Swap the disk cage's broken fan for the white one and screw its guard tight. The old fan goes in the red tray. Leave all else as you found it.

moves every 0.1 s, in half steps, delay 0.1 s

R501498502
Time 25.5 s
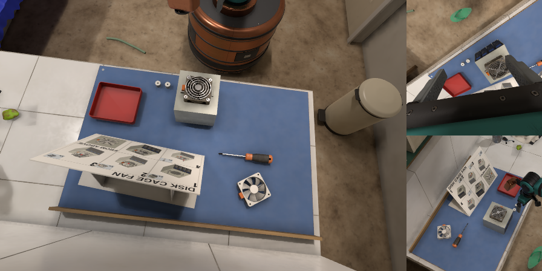C573 R506613379500600500589500454110

E495510
E481535
E465567
E453590
E451593
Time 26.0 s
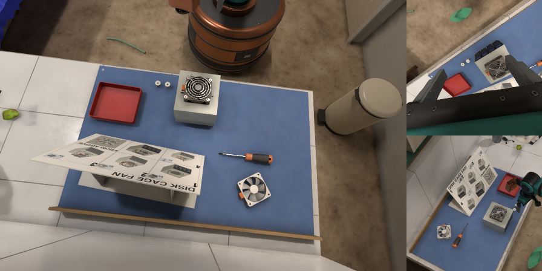C573 R506613379500600500589500454110

E461574
hold
hold
hold
hold
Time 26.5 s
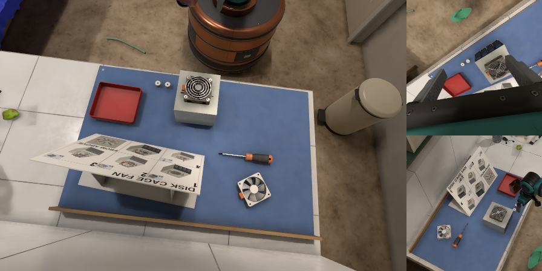C573 R506613379500600500589500454110

hold
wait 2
B502499503
B509495514
B519489531
B529484547
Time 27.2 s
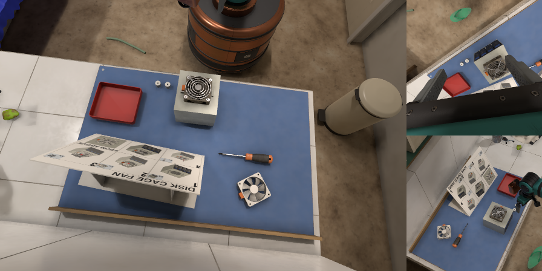C573 R508613377500600500589500455110

B537481558
B541479565
B543478567
B541479564
B535482557
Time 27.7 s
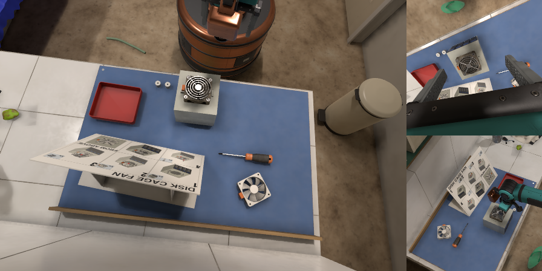C573 R527613354500600500597500475110

B527486544
B517491528
B507496512
hold
hold
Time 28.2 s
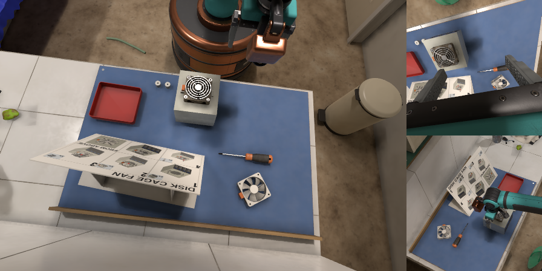C573 R542613342500600500599500489110

hold
R496500502498500500500
R485504514492502501500
R471510529484504502500
R451520548472506503500
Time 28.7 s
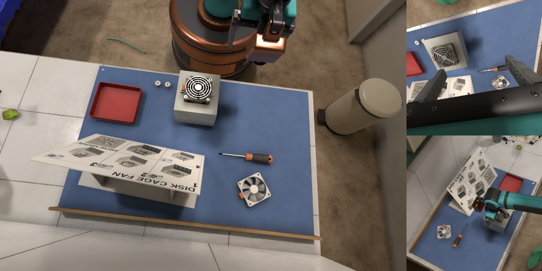C573 R541613342500600499599500489110

R435528562464508504500
R423534573458510505500
R418536576455512508500
R415536578455512509500
R414534580453512510500
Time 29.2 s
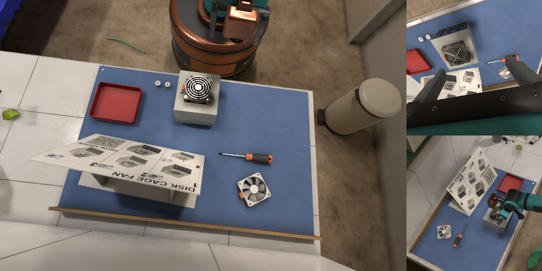C573 R528619354496597476599499483110

R414534580455512511500
R416534579455512511500
R422530573459510511500
R432526566464510511500
R445520551471508509500
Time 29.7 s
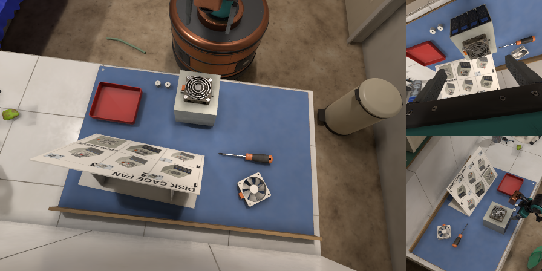C573 R511626369487584448597499475110

R460514538479506508500
R475508524
hold
hold
hold
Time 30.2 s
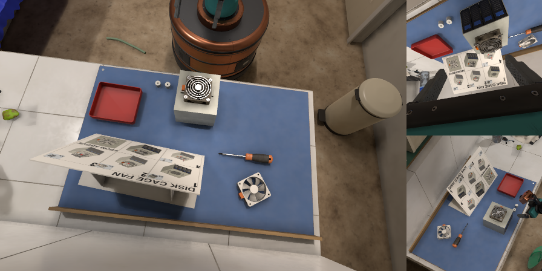C573 R503630377482575437596499472110

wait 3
R501496502
hold
R501496504
hold
hold
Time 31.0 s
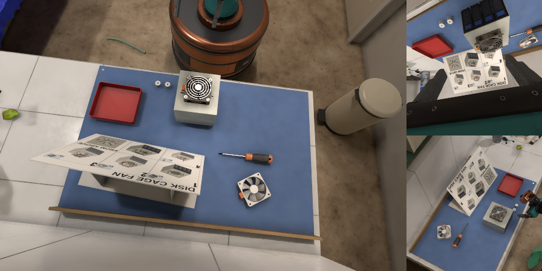C573 R503629377481575437596500471110

hold
R512506486502492499460
R526514469506484498460
R543526446510474499460
R555532432514464498465
R563538422516458498500
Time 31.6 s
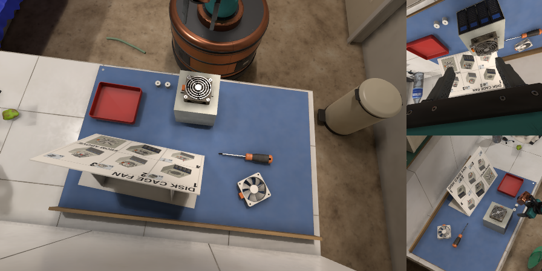C573 R506632373486577438598500478069

R565542418518456497500
R567542416518456498500
R568542417518456499500
R567542417518454500500
R567540417518454501500
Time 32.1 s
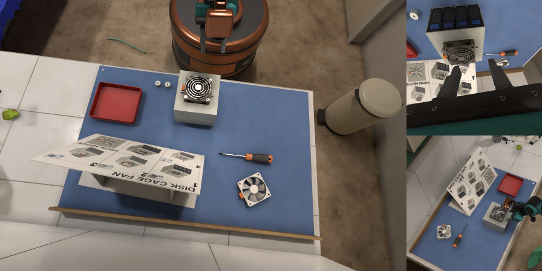C573 R521641354505585448599501511052

R567542417518454503500
R567542416517454506500
R565542416517454507500
R563542418516456508500
R563542418517456507500
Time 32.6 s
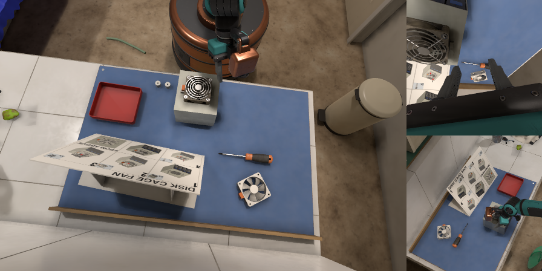C573 R533649339516591462592501539052

R561542419516456508500
R562540418516456509500
R561540418514456512500
R561540418511456511500
R559540418511456512500
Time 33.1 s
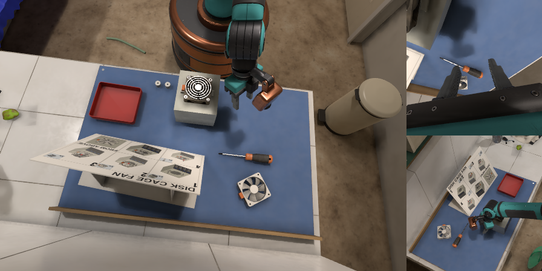C573 R546658322519596478575500566052

R558540417510456513500
R556540416510456515500
R559542416509456515500
R557540416510456515500
R557540416509456516500
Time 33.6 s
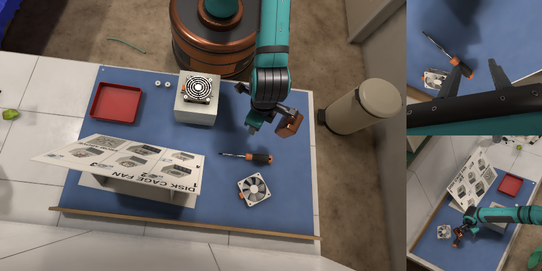C573 R558667304513599491551501586052

R554538417506456517500
R551536422504460516500
R544530432503464514500
R535524446501472510500
R524516462500480508500
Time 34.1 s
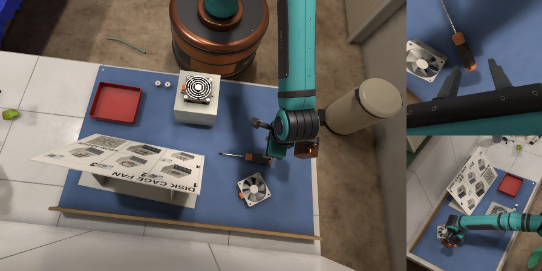C573 R569676286503600500521500598052

R514508479501488504500
hold
hold
hold
hold
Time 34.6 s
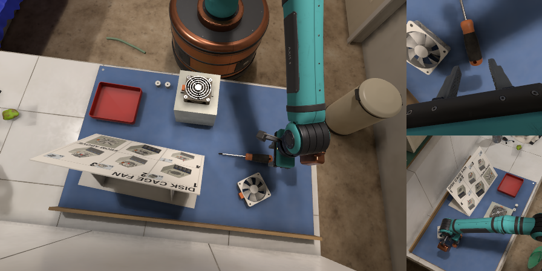C573 R572678282500600500514500599052

hold
hold
R498496500
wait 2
R496520503500498500500
R497546504500496500500
R497572504
R497582504500496500500
R498574502
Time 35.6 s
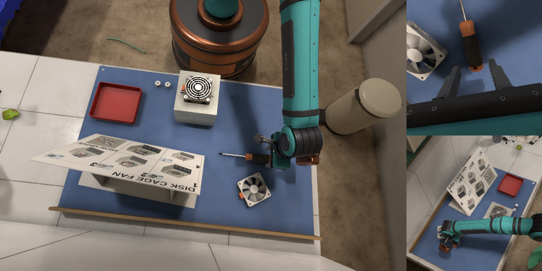C573 R572688282500600500512500599052

R498558502
R498534502
hold
hold
hold
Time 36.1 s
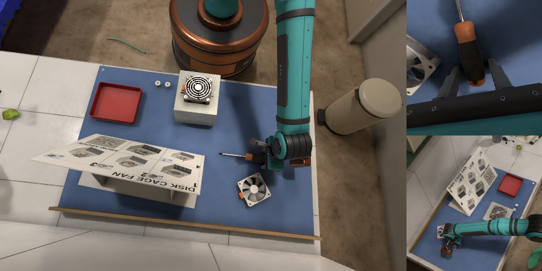C573 R571696282500600500511500599052

R500496500500500500493
hold
R500496502498500500493
R498498502498500500493
R498496502500500500493
R498496500500500500493
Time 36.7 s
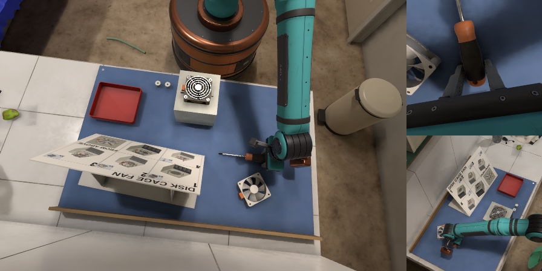C573 R572696282500600500511500599038

R498496500500500500493
hold
hold
R498496502500500500493
R500496502500500500504
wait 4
R498474502
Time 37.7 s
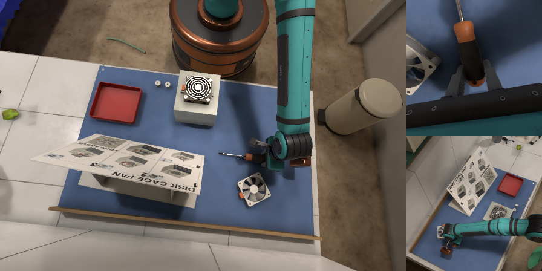C573 R572696282500600500511500599033

R498450502
R500420502500500498500
R508404501500500496500
R526404499498504486500
R546412497498506478500
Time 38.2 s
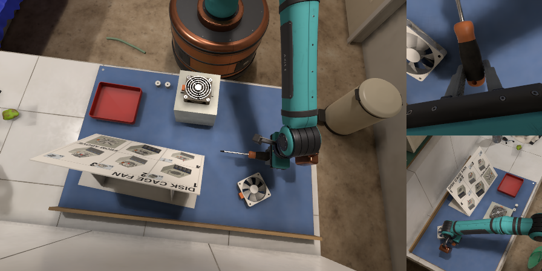C573 R572684282501600500511500599033

R566424493494510466500
R578434492493510461500
R580440491492510457500
R576442492493510455500
R563450491492508453500
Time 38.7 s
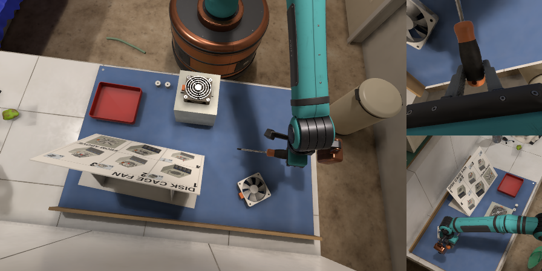C573 R586670281525597495518500598033

R550456493491504451500
R540462494490502451500
R532466496490500453500
R526468497490500453500
R520468496490500453500
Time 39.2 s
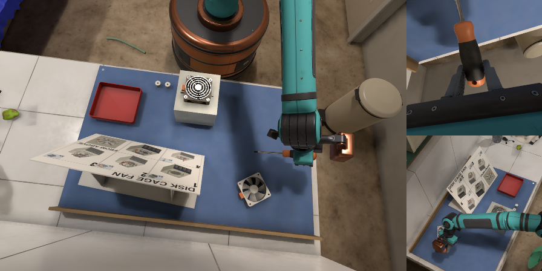C573 R596662279555583489520500598033

R512470498490500451500
R502472502488500453500
R490474502488502453500
R481474506490500453500
R469476506490500453500
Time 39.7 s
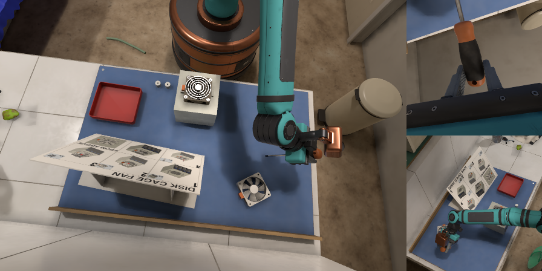C573 R598656279579559483520500598033

R459480509490500453500
R449482510490500453500
R442484514490500453500
R439484513491500455500
R444486514491500459500
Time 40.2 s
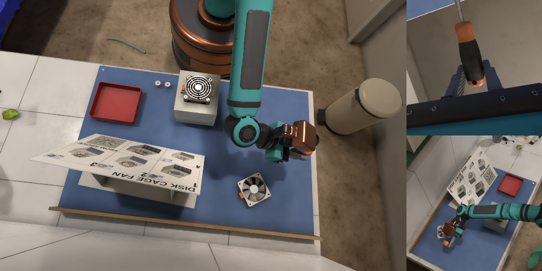C573 R588653281594526480521500598033

R453488510493500467500
R465490509495500475500
R477494507
R489496504498500492500
R497496503
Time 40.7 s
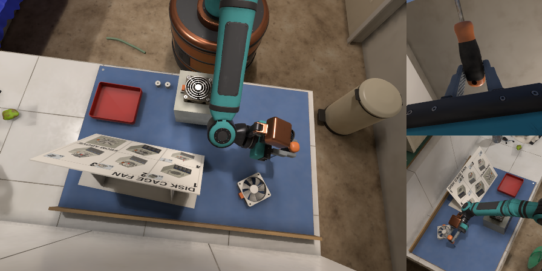C573 R581651282597510479521500598033

hold
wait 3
R502498502
hold
hold
hold
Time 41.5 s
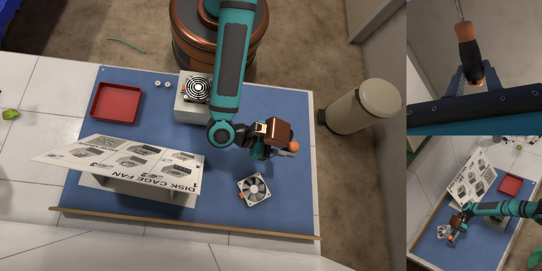C573 R581651282597509479521500598033

hold
R500506502500500500508
R497514503
R487514505
R471508508
R455512511
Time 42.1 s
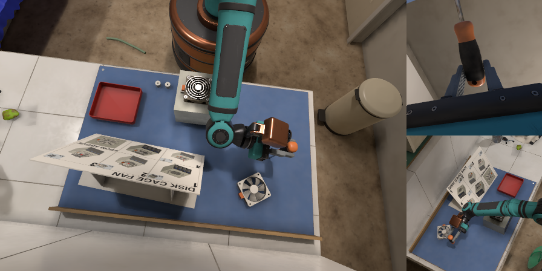C573 R580652283598508479521500598033

R443514512500500502508
R445518512500500508500
R453516510501500516500
R471514508504498528500
R485512505508500539500
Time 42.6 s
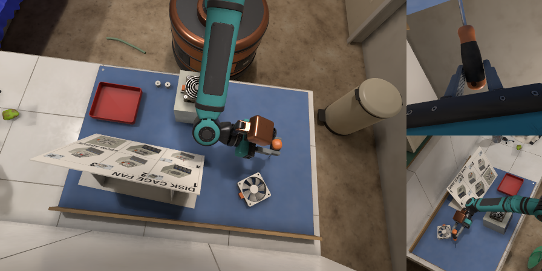C573 R570655285597512480521500598034

R495510503509500545500
R498508502508502547508
R498508500508500547500
R498506500508500547500
R498506500508500547500
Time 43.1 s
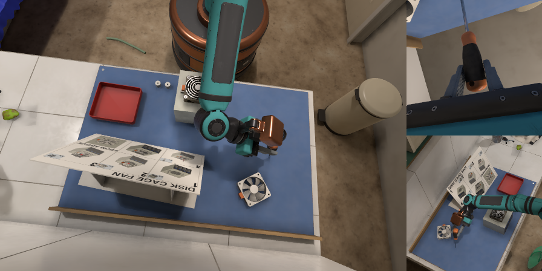C573 R568657285589542482520499598034

R500504500507502547500
R498504500507502547500
R496504503507502547500
R498504502508500547500
R498502502508500547500
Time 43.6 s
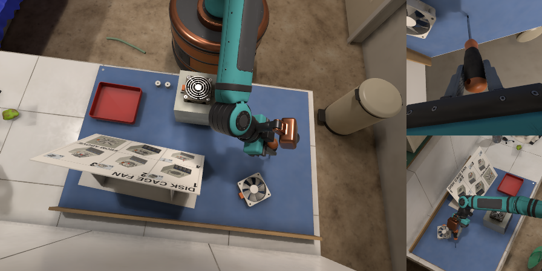C573 R568658285568572486520500598034

R496502501510500547500
R496502501508500547500
R494502501508502547500
R496500501508502547500
R496500501506502542500
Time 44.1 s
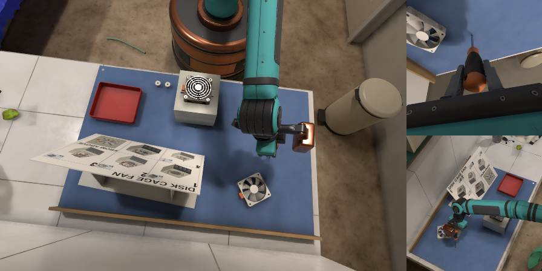C573 R567659286543590492520499598034

R498500500505500536500
hold
R498498500500500512500
hold
hold
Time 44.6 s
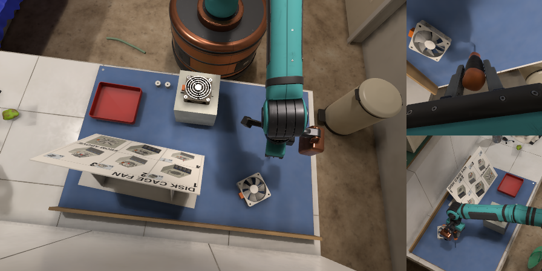C573 R567660285525597495520500598034

hold
R502498502
R504498501
R506500501
hold
R504500499
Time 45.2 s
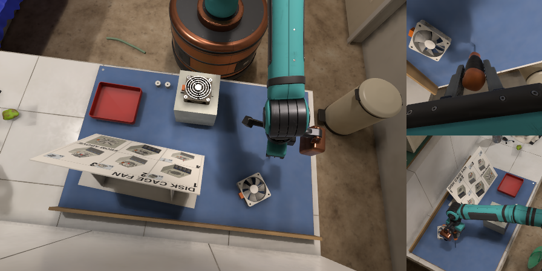C573 R567659285525597495520500598034

hold
hold
hold
R500502502498500500490
hold
hold
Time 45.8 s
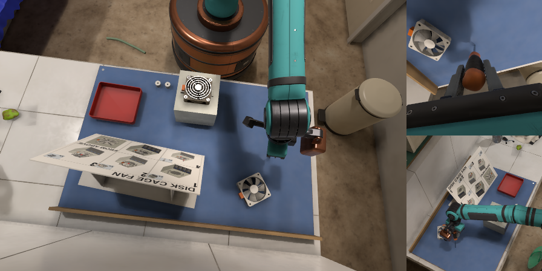C573 R568659285525597495520500598034

hold
R500502500
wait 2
R500478500
R498450502498502500500
R491412508498508500500
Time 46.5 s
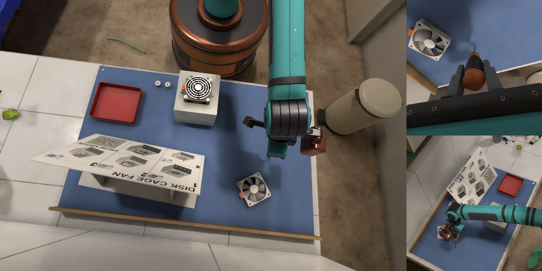C573 R568659285525597495520500598033

R483388518500514500500
R469396527500526502500
R459414535501536504500
R452442543501544504500
R448458545501548504500
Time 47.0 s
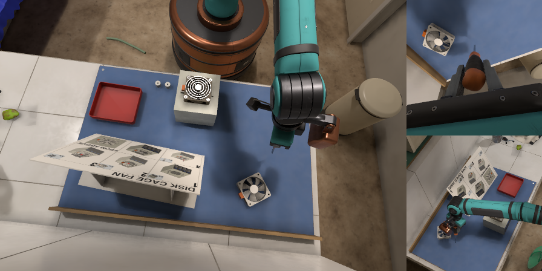C573 R564641288523597492533500595033

R448468548502548506500
R447470547503548505500
R449472547503548505500
R447472546505550504500
R448472547505550503500
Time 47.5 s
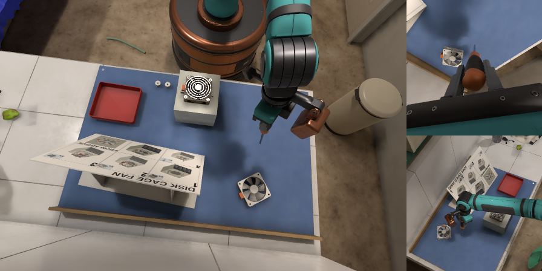C573 R553634297516598487563500578033

R447472546504548504500
R449472548504548504500
R448472548503548503500
R448472549503548502500
R447472550505548503500
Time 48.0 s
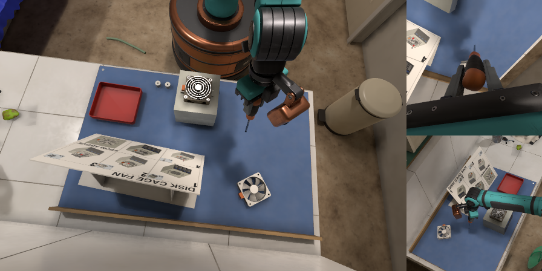C573 R543629307509599485586500552033

R449472548505548503500
R448472550506548502500
R449472548506550502500
R449472548506550502500
R450472549506548501500
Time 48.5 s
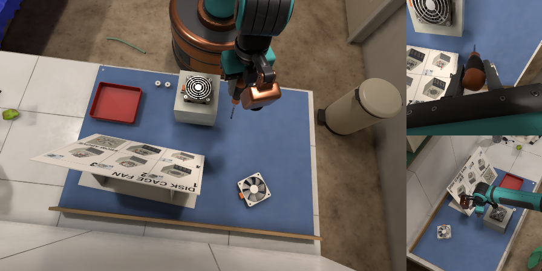C573 R532624317503599487598500519033

R450472550506548501500
R449472549506548500500
R451474549506548500500
R450472549506548499500
R449472551506548499500
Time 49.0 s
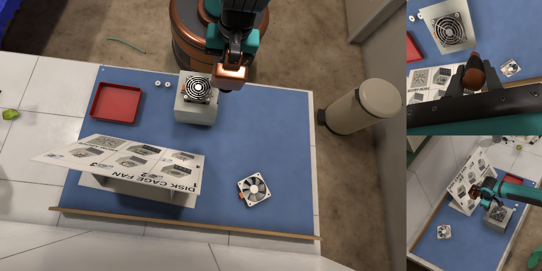C573 R522619326499600491599500484033

R450472550506548499500
R451472551504548499500
R453472550504548499500
R452472549505548497500
R452474549505548497500
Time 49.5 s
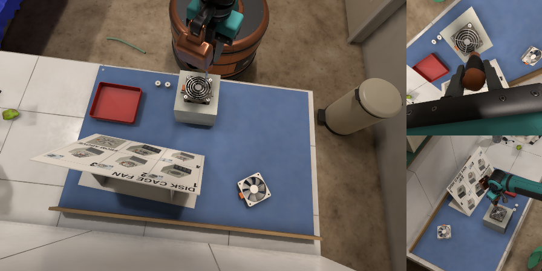C573 R511614336498600495588499452033

R452474548505548497500
R456476545503544498500
R463484540503540497500
R469506534503532497500
R474528528504528498500
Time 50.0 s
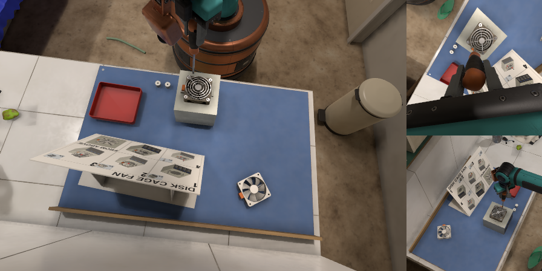C573 R502610345499600498567499426033

R483546520503518500500
R490552513500514500500
R498538506500524500500
R500520503500544500500
R502506501500574500500
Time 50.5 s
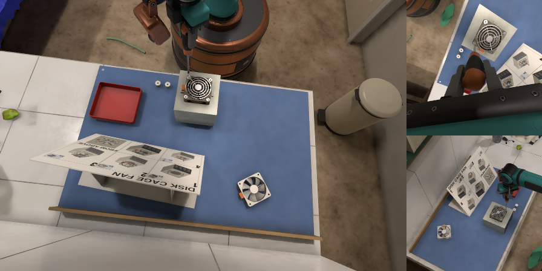C573 R498618349500600500552500415033

R502500501500598500500
R503498503500614500500
R503496503500622500500
R504496502500624500500
R502496500500624500500
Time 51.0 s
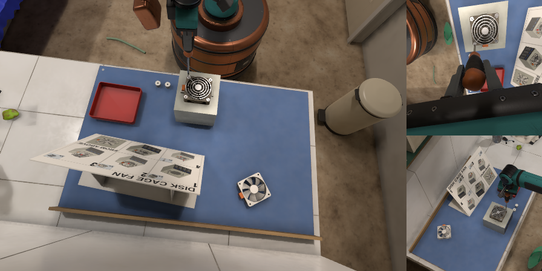C573 R499619349500600500482500402033

R502498499500624500500
R502498499500624500500
R503496500500626500500
R501496501501622499500
R502496501501606498500
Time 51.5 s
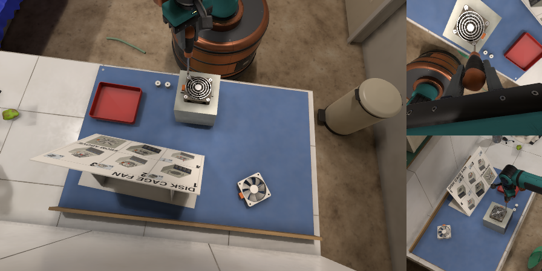C573 R499619349500600500417500444033

R500498500501582498500
R500498500500552500500
hold
hold
R502496502
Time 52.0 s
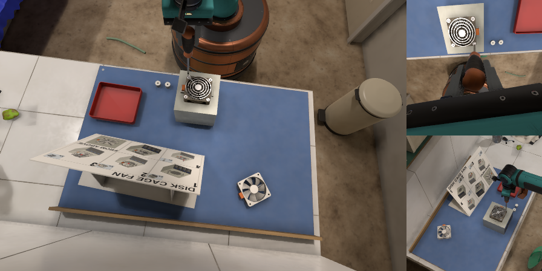C573 R499619349500600500400500496033

hold
hold
R502504502
R502512502498502500500
R502516502
R502518502
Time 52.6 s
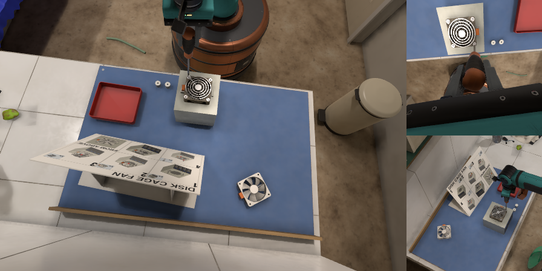C573 R499620349500600500400500497033

R502514502500500500500
R502510502500496500500
R502504502500476500500
R502504502500452500500
R500504502500416500500
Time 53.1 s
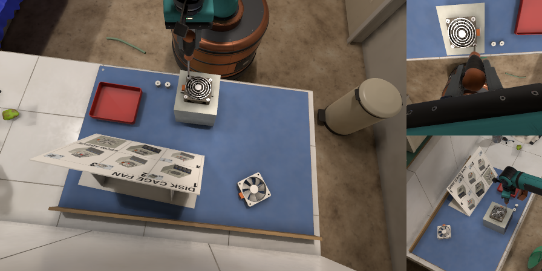C573 R499622349500600499400500491033

R500504502500388500500
R500504502500368500500
R501504503500360500500
R500502503499358502500
R500502503499356501500
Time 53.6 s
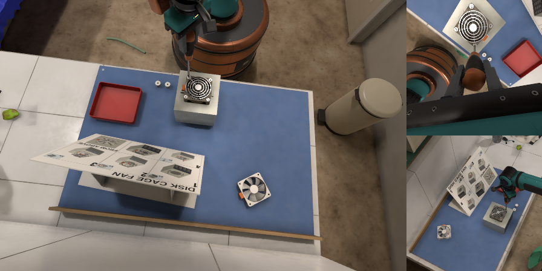C573 R499622349500600500439500421033

R499502503500356500500
R499502503500356500500
R498502502500356500500
R500502502500356500500
R499502502500358500500
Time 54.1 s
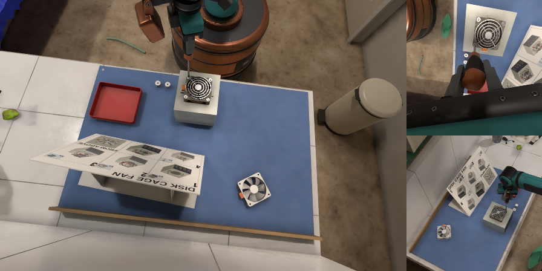C573 R499622349500600500535500406033

R499502502500358500500
R499502502500358500500
R500502500500356500500
R500502500500356500500
R500502500500356500500
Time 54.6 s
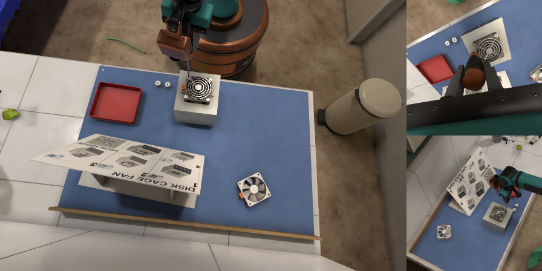C573 R498622349500600500598500481033

R500502500500356500500
R502502500500356500500
R503502499500356500500
R503502499500358500500
R503502500500358500500
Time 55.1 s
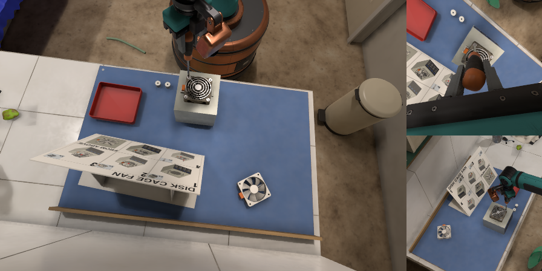C573 R499622348500600500568501574033

R503502500500358500500
R503502501500356500500
R502502501500356500500
R502502502502356500500
R502502502502360500500
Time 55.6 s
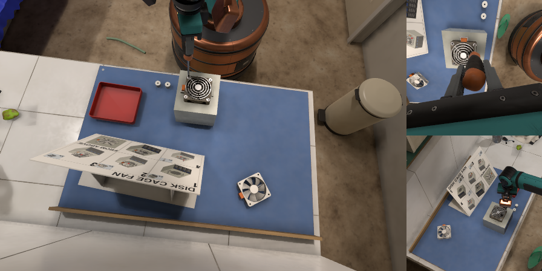C573 R499622348500600499463501593033

R504502501500380500500
R503502502500406500500
R501502501500440500500
R501502502
hold
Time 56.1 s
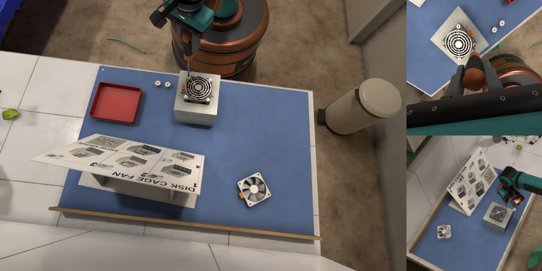C573 R499622348500600500417500555033

hold
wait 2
R501494502
R501488502500504500500
R501486502500522500500
R501488502500548500500
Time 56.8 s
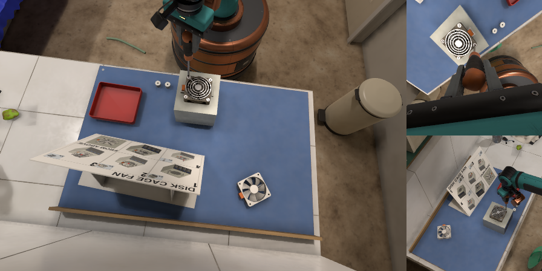C573 R499622348500600500416500554033

R498492501500584500500
R498496501500612500500
R499496501499630499500
R499496502498638499500
R499496502498640499500
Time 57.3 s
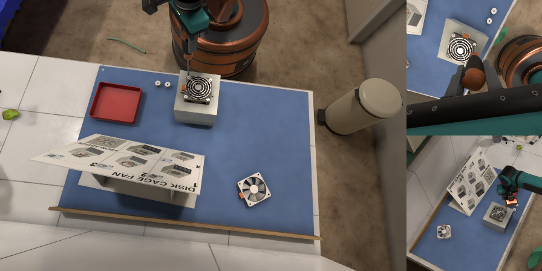C573 R499621348500600500459500591033

R500498502500640500500
R500498502500640500500
R498498502500642500500
R500496504500642500500
R501496504499642498500
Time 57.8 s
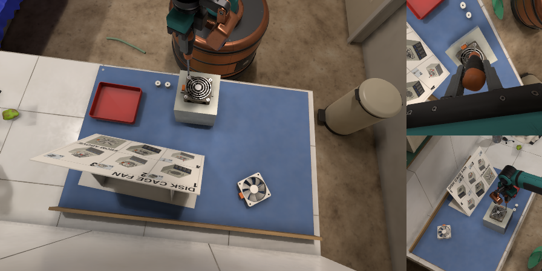C573 R498621348500600500555500584033

R501496504497642500500
R501498503499642502500
R500498504500642500500
R501498504500642500500
R502496504500642500500
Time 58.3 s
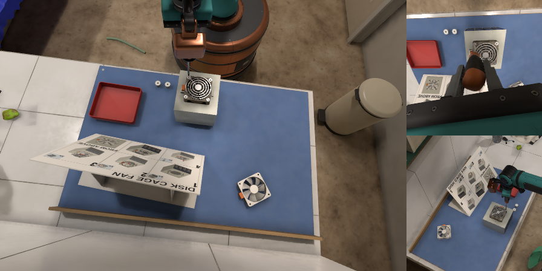C573 R498621349500600500600500498033

R503496503500640500500
R503496503500640500500
R504498502500640500500
R503498503500642500500
R503498502500642500500
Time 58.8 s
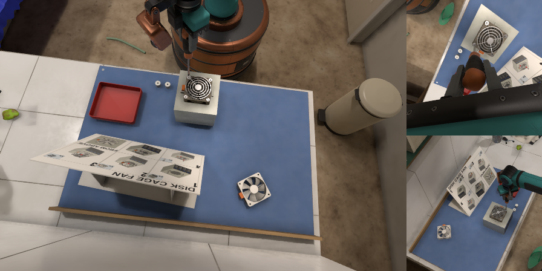C573 R499621349500600500551499414033

R502496501500642500500
R502496500500638500500
R502496500500620500500
R502498501500594500500
R503506501500558500500
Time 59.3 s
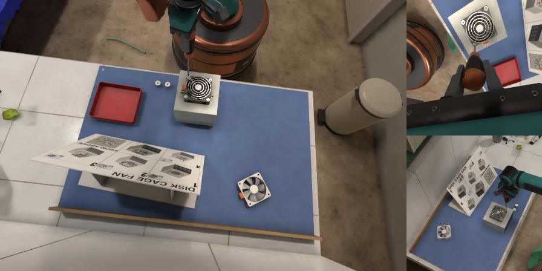C573 R499621349500600499457499410033

R501512502502526499500
R501512502502488499500
R500506503500456500500
R500502503500418500500
R499502503500388500500
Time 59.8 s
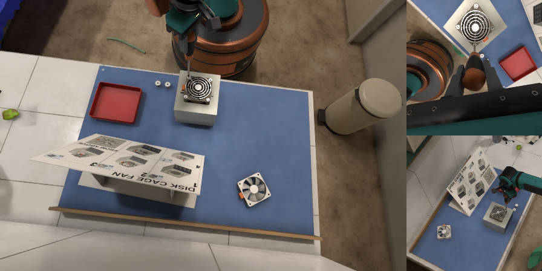C573 R499622349500600500448500415033

R499502503500368500500
R499502503500360500500
R498502502500358500500
R498502502500356500500
R499502502500356500500
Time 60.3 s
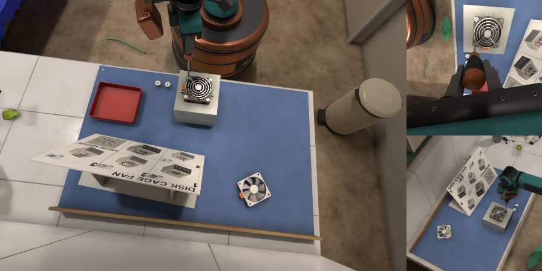C573 R499622349500600500527500404033

R499502502500356500500
R500502500500356500500
R500502500500356500500
R500502500500356500500
R500502500500356500500
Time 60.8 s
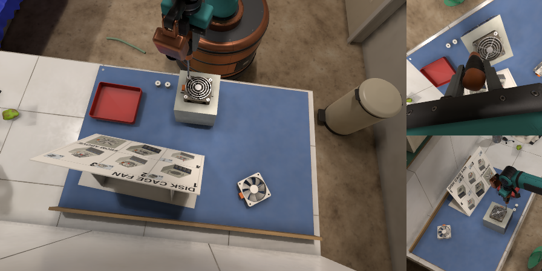C573 R498622349500600500596500472033

R500502500500356500500
R502502500500356500500
R502502501500356500500
R503502499500356500500
R503502500500356500500
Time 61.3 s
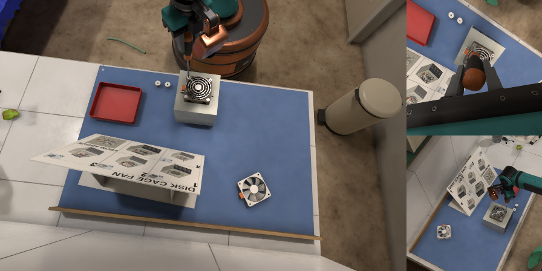C573 R498622348500600500574500567033

R503502500500356500500
R503502501500356500500
R502502501500356500500
R502502500500356500500
R502502500500360500500
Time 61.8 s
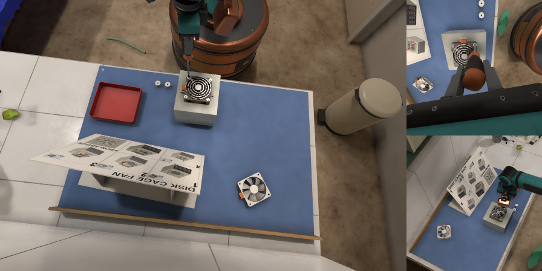C573 R499622348500600499483501598033

R504502501500380500500
R503502502500404500500
R503502503500440500500
R501502502500468500500
hold
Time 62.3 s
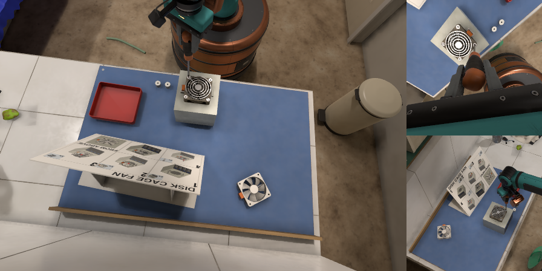C573 R499622348500600500418500557033

hold
hold
hold
R501494502
R501488502500504500500
R501486502500522500500
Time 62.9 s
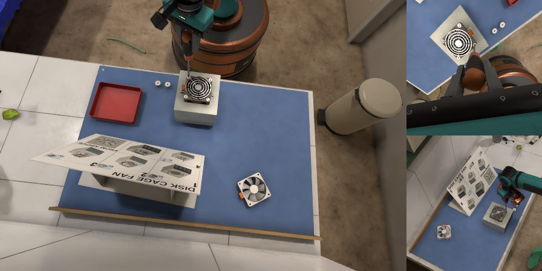C573 R499622348500600500415500553033

R501488502500548500500
R501492502500582500500
R498496501500612500500
R499496501499630499500
R499496502498638499500
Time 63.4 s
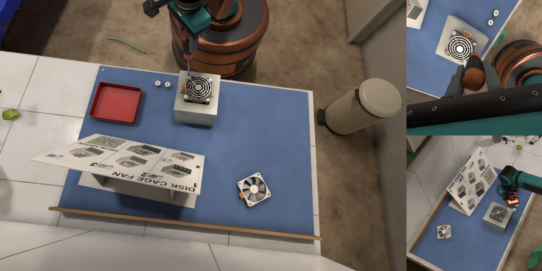C573 R499621348500600500450500587033

R499496502498640499500
R500498502500642500500
R500498504500642500500
R499498504500642500500
R500496504498642501500
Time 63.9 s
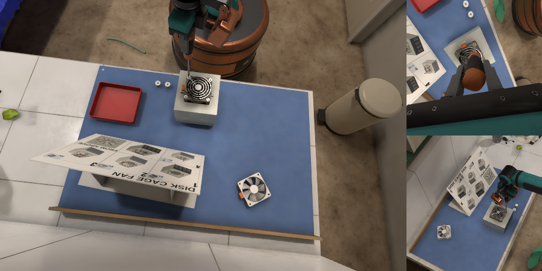C573 R499621348500600500546500589033

R499496503498642501500
R500496503500642500500
R501498503500640500500
R500498504500640500500
R503498505498640500500
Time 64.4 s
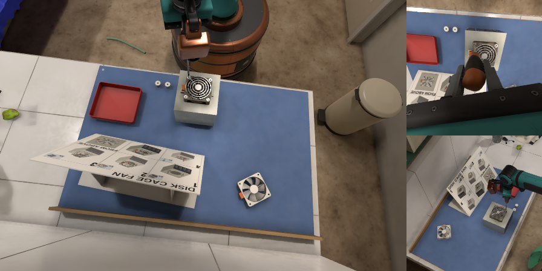C573 R498621349500600500600500508033

R502496504498642500500
R503496503500642500500
R503496503500642500500
R504498502500642500500
R503498503500642500500
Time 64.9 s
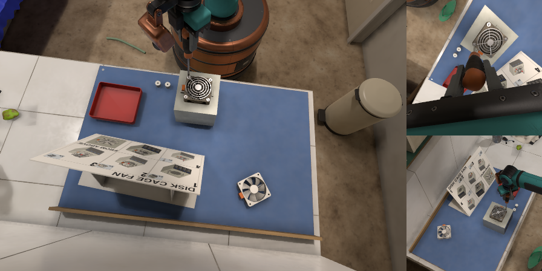C573 R499621349500600499559499420033

R503498502500642500500
R502496501500642500500
R502496500500638500500
R502496500500618500500
R502498501502594499500
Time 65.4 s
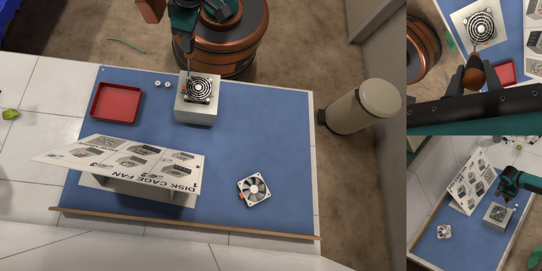C573 R499621349500600499464499407033

R503506501502558499500
R501512502502526499500
R501512502500488500500
R500506503500456500500
R500504503500418500500
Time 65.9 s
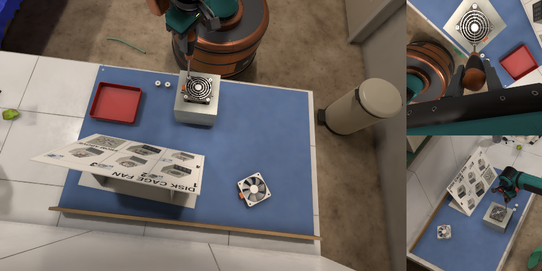C573 R499622349500600500440500420033

R499502503500388500500
R499502503500368500500
R499502503500360500500
R498502502500358500500
R498502502500356500500
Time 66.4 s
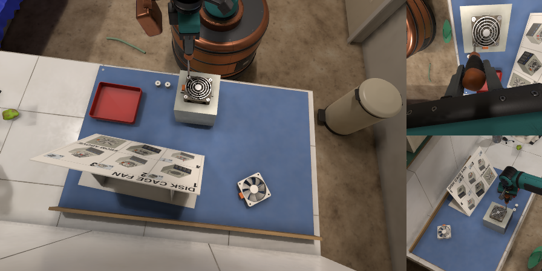C573 R499622349500600500527500404033

R499502502500356500500
R499502502500356500500
R500502500500356500500
R500502500500358500500
R500502500500358500500
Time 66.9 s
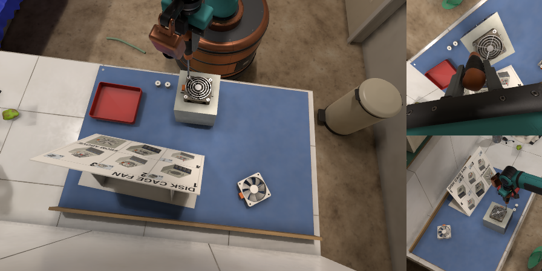C573 R498622349500600500593500463033

R500502500500356500500
R500502500500356500500
R502502500500356500500
R503502499500356500500
R503502499500356500500
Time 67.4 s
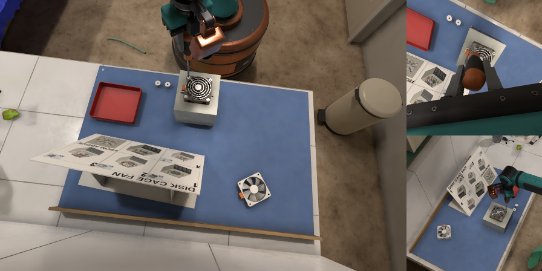C573 R498622349500600500581500559033

R503502500500356500500
R503502500500356500500
R503502501500358500500
R502502501500358500500
R502502500500356500500
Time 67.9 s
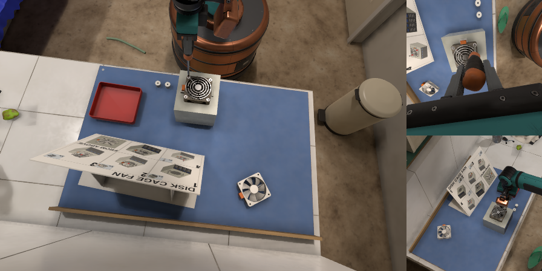C573 R499622348500600500493500600033

R502502500500360500500
R504502501500378500500
R503502502500404500500
R503502503500440500500
R501502502
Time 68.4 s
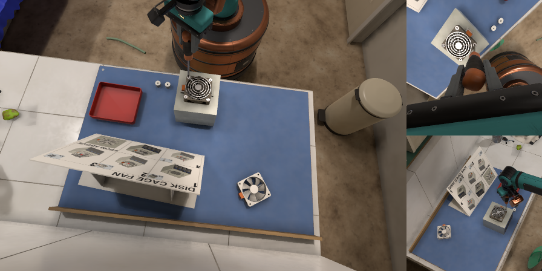C573 R499622348500600500420500560033

hold
hold
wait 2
R501494502
R501488502500502500500
R500486500500522500500
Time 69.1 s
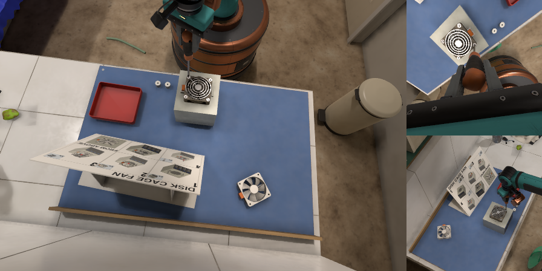C573 R499622348500600500415500553033

R500488500499548498500
R498492501499582498500
R500496503500612500500
R500496503500630500500
R500496503500638500500
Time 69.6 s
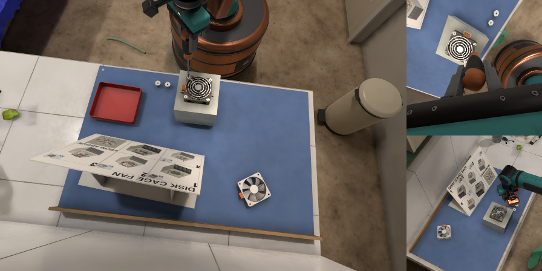C573 R499621348500600500450500587033

R498496504498640499500
R499498504498640500500
R500498504498642500500
R501498504500642500500
R499496503500642500500
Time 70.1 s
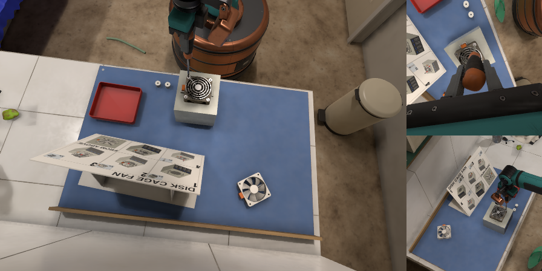C573 R499621349500600500546500589033

R499496503499642498500
R500496503499642499500
R502496504500642500500
R503498503500640500500
R504498503500640500500
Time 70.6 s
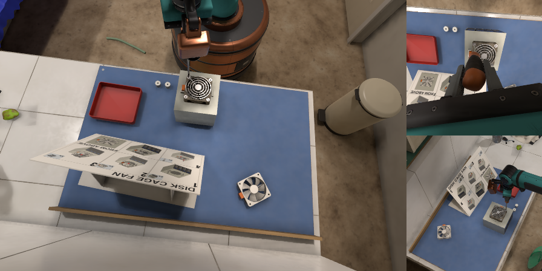C573 R498620349501600500600499508033

R504498504500642500500
R503496503500642500500
R503496503500642500500
R503496500500642500500
R501498501500642500500
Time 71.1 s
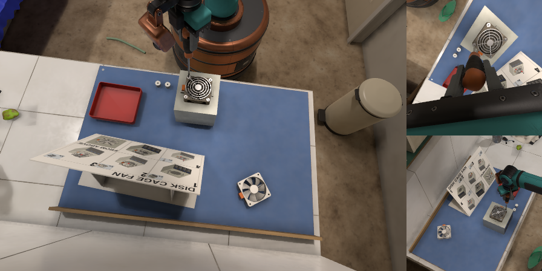C573 R499620349501600499559499420033

R502498501502642501500
R502498501502642501500
R502496500500638500500
R502496500500618500500
R502498501500594500500
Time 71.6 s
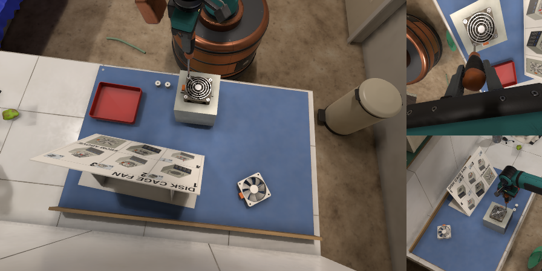C573 R499621349500600500464500407033

R503506501500558500500
R501512502500526500500
R501512502500488500500
R500506503500456500500
R500504503502418499500
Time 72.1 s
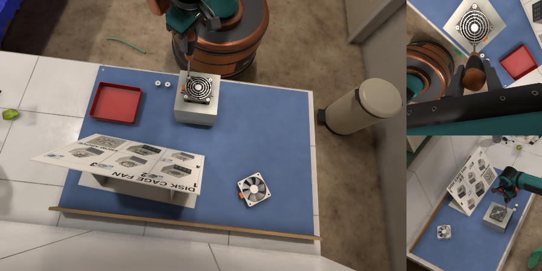C573 R499622349500600500440499420033

R499502503502388499500
R499502503500368500500
R499502503500360500500
R500502504500358500500
R500502502500356500500
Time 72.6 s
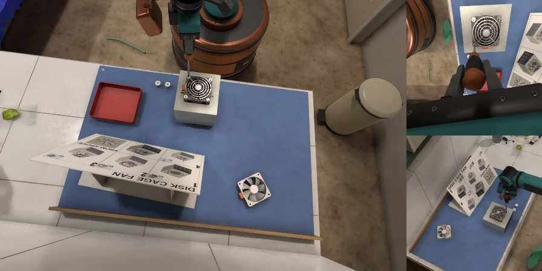C573 R499622349500600500517500402033

R499502502500356500500
R499502502500356500500
R499502502500356500500
R498502501500356500500
R500502500500356500500
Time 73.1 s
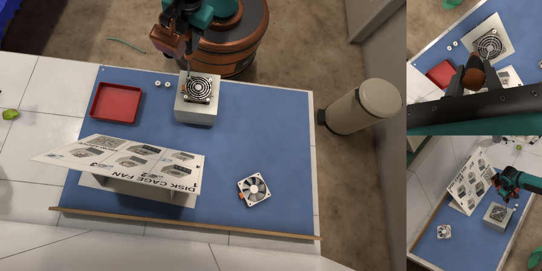C573 R499622349500600500593500463033

R500502500500356500500
R500502500500356500500
R500502500500356500500
R500502500500356500500
R500502500500356500500
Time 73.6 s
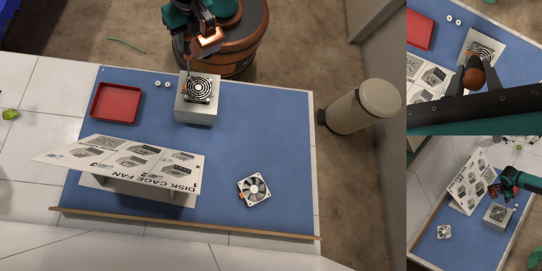C573 R498622349500600500581500559033

R501502499500358500500
R502502499500358500500
R502502499500356500500
R502502501500356500500
R504502500500356500500
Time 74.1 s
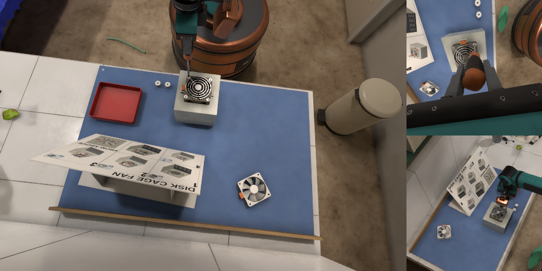C573 R498622348500600500493500600033

R504502501500360500500
R504502501500378500500
R502502501500404500500
R501502501500440500500
hold
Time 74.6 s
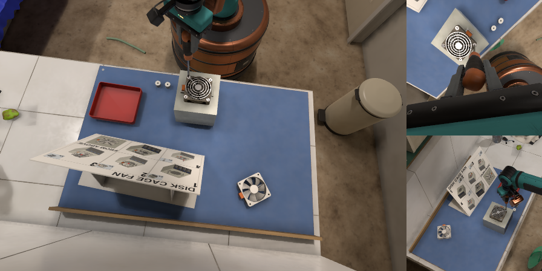C573 R499622348500600500420500560033

R501502502500488500500
hold
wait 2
R501494502
R501488502500502500500
R501486502500522500500
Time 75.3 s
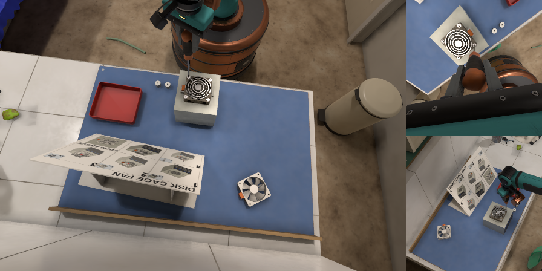C573 R499622348500600500415500553033

R501488502500548500500
R501492502500584500500
R500496503500612500500
R499496501499630499500
R499496502498638499500
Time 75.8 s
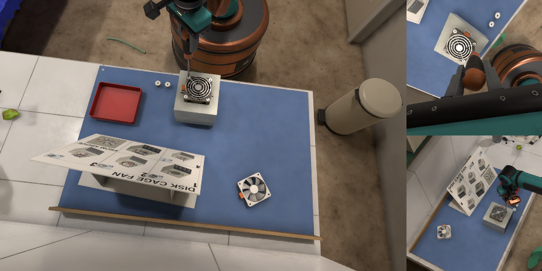C573 R499620348500600500450500587033

R499496502498640499500
R499496504500640500500
R500498504500640500500
R501498504500642500500
R501498504498642501500
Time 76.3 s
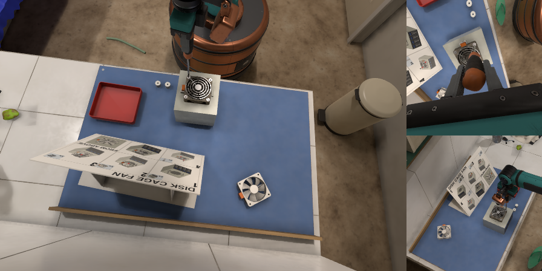C573 R498620348500600500537500593033

R501496504498642501500
R501496504500642500500
R502496504500642500500
R501498503500642500500
R502498502500640500500
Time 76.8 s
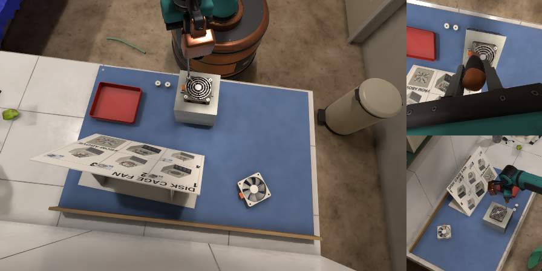C573 R498620349500600500598500518033

R502498504500640500500
R503496503500642500500
R503496503500642500500
R504496502500642500500
R503498500500642500500
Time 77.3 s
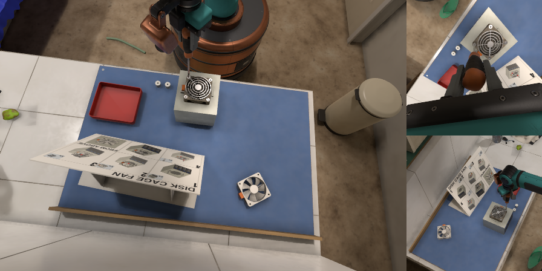C573 R499620349501600500567499426033

R503498499500642500500
R502498501500642500500
R502496500502638500500
R502496502502618500500
R502498499500594500500
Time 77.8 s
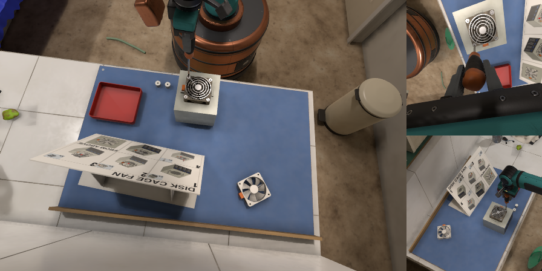C573 R499620349500600499473499404033

R501506502500558500500
R501512502500526500500
R501512502500488500500
R501506502500456500500
R500502503500418500500
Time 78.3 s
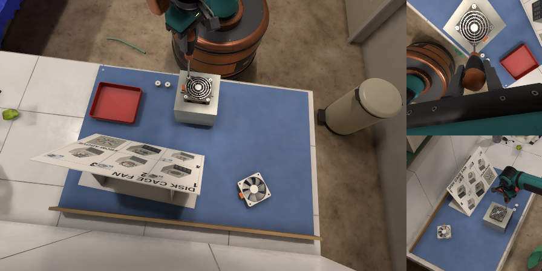C573 R499622349500600500438500422033

R499502503500388500500
R499502503500368500500
R499502503500360500500
R500502502500358500500
R500502502500356500500
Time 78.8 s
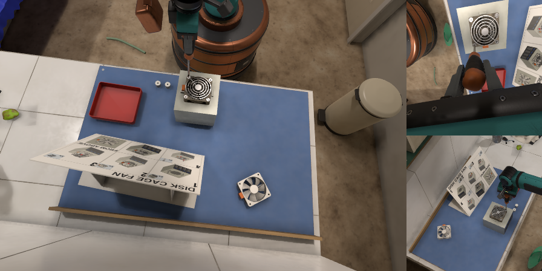C573 R499622349500600500507500400033

R499502502500356500500
R499502502500356500500
R499502502500356500500
R498502501500356500500
R498502501500356500500
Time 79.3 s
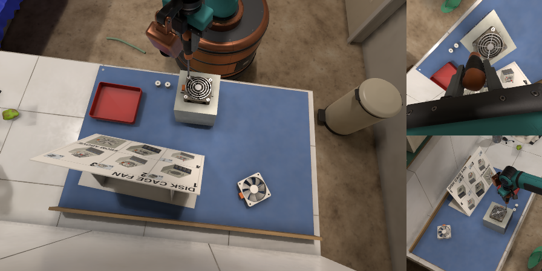C573 R499622349500600500589500453033

R500502500500356500500
R500502500500356500500
R500502500500356500500
R500502500500356500500
R500502500500356500500
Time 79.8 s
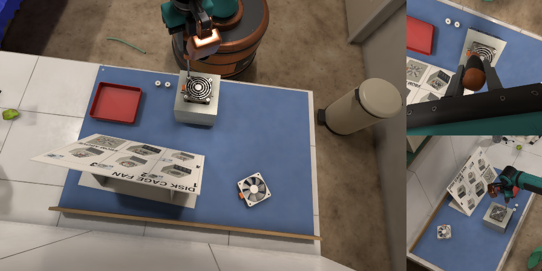C573 R498622349500600500581500559033

R501502499500358500500
R502502499500358500500
R503502501500356500500
R502502501500356500500
R502502502500356500500
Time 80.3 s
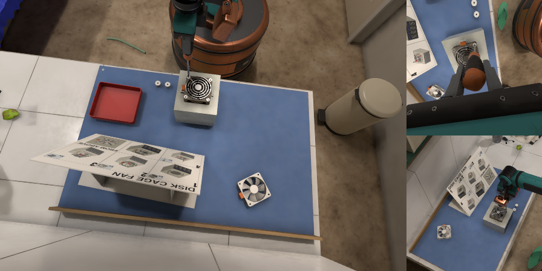C573 R498622348500600500503500600033

R504502501500360500500
R502502501500378500500
R503502499500404500500
R503502500500440500500
hold
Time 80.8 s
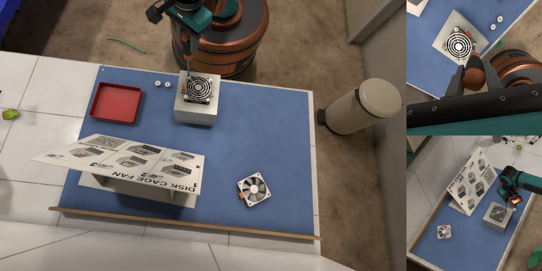C573 R499622348500600500420500560033

R501502502500488500500
R501502502
hold
hold
R501494502
R501488502500502500500
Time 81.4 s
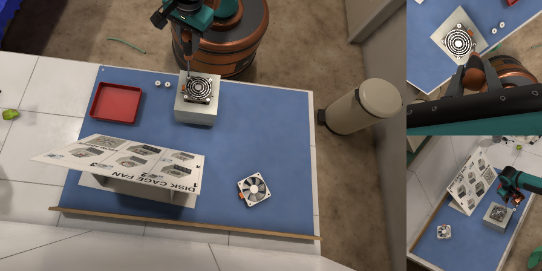C573 R499622348500600500415500553033

R501486502500522500500
R501488502500548500500
R499492503499584498500
R500496503499612498500
R499496501499630499500
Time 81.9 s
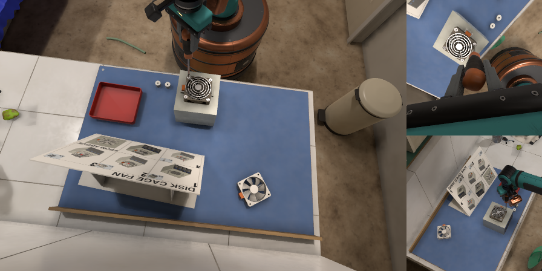C573 R499620348500600500435500576033

R499496502500636500500
R499496502500640500500
R499496504500640500500
R500496504498642500500
R501498504498642500500
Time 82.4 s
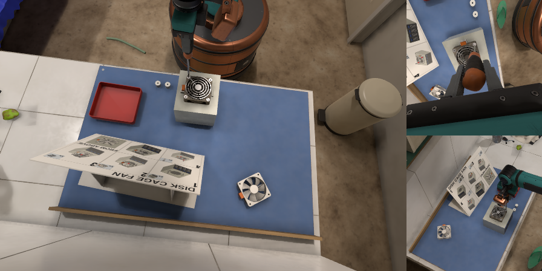C573 R498620348500600500527500596033

R501498504498642501500
R501498504500642500500
R501496504500642500500
R502496504500642500500
R503496503500640500500
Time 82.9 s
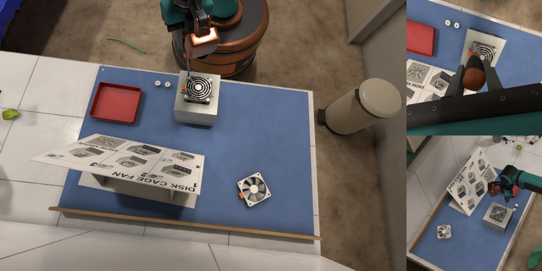C573 R498620349500600500596500528033

R504498503500640500500
R502498502498642500500
R502498502500642500500
R503496503500642500500
R502496503500642500500
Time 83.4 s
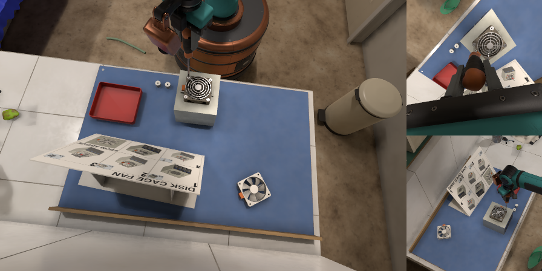C573 R499620349500600500567499426033

R503496503500642500500
R502498501500642500500
R502498501500642500500
R502498500500638500500
R502496500500618500500
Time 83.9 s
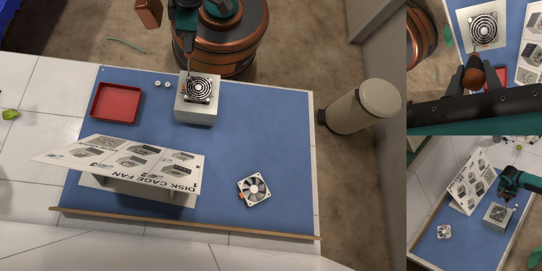C573 R499620349500600499483499402033

R502498499500594500500
R502506499500558500500
R501512502502526499500
R501512502502488499500
R500506503500456500500
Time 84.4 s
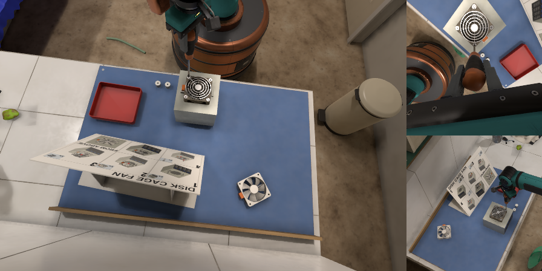C573 R499622349500600500437500423033

R500502503500418500500
R499502503500388500500
R499502503500368500500
R499502504500360500500
R500502504500358500500
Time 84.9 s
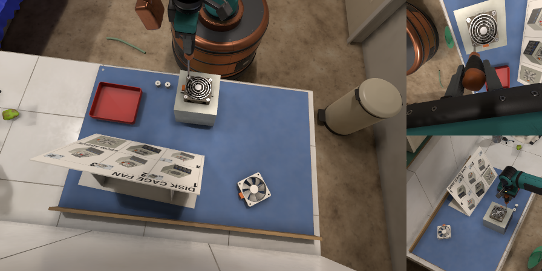C573 R499622349500600500497500400033

R500502502500356500500
R499502502500356500500
R499502502500356500500
R499502502500356500500
R498502501500356500500
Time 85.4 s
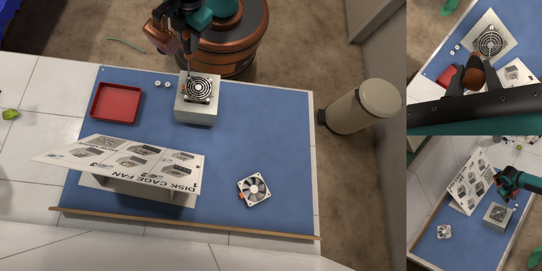C573 R499622349500600500583500445033

R500502500500356500500
R500502500500356500500
R500502500500356500500
R500502500500356500500
R500502500500356500500
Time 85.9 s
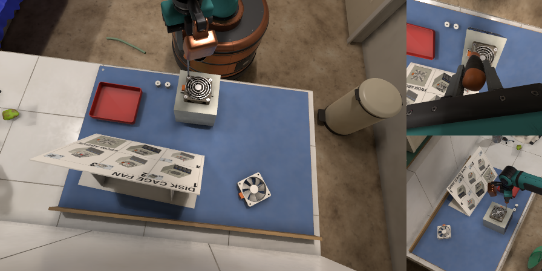C573 R498622349500600500591500542033

R500502500500356500500
R501502499500358500500
R502502499500358500500
R502502499500356500500
R502502501500356500500
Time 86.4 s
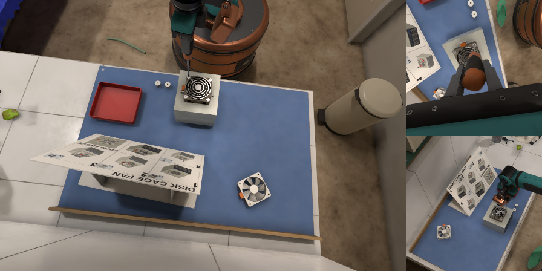C573 R498622348500600500513500599033

R504502502500356500500
R504502501500360500500
R504502501500378500500
R502502501500404500500
R501502501500440500500
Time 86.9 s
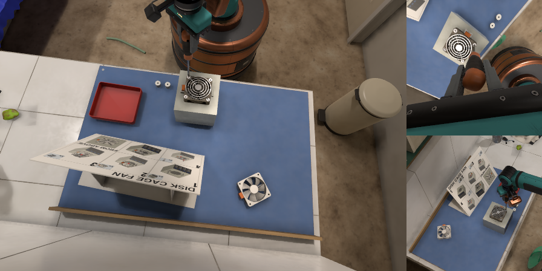C573 R499622348500600500427500568033

hold
R501502502500488500500
hold
hold
hold
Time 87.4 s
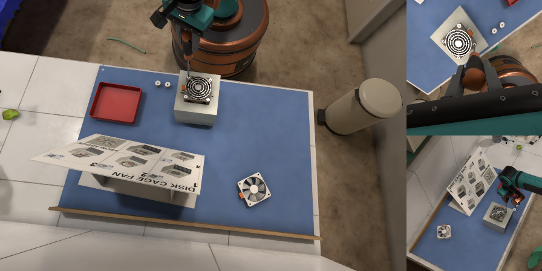C573 R499622348500600500415500553033

R501494502
R501488502500502500500
R501486502500522500500
R501488502500548500500
R501492502500584500500
R498496501499612498500
R499496501499630499500
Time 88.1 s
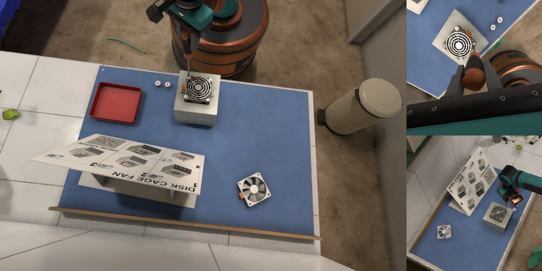C573 R499620348500600500435500576033

R499496502498638499500
R501496503500640500500
R499496504500640500500
R500498504500640500500
R499498504498642500500
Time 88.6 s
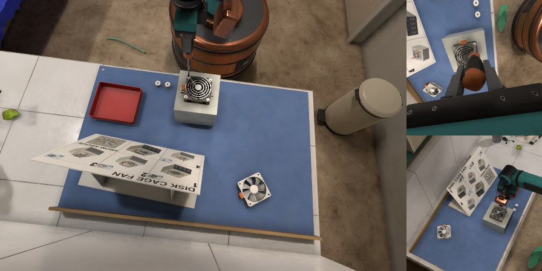C573 R499620348500600500527500596033

R501498504498642501500
R501496504498642501500
R501496504499642499500
R502496504498642499500
R503496503500642500500
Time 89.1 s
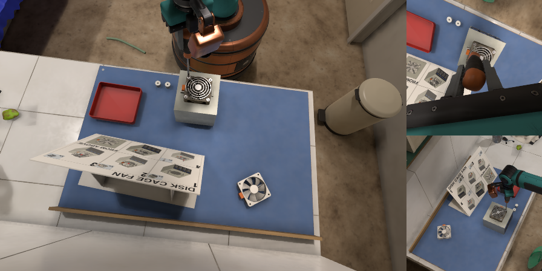C573 R498620349500600500593500537033

R504498503500640500500
R502498502500640500500
R502498502500642500500
R503496503500642500500
R504496502500642500500
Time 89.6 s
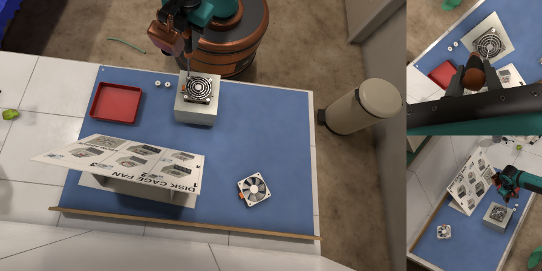C573 R499620349500600500581499441033

R503496503500642500500
R502498501500642500500
R502498501500642500500
R502498500500638500500
R502498500500618500500
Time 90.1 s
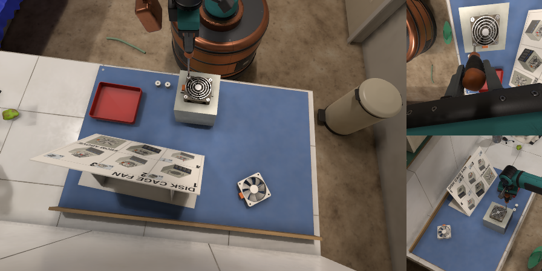C573 R499620349500600499493499400033

R502498499500594500500
R500504500500558500500
R501512502500526500500
R500512503500488500500
R500506503500456500500
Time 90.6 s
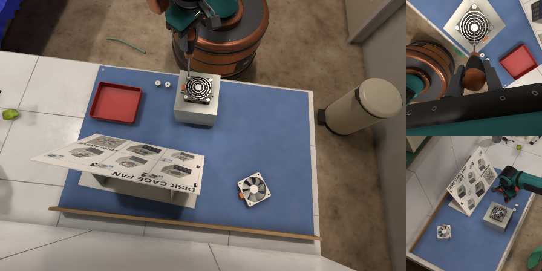C573 R499621349500600500437499423033

R500502503502418499500
R499502503502388499500
R499502503500368500500
R501502504500360500500
R500502504500358500500
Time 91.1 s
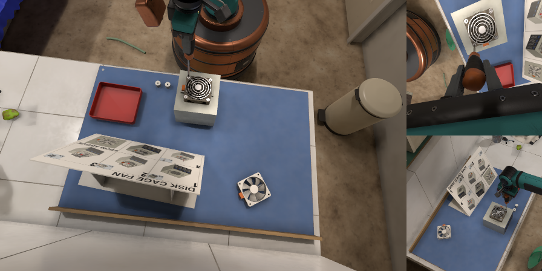C573 R499622349500600500487500401033

R500502502500356500500
R499502502500356500500
R499502502500356500500
R499502502500356500500
R498502501500356500500
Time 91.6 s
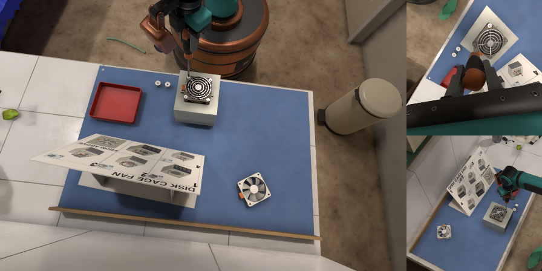C573 R499622349500600500577500437033

R500502500500356500500
R500502500501356502500
R500502500500356502500
R500502500500356500500
R500502500500356500500
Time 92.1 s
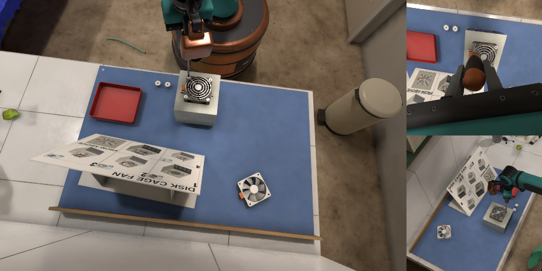C573 R499622349500600500591500542033

R500502500500356500500
R503502500500356500500
R503502500500356500500
R502502499500356500500
R502502500500356500500
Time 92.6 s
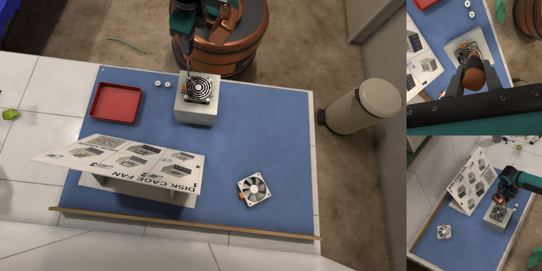C573 R499621348500600500523500597033

R502502500500358500500
R504502501500360500500
R504502501500380500500
R503502502500404500500
R501502501500440500500
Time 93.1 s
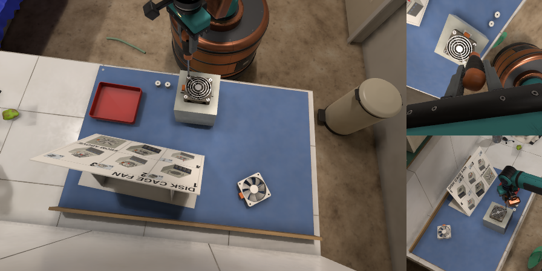C573 R499621348500600500432500573033

R501502502500468500500
hold
hold
hold
hold
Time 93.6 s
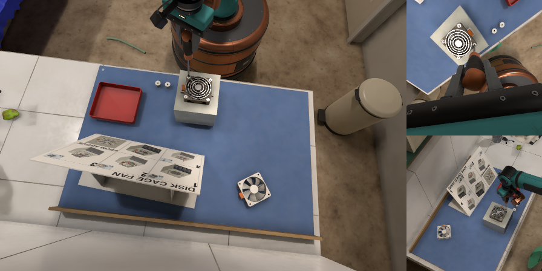C573 R499621348500600500415500553033

R501478502
R504454500500502500500
R509432492500510500500
R517426482500518500500
R524444470500528500500
R532466461500536500500
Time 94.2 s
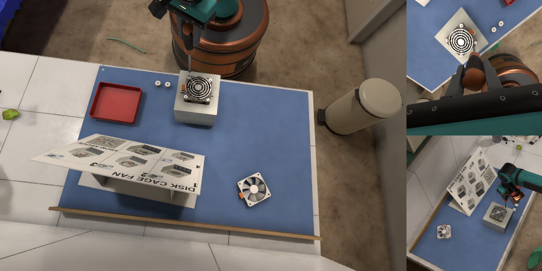C573 R500613347500600500418500557033

R536482455499544498500
R541490453499548498500
R541492450499550499500
R542492451500548500500
R540494452500546500500
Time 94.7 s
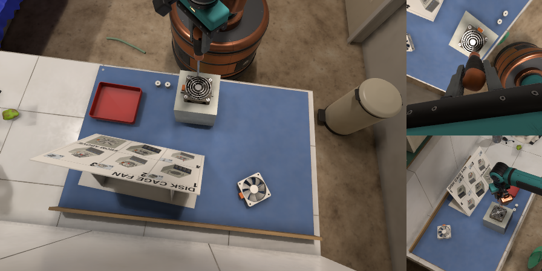C573 R507609338500600500438500579033

R536498457500542500500
R533514464497538501500
R527534469498532499500
R518550479498522499500
R511554489500516500500
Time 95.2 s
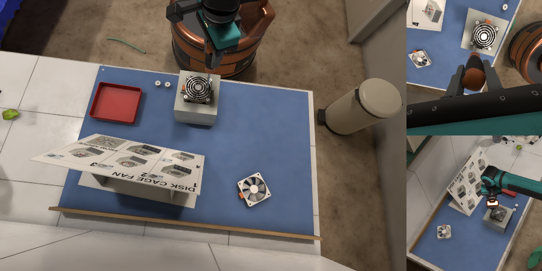C573 R514611329500600500464500593033

R504542495500526500500
R502520501500548500500
R499504502498582499500
R499498504498612500500
R500498504498630500500
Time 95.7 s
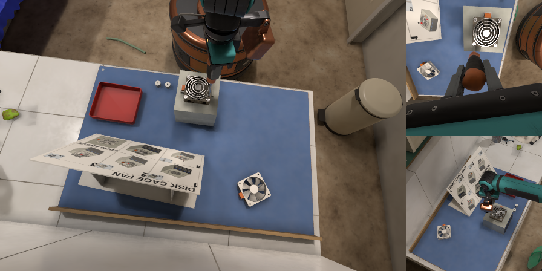C573 R516618327500600500491500600033

R500498504500638500500
R501498504500642500500
R502498504500642500500
R502496503499642498500
R503496503498642499500
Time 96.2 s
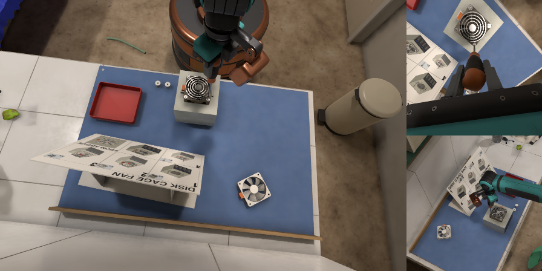C573 R515619328500600500577500564033

R501496503498642499500
R501498502500642500500
R502498502500642500500
R502498502500642500500
R503496501500642500500
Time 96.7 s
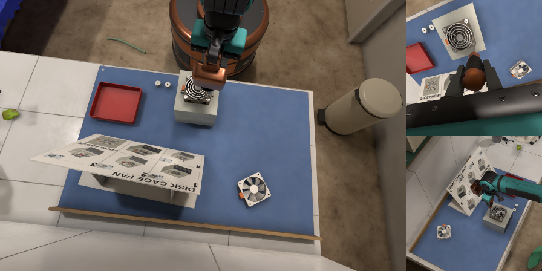C573 R516619328501600500595499468033

R503496501500642500500
R501496501500642500500
R502498501500642500500
R500498500500642500500
R500498500500642500500
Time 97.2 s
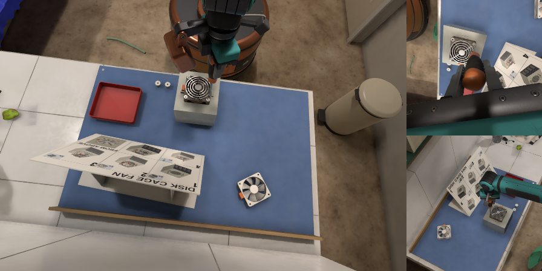C573 R516619328500600499513499401033

R500496500502642500500
R500496500502642498500
R500496500499642498500
R500498500500638500500
R500498500500618500500
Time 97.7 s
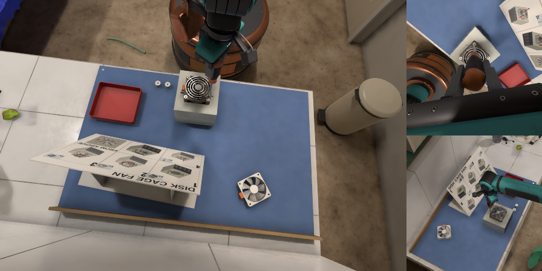C573 R516619327500600500430500429033

R500498500500594500500
R499496502500558500500
hold
R500496502500510498500
hold
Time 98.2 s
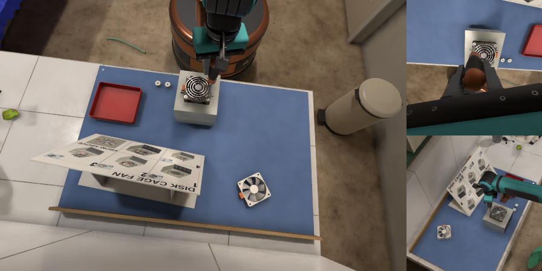C573 R516619327500600500401500483033

R500498502500502500500
hold
hold
hold
R502504502
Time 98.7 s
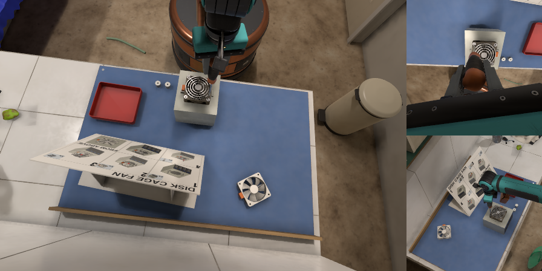C573 R516619327500600500401500485033

R502512502
R502518502
R500518502
R500514502
R500510500498498500500
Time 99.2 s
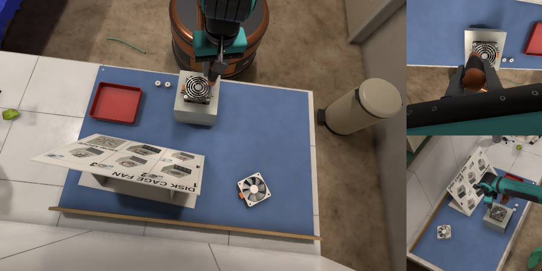C573 R516622327500600500401500484033

R500504500498478500500
R502504502500452500500
R502504502500416500500
R501504502500388500500
R501502503500368500500
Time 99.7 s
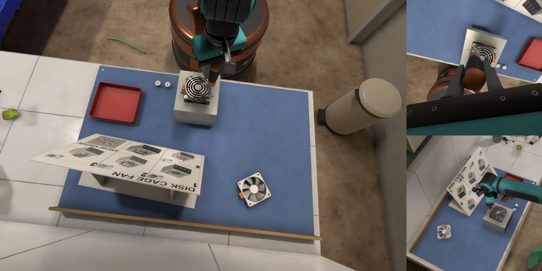C573 R516622327500600500410500456033

R501502503500360500500
R502502504500358500500
R502502503500356500500
R502500504500356500500
R501500504500356500500
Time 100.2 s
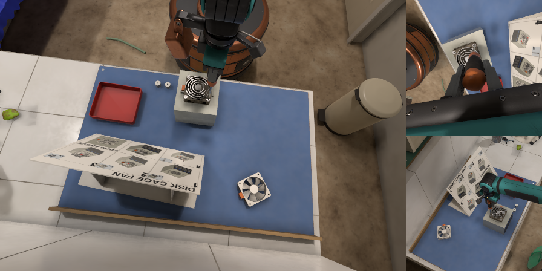C573 R516622327500600500488500401033

R500500504500356500500
R499502504500356500500
R499500502500358500500
R499500502500358500500
R499500501500358500500
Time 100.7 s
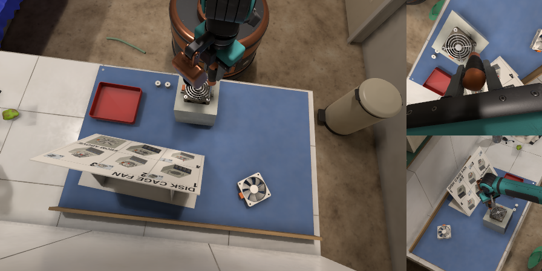C573 R516622328500600500584500445033

R499502503500356500500
R499502503500356500500
R498500502500356500500
R498500500500356500500
R498502500500356500500
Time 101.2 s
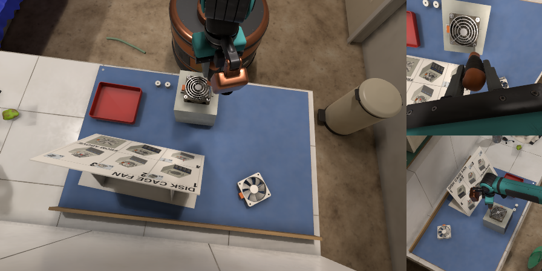C573 R516622328500600499594501534033

R500502500500356500500
R500502500500358500500
R500502500500358500500
R500502500500356500500
R502502499500356500500
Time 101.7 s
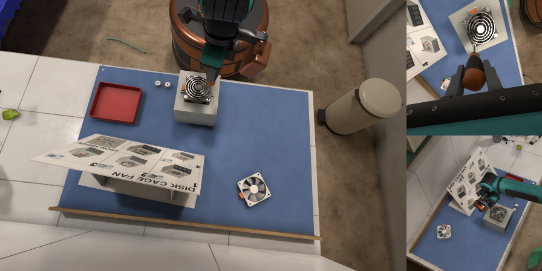C573 R515622327500600499521501598033

R502502500500356500500
R502502500500356500500
R502502501500360500500
R503502499500380500500
R503502500500406500500
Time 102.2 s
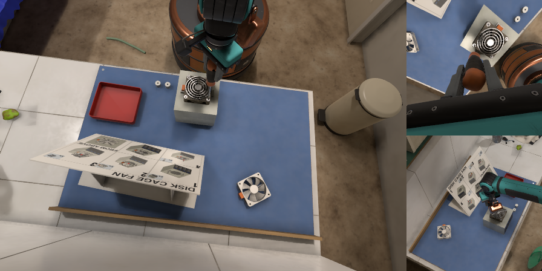C573 R515622327500600499428500570033

R503502500500440500500
hold
hold
hold
hold
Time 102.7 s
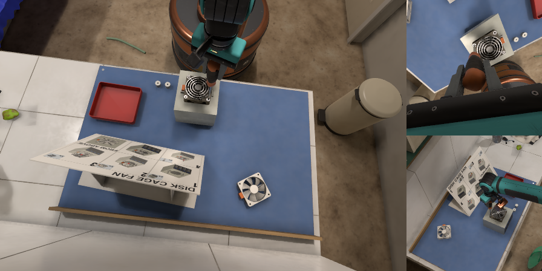C573 R516622327500600500409500542033

hold
R501494502
R501488502500504500500
R501486502500522500500
R501486502499548498500
R499492503499584498500
R499496503500612500500
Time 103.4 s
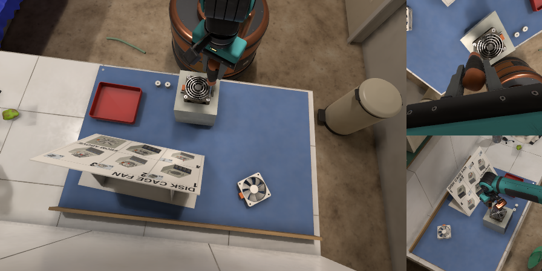C573 R516621327500600500417500556033

R500496503500630500500
R500496503500636500500
R499496502498640499500
R499498504498640499500
R499498504498642500500
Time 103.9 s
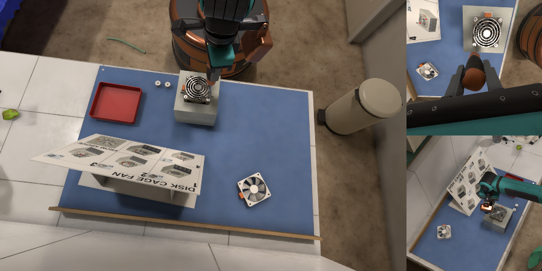C573 R516621327500600500495500600033

R500498504500642500500
R501496504500642500500
R502496504500642500500
R502496503500642500500
R503496503498642499500
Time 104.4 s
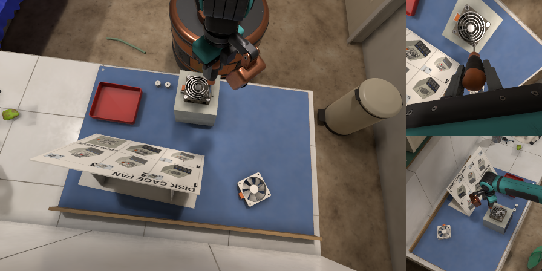C573 R516621328500600500582500557033

R501498503498642499500
R501498503500640500500
R502498502500640500500
R502496502500640500500
R502496501500642500500
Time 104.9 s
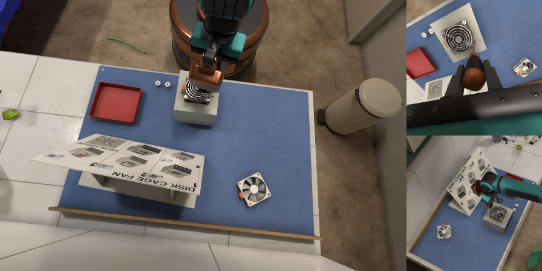C573 R516621328501600500592499461033

R503496501500642500500
R503498500500642500500
R500498500500642500500
R500498500500642500500
R500496500502638501500
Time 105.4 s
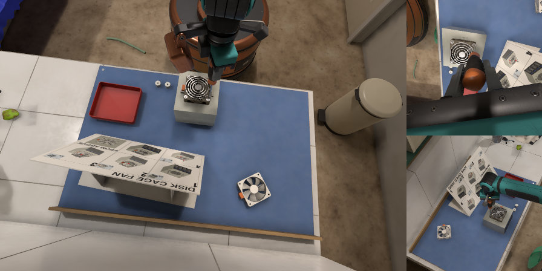C573 R516621327500600499506499400033

R502496500502620500500
R502498500500594500500
R501506502500558500500
R499512503500526500500
R499510503500488500500
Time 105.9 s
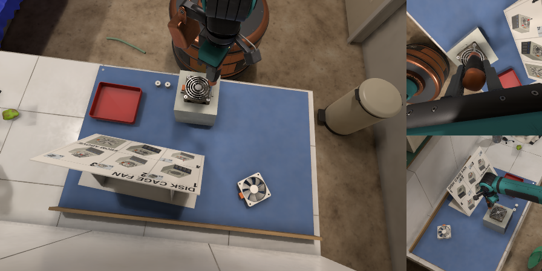C573 R516622327500600500448500415033

R499506503500456500500
R501502502500418500500
R501502502500388500500
R501502502500368500500
R501502504500360500500
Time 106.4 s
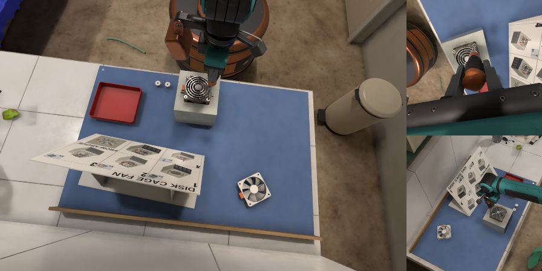C573 R516622327500600500491500400033

R500502504500358500500
R499502504500356500500
R498502504500356500500
R498502503500356500500
R499502501500356500500
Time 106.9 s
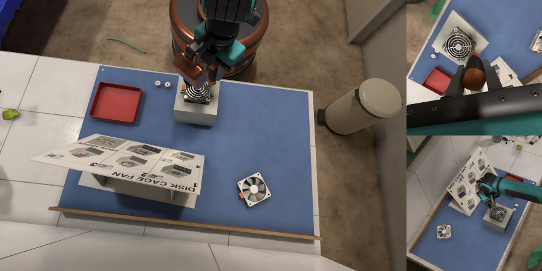C573 R516622328500600500579500439033

R498502501500356500500
R498502501500356500500
R498502502500356500500
R500502502500358500500
R500502500500358500500
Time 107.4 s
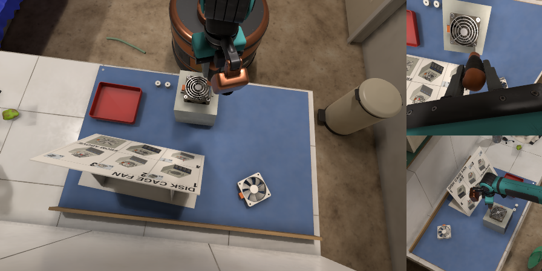C573 R516622328500600500594500535033

R500502500500356500500
R500502500501356498500
R500502500500356500500
R500502500500356500500
R500502500500356500500
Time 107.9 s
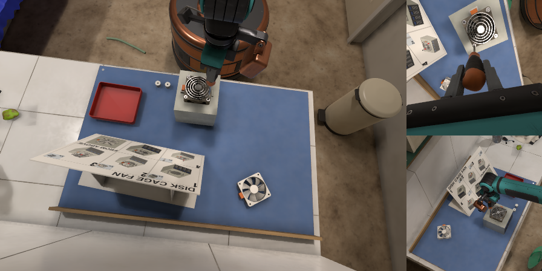C573 R516622327500600500520500598033

R502502500500356500500
R502502500500356500500
R502502501500360500500
R502502501500380500500
R502502501500404500500
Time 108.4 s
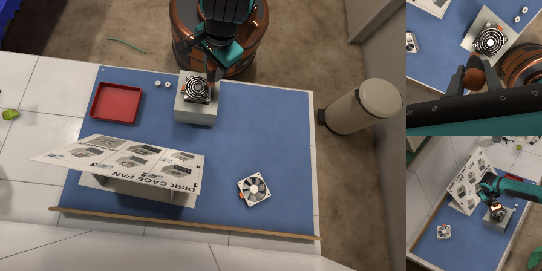C573 R516622327500600500428500570033

R503502500500440500500
hold
R501502502500488500500
R501502502
hold
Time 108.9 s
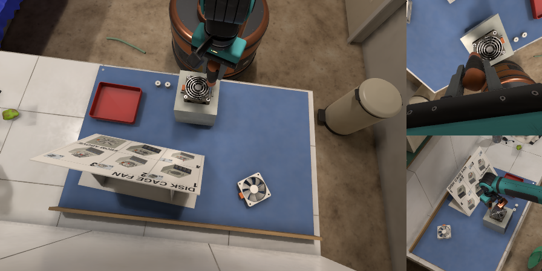C573 R516622327500600500409500542033

hold
R501494502
R501488502500502500500
R501486502500522500500
R501486502500548500500
R499492503499584498500
R499496503499612498500
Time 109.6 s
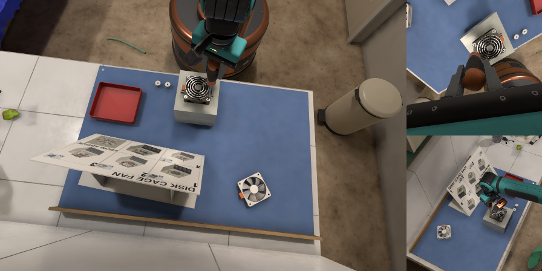C573 R516621327500600500417500555033

R500498503499630498500
R500496503500638500500
R501496503500640500500
R499496504500640500500
R499498504498640500500
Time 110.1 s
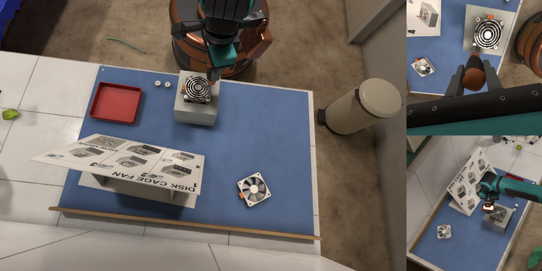C573 R516621327500600500485500599033

R500498504498642500500
R501498504498642500500
R502496504499642498500
R502496503499642498500
R500496503500642500500
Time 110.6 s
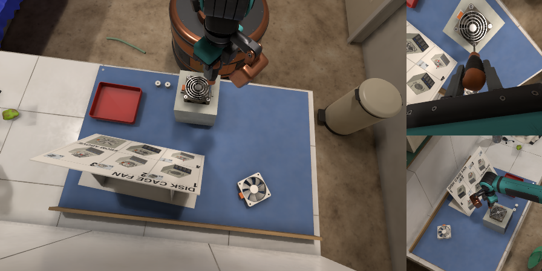C573 R516621327500600500575500566033

R501498503500642500500
R501498503500642500500
R502498502500642500500
R502496502500642500500
R503496501500642500500
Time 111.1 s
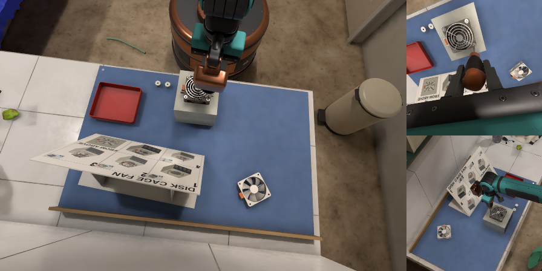C573 R516621328500600500596500470033

R503496501500640500500
R503496500500640500500
R502498501500642500500
R500498500500642500500
R500498500500638500500
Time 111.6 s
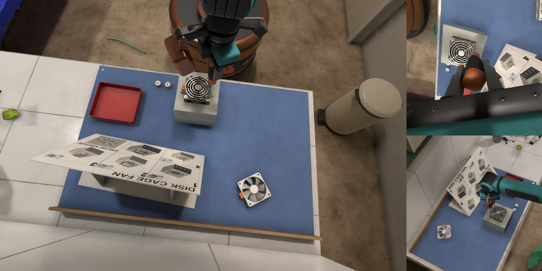C573 R516621328500600499526499403033

R500496500500620500500
R502498500500594500500
R501504502500558500500
R501512502502526499500
R501512502502488499500
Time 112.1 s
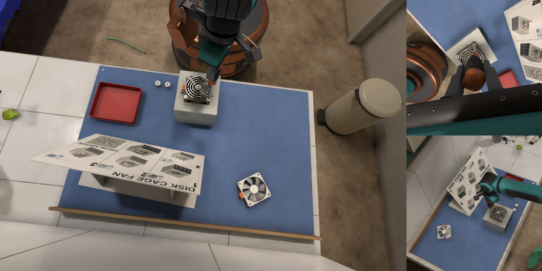C573 R516621327500600499450499414033

R501506502500456500500
R499502503500418500500
R500502504500388500500
R500502504500368500500
R501502504500360500500
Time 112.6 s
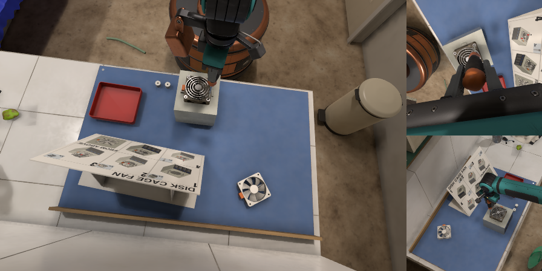C573 R516622327500600500481500402033

R500502504500358500500
R500502502500356500500
R499502502500356500500
R499502502500356500500
R499502501500356500500
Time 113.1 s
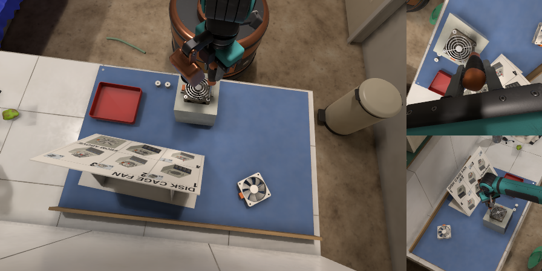C573 R516622328500600500572500431033

R499502503500356500500
R499502503500356500500
R498502502500356498500
R498502502500356498500
R498502499501356498500
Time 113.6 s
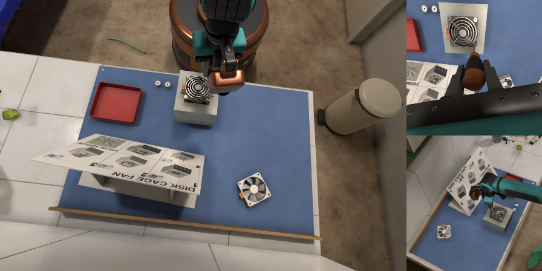C573 R516622328499600500597501525033

R500502500500356500500
R500502500500356500500
R501502502500356500500
R502502499500356500500
R502502499500356500500
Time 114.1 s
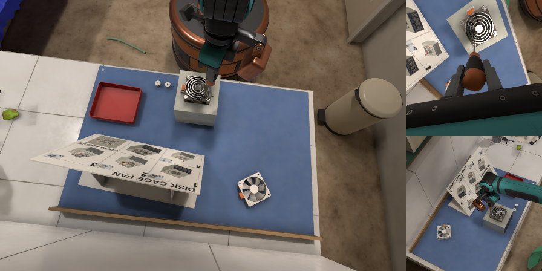C573 R515622327500600500530500595033

R502502500500356500500
R502502500500358500500
R502502501500360500500
R502502501500380500500
R502502501500404500500
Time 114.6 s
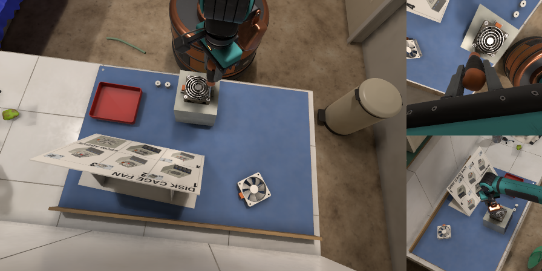C573 R516622327500600500435500576033

R501502502500440500500
R501502502500468500500
hold
hold
hold
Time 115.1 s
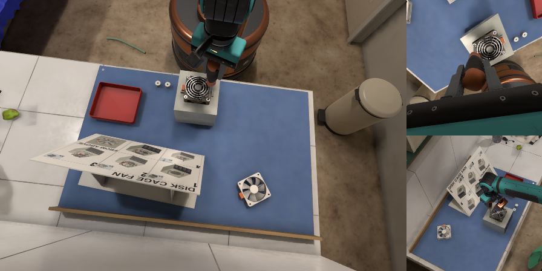C573 R516622327500600500409500542033

hold
R501494502
R501488502500502500500
R501486502500522500500
R499486503500548500500
R499492503500584500500
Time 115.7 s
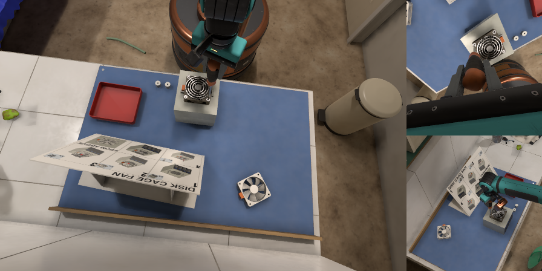C573 R516621327500600500412500547033

R499496503499612498500
R500498503499630498500
R499496504499638499500
R500496504500640500500
R500496504500640500500
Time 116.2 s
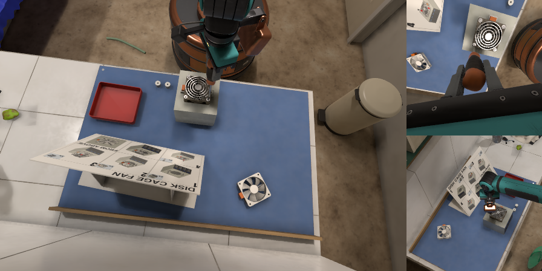C573 R515621327500600500475500597033

R501498504500640500500
R500498504498642500500
R501498504498642500500
R502496504497642499500
R502496503499642498500
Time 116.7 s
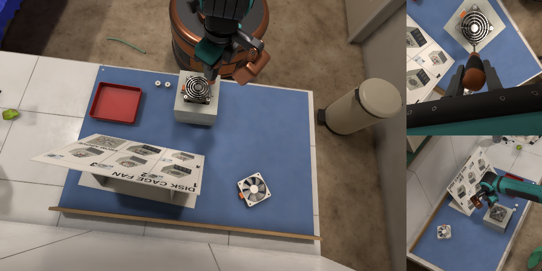C573 R516621328500600500576500565033

R503496503500642500500
R502498501500642500500
R502498501500642500500
R502496502500642500500
R502496502500640500500
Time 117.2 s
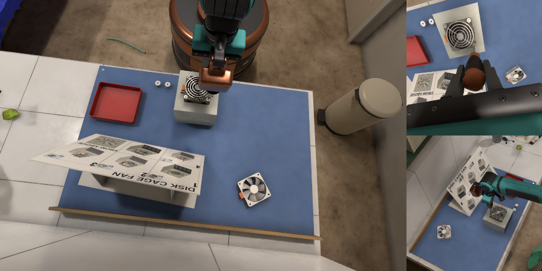C573 R516621328500600500598500480033

R503496501500640500500
R503498501500642500500
R503498500500642500500
R501498498500642500500
R501496498500642500500
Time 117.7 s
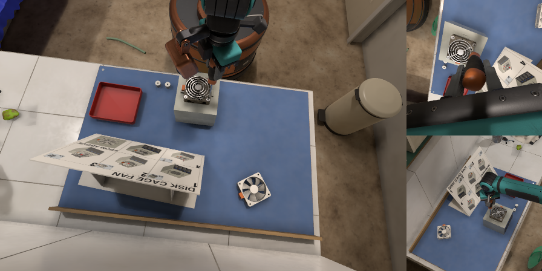C573 R516621328500600500535499406033

R500496500500638500500
R500496500500620500500
R500498502500594500500
R500506500500558500500
R501512502500526500500
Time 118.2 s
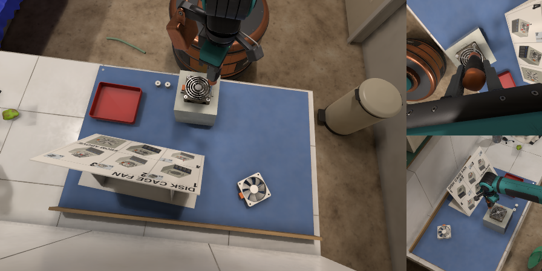C573 R516621327500600499452499412033

R501512502500488500500
R499506503500456500500
R499504503500418500500
R499502503500388500500
R501502504500368500500
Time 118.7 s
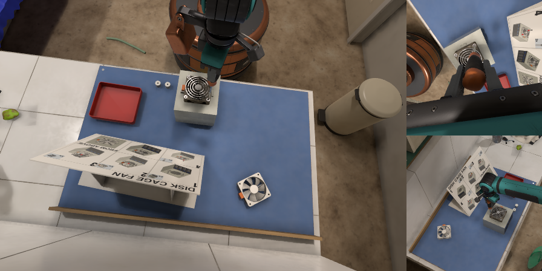C573 R516622327500600500473500404033

R501502504500360500500
R500502504500358500500
R499502504500356500500
R498502504500356500500
R499502504500356500500
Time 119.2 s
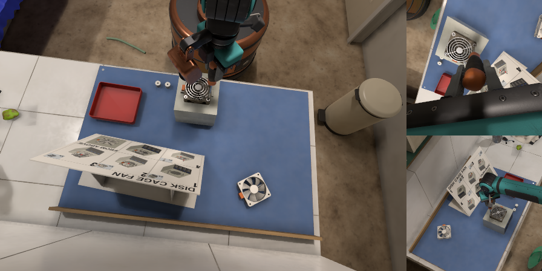C573 R516622328500600500572500431033

R498502504500356500500
R499502503500356500500
R498502501500356500500
R498502500500356500500
R498502500500356498500
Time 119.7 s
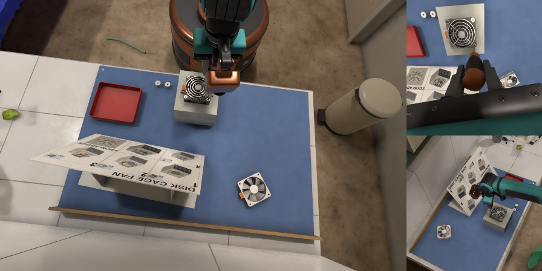C573 R516622328499600500599501515033

R498502501501356498500
R498502499500358500500
R500502500500358500500
R500502500500356500500
R500502500500356500500
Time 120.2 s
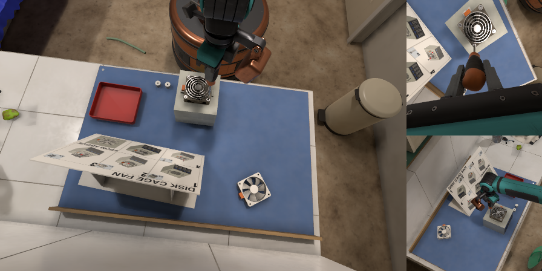C573 R515622327500600500540500592033

R500502500500356500500
R502502500500356500500
R502502500500356500500
R503502499500360500500
R503502499500380500500
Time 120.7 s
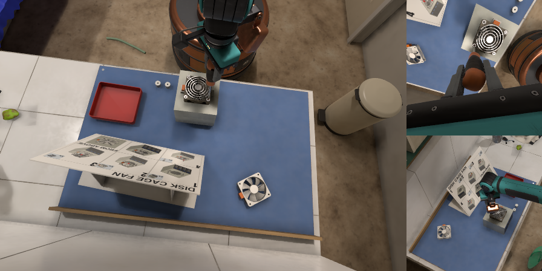C573 R515622327500600499435500576033

R503502500500404500500
R503502500500440500500
R501502502500468500500
hold
hold
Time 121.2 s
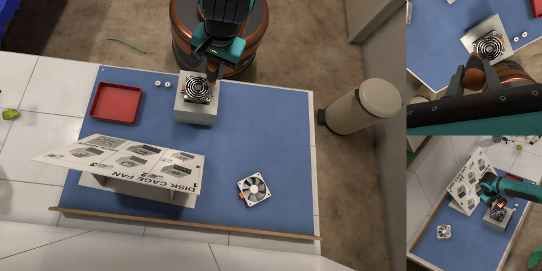C573 R516622327500600500409500542033

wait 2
R501494502
R501488502500504500500
R501486502500522500500
R502486504500548500500
R500492504500582500500
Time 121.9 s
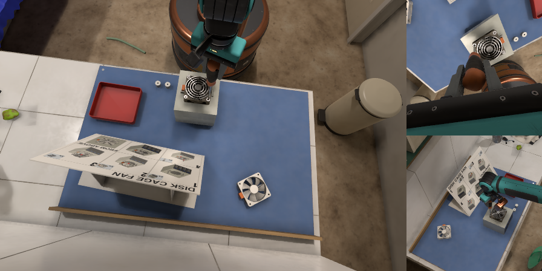C573 R516621327500600500410500545033

R499496503500612500500
R500498503499630498500
R499498504499638499500
R500496504498640499500
R500496504500642500500
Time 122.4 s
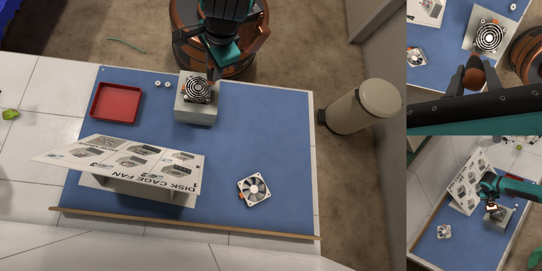C573 R515621327500600500465500594033

R501496504500642500500
R500498504500642500500
R501496504498642500500
R502496504498642501500
R502496503499642498500
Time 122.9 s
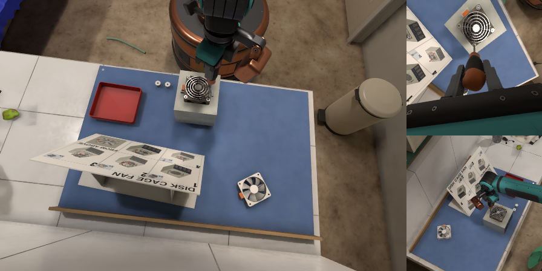C573 R515621328500600500561500579033

R503498503498640499500
R502498501500640500500
R502498501500640500500
R502496500500642500500
R502496502500642500500
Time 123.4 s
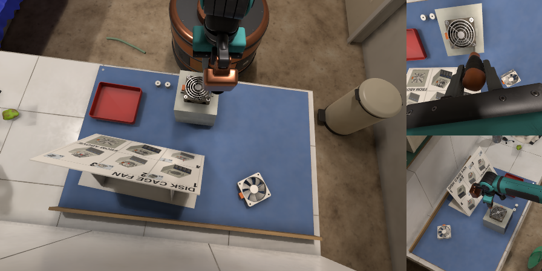C573 R516621328500600500600500491033

R502496501500642500500
R503498501500642500500
R503498500500642500500
R502498501500642500500
R500496500500642500500
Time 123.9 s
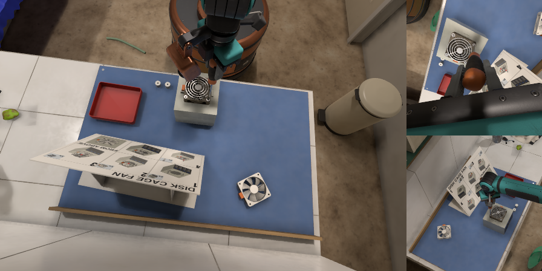C573 R516621328500600500545499410033

R500496500500638500500
R500496500500618500500
R500498500500594500500
R500506500500558500500
R500512500500526500500
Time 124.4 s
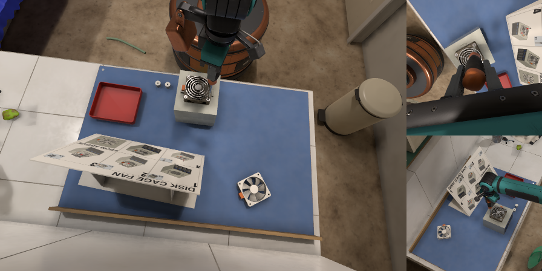C573 R516620327500600499457499410033

R501512502502488499500
R501506502500456500500
R500504504500418500500
R500502504500388500500
R500502504500368500500
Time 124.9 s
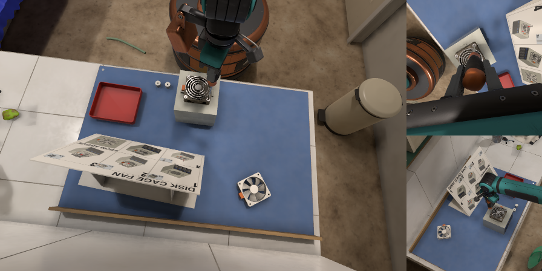C573 R516622327500600500465500406033

R501502504500360500500
R500502504500358500500
R499502504500356500500
R498502504500356500500
R498502503500356500500
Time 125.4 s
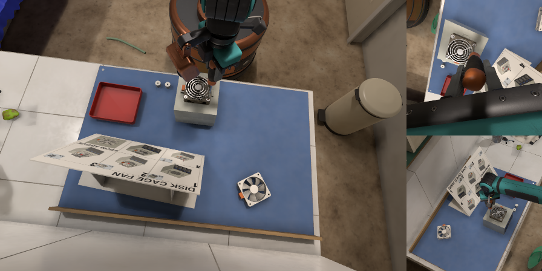C573 R516622328500600500557500418033

R498502504500356500500
R499502503500356500500
R499502503500356500500
R498502500500358500500
R498502500500358500500
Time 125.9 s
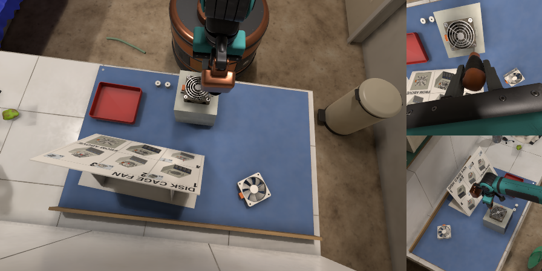C573 R516622328500600500600500505033

R498502499500356500500
R500502500500356500500
R500502500500356500500
R500502500500356500500
R500502500500356500500
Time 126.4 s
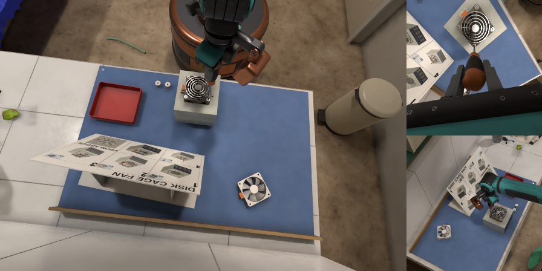C573 R515622328499600500549500587033

R500502500500356500500
R500502500500356500500
R502502498500356500500
R503502499500360500500
R503502499500380500500
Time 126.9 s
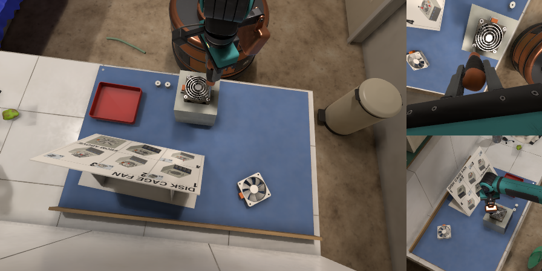C573 R515622327500600499452500587033

R503502500500404500500
R501502502500440500500
R501502502500468500500
hold
hold
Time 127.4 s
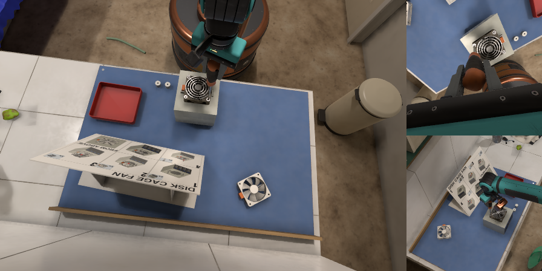C573 R516622327500600500410500543033

hold
hold
R501494502
R501488502500504500500
R499486503500522500500
R499486503499548498500
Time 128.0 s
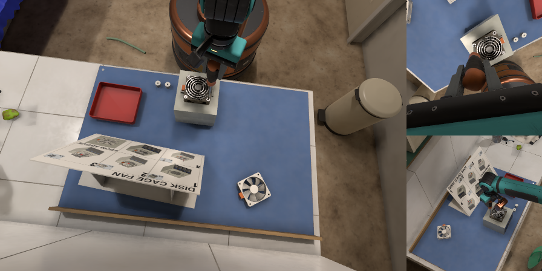C573 R516621327500600500410500543033

R499492503499582498500
R499496503499612498500
R498498504500630500500
R499496504500638500500
R500496504500640500500
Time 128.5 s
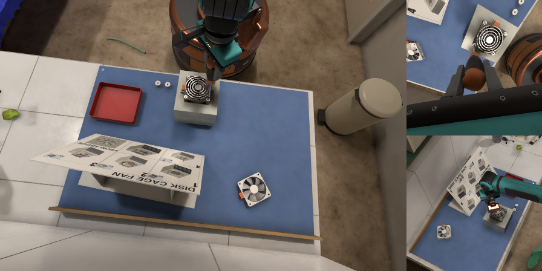C573 R515620327500600500456500590033

R500496504498640499500
R501498504498642500500
R502498506498642498500
R503498505500642498500
R502496504499642498500
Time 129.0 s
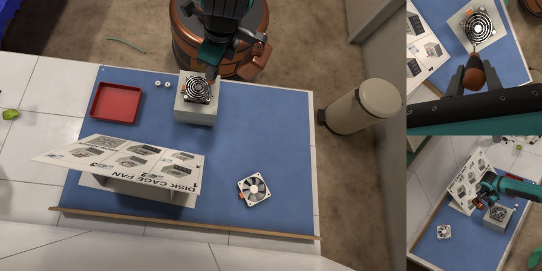C573 R515620328500600500553500585033

R502496503500642500500
R503496503500642500500
R503496502500640500500
R504498501500640500500
R504498500500642500500
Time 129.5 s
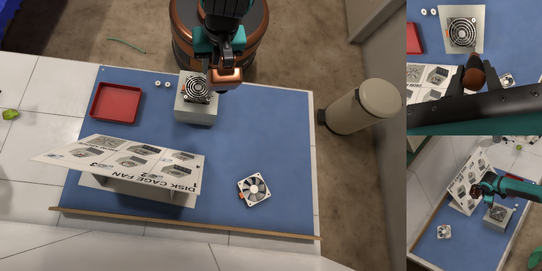C573 R516620328501600500600499501033

R504498500500642500500
R502496499500642500500
R502496499500642500500
R502496499500642500500
R501498498500642500500
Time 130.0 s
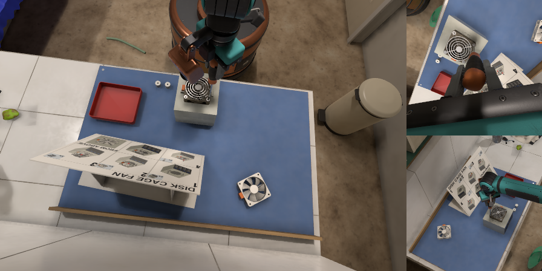C573 R516620327500600499553499415033

R500498500500642500500
R500498500500638500500
R500496500500618500500
R500498500500594500500
R500504500500558500500
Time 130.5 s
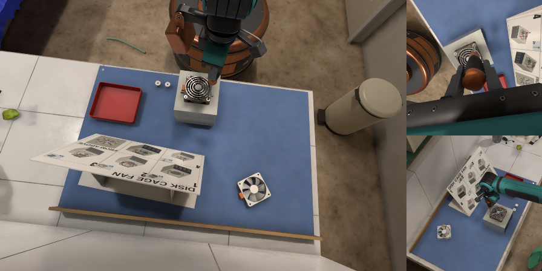C573 R516620327500600499463499407033

R501512502502526499500
R501510502502488499500
R499506503500456500500
R500504504500418500500
R500502504500388500500
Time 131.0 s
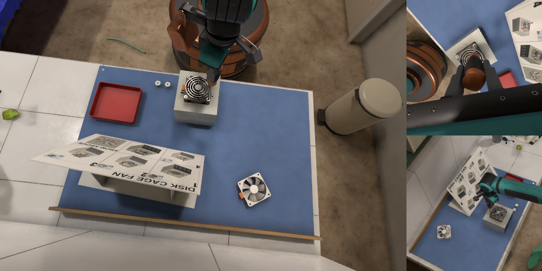C573 R516622327500600500459500409033

R501502504500368500500
R501502504500360500500
R500502504500358500500
R499502504500356500500
R498502504500356500500
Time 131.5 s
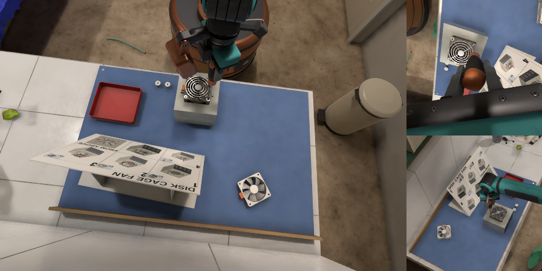C573 R516622327500600500548500412033

R499502504500356500500
R498502504499356499500
R498502504499356498500
R497502503499356498500
R498502502500356500500
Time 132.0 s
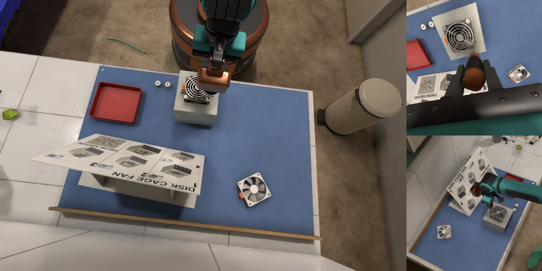C573 R516622328500600500600500495033

R498502502500356500500
R498502499500356500500
R498502499501356498500
R498502499501356498500
R499502498500356500500
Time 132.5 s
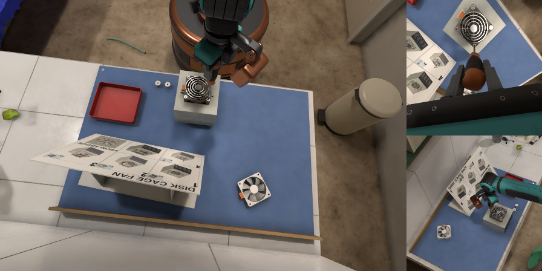C573 R515622328500600500557500582033

R500502500500358500500
R500502500500358500500
R502502498500356500500
R502502498502356500500
R503502499502360501500
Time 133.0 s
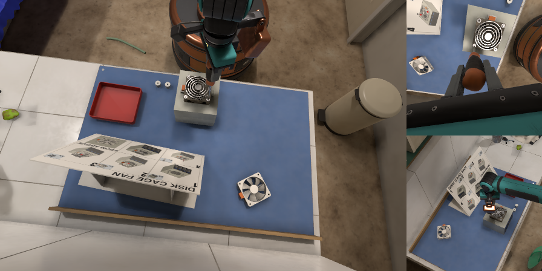C573 R515622327500600500452500588033

R503502499500378500500
R502502501500404500500
R501502502500440500500
R501502502500468500500
hold
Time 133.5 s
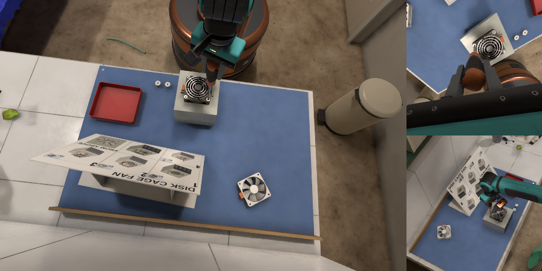C573 R515622327500600500410500544033

hold
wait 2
R501494502
R501488502500504500500
R501486502500522500500
R502486504500548500500
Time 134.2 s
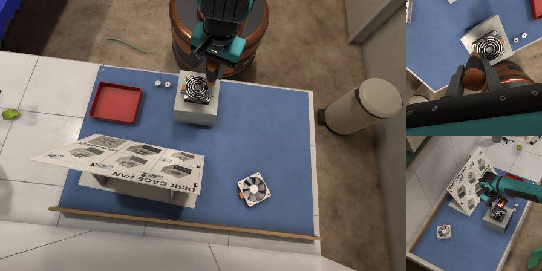C573 R515621327500600500410500543033

R500492504500584500500
R500496504500612500500
R498498504500630500500
R499496504499638499500
R500496504498640499500
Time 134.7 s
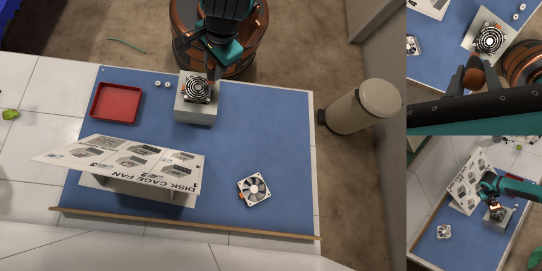C573 R515620327500600500447500585033

R500496504498640499500
R501498504500640500500
R502498504500642500500
R503498503500642500500
R503496505497642499500
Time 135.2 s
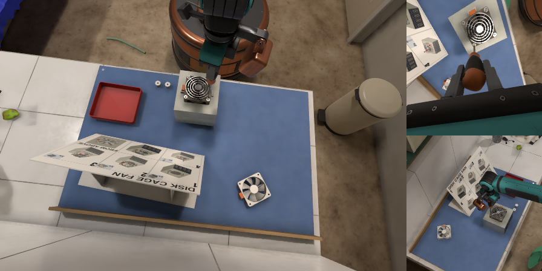C573 R515620328500600500543500590033

R504496505497642500500
R502496504498642499500
R503498502500642500500
R502498501500642500500
R504496500500642500500
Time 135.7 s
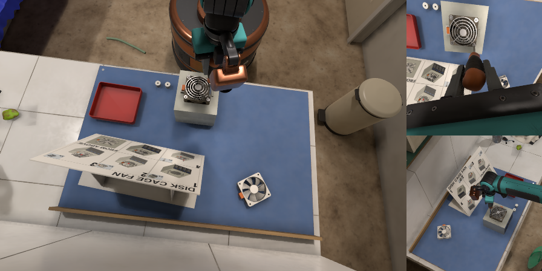C573 R516620328500600500599500510033

R504496500500640500500
R502496499500640500500
R502498499500642500500
R502498499500642500500
R501496498500642500500
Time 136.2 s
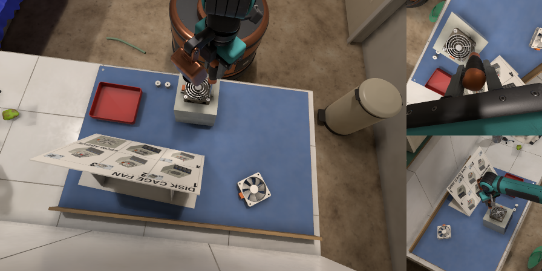C573 R516620328500600500562500421033

R501496498500642500500
R500496500500638500500
R500498500500620500500
R500498500500594500500
R500506500500558500500
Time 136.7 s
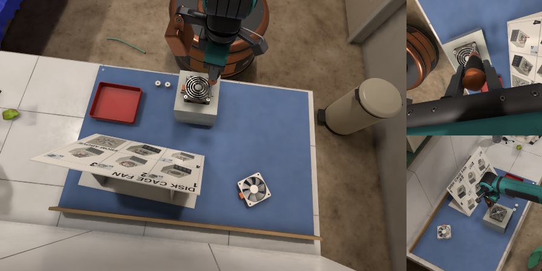C573 R516620327500600499469499405033

R501512502500526500500
R499512503500488500500
R499506503500456500500
R499504503500418500500
R502502504500388500500
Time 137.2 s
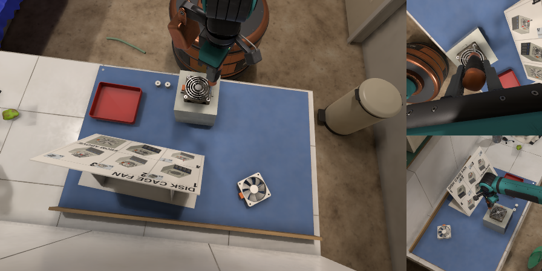C573 R516622327500600500454500411033

R501502504500368500500
R501502504500360500500
R500502504500356500500
R499502504500356500500
R498502506500356500500
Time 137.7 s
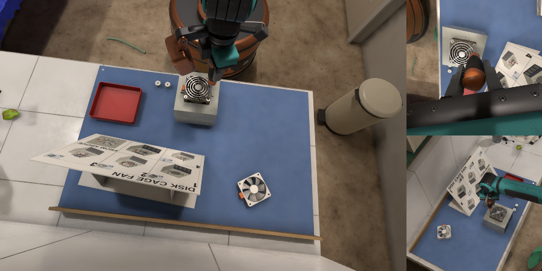C573 R516622327500600500539500408033

R499502504500356500500
R498502504499356499500
R498502504500356500500
R497502503500356500500
R496502503500356500500
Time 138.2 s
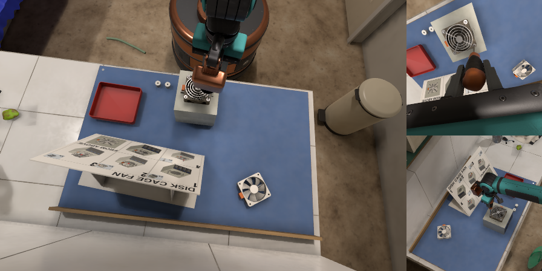C573 R516622328499600500599501485033

R498502500500356500500
R498502499500358500500
R498502499500358500500
R498502499501356498500
R499502498502356499500
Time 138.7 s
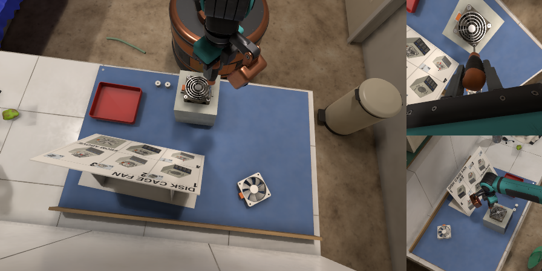C573 R515622328500600500565501576033

R499502498500356500500
R500502500500356500500
R502502500500356500500
R502502498500356500500
R503502499500360500500
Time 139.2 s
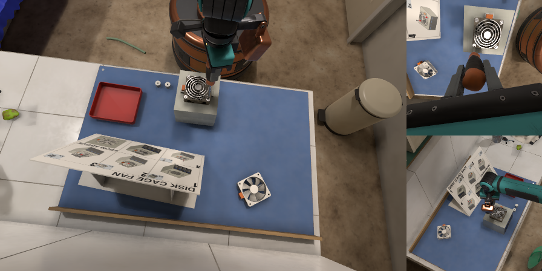C573 R515622327500600499470501595033

R503502499500378500500
R503502500500404500500
R503502500500440500500
hold
R501502502500488500500
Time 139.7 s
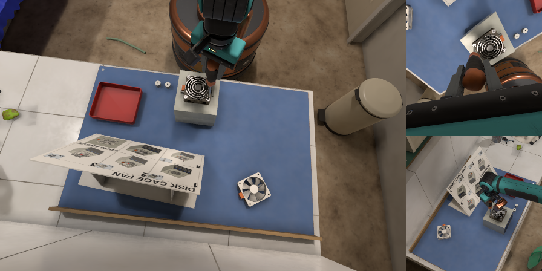C573 R515622327500600500411500546033

hold
hold
hold
R501480502
R503460501
R508440494496504502500
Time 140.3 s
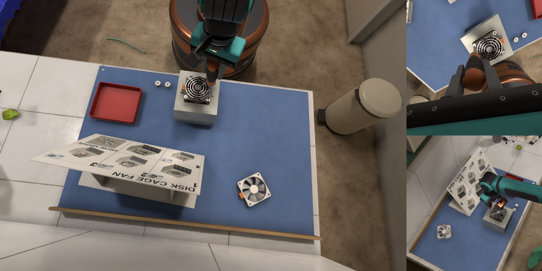C573 R515621327500600500409500542033

R514440487495512502500
R520462477491518504500
R524488471489524505500
R529514465487530509500
R535528457485534511500
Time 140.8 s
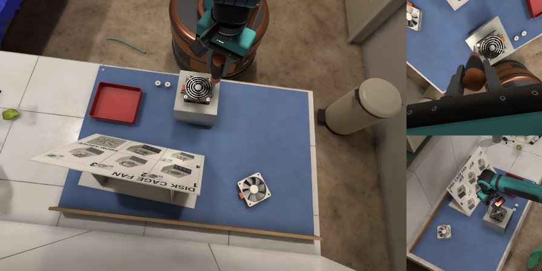C573 R518613323498600496413500549033

R541538453484538512500
R540542450484542511500
R542544449484542512500
R541546450484542515500
R542546449485542516500
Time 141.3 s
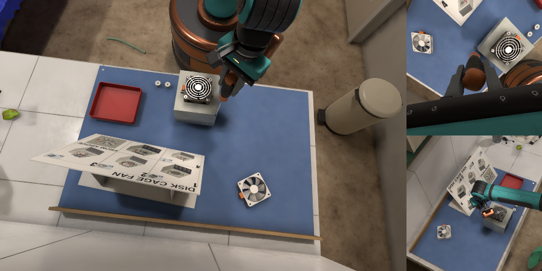C573 R526621314487598488430500571033

R543544450486542517500
R541544451488542519500
R540544452489542519500
R540544452492542518500
R540542453491544518500
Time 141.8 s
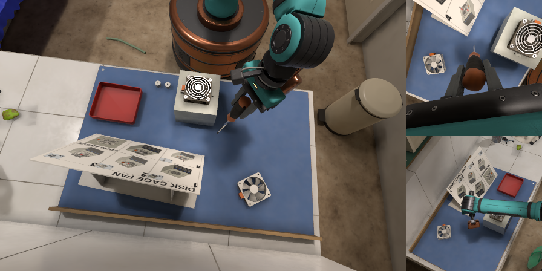C573 R534631303471595486455500589033

R542542453492544518500
R540544455492542521500
R542544456494542521500
R541546456497542522500
R539554458499542520500
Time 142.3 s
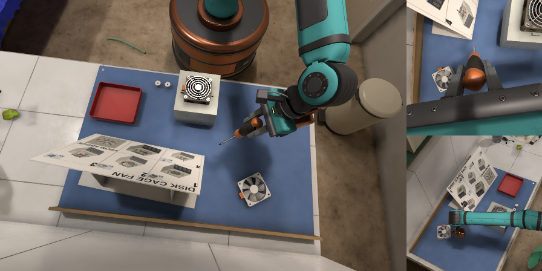C573 R543640293455589493484500599033

R536566459500540520500
R527580471499530516500
R518586482500518510500
R508578493
R504562498
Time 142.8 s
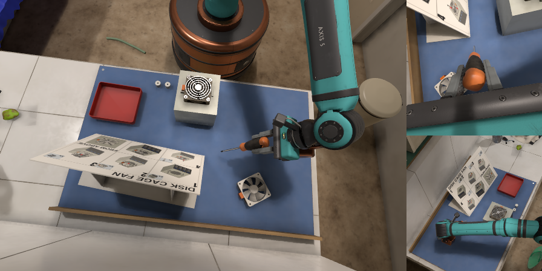C573 R550655285443582505509500600033

R500538502498502500500
R500518502
hold
hold
hold
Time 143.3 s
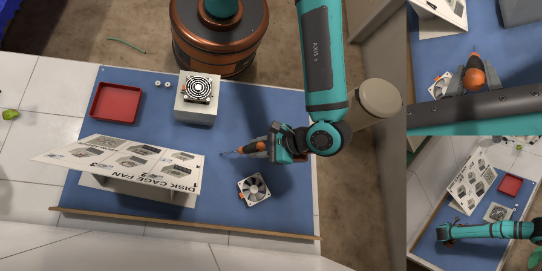C573 R550663285443582506511501599033

hold
hold
R498496500
R496496500
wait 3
R498502502500500500507
R500510502
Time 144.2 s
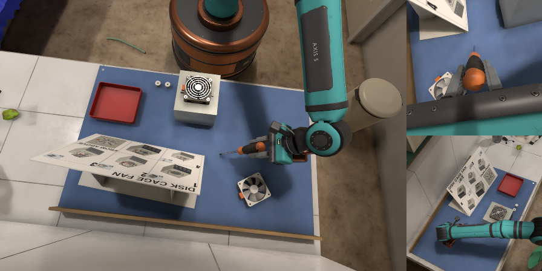C573 R550663285443582506511501599033

R508516501499500494500
R520520500499500490500
R532528499498500482500
R540538498497500476500
R544544497497500472500
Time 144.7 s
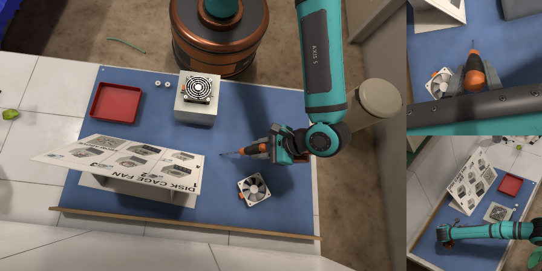C573 R554668285448585505511501599034

R544548495497500470500
R542548496497500468500
R540550496497500468500
R536552498497500470507
R534554498497500470507
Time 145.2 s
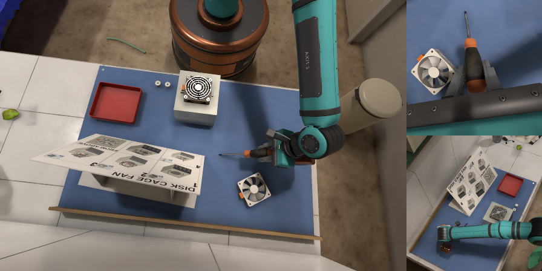C573 R562678283466594504511500599030

R530554499497500470507
R526554497497500470500
R522556498497500470507
R518554500497500470500
R516546500497500472500
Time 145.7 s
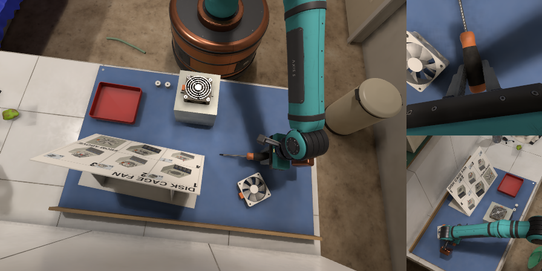C573 R569690283485599502511500599030

R512532501495500476500
R508518501496500482500
R504508502499500486500
hold
hold
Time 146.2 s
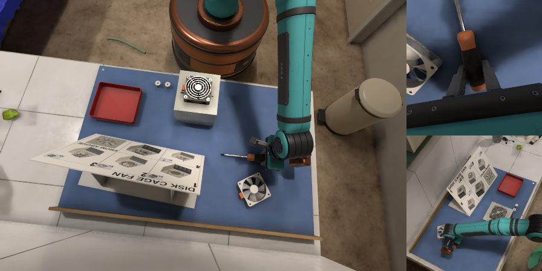C573 R571695283498600500511500599030

hold
hold
R500498502500500500500
hold
hold
hold
R498496502
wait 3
R500496502500500500523
hold
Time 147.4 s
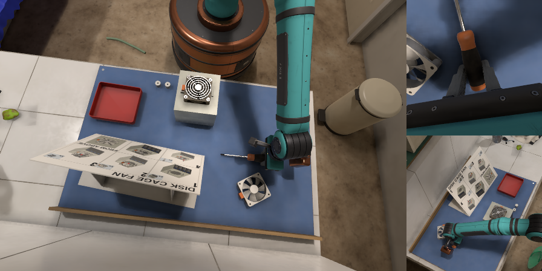C573 R571695283499600500511500599029

hold
hold
hold
hold
R500476500500500498500
R500452500
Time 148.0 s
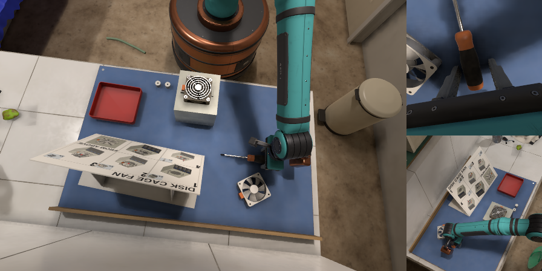C573 R571695283499600500511500599052

R500416502
R498388504500502500500
R495370509500508500500
R489362511500516500500
R482370518500528500500
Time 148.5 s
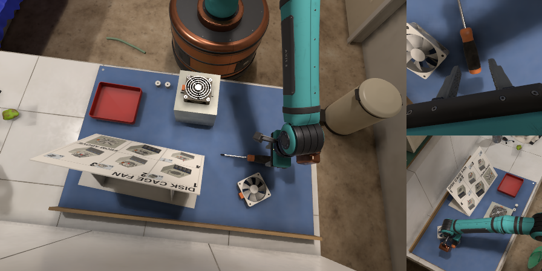C573 R571679283500600500512500599052

R477388522500538500500
R472418526500544500500
R470446528500548500500
R469470529500548500500
R469484530500550500500
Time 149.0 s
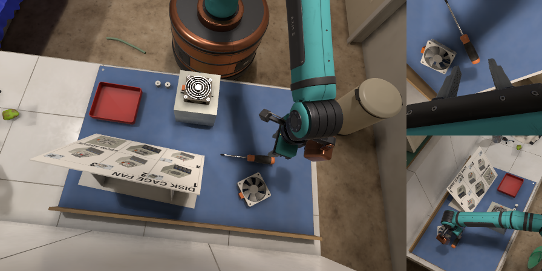C573 R566658287500600500537500593052

R467490529500550500500
R468494529500550500500
R470496530500548500500
R469494529500548500500
R469494531500548500500
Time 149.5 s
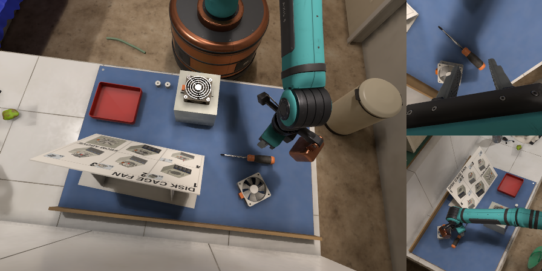C573 R560656292500600500567500574052

R468496530500550500500
R470494530500550500500
R469494529500550500500
R470494529500548500500
R469496529500548500500
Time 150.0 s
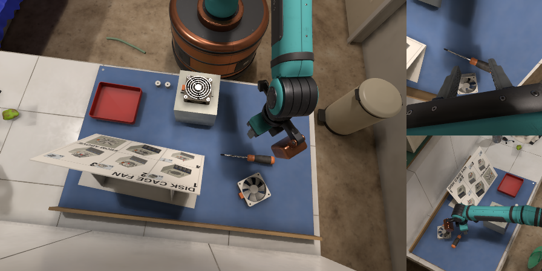C573 R554656298500600500589500546052

R469496530498548499500
R468494529498550499500
R469496529500550500500
R470494528500550500500
R470496528500548500500
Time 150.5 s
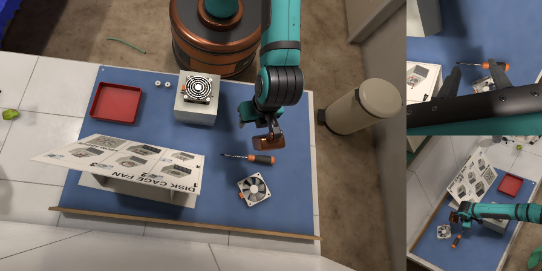C573 R547655304501600500600499509052

R470494530500548500500
R468496528500548500500
R468496529500550502500
R470494529500550502500
R470494529500550500500
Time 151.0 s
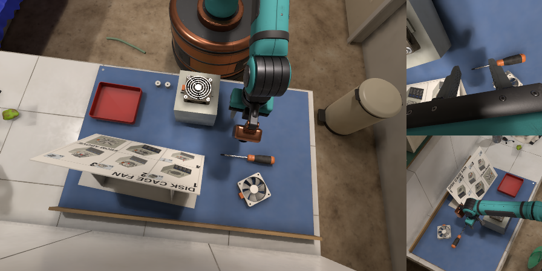C573 R541655310500600500598499478052

R469496530500548500500
R468496529500548500500
R470494530500548500500
R471494530500548500500
R471496528500550500500
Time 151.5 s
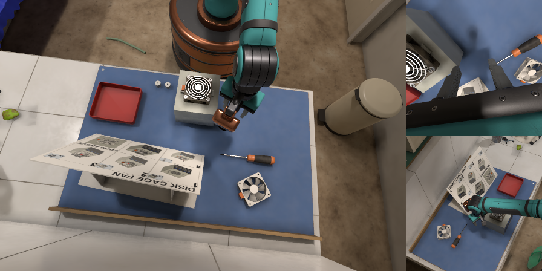C573 R535654315500600500584500445052

R470496527500550500500
R470496529500550500500
R470494530500548500500
R470494529500548500500
R470496527500548500500
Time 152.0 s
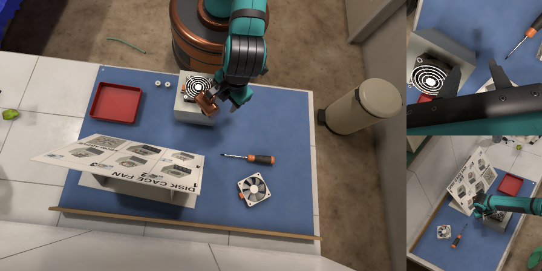C573 R529654321500600499559499420052

R470496528500550500500
R470496529500550500500
R471494531500548500500
R470496529502548501500
R471496529502548501500
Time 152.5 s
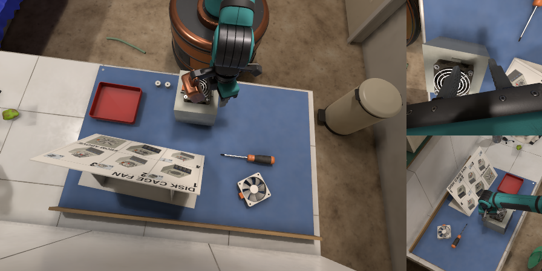C573 R523653326500600499528499404052

R469496528502550500500
R470494528500550500500
R470494530500550500500
R470496530500548500500
R470496530500548500500
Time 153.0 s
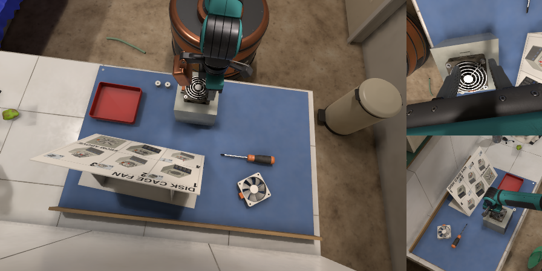C573 R517653332500600500493500400052

R472496528500548500500
R471494529500548500500
R471496529500550500500
R470496530501550502500
R471496528501550502500
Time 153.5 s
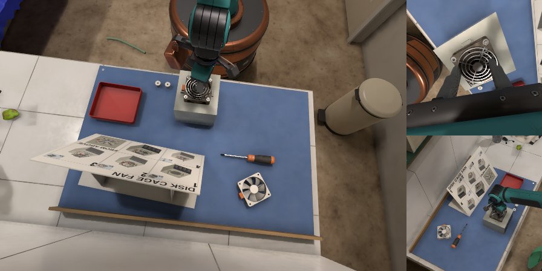C573 R510653338501600499456500410052

R470494528500548500500
R471494528500548500500
R470496530500548500500
R472496529500548500500
R471496528500548500500
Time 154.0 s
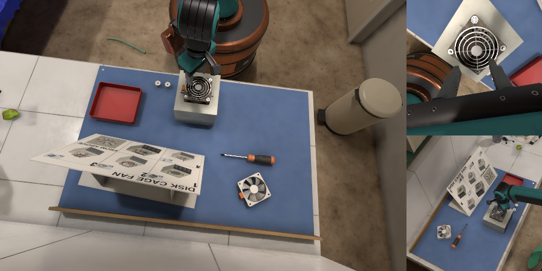C573 R505652343500600500430500429052

R472496526500546500500
R476496525500540500500
R482496519500532500500
R486496515500522500500
R493496510500514500500
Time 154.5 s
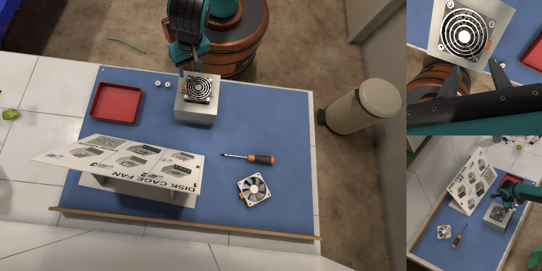C573 R499652348500600499411500454052

hold
hold
hold
hold
R502506501500500500497
R502514501
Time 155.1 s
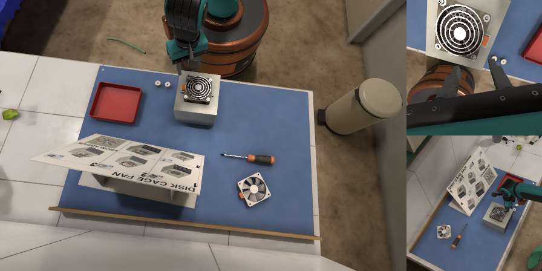C573 R498652349500600499409500459052

R502522501500500500497
R501522503
R501522503500500500497
R501522503
R501522503500500500497
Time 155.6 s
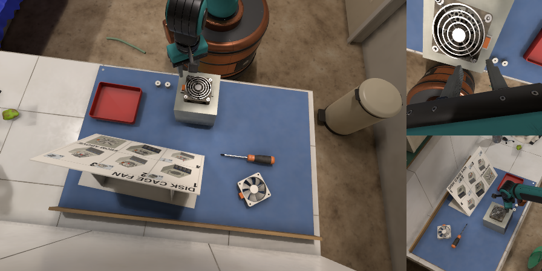C573 R498656349500600500409500459043

R501520503
R501514503500500500497
hold
R500500500500500500497
R500498500
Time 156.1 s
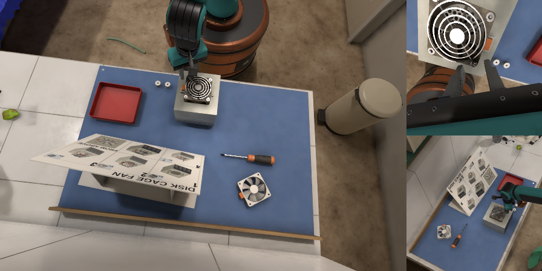C573 R498660350501600500409500459037

R500498500499500502497
hold
R501498503500500500497
hold
R502498501500500500497
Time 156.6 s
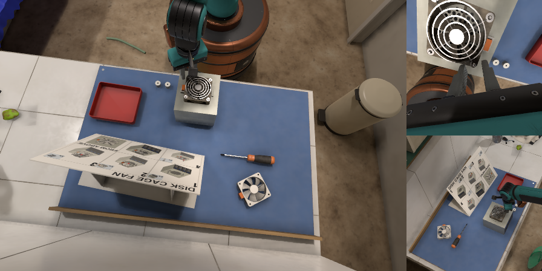C573 R498660350500600500409500459028

R502498501500500500472
hold
hold
hold
R501496503500498500500
R499496502500488500500
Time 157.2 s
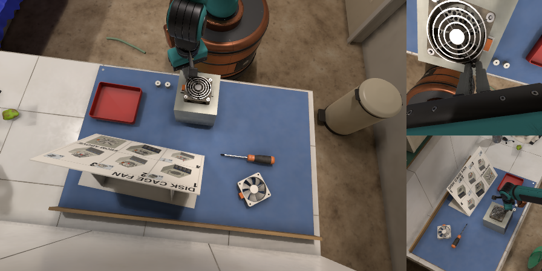C573 R498660350500600500409500459008

R499496502500476500500
R500496500500464500500
R500494500500458500500
R500494500499456502500
R500494500499456502500
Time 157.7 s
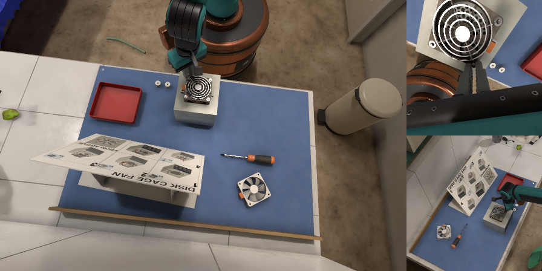C573 R498660349500600500419500441008

R500494500500458500500
R500494500500458500500
R499494501500468500500
hold
R501496502
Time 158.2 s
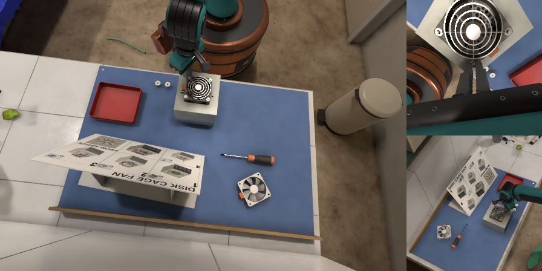C573 R498659349500600500439500421008

hold
hold
hold
R501474502
R500450503
R500432503
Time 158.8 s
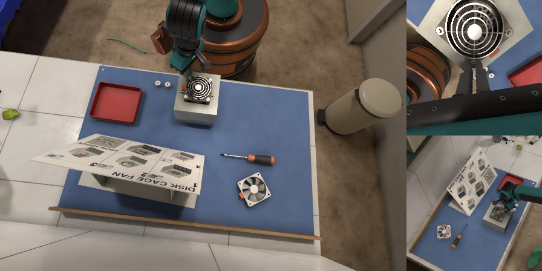C573 R498657349500600500440500420008

R496430505500502500500
R483448510500506500500
R468472517500510500500
R454508523500514500500
R447536527500518500500
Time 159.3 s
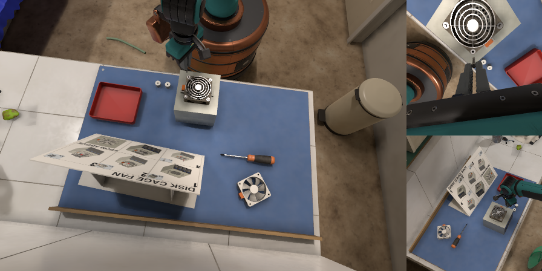C573 R496647351500600500438500422008

R437564531500522500500
R430584535500524500500
R429600536500522500500
R438608534501520501500
R456608524500516503500
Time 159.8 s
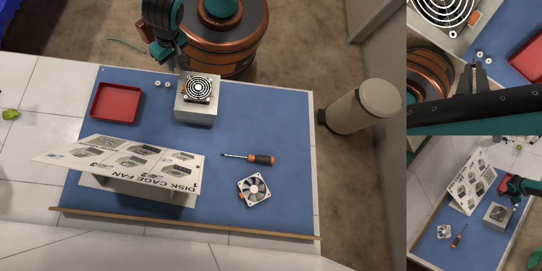C573 R483660356501600500427501432008

R471600517
R485580508499506502500
R493560505
R500534503
hold
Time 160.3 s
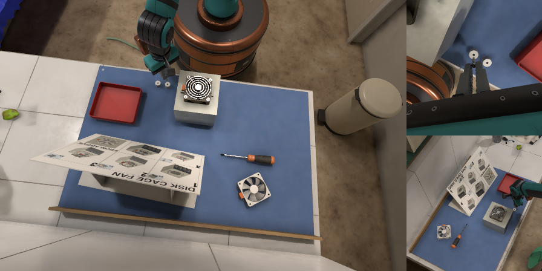C573 R476681360500600500422500438008

R502502501
hold
hold
R502500501
R500504503
R500508503
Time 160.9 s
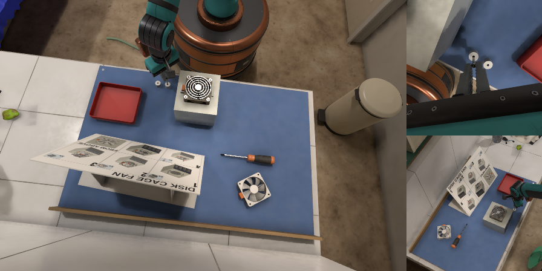C573 R476682360500600500422500438008

R500506503
R502506501
R502508501
R502510501
R502510501
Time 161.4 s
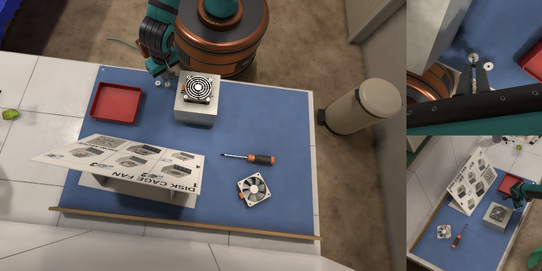C573 R476684360500600500422500438008

R502510501
R502510501
R502510501
R502510501
R502510501
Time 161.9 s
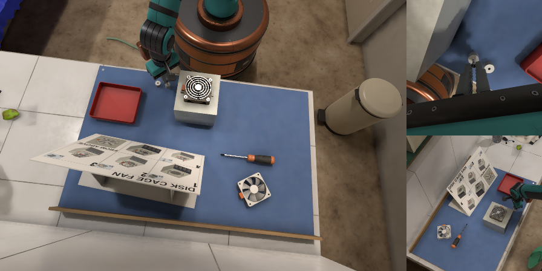C573 R476687360500600500422500438008

R502510501
R502508501
hold
hold
R502498501
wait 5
R502498501500500500515
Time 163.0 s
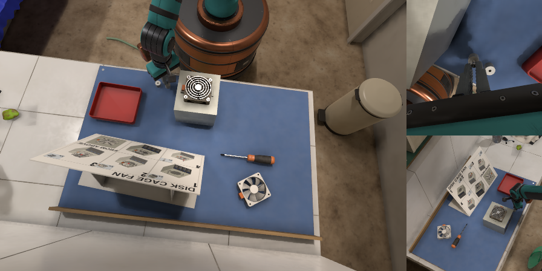C573 R476689360500600500422500438008

R502498501500500500514
hold
hold
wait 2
R502472501
R502446501
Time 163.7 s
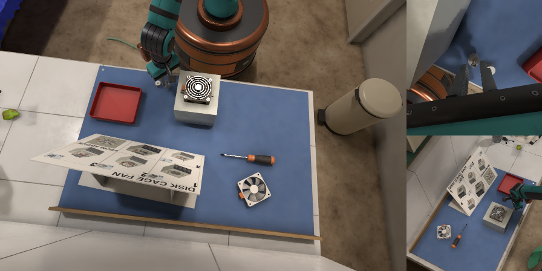C573 R476689360500600500422500438022

R505410497
R513386490500502500500
R527374478500504500500
R542374467500508500500
R560388453500512500500
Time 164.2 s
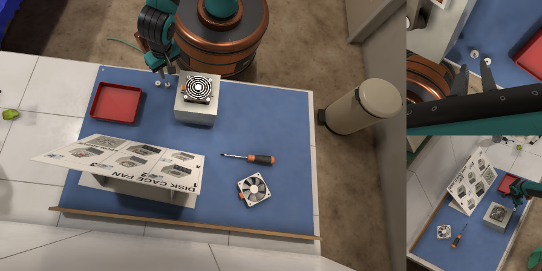C573 R479669358500600500421500439022

R576406440500514500500
R591428428500516500500
R601450419500516500500
R606470414501518498500
R607484414501518498500
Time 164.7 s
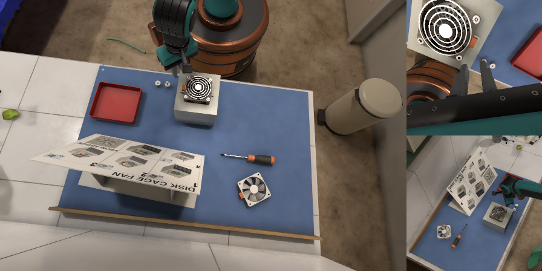C573 R493654346499600500416499446022

R600492420499518497500
R589498428498516499500
R571498443498512499500
R552500459498508499500
R530498474
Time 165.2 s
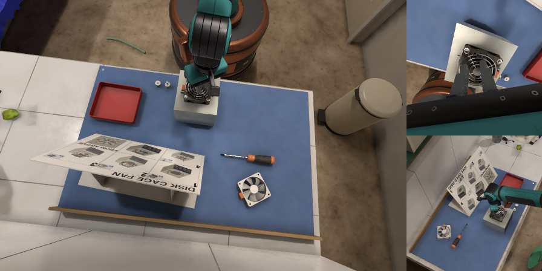C573 R512652330500600500410500457022

hold
hold
R502498501
hold
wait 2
R499516502
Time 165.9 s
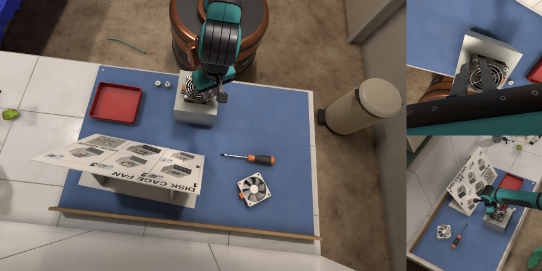C573 R516652326500600500409500459022

R499534502500502500500
R499546502
R501542503
R501526503
hold
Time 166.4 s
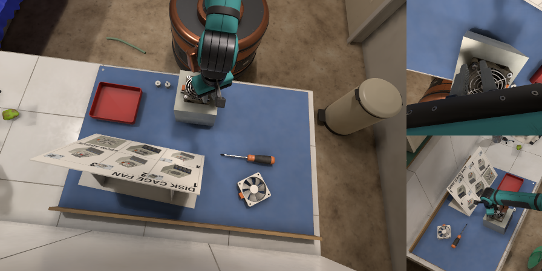C573 R516659327500600500409500459022

hold
hold
hold
R499498502500500500478
hold
hold
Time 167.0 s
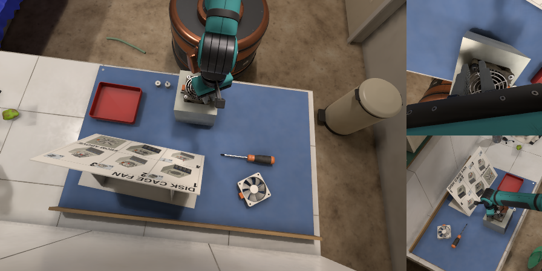C573 R516660326500600500409500459009

hold
R502496501500492500500
R502496501500478500500
R501494503500466500500
R501494503500460500500
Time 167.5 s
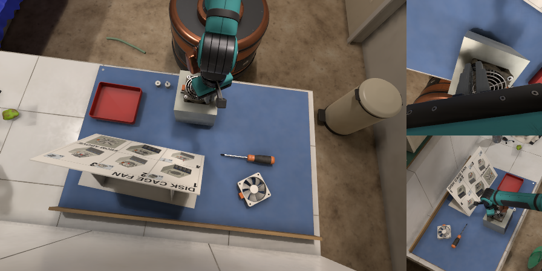C573 R516660326500600500412500453008

R501494503500458500500
R503494502500458500500
R503494502500456500500
R503494503500456500500
R500494503500464500500
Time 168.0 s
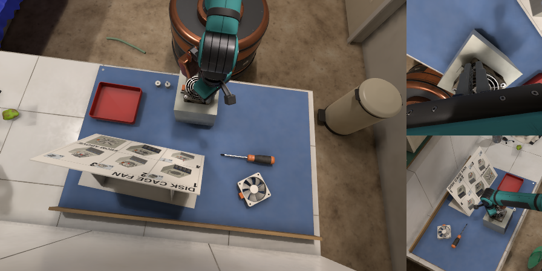C573 R516659327500600500430500429008

R500494503499478501500
hold
hold
hold
R500476500
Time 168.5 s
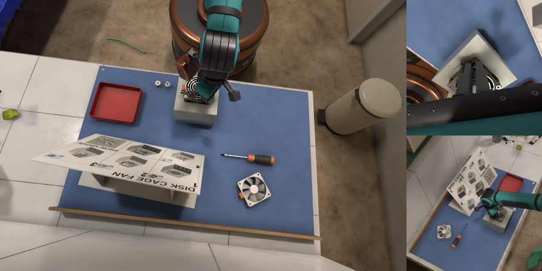C573 R516659327500600500439500420008

R498452501
R497428502
R493418508
R478426517502504499500
R459442529502506499500
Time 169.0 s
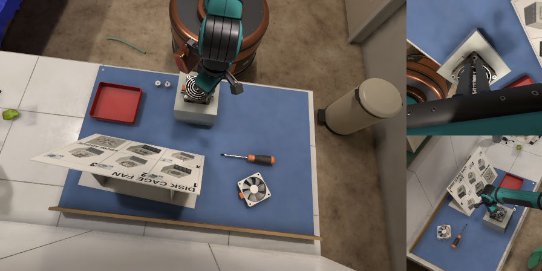C573 R516648327500600500439500420008

R440470543500508500500
R425496551500510500500
R412514560500512500500
R404524566500514500500
R398528571500516500500
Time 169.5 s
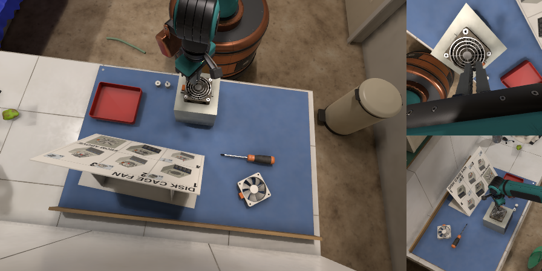C573 R502644336501600500434500425008

R394530573501516501500
R394538571501516501500
R399544568500516503500
R407560566500514503500
R417574559500512503500
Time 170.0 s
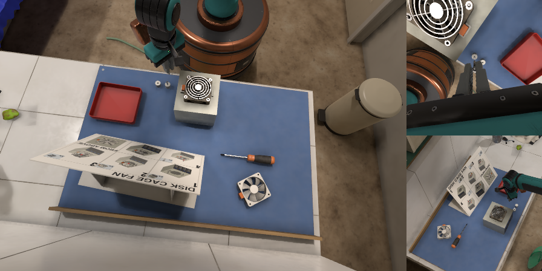C573 R481652350501600500426500433008

R430592548501510501500
R446604538502508501500
R465604526
R480596518
R492576509499502502500
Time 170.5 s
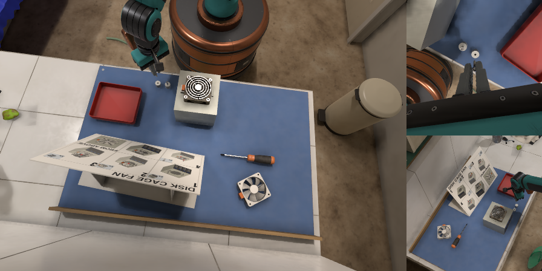C573 R468672359500600500422501437008

R496556505
R500532503
hold
hold
hold
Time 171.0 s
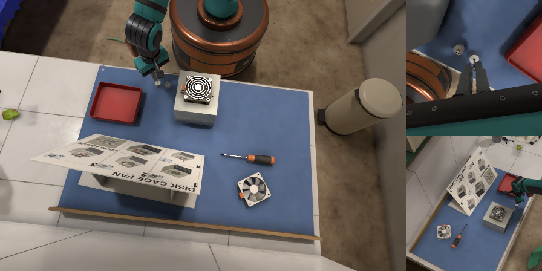C573 R467682359500600500422500438008

hold
hold
hold
R503498500
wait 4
R500500503
R500504503
R502506504
R500506503
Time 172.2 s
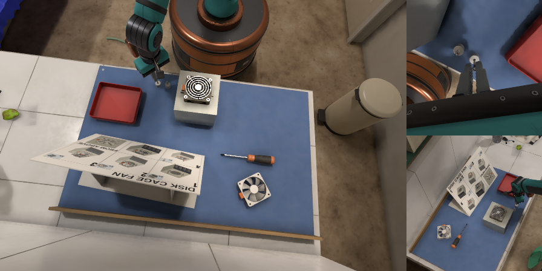C573 R467683359500600500422500438008

R502508501
R502510501
R502510501
R502510501
R502510501
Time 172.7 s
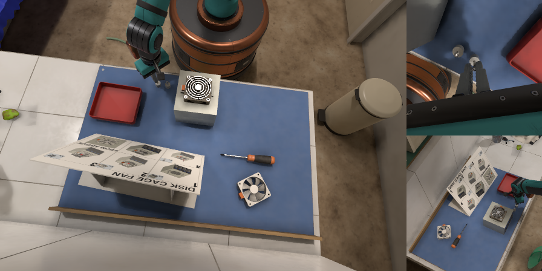C573 R467685359500600500422500438008

R502510501
R502510501
R502508501
R502508501
R502508501
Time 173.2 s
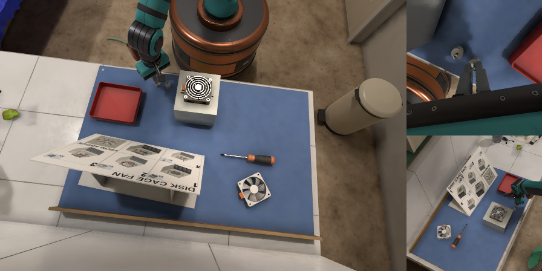C573 R467688360500600500422500438008

R502506501
hold
R502498501
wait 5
R502498501500500500514
hold
hold
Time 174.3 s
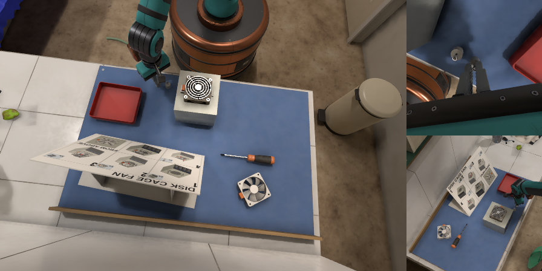C573 R467688360500600500422500438009

hold
hold
hold
R502472501500500500540
R502444501500500500540
R503408500500496500540
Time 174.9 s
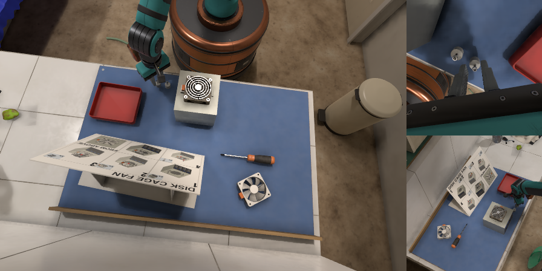C573 R468688360500600500422500438036

R506384499502492501540
R513370497505484504538
R518368494506474505500
R523390491506466508500
R529416489507458510500
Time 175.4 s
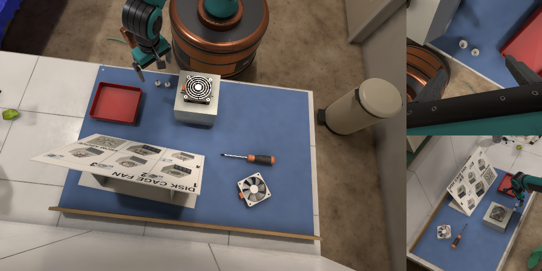C573 R469666359498600502427500432110

R530448488508454511500
R531468487509452511500
R530482487508452511500
R531490485508452512500
R531492485505454513500
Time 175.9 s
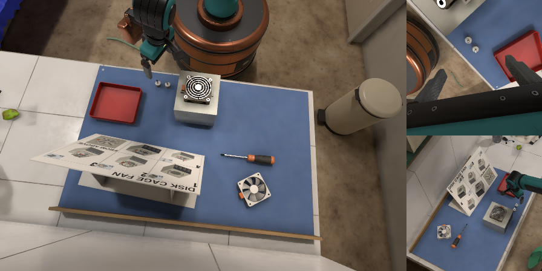C573 R474655356490599506452500412110

R531494486504454514500
R531494486503454514500
R531494484502452514500
R531492482501452514500
R530492483500452514500
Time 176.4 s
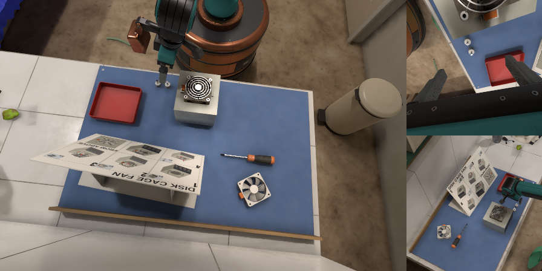C573 R481654353479598504484500401110

R531492483499452514500
R532494483498454514500
R531494481497454514500
R530492481496454514500
R532492481496452513500
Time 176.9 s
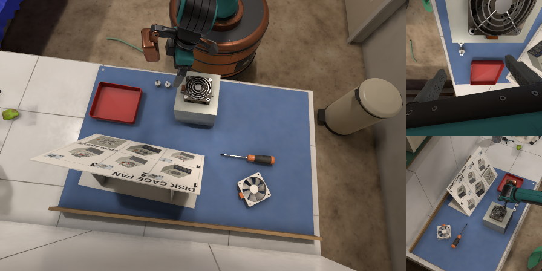C573 R487653349468595494521501402110

R533492482495452513500
R534492479492452512500
R534492479491452511500
R534494481492452512500
R534492480490454513500
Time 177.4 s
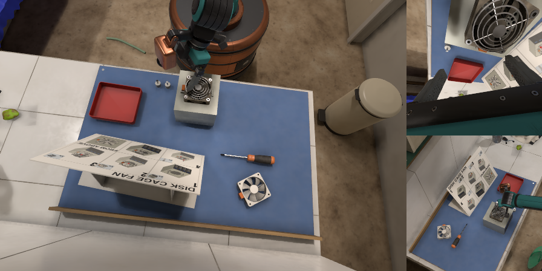C573 R493652345465591480550500413110

R535492480489454512500
R535492481490454510500
R534492479489452509500
R535492479489452508500
R534492481488456508500
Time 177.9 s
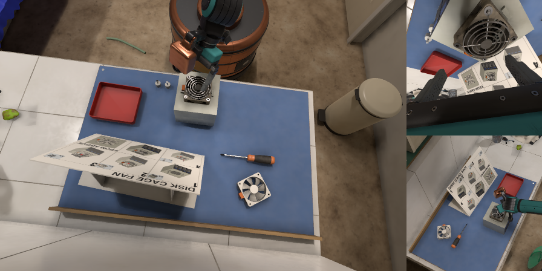C573 R500651340467587463575501434110

R531492484489462506500
R524494489491470504500
R518496492492478502500
R511496494496486500500
hold
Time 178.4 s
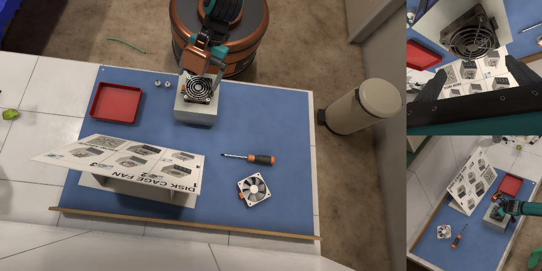C573 R506650337475582449590501456110

hold
hold
hold
R501512502500500500492
R501526502
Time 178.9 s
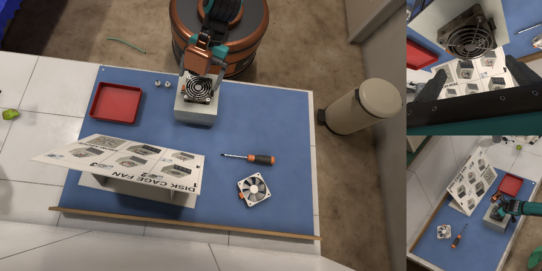C573 R507650336476582448591500459110

R501540502
R501546502
R499540503
R499530503
R501516502
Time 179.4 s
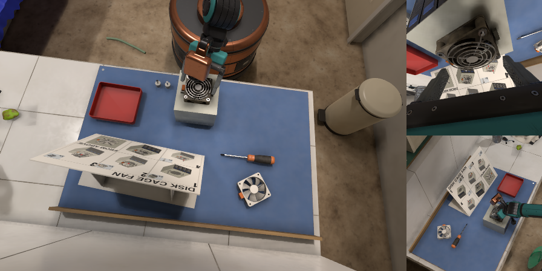C573 R507657336476582448591500459102

R501508502
hold
hold
hold
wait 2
R501498502500500500495
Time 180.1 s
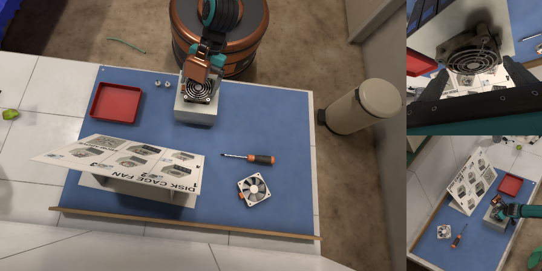C573 R507660336476582448591500459102

hold
hold
R500498500500500500495
hold
R500498500500500500495
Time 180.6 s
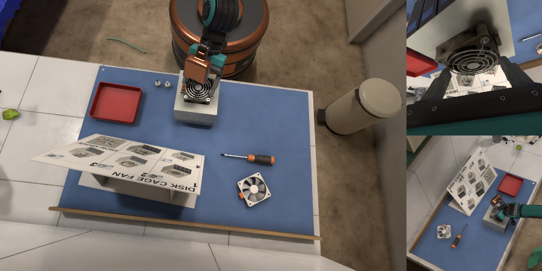C573 R507660336476582448591500459092

hold
R501496502500500500495
hold
hold
R499496503498500501495
R499498503498500501495
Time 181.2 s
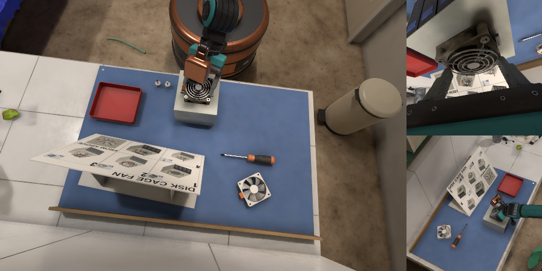C573 R507660336476582448591500459085

R501498502500500500504
R501498502500500500500
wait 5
R499498503
hold
hold
R501474502
R503452501
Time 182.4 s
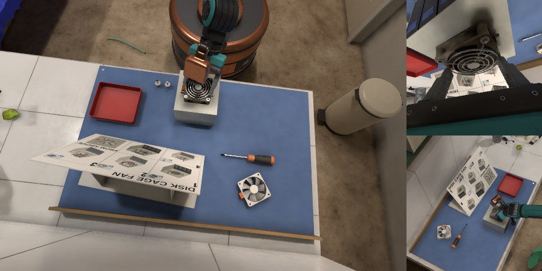C573 R506660336476582448591500459085

R518434501
R537432499
R562454496
R581482494
R602508493
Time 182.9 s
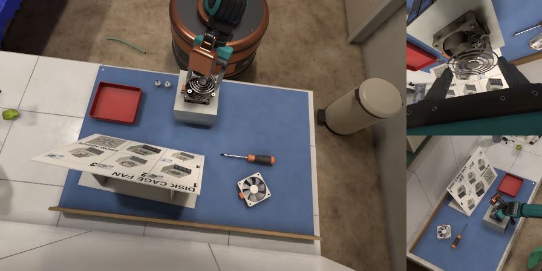C573 R511650336476582448591500459085

R617524491
R622542493
R618560493
R602582493
R583600495
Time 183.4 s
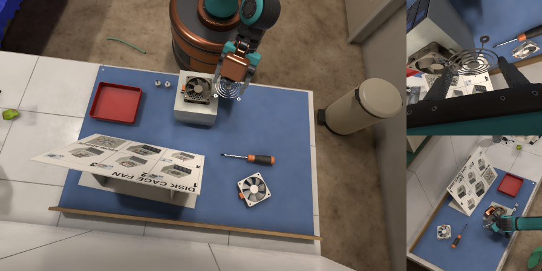C573 R534655334476582448591501458085

R562616496
R544624500
R527620501
R516608501
R508584503
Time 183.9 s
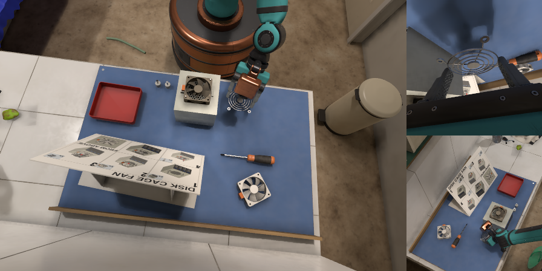C573 R547678333476582448591501459085

R503560503
R499534503
R499516503
hold
hold
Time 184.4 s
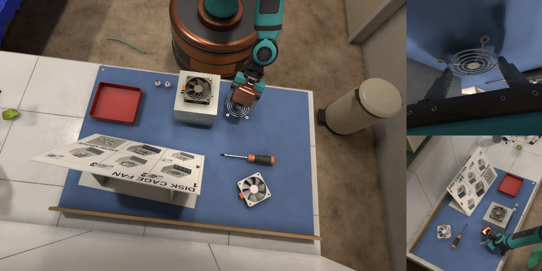C573 R548691333476582448591500459085

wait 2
R500502500
R499506498502500499500
R499510498
R497510499
R498510501
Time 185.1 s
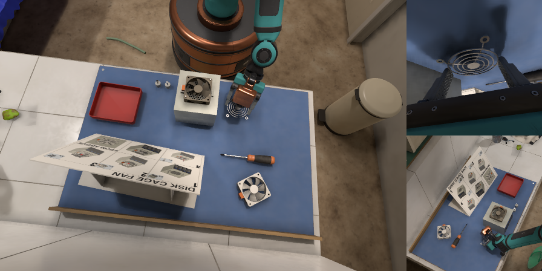C573 R548692333476582449591500459085

R499508503
R499508503
hold
hold
hold
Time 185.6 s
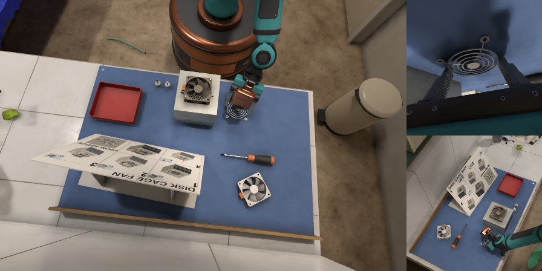C573 R547695333476583449591500459085

R500498500500500500517
hold
hold
hold
hold
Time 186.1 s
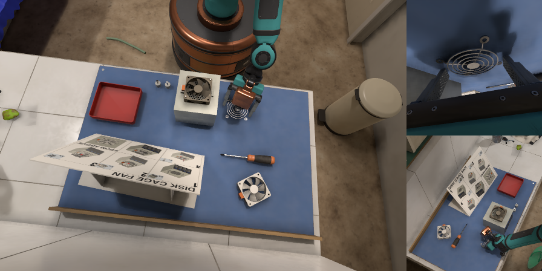C573 R548695333477583449591500459102

hold
R499474503500500500508
R499446503
R496410502
R495384502
R489370505500498500500
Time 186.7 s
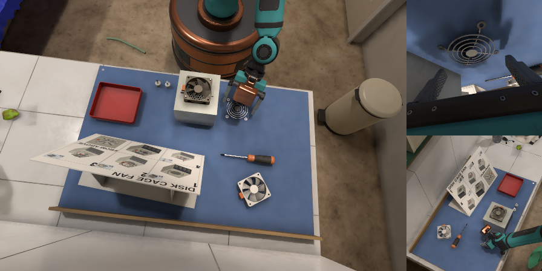C573 R547686333476583449591500459110

R484362507500496500500
R472362510500494500500
R460366513499490498500
R442378516499486498500
R423394523500484500500
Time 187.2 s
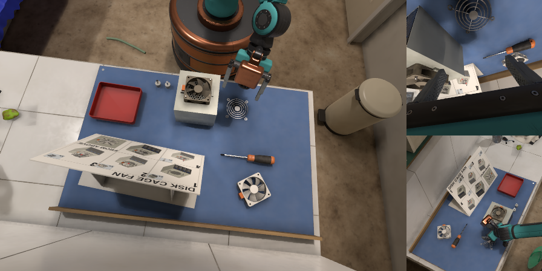C573 R542659335479583448593500462110

R413424525498480501500
R410452527498480501500
R414478527498480501500
R418494525499482502500
R421502523499482502500
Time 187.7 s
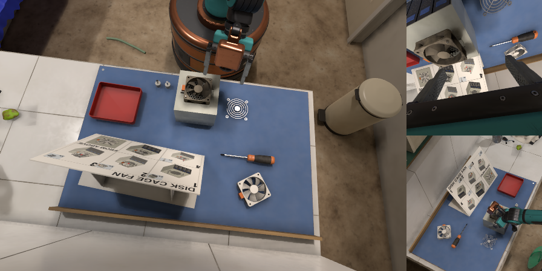C573 R525647339487582445597499475110

R425508522499484502500
R429518521498484500500
R435528520500486500500
R452536516500490500500
R471538510
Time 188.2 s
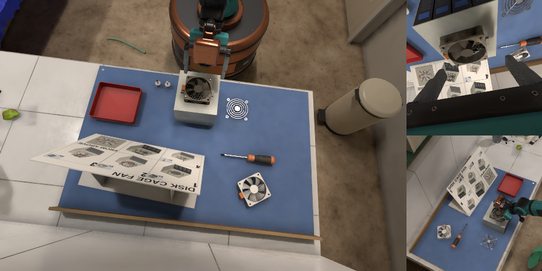C573 R510650343493582443599499487110

R487528506
R495514505500498502500
hold
hold
hold
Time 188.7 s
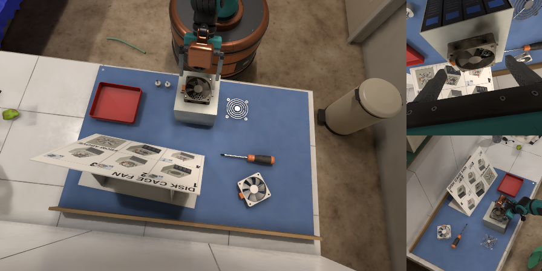C573 R508655344493582443599500489110

R500512502
R502528502
R502542502
R502548502
R500542502
R500534502
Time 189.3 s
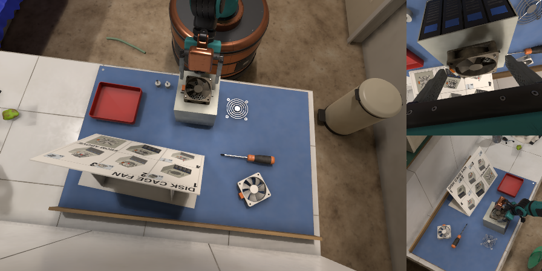C573 R508660344493582443599500489110

R500518502
hold
hold
hold
R500498500500500500460
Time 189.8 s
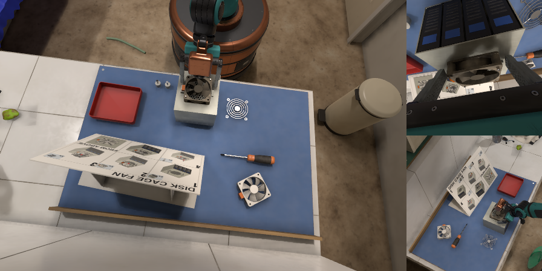C573 R508665344493582443599500489110

R500498500500500500460
R500498500500500500460
R500498502500500500490
R500498502500500500490
R500498502500500500490
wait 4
R500472502
R500448500
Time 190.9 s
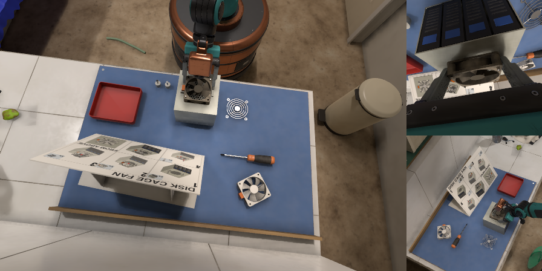C573 R508665344493582443599500489091

R496422500
R486412502
R464428502
R438452501
R413488500
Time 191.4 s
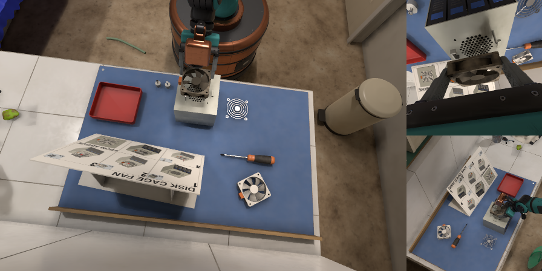C573 R505651344494582443599500489091

R395512499498502500500
R381530501
R371538502
R363542501500502500500
R361544500
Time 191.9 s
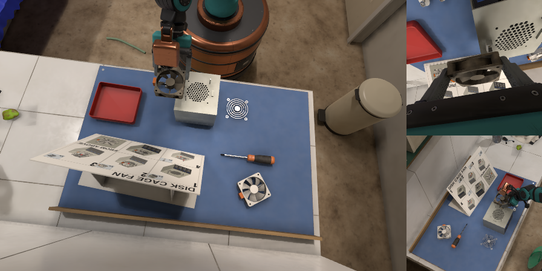C573 R482655344494582443599500488091

R361542500500504502500
R363544500
R363542501
R363544501
R367546501
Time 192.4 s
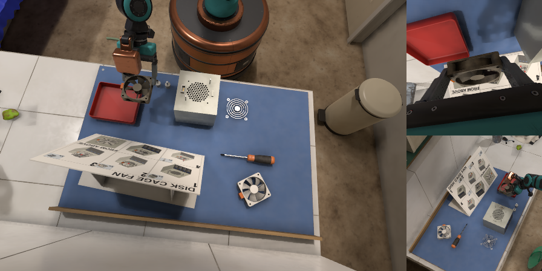C573 R453665344493582443599500487091

R375550502500502500500
R399560501
R426570502
R456568500498502502500
R478556501
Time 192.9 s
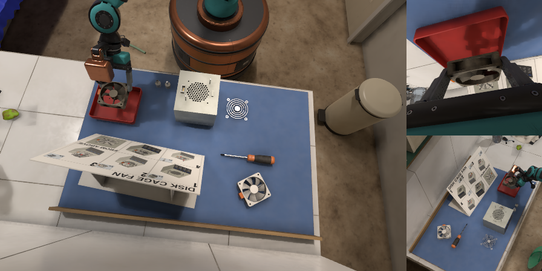C573 R431677344493582443599499486091

R494534501
hold
R502504502
hold
hold
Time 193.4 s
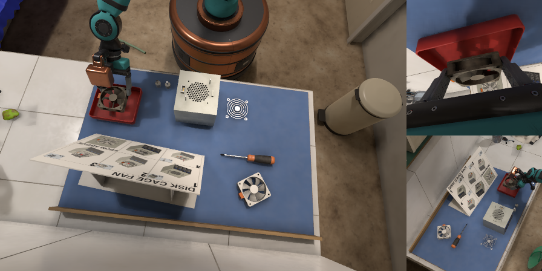C573 R430684344492582443599500486091

hold
hold
hold
R502494500
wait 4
R502500502
R500506502
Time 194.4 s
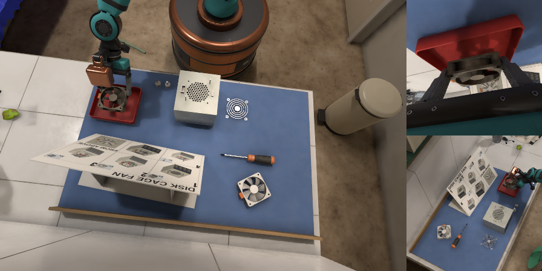C573 R430684343492582443599500486091

R500510502
R500512500500502500500
R500512500
R500512500
R500512502
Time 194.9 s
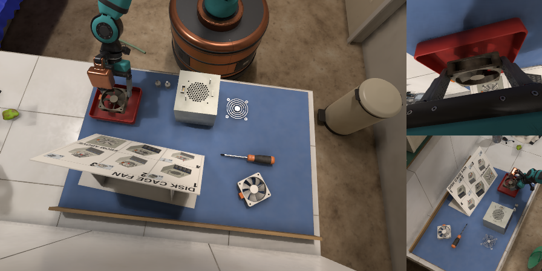C573 R429686343491582443599500485091

R500512502
R502512502
R502512502
R502512502
R502510502
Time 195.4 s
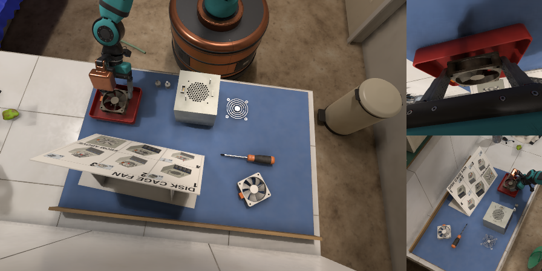C573 R429689343491582443599500485091

R502510502
R500510502
R500510500
R500506500
hold
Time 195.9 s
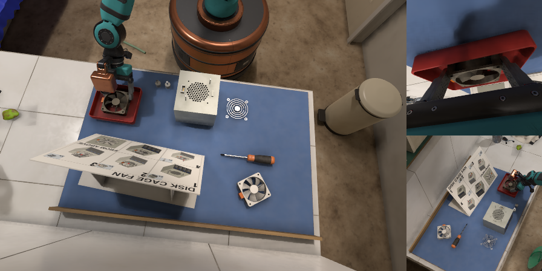C573 R429692343491582443599500485091

R502498502
hold
hold
R502498502500500500514
R500498500500500500512
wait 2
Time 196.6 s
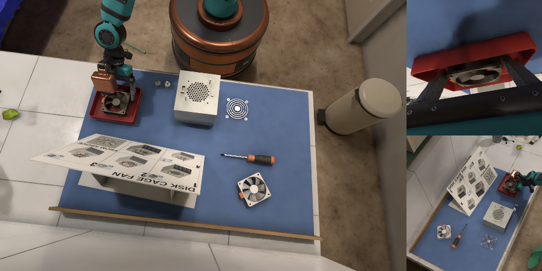C573 R429693343491582443599500485103

R502496502
hold
hold
R502474502
R502446502
R502410500
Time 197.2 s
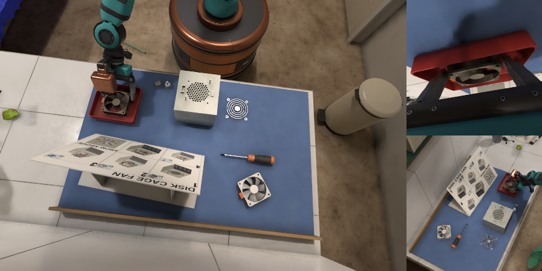C573 R429691343491582444599500485103

R506386499
R513372492502502500500
R522364486502504500500
R535368478504508499500
R548376468506512499500
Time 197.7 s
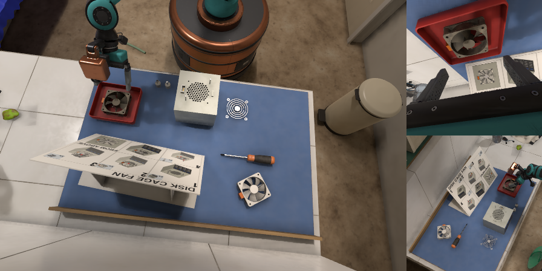C573 R432668342491582444599500484103

R565390456510514498500
R577404447510518498500
R591424438512520498500
R601442433514522497500
R607460428514524496500
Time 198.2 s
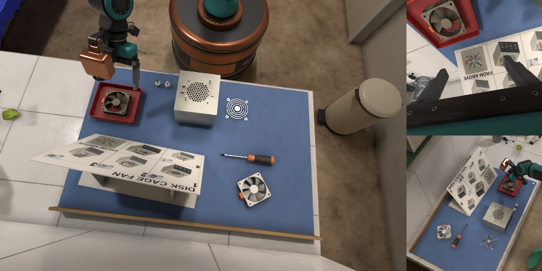C573 R448647330486587453596500471103

R610474427513526494500
R612486426513526494500
R614492424512524493500
R615496423515524494500
R615498424514524493500
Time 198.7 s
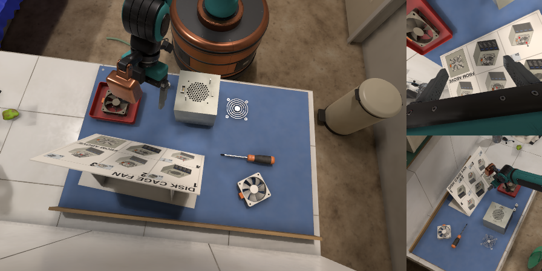C573 R468644316482591463590500456103

R614498424512526492500
R616498424511524491500
R616498425511524491500
R615498424512524490500
R615500424512524489500
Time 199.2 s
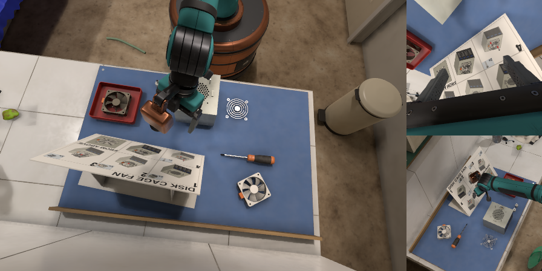C573 R494645299482596476579500439103

R615498423512524489500
R615498423512524490500
R617498424512526489500
R618502424510526488500
R617506424510524487500
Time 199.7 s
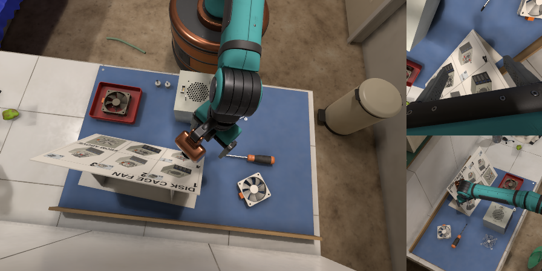C573 R515645284485598487568501427103

R615512424508524488500
R614518424507524488500
R612528426507524488500
R610540427508522486500
R605556431506522487500
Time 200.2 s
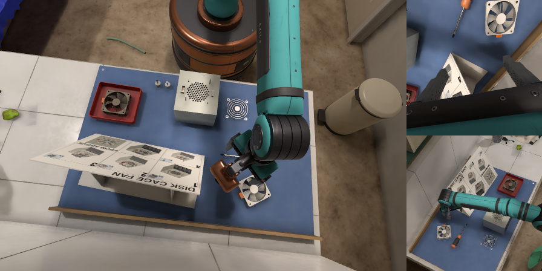C573 R539648268492600495555500416103

R594572437506520487500
R580592447504516489500
R562604459503512490500
R541608474503510495500
R525602486
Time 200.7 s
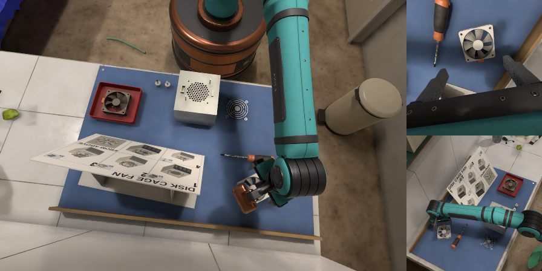C573 R557668256499600500543500410103

R512582493
R505560498
R500534500
R499516502
hold
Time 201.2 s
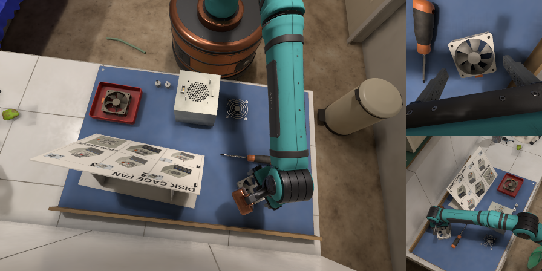C573 R559681255500600500542500409103

hold
hold
hold
hold
R496496503
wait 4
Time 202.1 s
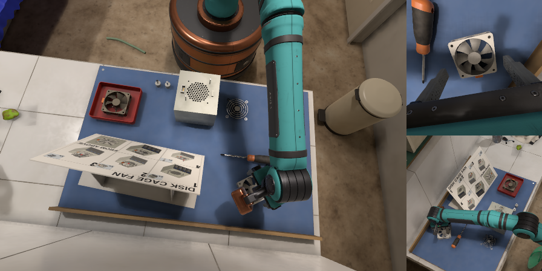C573 R559681255500600500542500409103

R497516501498500499507
R497536501
R497558501
R499566502
R499558502
R499542502
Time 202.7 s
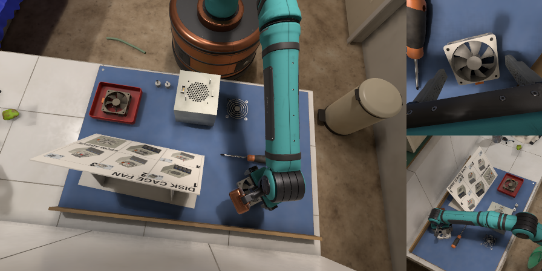C573 R558689255500600500542500409110

R499524502
hold
hold
hold
hold
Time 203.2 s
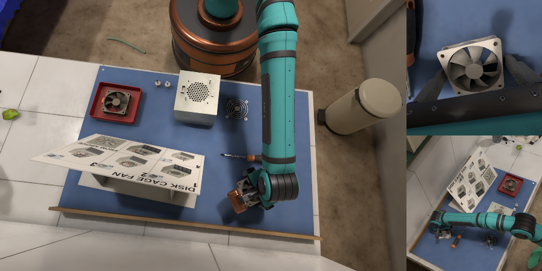C573 R558695255500600499542500409110

R499498502500500500460
R499498502500500500460
R499498502500500500460
R497496501500500500490
R497496501500500500490
R499496502500500500490
R499496502
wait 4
R499472502
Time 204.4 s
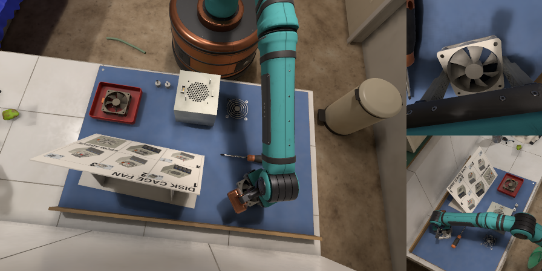C573 R558695255500600500542500409091

R498444504
R494406508
R491382515500502500500
R483368527501504498500
R475366539501508498500
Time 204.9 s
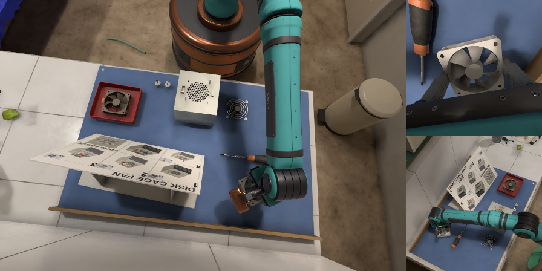C573 R558681256500600500542500409091

R463374558500512500500
R453388576500514500500
R442406593500516500500
R435424603500518500500
R431442613502520501500
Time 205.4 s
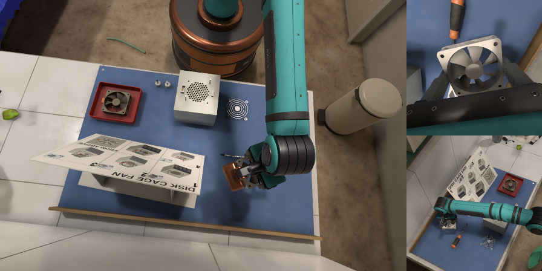C573 R549658269500600499533499406091

R428458617502522501500
R425470621502524501500
R425478623500524500500
R424482624500522500500
R425482624500522500500
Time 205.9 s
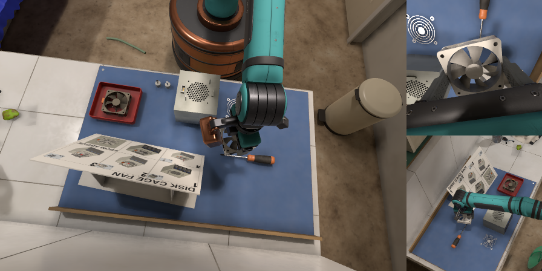C573 R534651293500600500518500402091

R425484623502522500500
R425484623502524500500
R425484623502522502500
R426484621500522502500
R432488612500520502500
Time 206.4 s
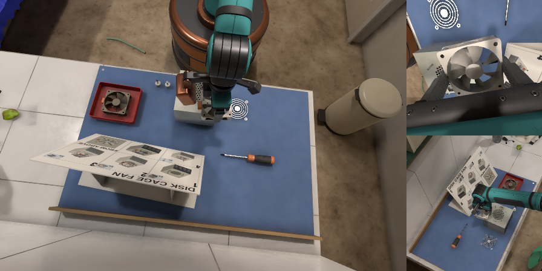C573 R519648318500600500502500400091

R440496600500518500500
R450518581502516500500
R461538564502512500500
R475550542
R488546523500504502500
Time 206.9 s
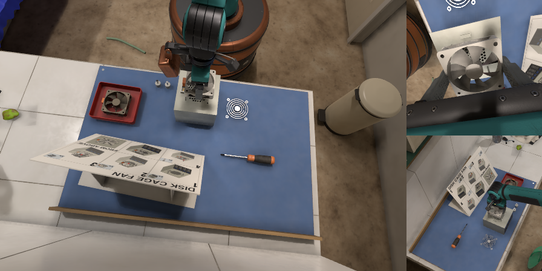C573 R508652336501600500490500401091

R495530511
hold
R500502502
hold
hold
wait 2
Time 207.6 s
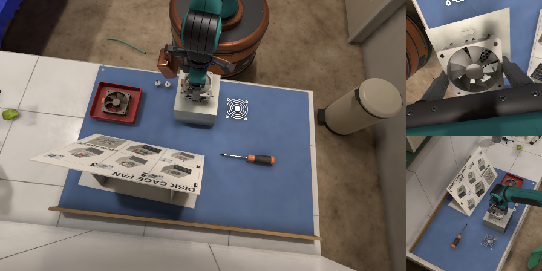C573 R507657338500600500489500401091

R502498502
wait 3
R502498500
R502500500
R504504500
R504508502
R502512502
R500512502
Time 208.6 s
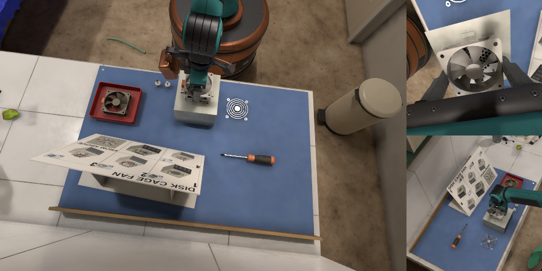C573 R507658338500600500489500401091

R500512502
R500512502
R500512502
R500512502
R500512502
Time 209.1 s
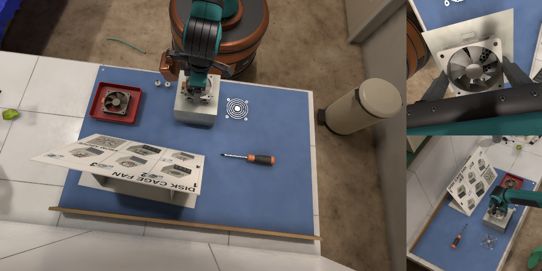C573 R507662338500600500489500401091

R502512500
R502512500
R502512500
R500512502
R500512502
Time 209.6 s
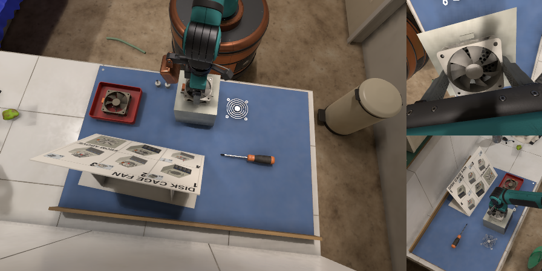C573 R507665338500600500489500401091

R500512502
hold
hold
hold
R502500502500500500519
hold
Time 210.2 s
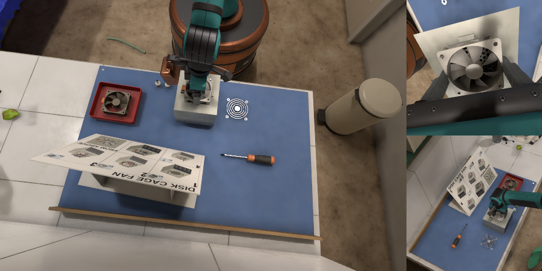C573 R507666338500600500489500401091

hold
R500498502
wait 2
R500474502
R500450502
R504426502500496502500
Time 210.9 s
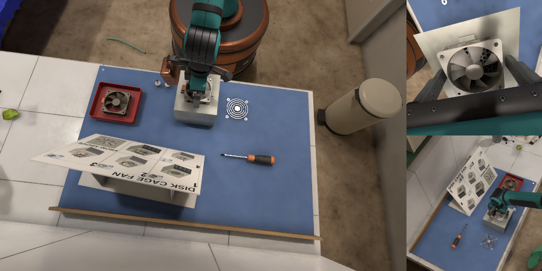C573 R507665338500600500489500401110

R508418501500492504500
R518430500501484508500
R526452500501476512500
R534476500499468514500
R540492499499464518500
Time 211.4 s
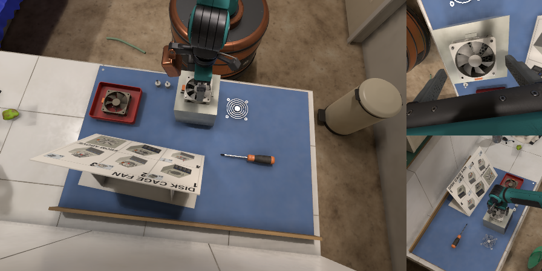C573 R510653338496600500496500400110

R542502498498460520500
R546504497497458520500
R547504498496456520500
R547504499494456519500
R548502498493456521500
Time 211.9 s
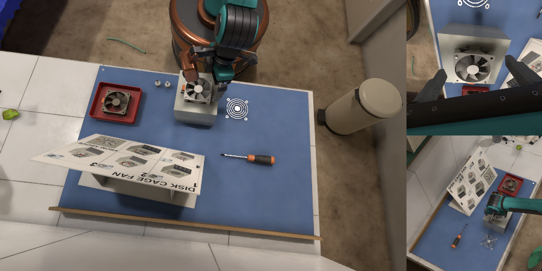C573 R518653337483598496524500403110

R547504496491458520500
R547506495490458520500
R549504494488458516500
R548506494487456516500
R551506494486456515500
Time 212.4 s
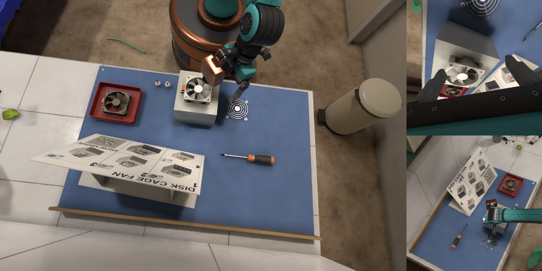C573 R529654336472594482555500417110

R551514494486456517500
R551520495485456516500
R551530495484456515500
R551540493483458511500
R552562493482458510500
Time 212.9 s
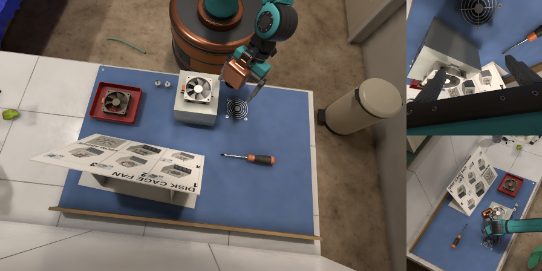C573 R539658334470588463578501438110

R548584494483462508500
R537596497487470506500
R525596499490480503500
R512580501
R505560502
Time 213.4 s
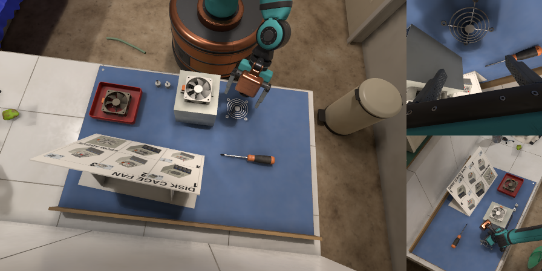C573 R547674333475582449590500456110

R502536504
R501516502
hold
hold
hold
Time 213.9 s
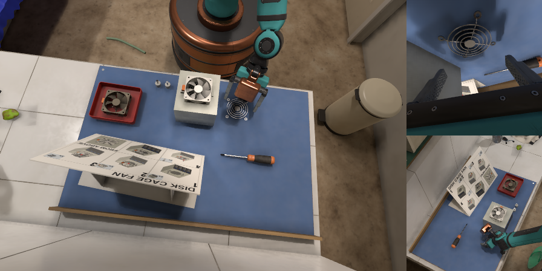C573 R548682333476582448591500458110

R498514501500498500492
R498532501
R498550501
R498558501
R499550503
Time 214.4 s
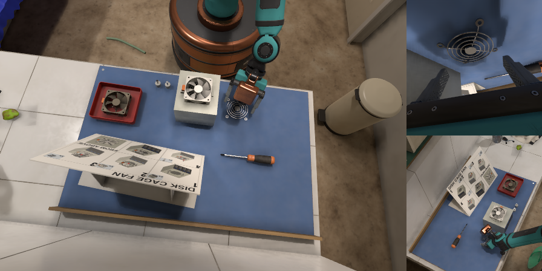C573 R548688333476582448591500458102

R499540503
R499522503
hold
hold
hold
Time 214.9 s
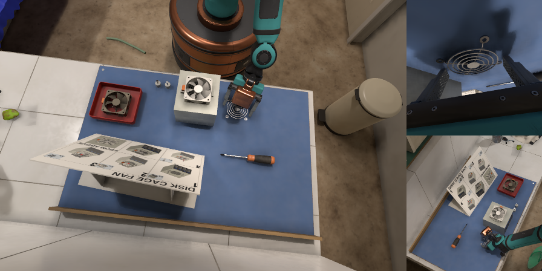C573 R548695333476582448591500458102

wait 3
R498498501
hold
hold
R498496501500500500495
hold
hold
R498498501500500500495
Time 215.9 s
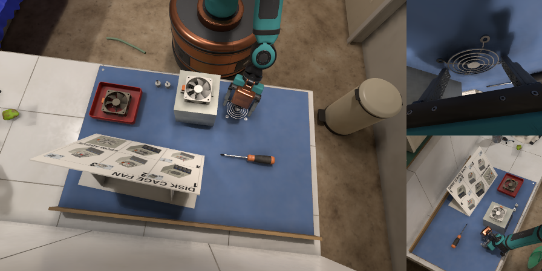C573 R547694333476582448591500458097

hold
R500498500500500500495
hold
R501498502500500500495
hold
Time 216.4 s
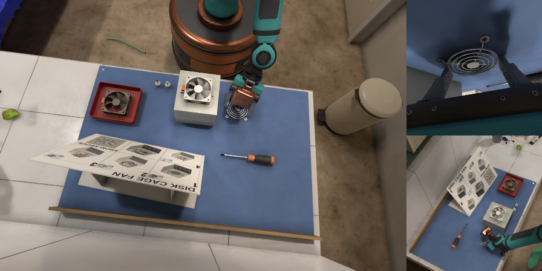C573 R547695333476582448591500458085

R499498503500500500495
hold
R498498501500500500495
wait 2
R498474501
R498448501
R496412502
R493388503
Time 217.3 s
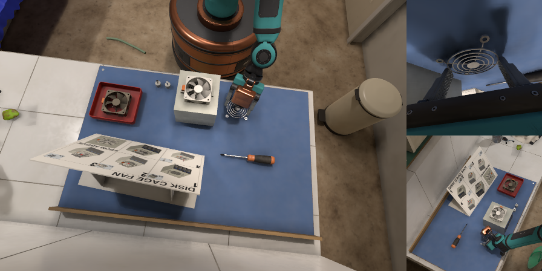C573 R547692333476582448591500458085

R485372505
R474366505
R458368504
R443376506
R422390507
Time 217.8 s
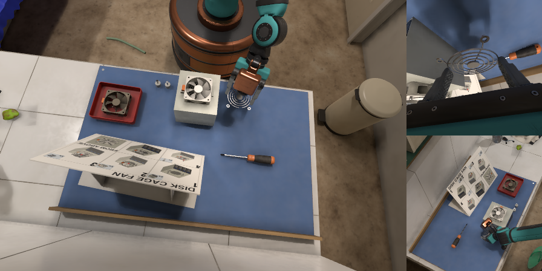C573 R543667333476582448591500458085

R403408509
R388428509
R380448511
R384466511
R395482510
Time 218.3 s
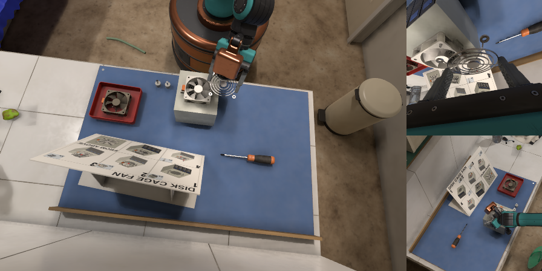C573 R524650335477582448591500459085

R416508508
R433530508
R459544506
R477544504
R493530503
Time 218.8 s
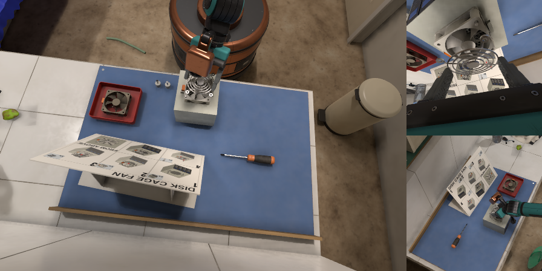C573 R507652336476582448591500458085

R499516503
hold
hold
hold
hold
hold
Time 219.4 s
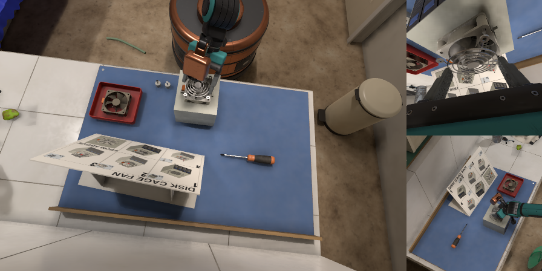C573 R506656336476582448591500458085

R500498500
R502504499
R503508501
R503510501
R501510502
R501512502
R501510502
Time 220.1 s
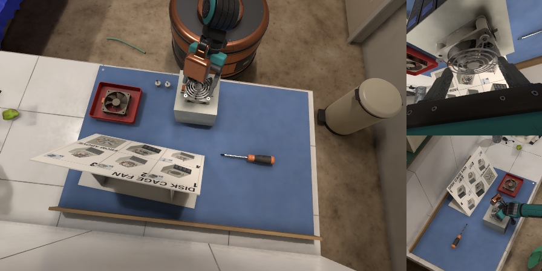C573 R506658336476582448591500458085

R501508502
hold
hold
hold
R501498502500500500517
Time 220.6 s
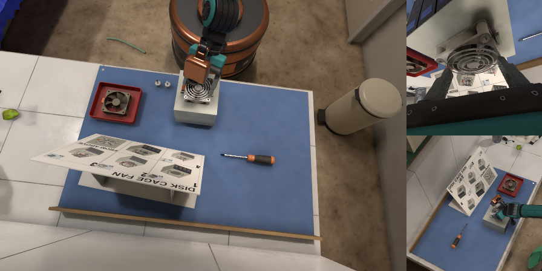C573 R506660336476582448591500458085

hold
hold
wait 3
R499474503
R499450503
R495430504502506499500
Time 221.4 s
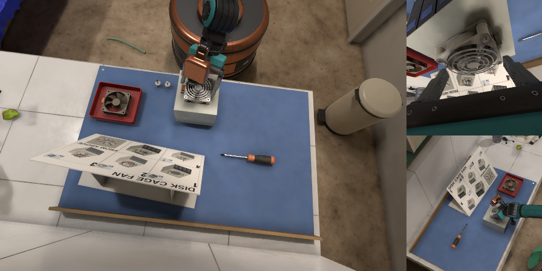C573 R506659336476582448591500458102

R490426507504514498500
R485446511505524497500
R483472515507530496500
R478494519508536494500
R475504520509542492500
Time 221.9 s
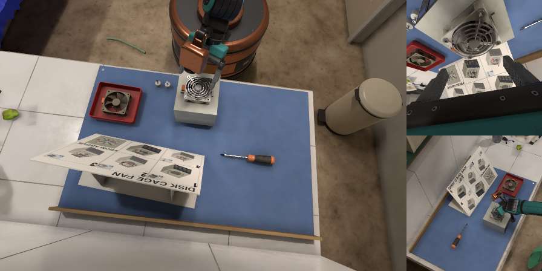C573 R504648338472584453586500449102

R471508522511546491500
R471510525511548492500
R471512525511548491500
R473512524510548490500
R473512525509548489500
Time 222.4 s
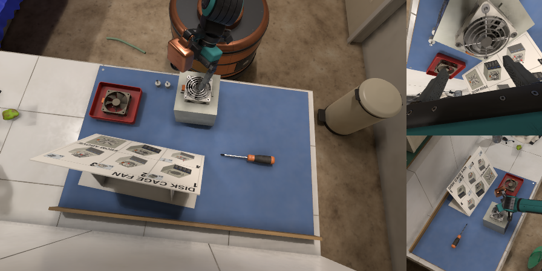C573 R499650342465589469566499425102

R475512523508550489500
R475510524508550488500
R473510524505548487500
R476510524505548485500
R476512523506548485500
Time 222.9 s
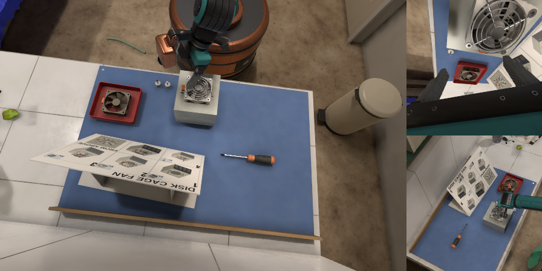C573 R493652346465593486536499407102

R476510522504548487500
R477510521503548486500
R478510521500548486500
R478512522501548486500
R478512522500548486500
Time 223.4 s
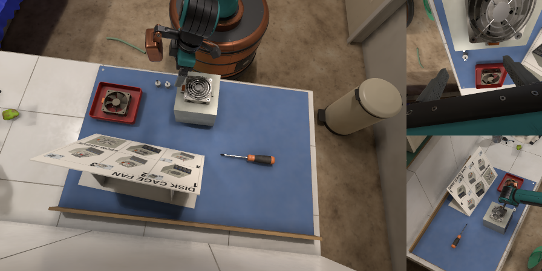C573 R488655351473596499502500400102

R477510521499548486500
R478510519496548486500
R479510518495548487500
R478514518494548487500
R479518518494548487500
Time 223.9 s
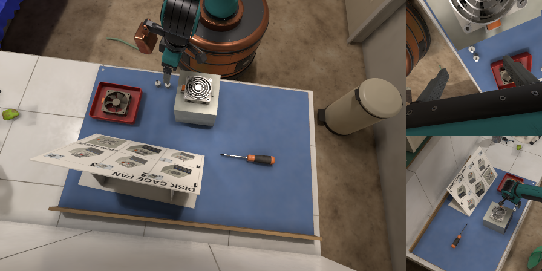C573 R484658355484599505468500405102

R479522517495548487500
R479528515494548487500
R477540516491548489500
R477554516490548490500
R481570515491542492500
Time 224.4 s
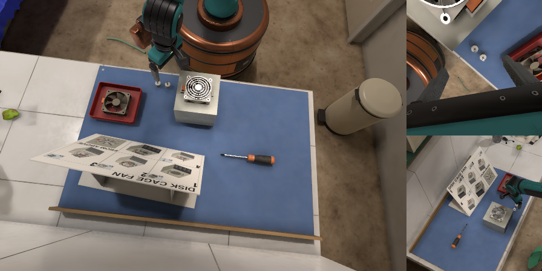C573 R479664358495600504437500422102

R485580511493532493500
R493576507496520496500
R496562505
R500536503
hold
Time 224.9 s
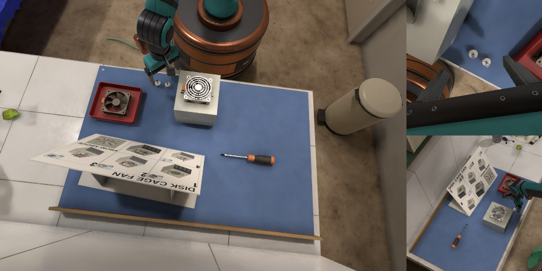C573 R476679359500600500422500437102

hold
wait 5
R503498500
hold
hold
hold
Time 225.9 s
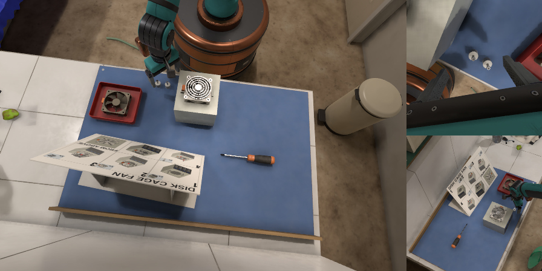C573 R476681359500600500422500438102

R500504503500500500495
R502512504
R502518504500500500495
R502520501
R502520501500500500495
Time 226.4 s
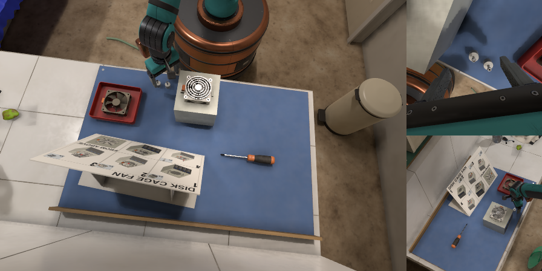C573 R476683360500600500422500438092

R502520501
R502518501500500500495
R502518501
R502512501500500500495
hold
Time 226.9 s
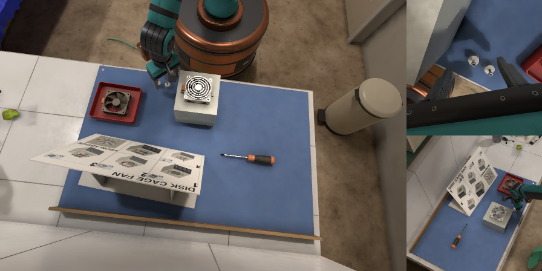C573 R476688360500600500422500438077

R502500501499500502495
hold
R502498501500500500495
hold
R502498501500500500495
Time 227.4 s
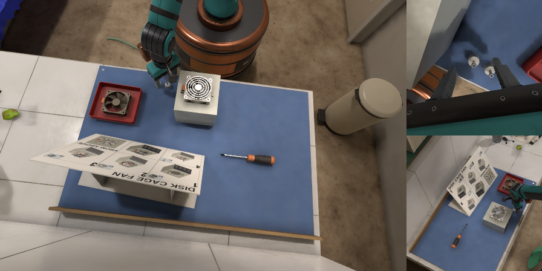C573 R476688360500600500422500438067

hold
R502496501500500500460
R502496501500500500460
R502496501500500500460
R502498501
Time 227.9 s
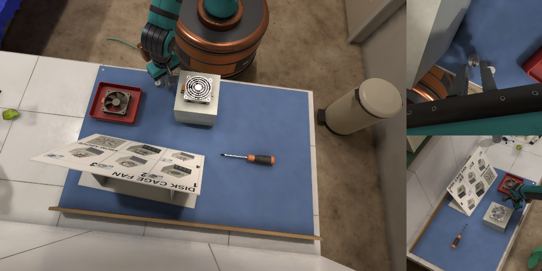C573 R476688360500600500422500438020

hold
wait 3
R502474501
R502444501
R507406498
R517382495
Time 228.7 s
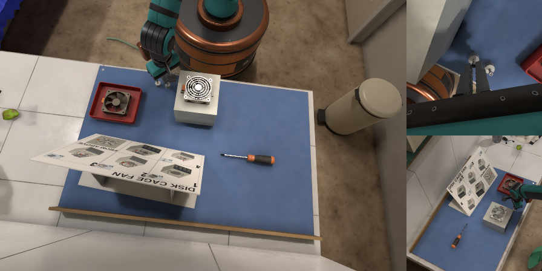C573 R476685360500600500422500438008

R531370487
R547368479
R562376473
R573386469
R571404469
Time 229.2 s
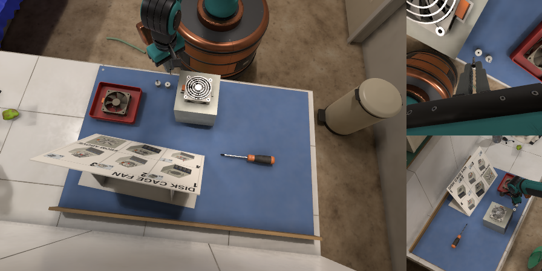C573 R483661357500600500422500438008

R564422472498500499500
R556452475
R549480478
R535508485
R519524492
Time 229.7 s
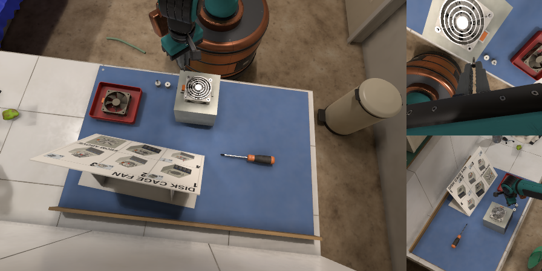C573 R497647350500600500422500438008

R508524499
hold
hold
hold
R502498501
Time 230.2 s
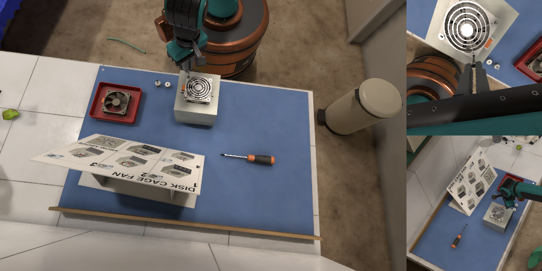C573 R498650350500600500422500438008

hold
R502500501
R500506500
R500508500
R500508500
R502506501
R502508501
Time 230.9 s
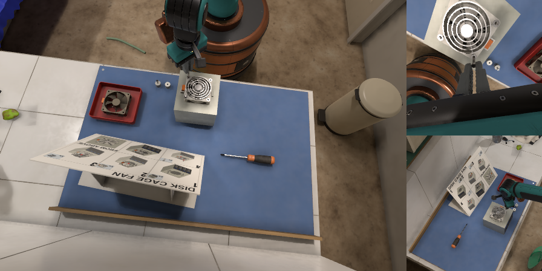C573 R498652349500600500422500438008

R502510501
R502512501
R500512503
R500512503
R499512502
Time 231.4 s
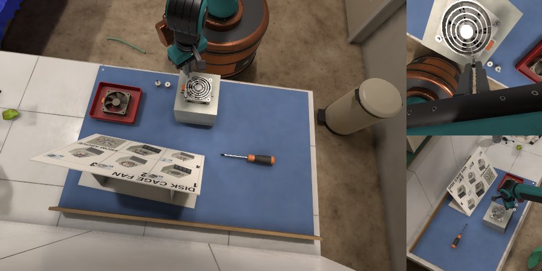C573 R498654349500600500422500438008

R500512500
R502512501
R502514501
R502514501
R502514501
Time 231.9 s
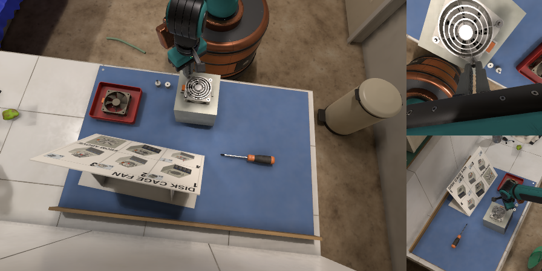C573 R498657349500600500422500438008

R502512501
R500508503
hold
R502498501
hold
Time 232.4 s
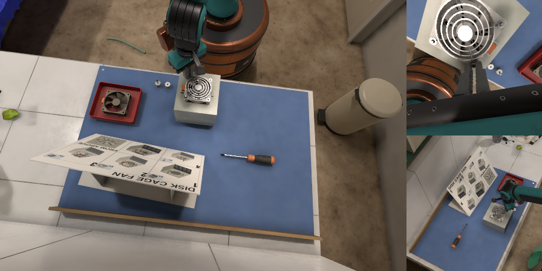C573 R498660349500600500422500438008

hold
hold
hold
hold
R502498501500500500515
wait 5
R499474502
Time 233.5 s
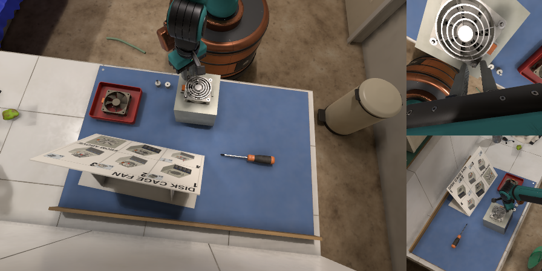C573 R498660349500600500422500438023

R495454503
R483448509
R466460514
R451492517
R441524519
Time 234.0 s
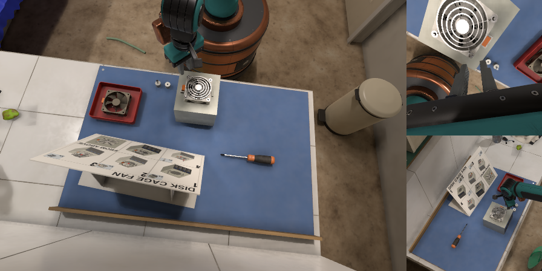C573 R495653351500600500422500438023

R437548521
R436558523
R441556522
R448550520
R455544518
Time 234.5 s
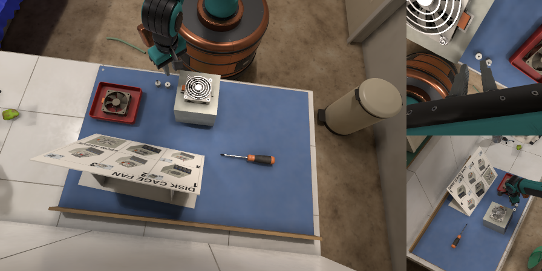C573 R482663354501600500422500438023

R456542516
R459544516
R460544514
R460546514
R463544514
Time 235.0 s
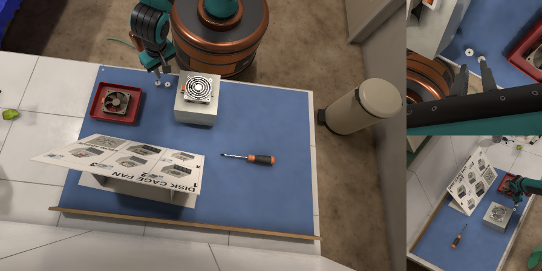C573 R473672357501600500422500438023

R469544513
R477540510
R488528506
hold
hold
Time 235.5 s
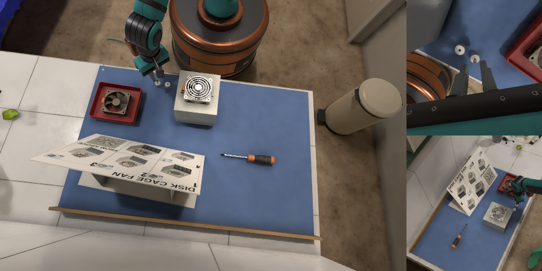C573 R468681359500600500422500438023

hold
hold
R502514501
R502530501
R500540503
R500538503
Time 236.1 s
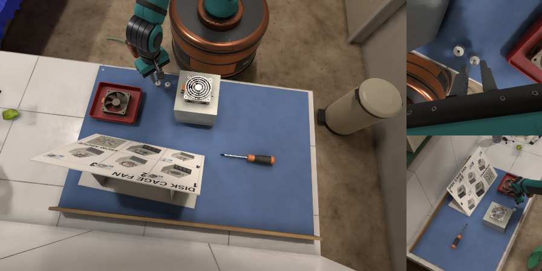C573 R468684359500600500422500438023

hold
R502510501
hold
hold
R502498501
hold
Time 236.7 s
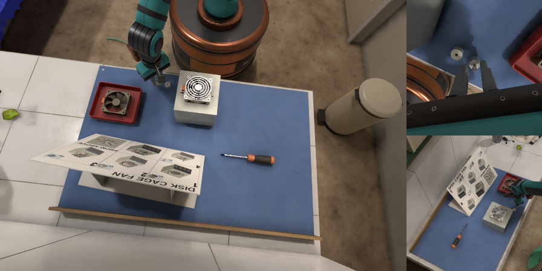C573 R467688359500600500422500438023

R502498501500500500478
hold
hold
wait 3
R502474501
R502448501
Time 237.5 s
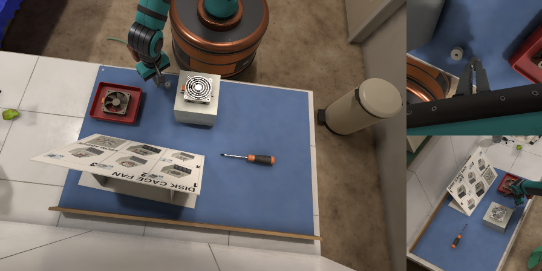C573 R467688359500600500422500438008

R506412499
R512388494
R525374484
R540374476
R560384463
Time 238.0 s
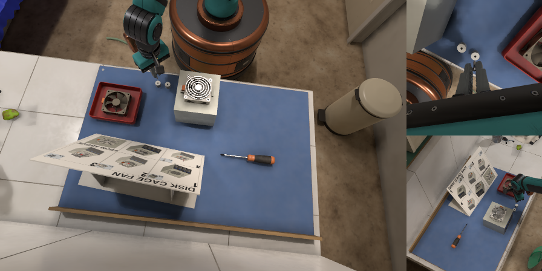C573 R469672358500600500422500438008

R576396453
R589414443
R598428435
R606444431
R610452429
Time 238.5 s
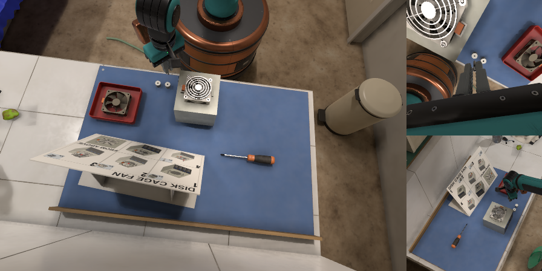C573 R484652348500600500422500438008

R609458428
R606460431
R597468436
R588480445
R573504453
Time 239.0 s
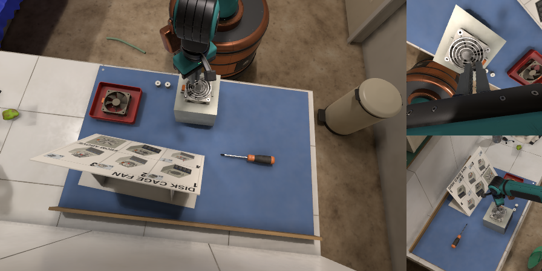C573 R505643334500600500422500438008

R557530464
R536544477
R519544489
R507528498
hold
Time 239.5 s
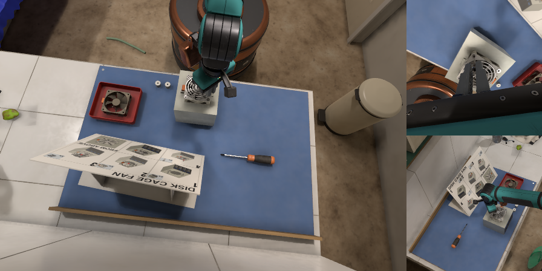C573 R516648327500600500422500438008

hold
hold
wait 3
R500504500
R499508502
R499510502
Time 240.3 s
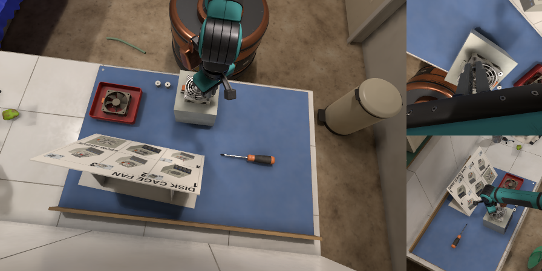C573 R516650326500600500422500438008

R499506502
R500506500
R502508501
R502512501
R500512503
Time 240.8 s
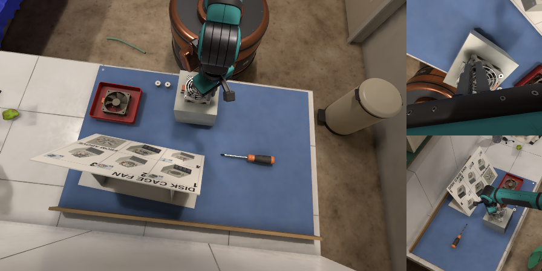C573 R516653326500600500422500438008

R499512502
R499512502
R502512501
R502512501
R502512501
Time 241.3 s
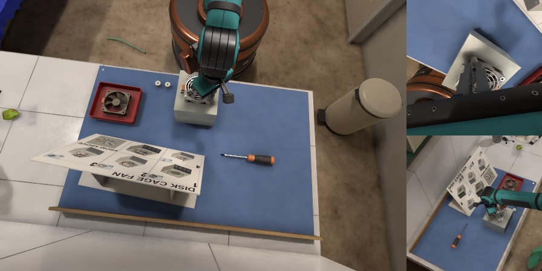C573 R516656326500600500422500438008

R500512503
R500512503
R499512502
R500512500
R500508500
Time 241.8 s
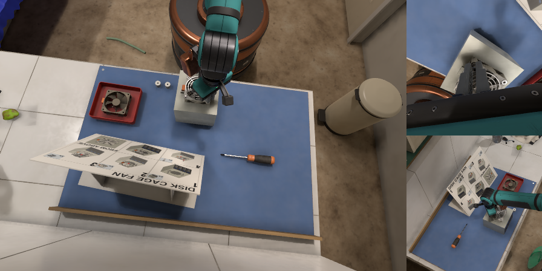C573 R516659326500600500422500438008

hold
R502498501
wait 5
R500498500500500500514
hold
hold
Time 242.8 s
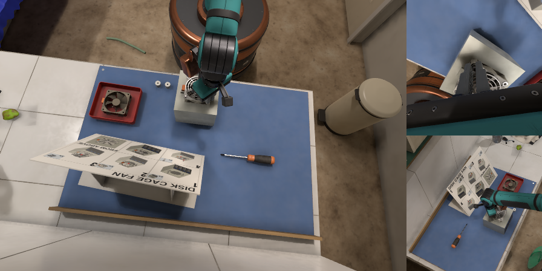C573 R516660326500600500422500438008

hold
hold
hold
R500476503500500500530
R503454500
R513440493502494504500
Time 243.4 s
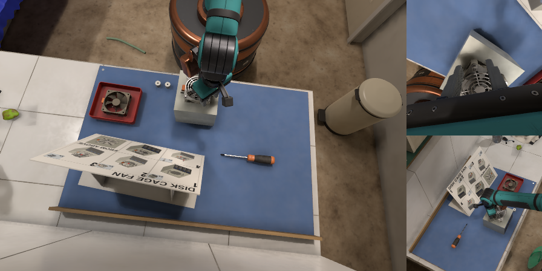C573 R516659326500600500422500438052

R528442481505488507500
R542466470508482509500
R555494460511478509500
R569520449513472512500
R579538440515468517500
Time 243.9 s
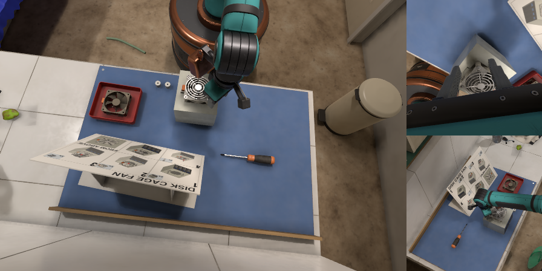C573 R525652320494600506430500428052

R587544435515464519500
R591548430514462519500
R594550428513462520500
R594550428512462521500
R593550427511462521500
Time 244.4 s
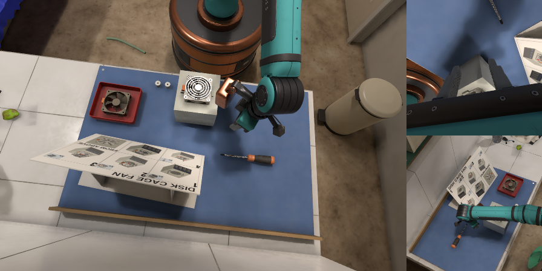C573 R541661307479597512449500414052

R593548428511460524500
R591548427510460524500
R590548425506462524500
R582544431503466522500
R572538440504470520500
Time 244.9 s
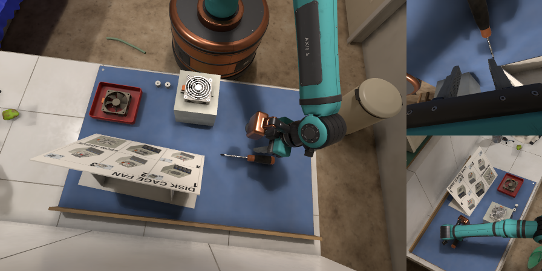C573 R560671291460591511474500403052

R557528454502476516500
R540520466500482510500
R523510480499488506500
hold
hold
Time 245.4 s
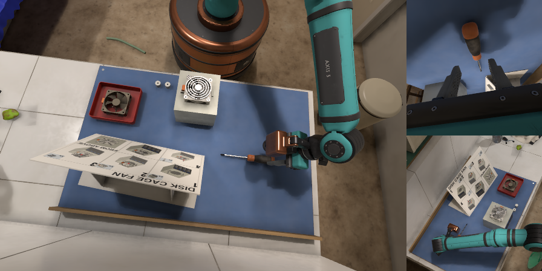C573 R570677283450587505489500401052

R500496500500500500500
hold
hold
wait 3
R496496502
hold
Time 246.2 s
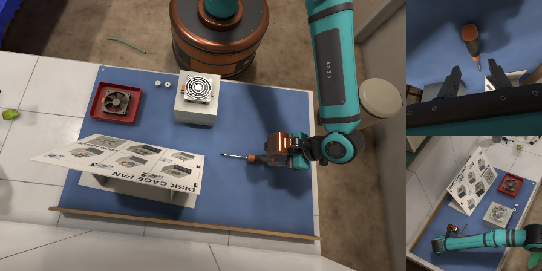C573 R570677283450586505489500401052

hold
hold
hold
R504520500500502500500
R510544497
R511570495
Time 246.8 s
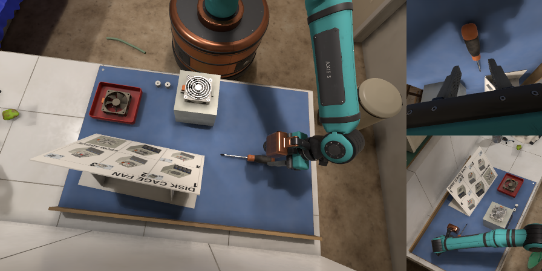C573 R570677283450586505489500401052

R509582495500502500500
R504574498
R500558500
R498532502
R498514502
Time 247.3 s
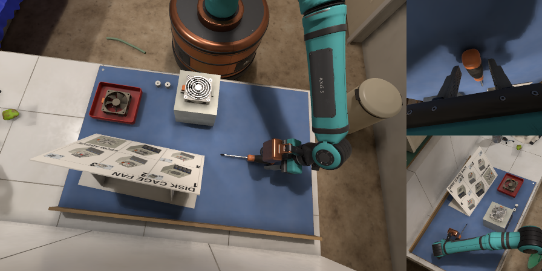C573 R572692282450586506488500401052

hold
hold
R500498502500500500493
hold
R500496500500500500493
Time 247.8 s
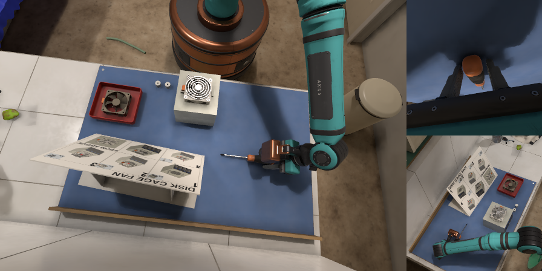C573 R572695282450586506488500401045

R498496500
R498496500500500498493
hold
R498496502500500500493
hold
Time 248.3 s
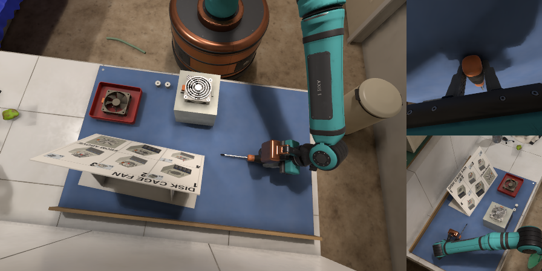C573 R572695282451587506488500401030

hold
hold
R500472502498500500493
R498444502498500498504
R497406504498500496500
R493384507499498492500
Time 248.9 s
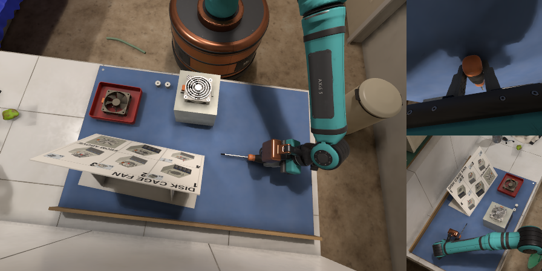C573 R572692282450587506488500401029

R482388516498494480500
R473404525498490468500
R463428532497486458500
R461446536498486454500
R461454537496486452500
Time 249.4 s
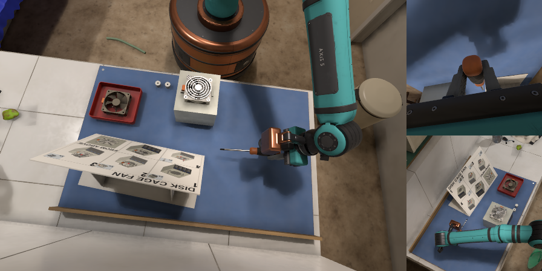C573 R568672285464593503492500400029

R460458538498486452500
R461456539498484452500
R462456538501484452500
R462454540503484452500
R461454541504486450500
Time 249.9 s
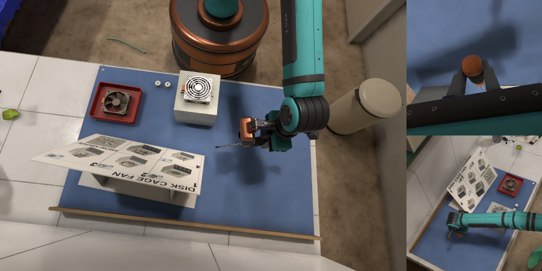C573 R561663293498600500503500400029

R460452540505486450500
R459452541504486452500
R460452540505484452500
R461452542508484453500
R460452543509484451500
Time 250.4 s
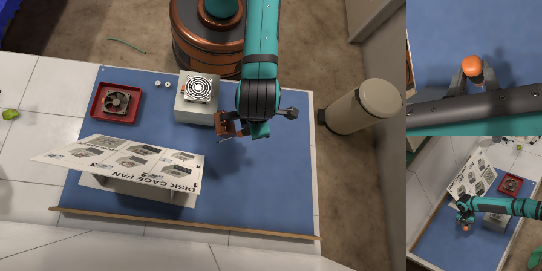C573 R553655301531595504514500401029

R459450542510486451500
R459448543511486453500
R458448542512484453500
R462452541512484458500
R464460538512486460500
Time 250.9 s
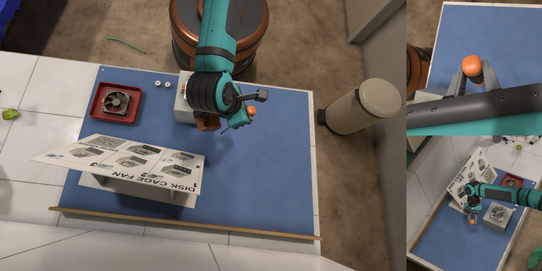C573 R544645309560578515524500403029

R468476535511488466500
R473496529511490470500
R480528523509492478500
R487554515505494485500
R493566508
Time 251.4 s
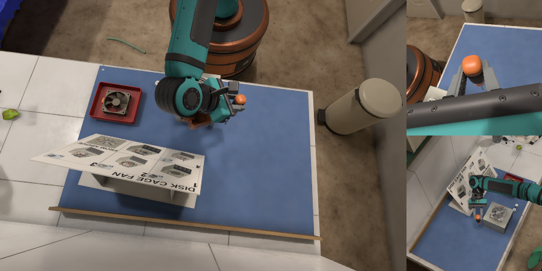C573 R538642315576560525532500405029

R499562504
R501540504
R501520503
hold
hold
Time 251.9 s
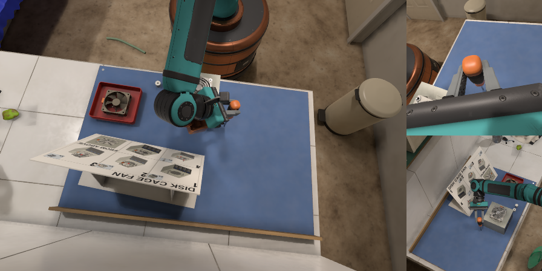C573 R537653316577557527533500406029

hold
hold
hold
R502498501
hold
R504498501
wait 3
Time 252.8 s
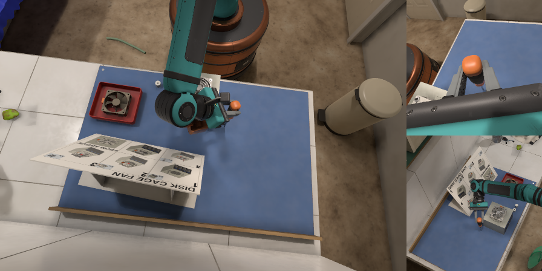C573 R537653316577558527533500406029

R500506500500500500508
R498514499
R488514498
R477510494
R462512488
R453514483499500502508
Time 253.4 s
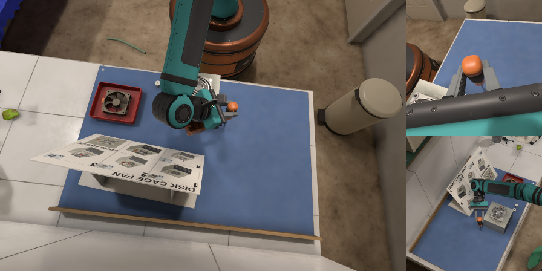C573 R535654315578557527533500406030

R449516482499500504500
R452516485497500508500
R467512491494500517500
R484510497490500528500
R496506501487500538500
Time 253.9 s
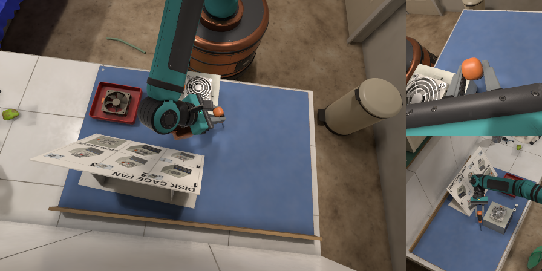C573 R526657312575561526533500406030

R500504500485500541500
R500502500485500541500
R498502499485500541500
R499502502485500541500
R499500502485500541500
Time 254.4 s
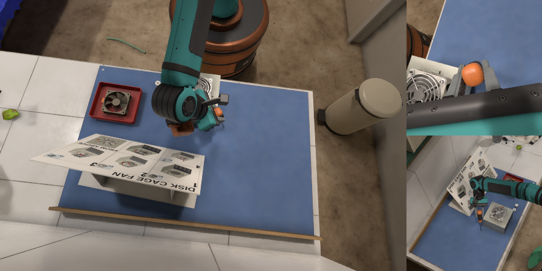C573 R525658312555581520533500406029

R499500502485500541500
R498500499485500541500
R498500499487500536500
R497500501489500530500
R499498502491500518500
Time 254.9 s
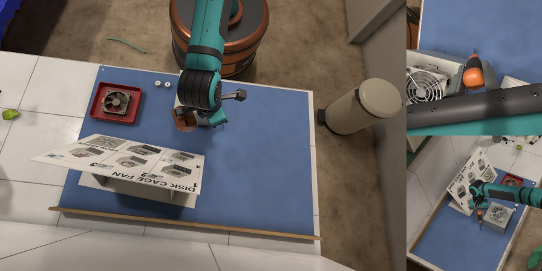C573 R525659312531595511533500406029

hold
hold
R500498500499500502500
hold
hold
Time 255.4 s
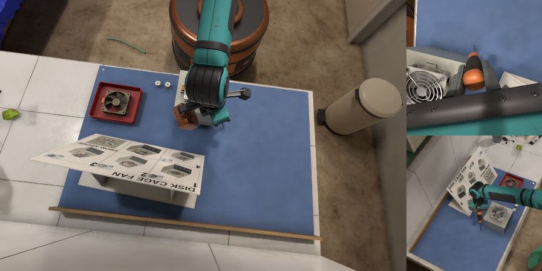C573 R525659312525597509533500406029

R501498503499500502490
hold
hold
hold
hold
hold
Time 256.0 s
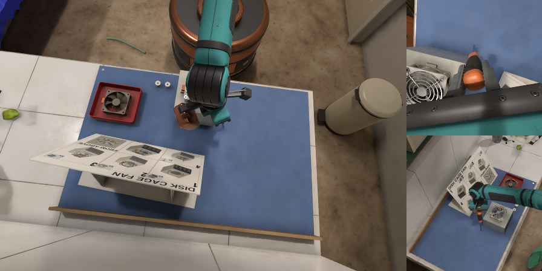C573 R525659312524597508533500406029

hold
R499472502
R499444502
R499406502500498500500
R499380504500494500500
R497364508499484502500
R496362511499474504500
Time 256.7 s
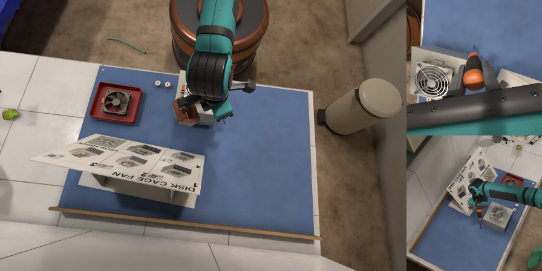C573 R525647312524597509534500406029

R494378515497464503500
R493402516498456505500
R491434518497452505500
R492456518497450505500
R490470518497450505500
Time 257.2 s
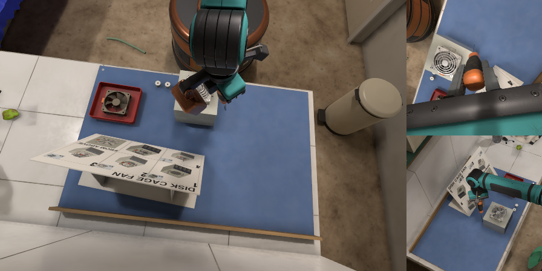C573 R523624314518598512556500417029

R491476518495450506500
R491480519495452506500
R490480518494452505500
R491480518494452502500
R490482517494450502500
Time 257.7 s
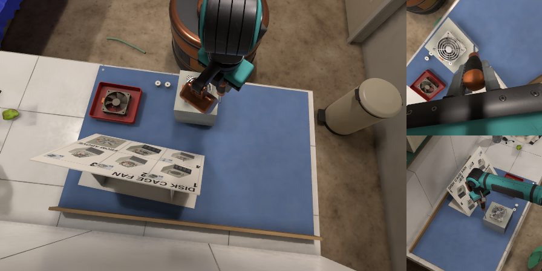C573 R521619318509599514584500445029

R491482517494450501500
R490480516493450504500
R492480517493450503500
R493480515492450503500
R491482515492450502500
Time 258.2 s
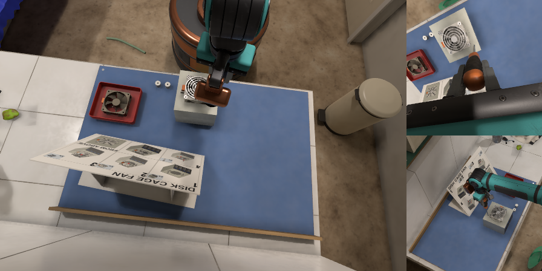C573 R519616321503599511597500475029

R491482516492452501500
R492480517492452501500
R493480516492452498500
R494480516494450498500
R492482515494450499500
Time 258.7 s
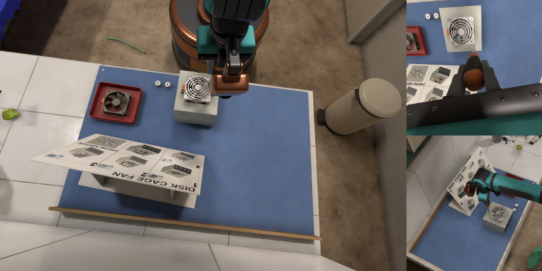C573 R518613324499600506600500510029

R493482515494452499500
R495484513494456499500
R494486511494464498500
R496492511496472499500
R496504509496478498500
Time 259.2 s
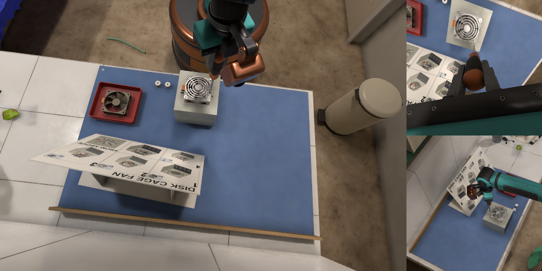C573 R516610326499600502591500542029

R498520508496482498500
R500536504498486499500
R500542504498488499500
R501532503500476500500
R501516503500456500500
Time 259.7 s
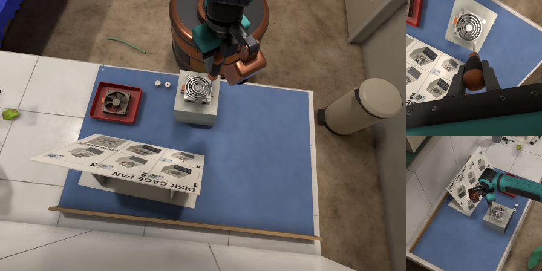C573 R516616327500600500584500554029

R499502502500426500500
R500498500500402500500
R500498500500386500500
R501498502500378500500
R501496502500376500500
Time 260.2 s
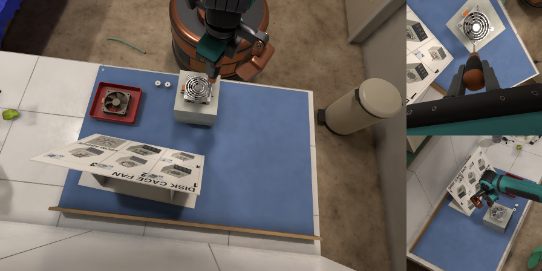C573 R516617327500600500547500588029

R501496502500376500500
R500496502502376500500
R500498502502376500500
R500498502502374500500
R500498500500378500500
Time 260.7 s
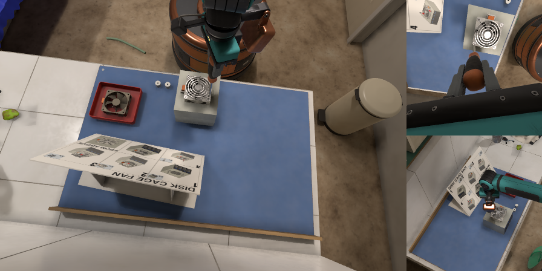C573 R516617327500600500461500592029

R500496500500394500500
R501496501500418500500
R501496502500448500500
hold
hold
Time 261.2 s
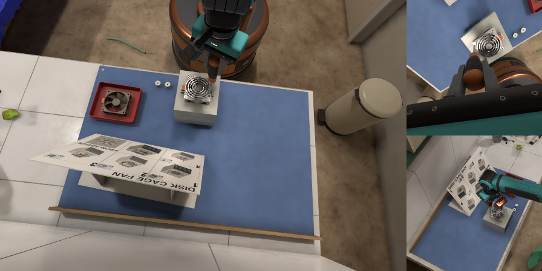C573 R516617327500600500411500546029

hold
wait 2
R499504503
R499512503
R501518502
R501518502498498501500
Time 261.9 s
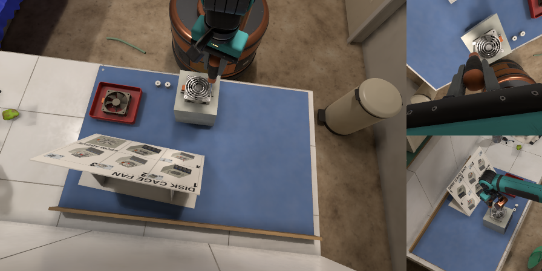C573 R516618327500600500409500542029

R502514504
R502510504500502500500
R501506502500522500500
R500504500500548500500
R500504500500584500500
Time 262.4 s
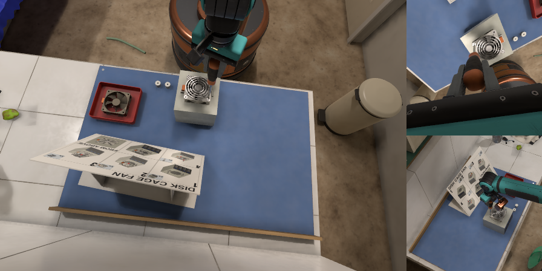C573 R516621327500600500410500544029

R499504503499614498500
R500504503499632498500
R500504503499640499500
R501502503498642499500
R501502503500644500500
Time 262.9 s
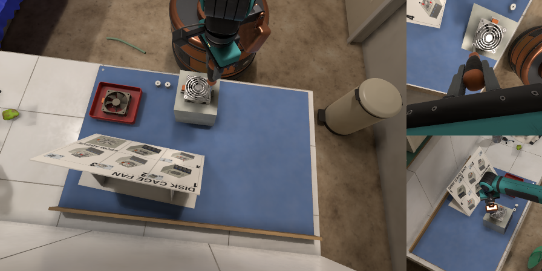C573 R516621327500600500465500594029

R500502502500644500500
R500502502500644500500
R501502502500644500500
R501502502498644501500
R500502503498644501500
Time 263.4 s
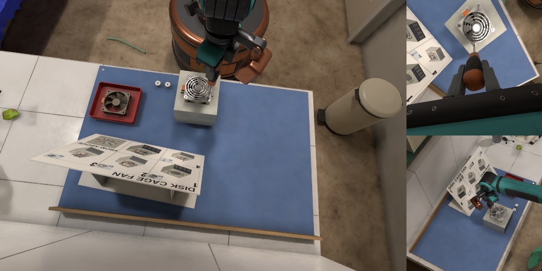C573 R516621327500600500561500579029

R500502503498644499500
R501502503498644499500
R501502502500644500500
R502502502500644500500
R502502502500644500500
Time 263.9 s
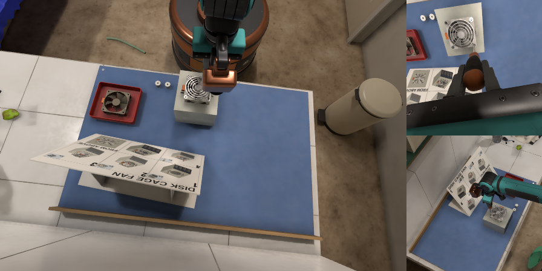C573 R516621327500600500598500479029

R501502502500644500500
R501502502500644500500
R501502502500644500500
R502502501500644500500
R500502500500642500500
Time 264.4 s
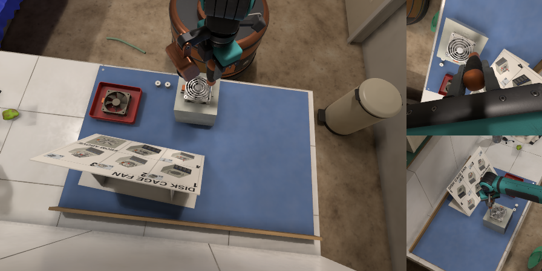C573 R516621327500600500543500409029

R500502500500642498500
R500502500500644498500
R500502500500644498500
R500502500500644500500
R500502500500640500500
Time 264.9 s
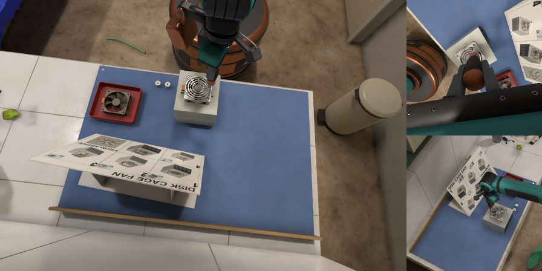C573 R516621327500600500446500416029

R501502501500622500500
R501502503498596499500
R499502502498560499500
hold
hold
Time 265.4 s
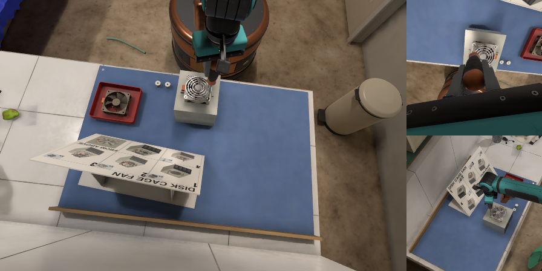C573 R516621327500600500402499480029

hold
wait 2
R500494502
R500488502500498500500
R502486502500478500500
R502488502500452500500
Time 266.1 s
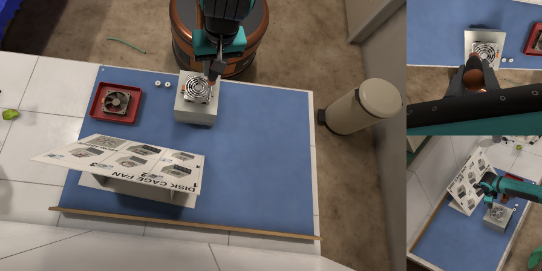C573 R516620327500600500402500482029

R502492502500416500500
R499496502500388500500
R499498502500370500500
R501498503499364502500
R501496501499360501500
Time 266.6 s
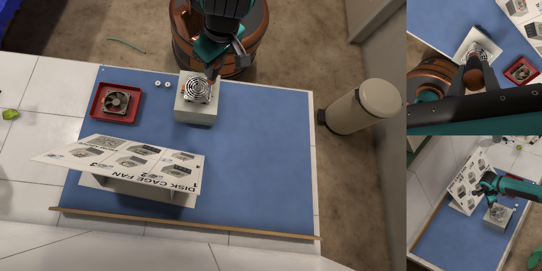C573 R516620327500600500433500426029

R501496502498358501500
R501496502500358500500
R500498502500358500500
R500498502500358500500
R500498502500358500500
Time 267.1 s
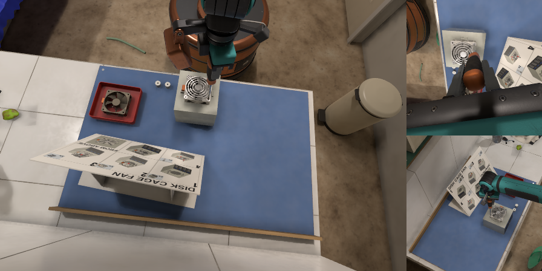C573 R516620327500600500537500407029

R501496503500358500500
R501496503500360500500
R500496503500360500500
R499496503500360500500
R499498503500358500500
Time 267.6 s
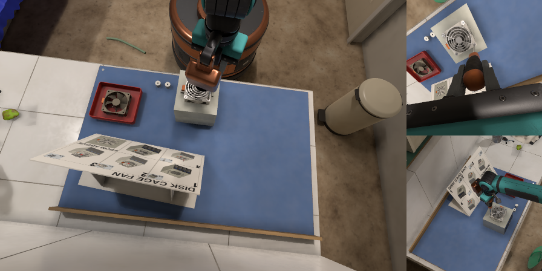C573 R516619327500600500596500472029

R500498502500358500500
R500498502500358500500
R500496502500358500500
R499496502501358498500
R499496502501358498500
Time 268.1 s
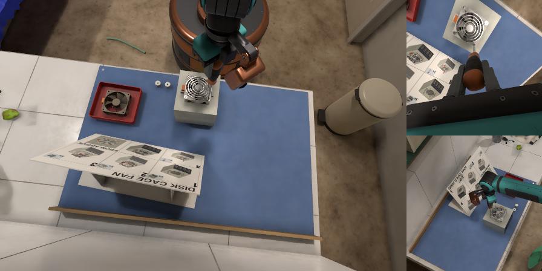C573 R516620327499600500575501567029

R500498500500358500500
R501498502500362500500
R501498502500382500500
R500498502500406500500
R500504500500442500500
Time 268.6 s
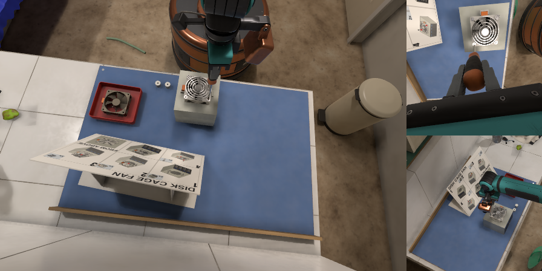C573 R516620327500600500489500599029

R500512500500474500500
R501510502500512500500
R501506502500544500500
R501502502500582500500
R500502502500612500500
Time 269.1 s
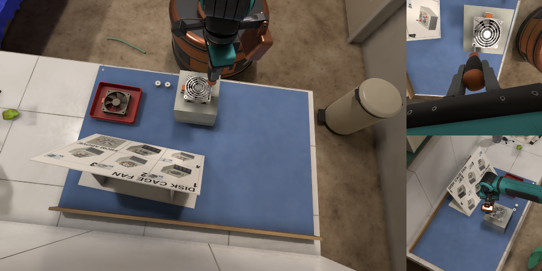C573 R516621327500600500486500599029

R500502502500632500500
R500502502500640500500
R501502502500644500500
R501502502500644500500
R501502502500644500500
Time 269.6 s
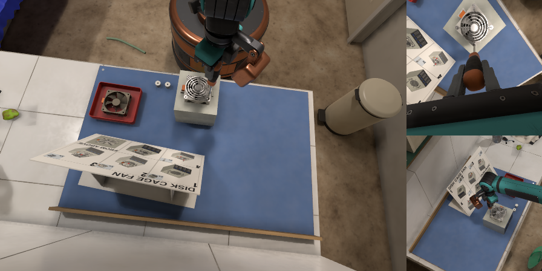C573 R516621327500600500571500571029

R500502503500644500500
R501502503500644500500
R501502502498644499500
R502502502500644500500
R502502502500644500500
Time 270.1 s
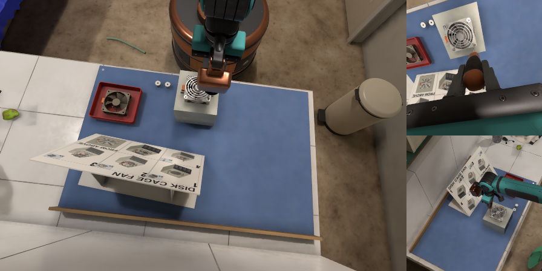C573 R516621327500600500597500477029

R501502502500644500500
R501502502500644500500
R501502501500644500500
R502502501500642500500
R502502501500642500500
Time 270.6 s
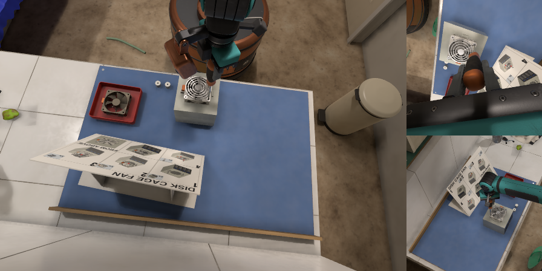C573 R516621327500600500532500405029

R500502500500644500500
R500502500500644500500
R500502502500644500500
R501502502500644500500
R499502503499640498500
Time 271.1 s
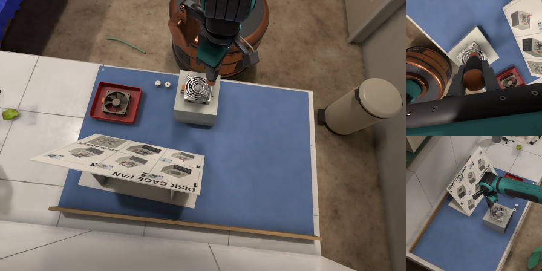C573 R516621327500600500429500429029

R499502501499622499500
R499502502500596500500
R500502500500560500500
hold
R500502502500512500500
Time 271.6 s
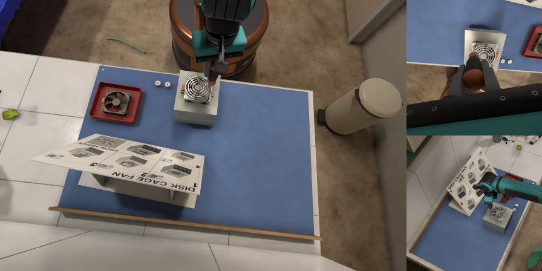C573 R516621327500600500402500482029

hold
hold
hold
R502494502
R502488500500498500500
R502486502500478500500
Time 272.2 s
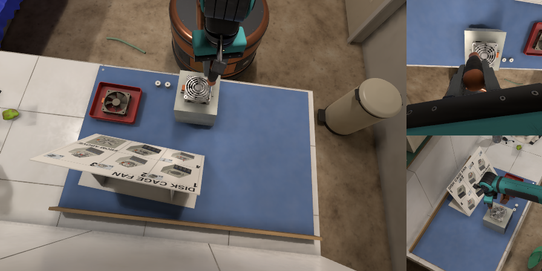C573 R516621327500600500401500485029

R502488502500452500500
R502494502500416500500
R501496502500388500500
R501496503500370500500
R500496504500364500500
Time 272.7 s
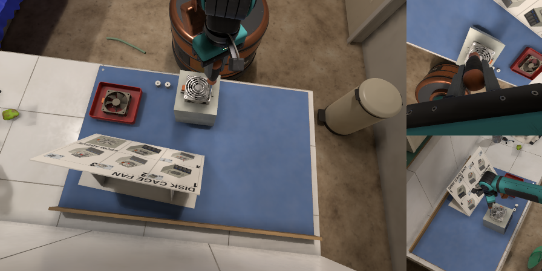C573 R516620327500600500420500440029

R500496503499360501500
R500498503498360501500
R499498503498358501500
R499498502500358500500
R500496502500358500500
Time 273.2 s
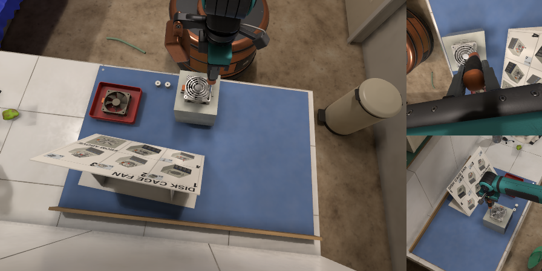C573 R516620327500600500507500400029

R500496502500358500500
R499496502500358500500
R499496502500358500500
R500498503500358500500
R499498503500358500500
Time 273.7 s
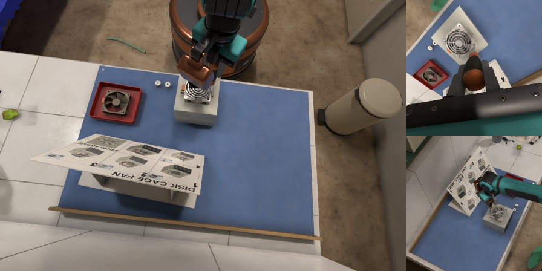C573 R516620327500600500589500454029

R499498503500358500500
R498496500500360500500
R500496500500360500500
R500496500500358500500
R502498501500358500500
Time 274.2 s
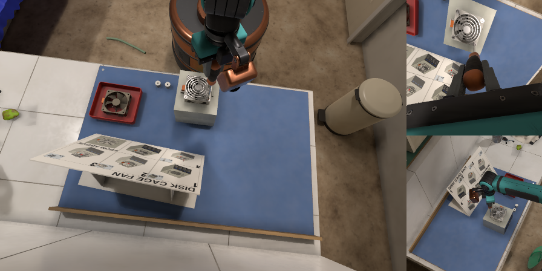C573 R516620327500600500587501550029

R502498501500358500500
R501498501501358499500
R500496500502362499500
R500496500500380500500
R500498502500406502500
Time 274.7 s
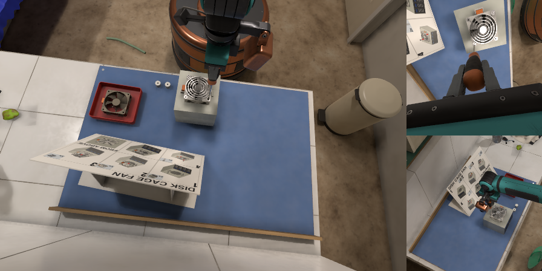C573 R516620327500600500504500600029

R500506502500442502500
R500512502502474500500
R499512502500512500500
R499506502500546500500
R499504502500584500500
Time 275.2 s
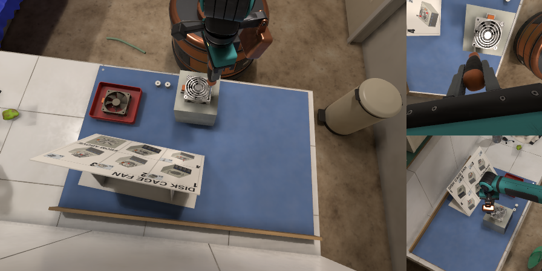C573 R516621327500600500477500597029

R500502502500612500500
R500504502500632500500
R500504504498640500500
R501504504498642501500
R501502502500642500500
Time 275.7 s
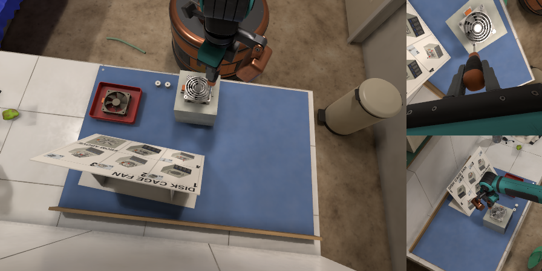C573 R516621327500600500555500583029

R501504502500644500500
R500504503500644500500
R501502503500644500500
R501502502500644500500
R502504502500644500500
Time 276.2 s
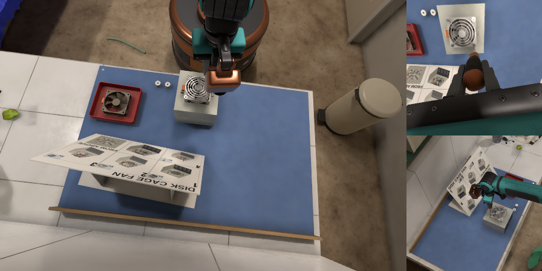C573 R516621327500600500600500498029

R502504504500644500500
R503502503500644500500
R503502501500644500500
R503502500500644500500
R502504501500644500500
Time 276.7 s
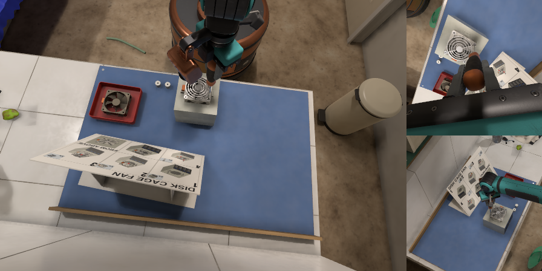C573 R516621327500600500551500414029

R502504501500644500500
R502502500500644500500
R500504500500644498500
R500504500500644498500
R500504500499642498500
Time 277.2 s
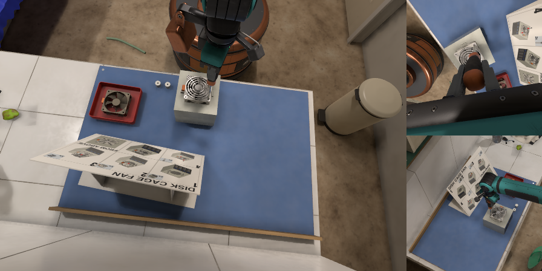C573 R516621327499600500454500411029

R500502500500640500500
R500504500500620500500
R500504500500596500500
R499504502498560499500
hold
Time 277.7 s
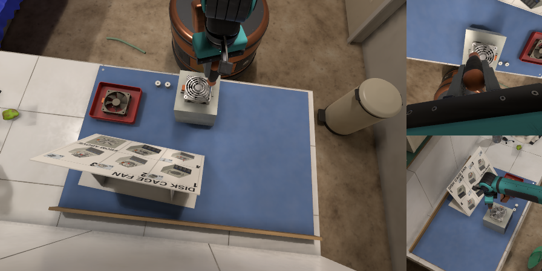C573 R516621327499600500403499476029

hold
hold
R500502500500502500500
hold
R500502500500502500500
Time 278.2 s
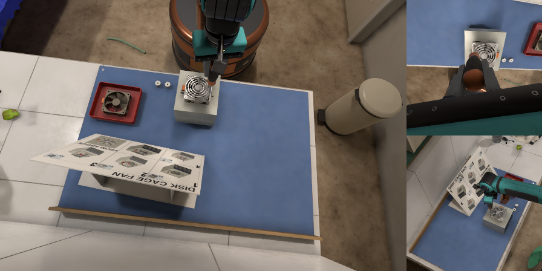C573 R516621327500600500401500484029

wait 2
R502494502
R502488502498498500500
R502486502498478500500
R500488502498452500500
R499492504500416500500
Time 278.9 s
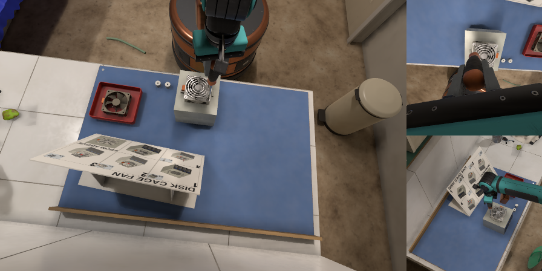C573 R516620327500600500402500479029

R499496502500388500500
R501496503500370500500
R501498503500362500500
R502498504499360501500
R501498504500360503500
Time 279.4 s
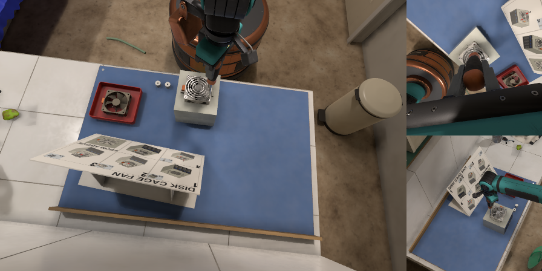C573 R516620327500600500449500414029

R500496504501360502500
R500496502500358500500
R500496502500358500500
R500498502500358500500
R499496502500358500500
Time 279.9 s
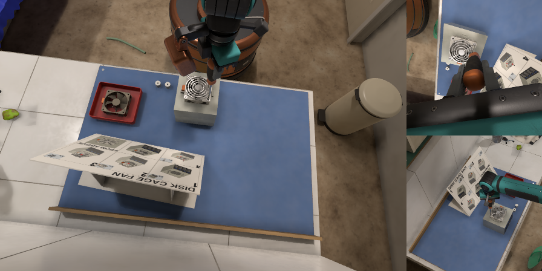C573 R516620327500600500546500411029

R499498502500358500500
R499496501500358500500
R498498501500360500500
R499496503500360500500
R500498502500358500500
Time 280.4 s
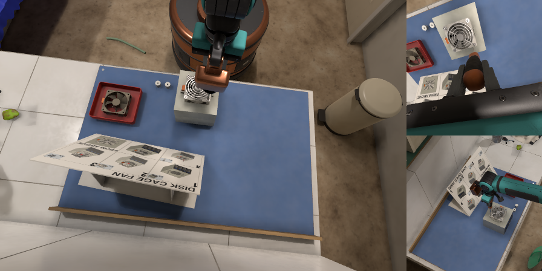C573 R516620327499600500600501492029

R500496502500358500500
R500496500500358500500
R500496500500358500500
R500498500500358500500
R500498500500358500500
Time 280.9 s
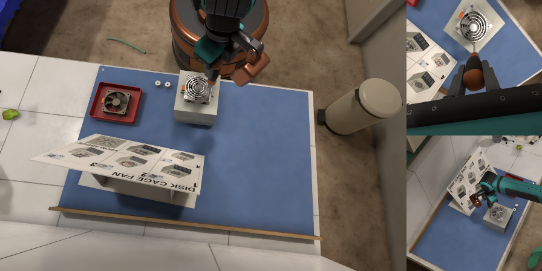C573 R516620327500600499560501580029

R500498500502362499500
R501496502502380499500
R500498502502406500500
R500504502500442502500
R500512502500474502500
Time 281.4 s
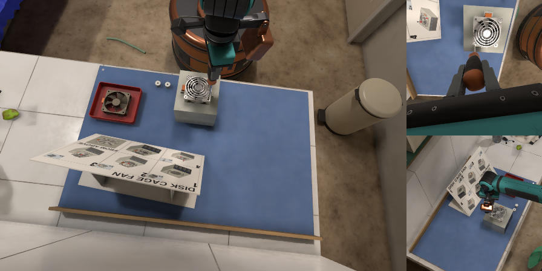C573 R516620327500600500478500598029

R501512502500512500500
R502506501500546500500
R499504502500584500500
R500502502500612500500
R500502502500632500500
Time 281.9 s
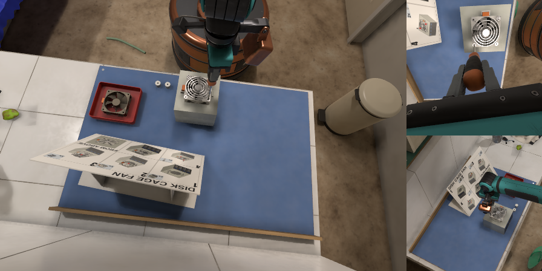C573 R516621327500600500501500600029

R500502502500640500500
R501502502500642500500
R500502504497642499500
R501502504497644500500
R502502504498644499500
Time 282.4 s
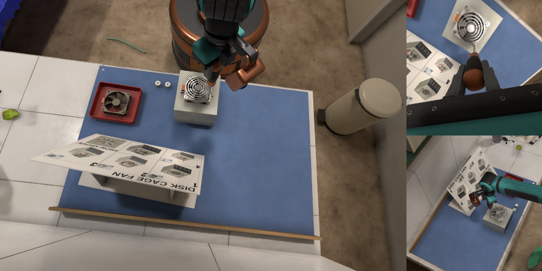C573 R516621327500600500583500555029

R502502501500644500500
R502502501500644500500
R502502502500644500500
R502502502498644500500
R501502502498644501500
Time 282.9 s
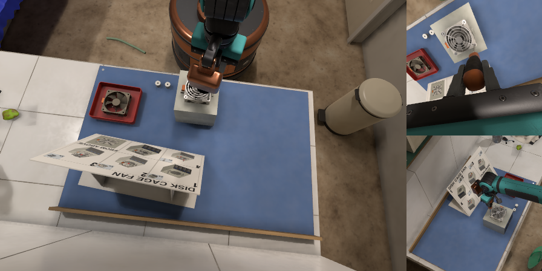C573 R516621327500600500586500449029

R501502502500644500500
R501502501500644500500
R502502501500644500500
R502502501500642500500
R502502500500642500500
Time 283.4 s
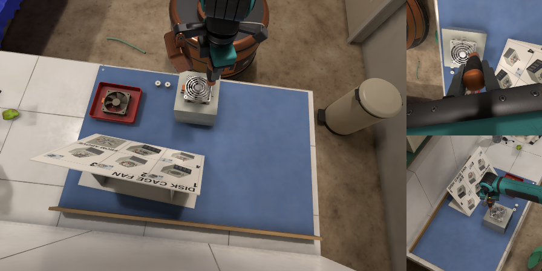C573 R516621327500600500512500401029

R500502500500644500500
R500502500500644500500
R500502500499644498500
R500502500499640498500
R500502500500622500500
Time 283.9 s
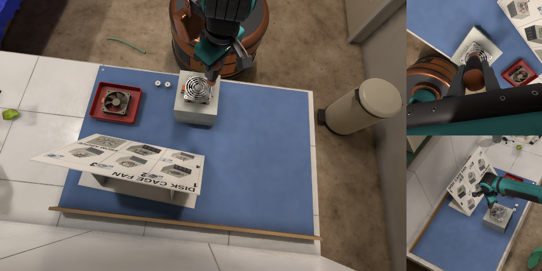C573 R516621327500600500423500437029

R500502500500596500500
R500502500500560500500
R499502502
hold
hold
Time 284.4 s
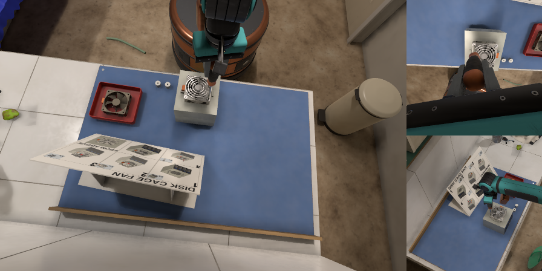C573 R516621327500600500401500484029

hold
R500502502500502500500
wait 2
R500494502
R500488502500498500500
R500486502500478500500
R502488502500452500500
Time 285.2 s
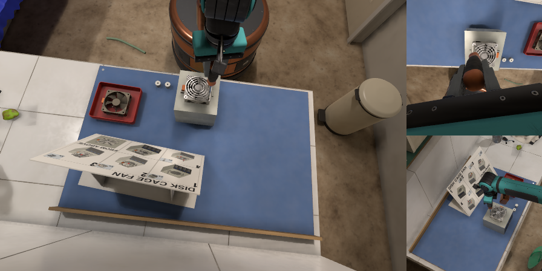C573 R516621327500600500401500484029

R502492502500416500500
R501496502500388500500
R500498504500370500500
R500498504500362500500
R500496503499360501500
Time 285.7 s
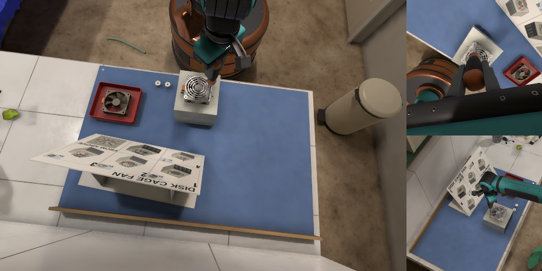C573 R516620327500600500433500426029

R500496503498358501500
R501496502500358500500
R500498502500358500500
R500498502500360500500
R500498502500360500500
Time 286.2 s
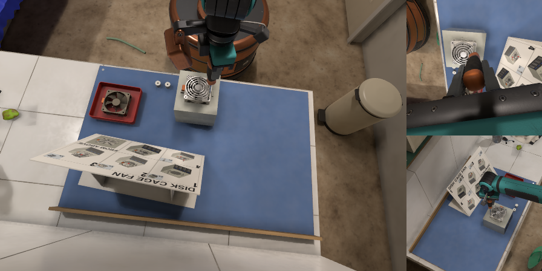C573 R516620327500600500527500404029

R499496504500358500500
R499496502500358500500
R499496501500358500500
R499496503500358500500
R499498503500358500500
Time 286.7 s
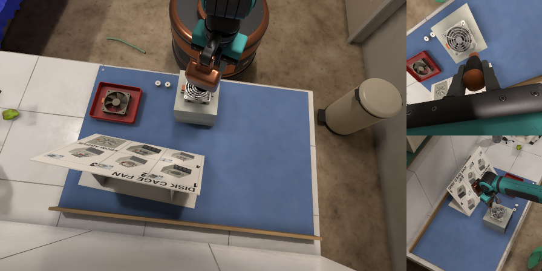C573 R516620327499600500596501472029

R500498502500358500500
R500498500500358500500
R500496500500358500500
R500496500500358500500
R500496500500358500500
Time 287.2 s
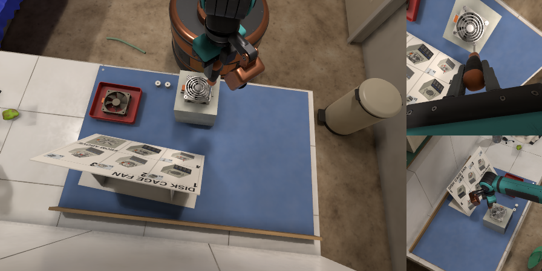C573 R516620327499600500574501567029

R500498500501360499500
R501498502503362501500
R501498502502382499500
R500498502500406500500
R500504502500442500500
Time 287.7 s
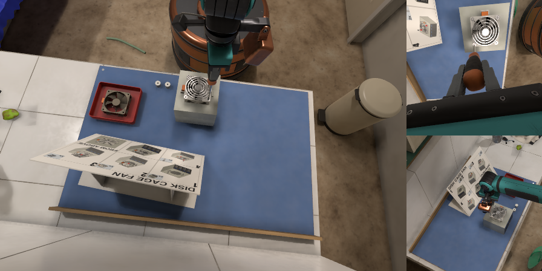C573 R516620327500600500483500599029

R500510502500474500500
R501510502500512500500
R500506500500544500500
R499504502500582500500
R500504502500612500500
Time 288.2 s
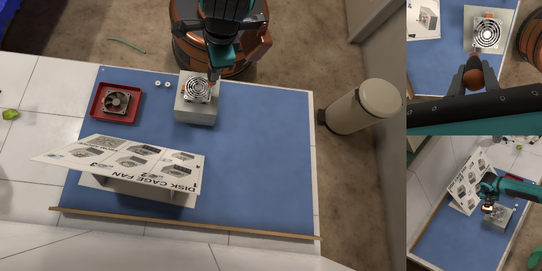C573 R516621327500600500486500599029

R500502502500632500500
R500502502500640500500
R501502502500642500500
R502504504498644501500
R501502504498644501500
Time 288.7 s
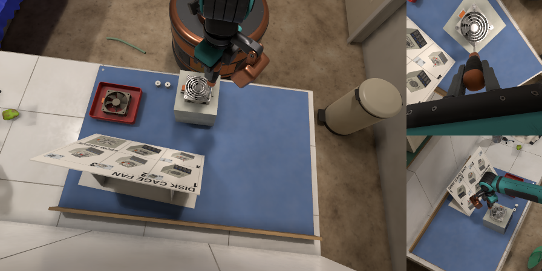C573 R515621327500600500570500571029

R502502504499644502500
R501502503500644500500
R501504502500644500500
R502502502500644500500
R502502502500644500500
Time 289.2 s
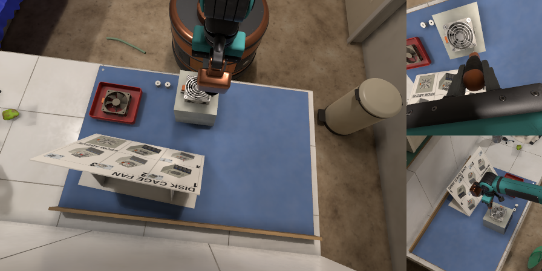C573 R516621327500600500595500468029

R501502502500644500500
R501504502500644500500
R501502501500642500500
R502502501500642500500
R502502501500644500500
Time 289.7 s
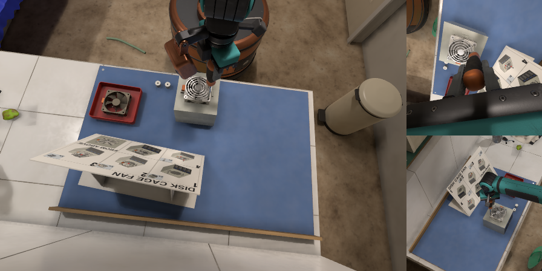C573 R516621327500600500533500405029

R502502500500644500500
R502502500500644500500
R500502500500644500500
R500502500500644500500
R500502500499640498500
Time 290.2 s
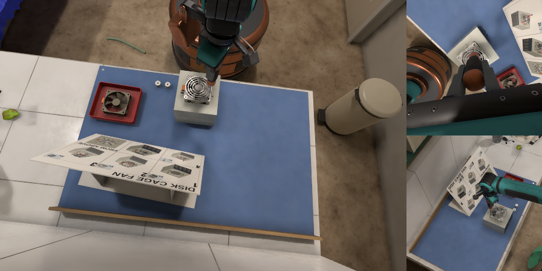C573 R516622327500600500429500429029

R500502500499620499500
R499502502498596499500
R499502502500560500500
R499502502500532500500
hold
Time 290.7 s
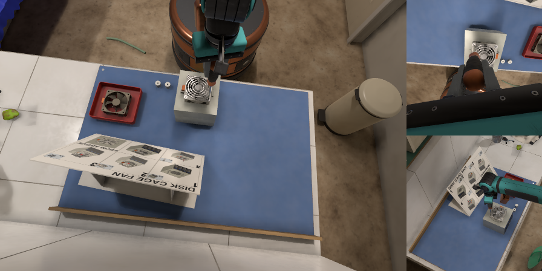C573 R516622327500600500402500482029

hold
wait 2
R500494502
R502488502500496500500
R502486502500478500500
R502488502500452500500
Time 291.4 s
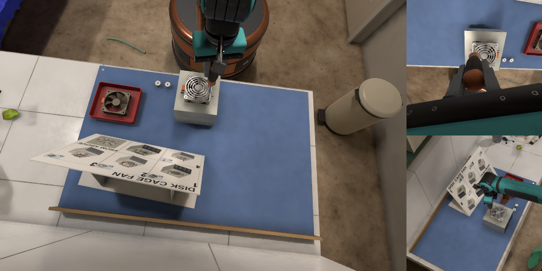C573 R516621327500600500401500485029

R500492502500418500500
R499496502500388500500
R501496503500370500500
R501498503500362500500
R502498504499360501500
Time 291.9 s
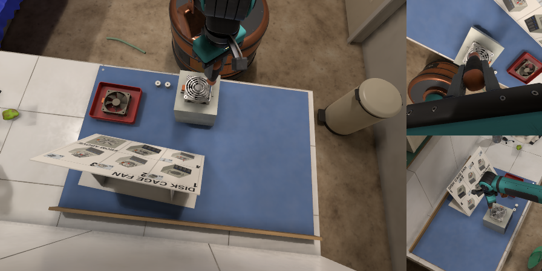C573 R516620327500600500426500433029

R500498503498358501500
R500496504500358500500
R499496502500358500500
R500496502500360500500
R500496502500360500500
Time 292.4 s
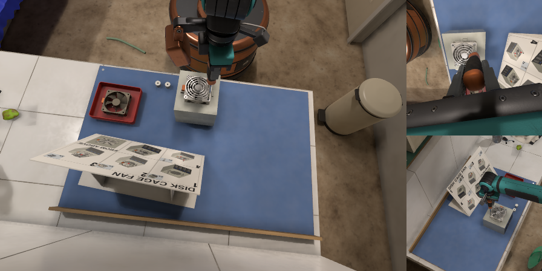C573 R516620327500600500518500402029

R499496502500358500500
R499498502500358500500
R499498501500358500500
R499498503500358500500
R499496503500358500500
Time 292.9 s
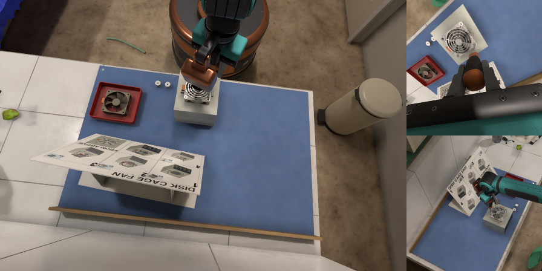C573 R516620327499600500593501462029

R500496502500358500500
R500496500500358500500
R500498500500358500500
R500498500500358500500
R499498502501360498500
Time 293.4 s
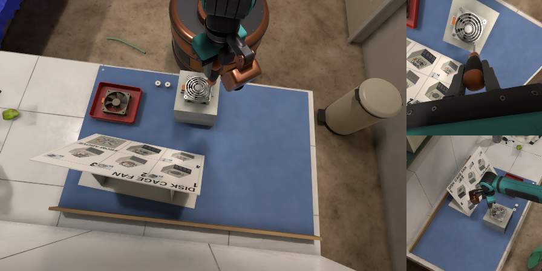C573 R516620327499600500581501559029

R500496500501360499500
R500496500502362499500
R501496502500380500500
R502498502500406500500
R502506502500442502500
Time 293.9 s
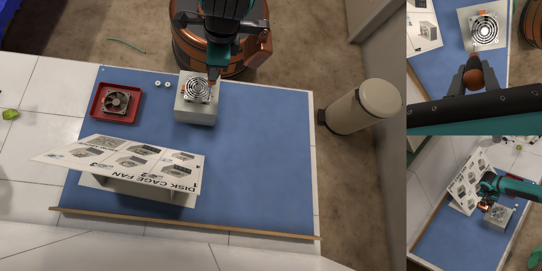C573 R516620327500600500496500600029

R502512502
R500512502
R499506502500496500500
hold
R500504500
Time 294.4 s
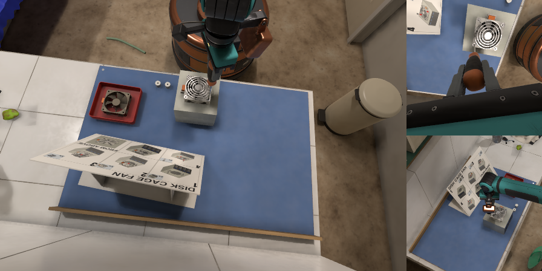C573 R516621327500600500471500596029

hold
hold
R499504502500524500500
R499504502500550500500
R499504502500586500500
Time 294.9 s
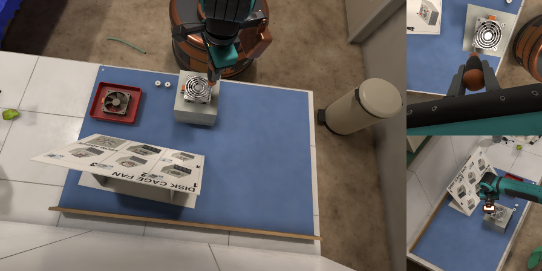C573 R516621327500600500472500596029

R500502502500614500500
R500502504498632500500
R500502504498640500500
R501502504498642501500
R501502502500644500500
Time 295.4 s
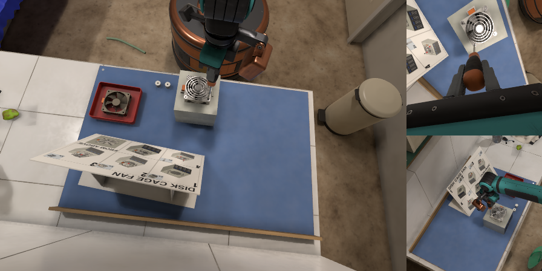C573 R516622327500600500546500589029

R500502503500644500500
R500502503500644500500
R501502503498644499500
R501502502500644500500
R502502502500644500500
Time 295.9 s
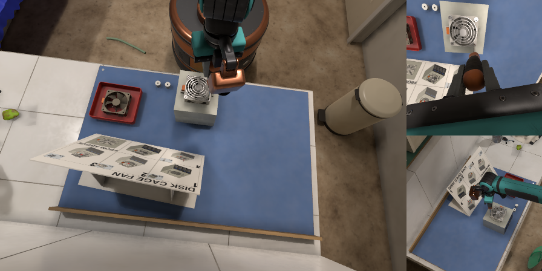C573 R516622327500600500600500498029

R502502502500644500500
R503502501500644500500
R503502501500644500500
R501502501500644500500
R502502501500644500500
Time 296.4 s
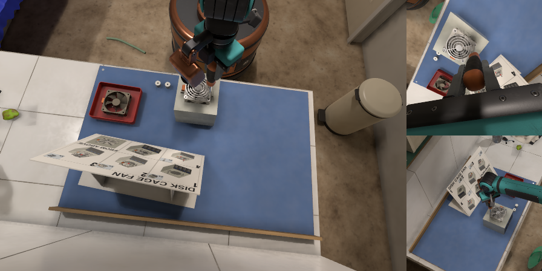C573 R516622327500600500559500419029

R502502501500644500500
R502502500500644500500
R502502500500644500500
R500502500500644500500
R500502500499644498500
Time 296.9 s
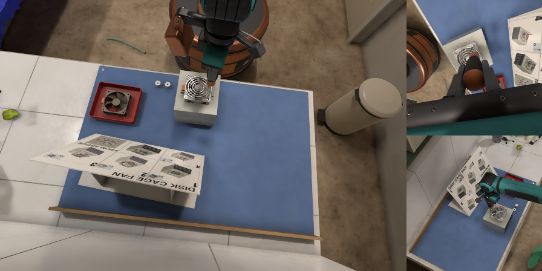C573 R516622327500600500463500407029

R500502500499640498500
R500502500499620499500
R500502500500596500500
R499502502500560500500
hold
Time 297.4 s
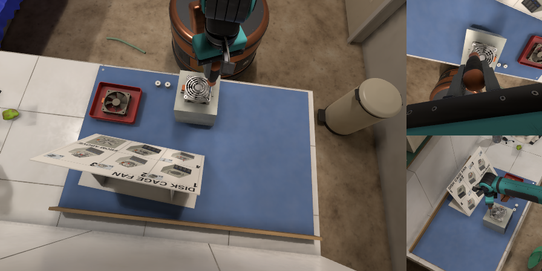C573 R516622327500600500404500472029

hold
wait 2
R500502502500502500500
hold
R502498502
R502490502
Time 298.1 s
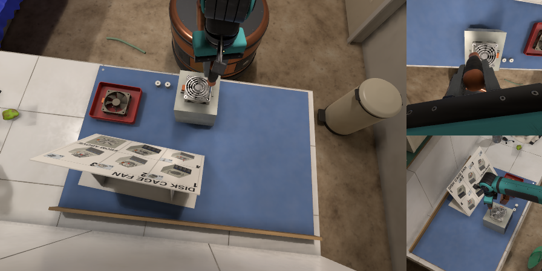C573 R516622327500600500401500485029

R502486502500490500500
R500486502500468500500
R500490502500434500500
R500496502500400500500
R501498503500376500500
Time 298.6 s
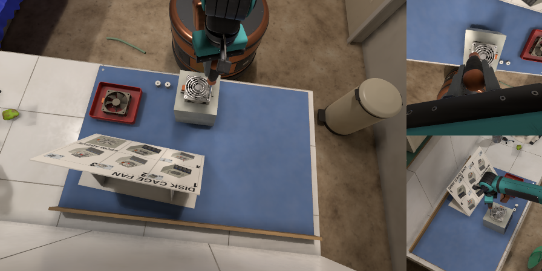C573 R516620327500600500405500470029

R501498503500366500500
R500496503500362500500
R500496503500360500500
R499496503500358500500
R499498503498358501500
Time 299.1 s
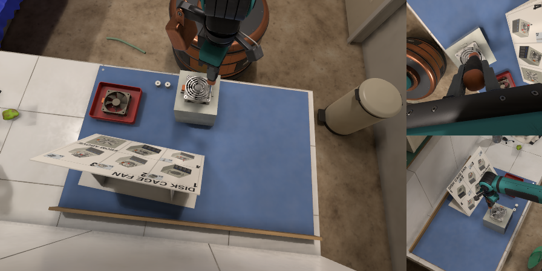C573 R516620327500600500467500406029

R500498502498358500500
R500496504500358500500
R499496502500358500500
R499496502500358500500
R499498502500358500500
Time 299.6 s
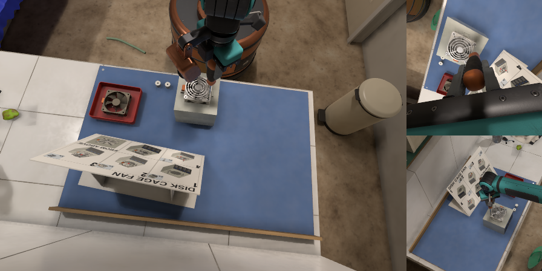C573 R516620327500600500570500429029

R500498503500358500500
R501496502500358500500
R501496502500360500500
R500496500500360500500
R500498502500358500500
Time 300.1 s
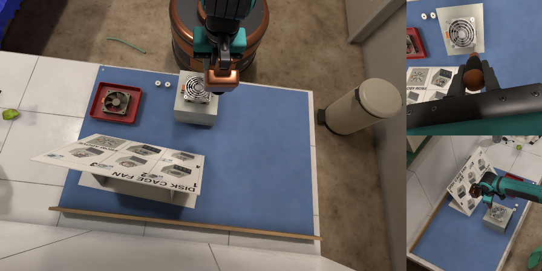C573 R516620327500600500599500512029

R499498502500358500500
R499498502500358500500
R500496500501358499500
R500496500502358499500
R500496500500370500500
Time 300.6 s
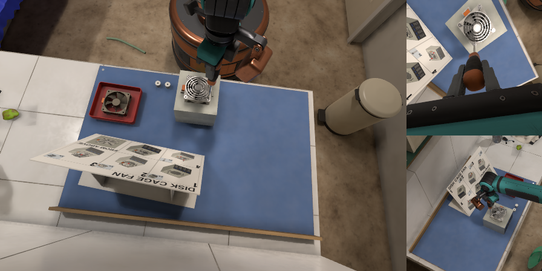C573 R516620327500600500542501591029

R500498502500392500500
R502502502500424500500
R502510500
R500512500500482500500
R499508502
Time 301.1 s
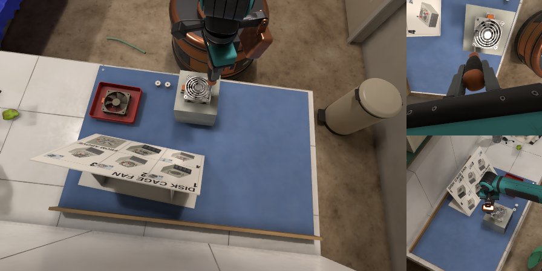C573 R516621327500600500473500596029

R499504502500498500500
hold
hold
R499504502500522500500
R501504503500550500500
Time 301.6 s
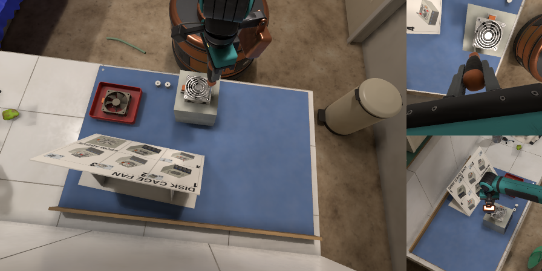C573 R516621327500600500470500596029

R501504502500586500500
R502502502500614500500
R500502502500632500500
R500502502500640500500
R499502504500642500500
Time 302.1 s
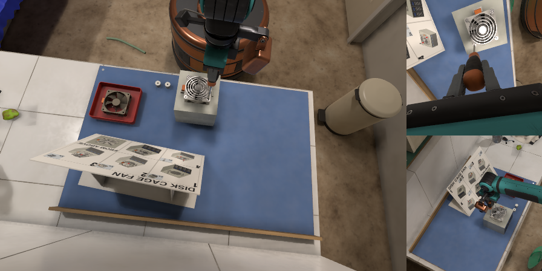C573 R516622327500600500528500596029

R500502504500644500500
R501502504500644500500
R502502504500644500500
R501502503500644500500
R501502502500644500500
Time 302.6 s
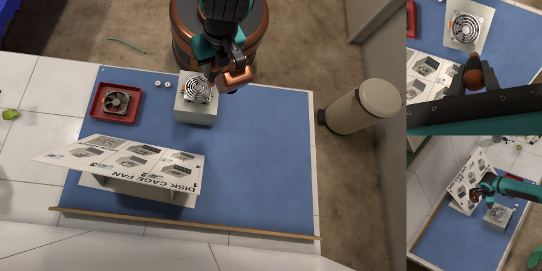C573 R516622327500600500596500528029

R502502502500644500500
R502502502500644500500
R503502501500644500500
R503502501500638500500
R501502501500614500500
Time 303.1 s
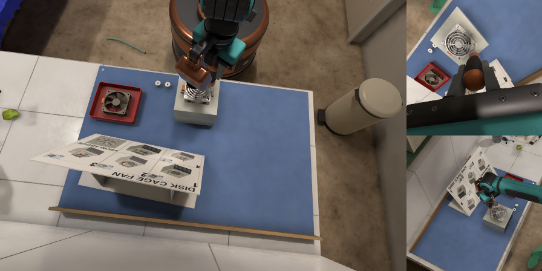C573 R516622327500600500574500433029

R502502501500586500500
R499498502500476500500
hold
R499498502500450500500
hold
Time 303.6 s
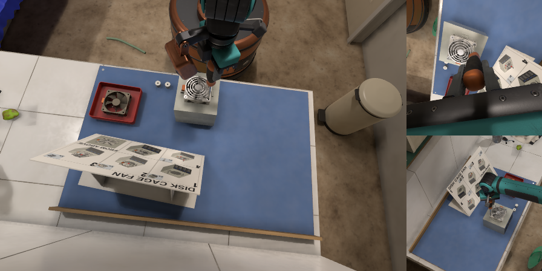C573 R516622327500600500547500412029

hold
hold
R501500503
R501504503500502500500
R501504503500512500500
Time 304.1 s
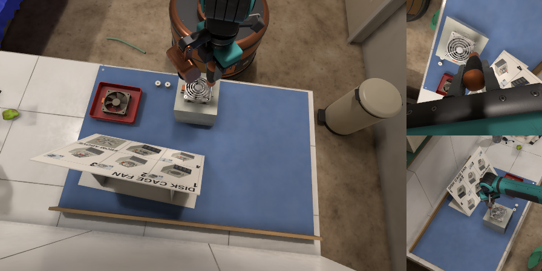C573 R516622327500600500555500416029

R502504501500524500500
R502504501500534500500
R502504501500538500500
R501504503500540500500
R501504503501540498500
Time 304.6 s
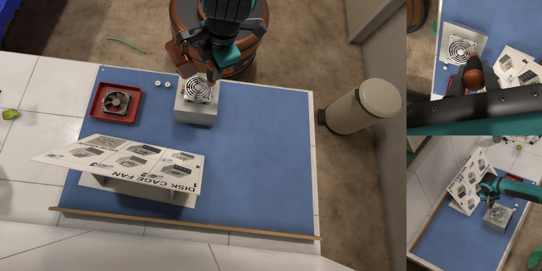C573 R516622327499600500536500407029

R501504503501540498500
R502504501501540498500
R502504501501530498500
hold
hold
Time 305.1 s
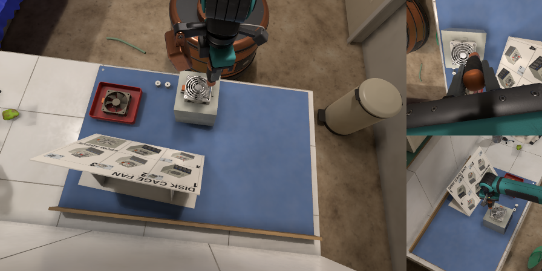C573 R516622327499600500516500401029

hold
hold
R500504502500518500500
R500504502500534500500
R500504502500546498500
R500504502500548498500
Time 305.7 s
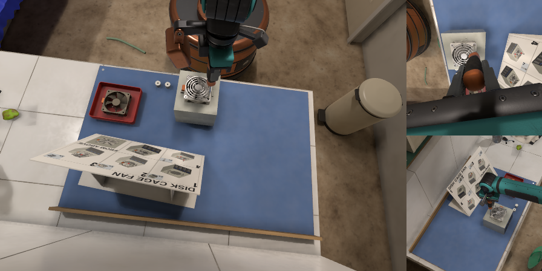C573 R516622327499600500506500400029

R502504502500536500500
R502504502
hold
hold
R500504502500504498500
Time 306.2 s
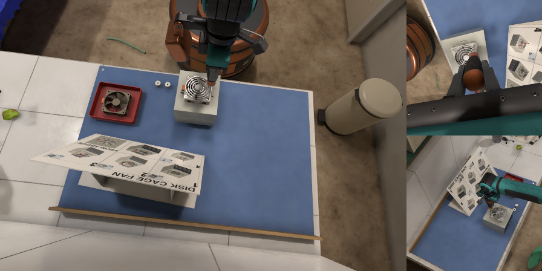C573 R516622327499600500488500401029

hold
hold
R500504502500516498500
R500504502500528498500
R500504502500538498500
R500504502500540500500
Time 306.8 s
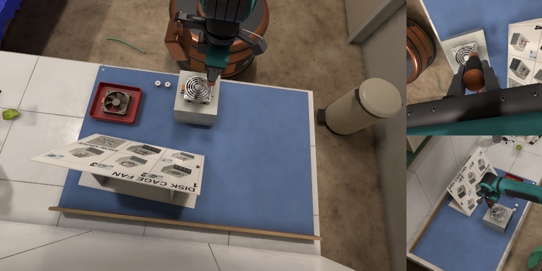C573 R516622327500600500483500401029

R502504502500530500500
hold
hold
hold
R501504502499506498500
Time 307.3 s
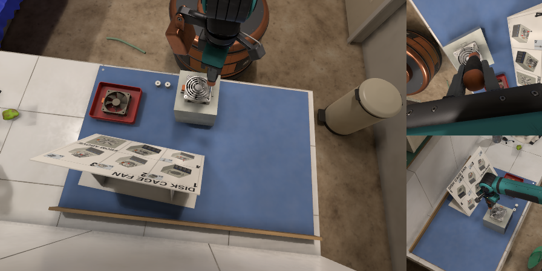C573 R516622327499600500468500405029

hold
R501504502499498498500
R501502502499484498500
R501500502499476498500
R501496502499476498500
R501494502500484500500
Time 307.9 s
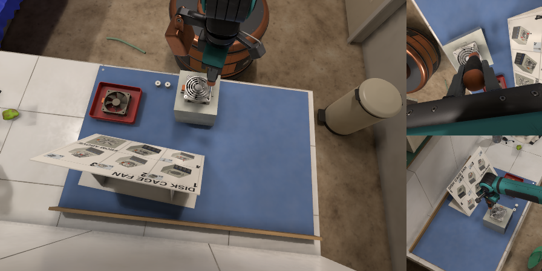C573 R516622327500600500473500404029

hold
R500494502500496500500
hold
hold
hold
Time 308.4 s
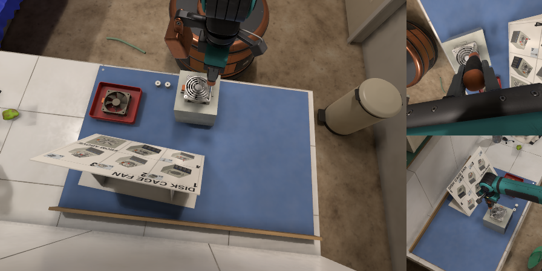C573 R516621327500600500481500402029

R500500502
R500502502
R500504502
R500504502
R500504502500510498500
R500504502500522498500
R500504500500532500500
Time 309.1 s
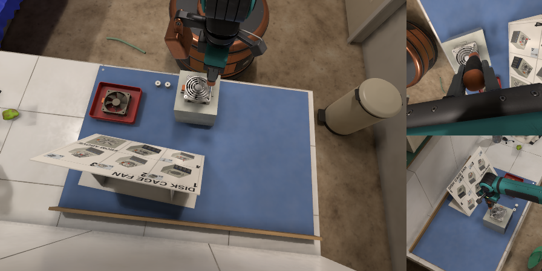C573 R516622327500600500480500402029

R502504500500536500500
R502504499500538500500
R501504502500536500500
R501504502499530498500
hold
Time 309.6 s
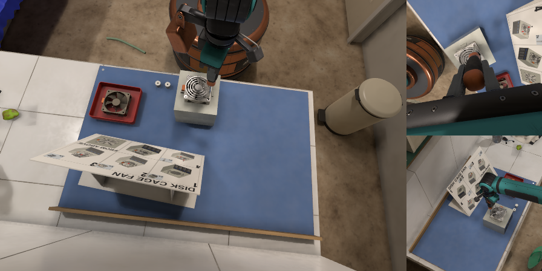C573 R516622327499600500458500409029

hold
hold
hold
R501504502500514500500
R501504502500524500500
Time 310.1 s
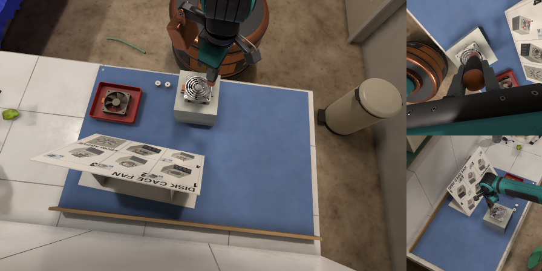C573 R516622327500600500453500412029

R501504502500532500500
R501504502499532498500
R501504502499526498500
hold
hold
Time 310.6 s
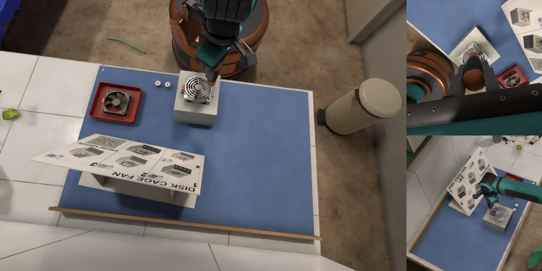C573 R516622327500600500439499420029

hold
hold
R501504502500518500500
R501504502500528500500
R501504502500528500500
hold
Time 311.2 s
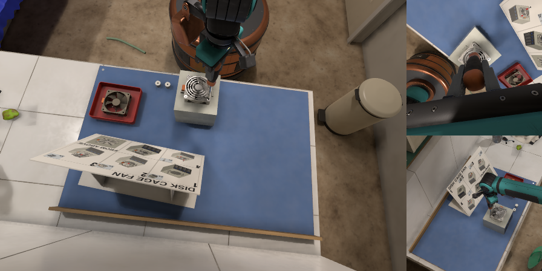C573 R516622327499600500434499425029

R499504501
hold
hold
R500504503500518497500
R500504503500528500500
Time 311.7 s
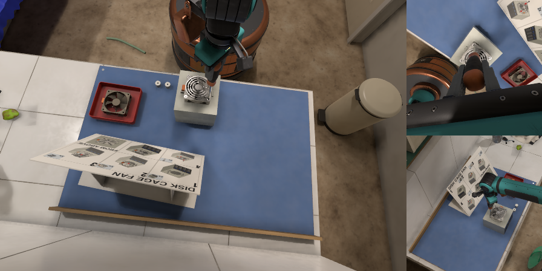C573 R516622327499600500430499429029

R500504503500528500500
hold
hold
hold
hold
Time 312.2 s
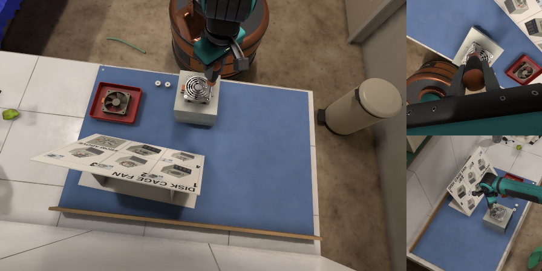C573 R516622327500600500422499437029

R500504503501518498500
R500504500501528498500
R500504500501526498500
hold
R501504503
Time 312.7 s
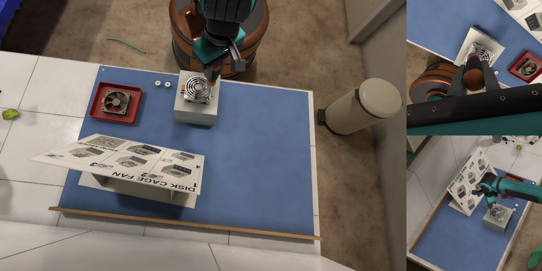C573 R516622327500600500417500444029

R501504503500508500500
hold
hold
hold
R501502503500490500500
R501502503500478500500
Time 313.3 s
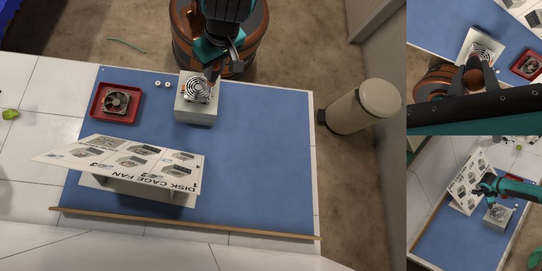C573 R516622327500600500416500446029

R501498503500474500500
R500496503500478500500
R500494503
hold
hold
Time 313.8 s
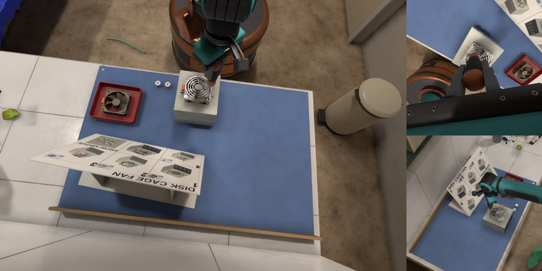C573 R516622327500600500424500436029

hold
hold
R500472503
R499450504500496500500
R491430513500488500500
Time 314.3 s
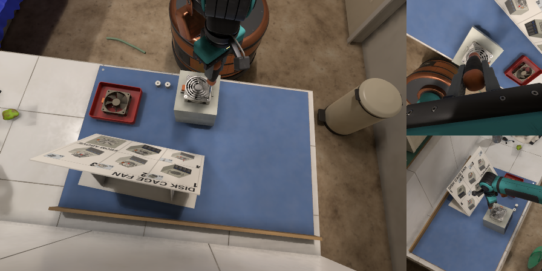C573 R516620327500600500424500435029

R483430525500480500500
R474446535500470500500
R468464542500462500500
R464480549500456500500
R460486552500452500500
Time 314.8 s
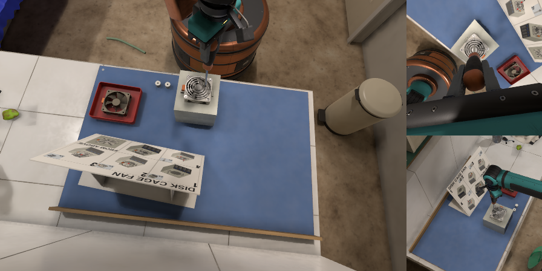C573 R512609333500600500437500422029

R459488556500452500500
R459488555500452500500
R462490551501454502500
R466494546501458502500
R471512541501464502500
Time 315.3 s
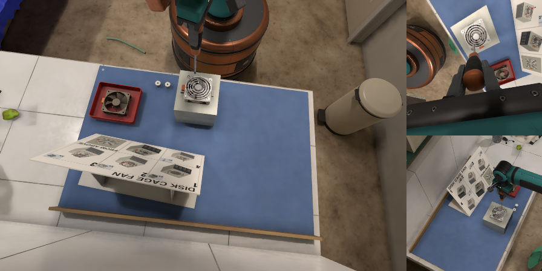C573 R503607343500600500467500406029

R475534535500470500500
R483550523500480500500
R491554514500484500500
R497540507500474500500
R499520504500452500500
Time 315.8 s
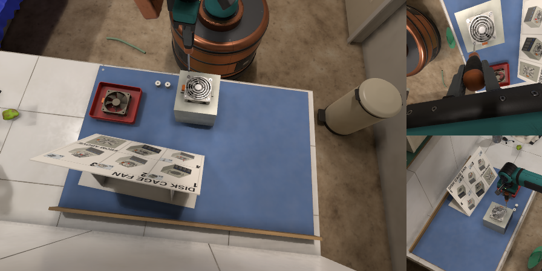C573 R499615349500600500485500401029

R501506504500420500500
R500498504498392500500
R500498504498374500500
R499496504498366502500
R499496502499364502500
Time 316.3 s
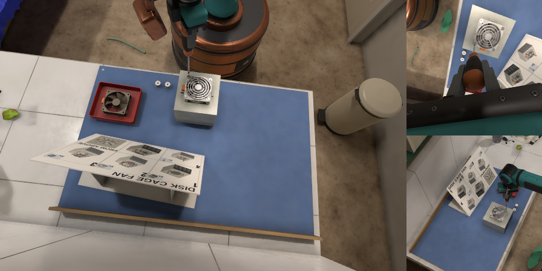C573 R499617349500600500548500412029

R501496503499364502500
R500498503500364500500
R499498503500364500500
R498498501500362500500
R500496500500362500500
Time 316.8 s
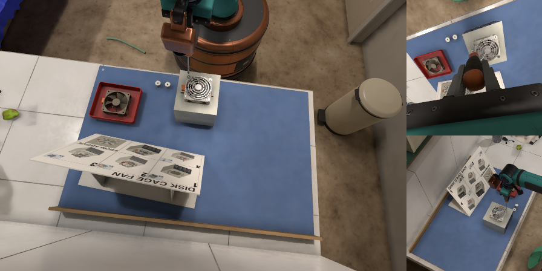C573 R499617349500600500600500501029

R500496500500362500500
R500496500500364500500
R500498500500364500500
R500498500500364500500
R500498500501362501500
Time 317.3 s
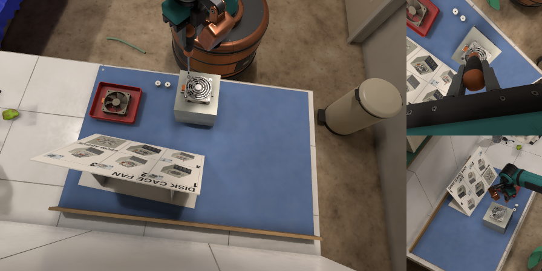C573 R499617349500600499563500578029

R500496500501362502500
R500496500500362500500
R500496500500362500500
R502498500500364500500
R502498500500366502500
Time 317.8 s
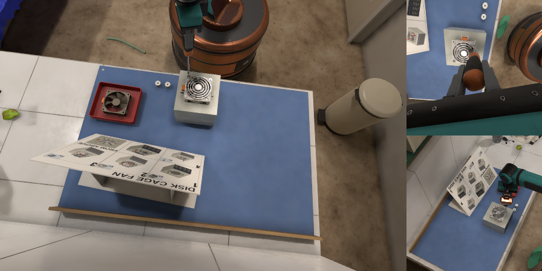C573 R498617348500600499461501592029

R504498502502384501500
R502496501502408501500
R501496501501444501500
hold
R501498502500490500500
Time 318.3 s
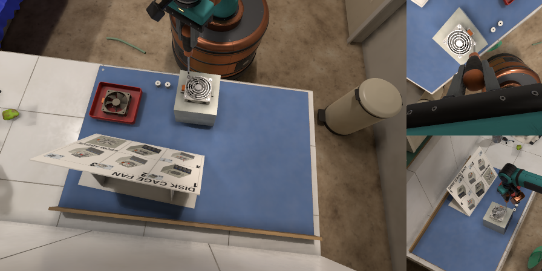C573 R499617348500600500416500554029

hold
R501498502
hold
R502500503
R502508503
R502514503
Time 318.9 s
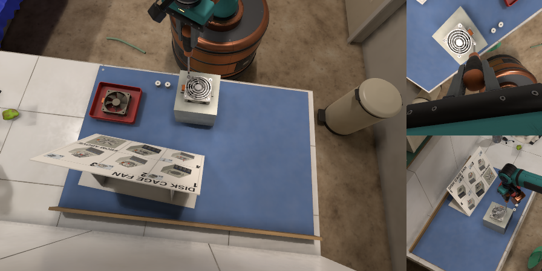C573 R499617348500600500415500553029

R501516502
R501514502
R501512502
R499508503500510500500
R499504503500532500500
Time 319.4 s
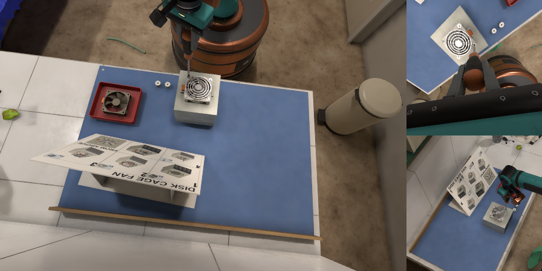C573 R499621348500600500415500553029

R499504503500566500500
R500504503500600500500
R500504503500624500500
R500504503500636500500
R500504504500642500500
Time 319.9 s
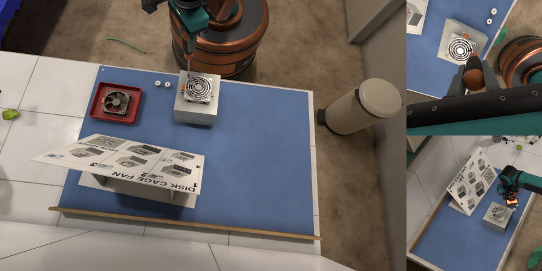C573 R499621349500600500458500591029

R501504504500644500500
R499504504500644500500
R500502504500644500500
R501502504500644500500
R502502504500644500500
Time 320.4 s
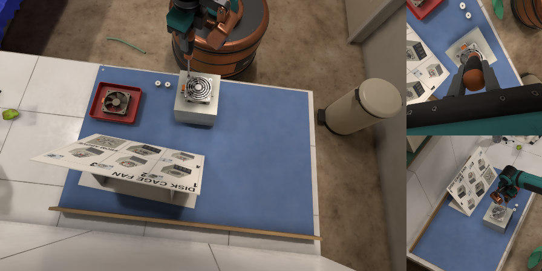C573 R498621349500600500555500583029

R502502506500644500500
R502502504500644500500
R503502504500644500500
R503502503500642500500
R504502502500642500500
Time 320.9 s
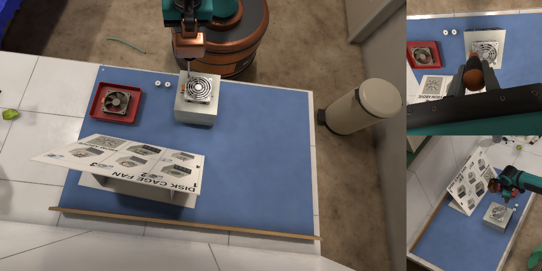C573 R499621349500600500600500497029

R502502502500644500500
R503502501500644500500
R503502501500644500500
R503502500500644500500
R502502501500644500500
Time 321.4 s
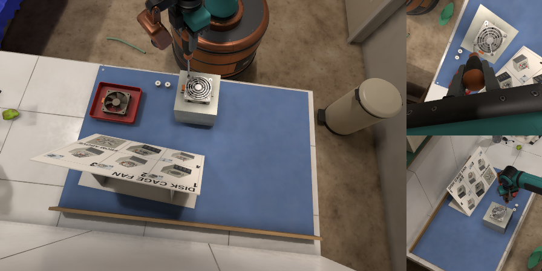C573 R499621349500600499550499413029

R502502501501644498500
R502502500500644498500
R500502500500644500500
R500502500502642500500
R500502500502642499500
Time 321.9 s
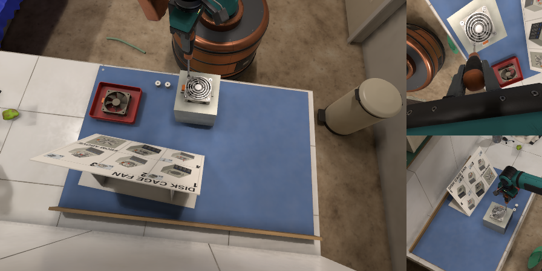C573 R499621349500600499452499412029

R500502500502644499500
R499502501500632500500
R499502502500610500500
R499502502501578498500
R500502502500544498500
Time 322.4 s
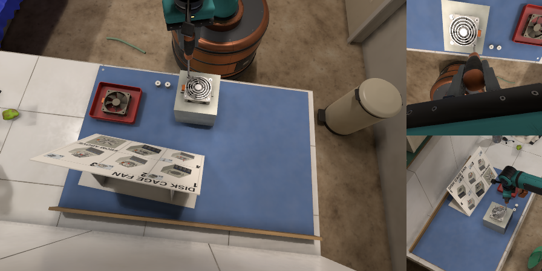C573 R499621348499600500401499484029

hold
hold
R502502502500502500500
hold
hold
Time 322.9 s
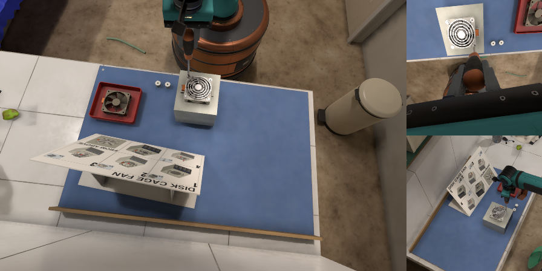C573 R499621348500600500400500497029

R500494502
R500488502500496500500
R502486502500478500500
R502488504500452500500
R502492504500418500500
R502496502500388500500
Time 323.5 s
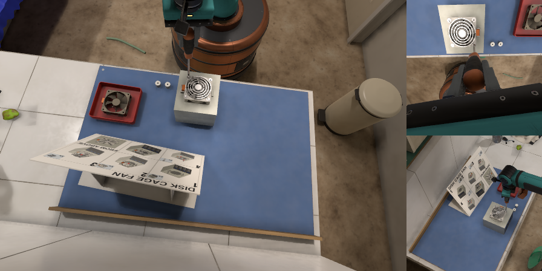C573 R499620348500600500401500486029

R501496502500370500500
R503496503499362502500
R502496504499360502500
R501496504499360501500
R502498503500360500500
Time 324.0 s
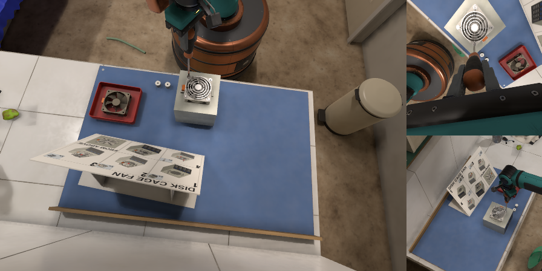C573 R499619349500600500447500415029

R501498502500358500500
R500498502500358502500
R500496504500358502500
R499496504500358500500
R498496504500358500500
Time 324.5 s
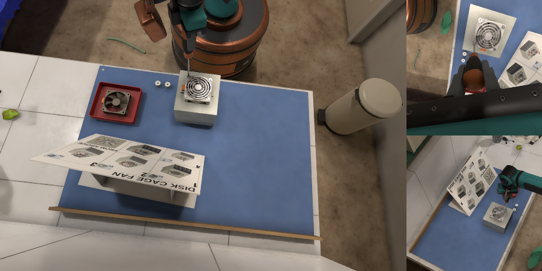C573 R499620349500600500553500415029

R499498502500358500500
R500498503500360500500
R499498503500360500500
R499496503500358500500
R498496500500358500500
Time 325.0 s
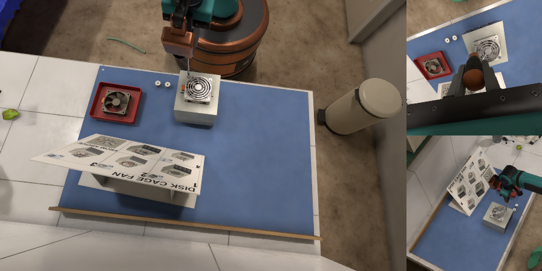C573 R499620349500600500599500489029

R500496500500358500500
R500498500500358500500
R500498500500358500500
R500498500500358500500
R500496500500362500500
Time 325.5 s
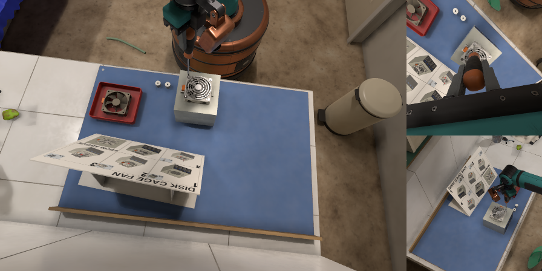C573 R499620349500600499561501579029

R500496500502382499500
R501498502502406501500
R502506502500442502500
R502512502500474500500
R502510502500512500500
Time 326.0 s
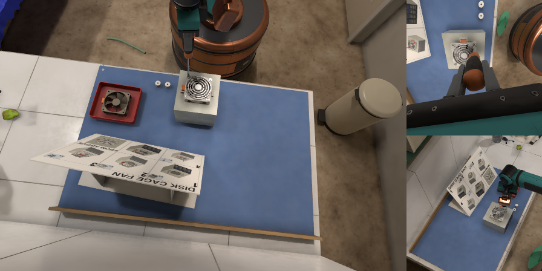C573 R498620349500600500487500599029

R500506502500544500500
R502502502500582500500
R502502502500612500500
R500502504500632500500
R501502504500640500500
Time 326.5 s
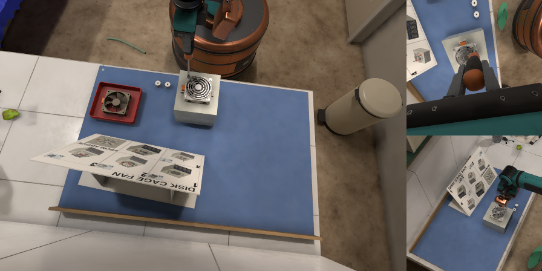C573 R499621349500600500521500598029

R502502504500642500500
R502502503500644500500
R501502504500644500500
R502502504500644500500
R503502503500644500500
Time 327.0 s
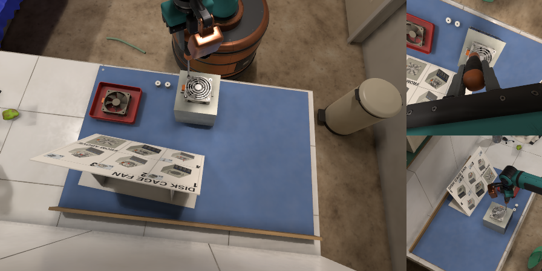C573 R499621349500600500597500525029

R504502503500644500500
R502502502500644500500
R502502501500642500500
R503502501502642499500
R503502500502644499500
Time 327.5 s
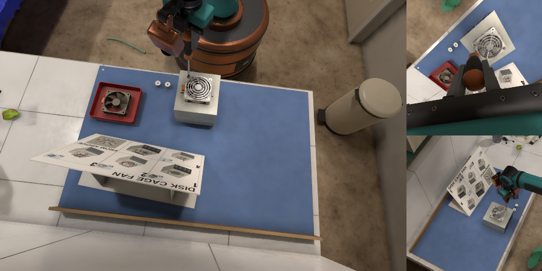C573 R499621349500600499579499439029

R502502501501644498500
R502502501500644500500
R502502501500644500500
R502502500500644500500
R500502500502644498500
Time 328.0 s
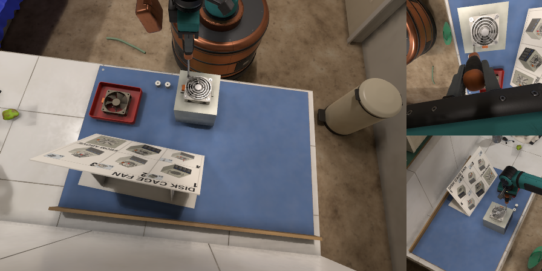C573 R499621349500600499490499400029

R500502500501644498500
R500502500501644497500
R500502500500640500500
R499502502500620500500
R499502502501596498500
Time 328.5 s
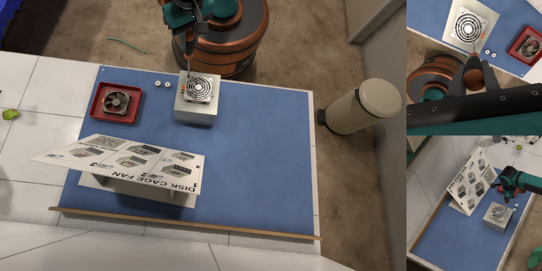C573 R499621348499600500411499455029

R499502502501560498500
hold
R502502502500512500500
hold
hold
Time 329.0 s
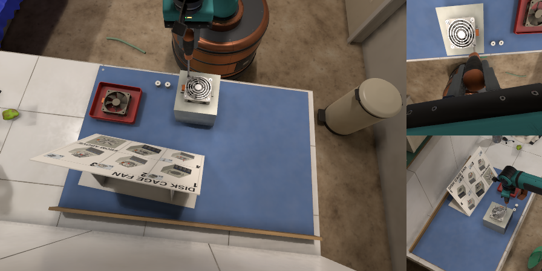C573 R499621348500600500400500497029

R500502502
R500498502
R500490502
R500486502500488500500
R502486502500468500500
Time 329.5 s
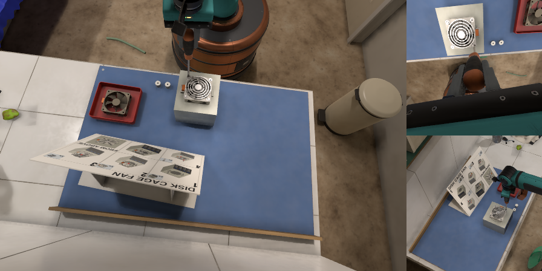C573 R499621348500600500400500497029

R502490502500434500500
R502496502500402500500
R502496502500378500500
R501498503500366500500
R502496504499360502500
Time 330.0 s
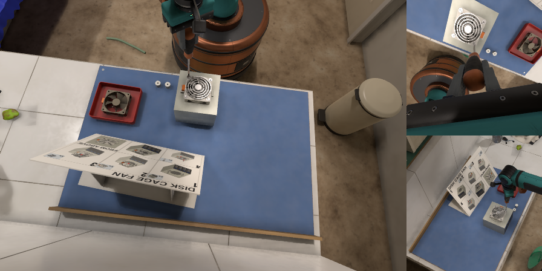C573 R499620348500600500418500443029

R502496504499358502500
R501496504498358501500
R502498504500358500500
R501498504500358502500
R500498504500358502500
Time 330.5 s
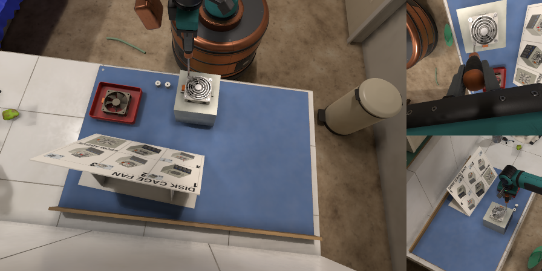C573 R499620349500600500505500400029

R499496504500358500500
R499496504500360500500
R499496502500360500500
R500498503500358500500
R500498503500358500500
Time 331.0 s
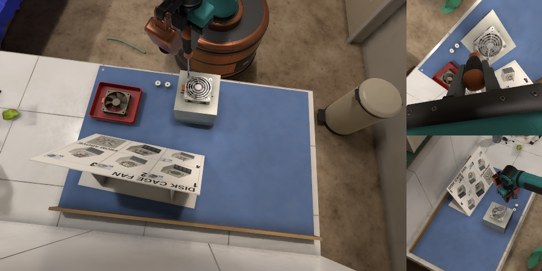C573 R499620349500600500587500451029

R499498503500358500500
R498496500500358500500
R500496500500358500500
R500496500500358500500
R500498500500358500500
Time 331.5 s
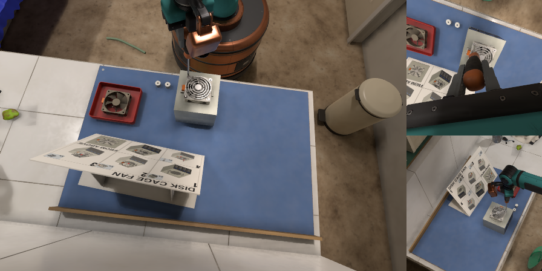C573 R499620349500600500587501549029

R500498500500360500500
R500498500500360500500
R500498500500370500500
R500496500501392502500
R500500502502424502500
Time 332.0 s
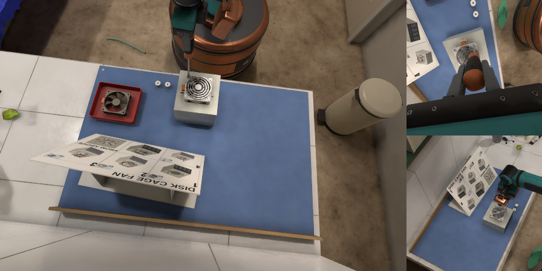C573 R498620349500600499509501600029

R502508502502458500500
R502512502500492500500
R502510502500526500500
R502504502500564500500
R500504502500600500500
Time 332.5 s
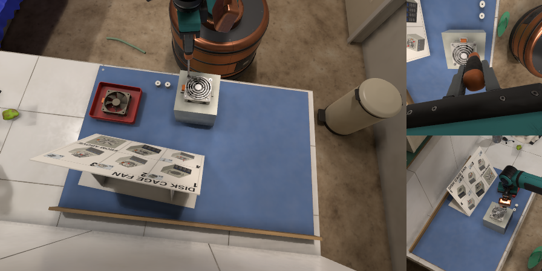C573 R499621349500600499493501600029

R500502502500624500500
R501502504500636500500
R501502504500642500500
R502502504500644500500
R501502504500644500500
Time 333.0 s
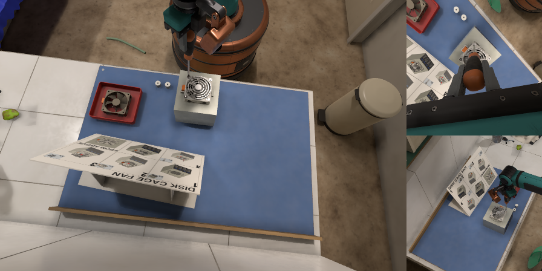C573 R499621349500600500572500569029

R502502504500644500500
R503502504500642500500
R503502503500642500500
R504502502500644500500
R502502502500644500500
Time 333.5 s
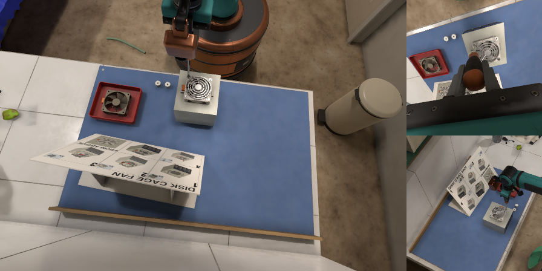C573 R499621349500600499597500476029

R503502501500644500500
R503502501502644499500
R503502500501644499500
R502502501501644498500
R502502501500644500500
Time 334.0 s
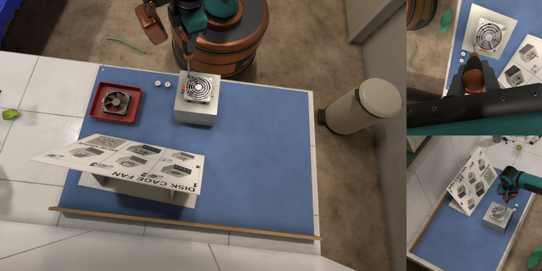C573 R499621349500600499530499405029

R502502500500644500500
R502502500502644500500
R500502500502642498500
R500502500501642497500
R498502501499644498500
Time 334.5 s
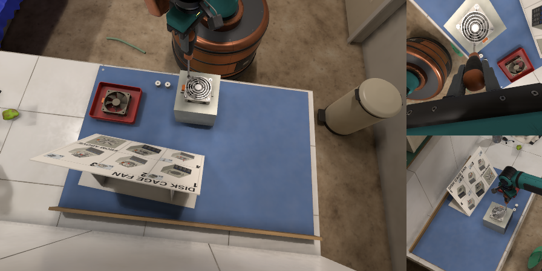C573 R499621349500600500435499424029

R499502501500632500500
R499502502501610498500
R499502502501578498500
hold
R502502502500520500500
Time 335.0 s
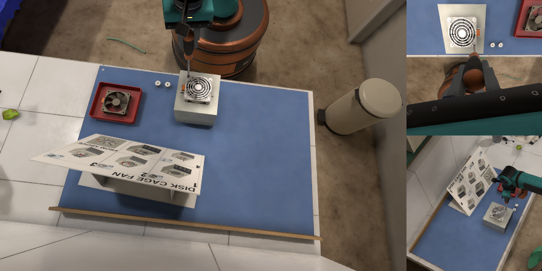C573 R499621348500600500400500492029

hold
hold
hold
R500494502
R500488502500498500500
R500486502500478500500
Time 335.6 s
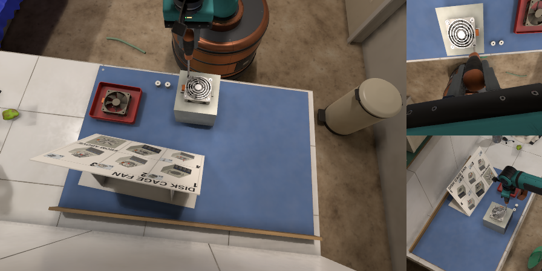C573 R499621348500600500400500497029

R502488502500452500500
R502492502500416500500
R502496502500388500500
R501496502500370500500
R503496503500364500500
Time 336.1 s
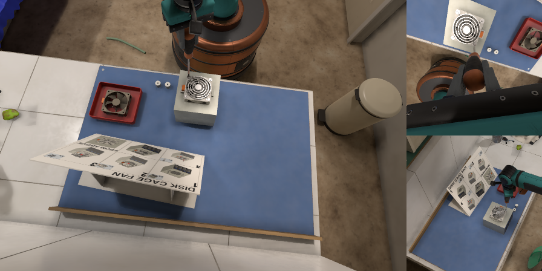C573 R499620348500600500413500450029

R502496504499360502500
R501498504499360501500
R500498504498358501500
R501498504501358502500
R501496504500358502500
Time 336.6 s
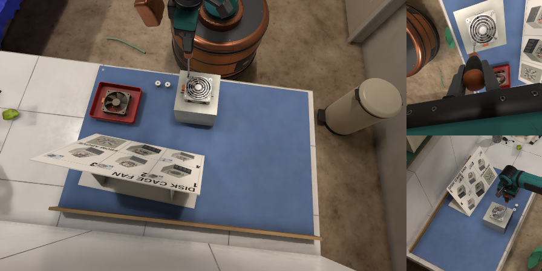C573 R499620349500600500495500400029

R500496502500358500500
R499496502500358500500
R499498502500358500500
R500498503500358500500
R500498503500360500500
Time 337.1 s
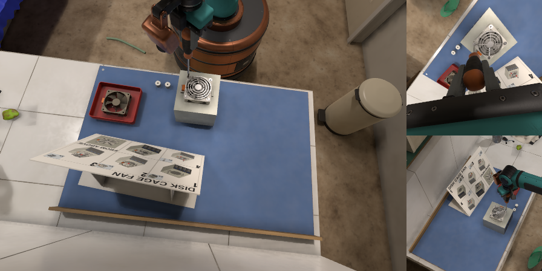C573 R499620349500600500582500443029

R499496503500360500500
R499496503500358500500
R498496502500358500500
R500498502500358500500
R500498500500358500500
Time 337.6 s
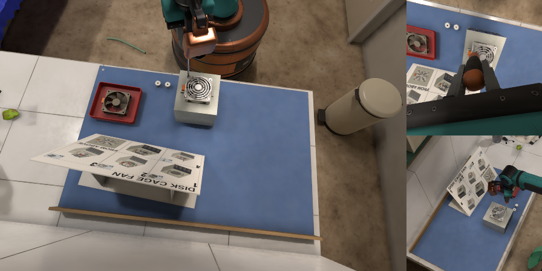C573 R499620349500600500592501539029

R500498500500358500500
R500496500500358500500
R500496500502362499500
R500496500502382499500
R500500500500406500500
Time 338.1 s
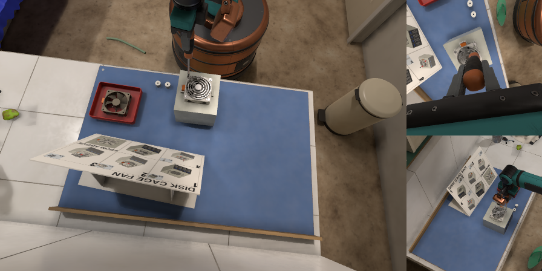C573 R498620349500600499517500599029

R500506500500442500500
R502512502500474502500
R502510502500512502500
R502506502500544500500
R500504502500582500500
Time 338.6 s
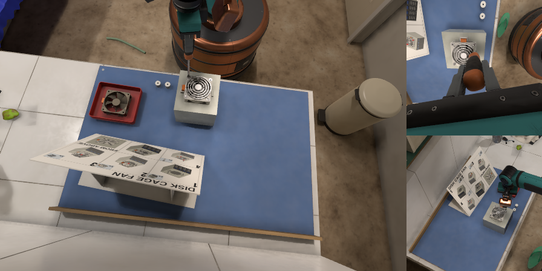C573 R499621349500600499489501599029

R500502502500612500500
R500502504500632500500
R501502504500640500500
R502502504500642500500
R502502503500644500500
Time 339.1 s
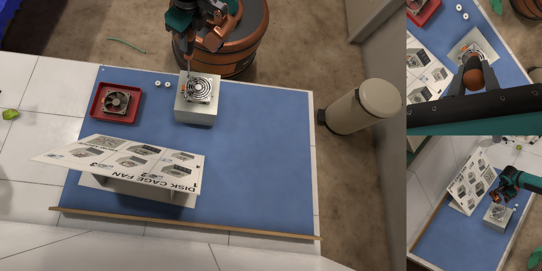C573 R498621349500600500565500576029

R503502503500644500500
R502502504500644500500
R503502503500644500500
R504502503500644500500
R504502502500644500500
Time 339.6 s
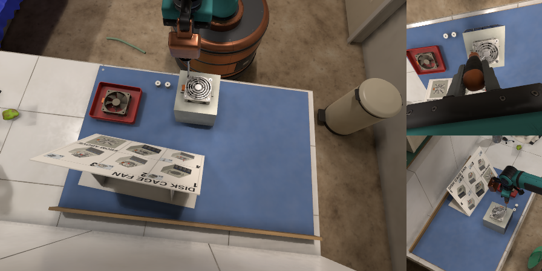C573 R499621349500600499599500485029

R502502501500642500500
R503502501500642500500
R501502502502644499500
R502502501501644498500
R502502501501644498500
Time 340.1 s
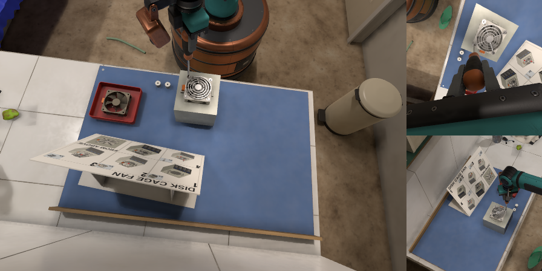C573 R499621349500600499540499408029

R502502501500644500500
R502502500502644500500
R502502500502644500500
R500502500501644498500
R500502500499644498500
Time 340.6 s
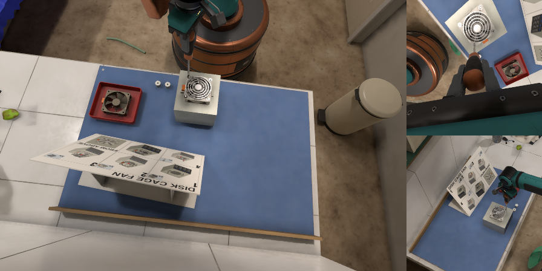C573 R499621349499600500435499424029

R498502501500640497500
R500502500501620498500
R499502502501596498500
R499502502500560500500
hold
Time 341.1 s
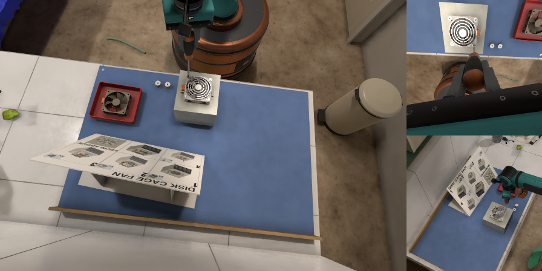C573 R499621348500600500401500489029

R500502502500512500500
hold
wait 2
R502494502
R502488502500498500500
R502486502500478500500
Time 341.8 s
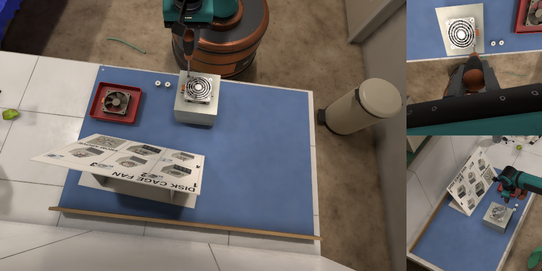C573 R499621348500600500400500497029

R502488502500452500500
R502492502500416500500
R502496502500388500500
R501496502500370500500
R500496504500362500500
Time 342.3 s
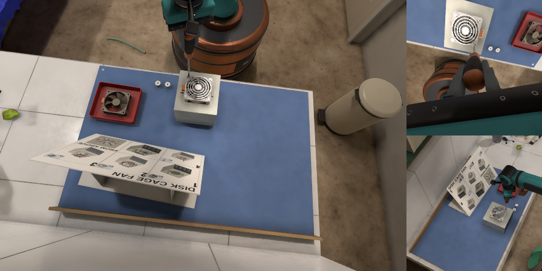C573 R499620348500600500409500459029

R502496504499360502500
R501498504499360501500
R502498503499360503500
R501498504501358502500
R501496504500358500500
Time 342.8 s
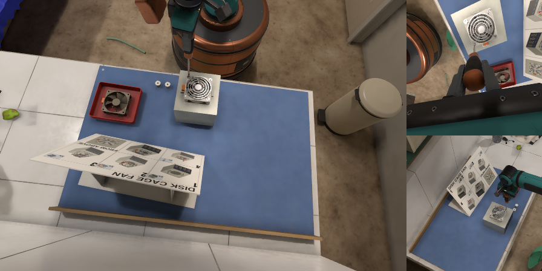C573 R499620349500600500485500401029

R500496504500358500500
R499496504500358500500
R499498502500358500500
R499498502500358500500
R498498501500358500500
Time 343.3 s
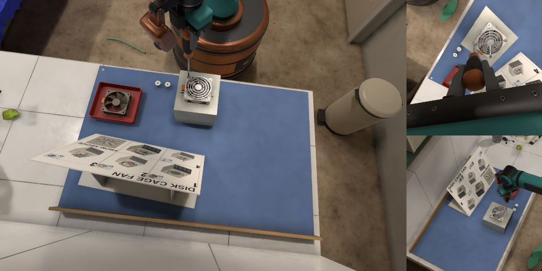C573 R499620349500600500576500435029

R499496503500358500500
R499496503500360500500
R498496502500360500500
R500498500500358500500
R500498500500358500500
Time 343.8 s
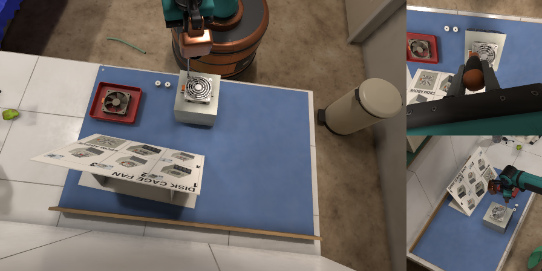C573 R499620349500600500596500529029

R500498500500358500500
R500498500500358500500
R500496500500362500500
R500496500502380499500
R500498500502406499500
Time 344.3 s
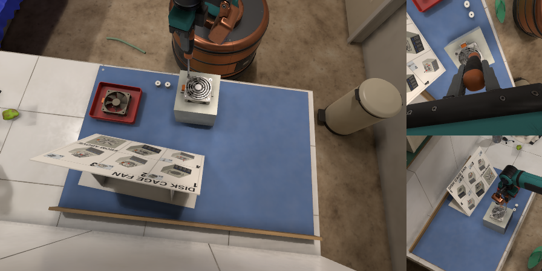C573 R498620349500600499526501597029

R502506500500442500500
R502512502500474502500
R502510502500512502500
R502506502500544500500
R500504502500582500500
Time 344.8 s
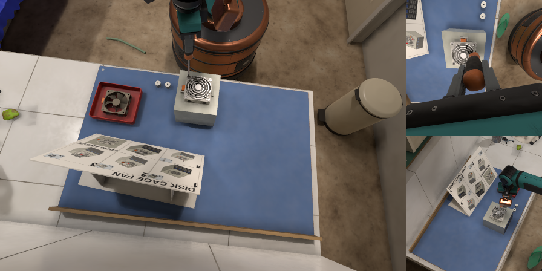C573 R499621349500600500486500599029

R500502504500612500500
R500502504500632500500
R501502504500640500500
R502502504500644500500
R502502503500644500500
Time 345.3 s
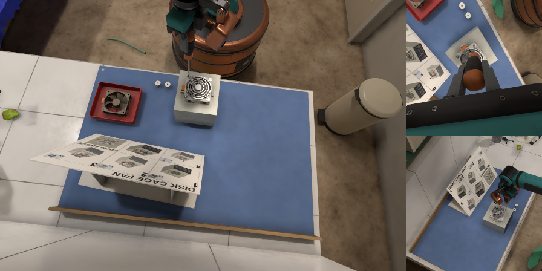C573 R499621349500600500557500582029

R501502504500644500500
R502502504500644500500
R503502503500644500500
R504502503500644500500
R504502502500644500500
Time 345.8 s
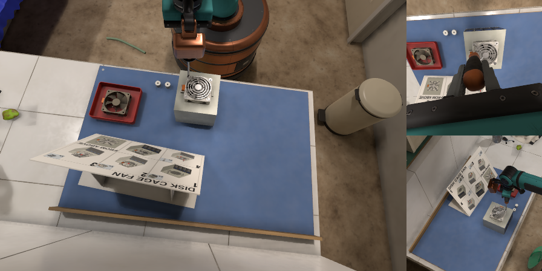C573 R499621349500600499600500495029

R502502501500644500500
R503502501502644499500
R503502500502644499500
R502502501501642498500
R502502501500642500500
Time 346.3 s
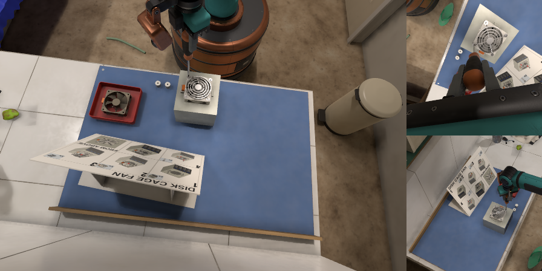C573 R499622349500600499549499413029

R502502501500644500500
R502502500500644498500
R500502500502644498500
R500502500501644498500
R500502500501644497500
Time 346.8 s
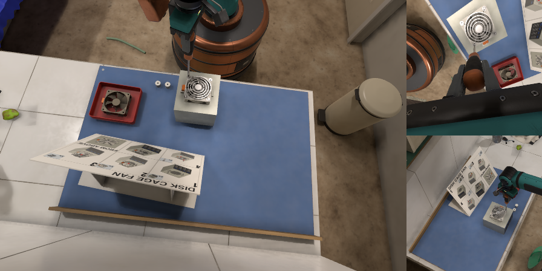C573 R499622349500600499452499412029

R500502500502640499500
R499502502501622498500
R499502502501596498500
R499502502500560500500
R502502502500532500500
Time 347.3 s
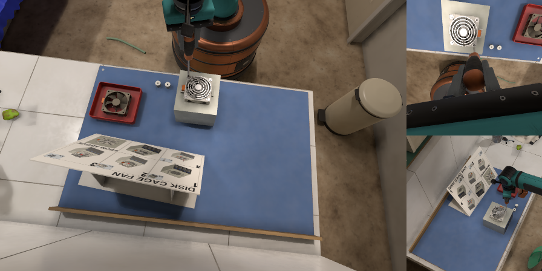C573 R499622348500600500401500484029

hold
hold
R500502502
hold
R500498502
R500490502
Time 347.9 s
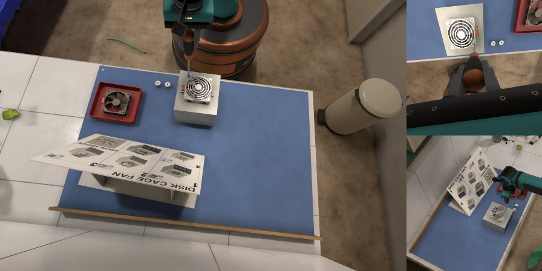C573 R499622348500600500400500497029

R500486502500488500500
R502486502500466500500
R502490502500434500500
R502496502500402500500
R502496502500378500500
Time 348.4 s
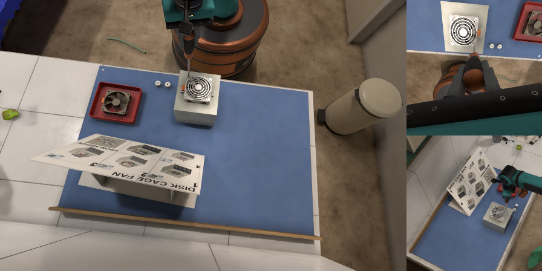C573 R499620348500600500403500475029

R503498503500366500500
R502496504499360502500
R502496504499358502500
R501496504498358501500
R500498504500358500500
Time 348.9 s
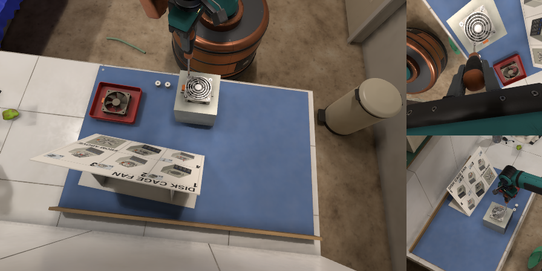C573 R499620349500600500465500406029

R501498504500358502500
R500498504500358502500
R499496504500358500500
R499496504500358500500
R499496502500358500500
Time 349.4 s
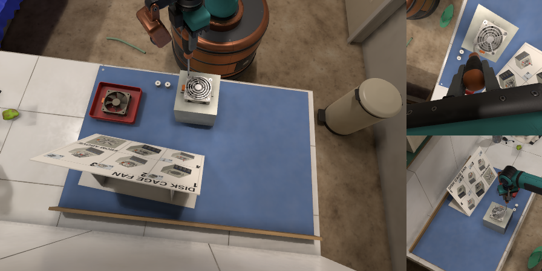C573 R499620349500600500561500421029

R499498501500360500500
R499498503500360500500
R499498503500360500500
R500496502500358500500
R500496500500358500500
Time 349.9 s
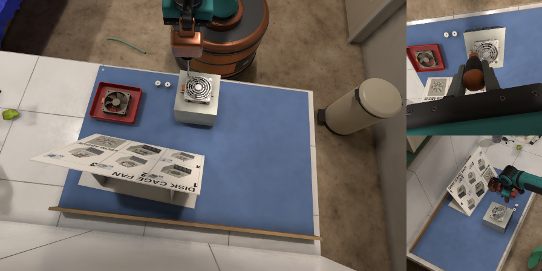C573 R499620349500600500600500510029

R500496500500358500500
R500498500500358500500
R500498500500358500500
R500498500500358500500
R500498500500370500500
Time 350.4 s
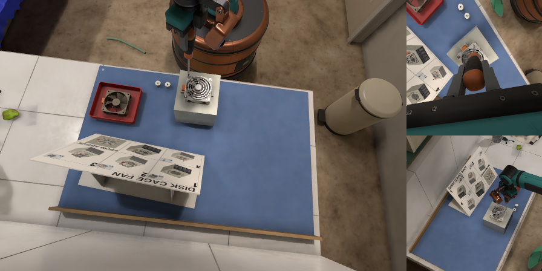C573 R499620349500600499544501590029

R500496500500392500500
R500500500502424500500
R500508502502458500500
R502512502
R502510502500494502500
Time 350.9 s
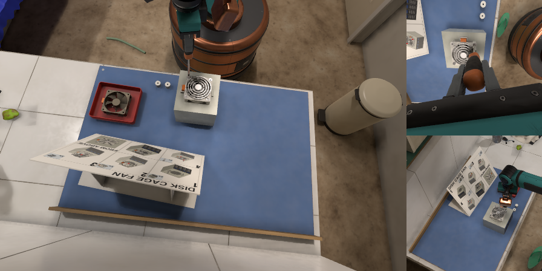C573 R498621349500600500484500599029

hold
hold
hold
R500504502500524500500
R500504502500550500500
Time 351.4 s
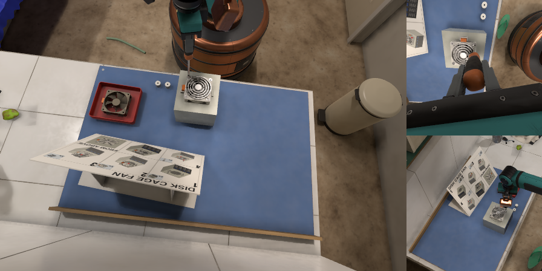C573 R499621349500600499483500598029

R500504502500586500500
R502502502500612500500
R502502504500632500500
R501502504500640500500
R502502504500642500500
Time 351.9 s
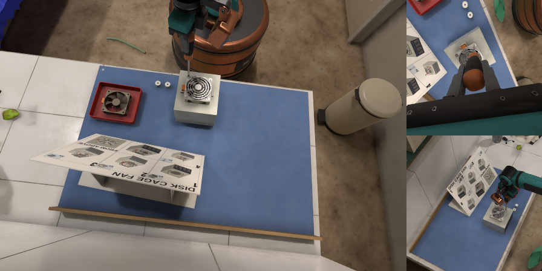C573 R499622349500600500548500588029

R501502504500644500500
R501502504500644500500
R502502504500644500500
R503502503500644500500
R504502503500644500500
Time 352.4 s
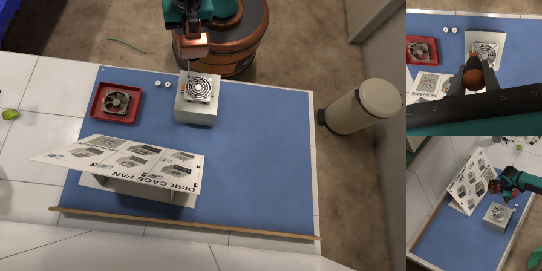C573 R499622349500600500600500506029

R504502502500644500500
R502502501500644500500
R503502501502644499500
R503502500502644499500
R502502501501644498500
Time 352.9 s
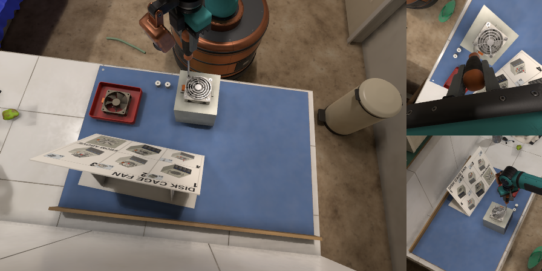C573 R499622349500600499549499413029

R502502501500644500500
R502502501500644500500
R502502500502644500500
R500502500502642498500
R500502500501642497500
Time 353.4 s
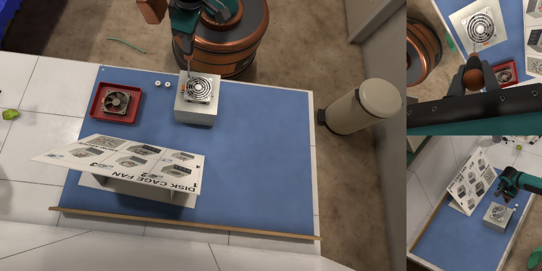C573 R499622349499600499461499408029

R500502500501644497500
R500502500502640499500
R500502500501622498500
R499502502501596498500
R499502502500560500500
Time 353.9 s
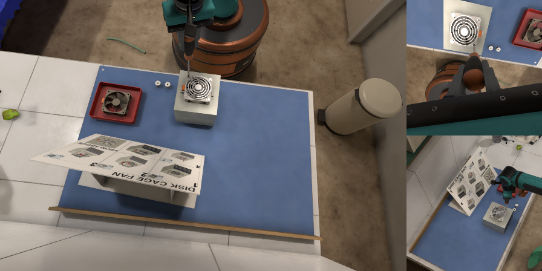C573 R499622348500600500402500478029

hold
hold
hold
R500498502500500500500
hold
hold
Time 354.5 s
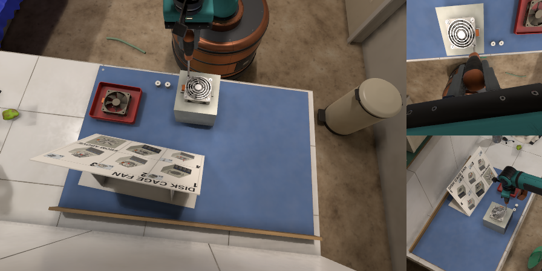C573 R499622348500600500400500496029

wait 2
R502492502
R502488502502498500500
R502486502502478500500
R502486502502452500500
R502492502500416500500
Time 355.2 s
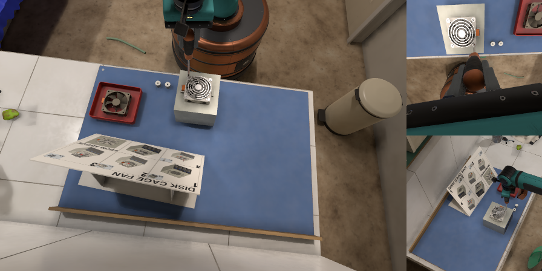C573 R499621348500600500401500489029

R502498502500388500500
R501498502500370500500
R501498503500362500500
R502496504500360500500
R501496504500360500500
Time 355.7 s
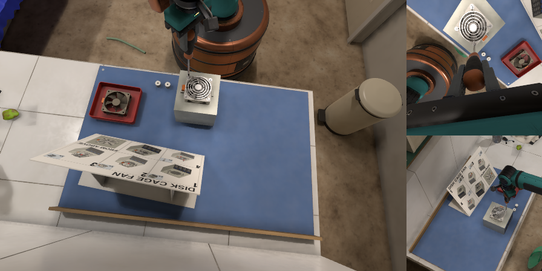C573 R499620348500600501441500420029

R500496504500358500500
R501498504500358500500
R500498502500358500500
R500498504500358500500
R499496504500358500500
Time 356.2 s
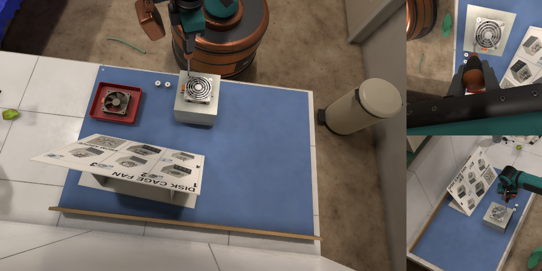C573 R499620349500600501537501407029

R498496504500358500500
R499496502500358500500
R500498503499360498500
R499498503499360498500
R499498502500358500500
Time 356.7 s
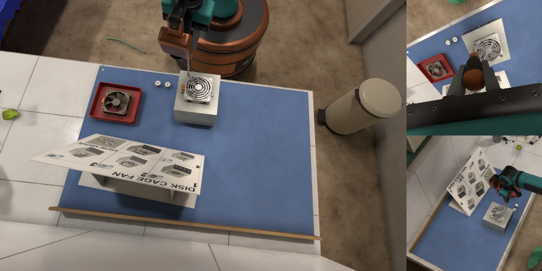C573 R499620349499600500598501482029

R500496500502358500500
R500496500502358500500
R500496500503358499500
R500498500501358498500
R500498500500358500500
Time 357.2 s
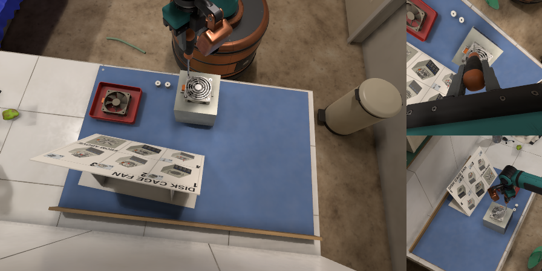C573 R499620349500600500568500574029

R500498500500362500500
R500496500500382500500
R500498500502406500500
R502504500502442500500
R502512502
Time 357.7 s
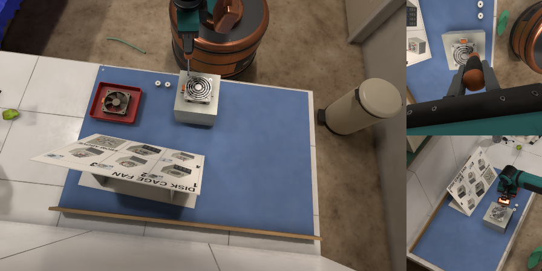C573 R498621348500600500486500599029

R502512502500490500500
hold
hold
hold
R500502502500522500500
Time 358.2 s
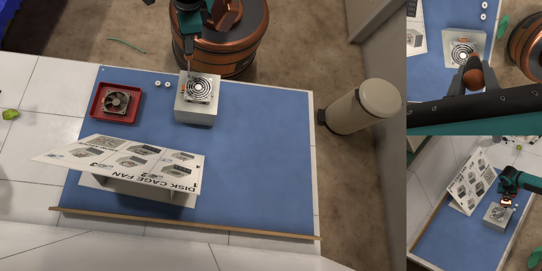C573 R499622349500600500481500598029

R502502502500548500500
R502504502500586500500
R502504504500614500500
R500504504500634500500
R501504504500636500500
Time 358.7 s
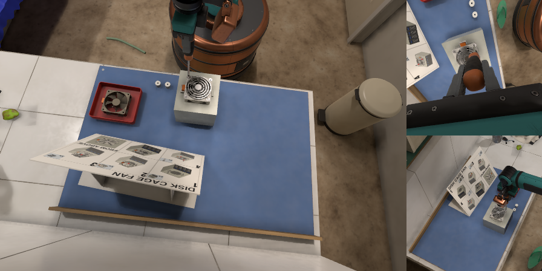C573 R499622349500600500529500596029

R502504504500614500500
R501498502500492500500
hold
hold
hold
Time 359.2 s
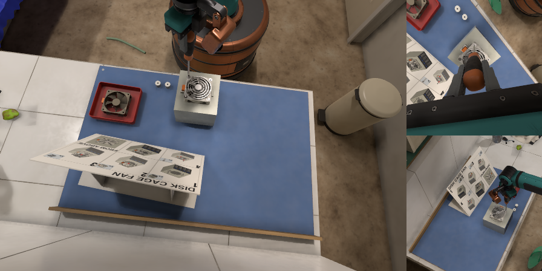C573 R499622349500600500557500582029

hold
hold
R501496502
R501492502
R499488503
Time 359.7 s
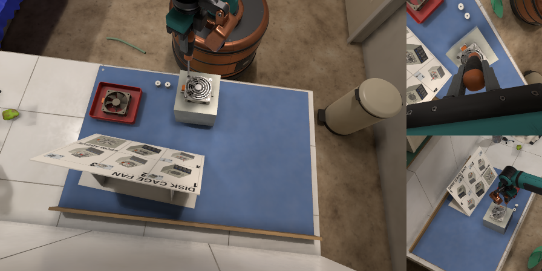C573 R499622349500600500551500586029

R499486503500492500500
R499490503500484500500
R501494502500478500500
R501498502500476500500
R501504502500482500500
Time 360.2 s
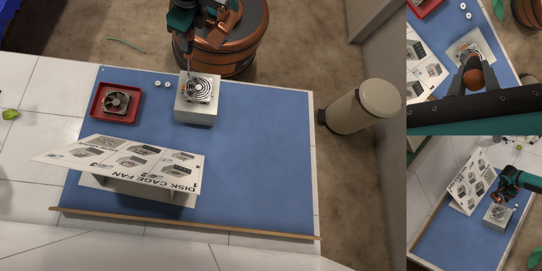C573 R498620349500600500543500590029

R501512502
R501512502
hold
R501504502500500500500
hold
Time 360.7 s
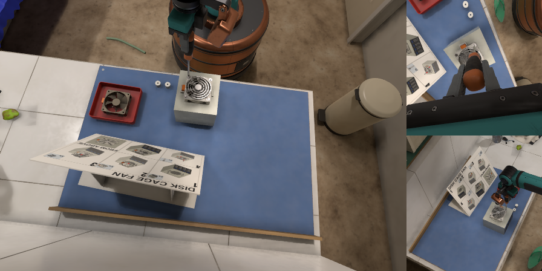C573 R498621349500600500538500593029

hold
R501504502500522500500
R501506502500546500500
R502504504500582500500
R502504504500608500500
R502504503500628500500
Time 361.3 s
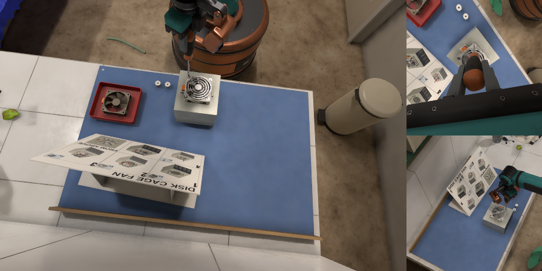C573 R498622349500600500563500578029

R503504503500634500500
R503504502500638500500
R499498502500480500500
R500498502
hold
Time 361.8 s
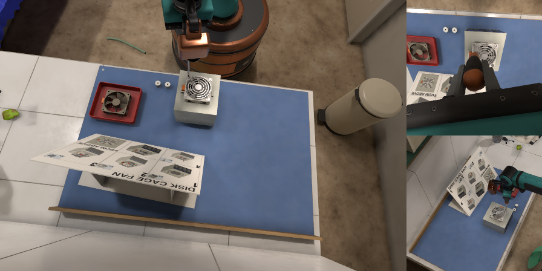C573 R499622349500600500598500521029

hold
hold
hold
hold
R502500501
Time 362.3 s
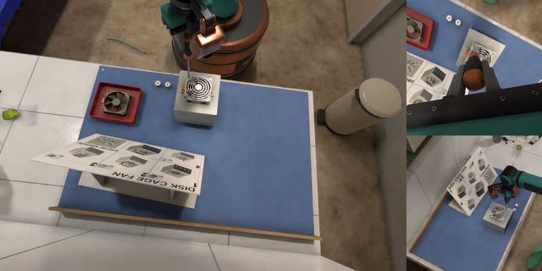C573 R498622349500600500586500551029

R502504501502502501500
R502504501502512501500
R502504501500524500500
R501504503500534500500
R501504503500538500500
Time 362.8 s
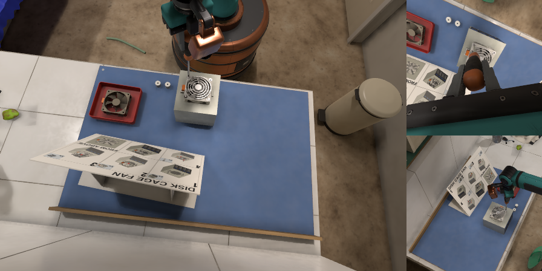C573 R499622349500600500589500545029

R501504503500540500500
R501504503500540500500
R501504503500540500500
R501504502500540500500
hold
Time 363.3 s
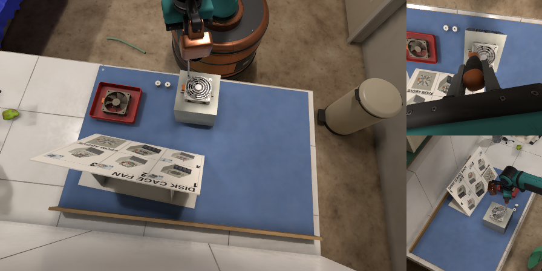C573 R499622349500600500598500519029

R502504502500518500500
hold
hold
hold
hold
R502504502502516500500
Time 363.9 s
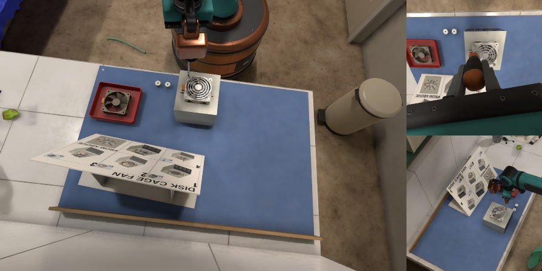C573 R499622349500600499600500510029

R502504502502530500500
R502504502502542500500
R500504502500546500500
R500504502500538500500
hold
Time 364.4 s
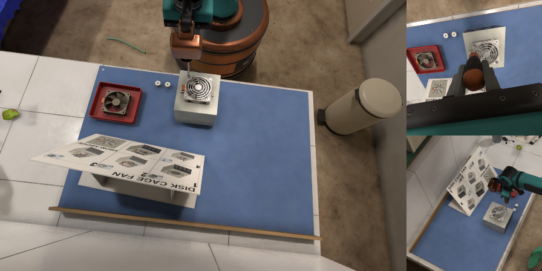C573 R499622349500600500600500494029

hold
hold
hold
R500504502500518500500
R500504502500532500500
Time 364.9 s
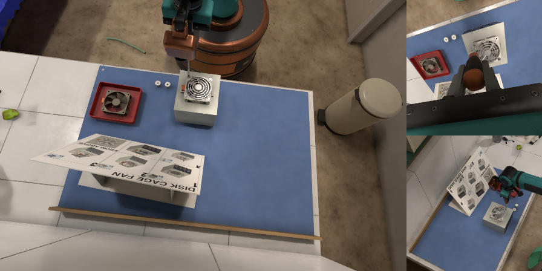C573 R499622349500600500599500484029

R500504502500546500500
R502504501500548500500
R501504502500536500500
hold
R501504502
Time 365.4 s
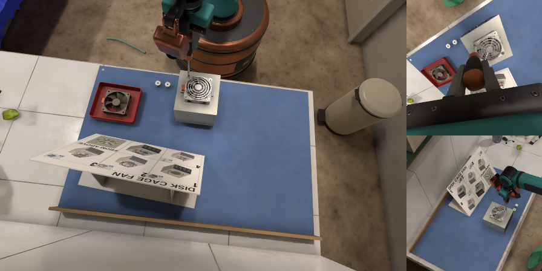C573 R499622349500600500591500460029

hold
hold
R501504502500518500500
R501504502502534499500
R501504502502546499500
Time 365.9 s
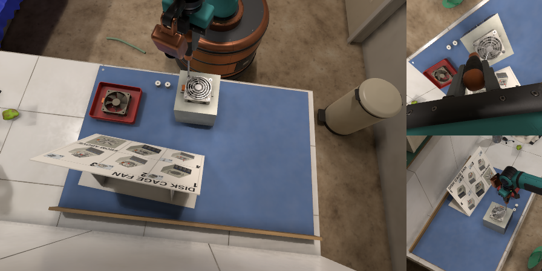C573 R499622349500600500590500456029

R501504502500550500500
R501504502500540500500
hold
hold
hold
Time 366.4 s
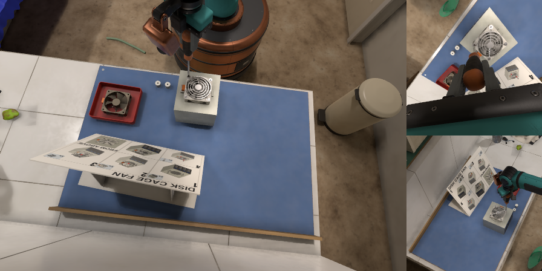C573 R499622349500600500576500435029

hold
R501504502500520500500
R501504502500536500500
R501504501500548500500
R501504501500548500500
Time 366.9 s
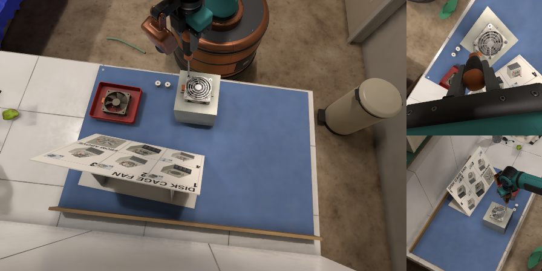C573 R499622349500600500570500429029

R502504501500536500500
R500504503500522500500
hold
hold
hold
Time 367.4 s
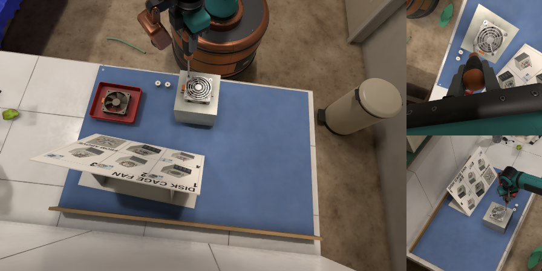C573 R499622349500600499554500416029

R499504502503492499500
R499502502503478499500
R501498503502474501500
R500496503500478500500
hold
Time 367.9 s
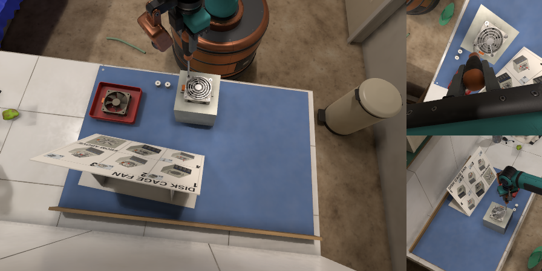C573 R499622349500600500562500422029

hold
hold
hold
R502474501
R504450498
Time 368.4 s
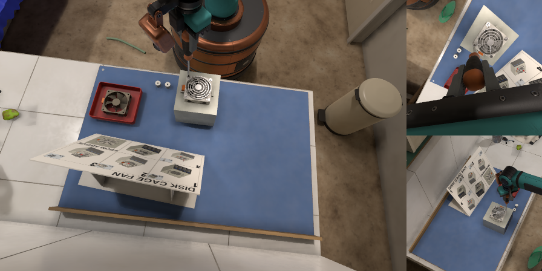C573 R499622349500600500565500424029

R516432485
R527430468
R544446448
R554466433
R561484426
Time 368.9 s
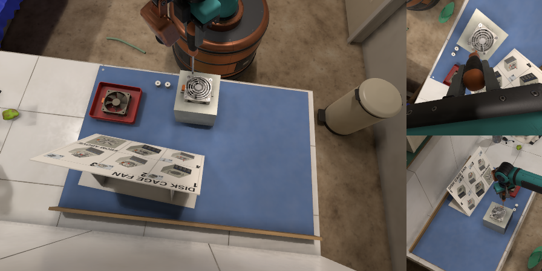C573 R504610343500600500565500424029

R561496426500500500500
R555516436
R546536447
R530550465
R517550483
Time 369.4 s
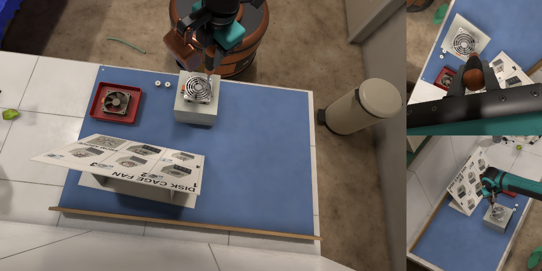C573 R515613329500600500565500424029

R507534495
R503516500
hold
hold
hold
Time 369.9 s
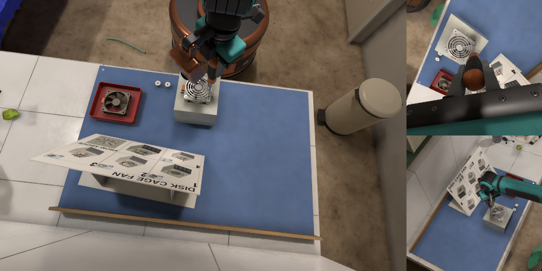C573 R516619328500600500565500424029

hold
R499504502
R499510502
R499514502
R502514501
R502512501
R502508501500496500500
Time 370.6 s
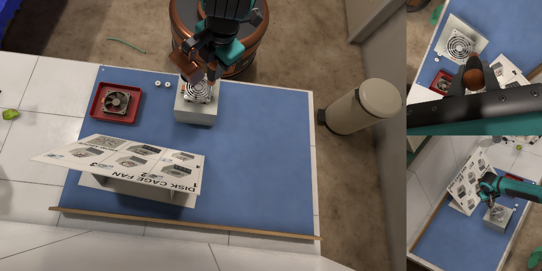C573 R516621328500600500565500424029

R500506503500484500500
R500504503500468500500
R500504503500456500500
R499504501500450500500
R499504501500446500500
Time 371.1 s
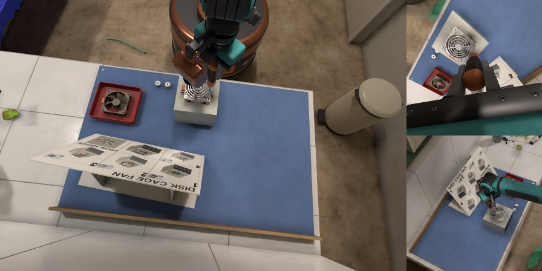C573 R516622328500600500574500433029

R500504503500446500500
R499504503500446500500
R499504503500448500500
R499504503502462499500
hold
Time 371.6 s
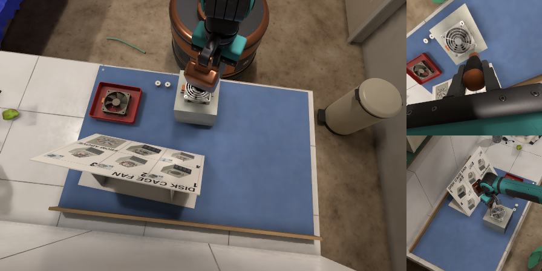C573 R516622328500600500593500463029

R501504502
hold
hold
R501504502500476500500
R501504502500450500500
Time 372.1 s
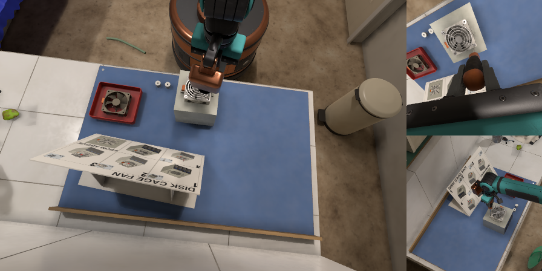C573 R516622328500600500596500471029

R499504502500416500500
R498504502500392500500
R498504502500374500500
R498504500500368500500
R498504499502364501500
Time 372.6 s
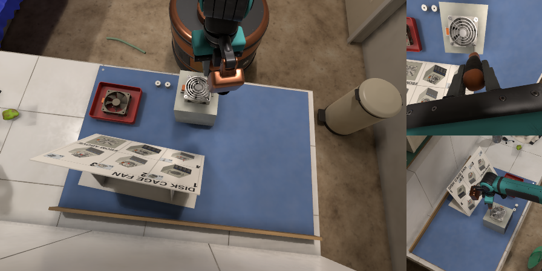C573 R516622328500600500597500525029

R498504499502364501500
R500504500500364500500
R500504500500368500500
R500504500500386500500
R500504500500410500500
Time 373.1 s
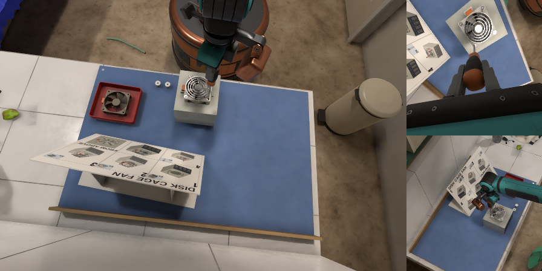C573 R515622327500600500536500593029

R500504500500444500500
hold
hold
R500504502500496500500
hold
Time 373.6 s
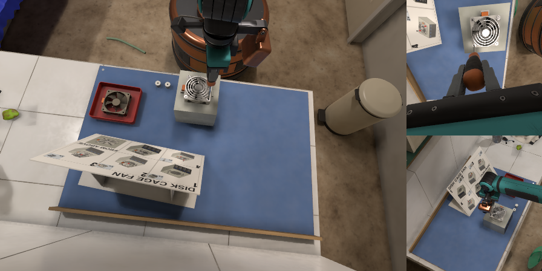C573 R515622327500600500496500600029

hold
hold
R502502502500510500500
R502502502500520500500
R500498502500520500500
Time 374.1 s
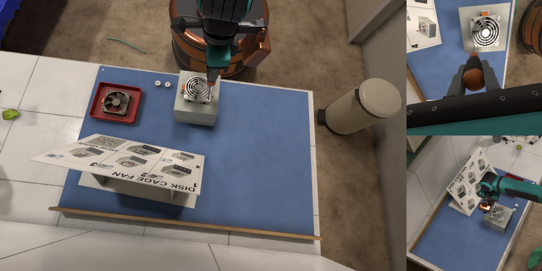C573 R515622327500600500498500600029

R500494502
hold
hold
hold
hold
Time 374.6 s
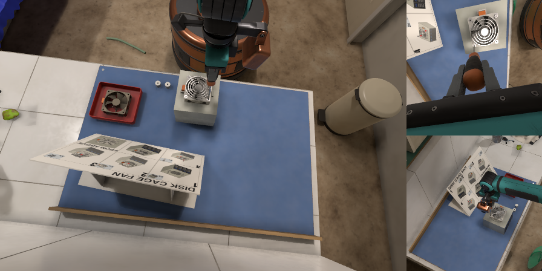C573 R515622327500600500505500600029

hold
R500472502
R498450504500502500500
R495432510500510500500
R487432521500520500500
R480450529500530502500
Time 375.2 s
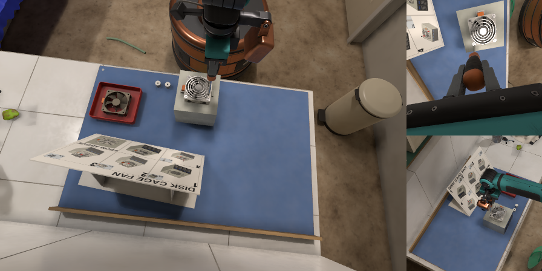C573 R515614328500600500508500600029

R473470537500536502500
R469484541500542500500
R468490545500546500500
R467494546500548500500
R467494547500548500500
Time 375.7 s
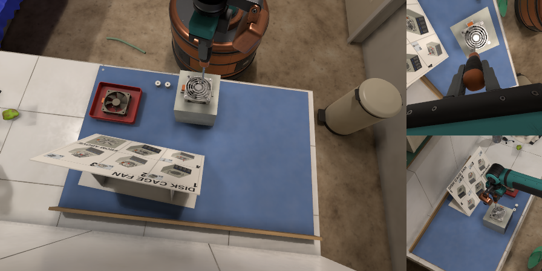C573 R509609335500600500535500594029

R465494547500548500500
R465494546500548500500
R468496544500544500500
R471500542500540500500
R476518534500534500500
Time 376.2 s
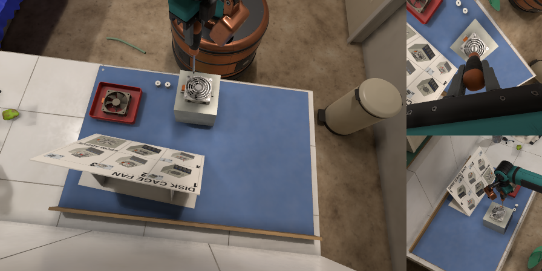C573 R502609345500600500564500577029

R480538528501530502500
R487552521501520501500
R493552513
R499536507499504501500
R500518503
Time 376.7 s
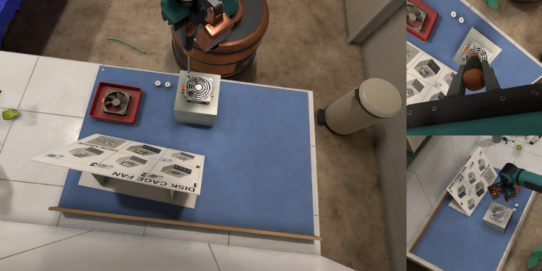C573 R498617349500600501576500565029

hold
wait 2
R502502501
R502508501
R502514501
R502514501
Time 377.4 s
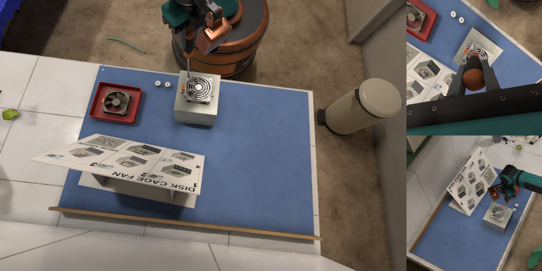C573 R498619349500600500576500565029

R500512503
R500510503498502499500
R500506503500514500500
R502504501500526500500
R502504501500536500500
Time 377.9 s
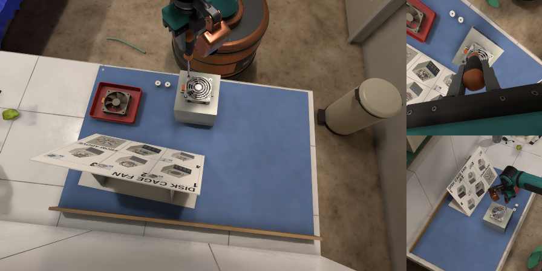C573 R498622349500600499577500563029

R502504501500540500500
R501504503500542500500
R502504501500542500500
R502504501500532500500
hold
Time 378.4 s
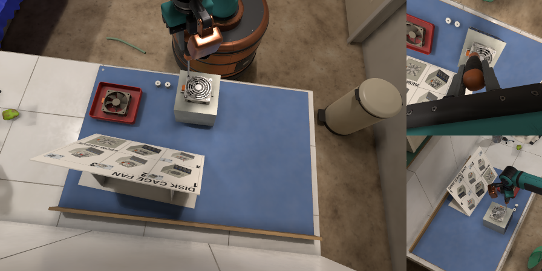C573 R499622349500600500591500541029

hold
hold
hold
R501504503500518500500
R501504503500534500500
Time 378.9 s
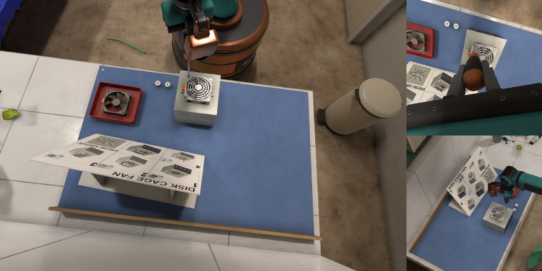C573 R499622349500600500594500534029

R501504503500546500500
R501504502500550500500
R502504502500552500500
R502504502500554500500
R502504502500554500500
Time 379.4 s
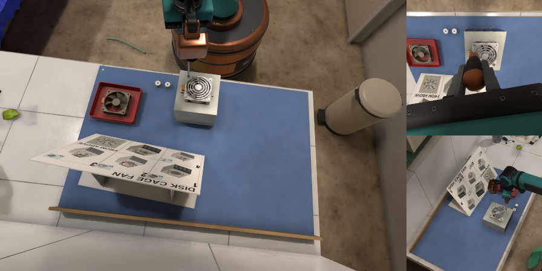C573 R499622349500600500600500508029

R502504502500552500500
R502504502502538500500
hold
hold
R500504502
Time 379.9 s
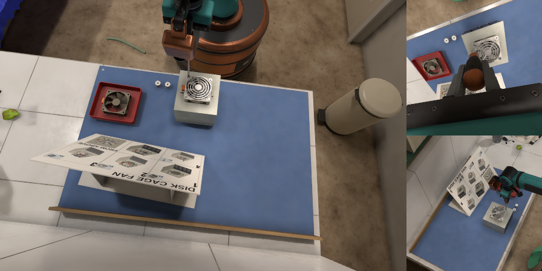C573 R499622349500600500598500479029

hold
hold
R500504502500516500500
R500504502500528500500
R500504502500538500500
R501504502500542500500
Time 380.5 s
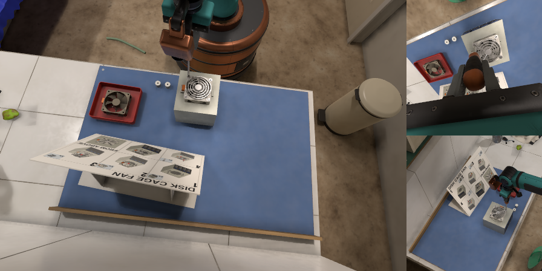C573 R499622349500600500596500473029

R501504502500542500500
R501504502500542500500
R501504502500542500500
R503504501500542500500
R501504502500532500500
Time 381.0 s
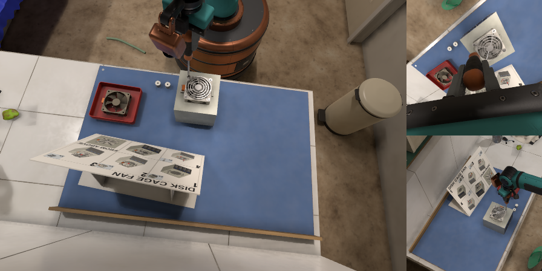C573 R499622349500600500586500450029

hold
R501504502
hold
hold
R501504502502516499500
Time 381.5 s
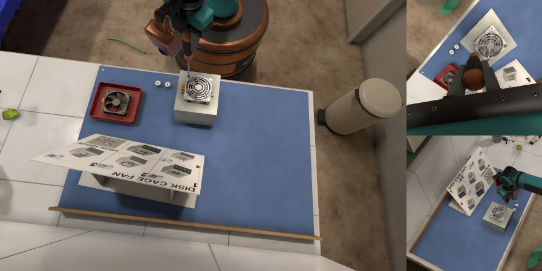C573 R499622349500600500580500440029

R501504502502528499500
R501504502500538500500
R501504502500540500500
R501504501500530500500
hold
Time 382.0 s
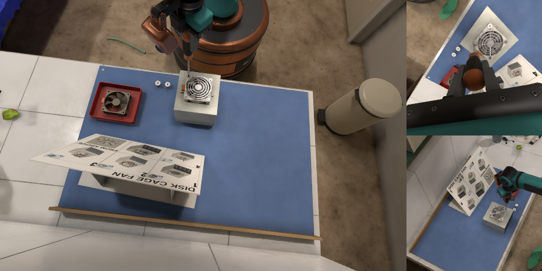C573 R499622349500600500570500428029

hold
hold
hold
R500504503501520498500
R500504503500530500500
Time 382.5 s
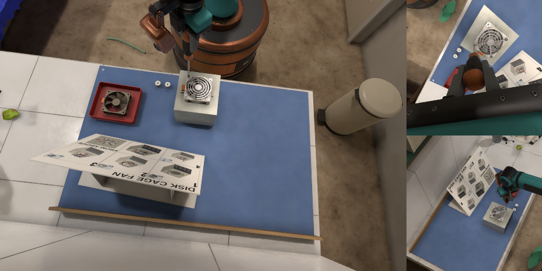C573 R499622349500600500565500424029

R502504501500530500500
hold
hold
hold
hold
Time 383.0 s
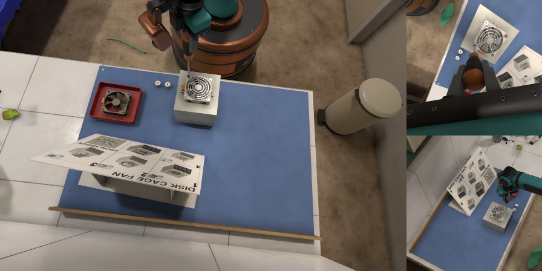C573 R499622349500600500557500418029

R499504502501496498500
R499502502501484498500
R500498503500480500500
R500496503500484500500
hold
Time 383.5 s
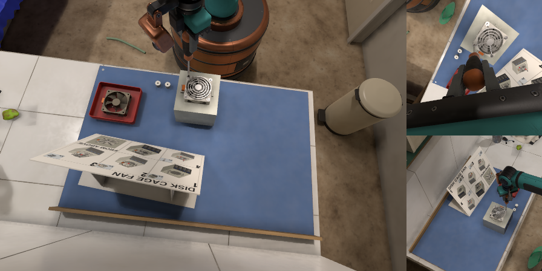C573 R499622349500600500563500422029

R500494503500496500500
hold
hold
hold
hold
R502474501
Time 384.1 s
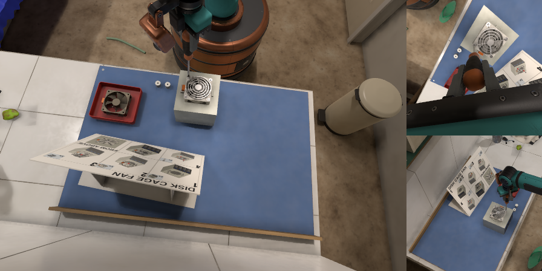C573 R499621349500600500565500424029

R503452500500498500500
R508432494500490500500
R513432485500480500500
R521448476500472500500
R526470469500464500500
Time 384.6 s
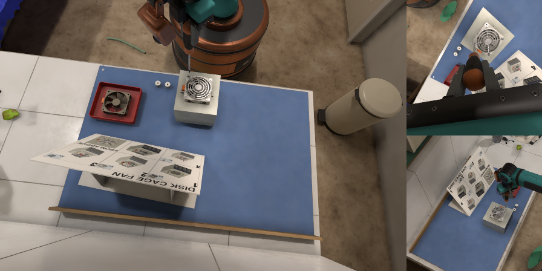C573 R500613348500600500568500427029

R532484464499458499500
R534492460499454498500
R535494457500452500500
R534494458500452500500
R536494458500452500500
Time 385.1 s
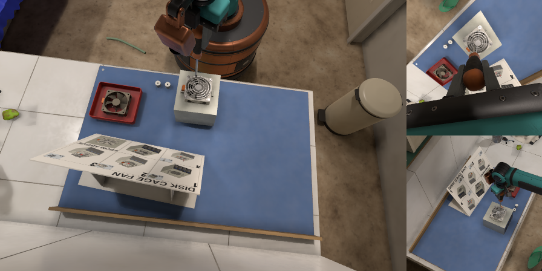C573 R506609340500600500587500450029

R535494458499452498500
R532496461499456498500
R531500465500460500500
R525518469500466500500
R521538473500470500500
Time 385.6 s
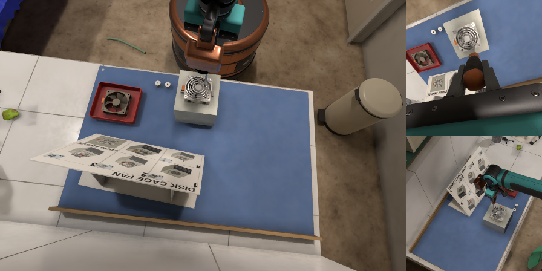C573 R513609331500600500599500483029

R514550484498480500500
R509552493498488500500
R504536500
R502518500
hold
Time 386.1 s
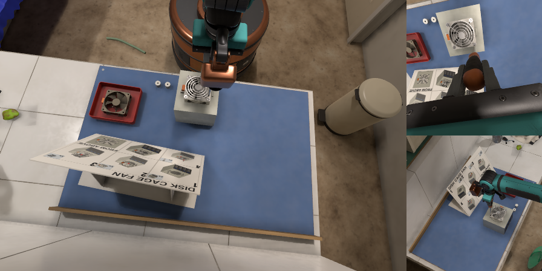C573 R516618328500600500600500495029

hold
hold
hold
R500502502
R500508502
R500514502
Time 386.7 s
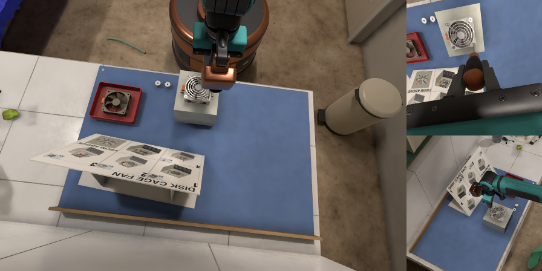C573 R516619328500600500600500495029

R500516502
R500512502
R500510502500504500500
R500504502500518500500
R500504502500538500500
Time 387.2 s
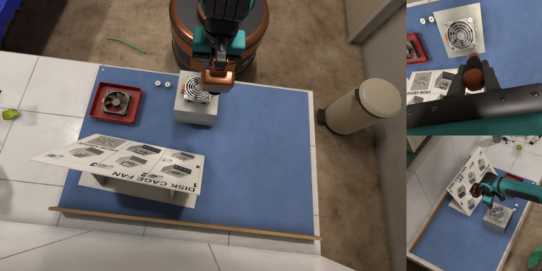C573 R516622328500600500600500494029

R502504502500568500500
R502504502500590500500
R502504501500606500500
R502504499502612499500
R502504499502614499500
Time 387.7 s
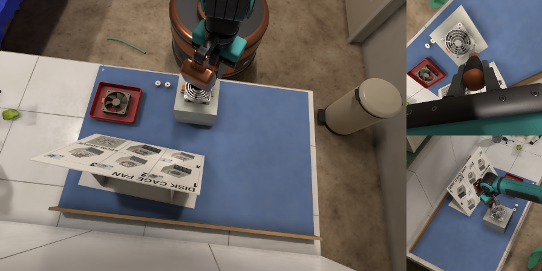C573 R516622328500600500583500444029

R503504500502612499500
R501504501500598500500
R502504501500580500500
R502504501500552500500
hold
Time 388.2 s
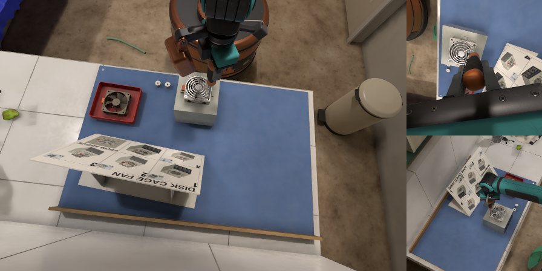C573 R516622327500600500529500404029

hold
hold
hold
R500504502500516498500
R500504502500530498500
R500504502500542498500
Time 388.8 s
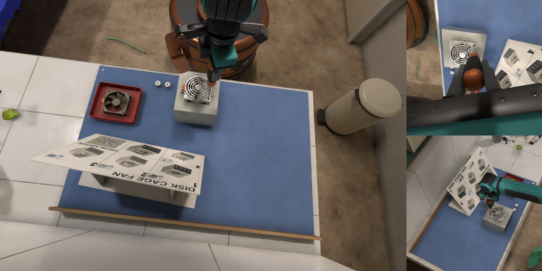C573 R516622327500600500522500402029

R502504502500546500500
R502504500500548500500
R502504500500548500500
R500504500500548498500
R500504500500544498500
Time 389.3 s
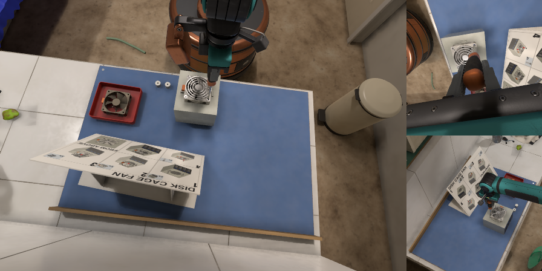C573 R516622327500600500490500400029

R500504502500534498500
hold
hold
hold
hold
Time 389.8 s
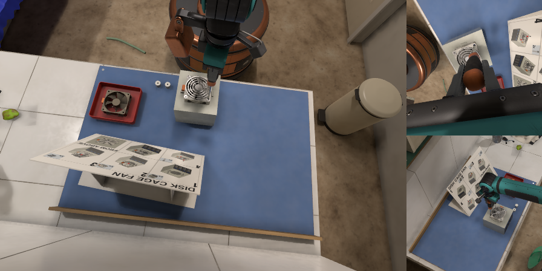C573 R516622327500600500475500403029

R501504502502518499500
R501504502502530499500
R501504502500540500500
R501504502499542498500
R501504502499534498500
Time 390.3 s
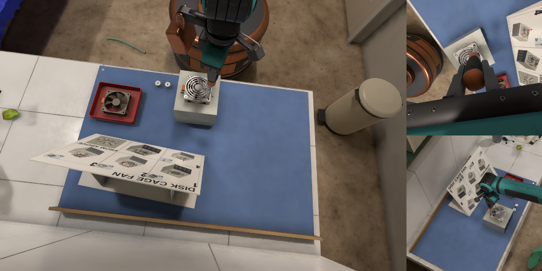C573 R516622327500600500459499409029

hold
hold
hold
hold
R501504502502518499500
R500504500502528499500
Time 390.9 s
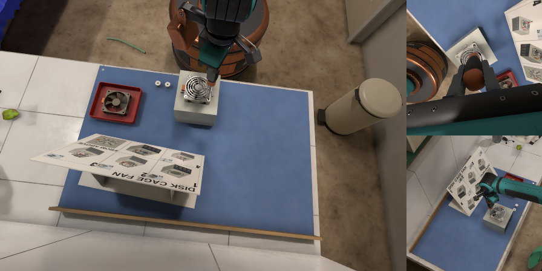C573 R516622327500600500453499412029

R501504502502528499500
hold
hold
hold
hold
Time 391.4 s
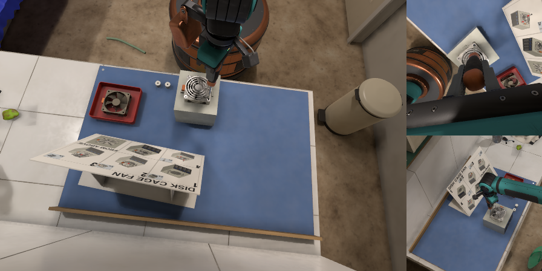C573 R516622327500600500444500417029

R499502503501492497500
R499502503501480497500
R501498502501478497500
R501496502500482500500
R502494503
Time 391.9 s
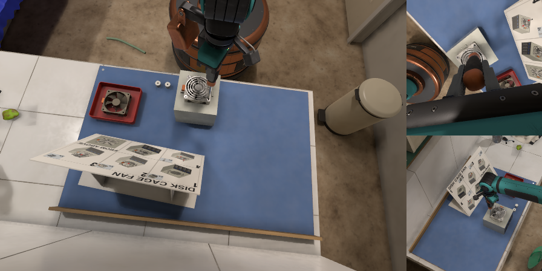C573 R516622327500600500451500413029

hold
hold
R501496502
hold
hold
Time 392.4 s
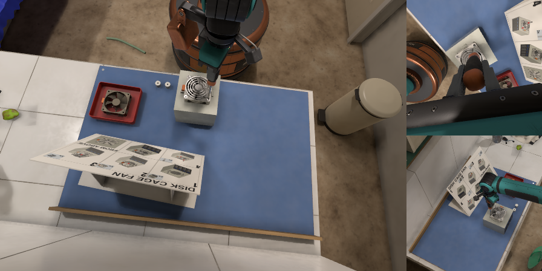C573 R516621327500600500454500411029

R501476502
R504456498
R511444487503496505500
R523456475506492511500
R535486459508488516500
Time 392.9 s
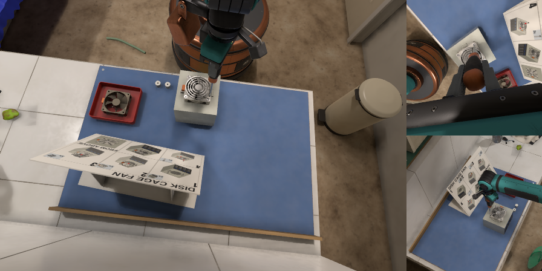C573 R517615326499600500455500411029

R543516452510486520500
R552544442511484523500
R559560432511482528500
R566570424511480530500
R567572420511480532500
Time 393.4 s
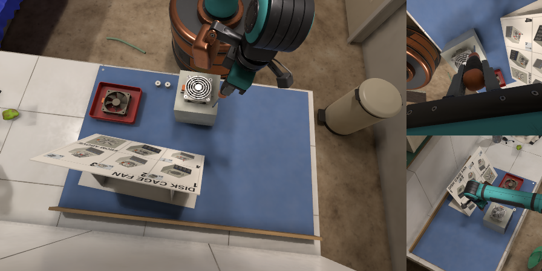C573 R528623313480598508466500406029

R569574420510480533500
R568574419509480533500
R568574419508478533500
R567574418507478533500
R562580424505480532500
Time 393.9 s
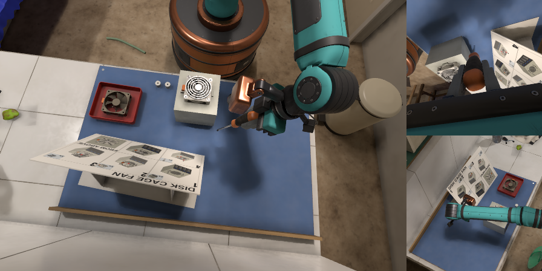C573 R541637297459591510479501402029

R556588432504482528500
R540594450501486520500
R526594470500492512500
R510582487499496506500
R504564496
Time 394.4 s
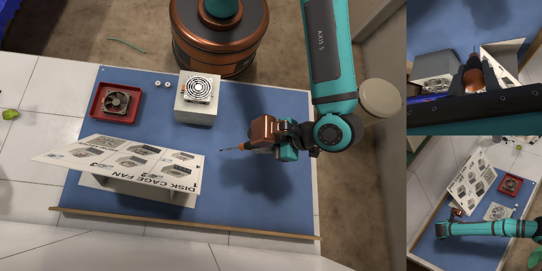C573 R550656286444582507489501401029

R502538500
hold
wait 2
R498496500
hold
hold
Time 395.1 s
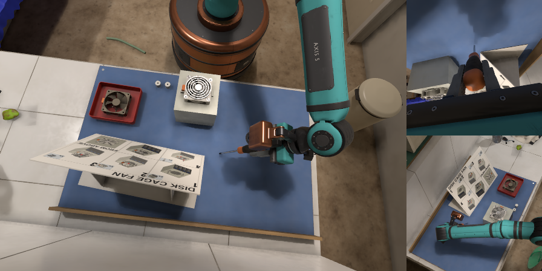C573 R551663285443582506489500401029

R498496502
R496496502
hold
hold
hold
hold
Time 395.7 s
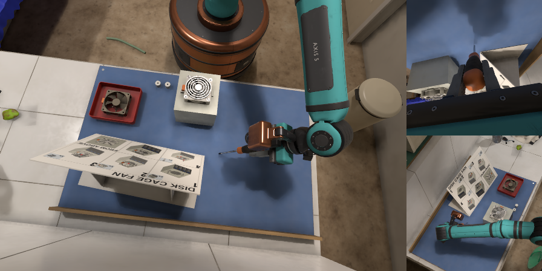C573 R550663285443582506489500401029

R498502502500500500507
R500510500
R508516499
R518520498
R530526499500500498500
R538534498
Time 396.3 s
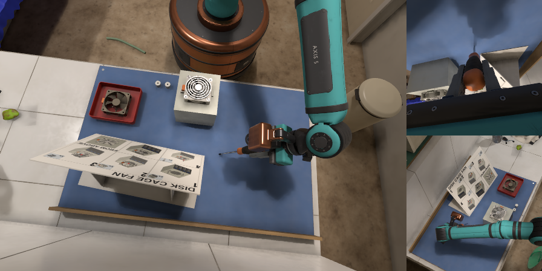C573 R551665285443582506489500401029

R542542497499500494500
R540546498499500492500
R538550498
R534550498499500494500
R532552499499500494500
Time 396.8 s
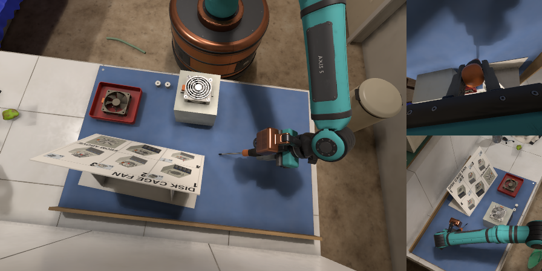C573 R560673284445583506489500401029

R530554499499500494500
R526554499499500494500
R522554500499500494500
R518554498499500494500
R516554500499500494500
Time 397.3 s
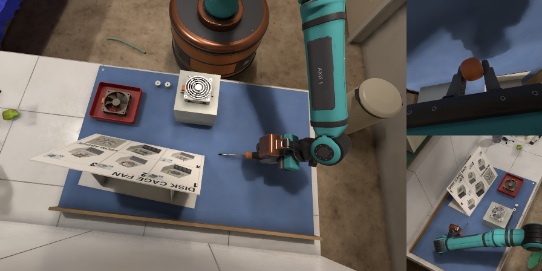C573 R566685283447585506489500401029

R512546501499500494500
R508534501
R506518501499500494500
hold
hold
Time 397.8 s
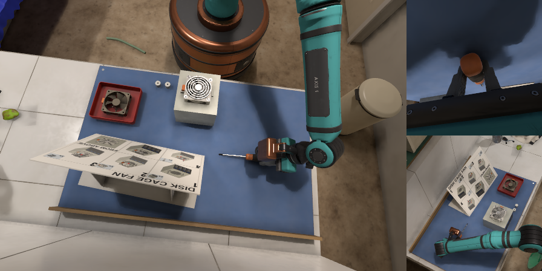C573 R568694283449586506489500401029

hold
R500500502500500498523
hold
hold
R498496500
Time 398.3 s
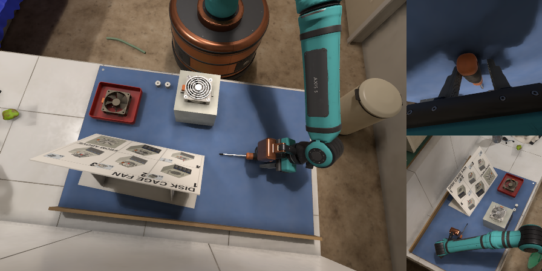C573 R569694283450587506489500401052

hold
hold
hold
R498472502498500500540
R498446504498500500540
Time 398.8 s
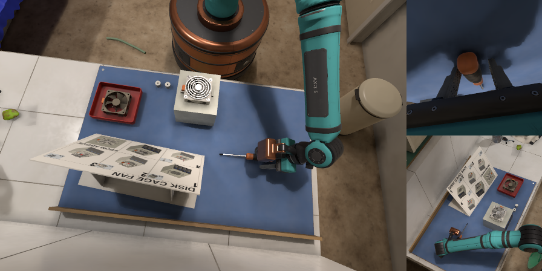C573 R569694283450587506489500401052

R495410509500496500540
R490390517500492500528
R478390538500480502500
R467404561500468504500
R459424581500458506500
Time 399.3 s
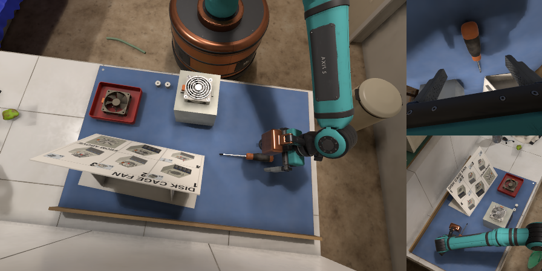C573 R567677286450586502496500400110

R453438589500454506500
R451446592498452506500
R451448593497450506500
R454448595497450506500
R454448595498450506500
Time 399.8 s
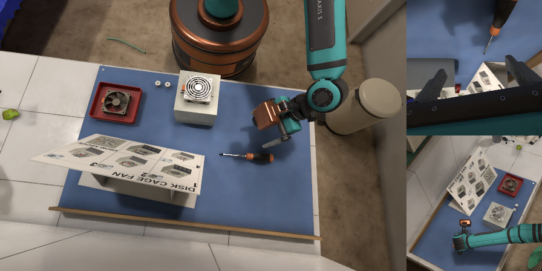C573 R557665304448584484529500404110

R455450594499452504500
R454450593498452504500
R454450593498452504500
R455450594497450505500
R455450595497450505500
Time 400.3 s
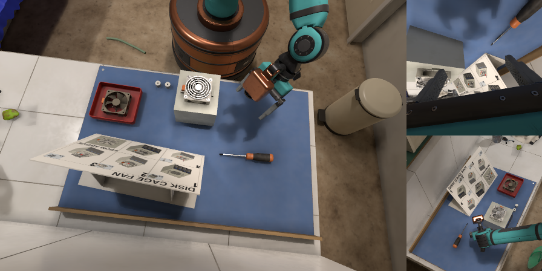C573 R548655323455582466560500420110

R456450595495450503500
R457450594494452503500
R457450596494452503500
R458452595495452504500
R459450596495450503500
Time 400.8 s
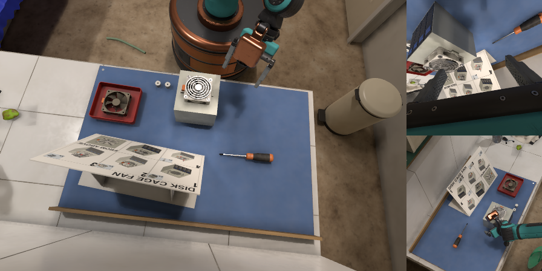C573 R539645342468580449584500446110

R459450596495450503500
R460450596494452501500
R463454589494456502500
R467458578496460501500
R475468562496468501500
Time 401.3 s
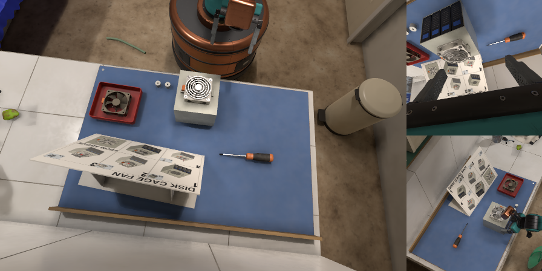C573 R531636361486577438597500478110

R482474544498476500500
R490486528
hold
R499496506
hold
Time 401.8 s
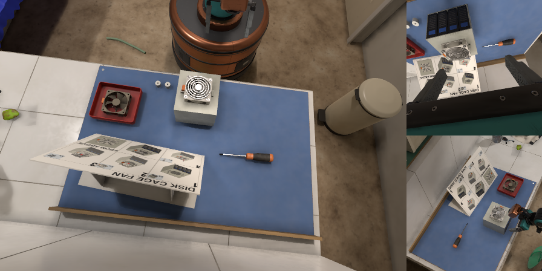C573 R528632368494577436600500491110

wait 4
R502498502
hold
hold
R500498502
hold
hold
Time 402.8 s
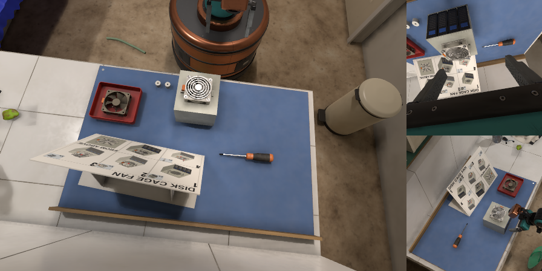C573 R528632369494577436600500491110

hold
hold
hold
hold
hold
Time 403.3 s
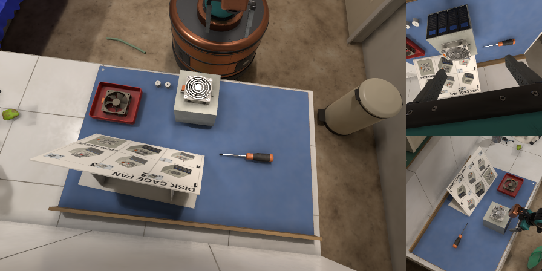C573 R528632369494577436600500491110

done
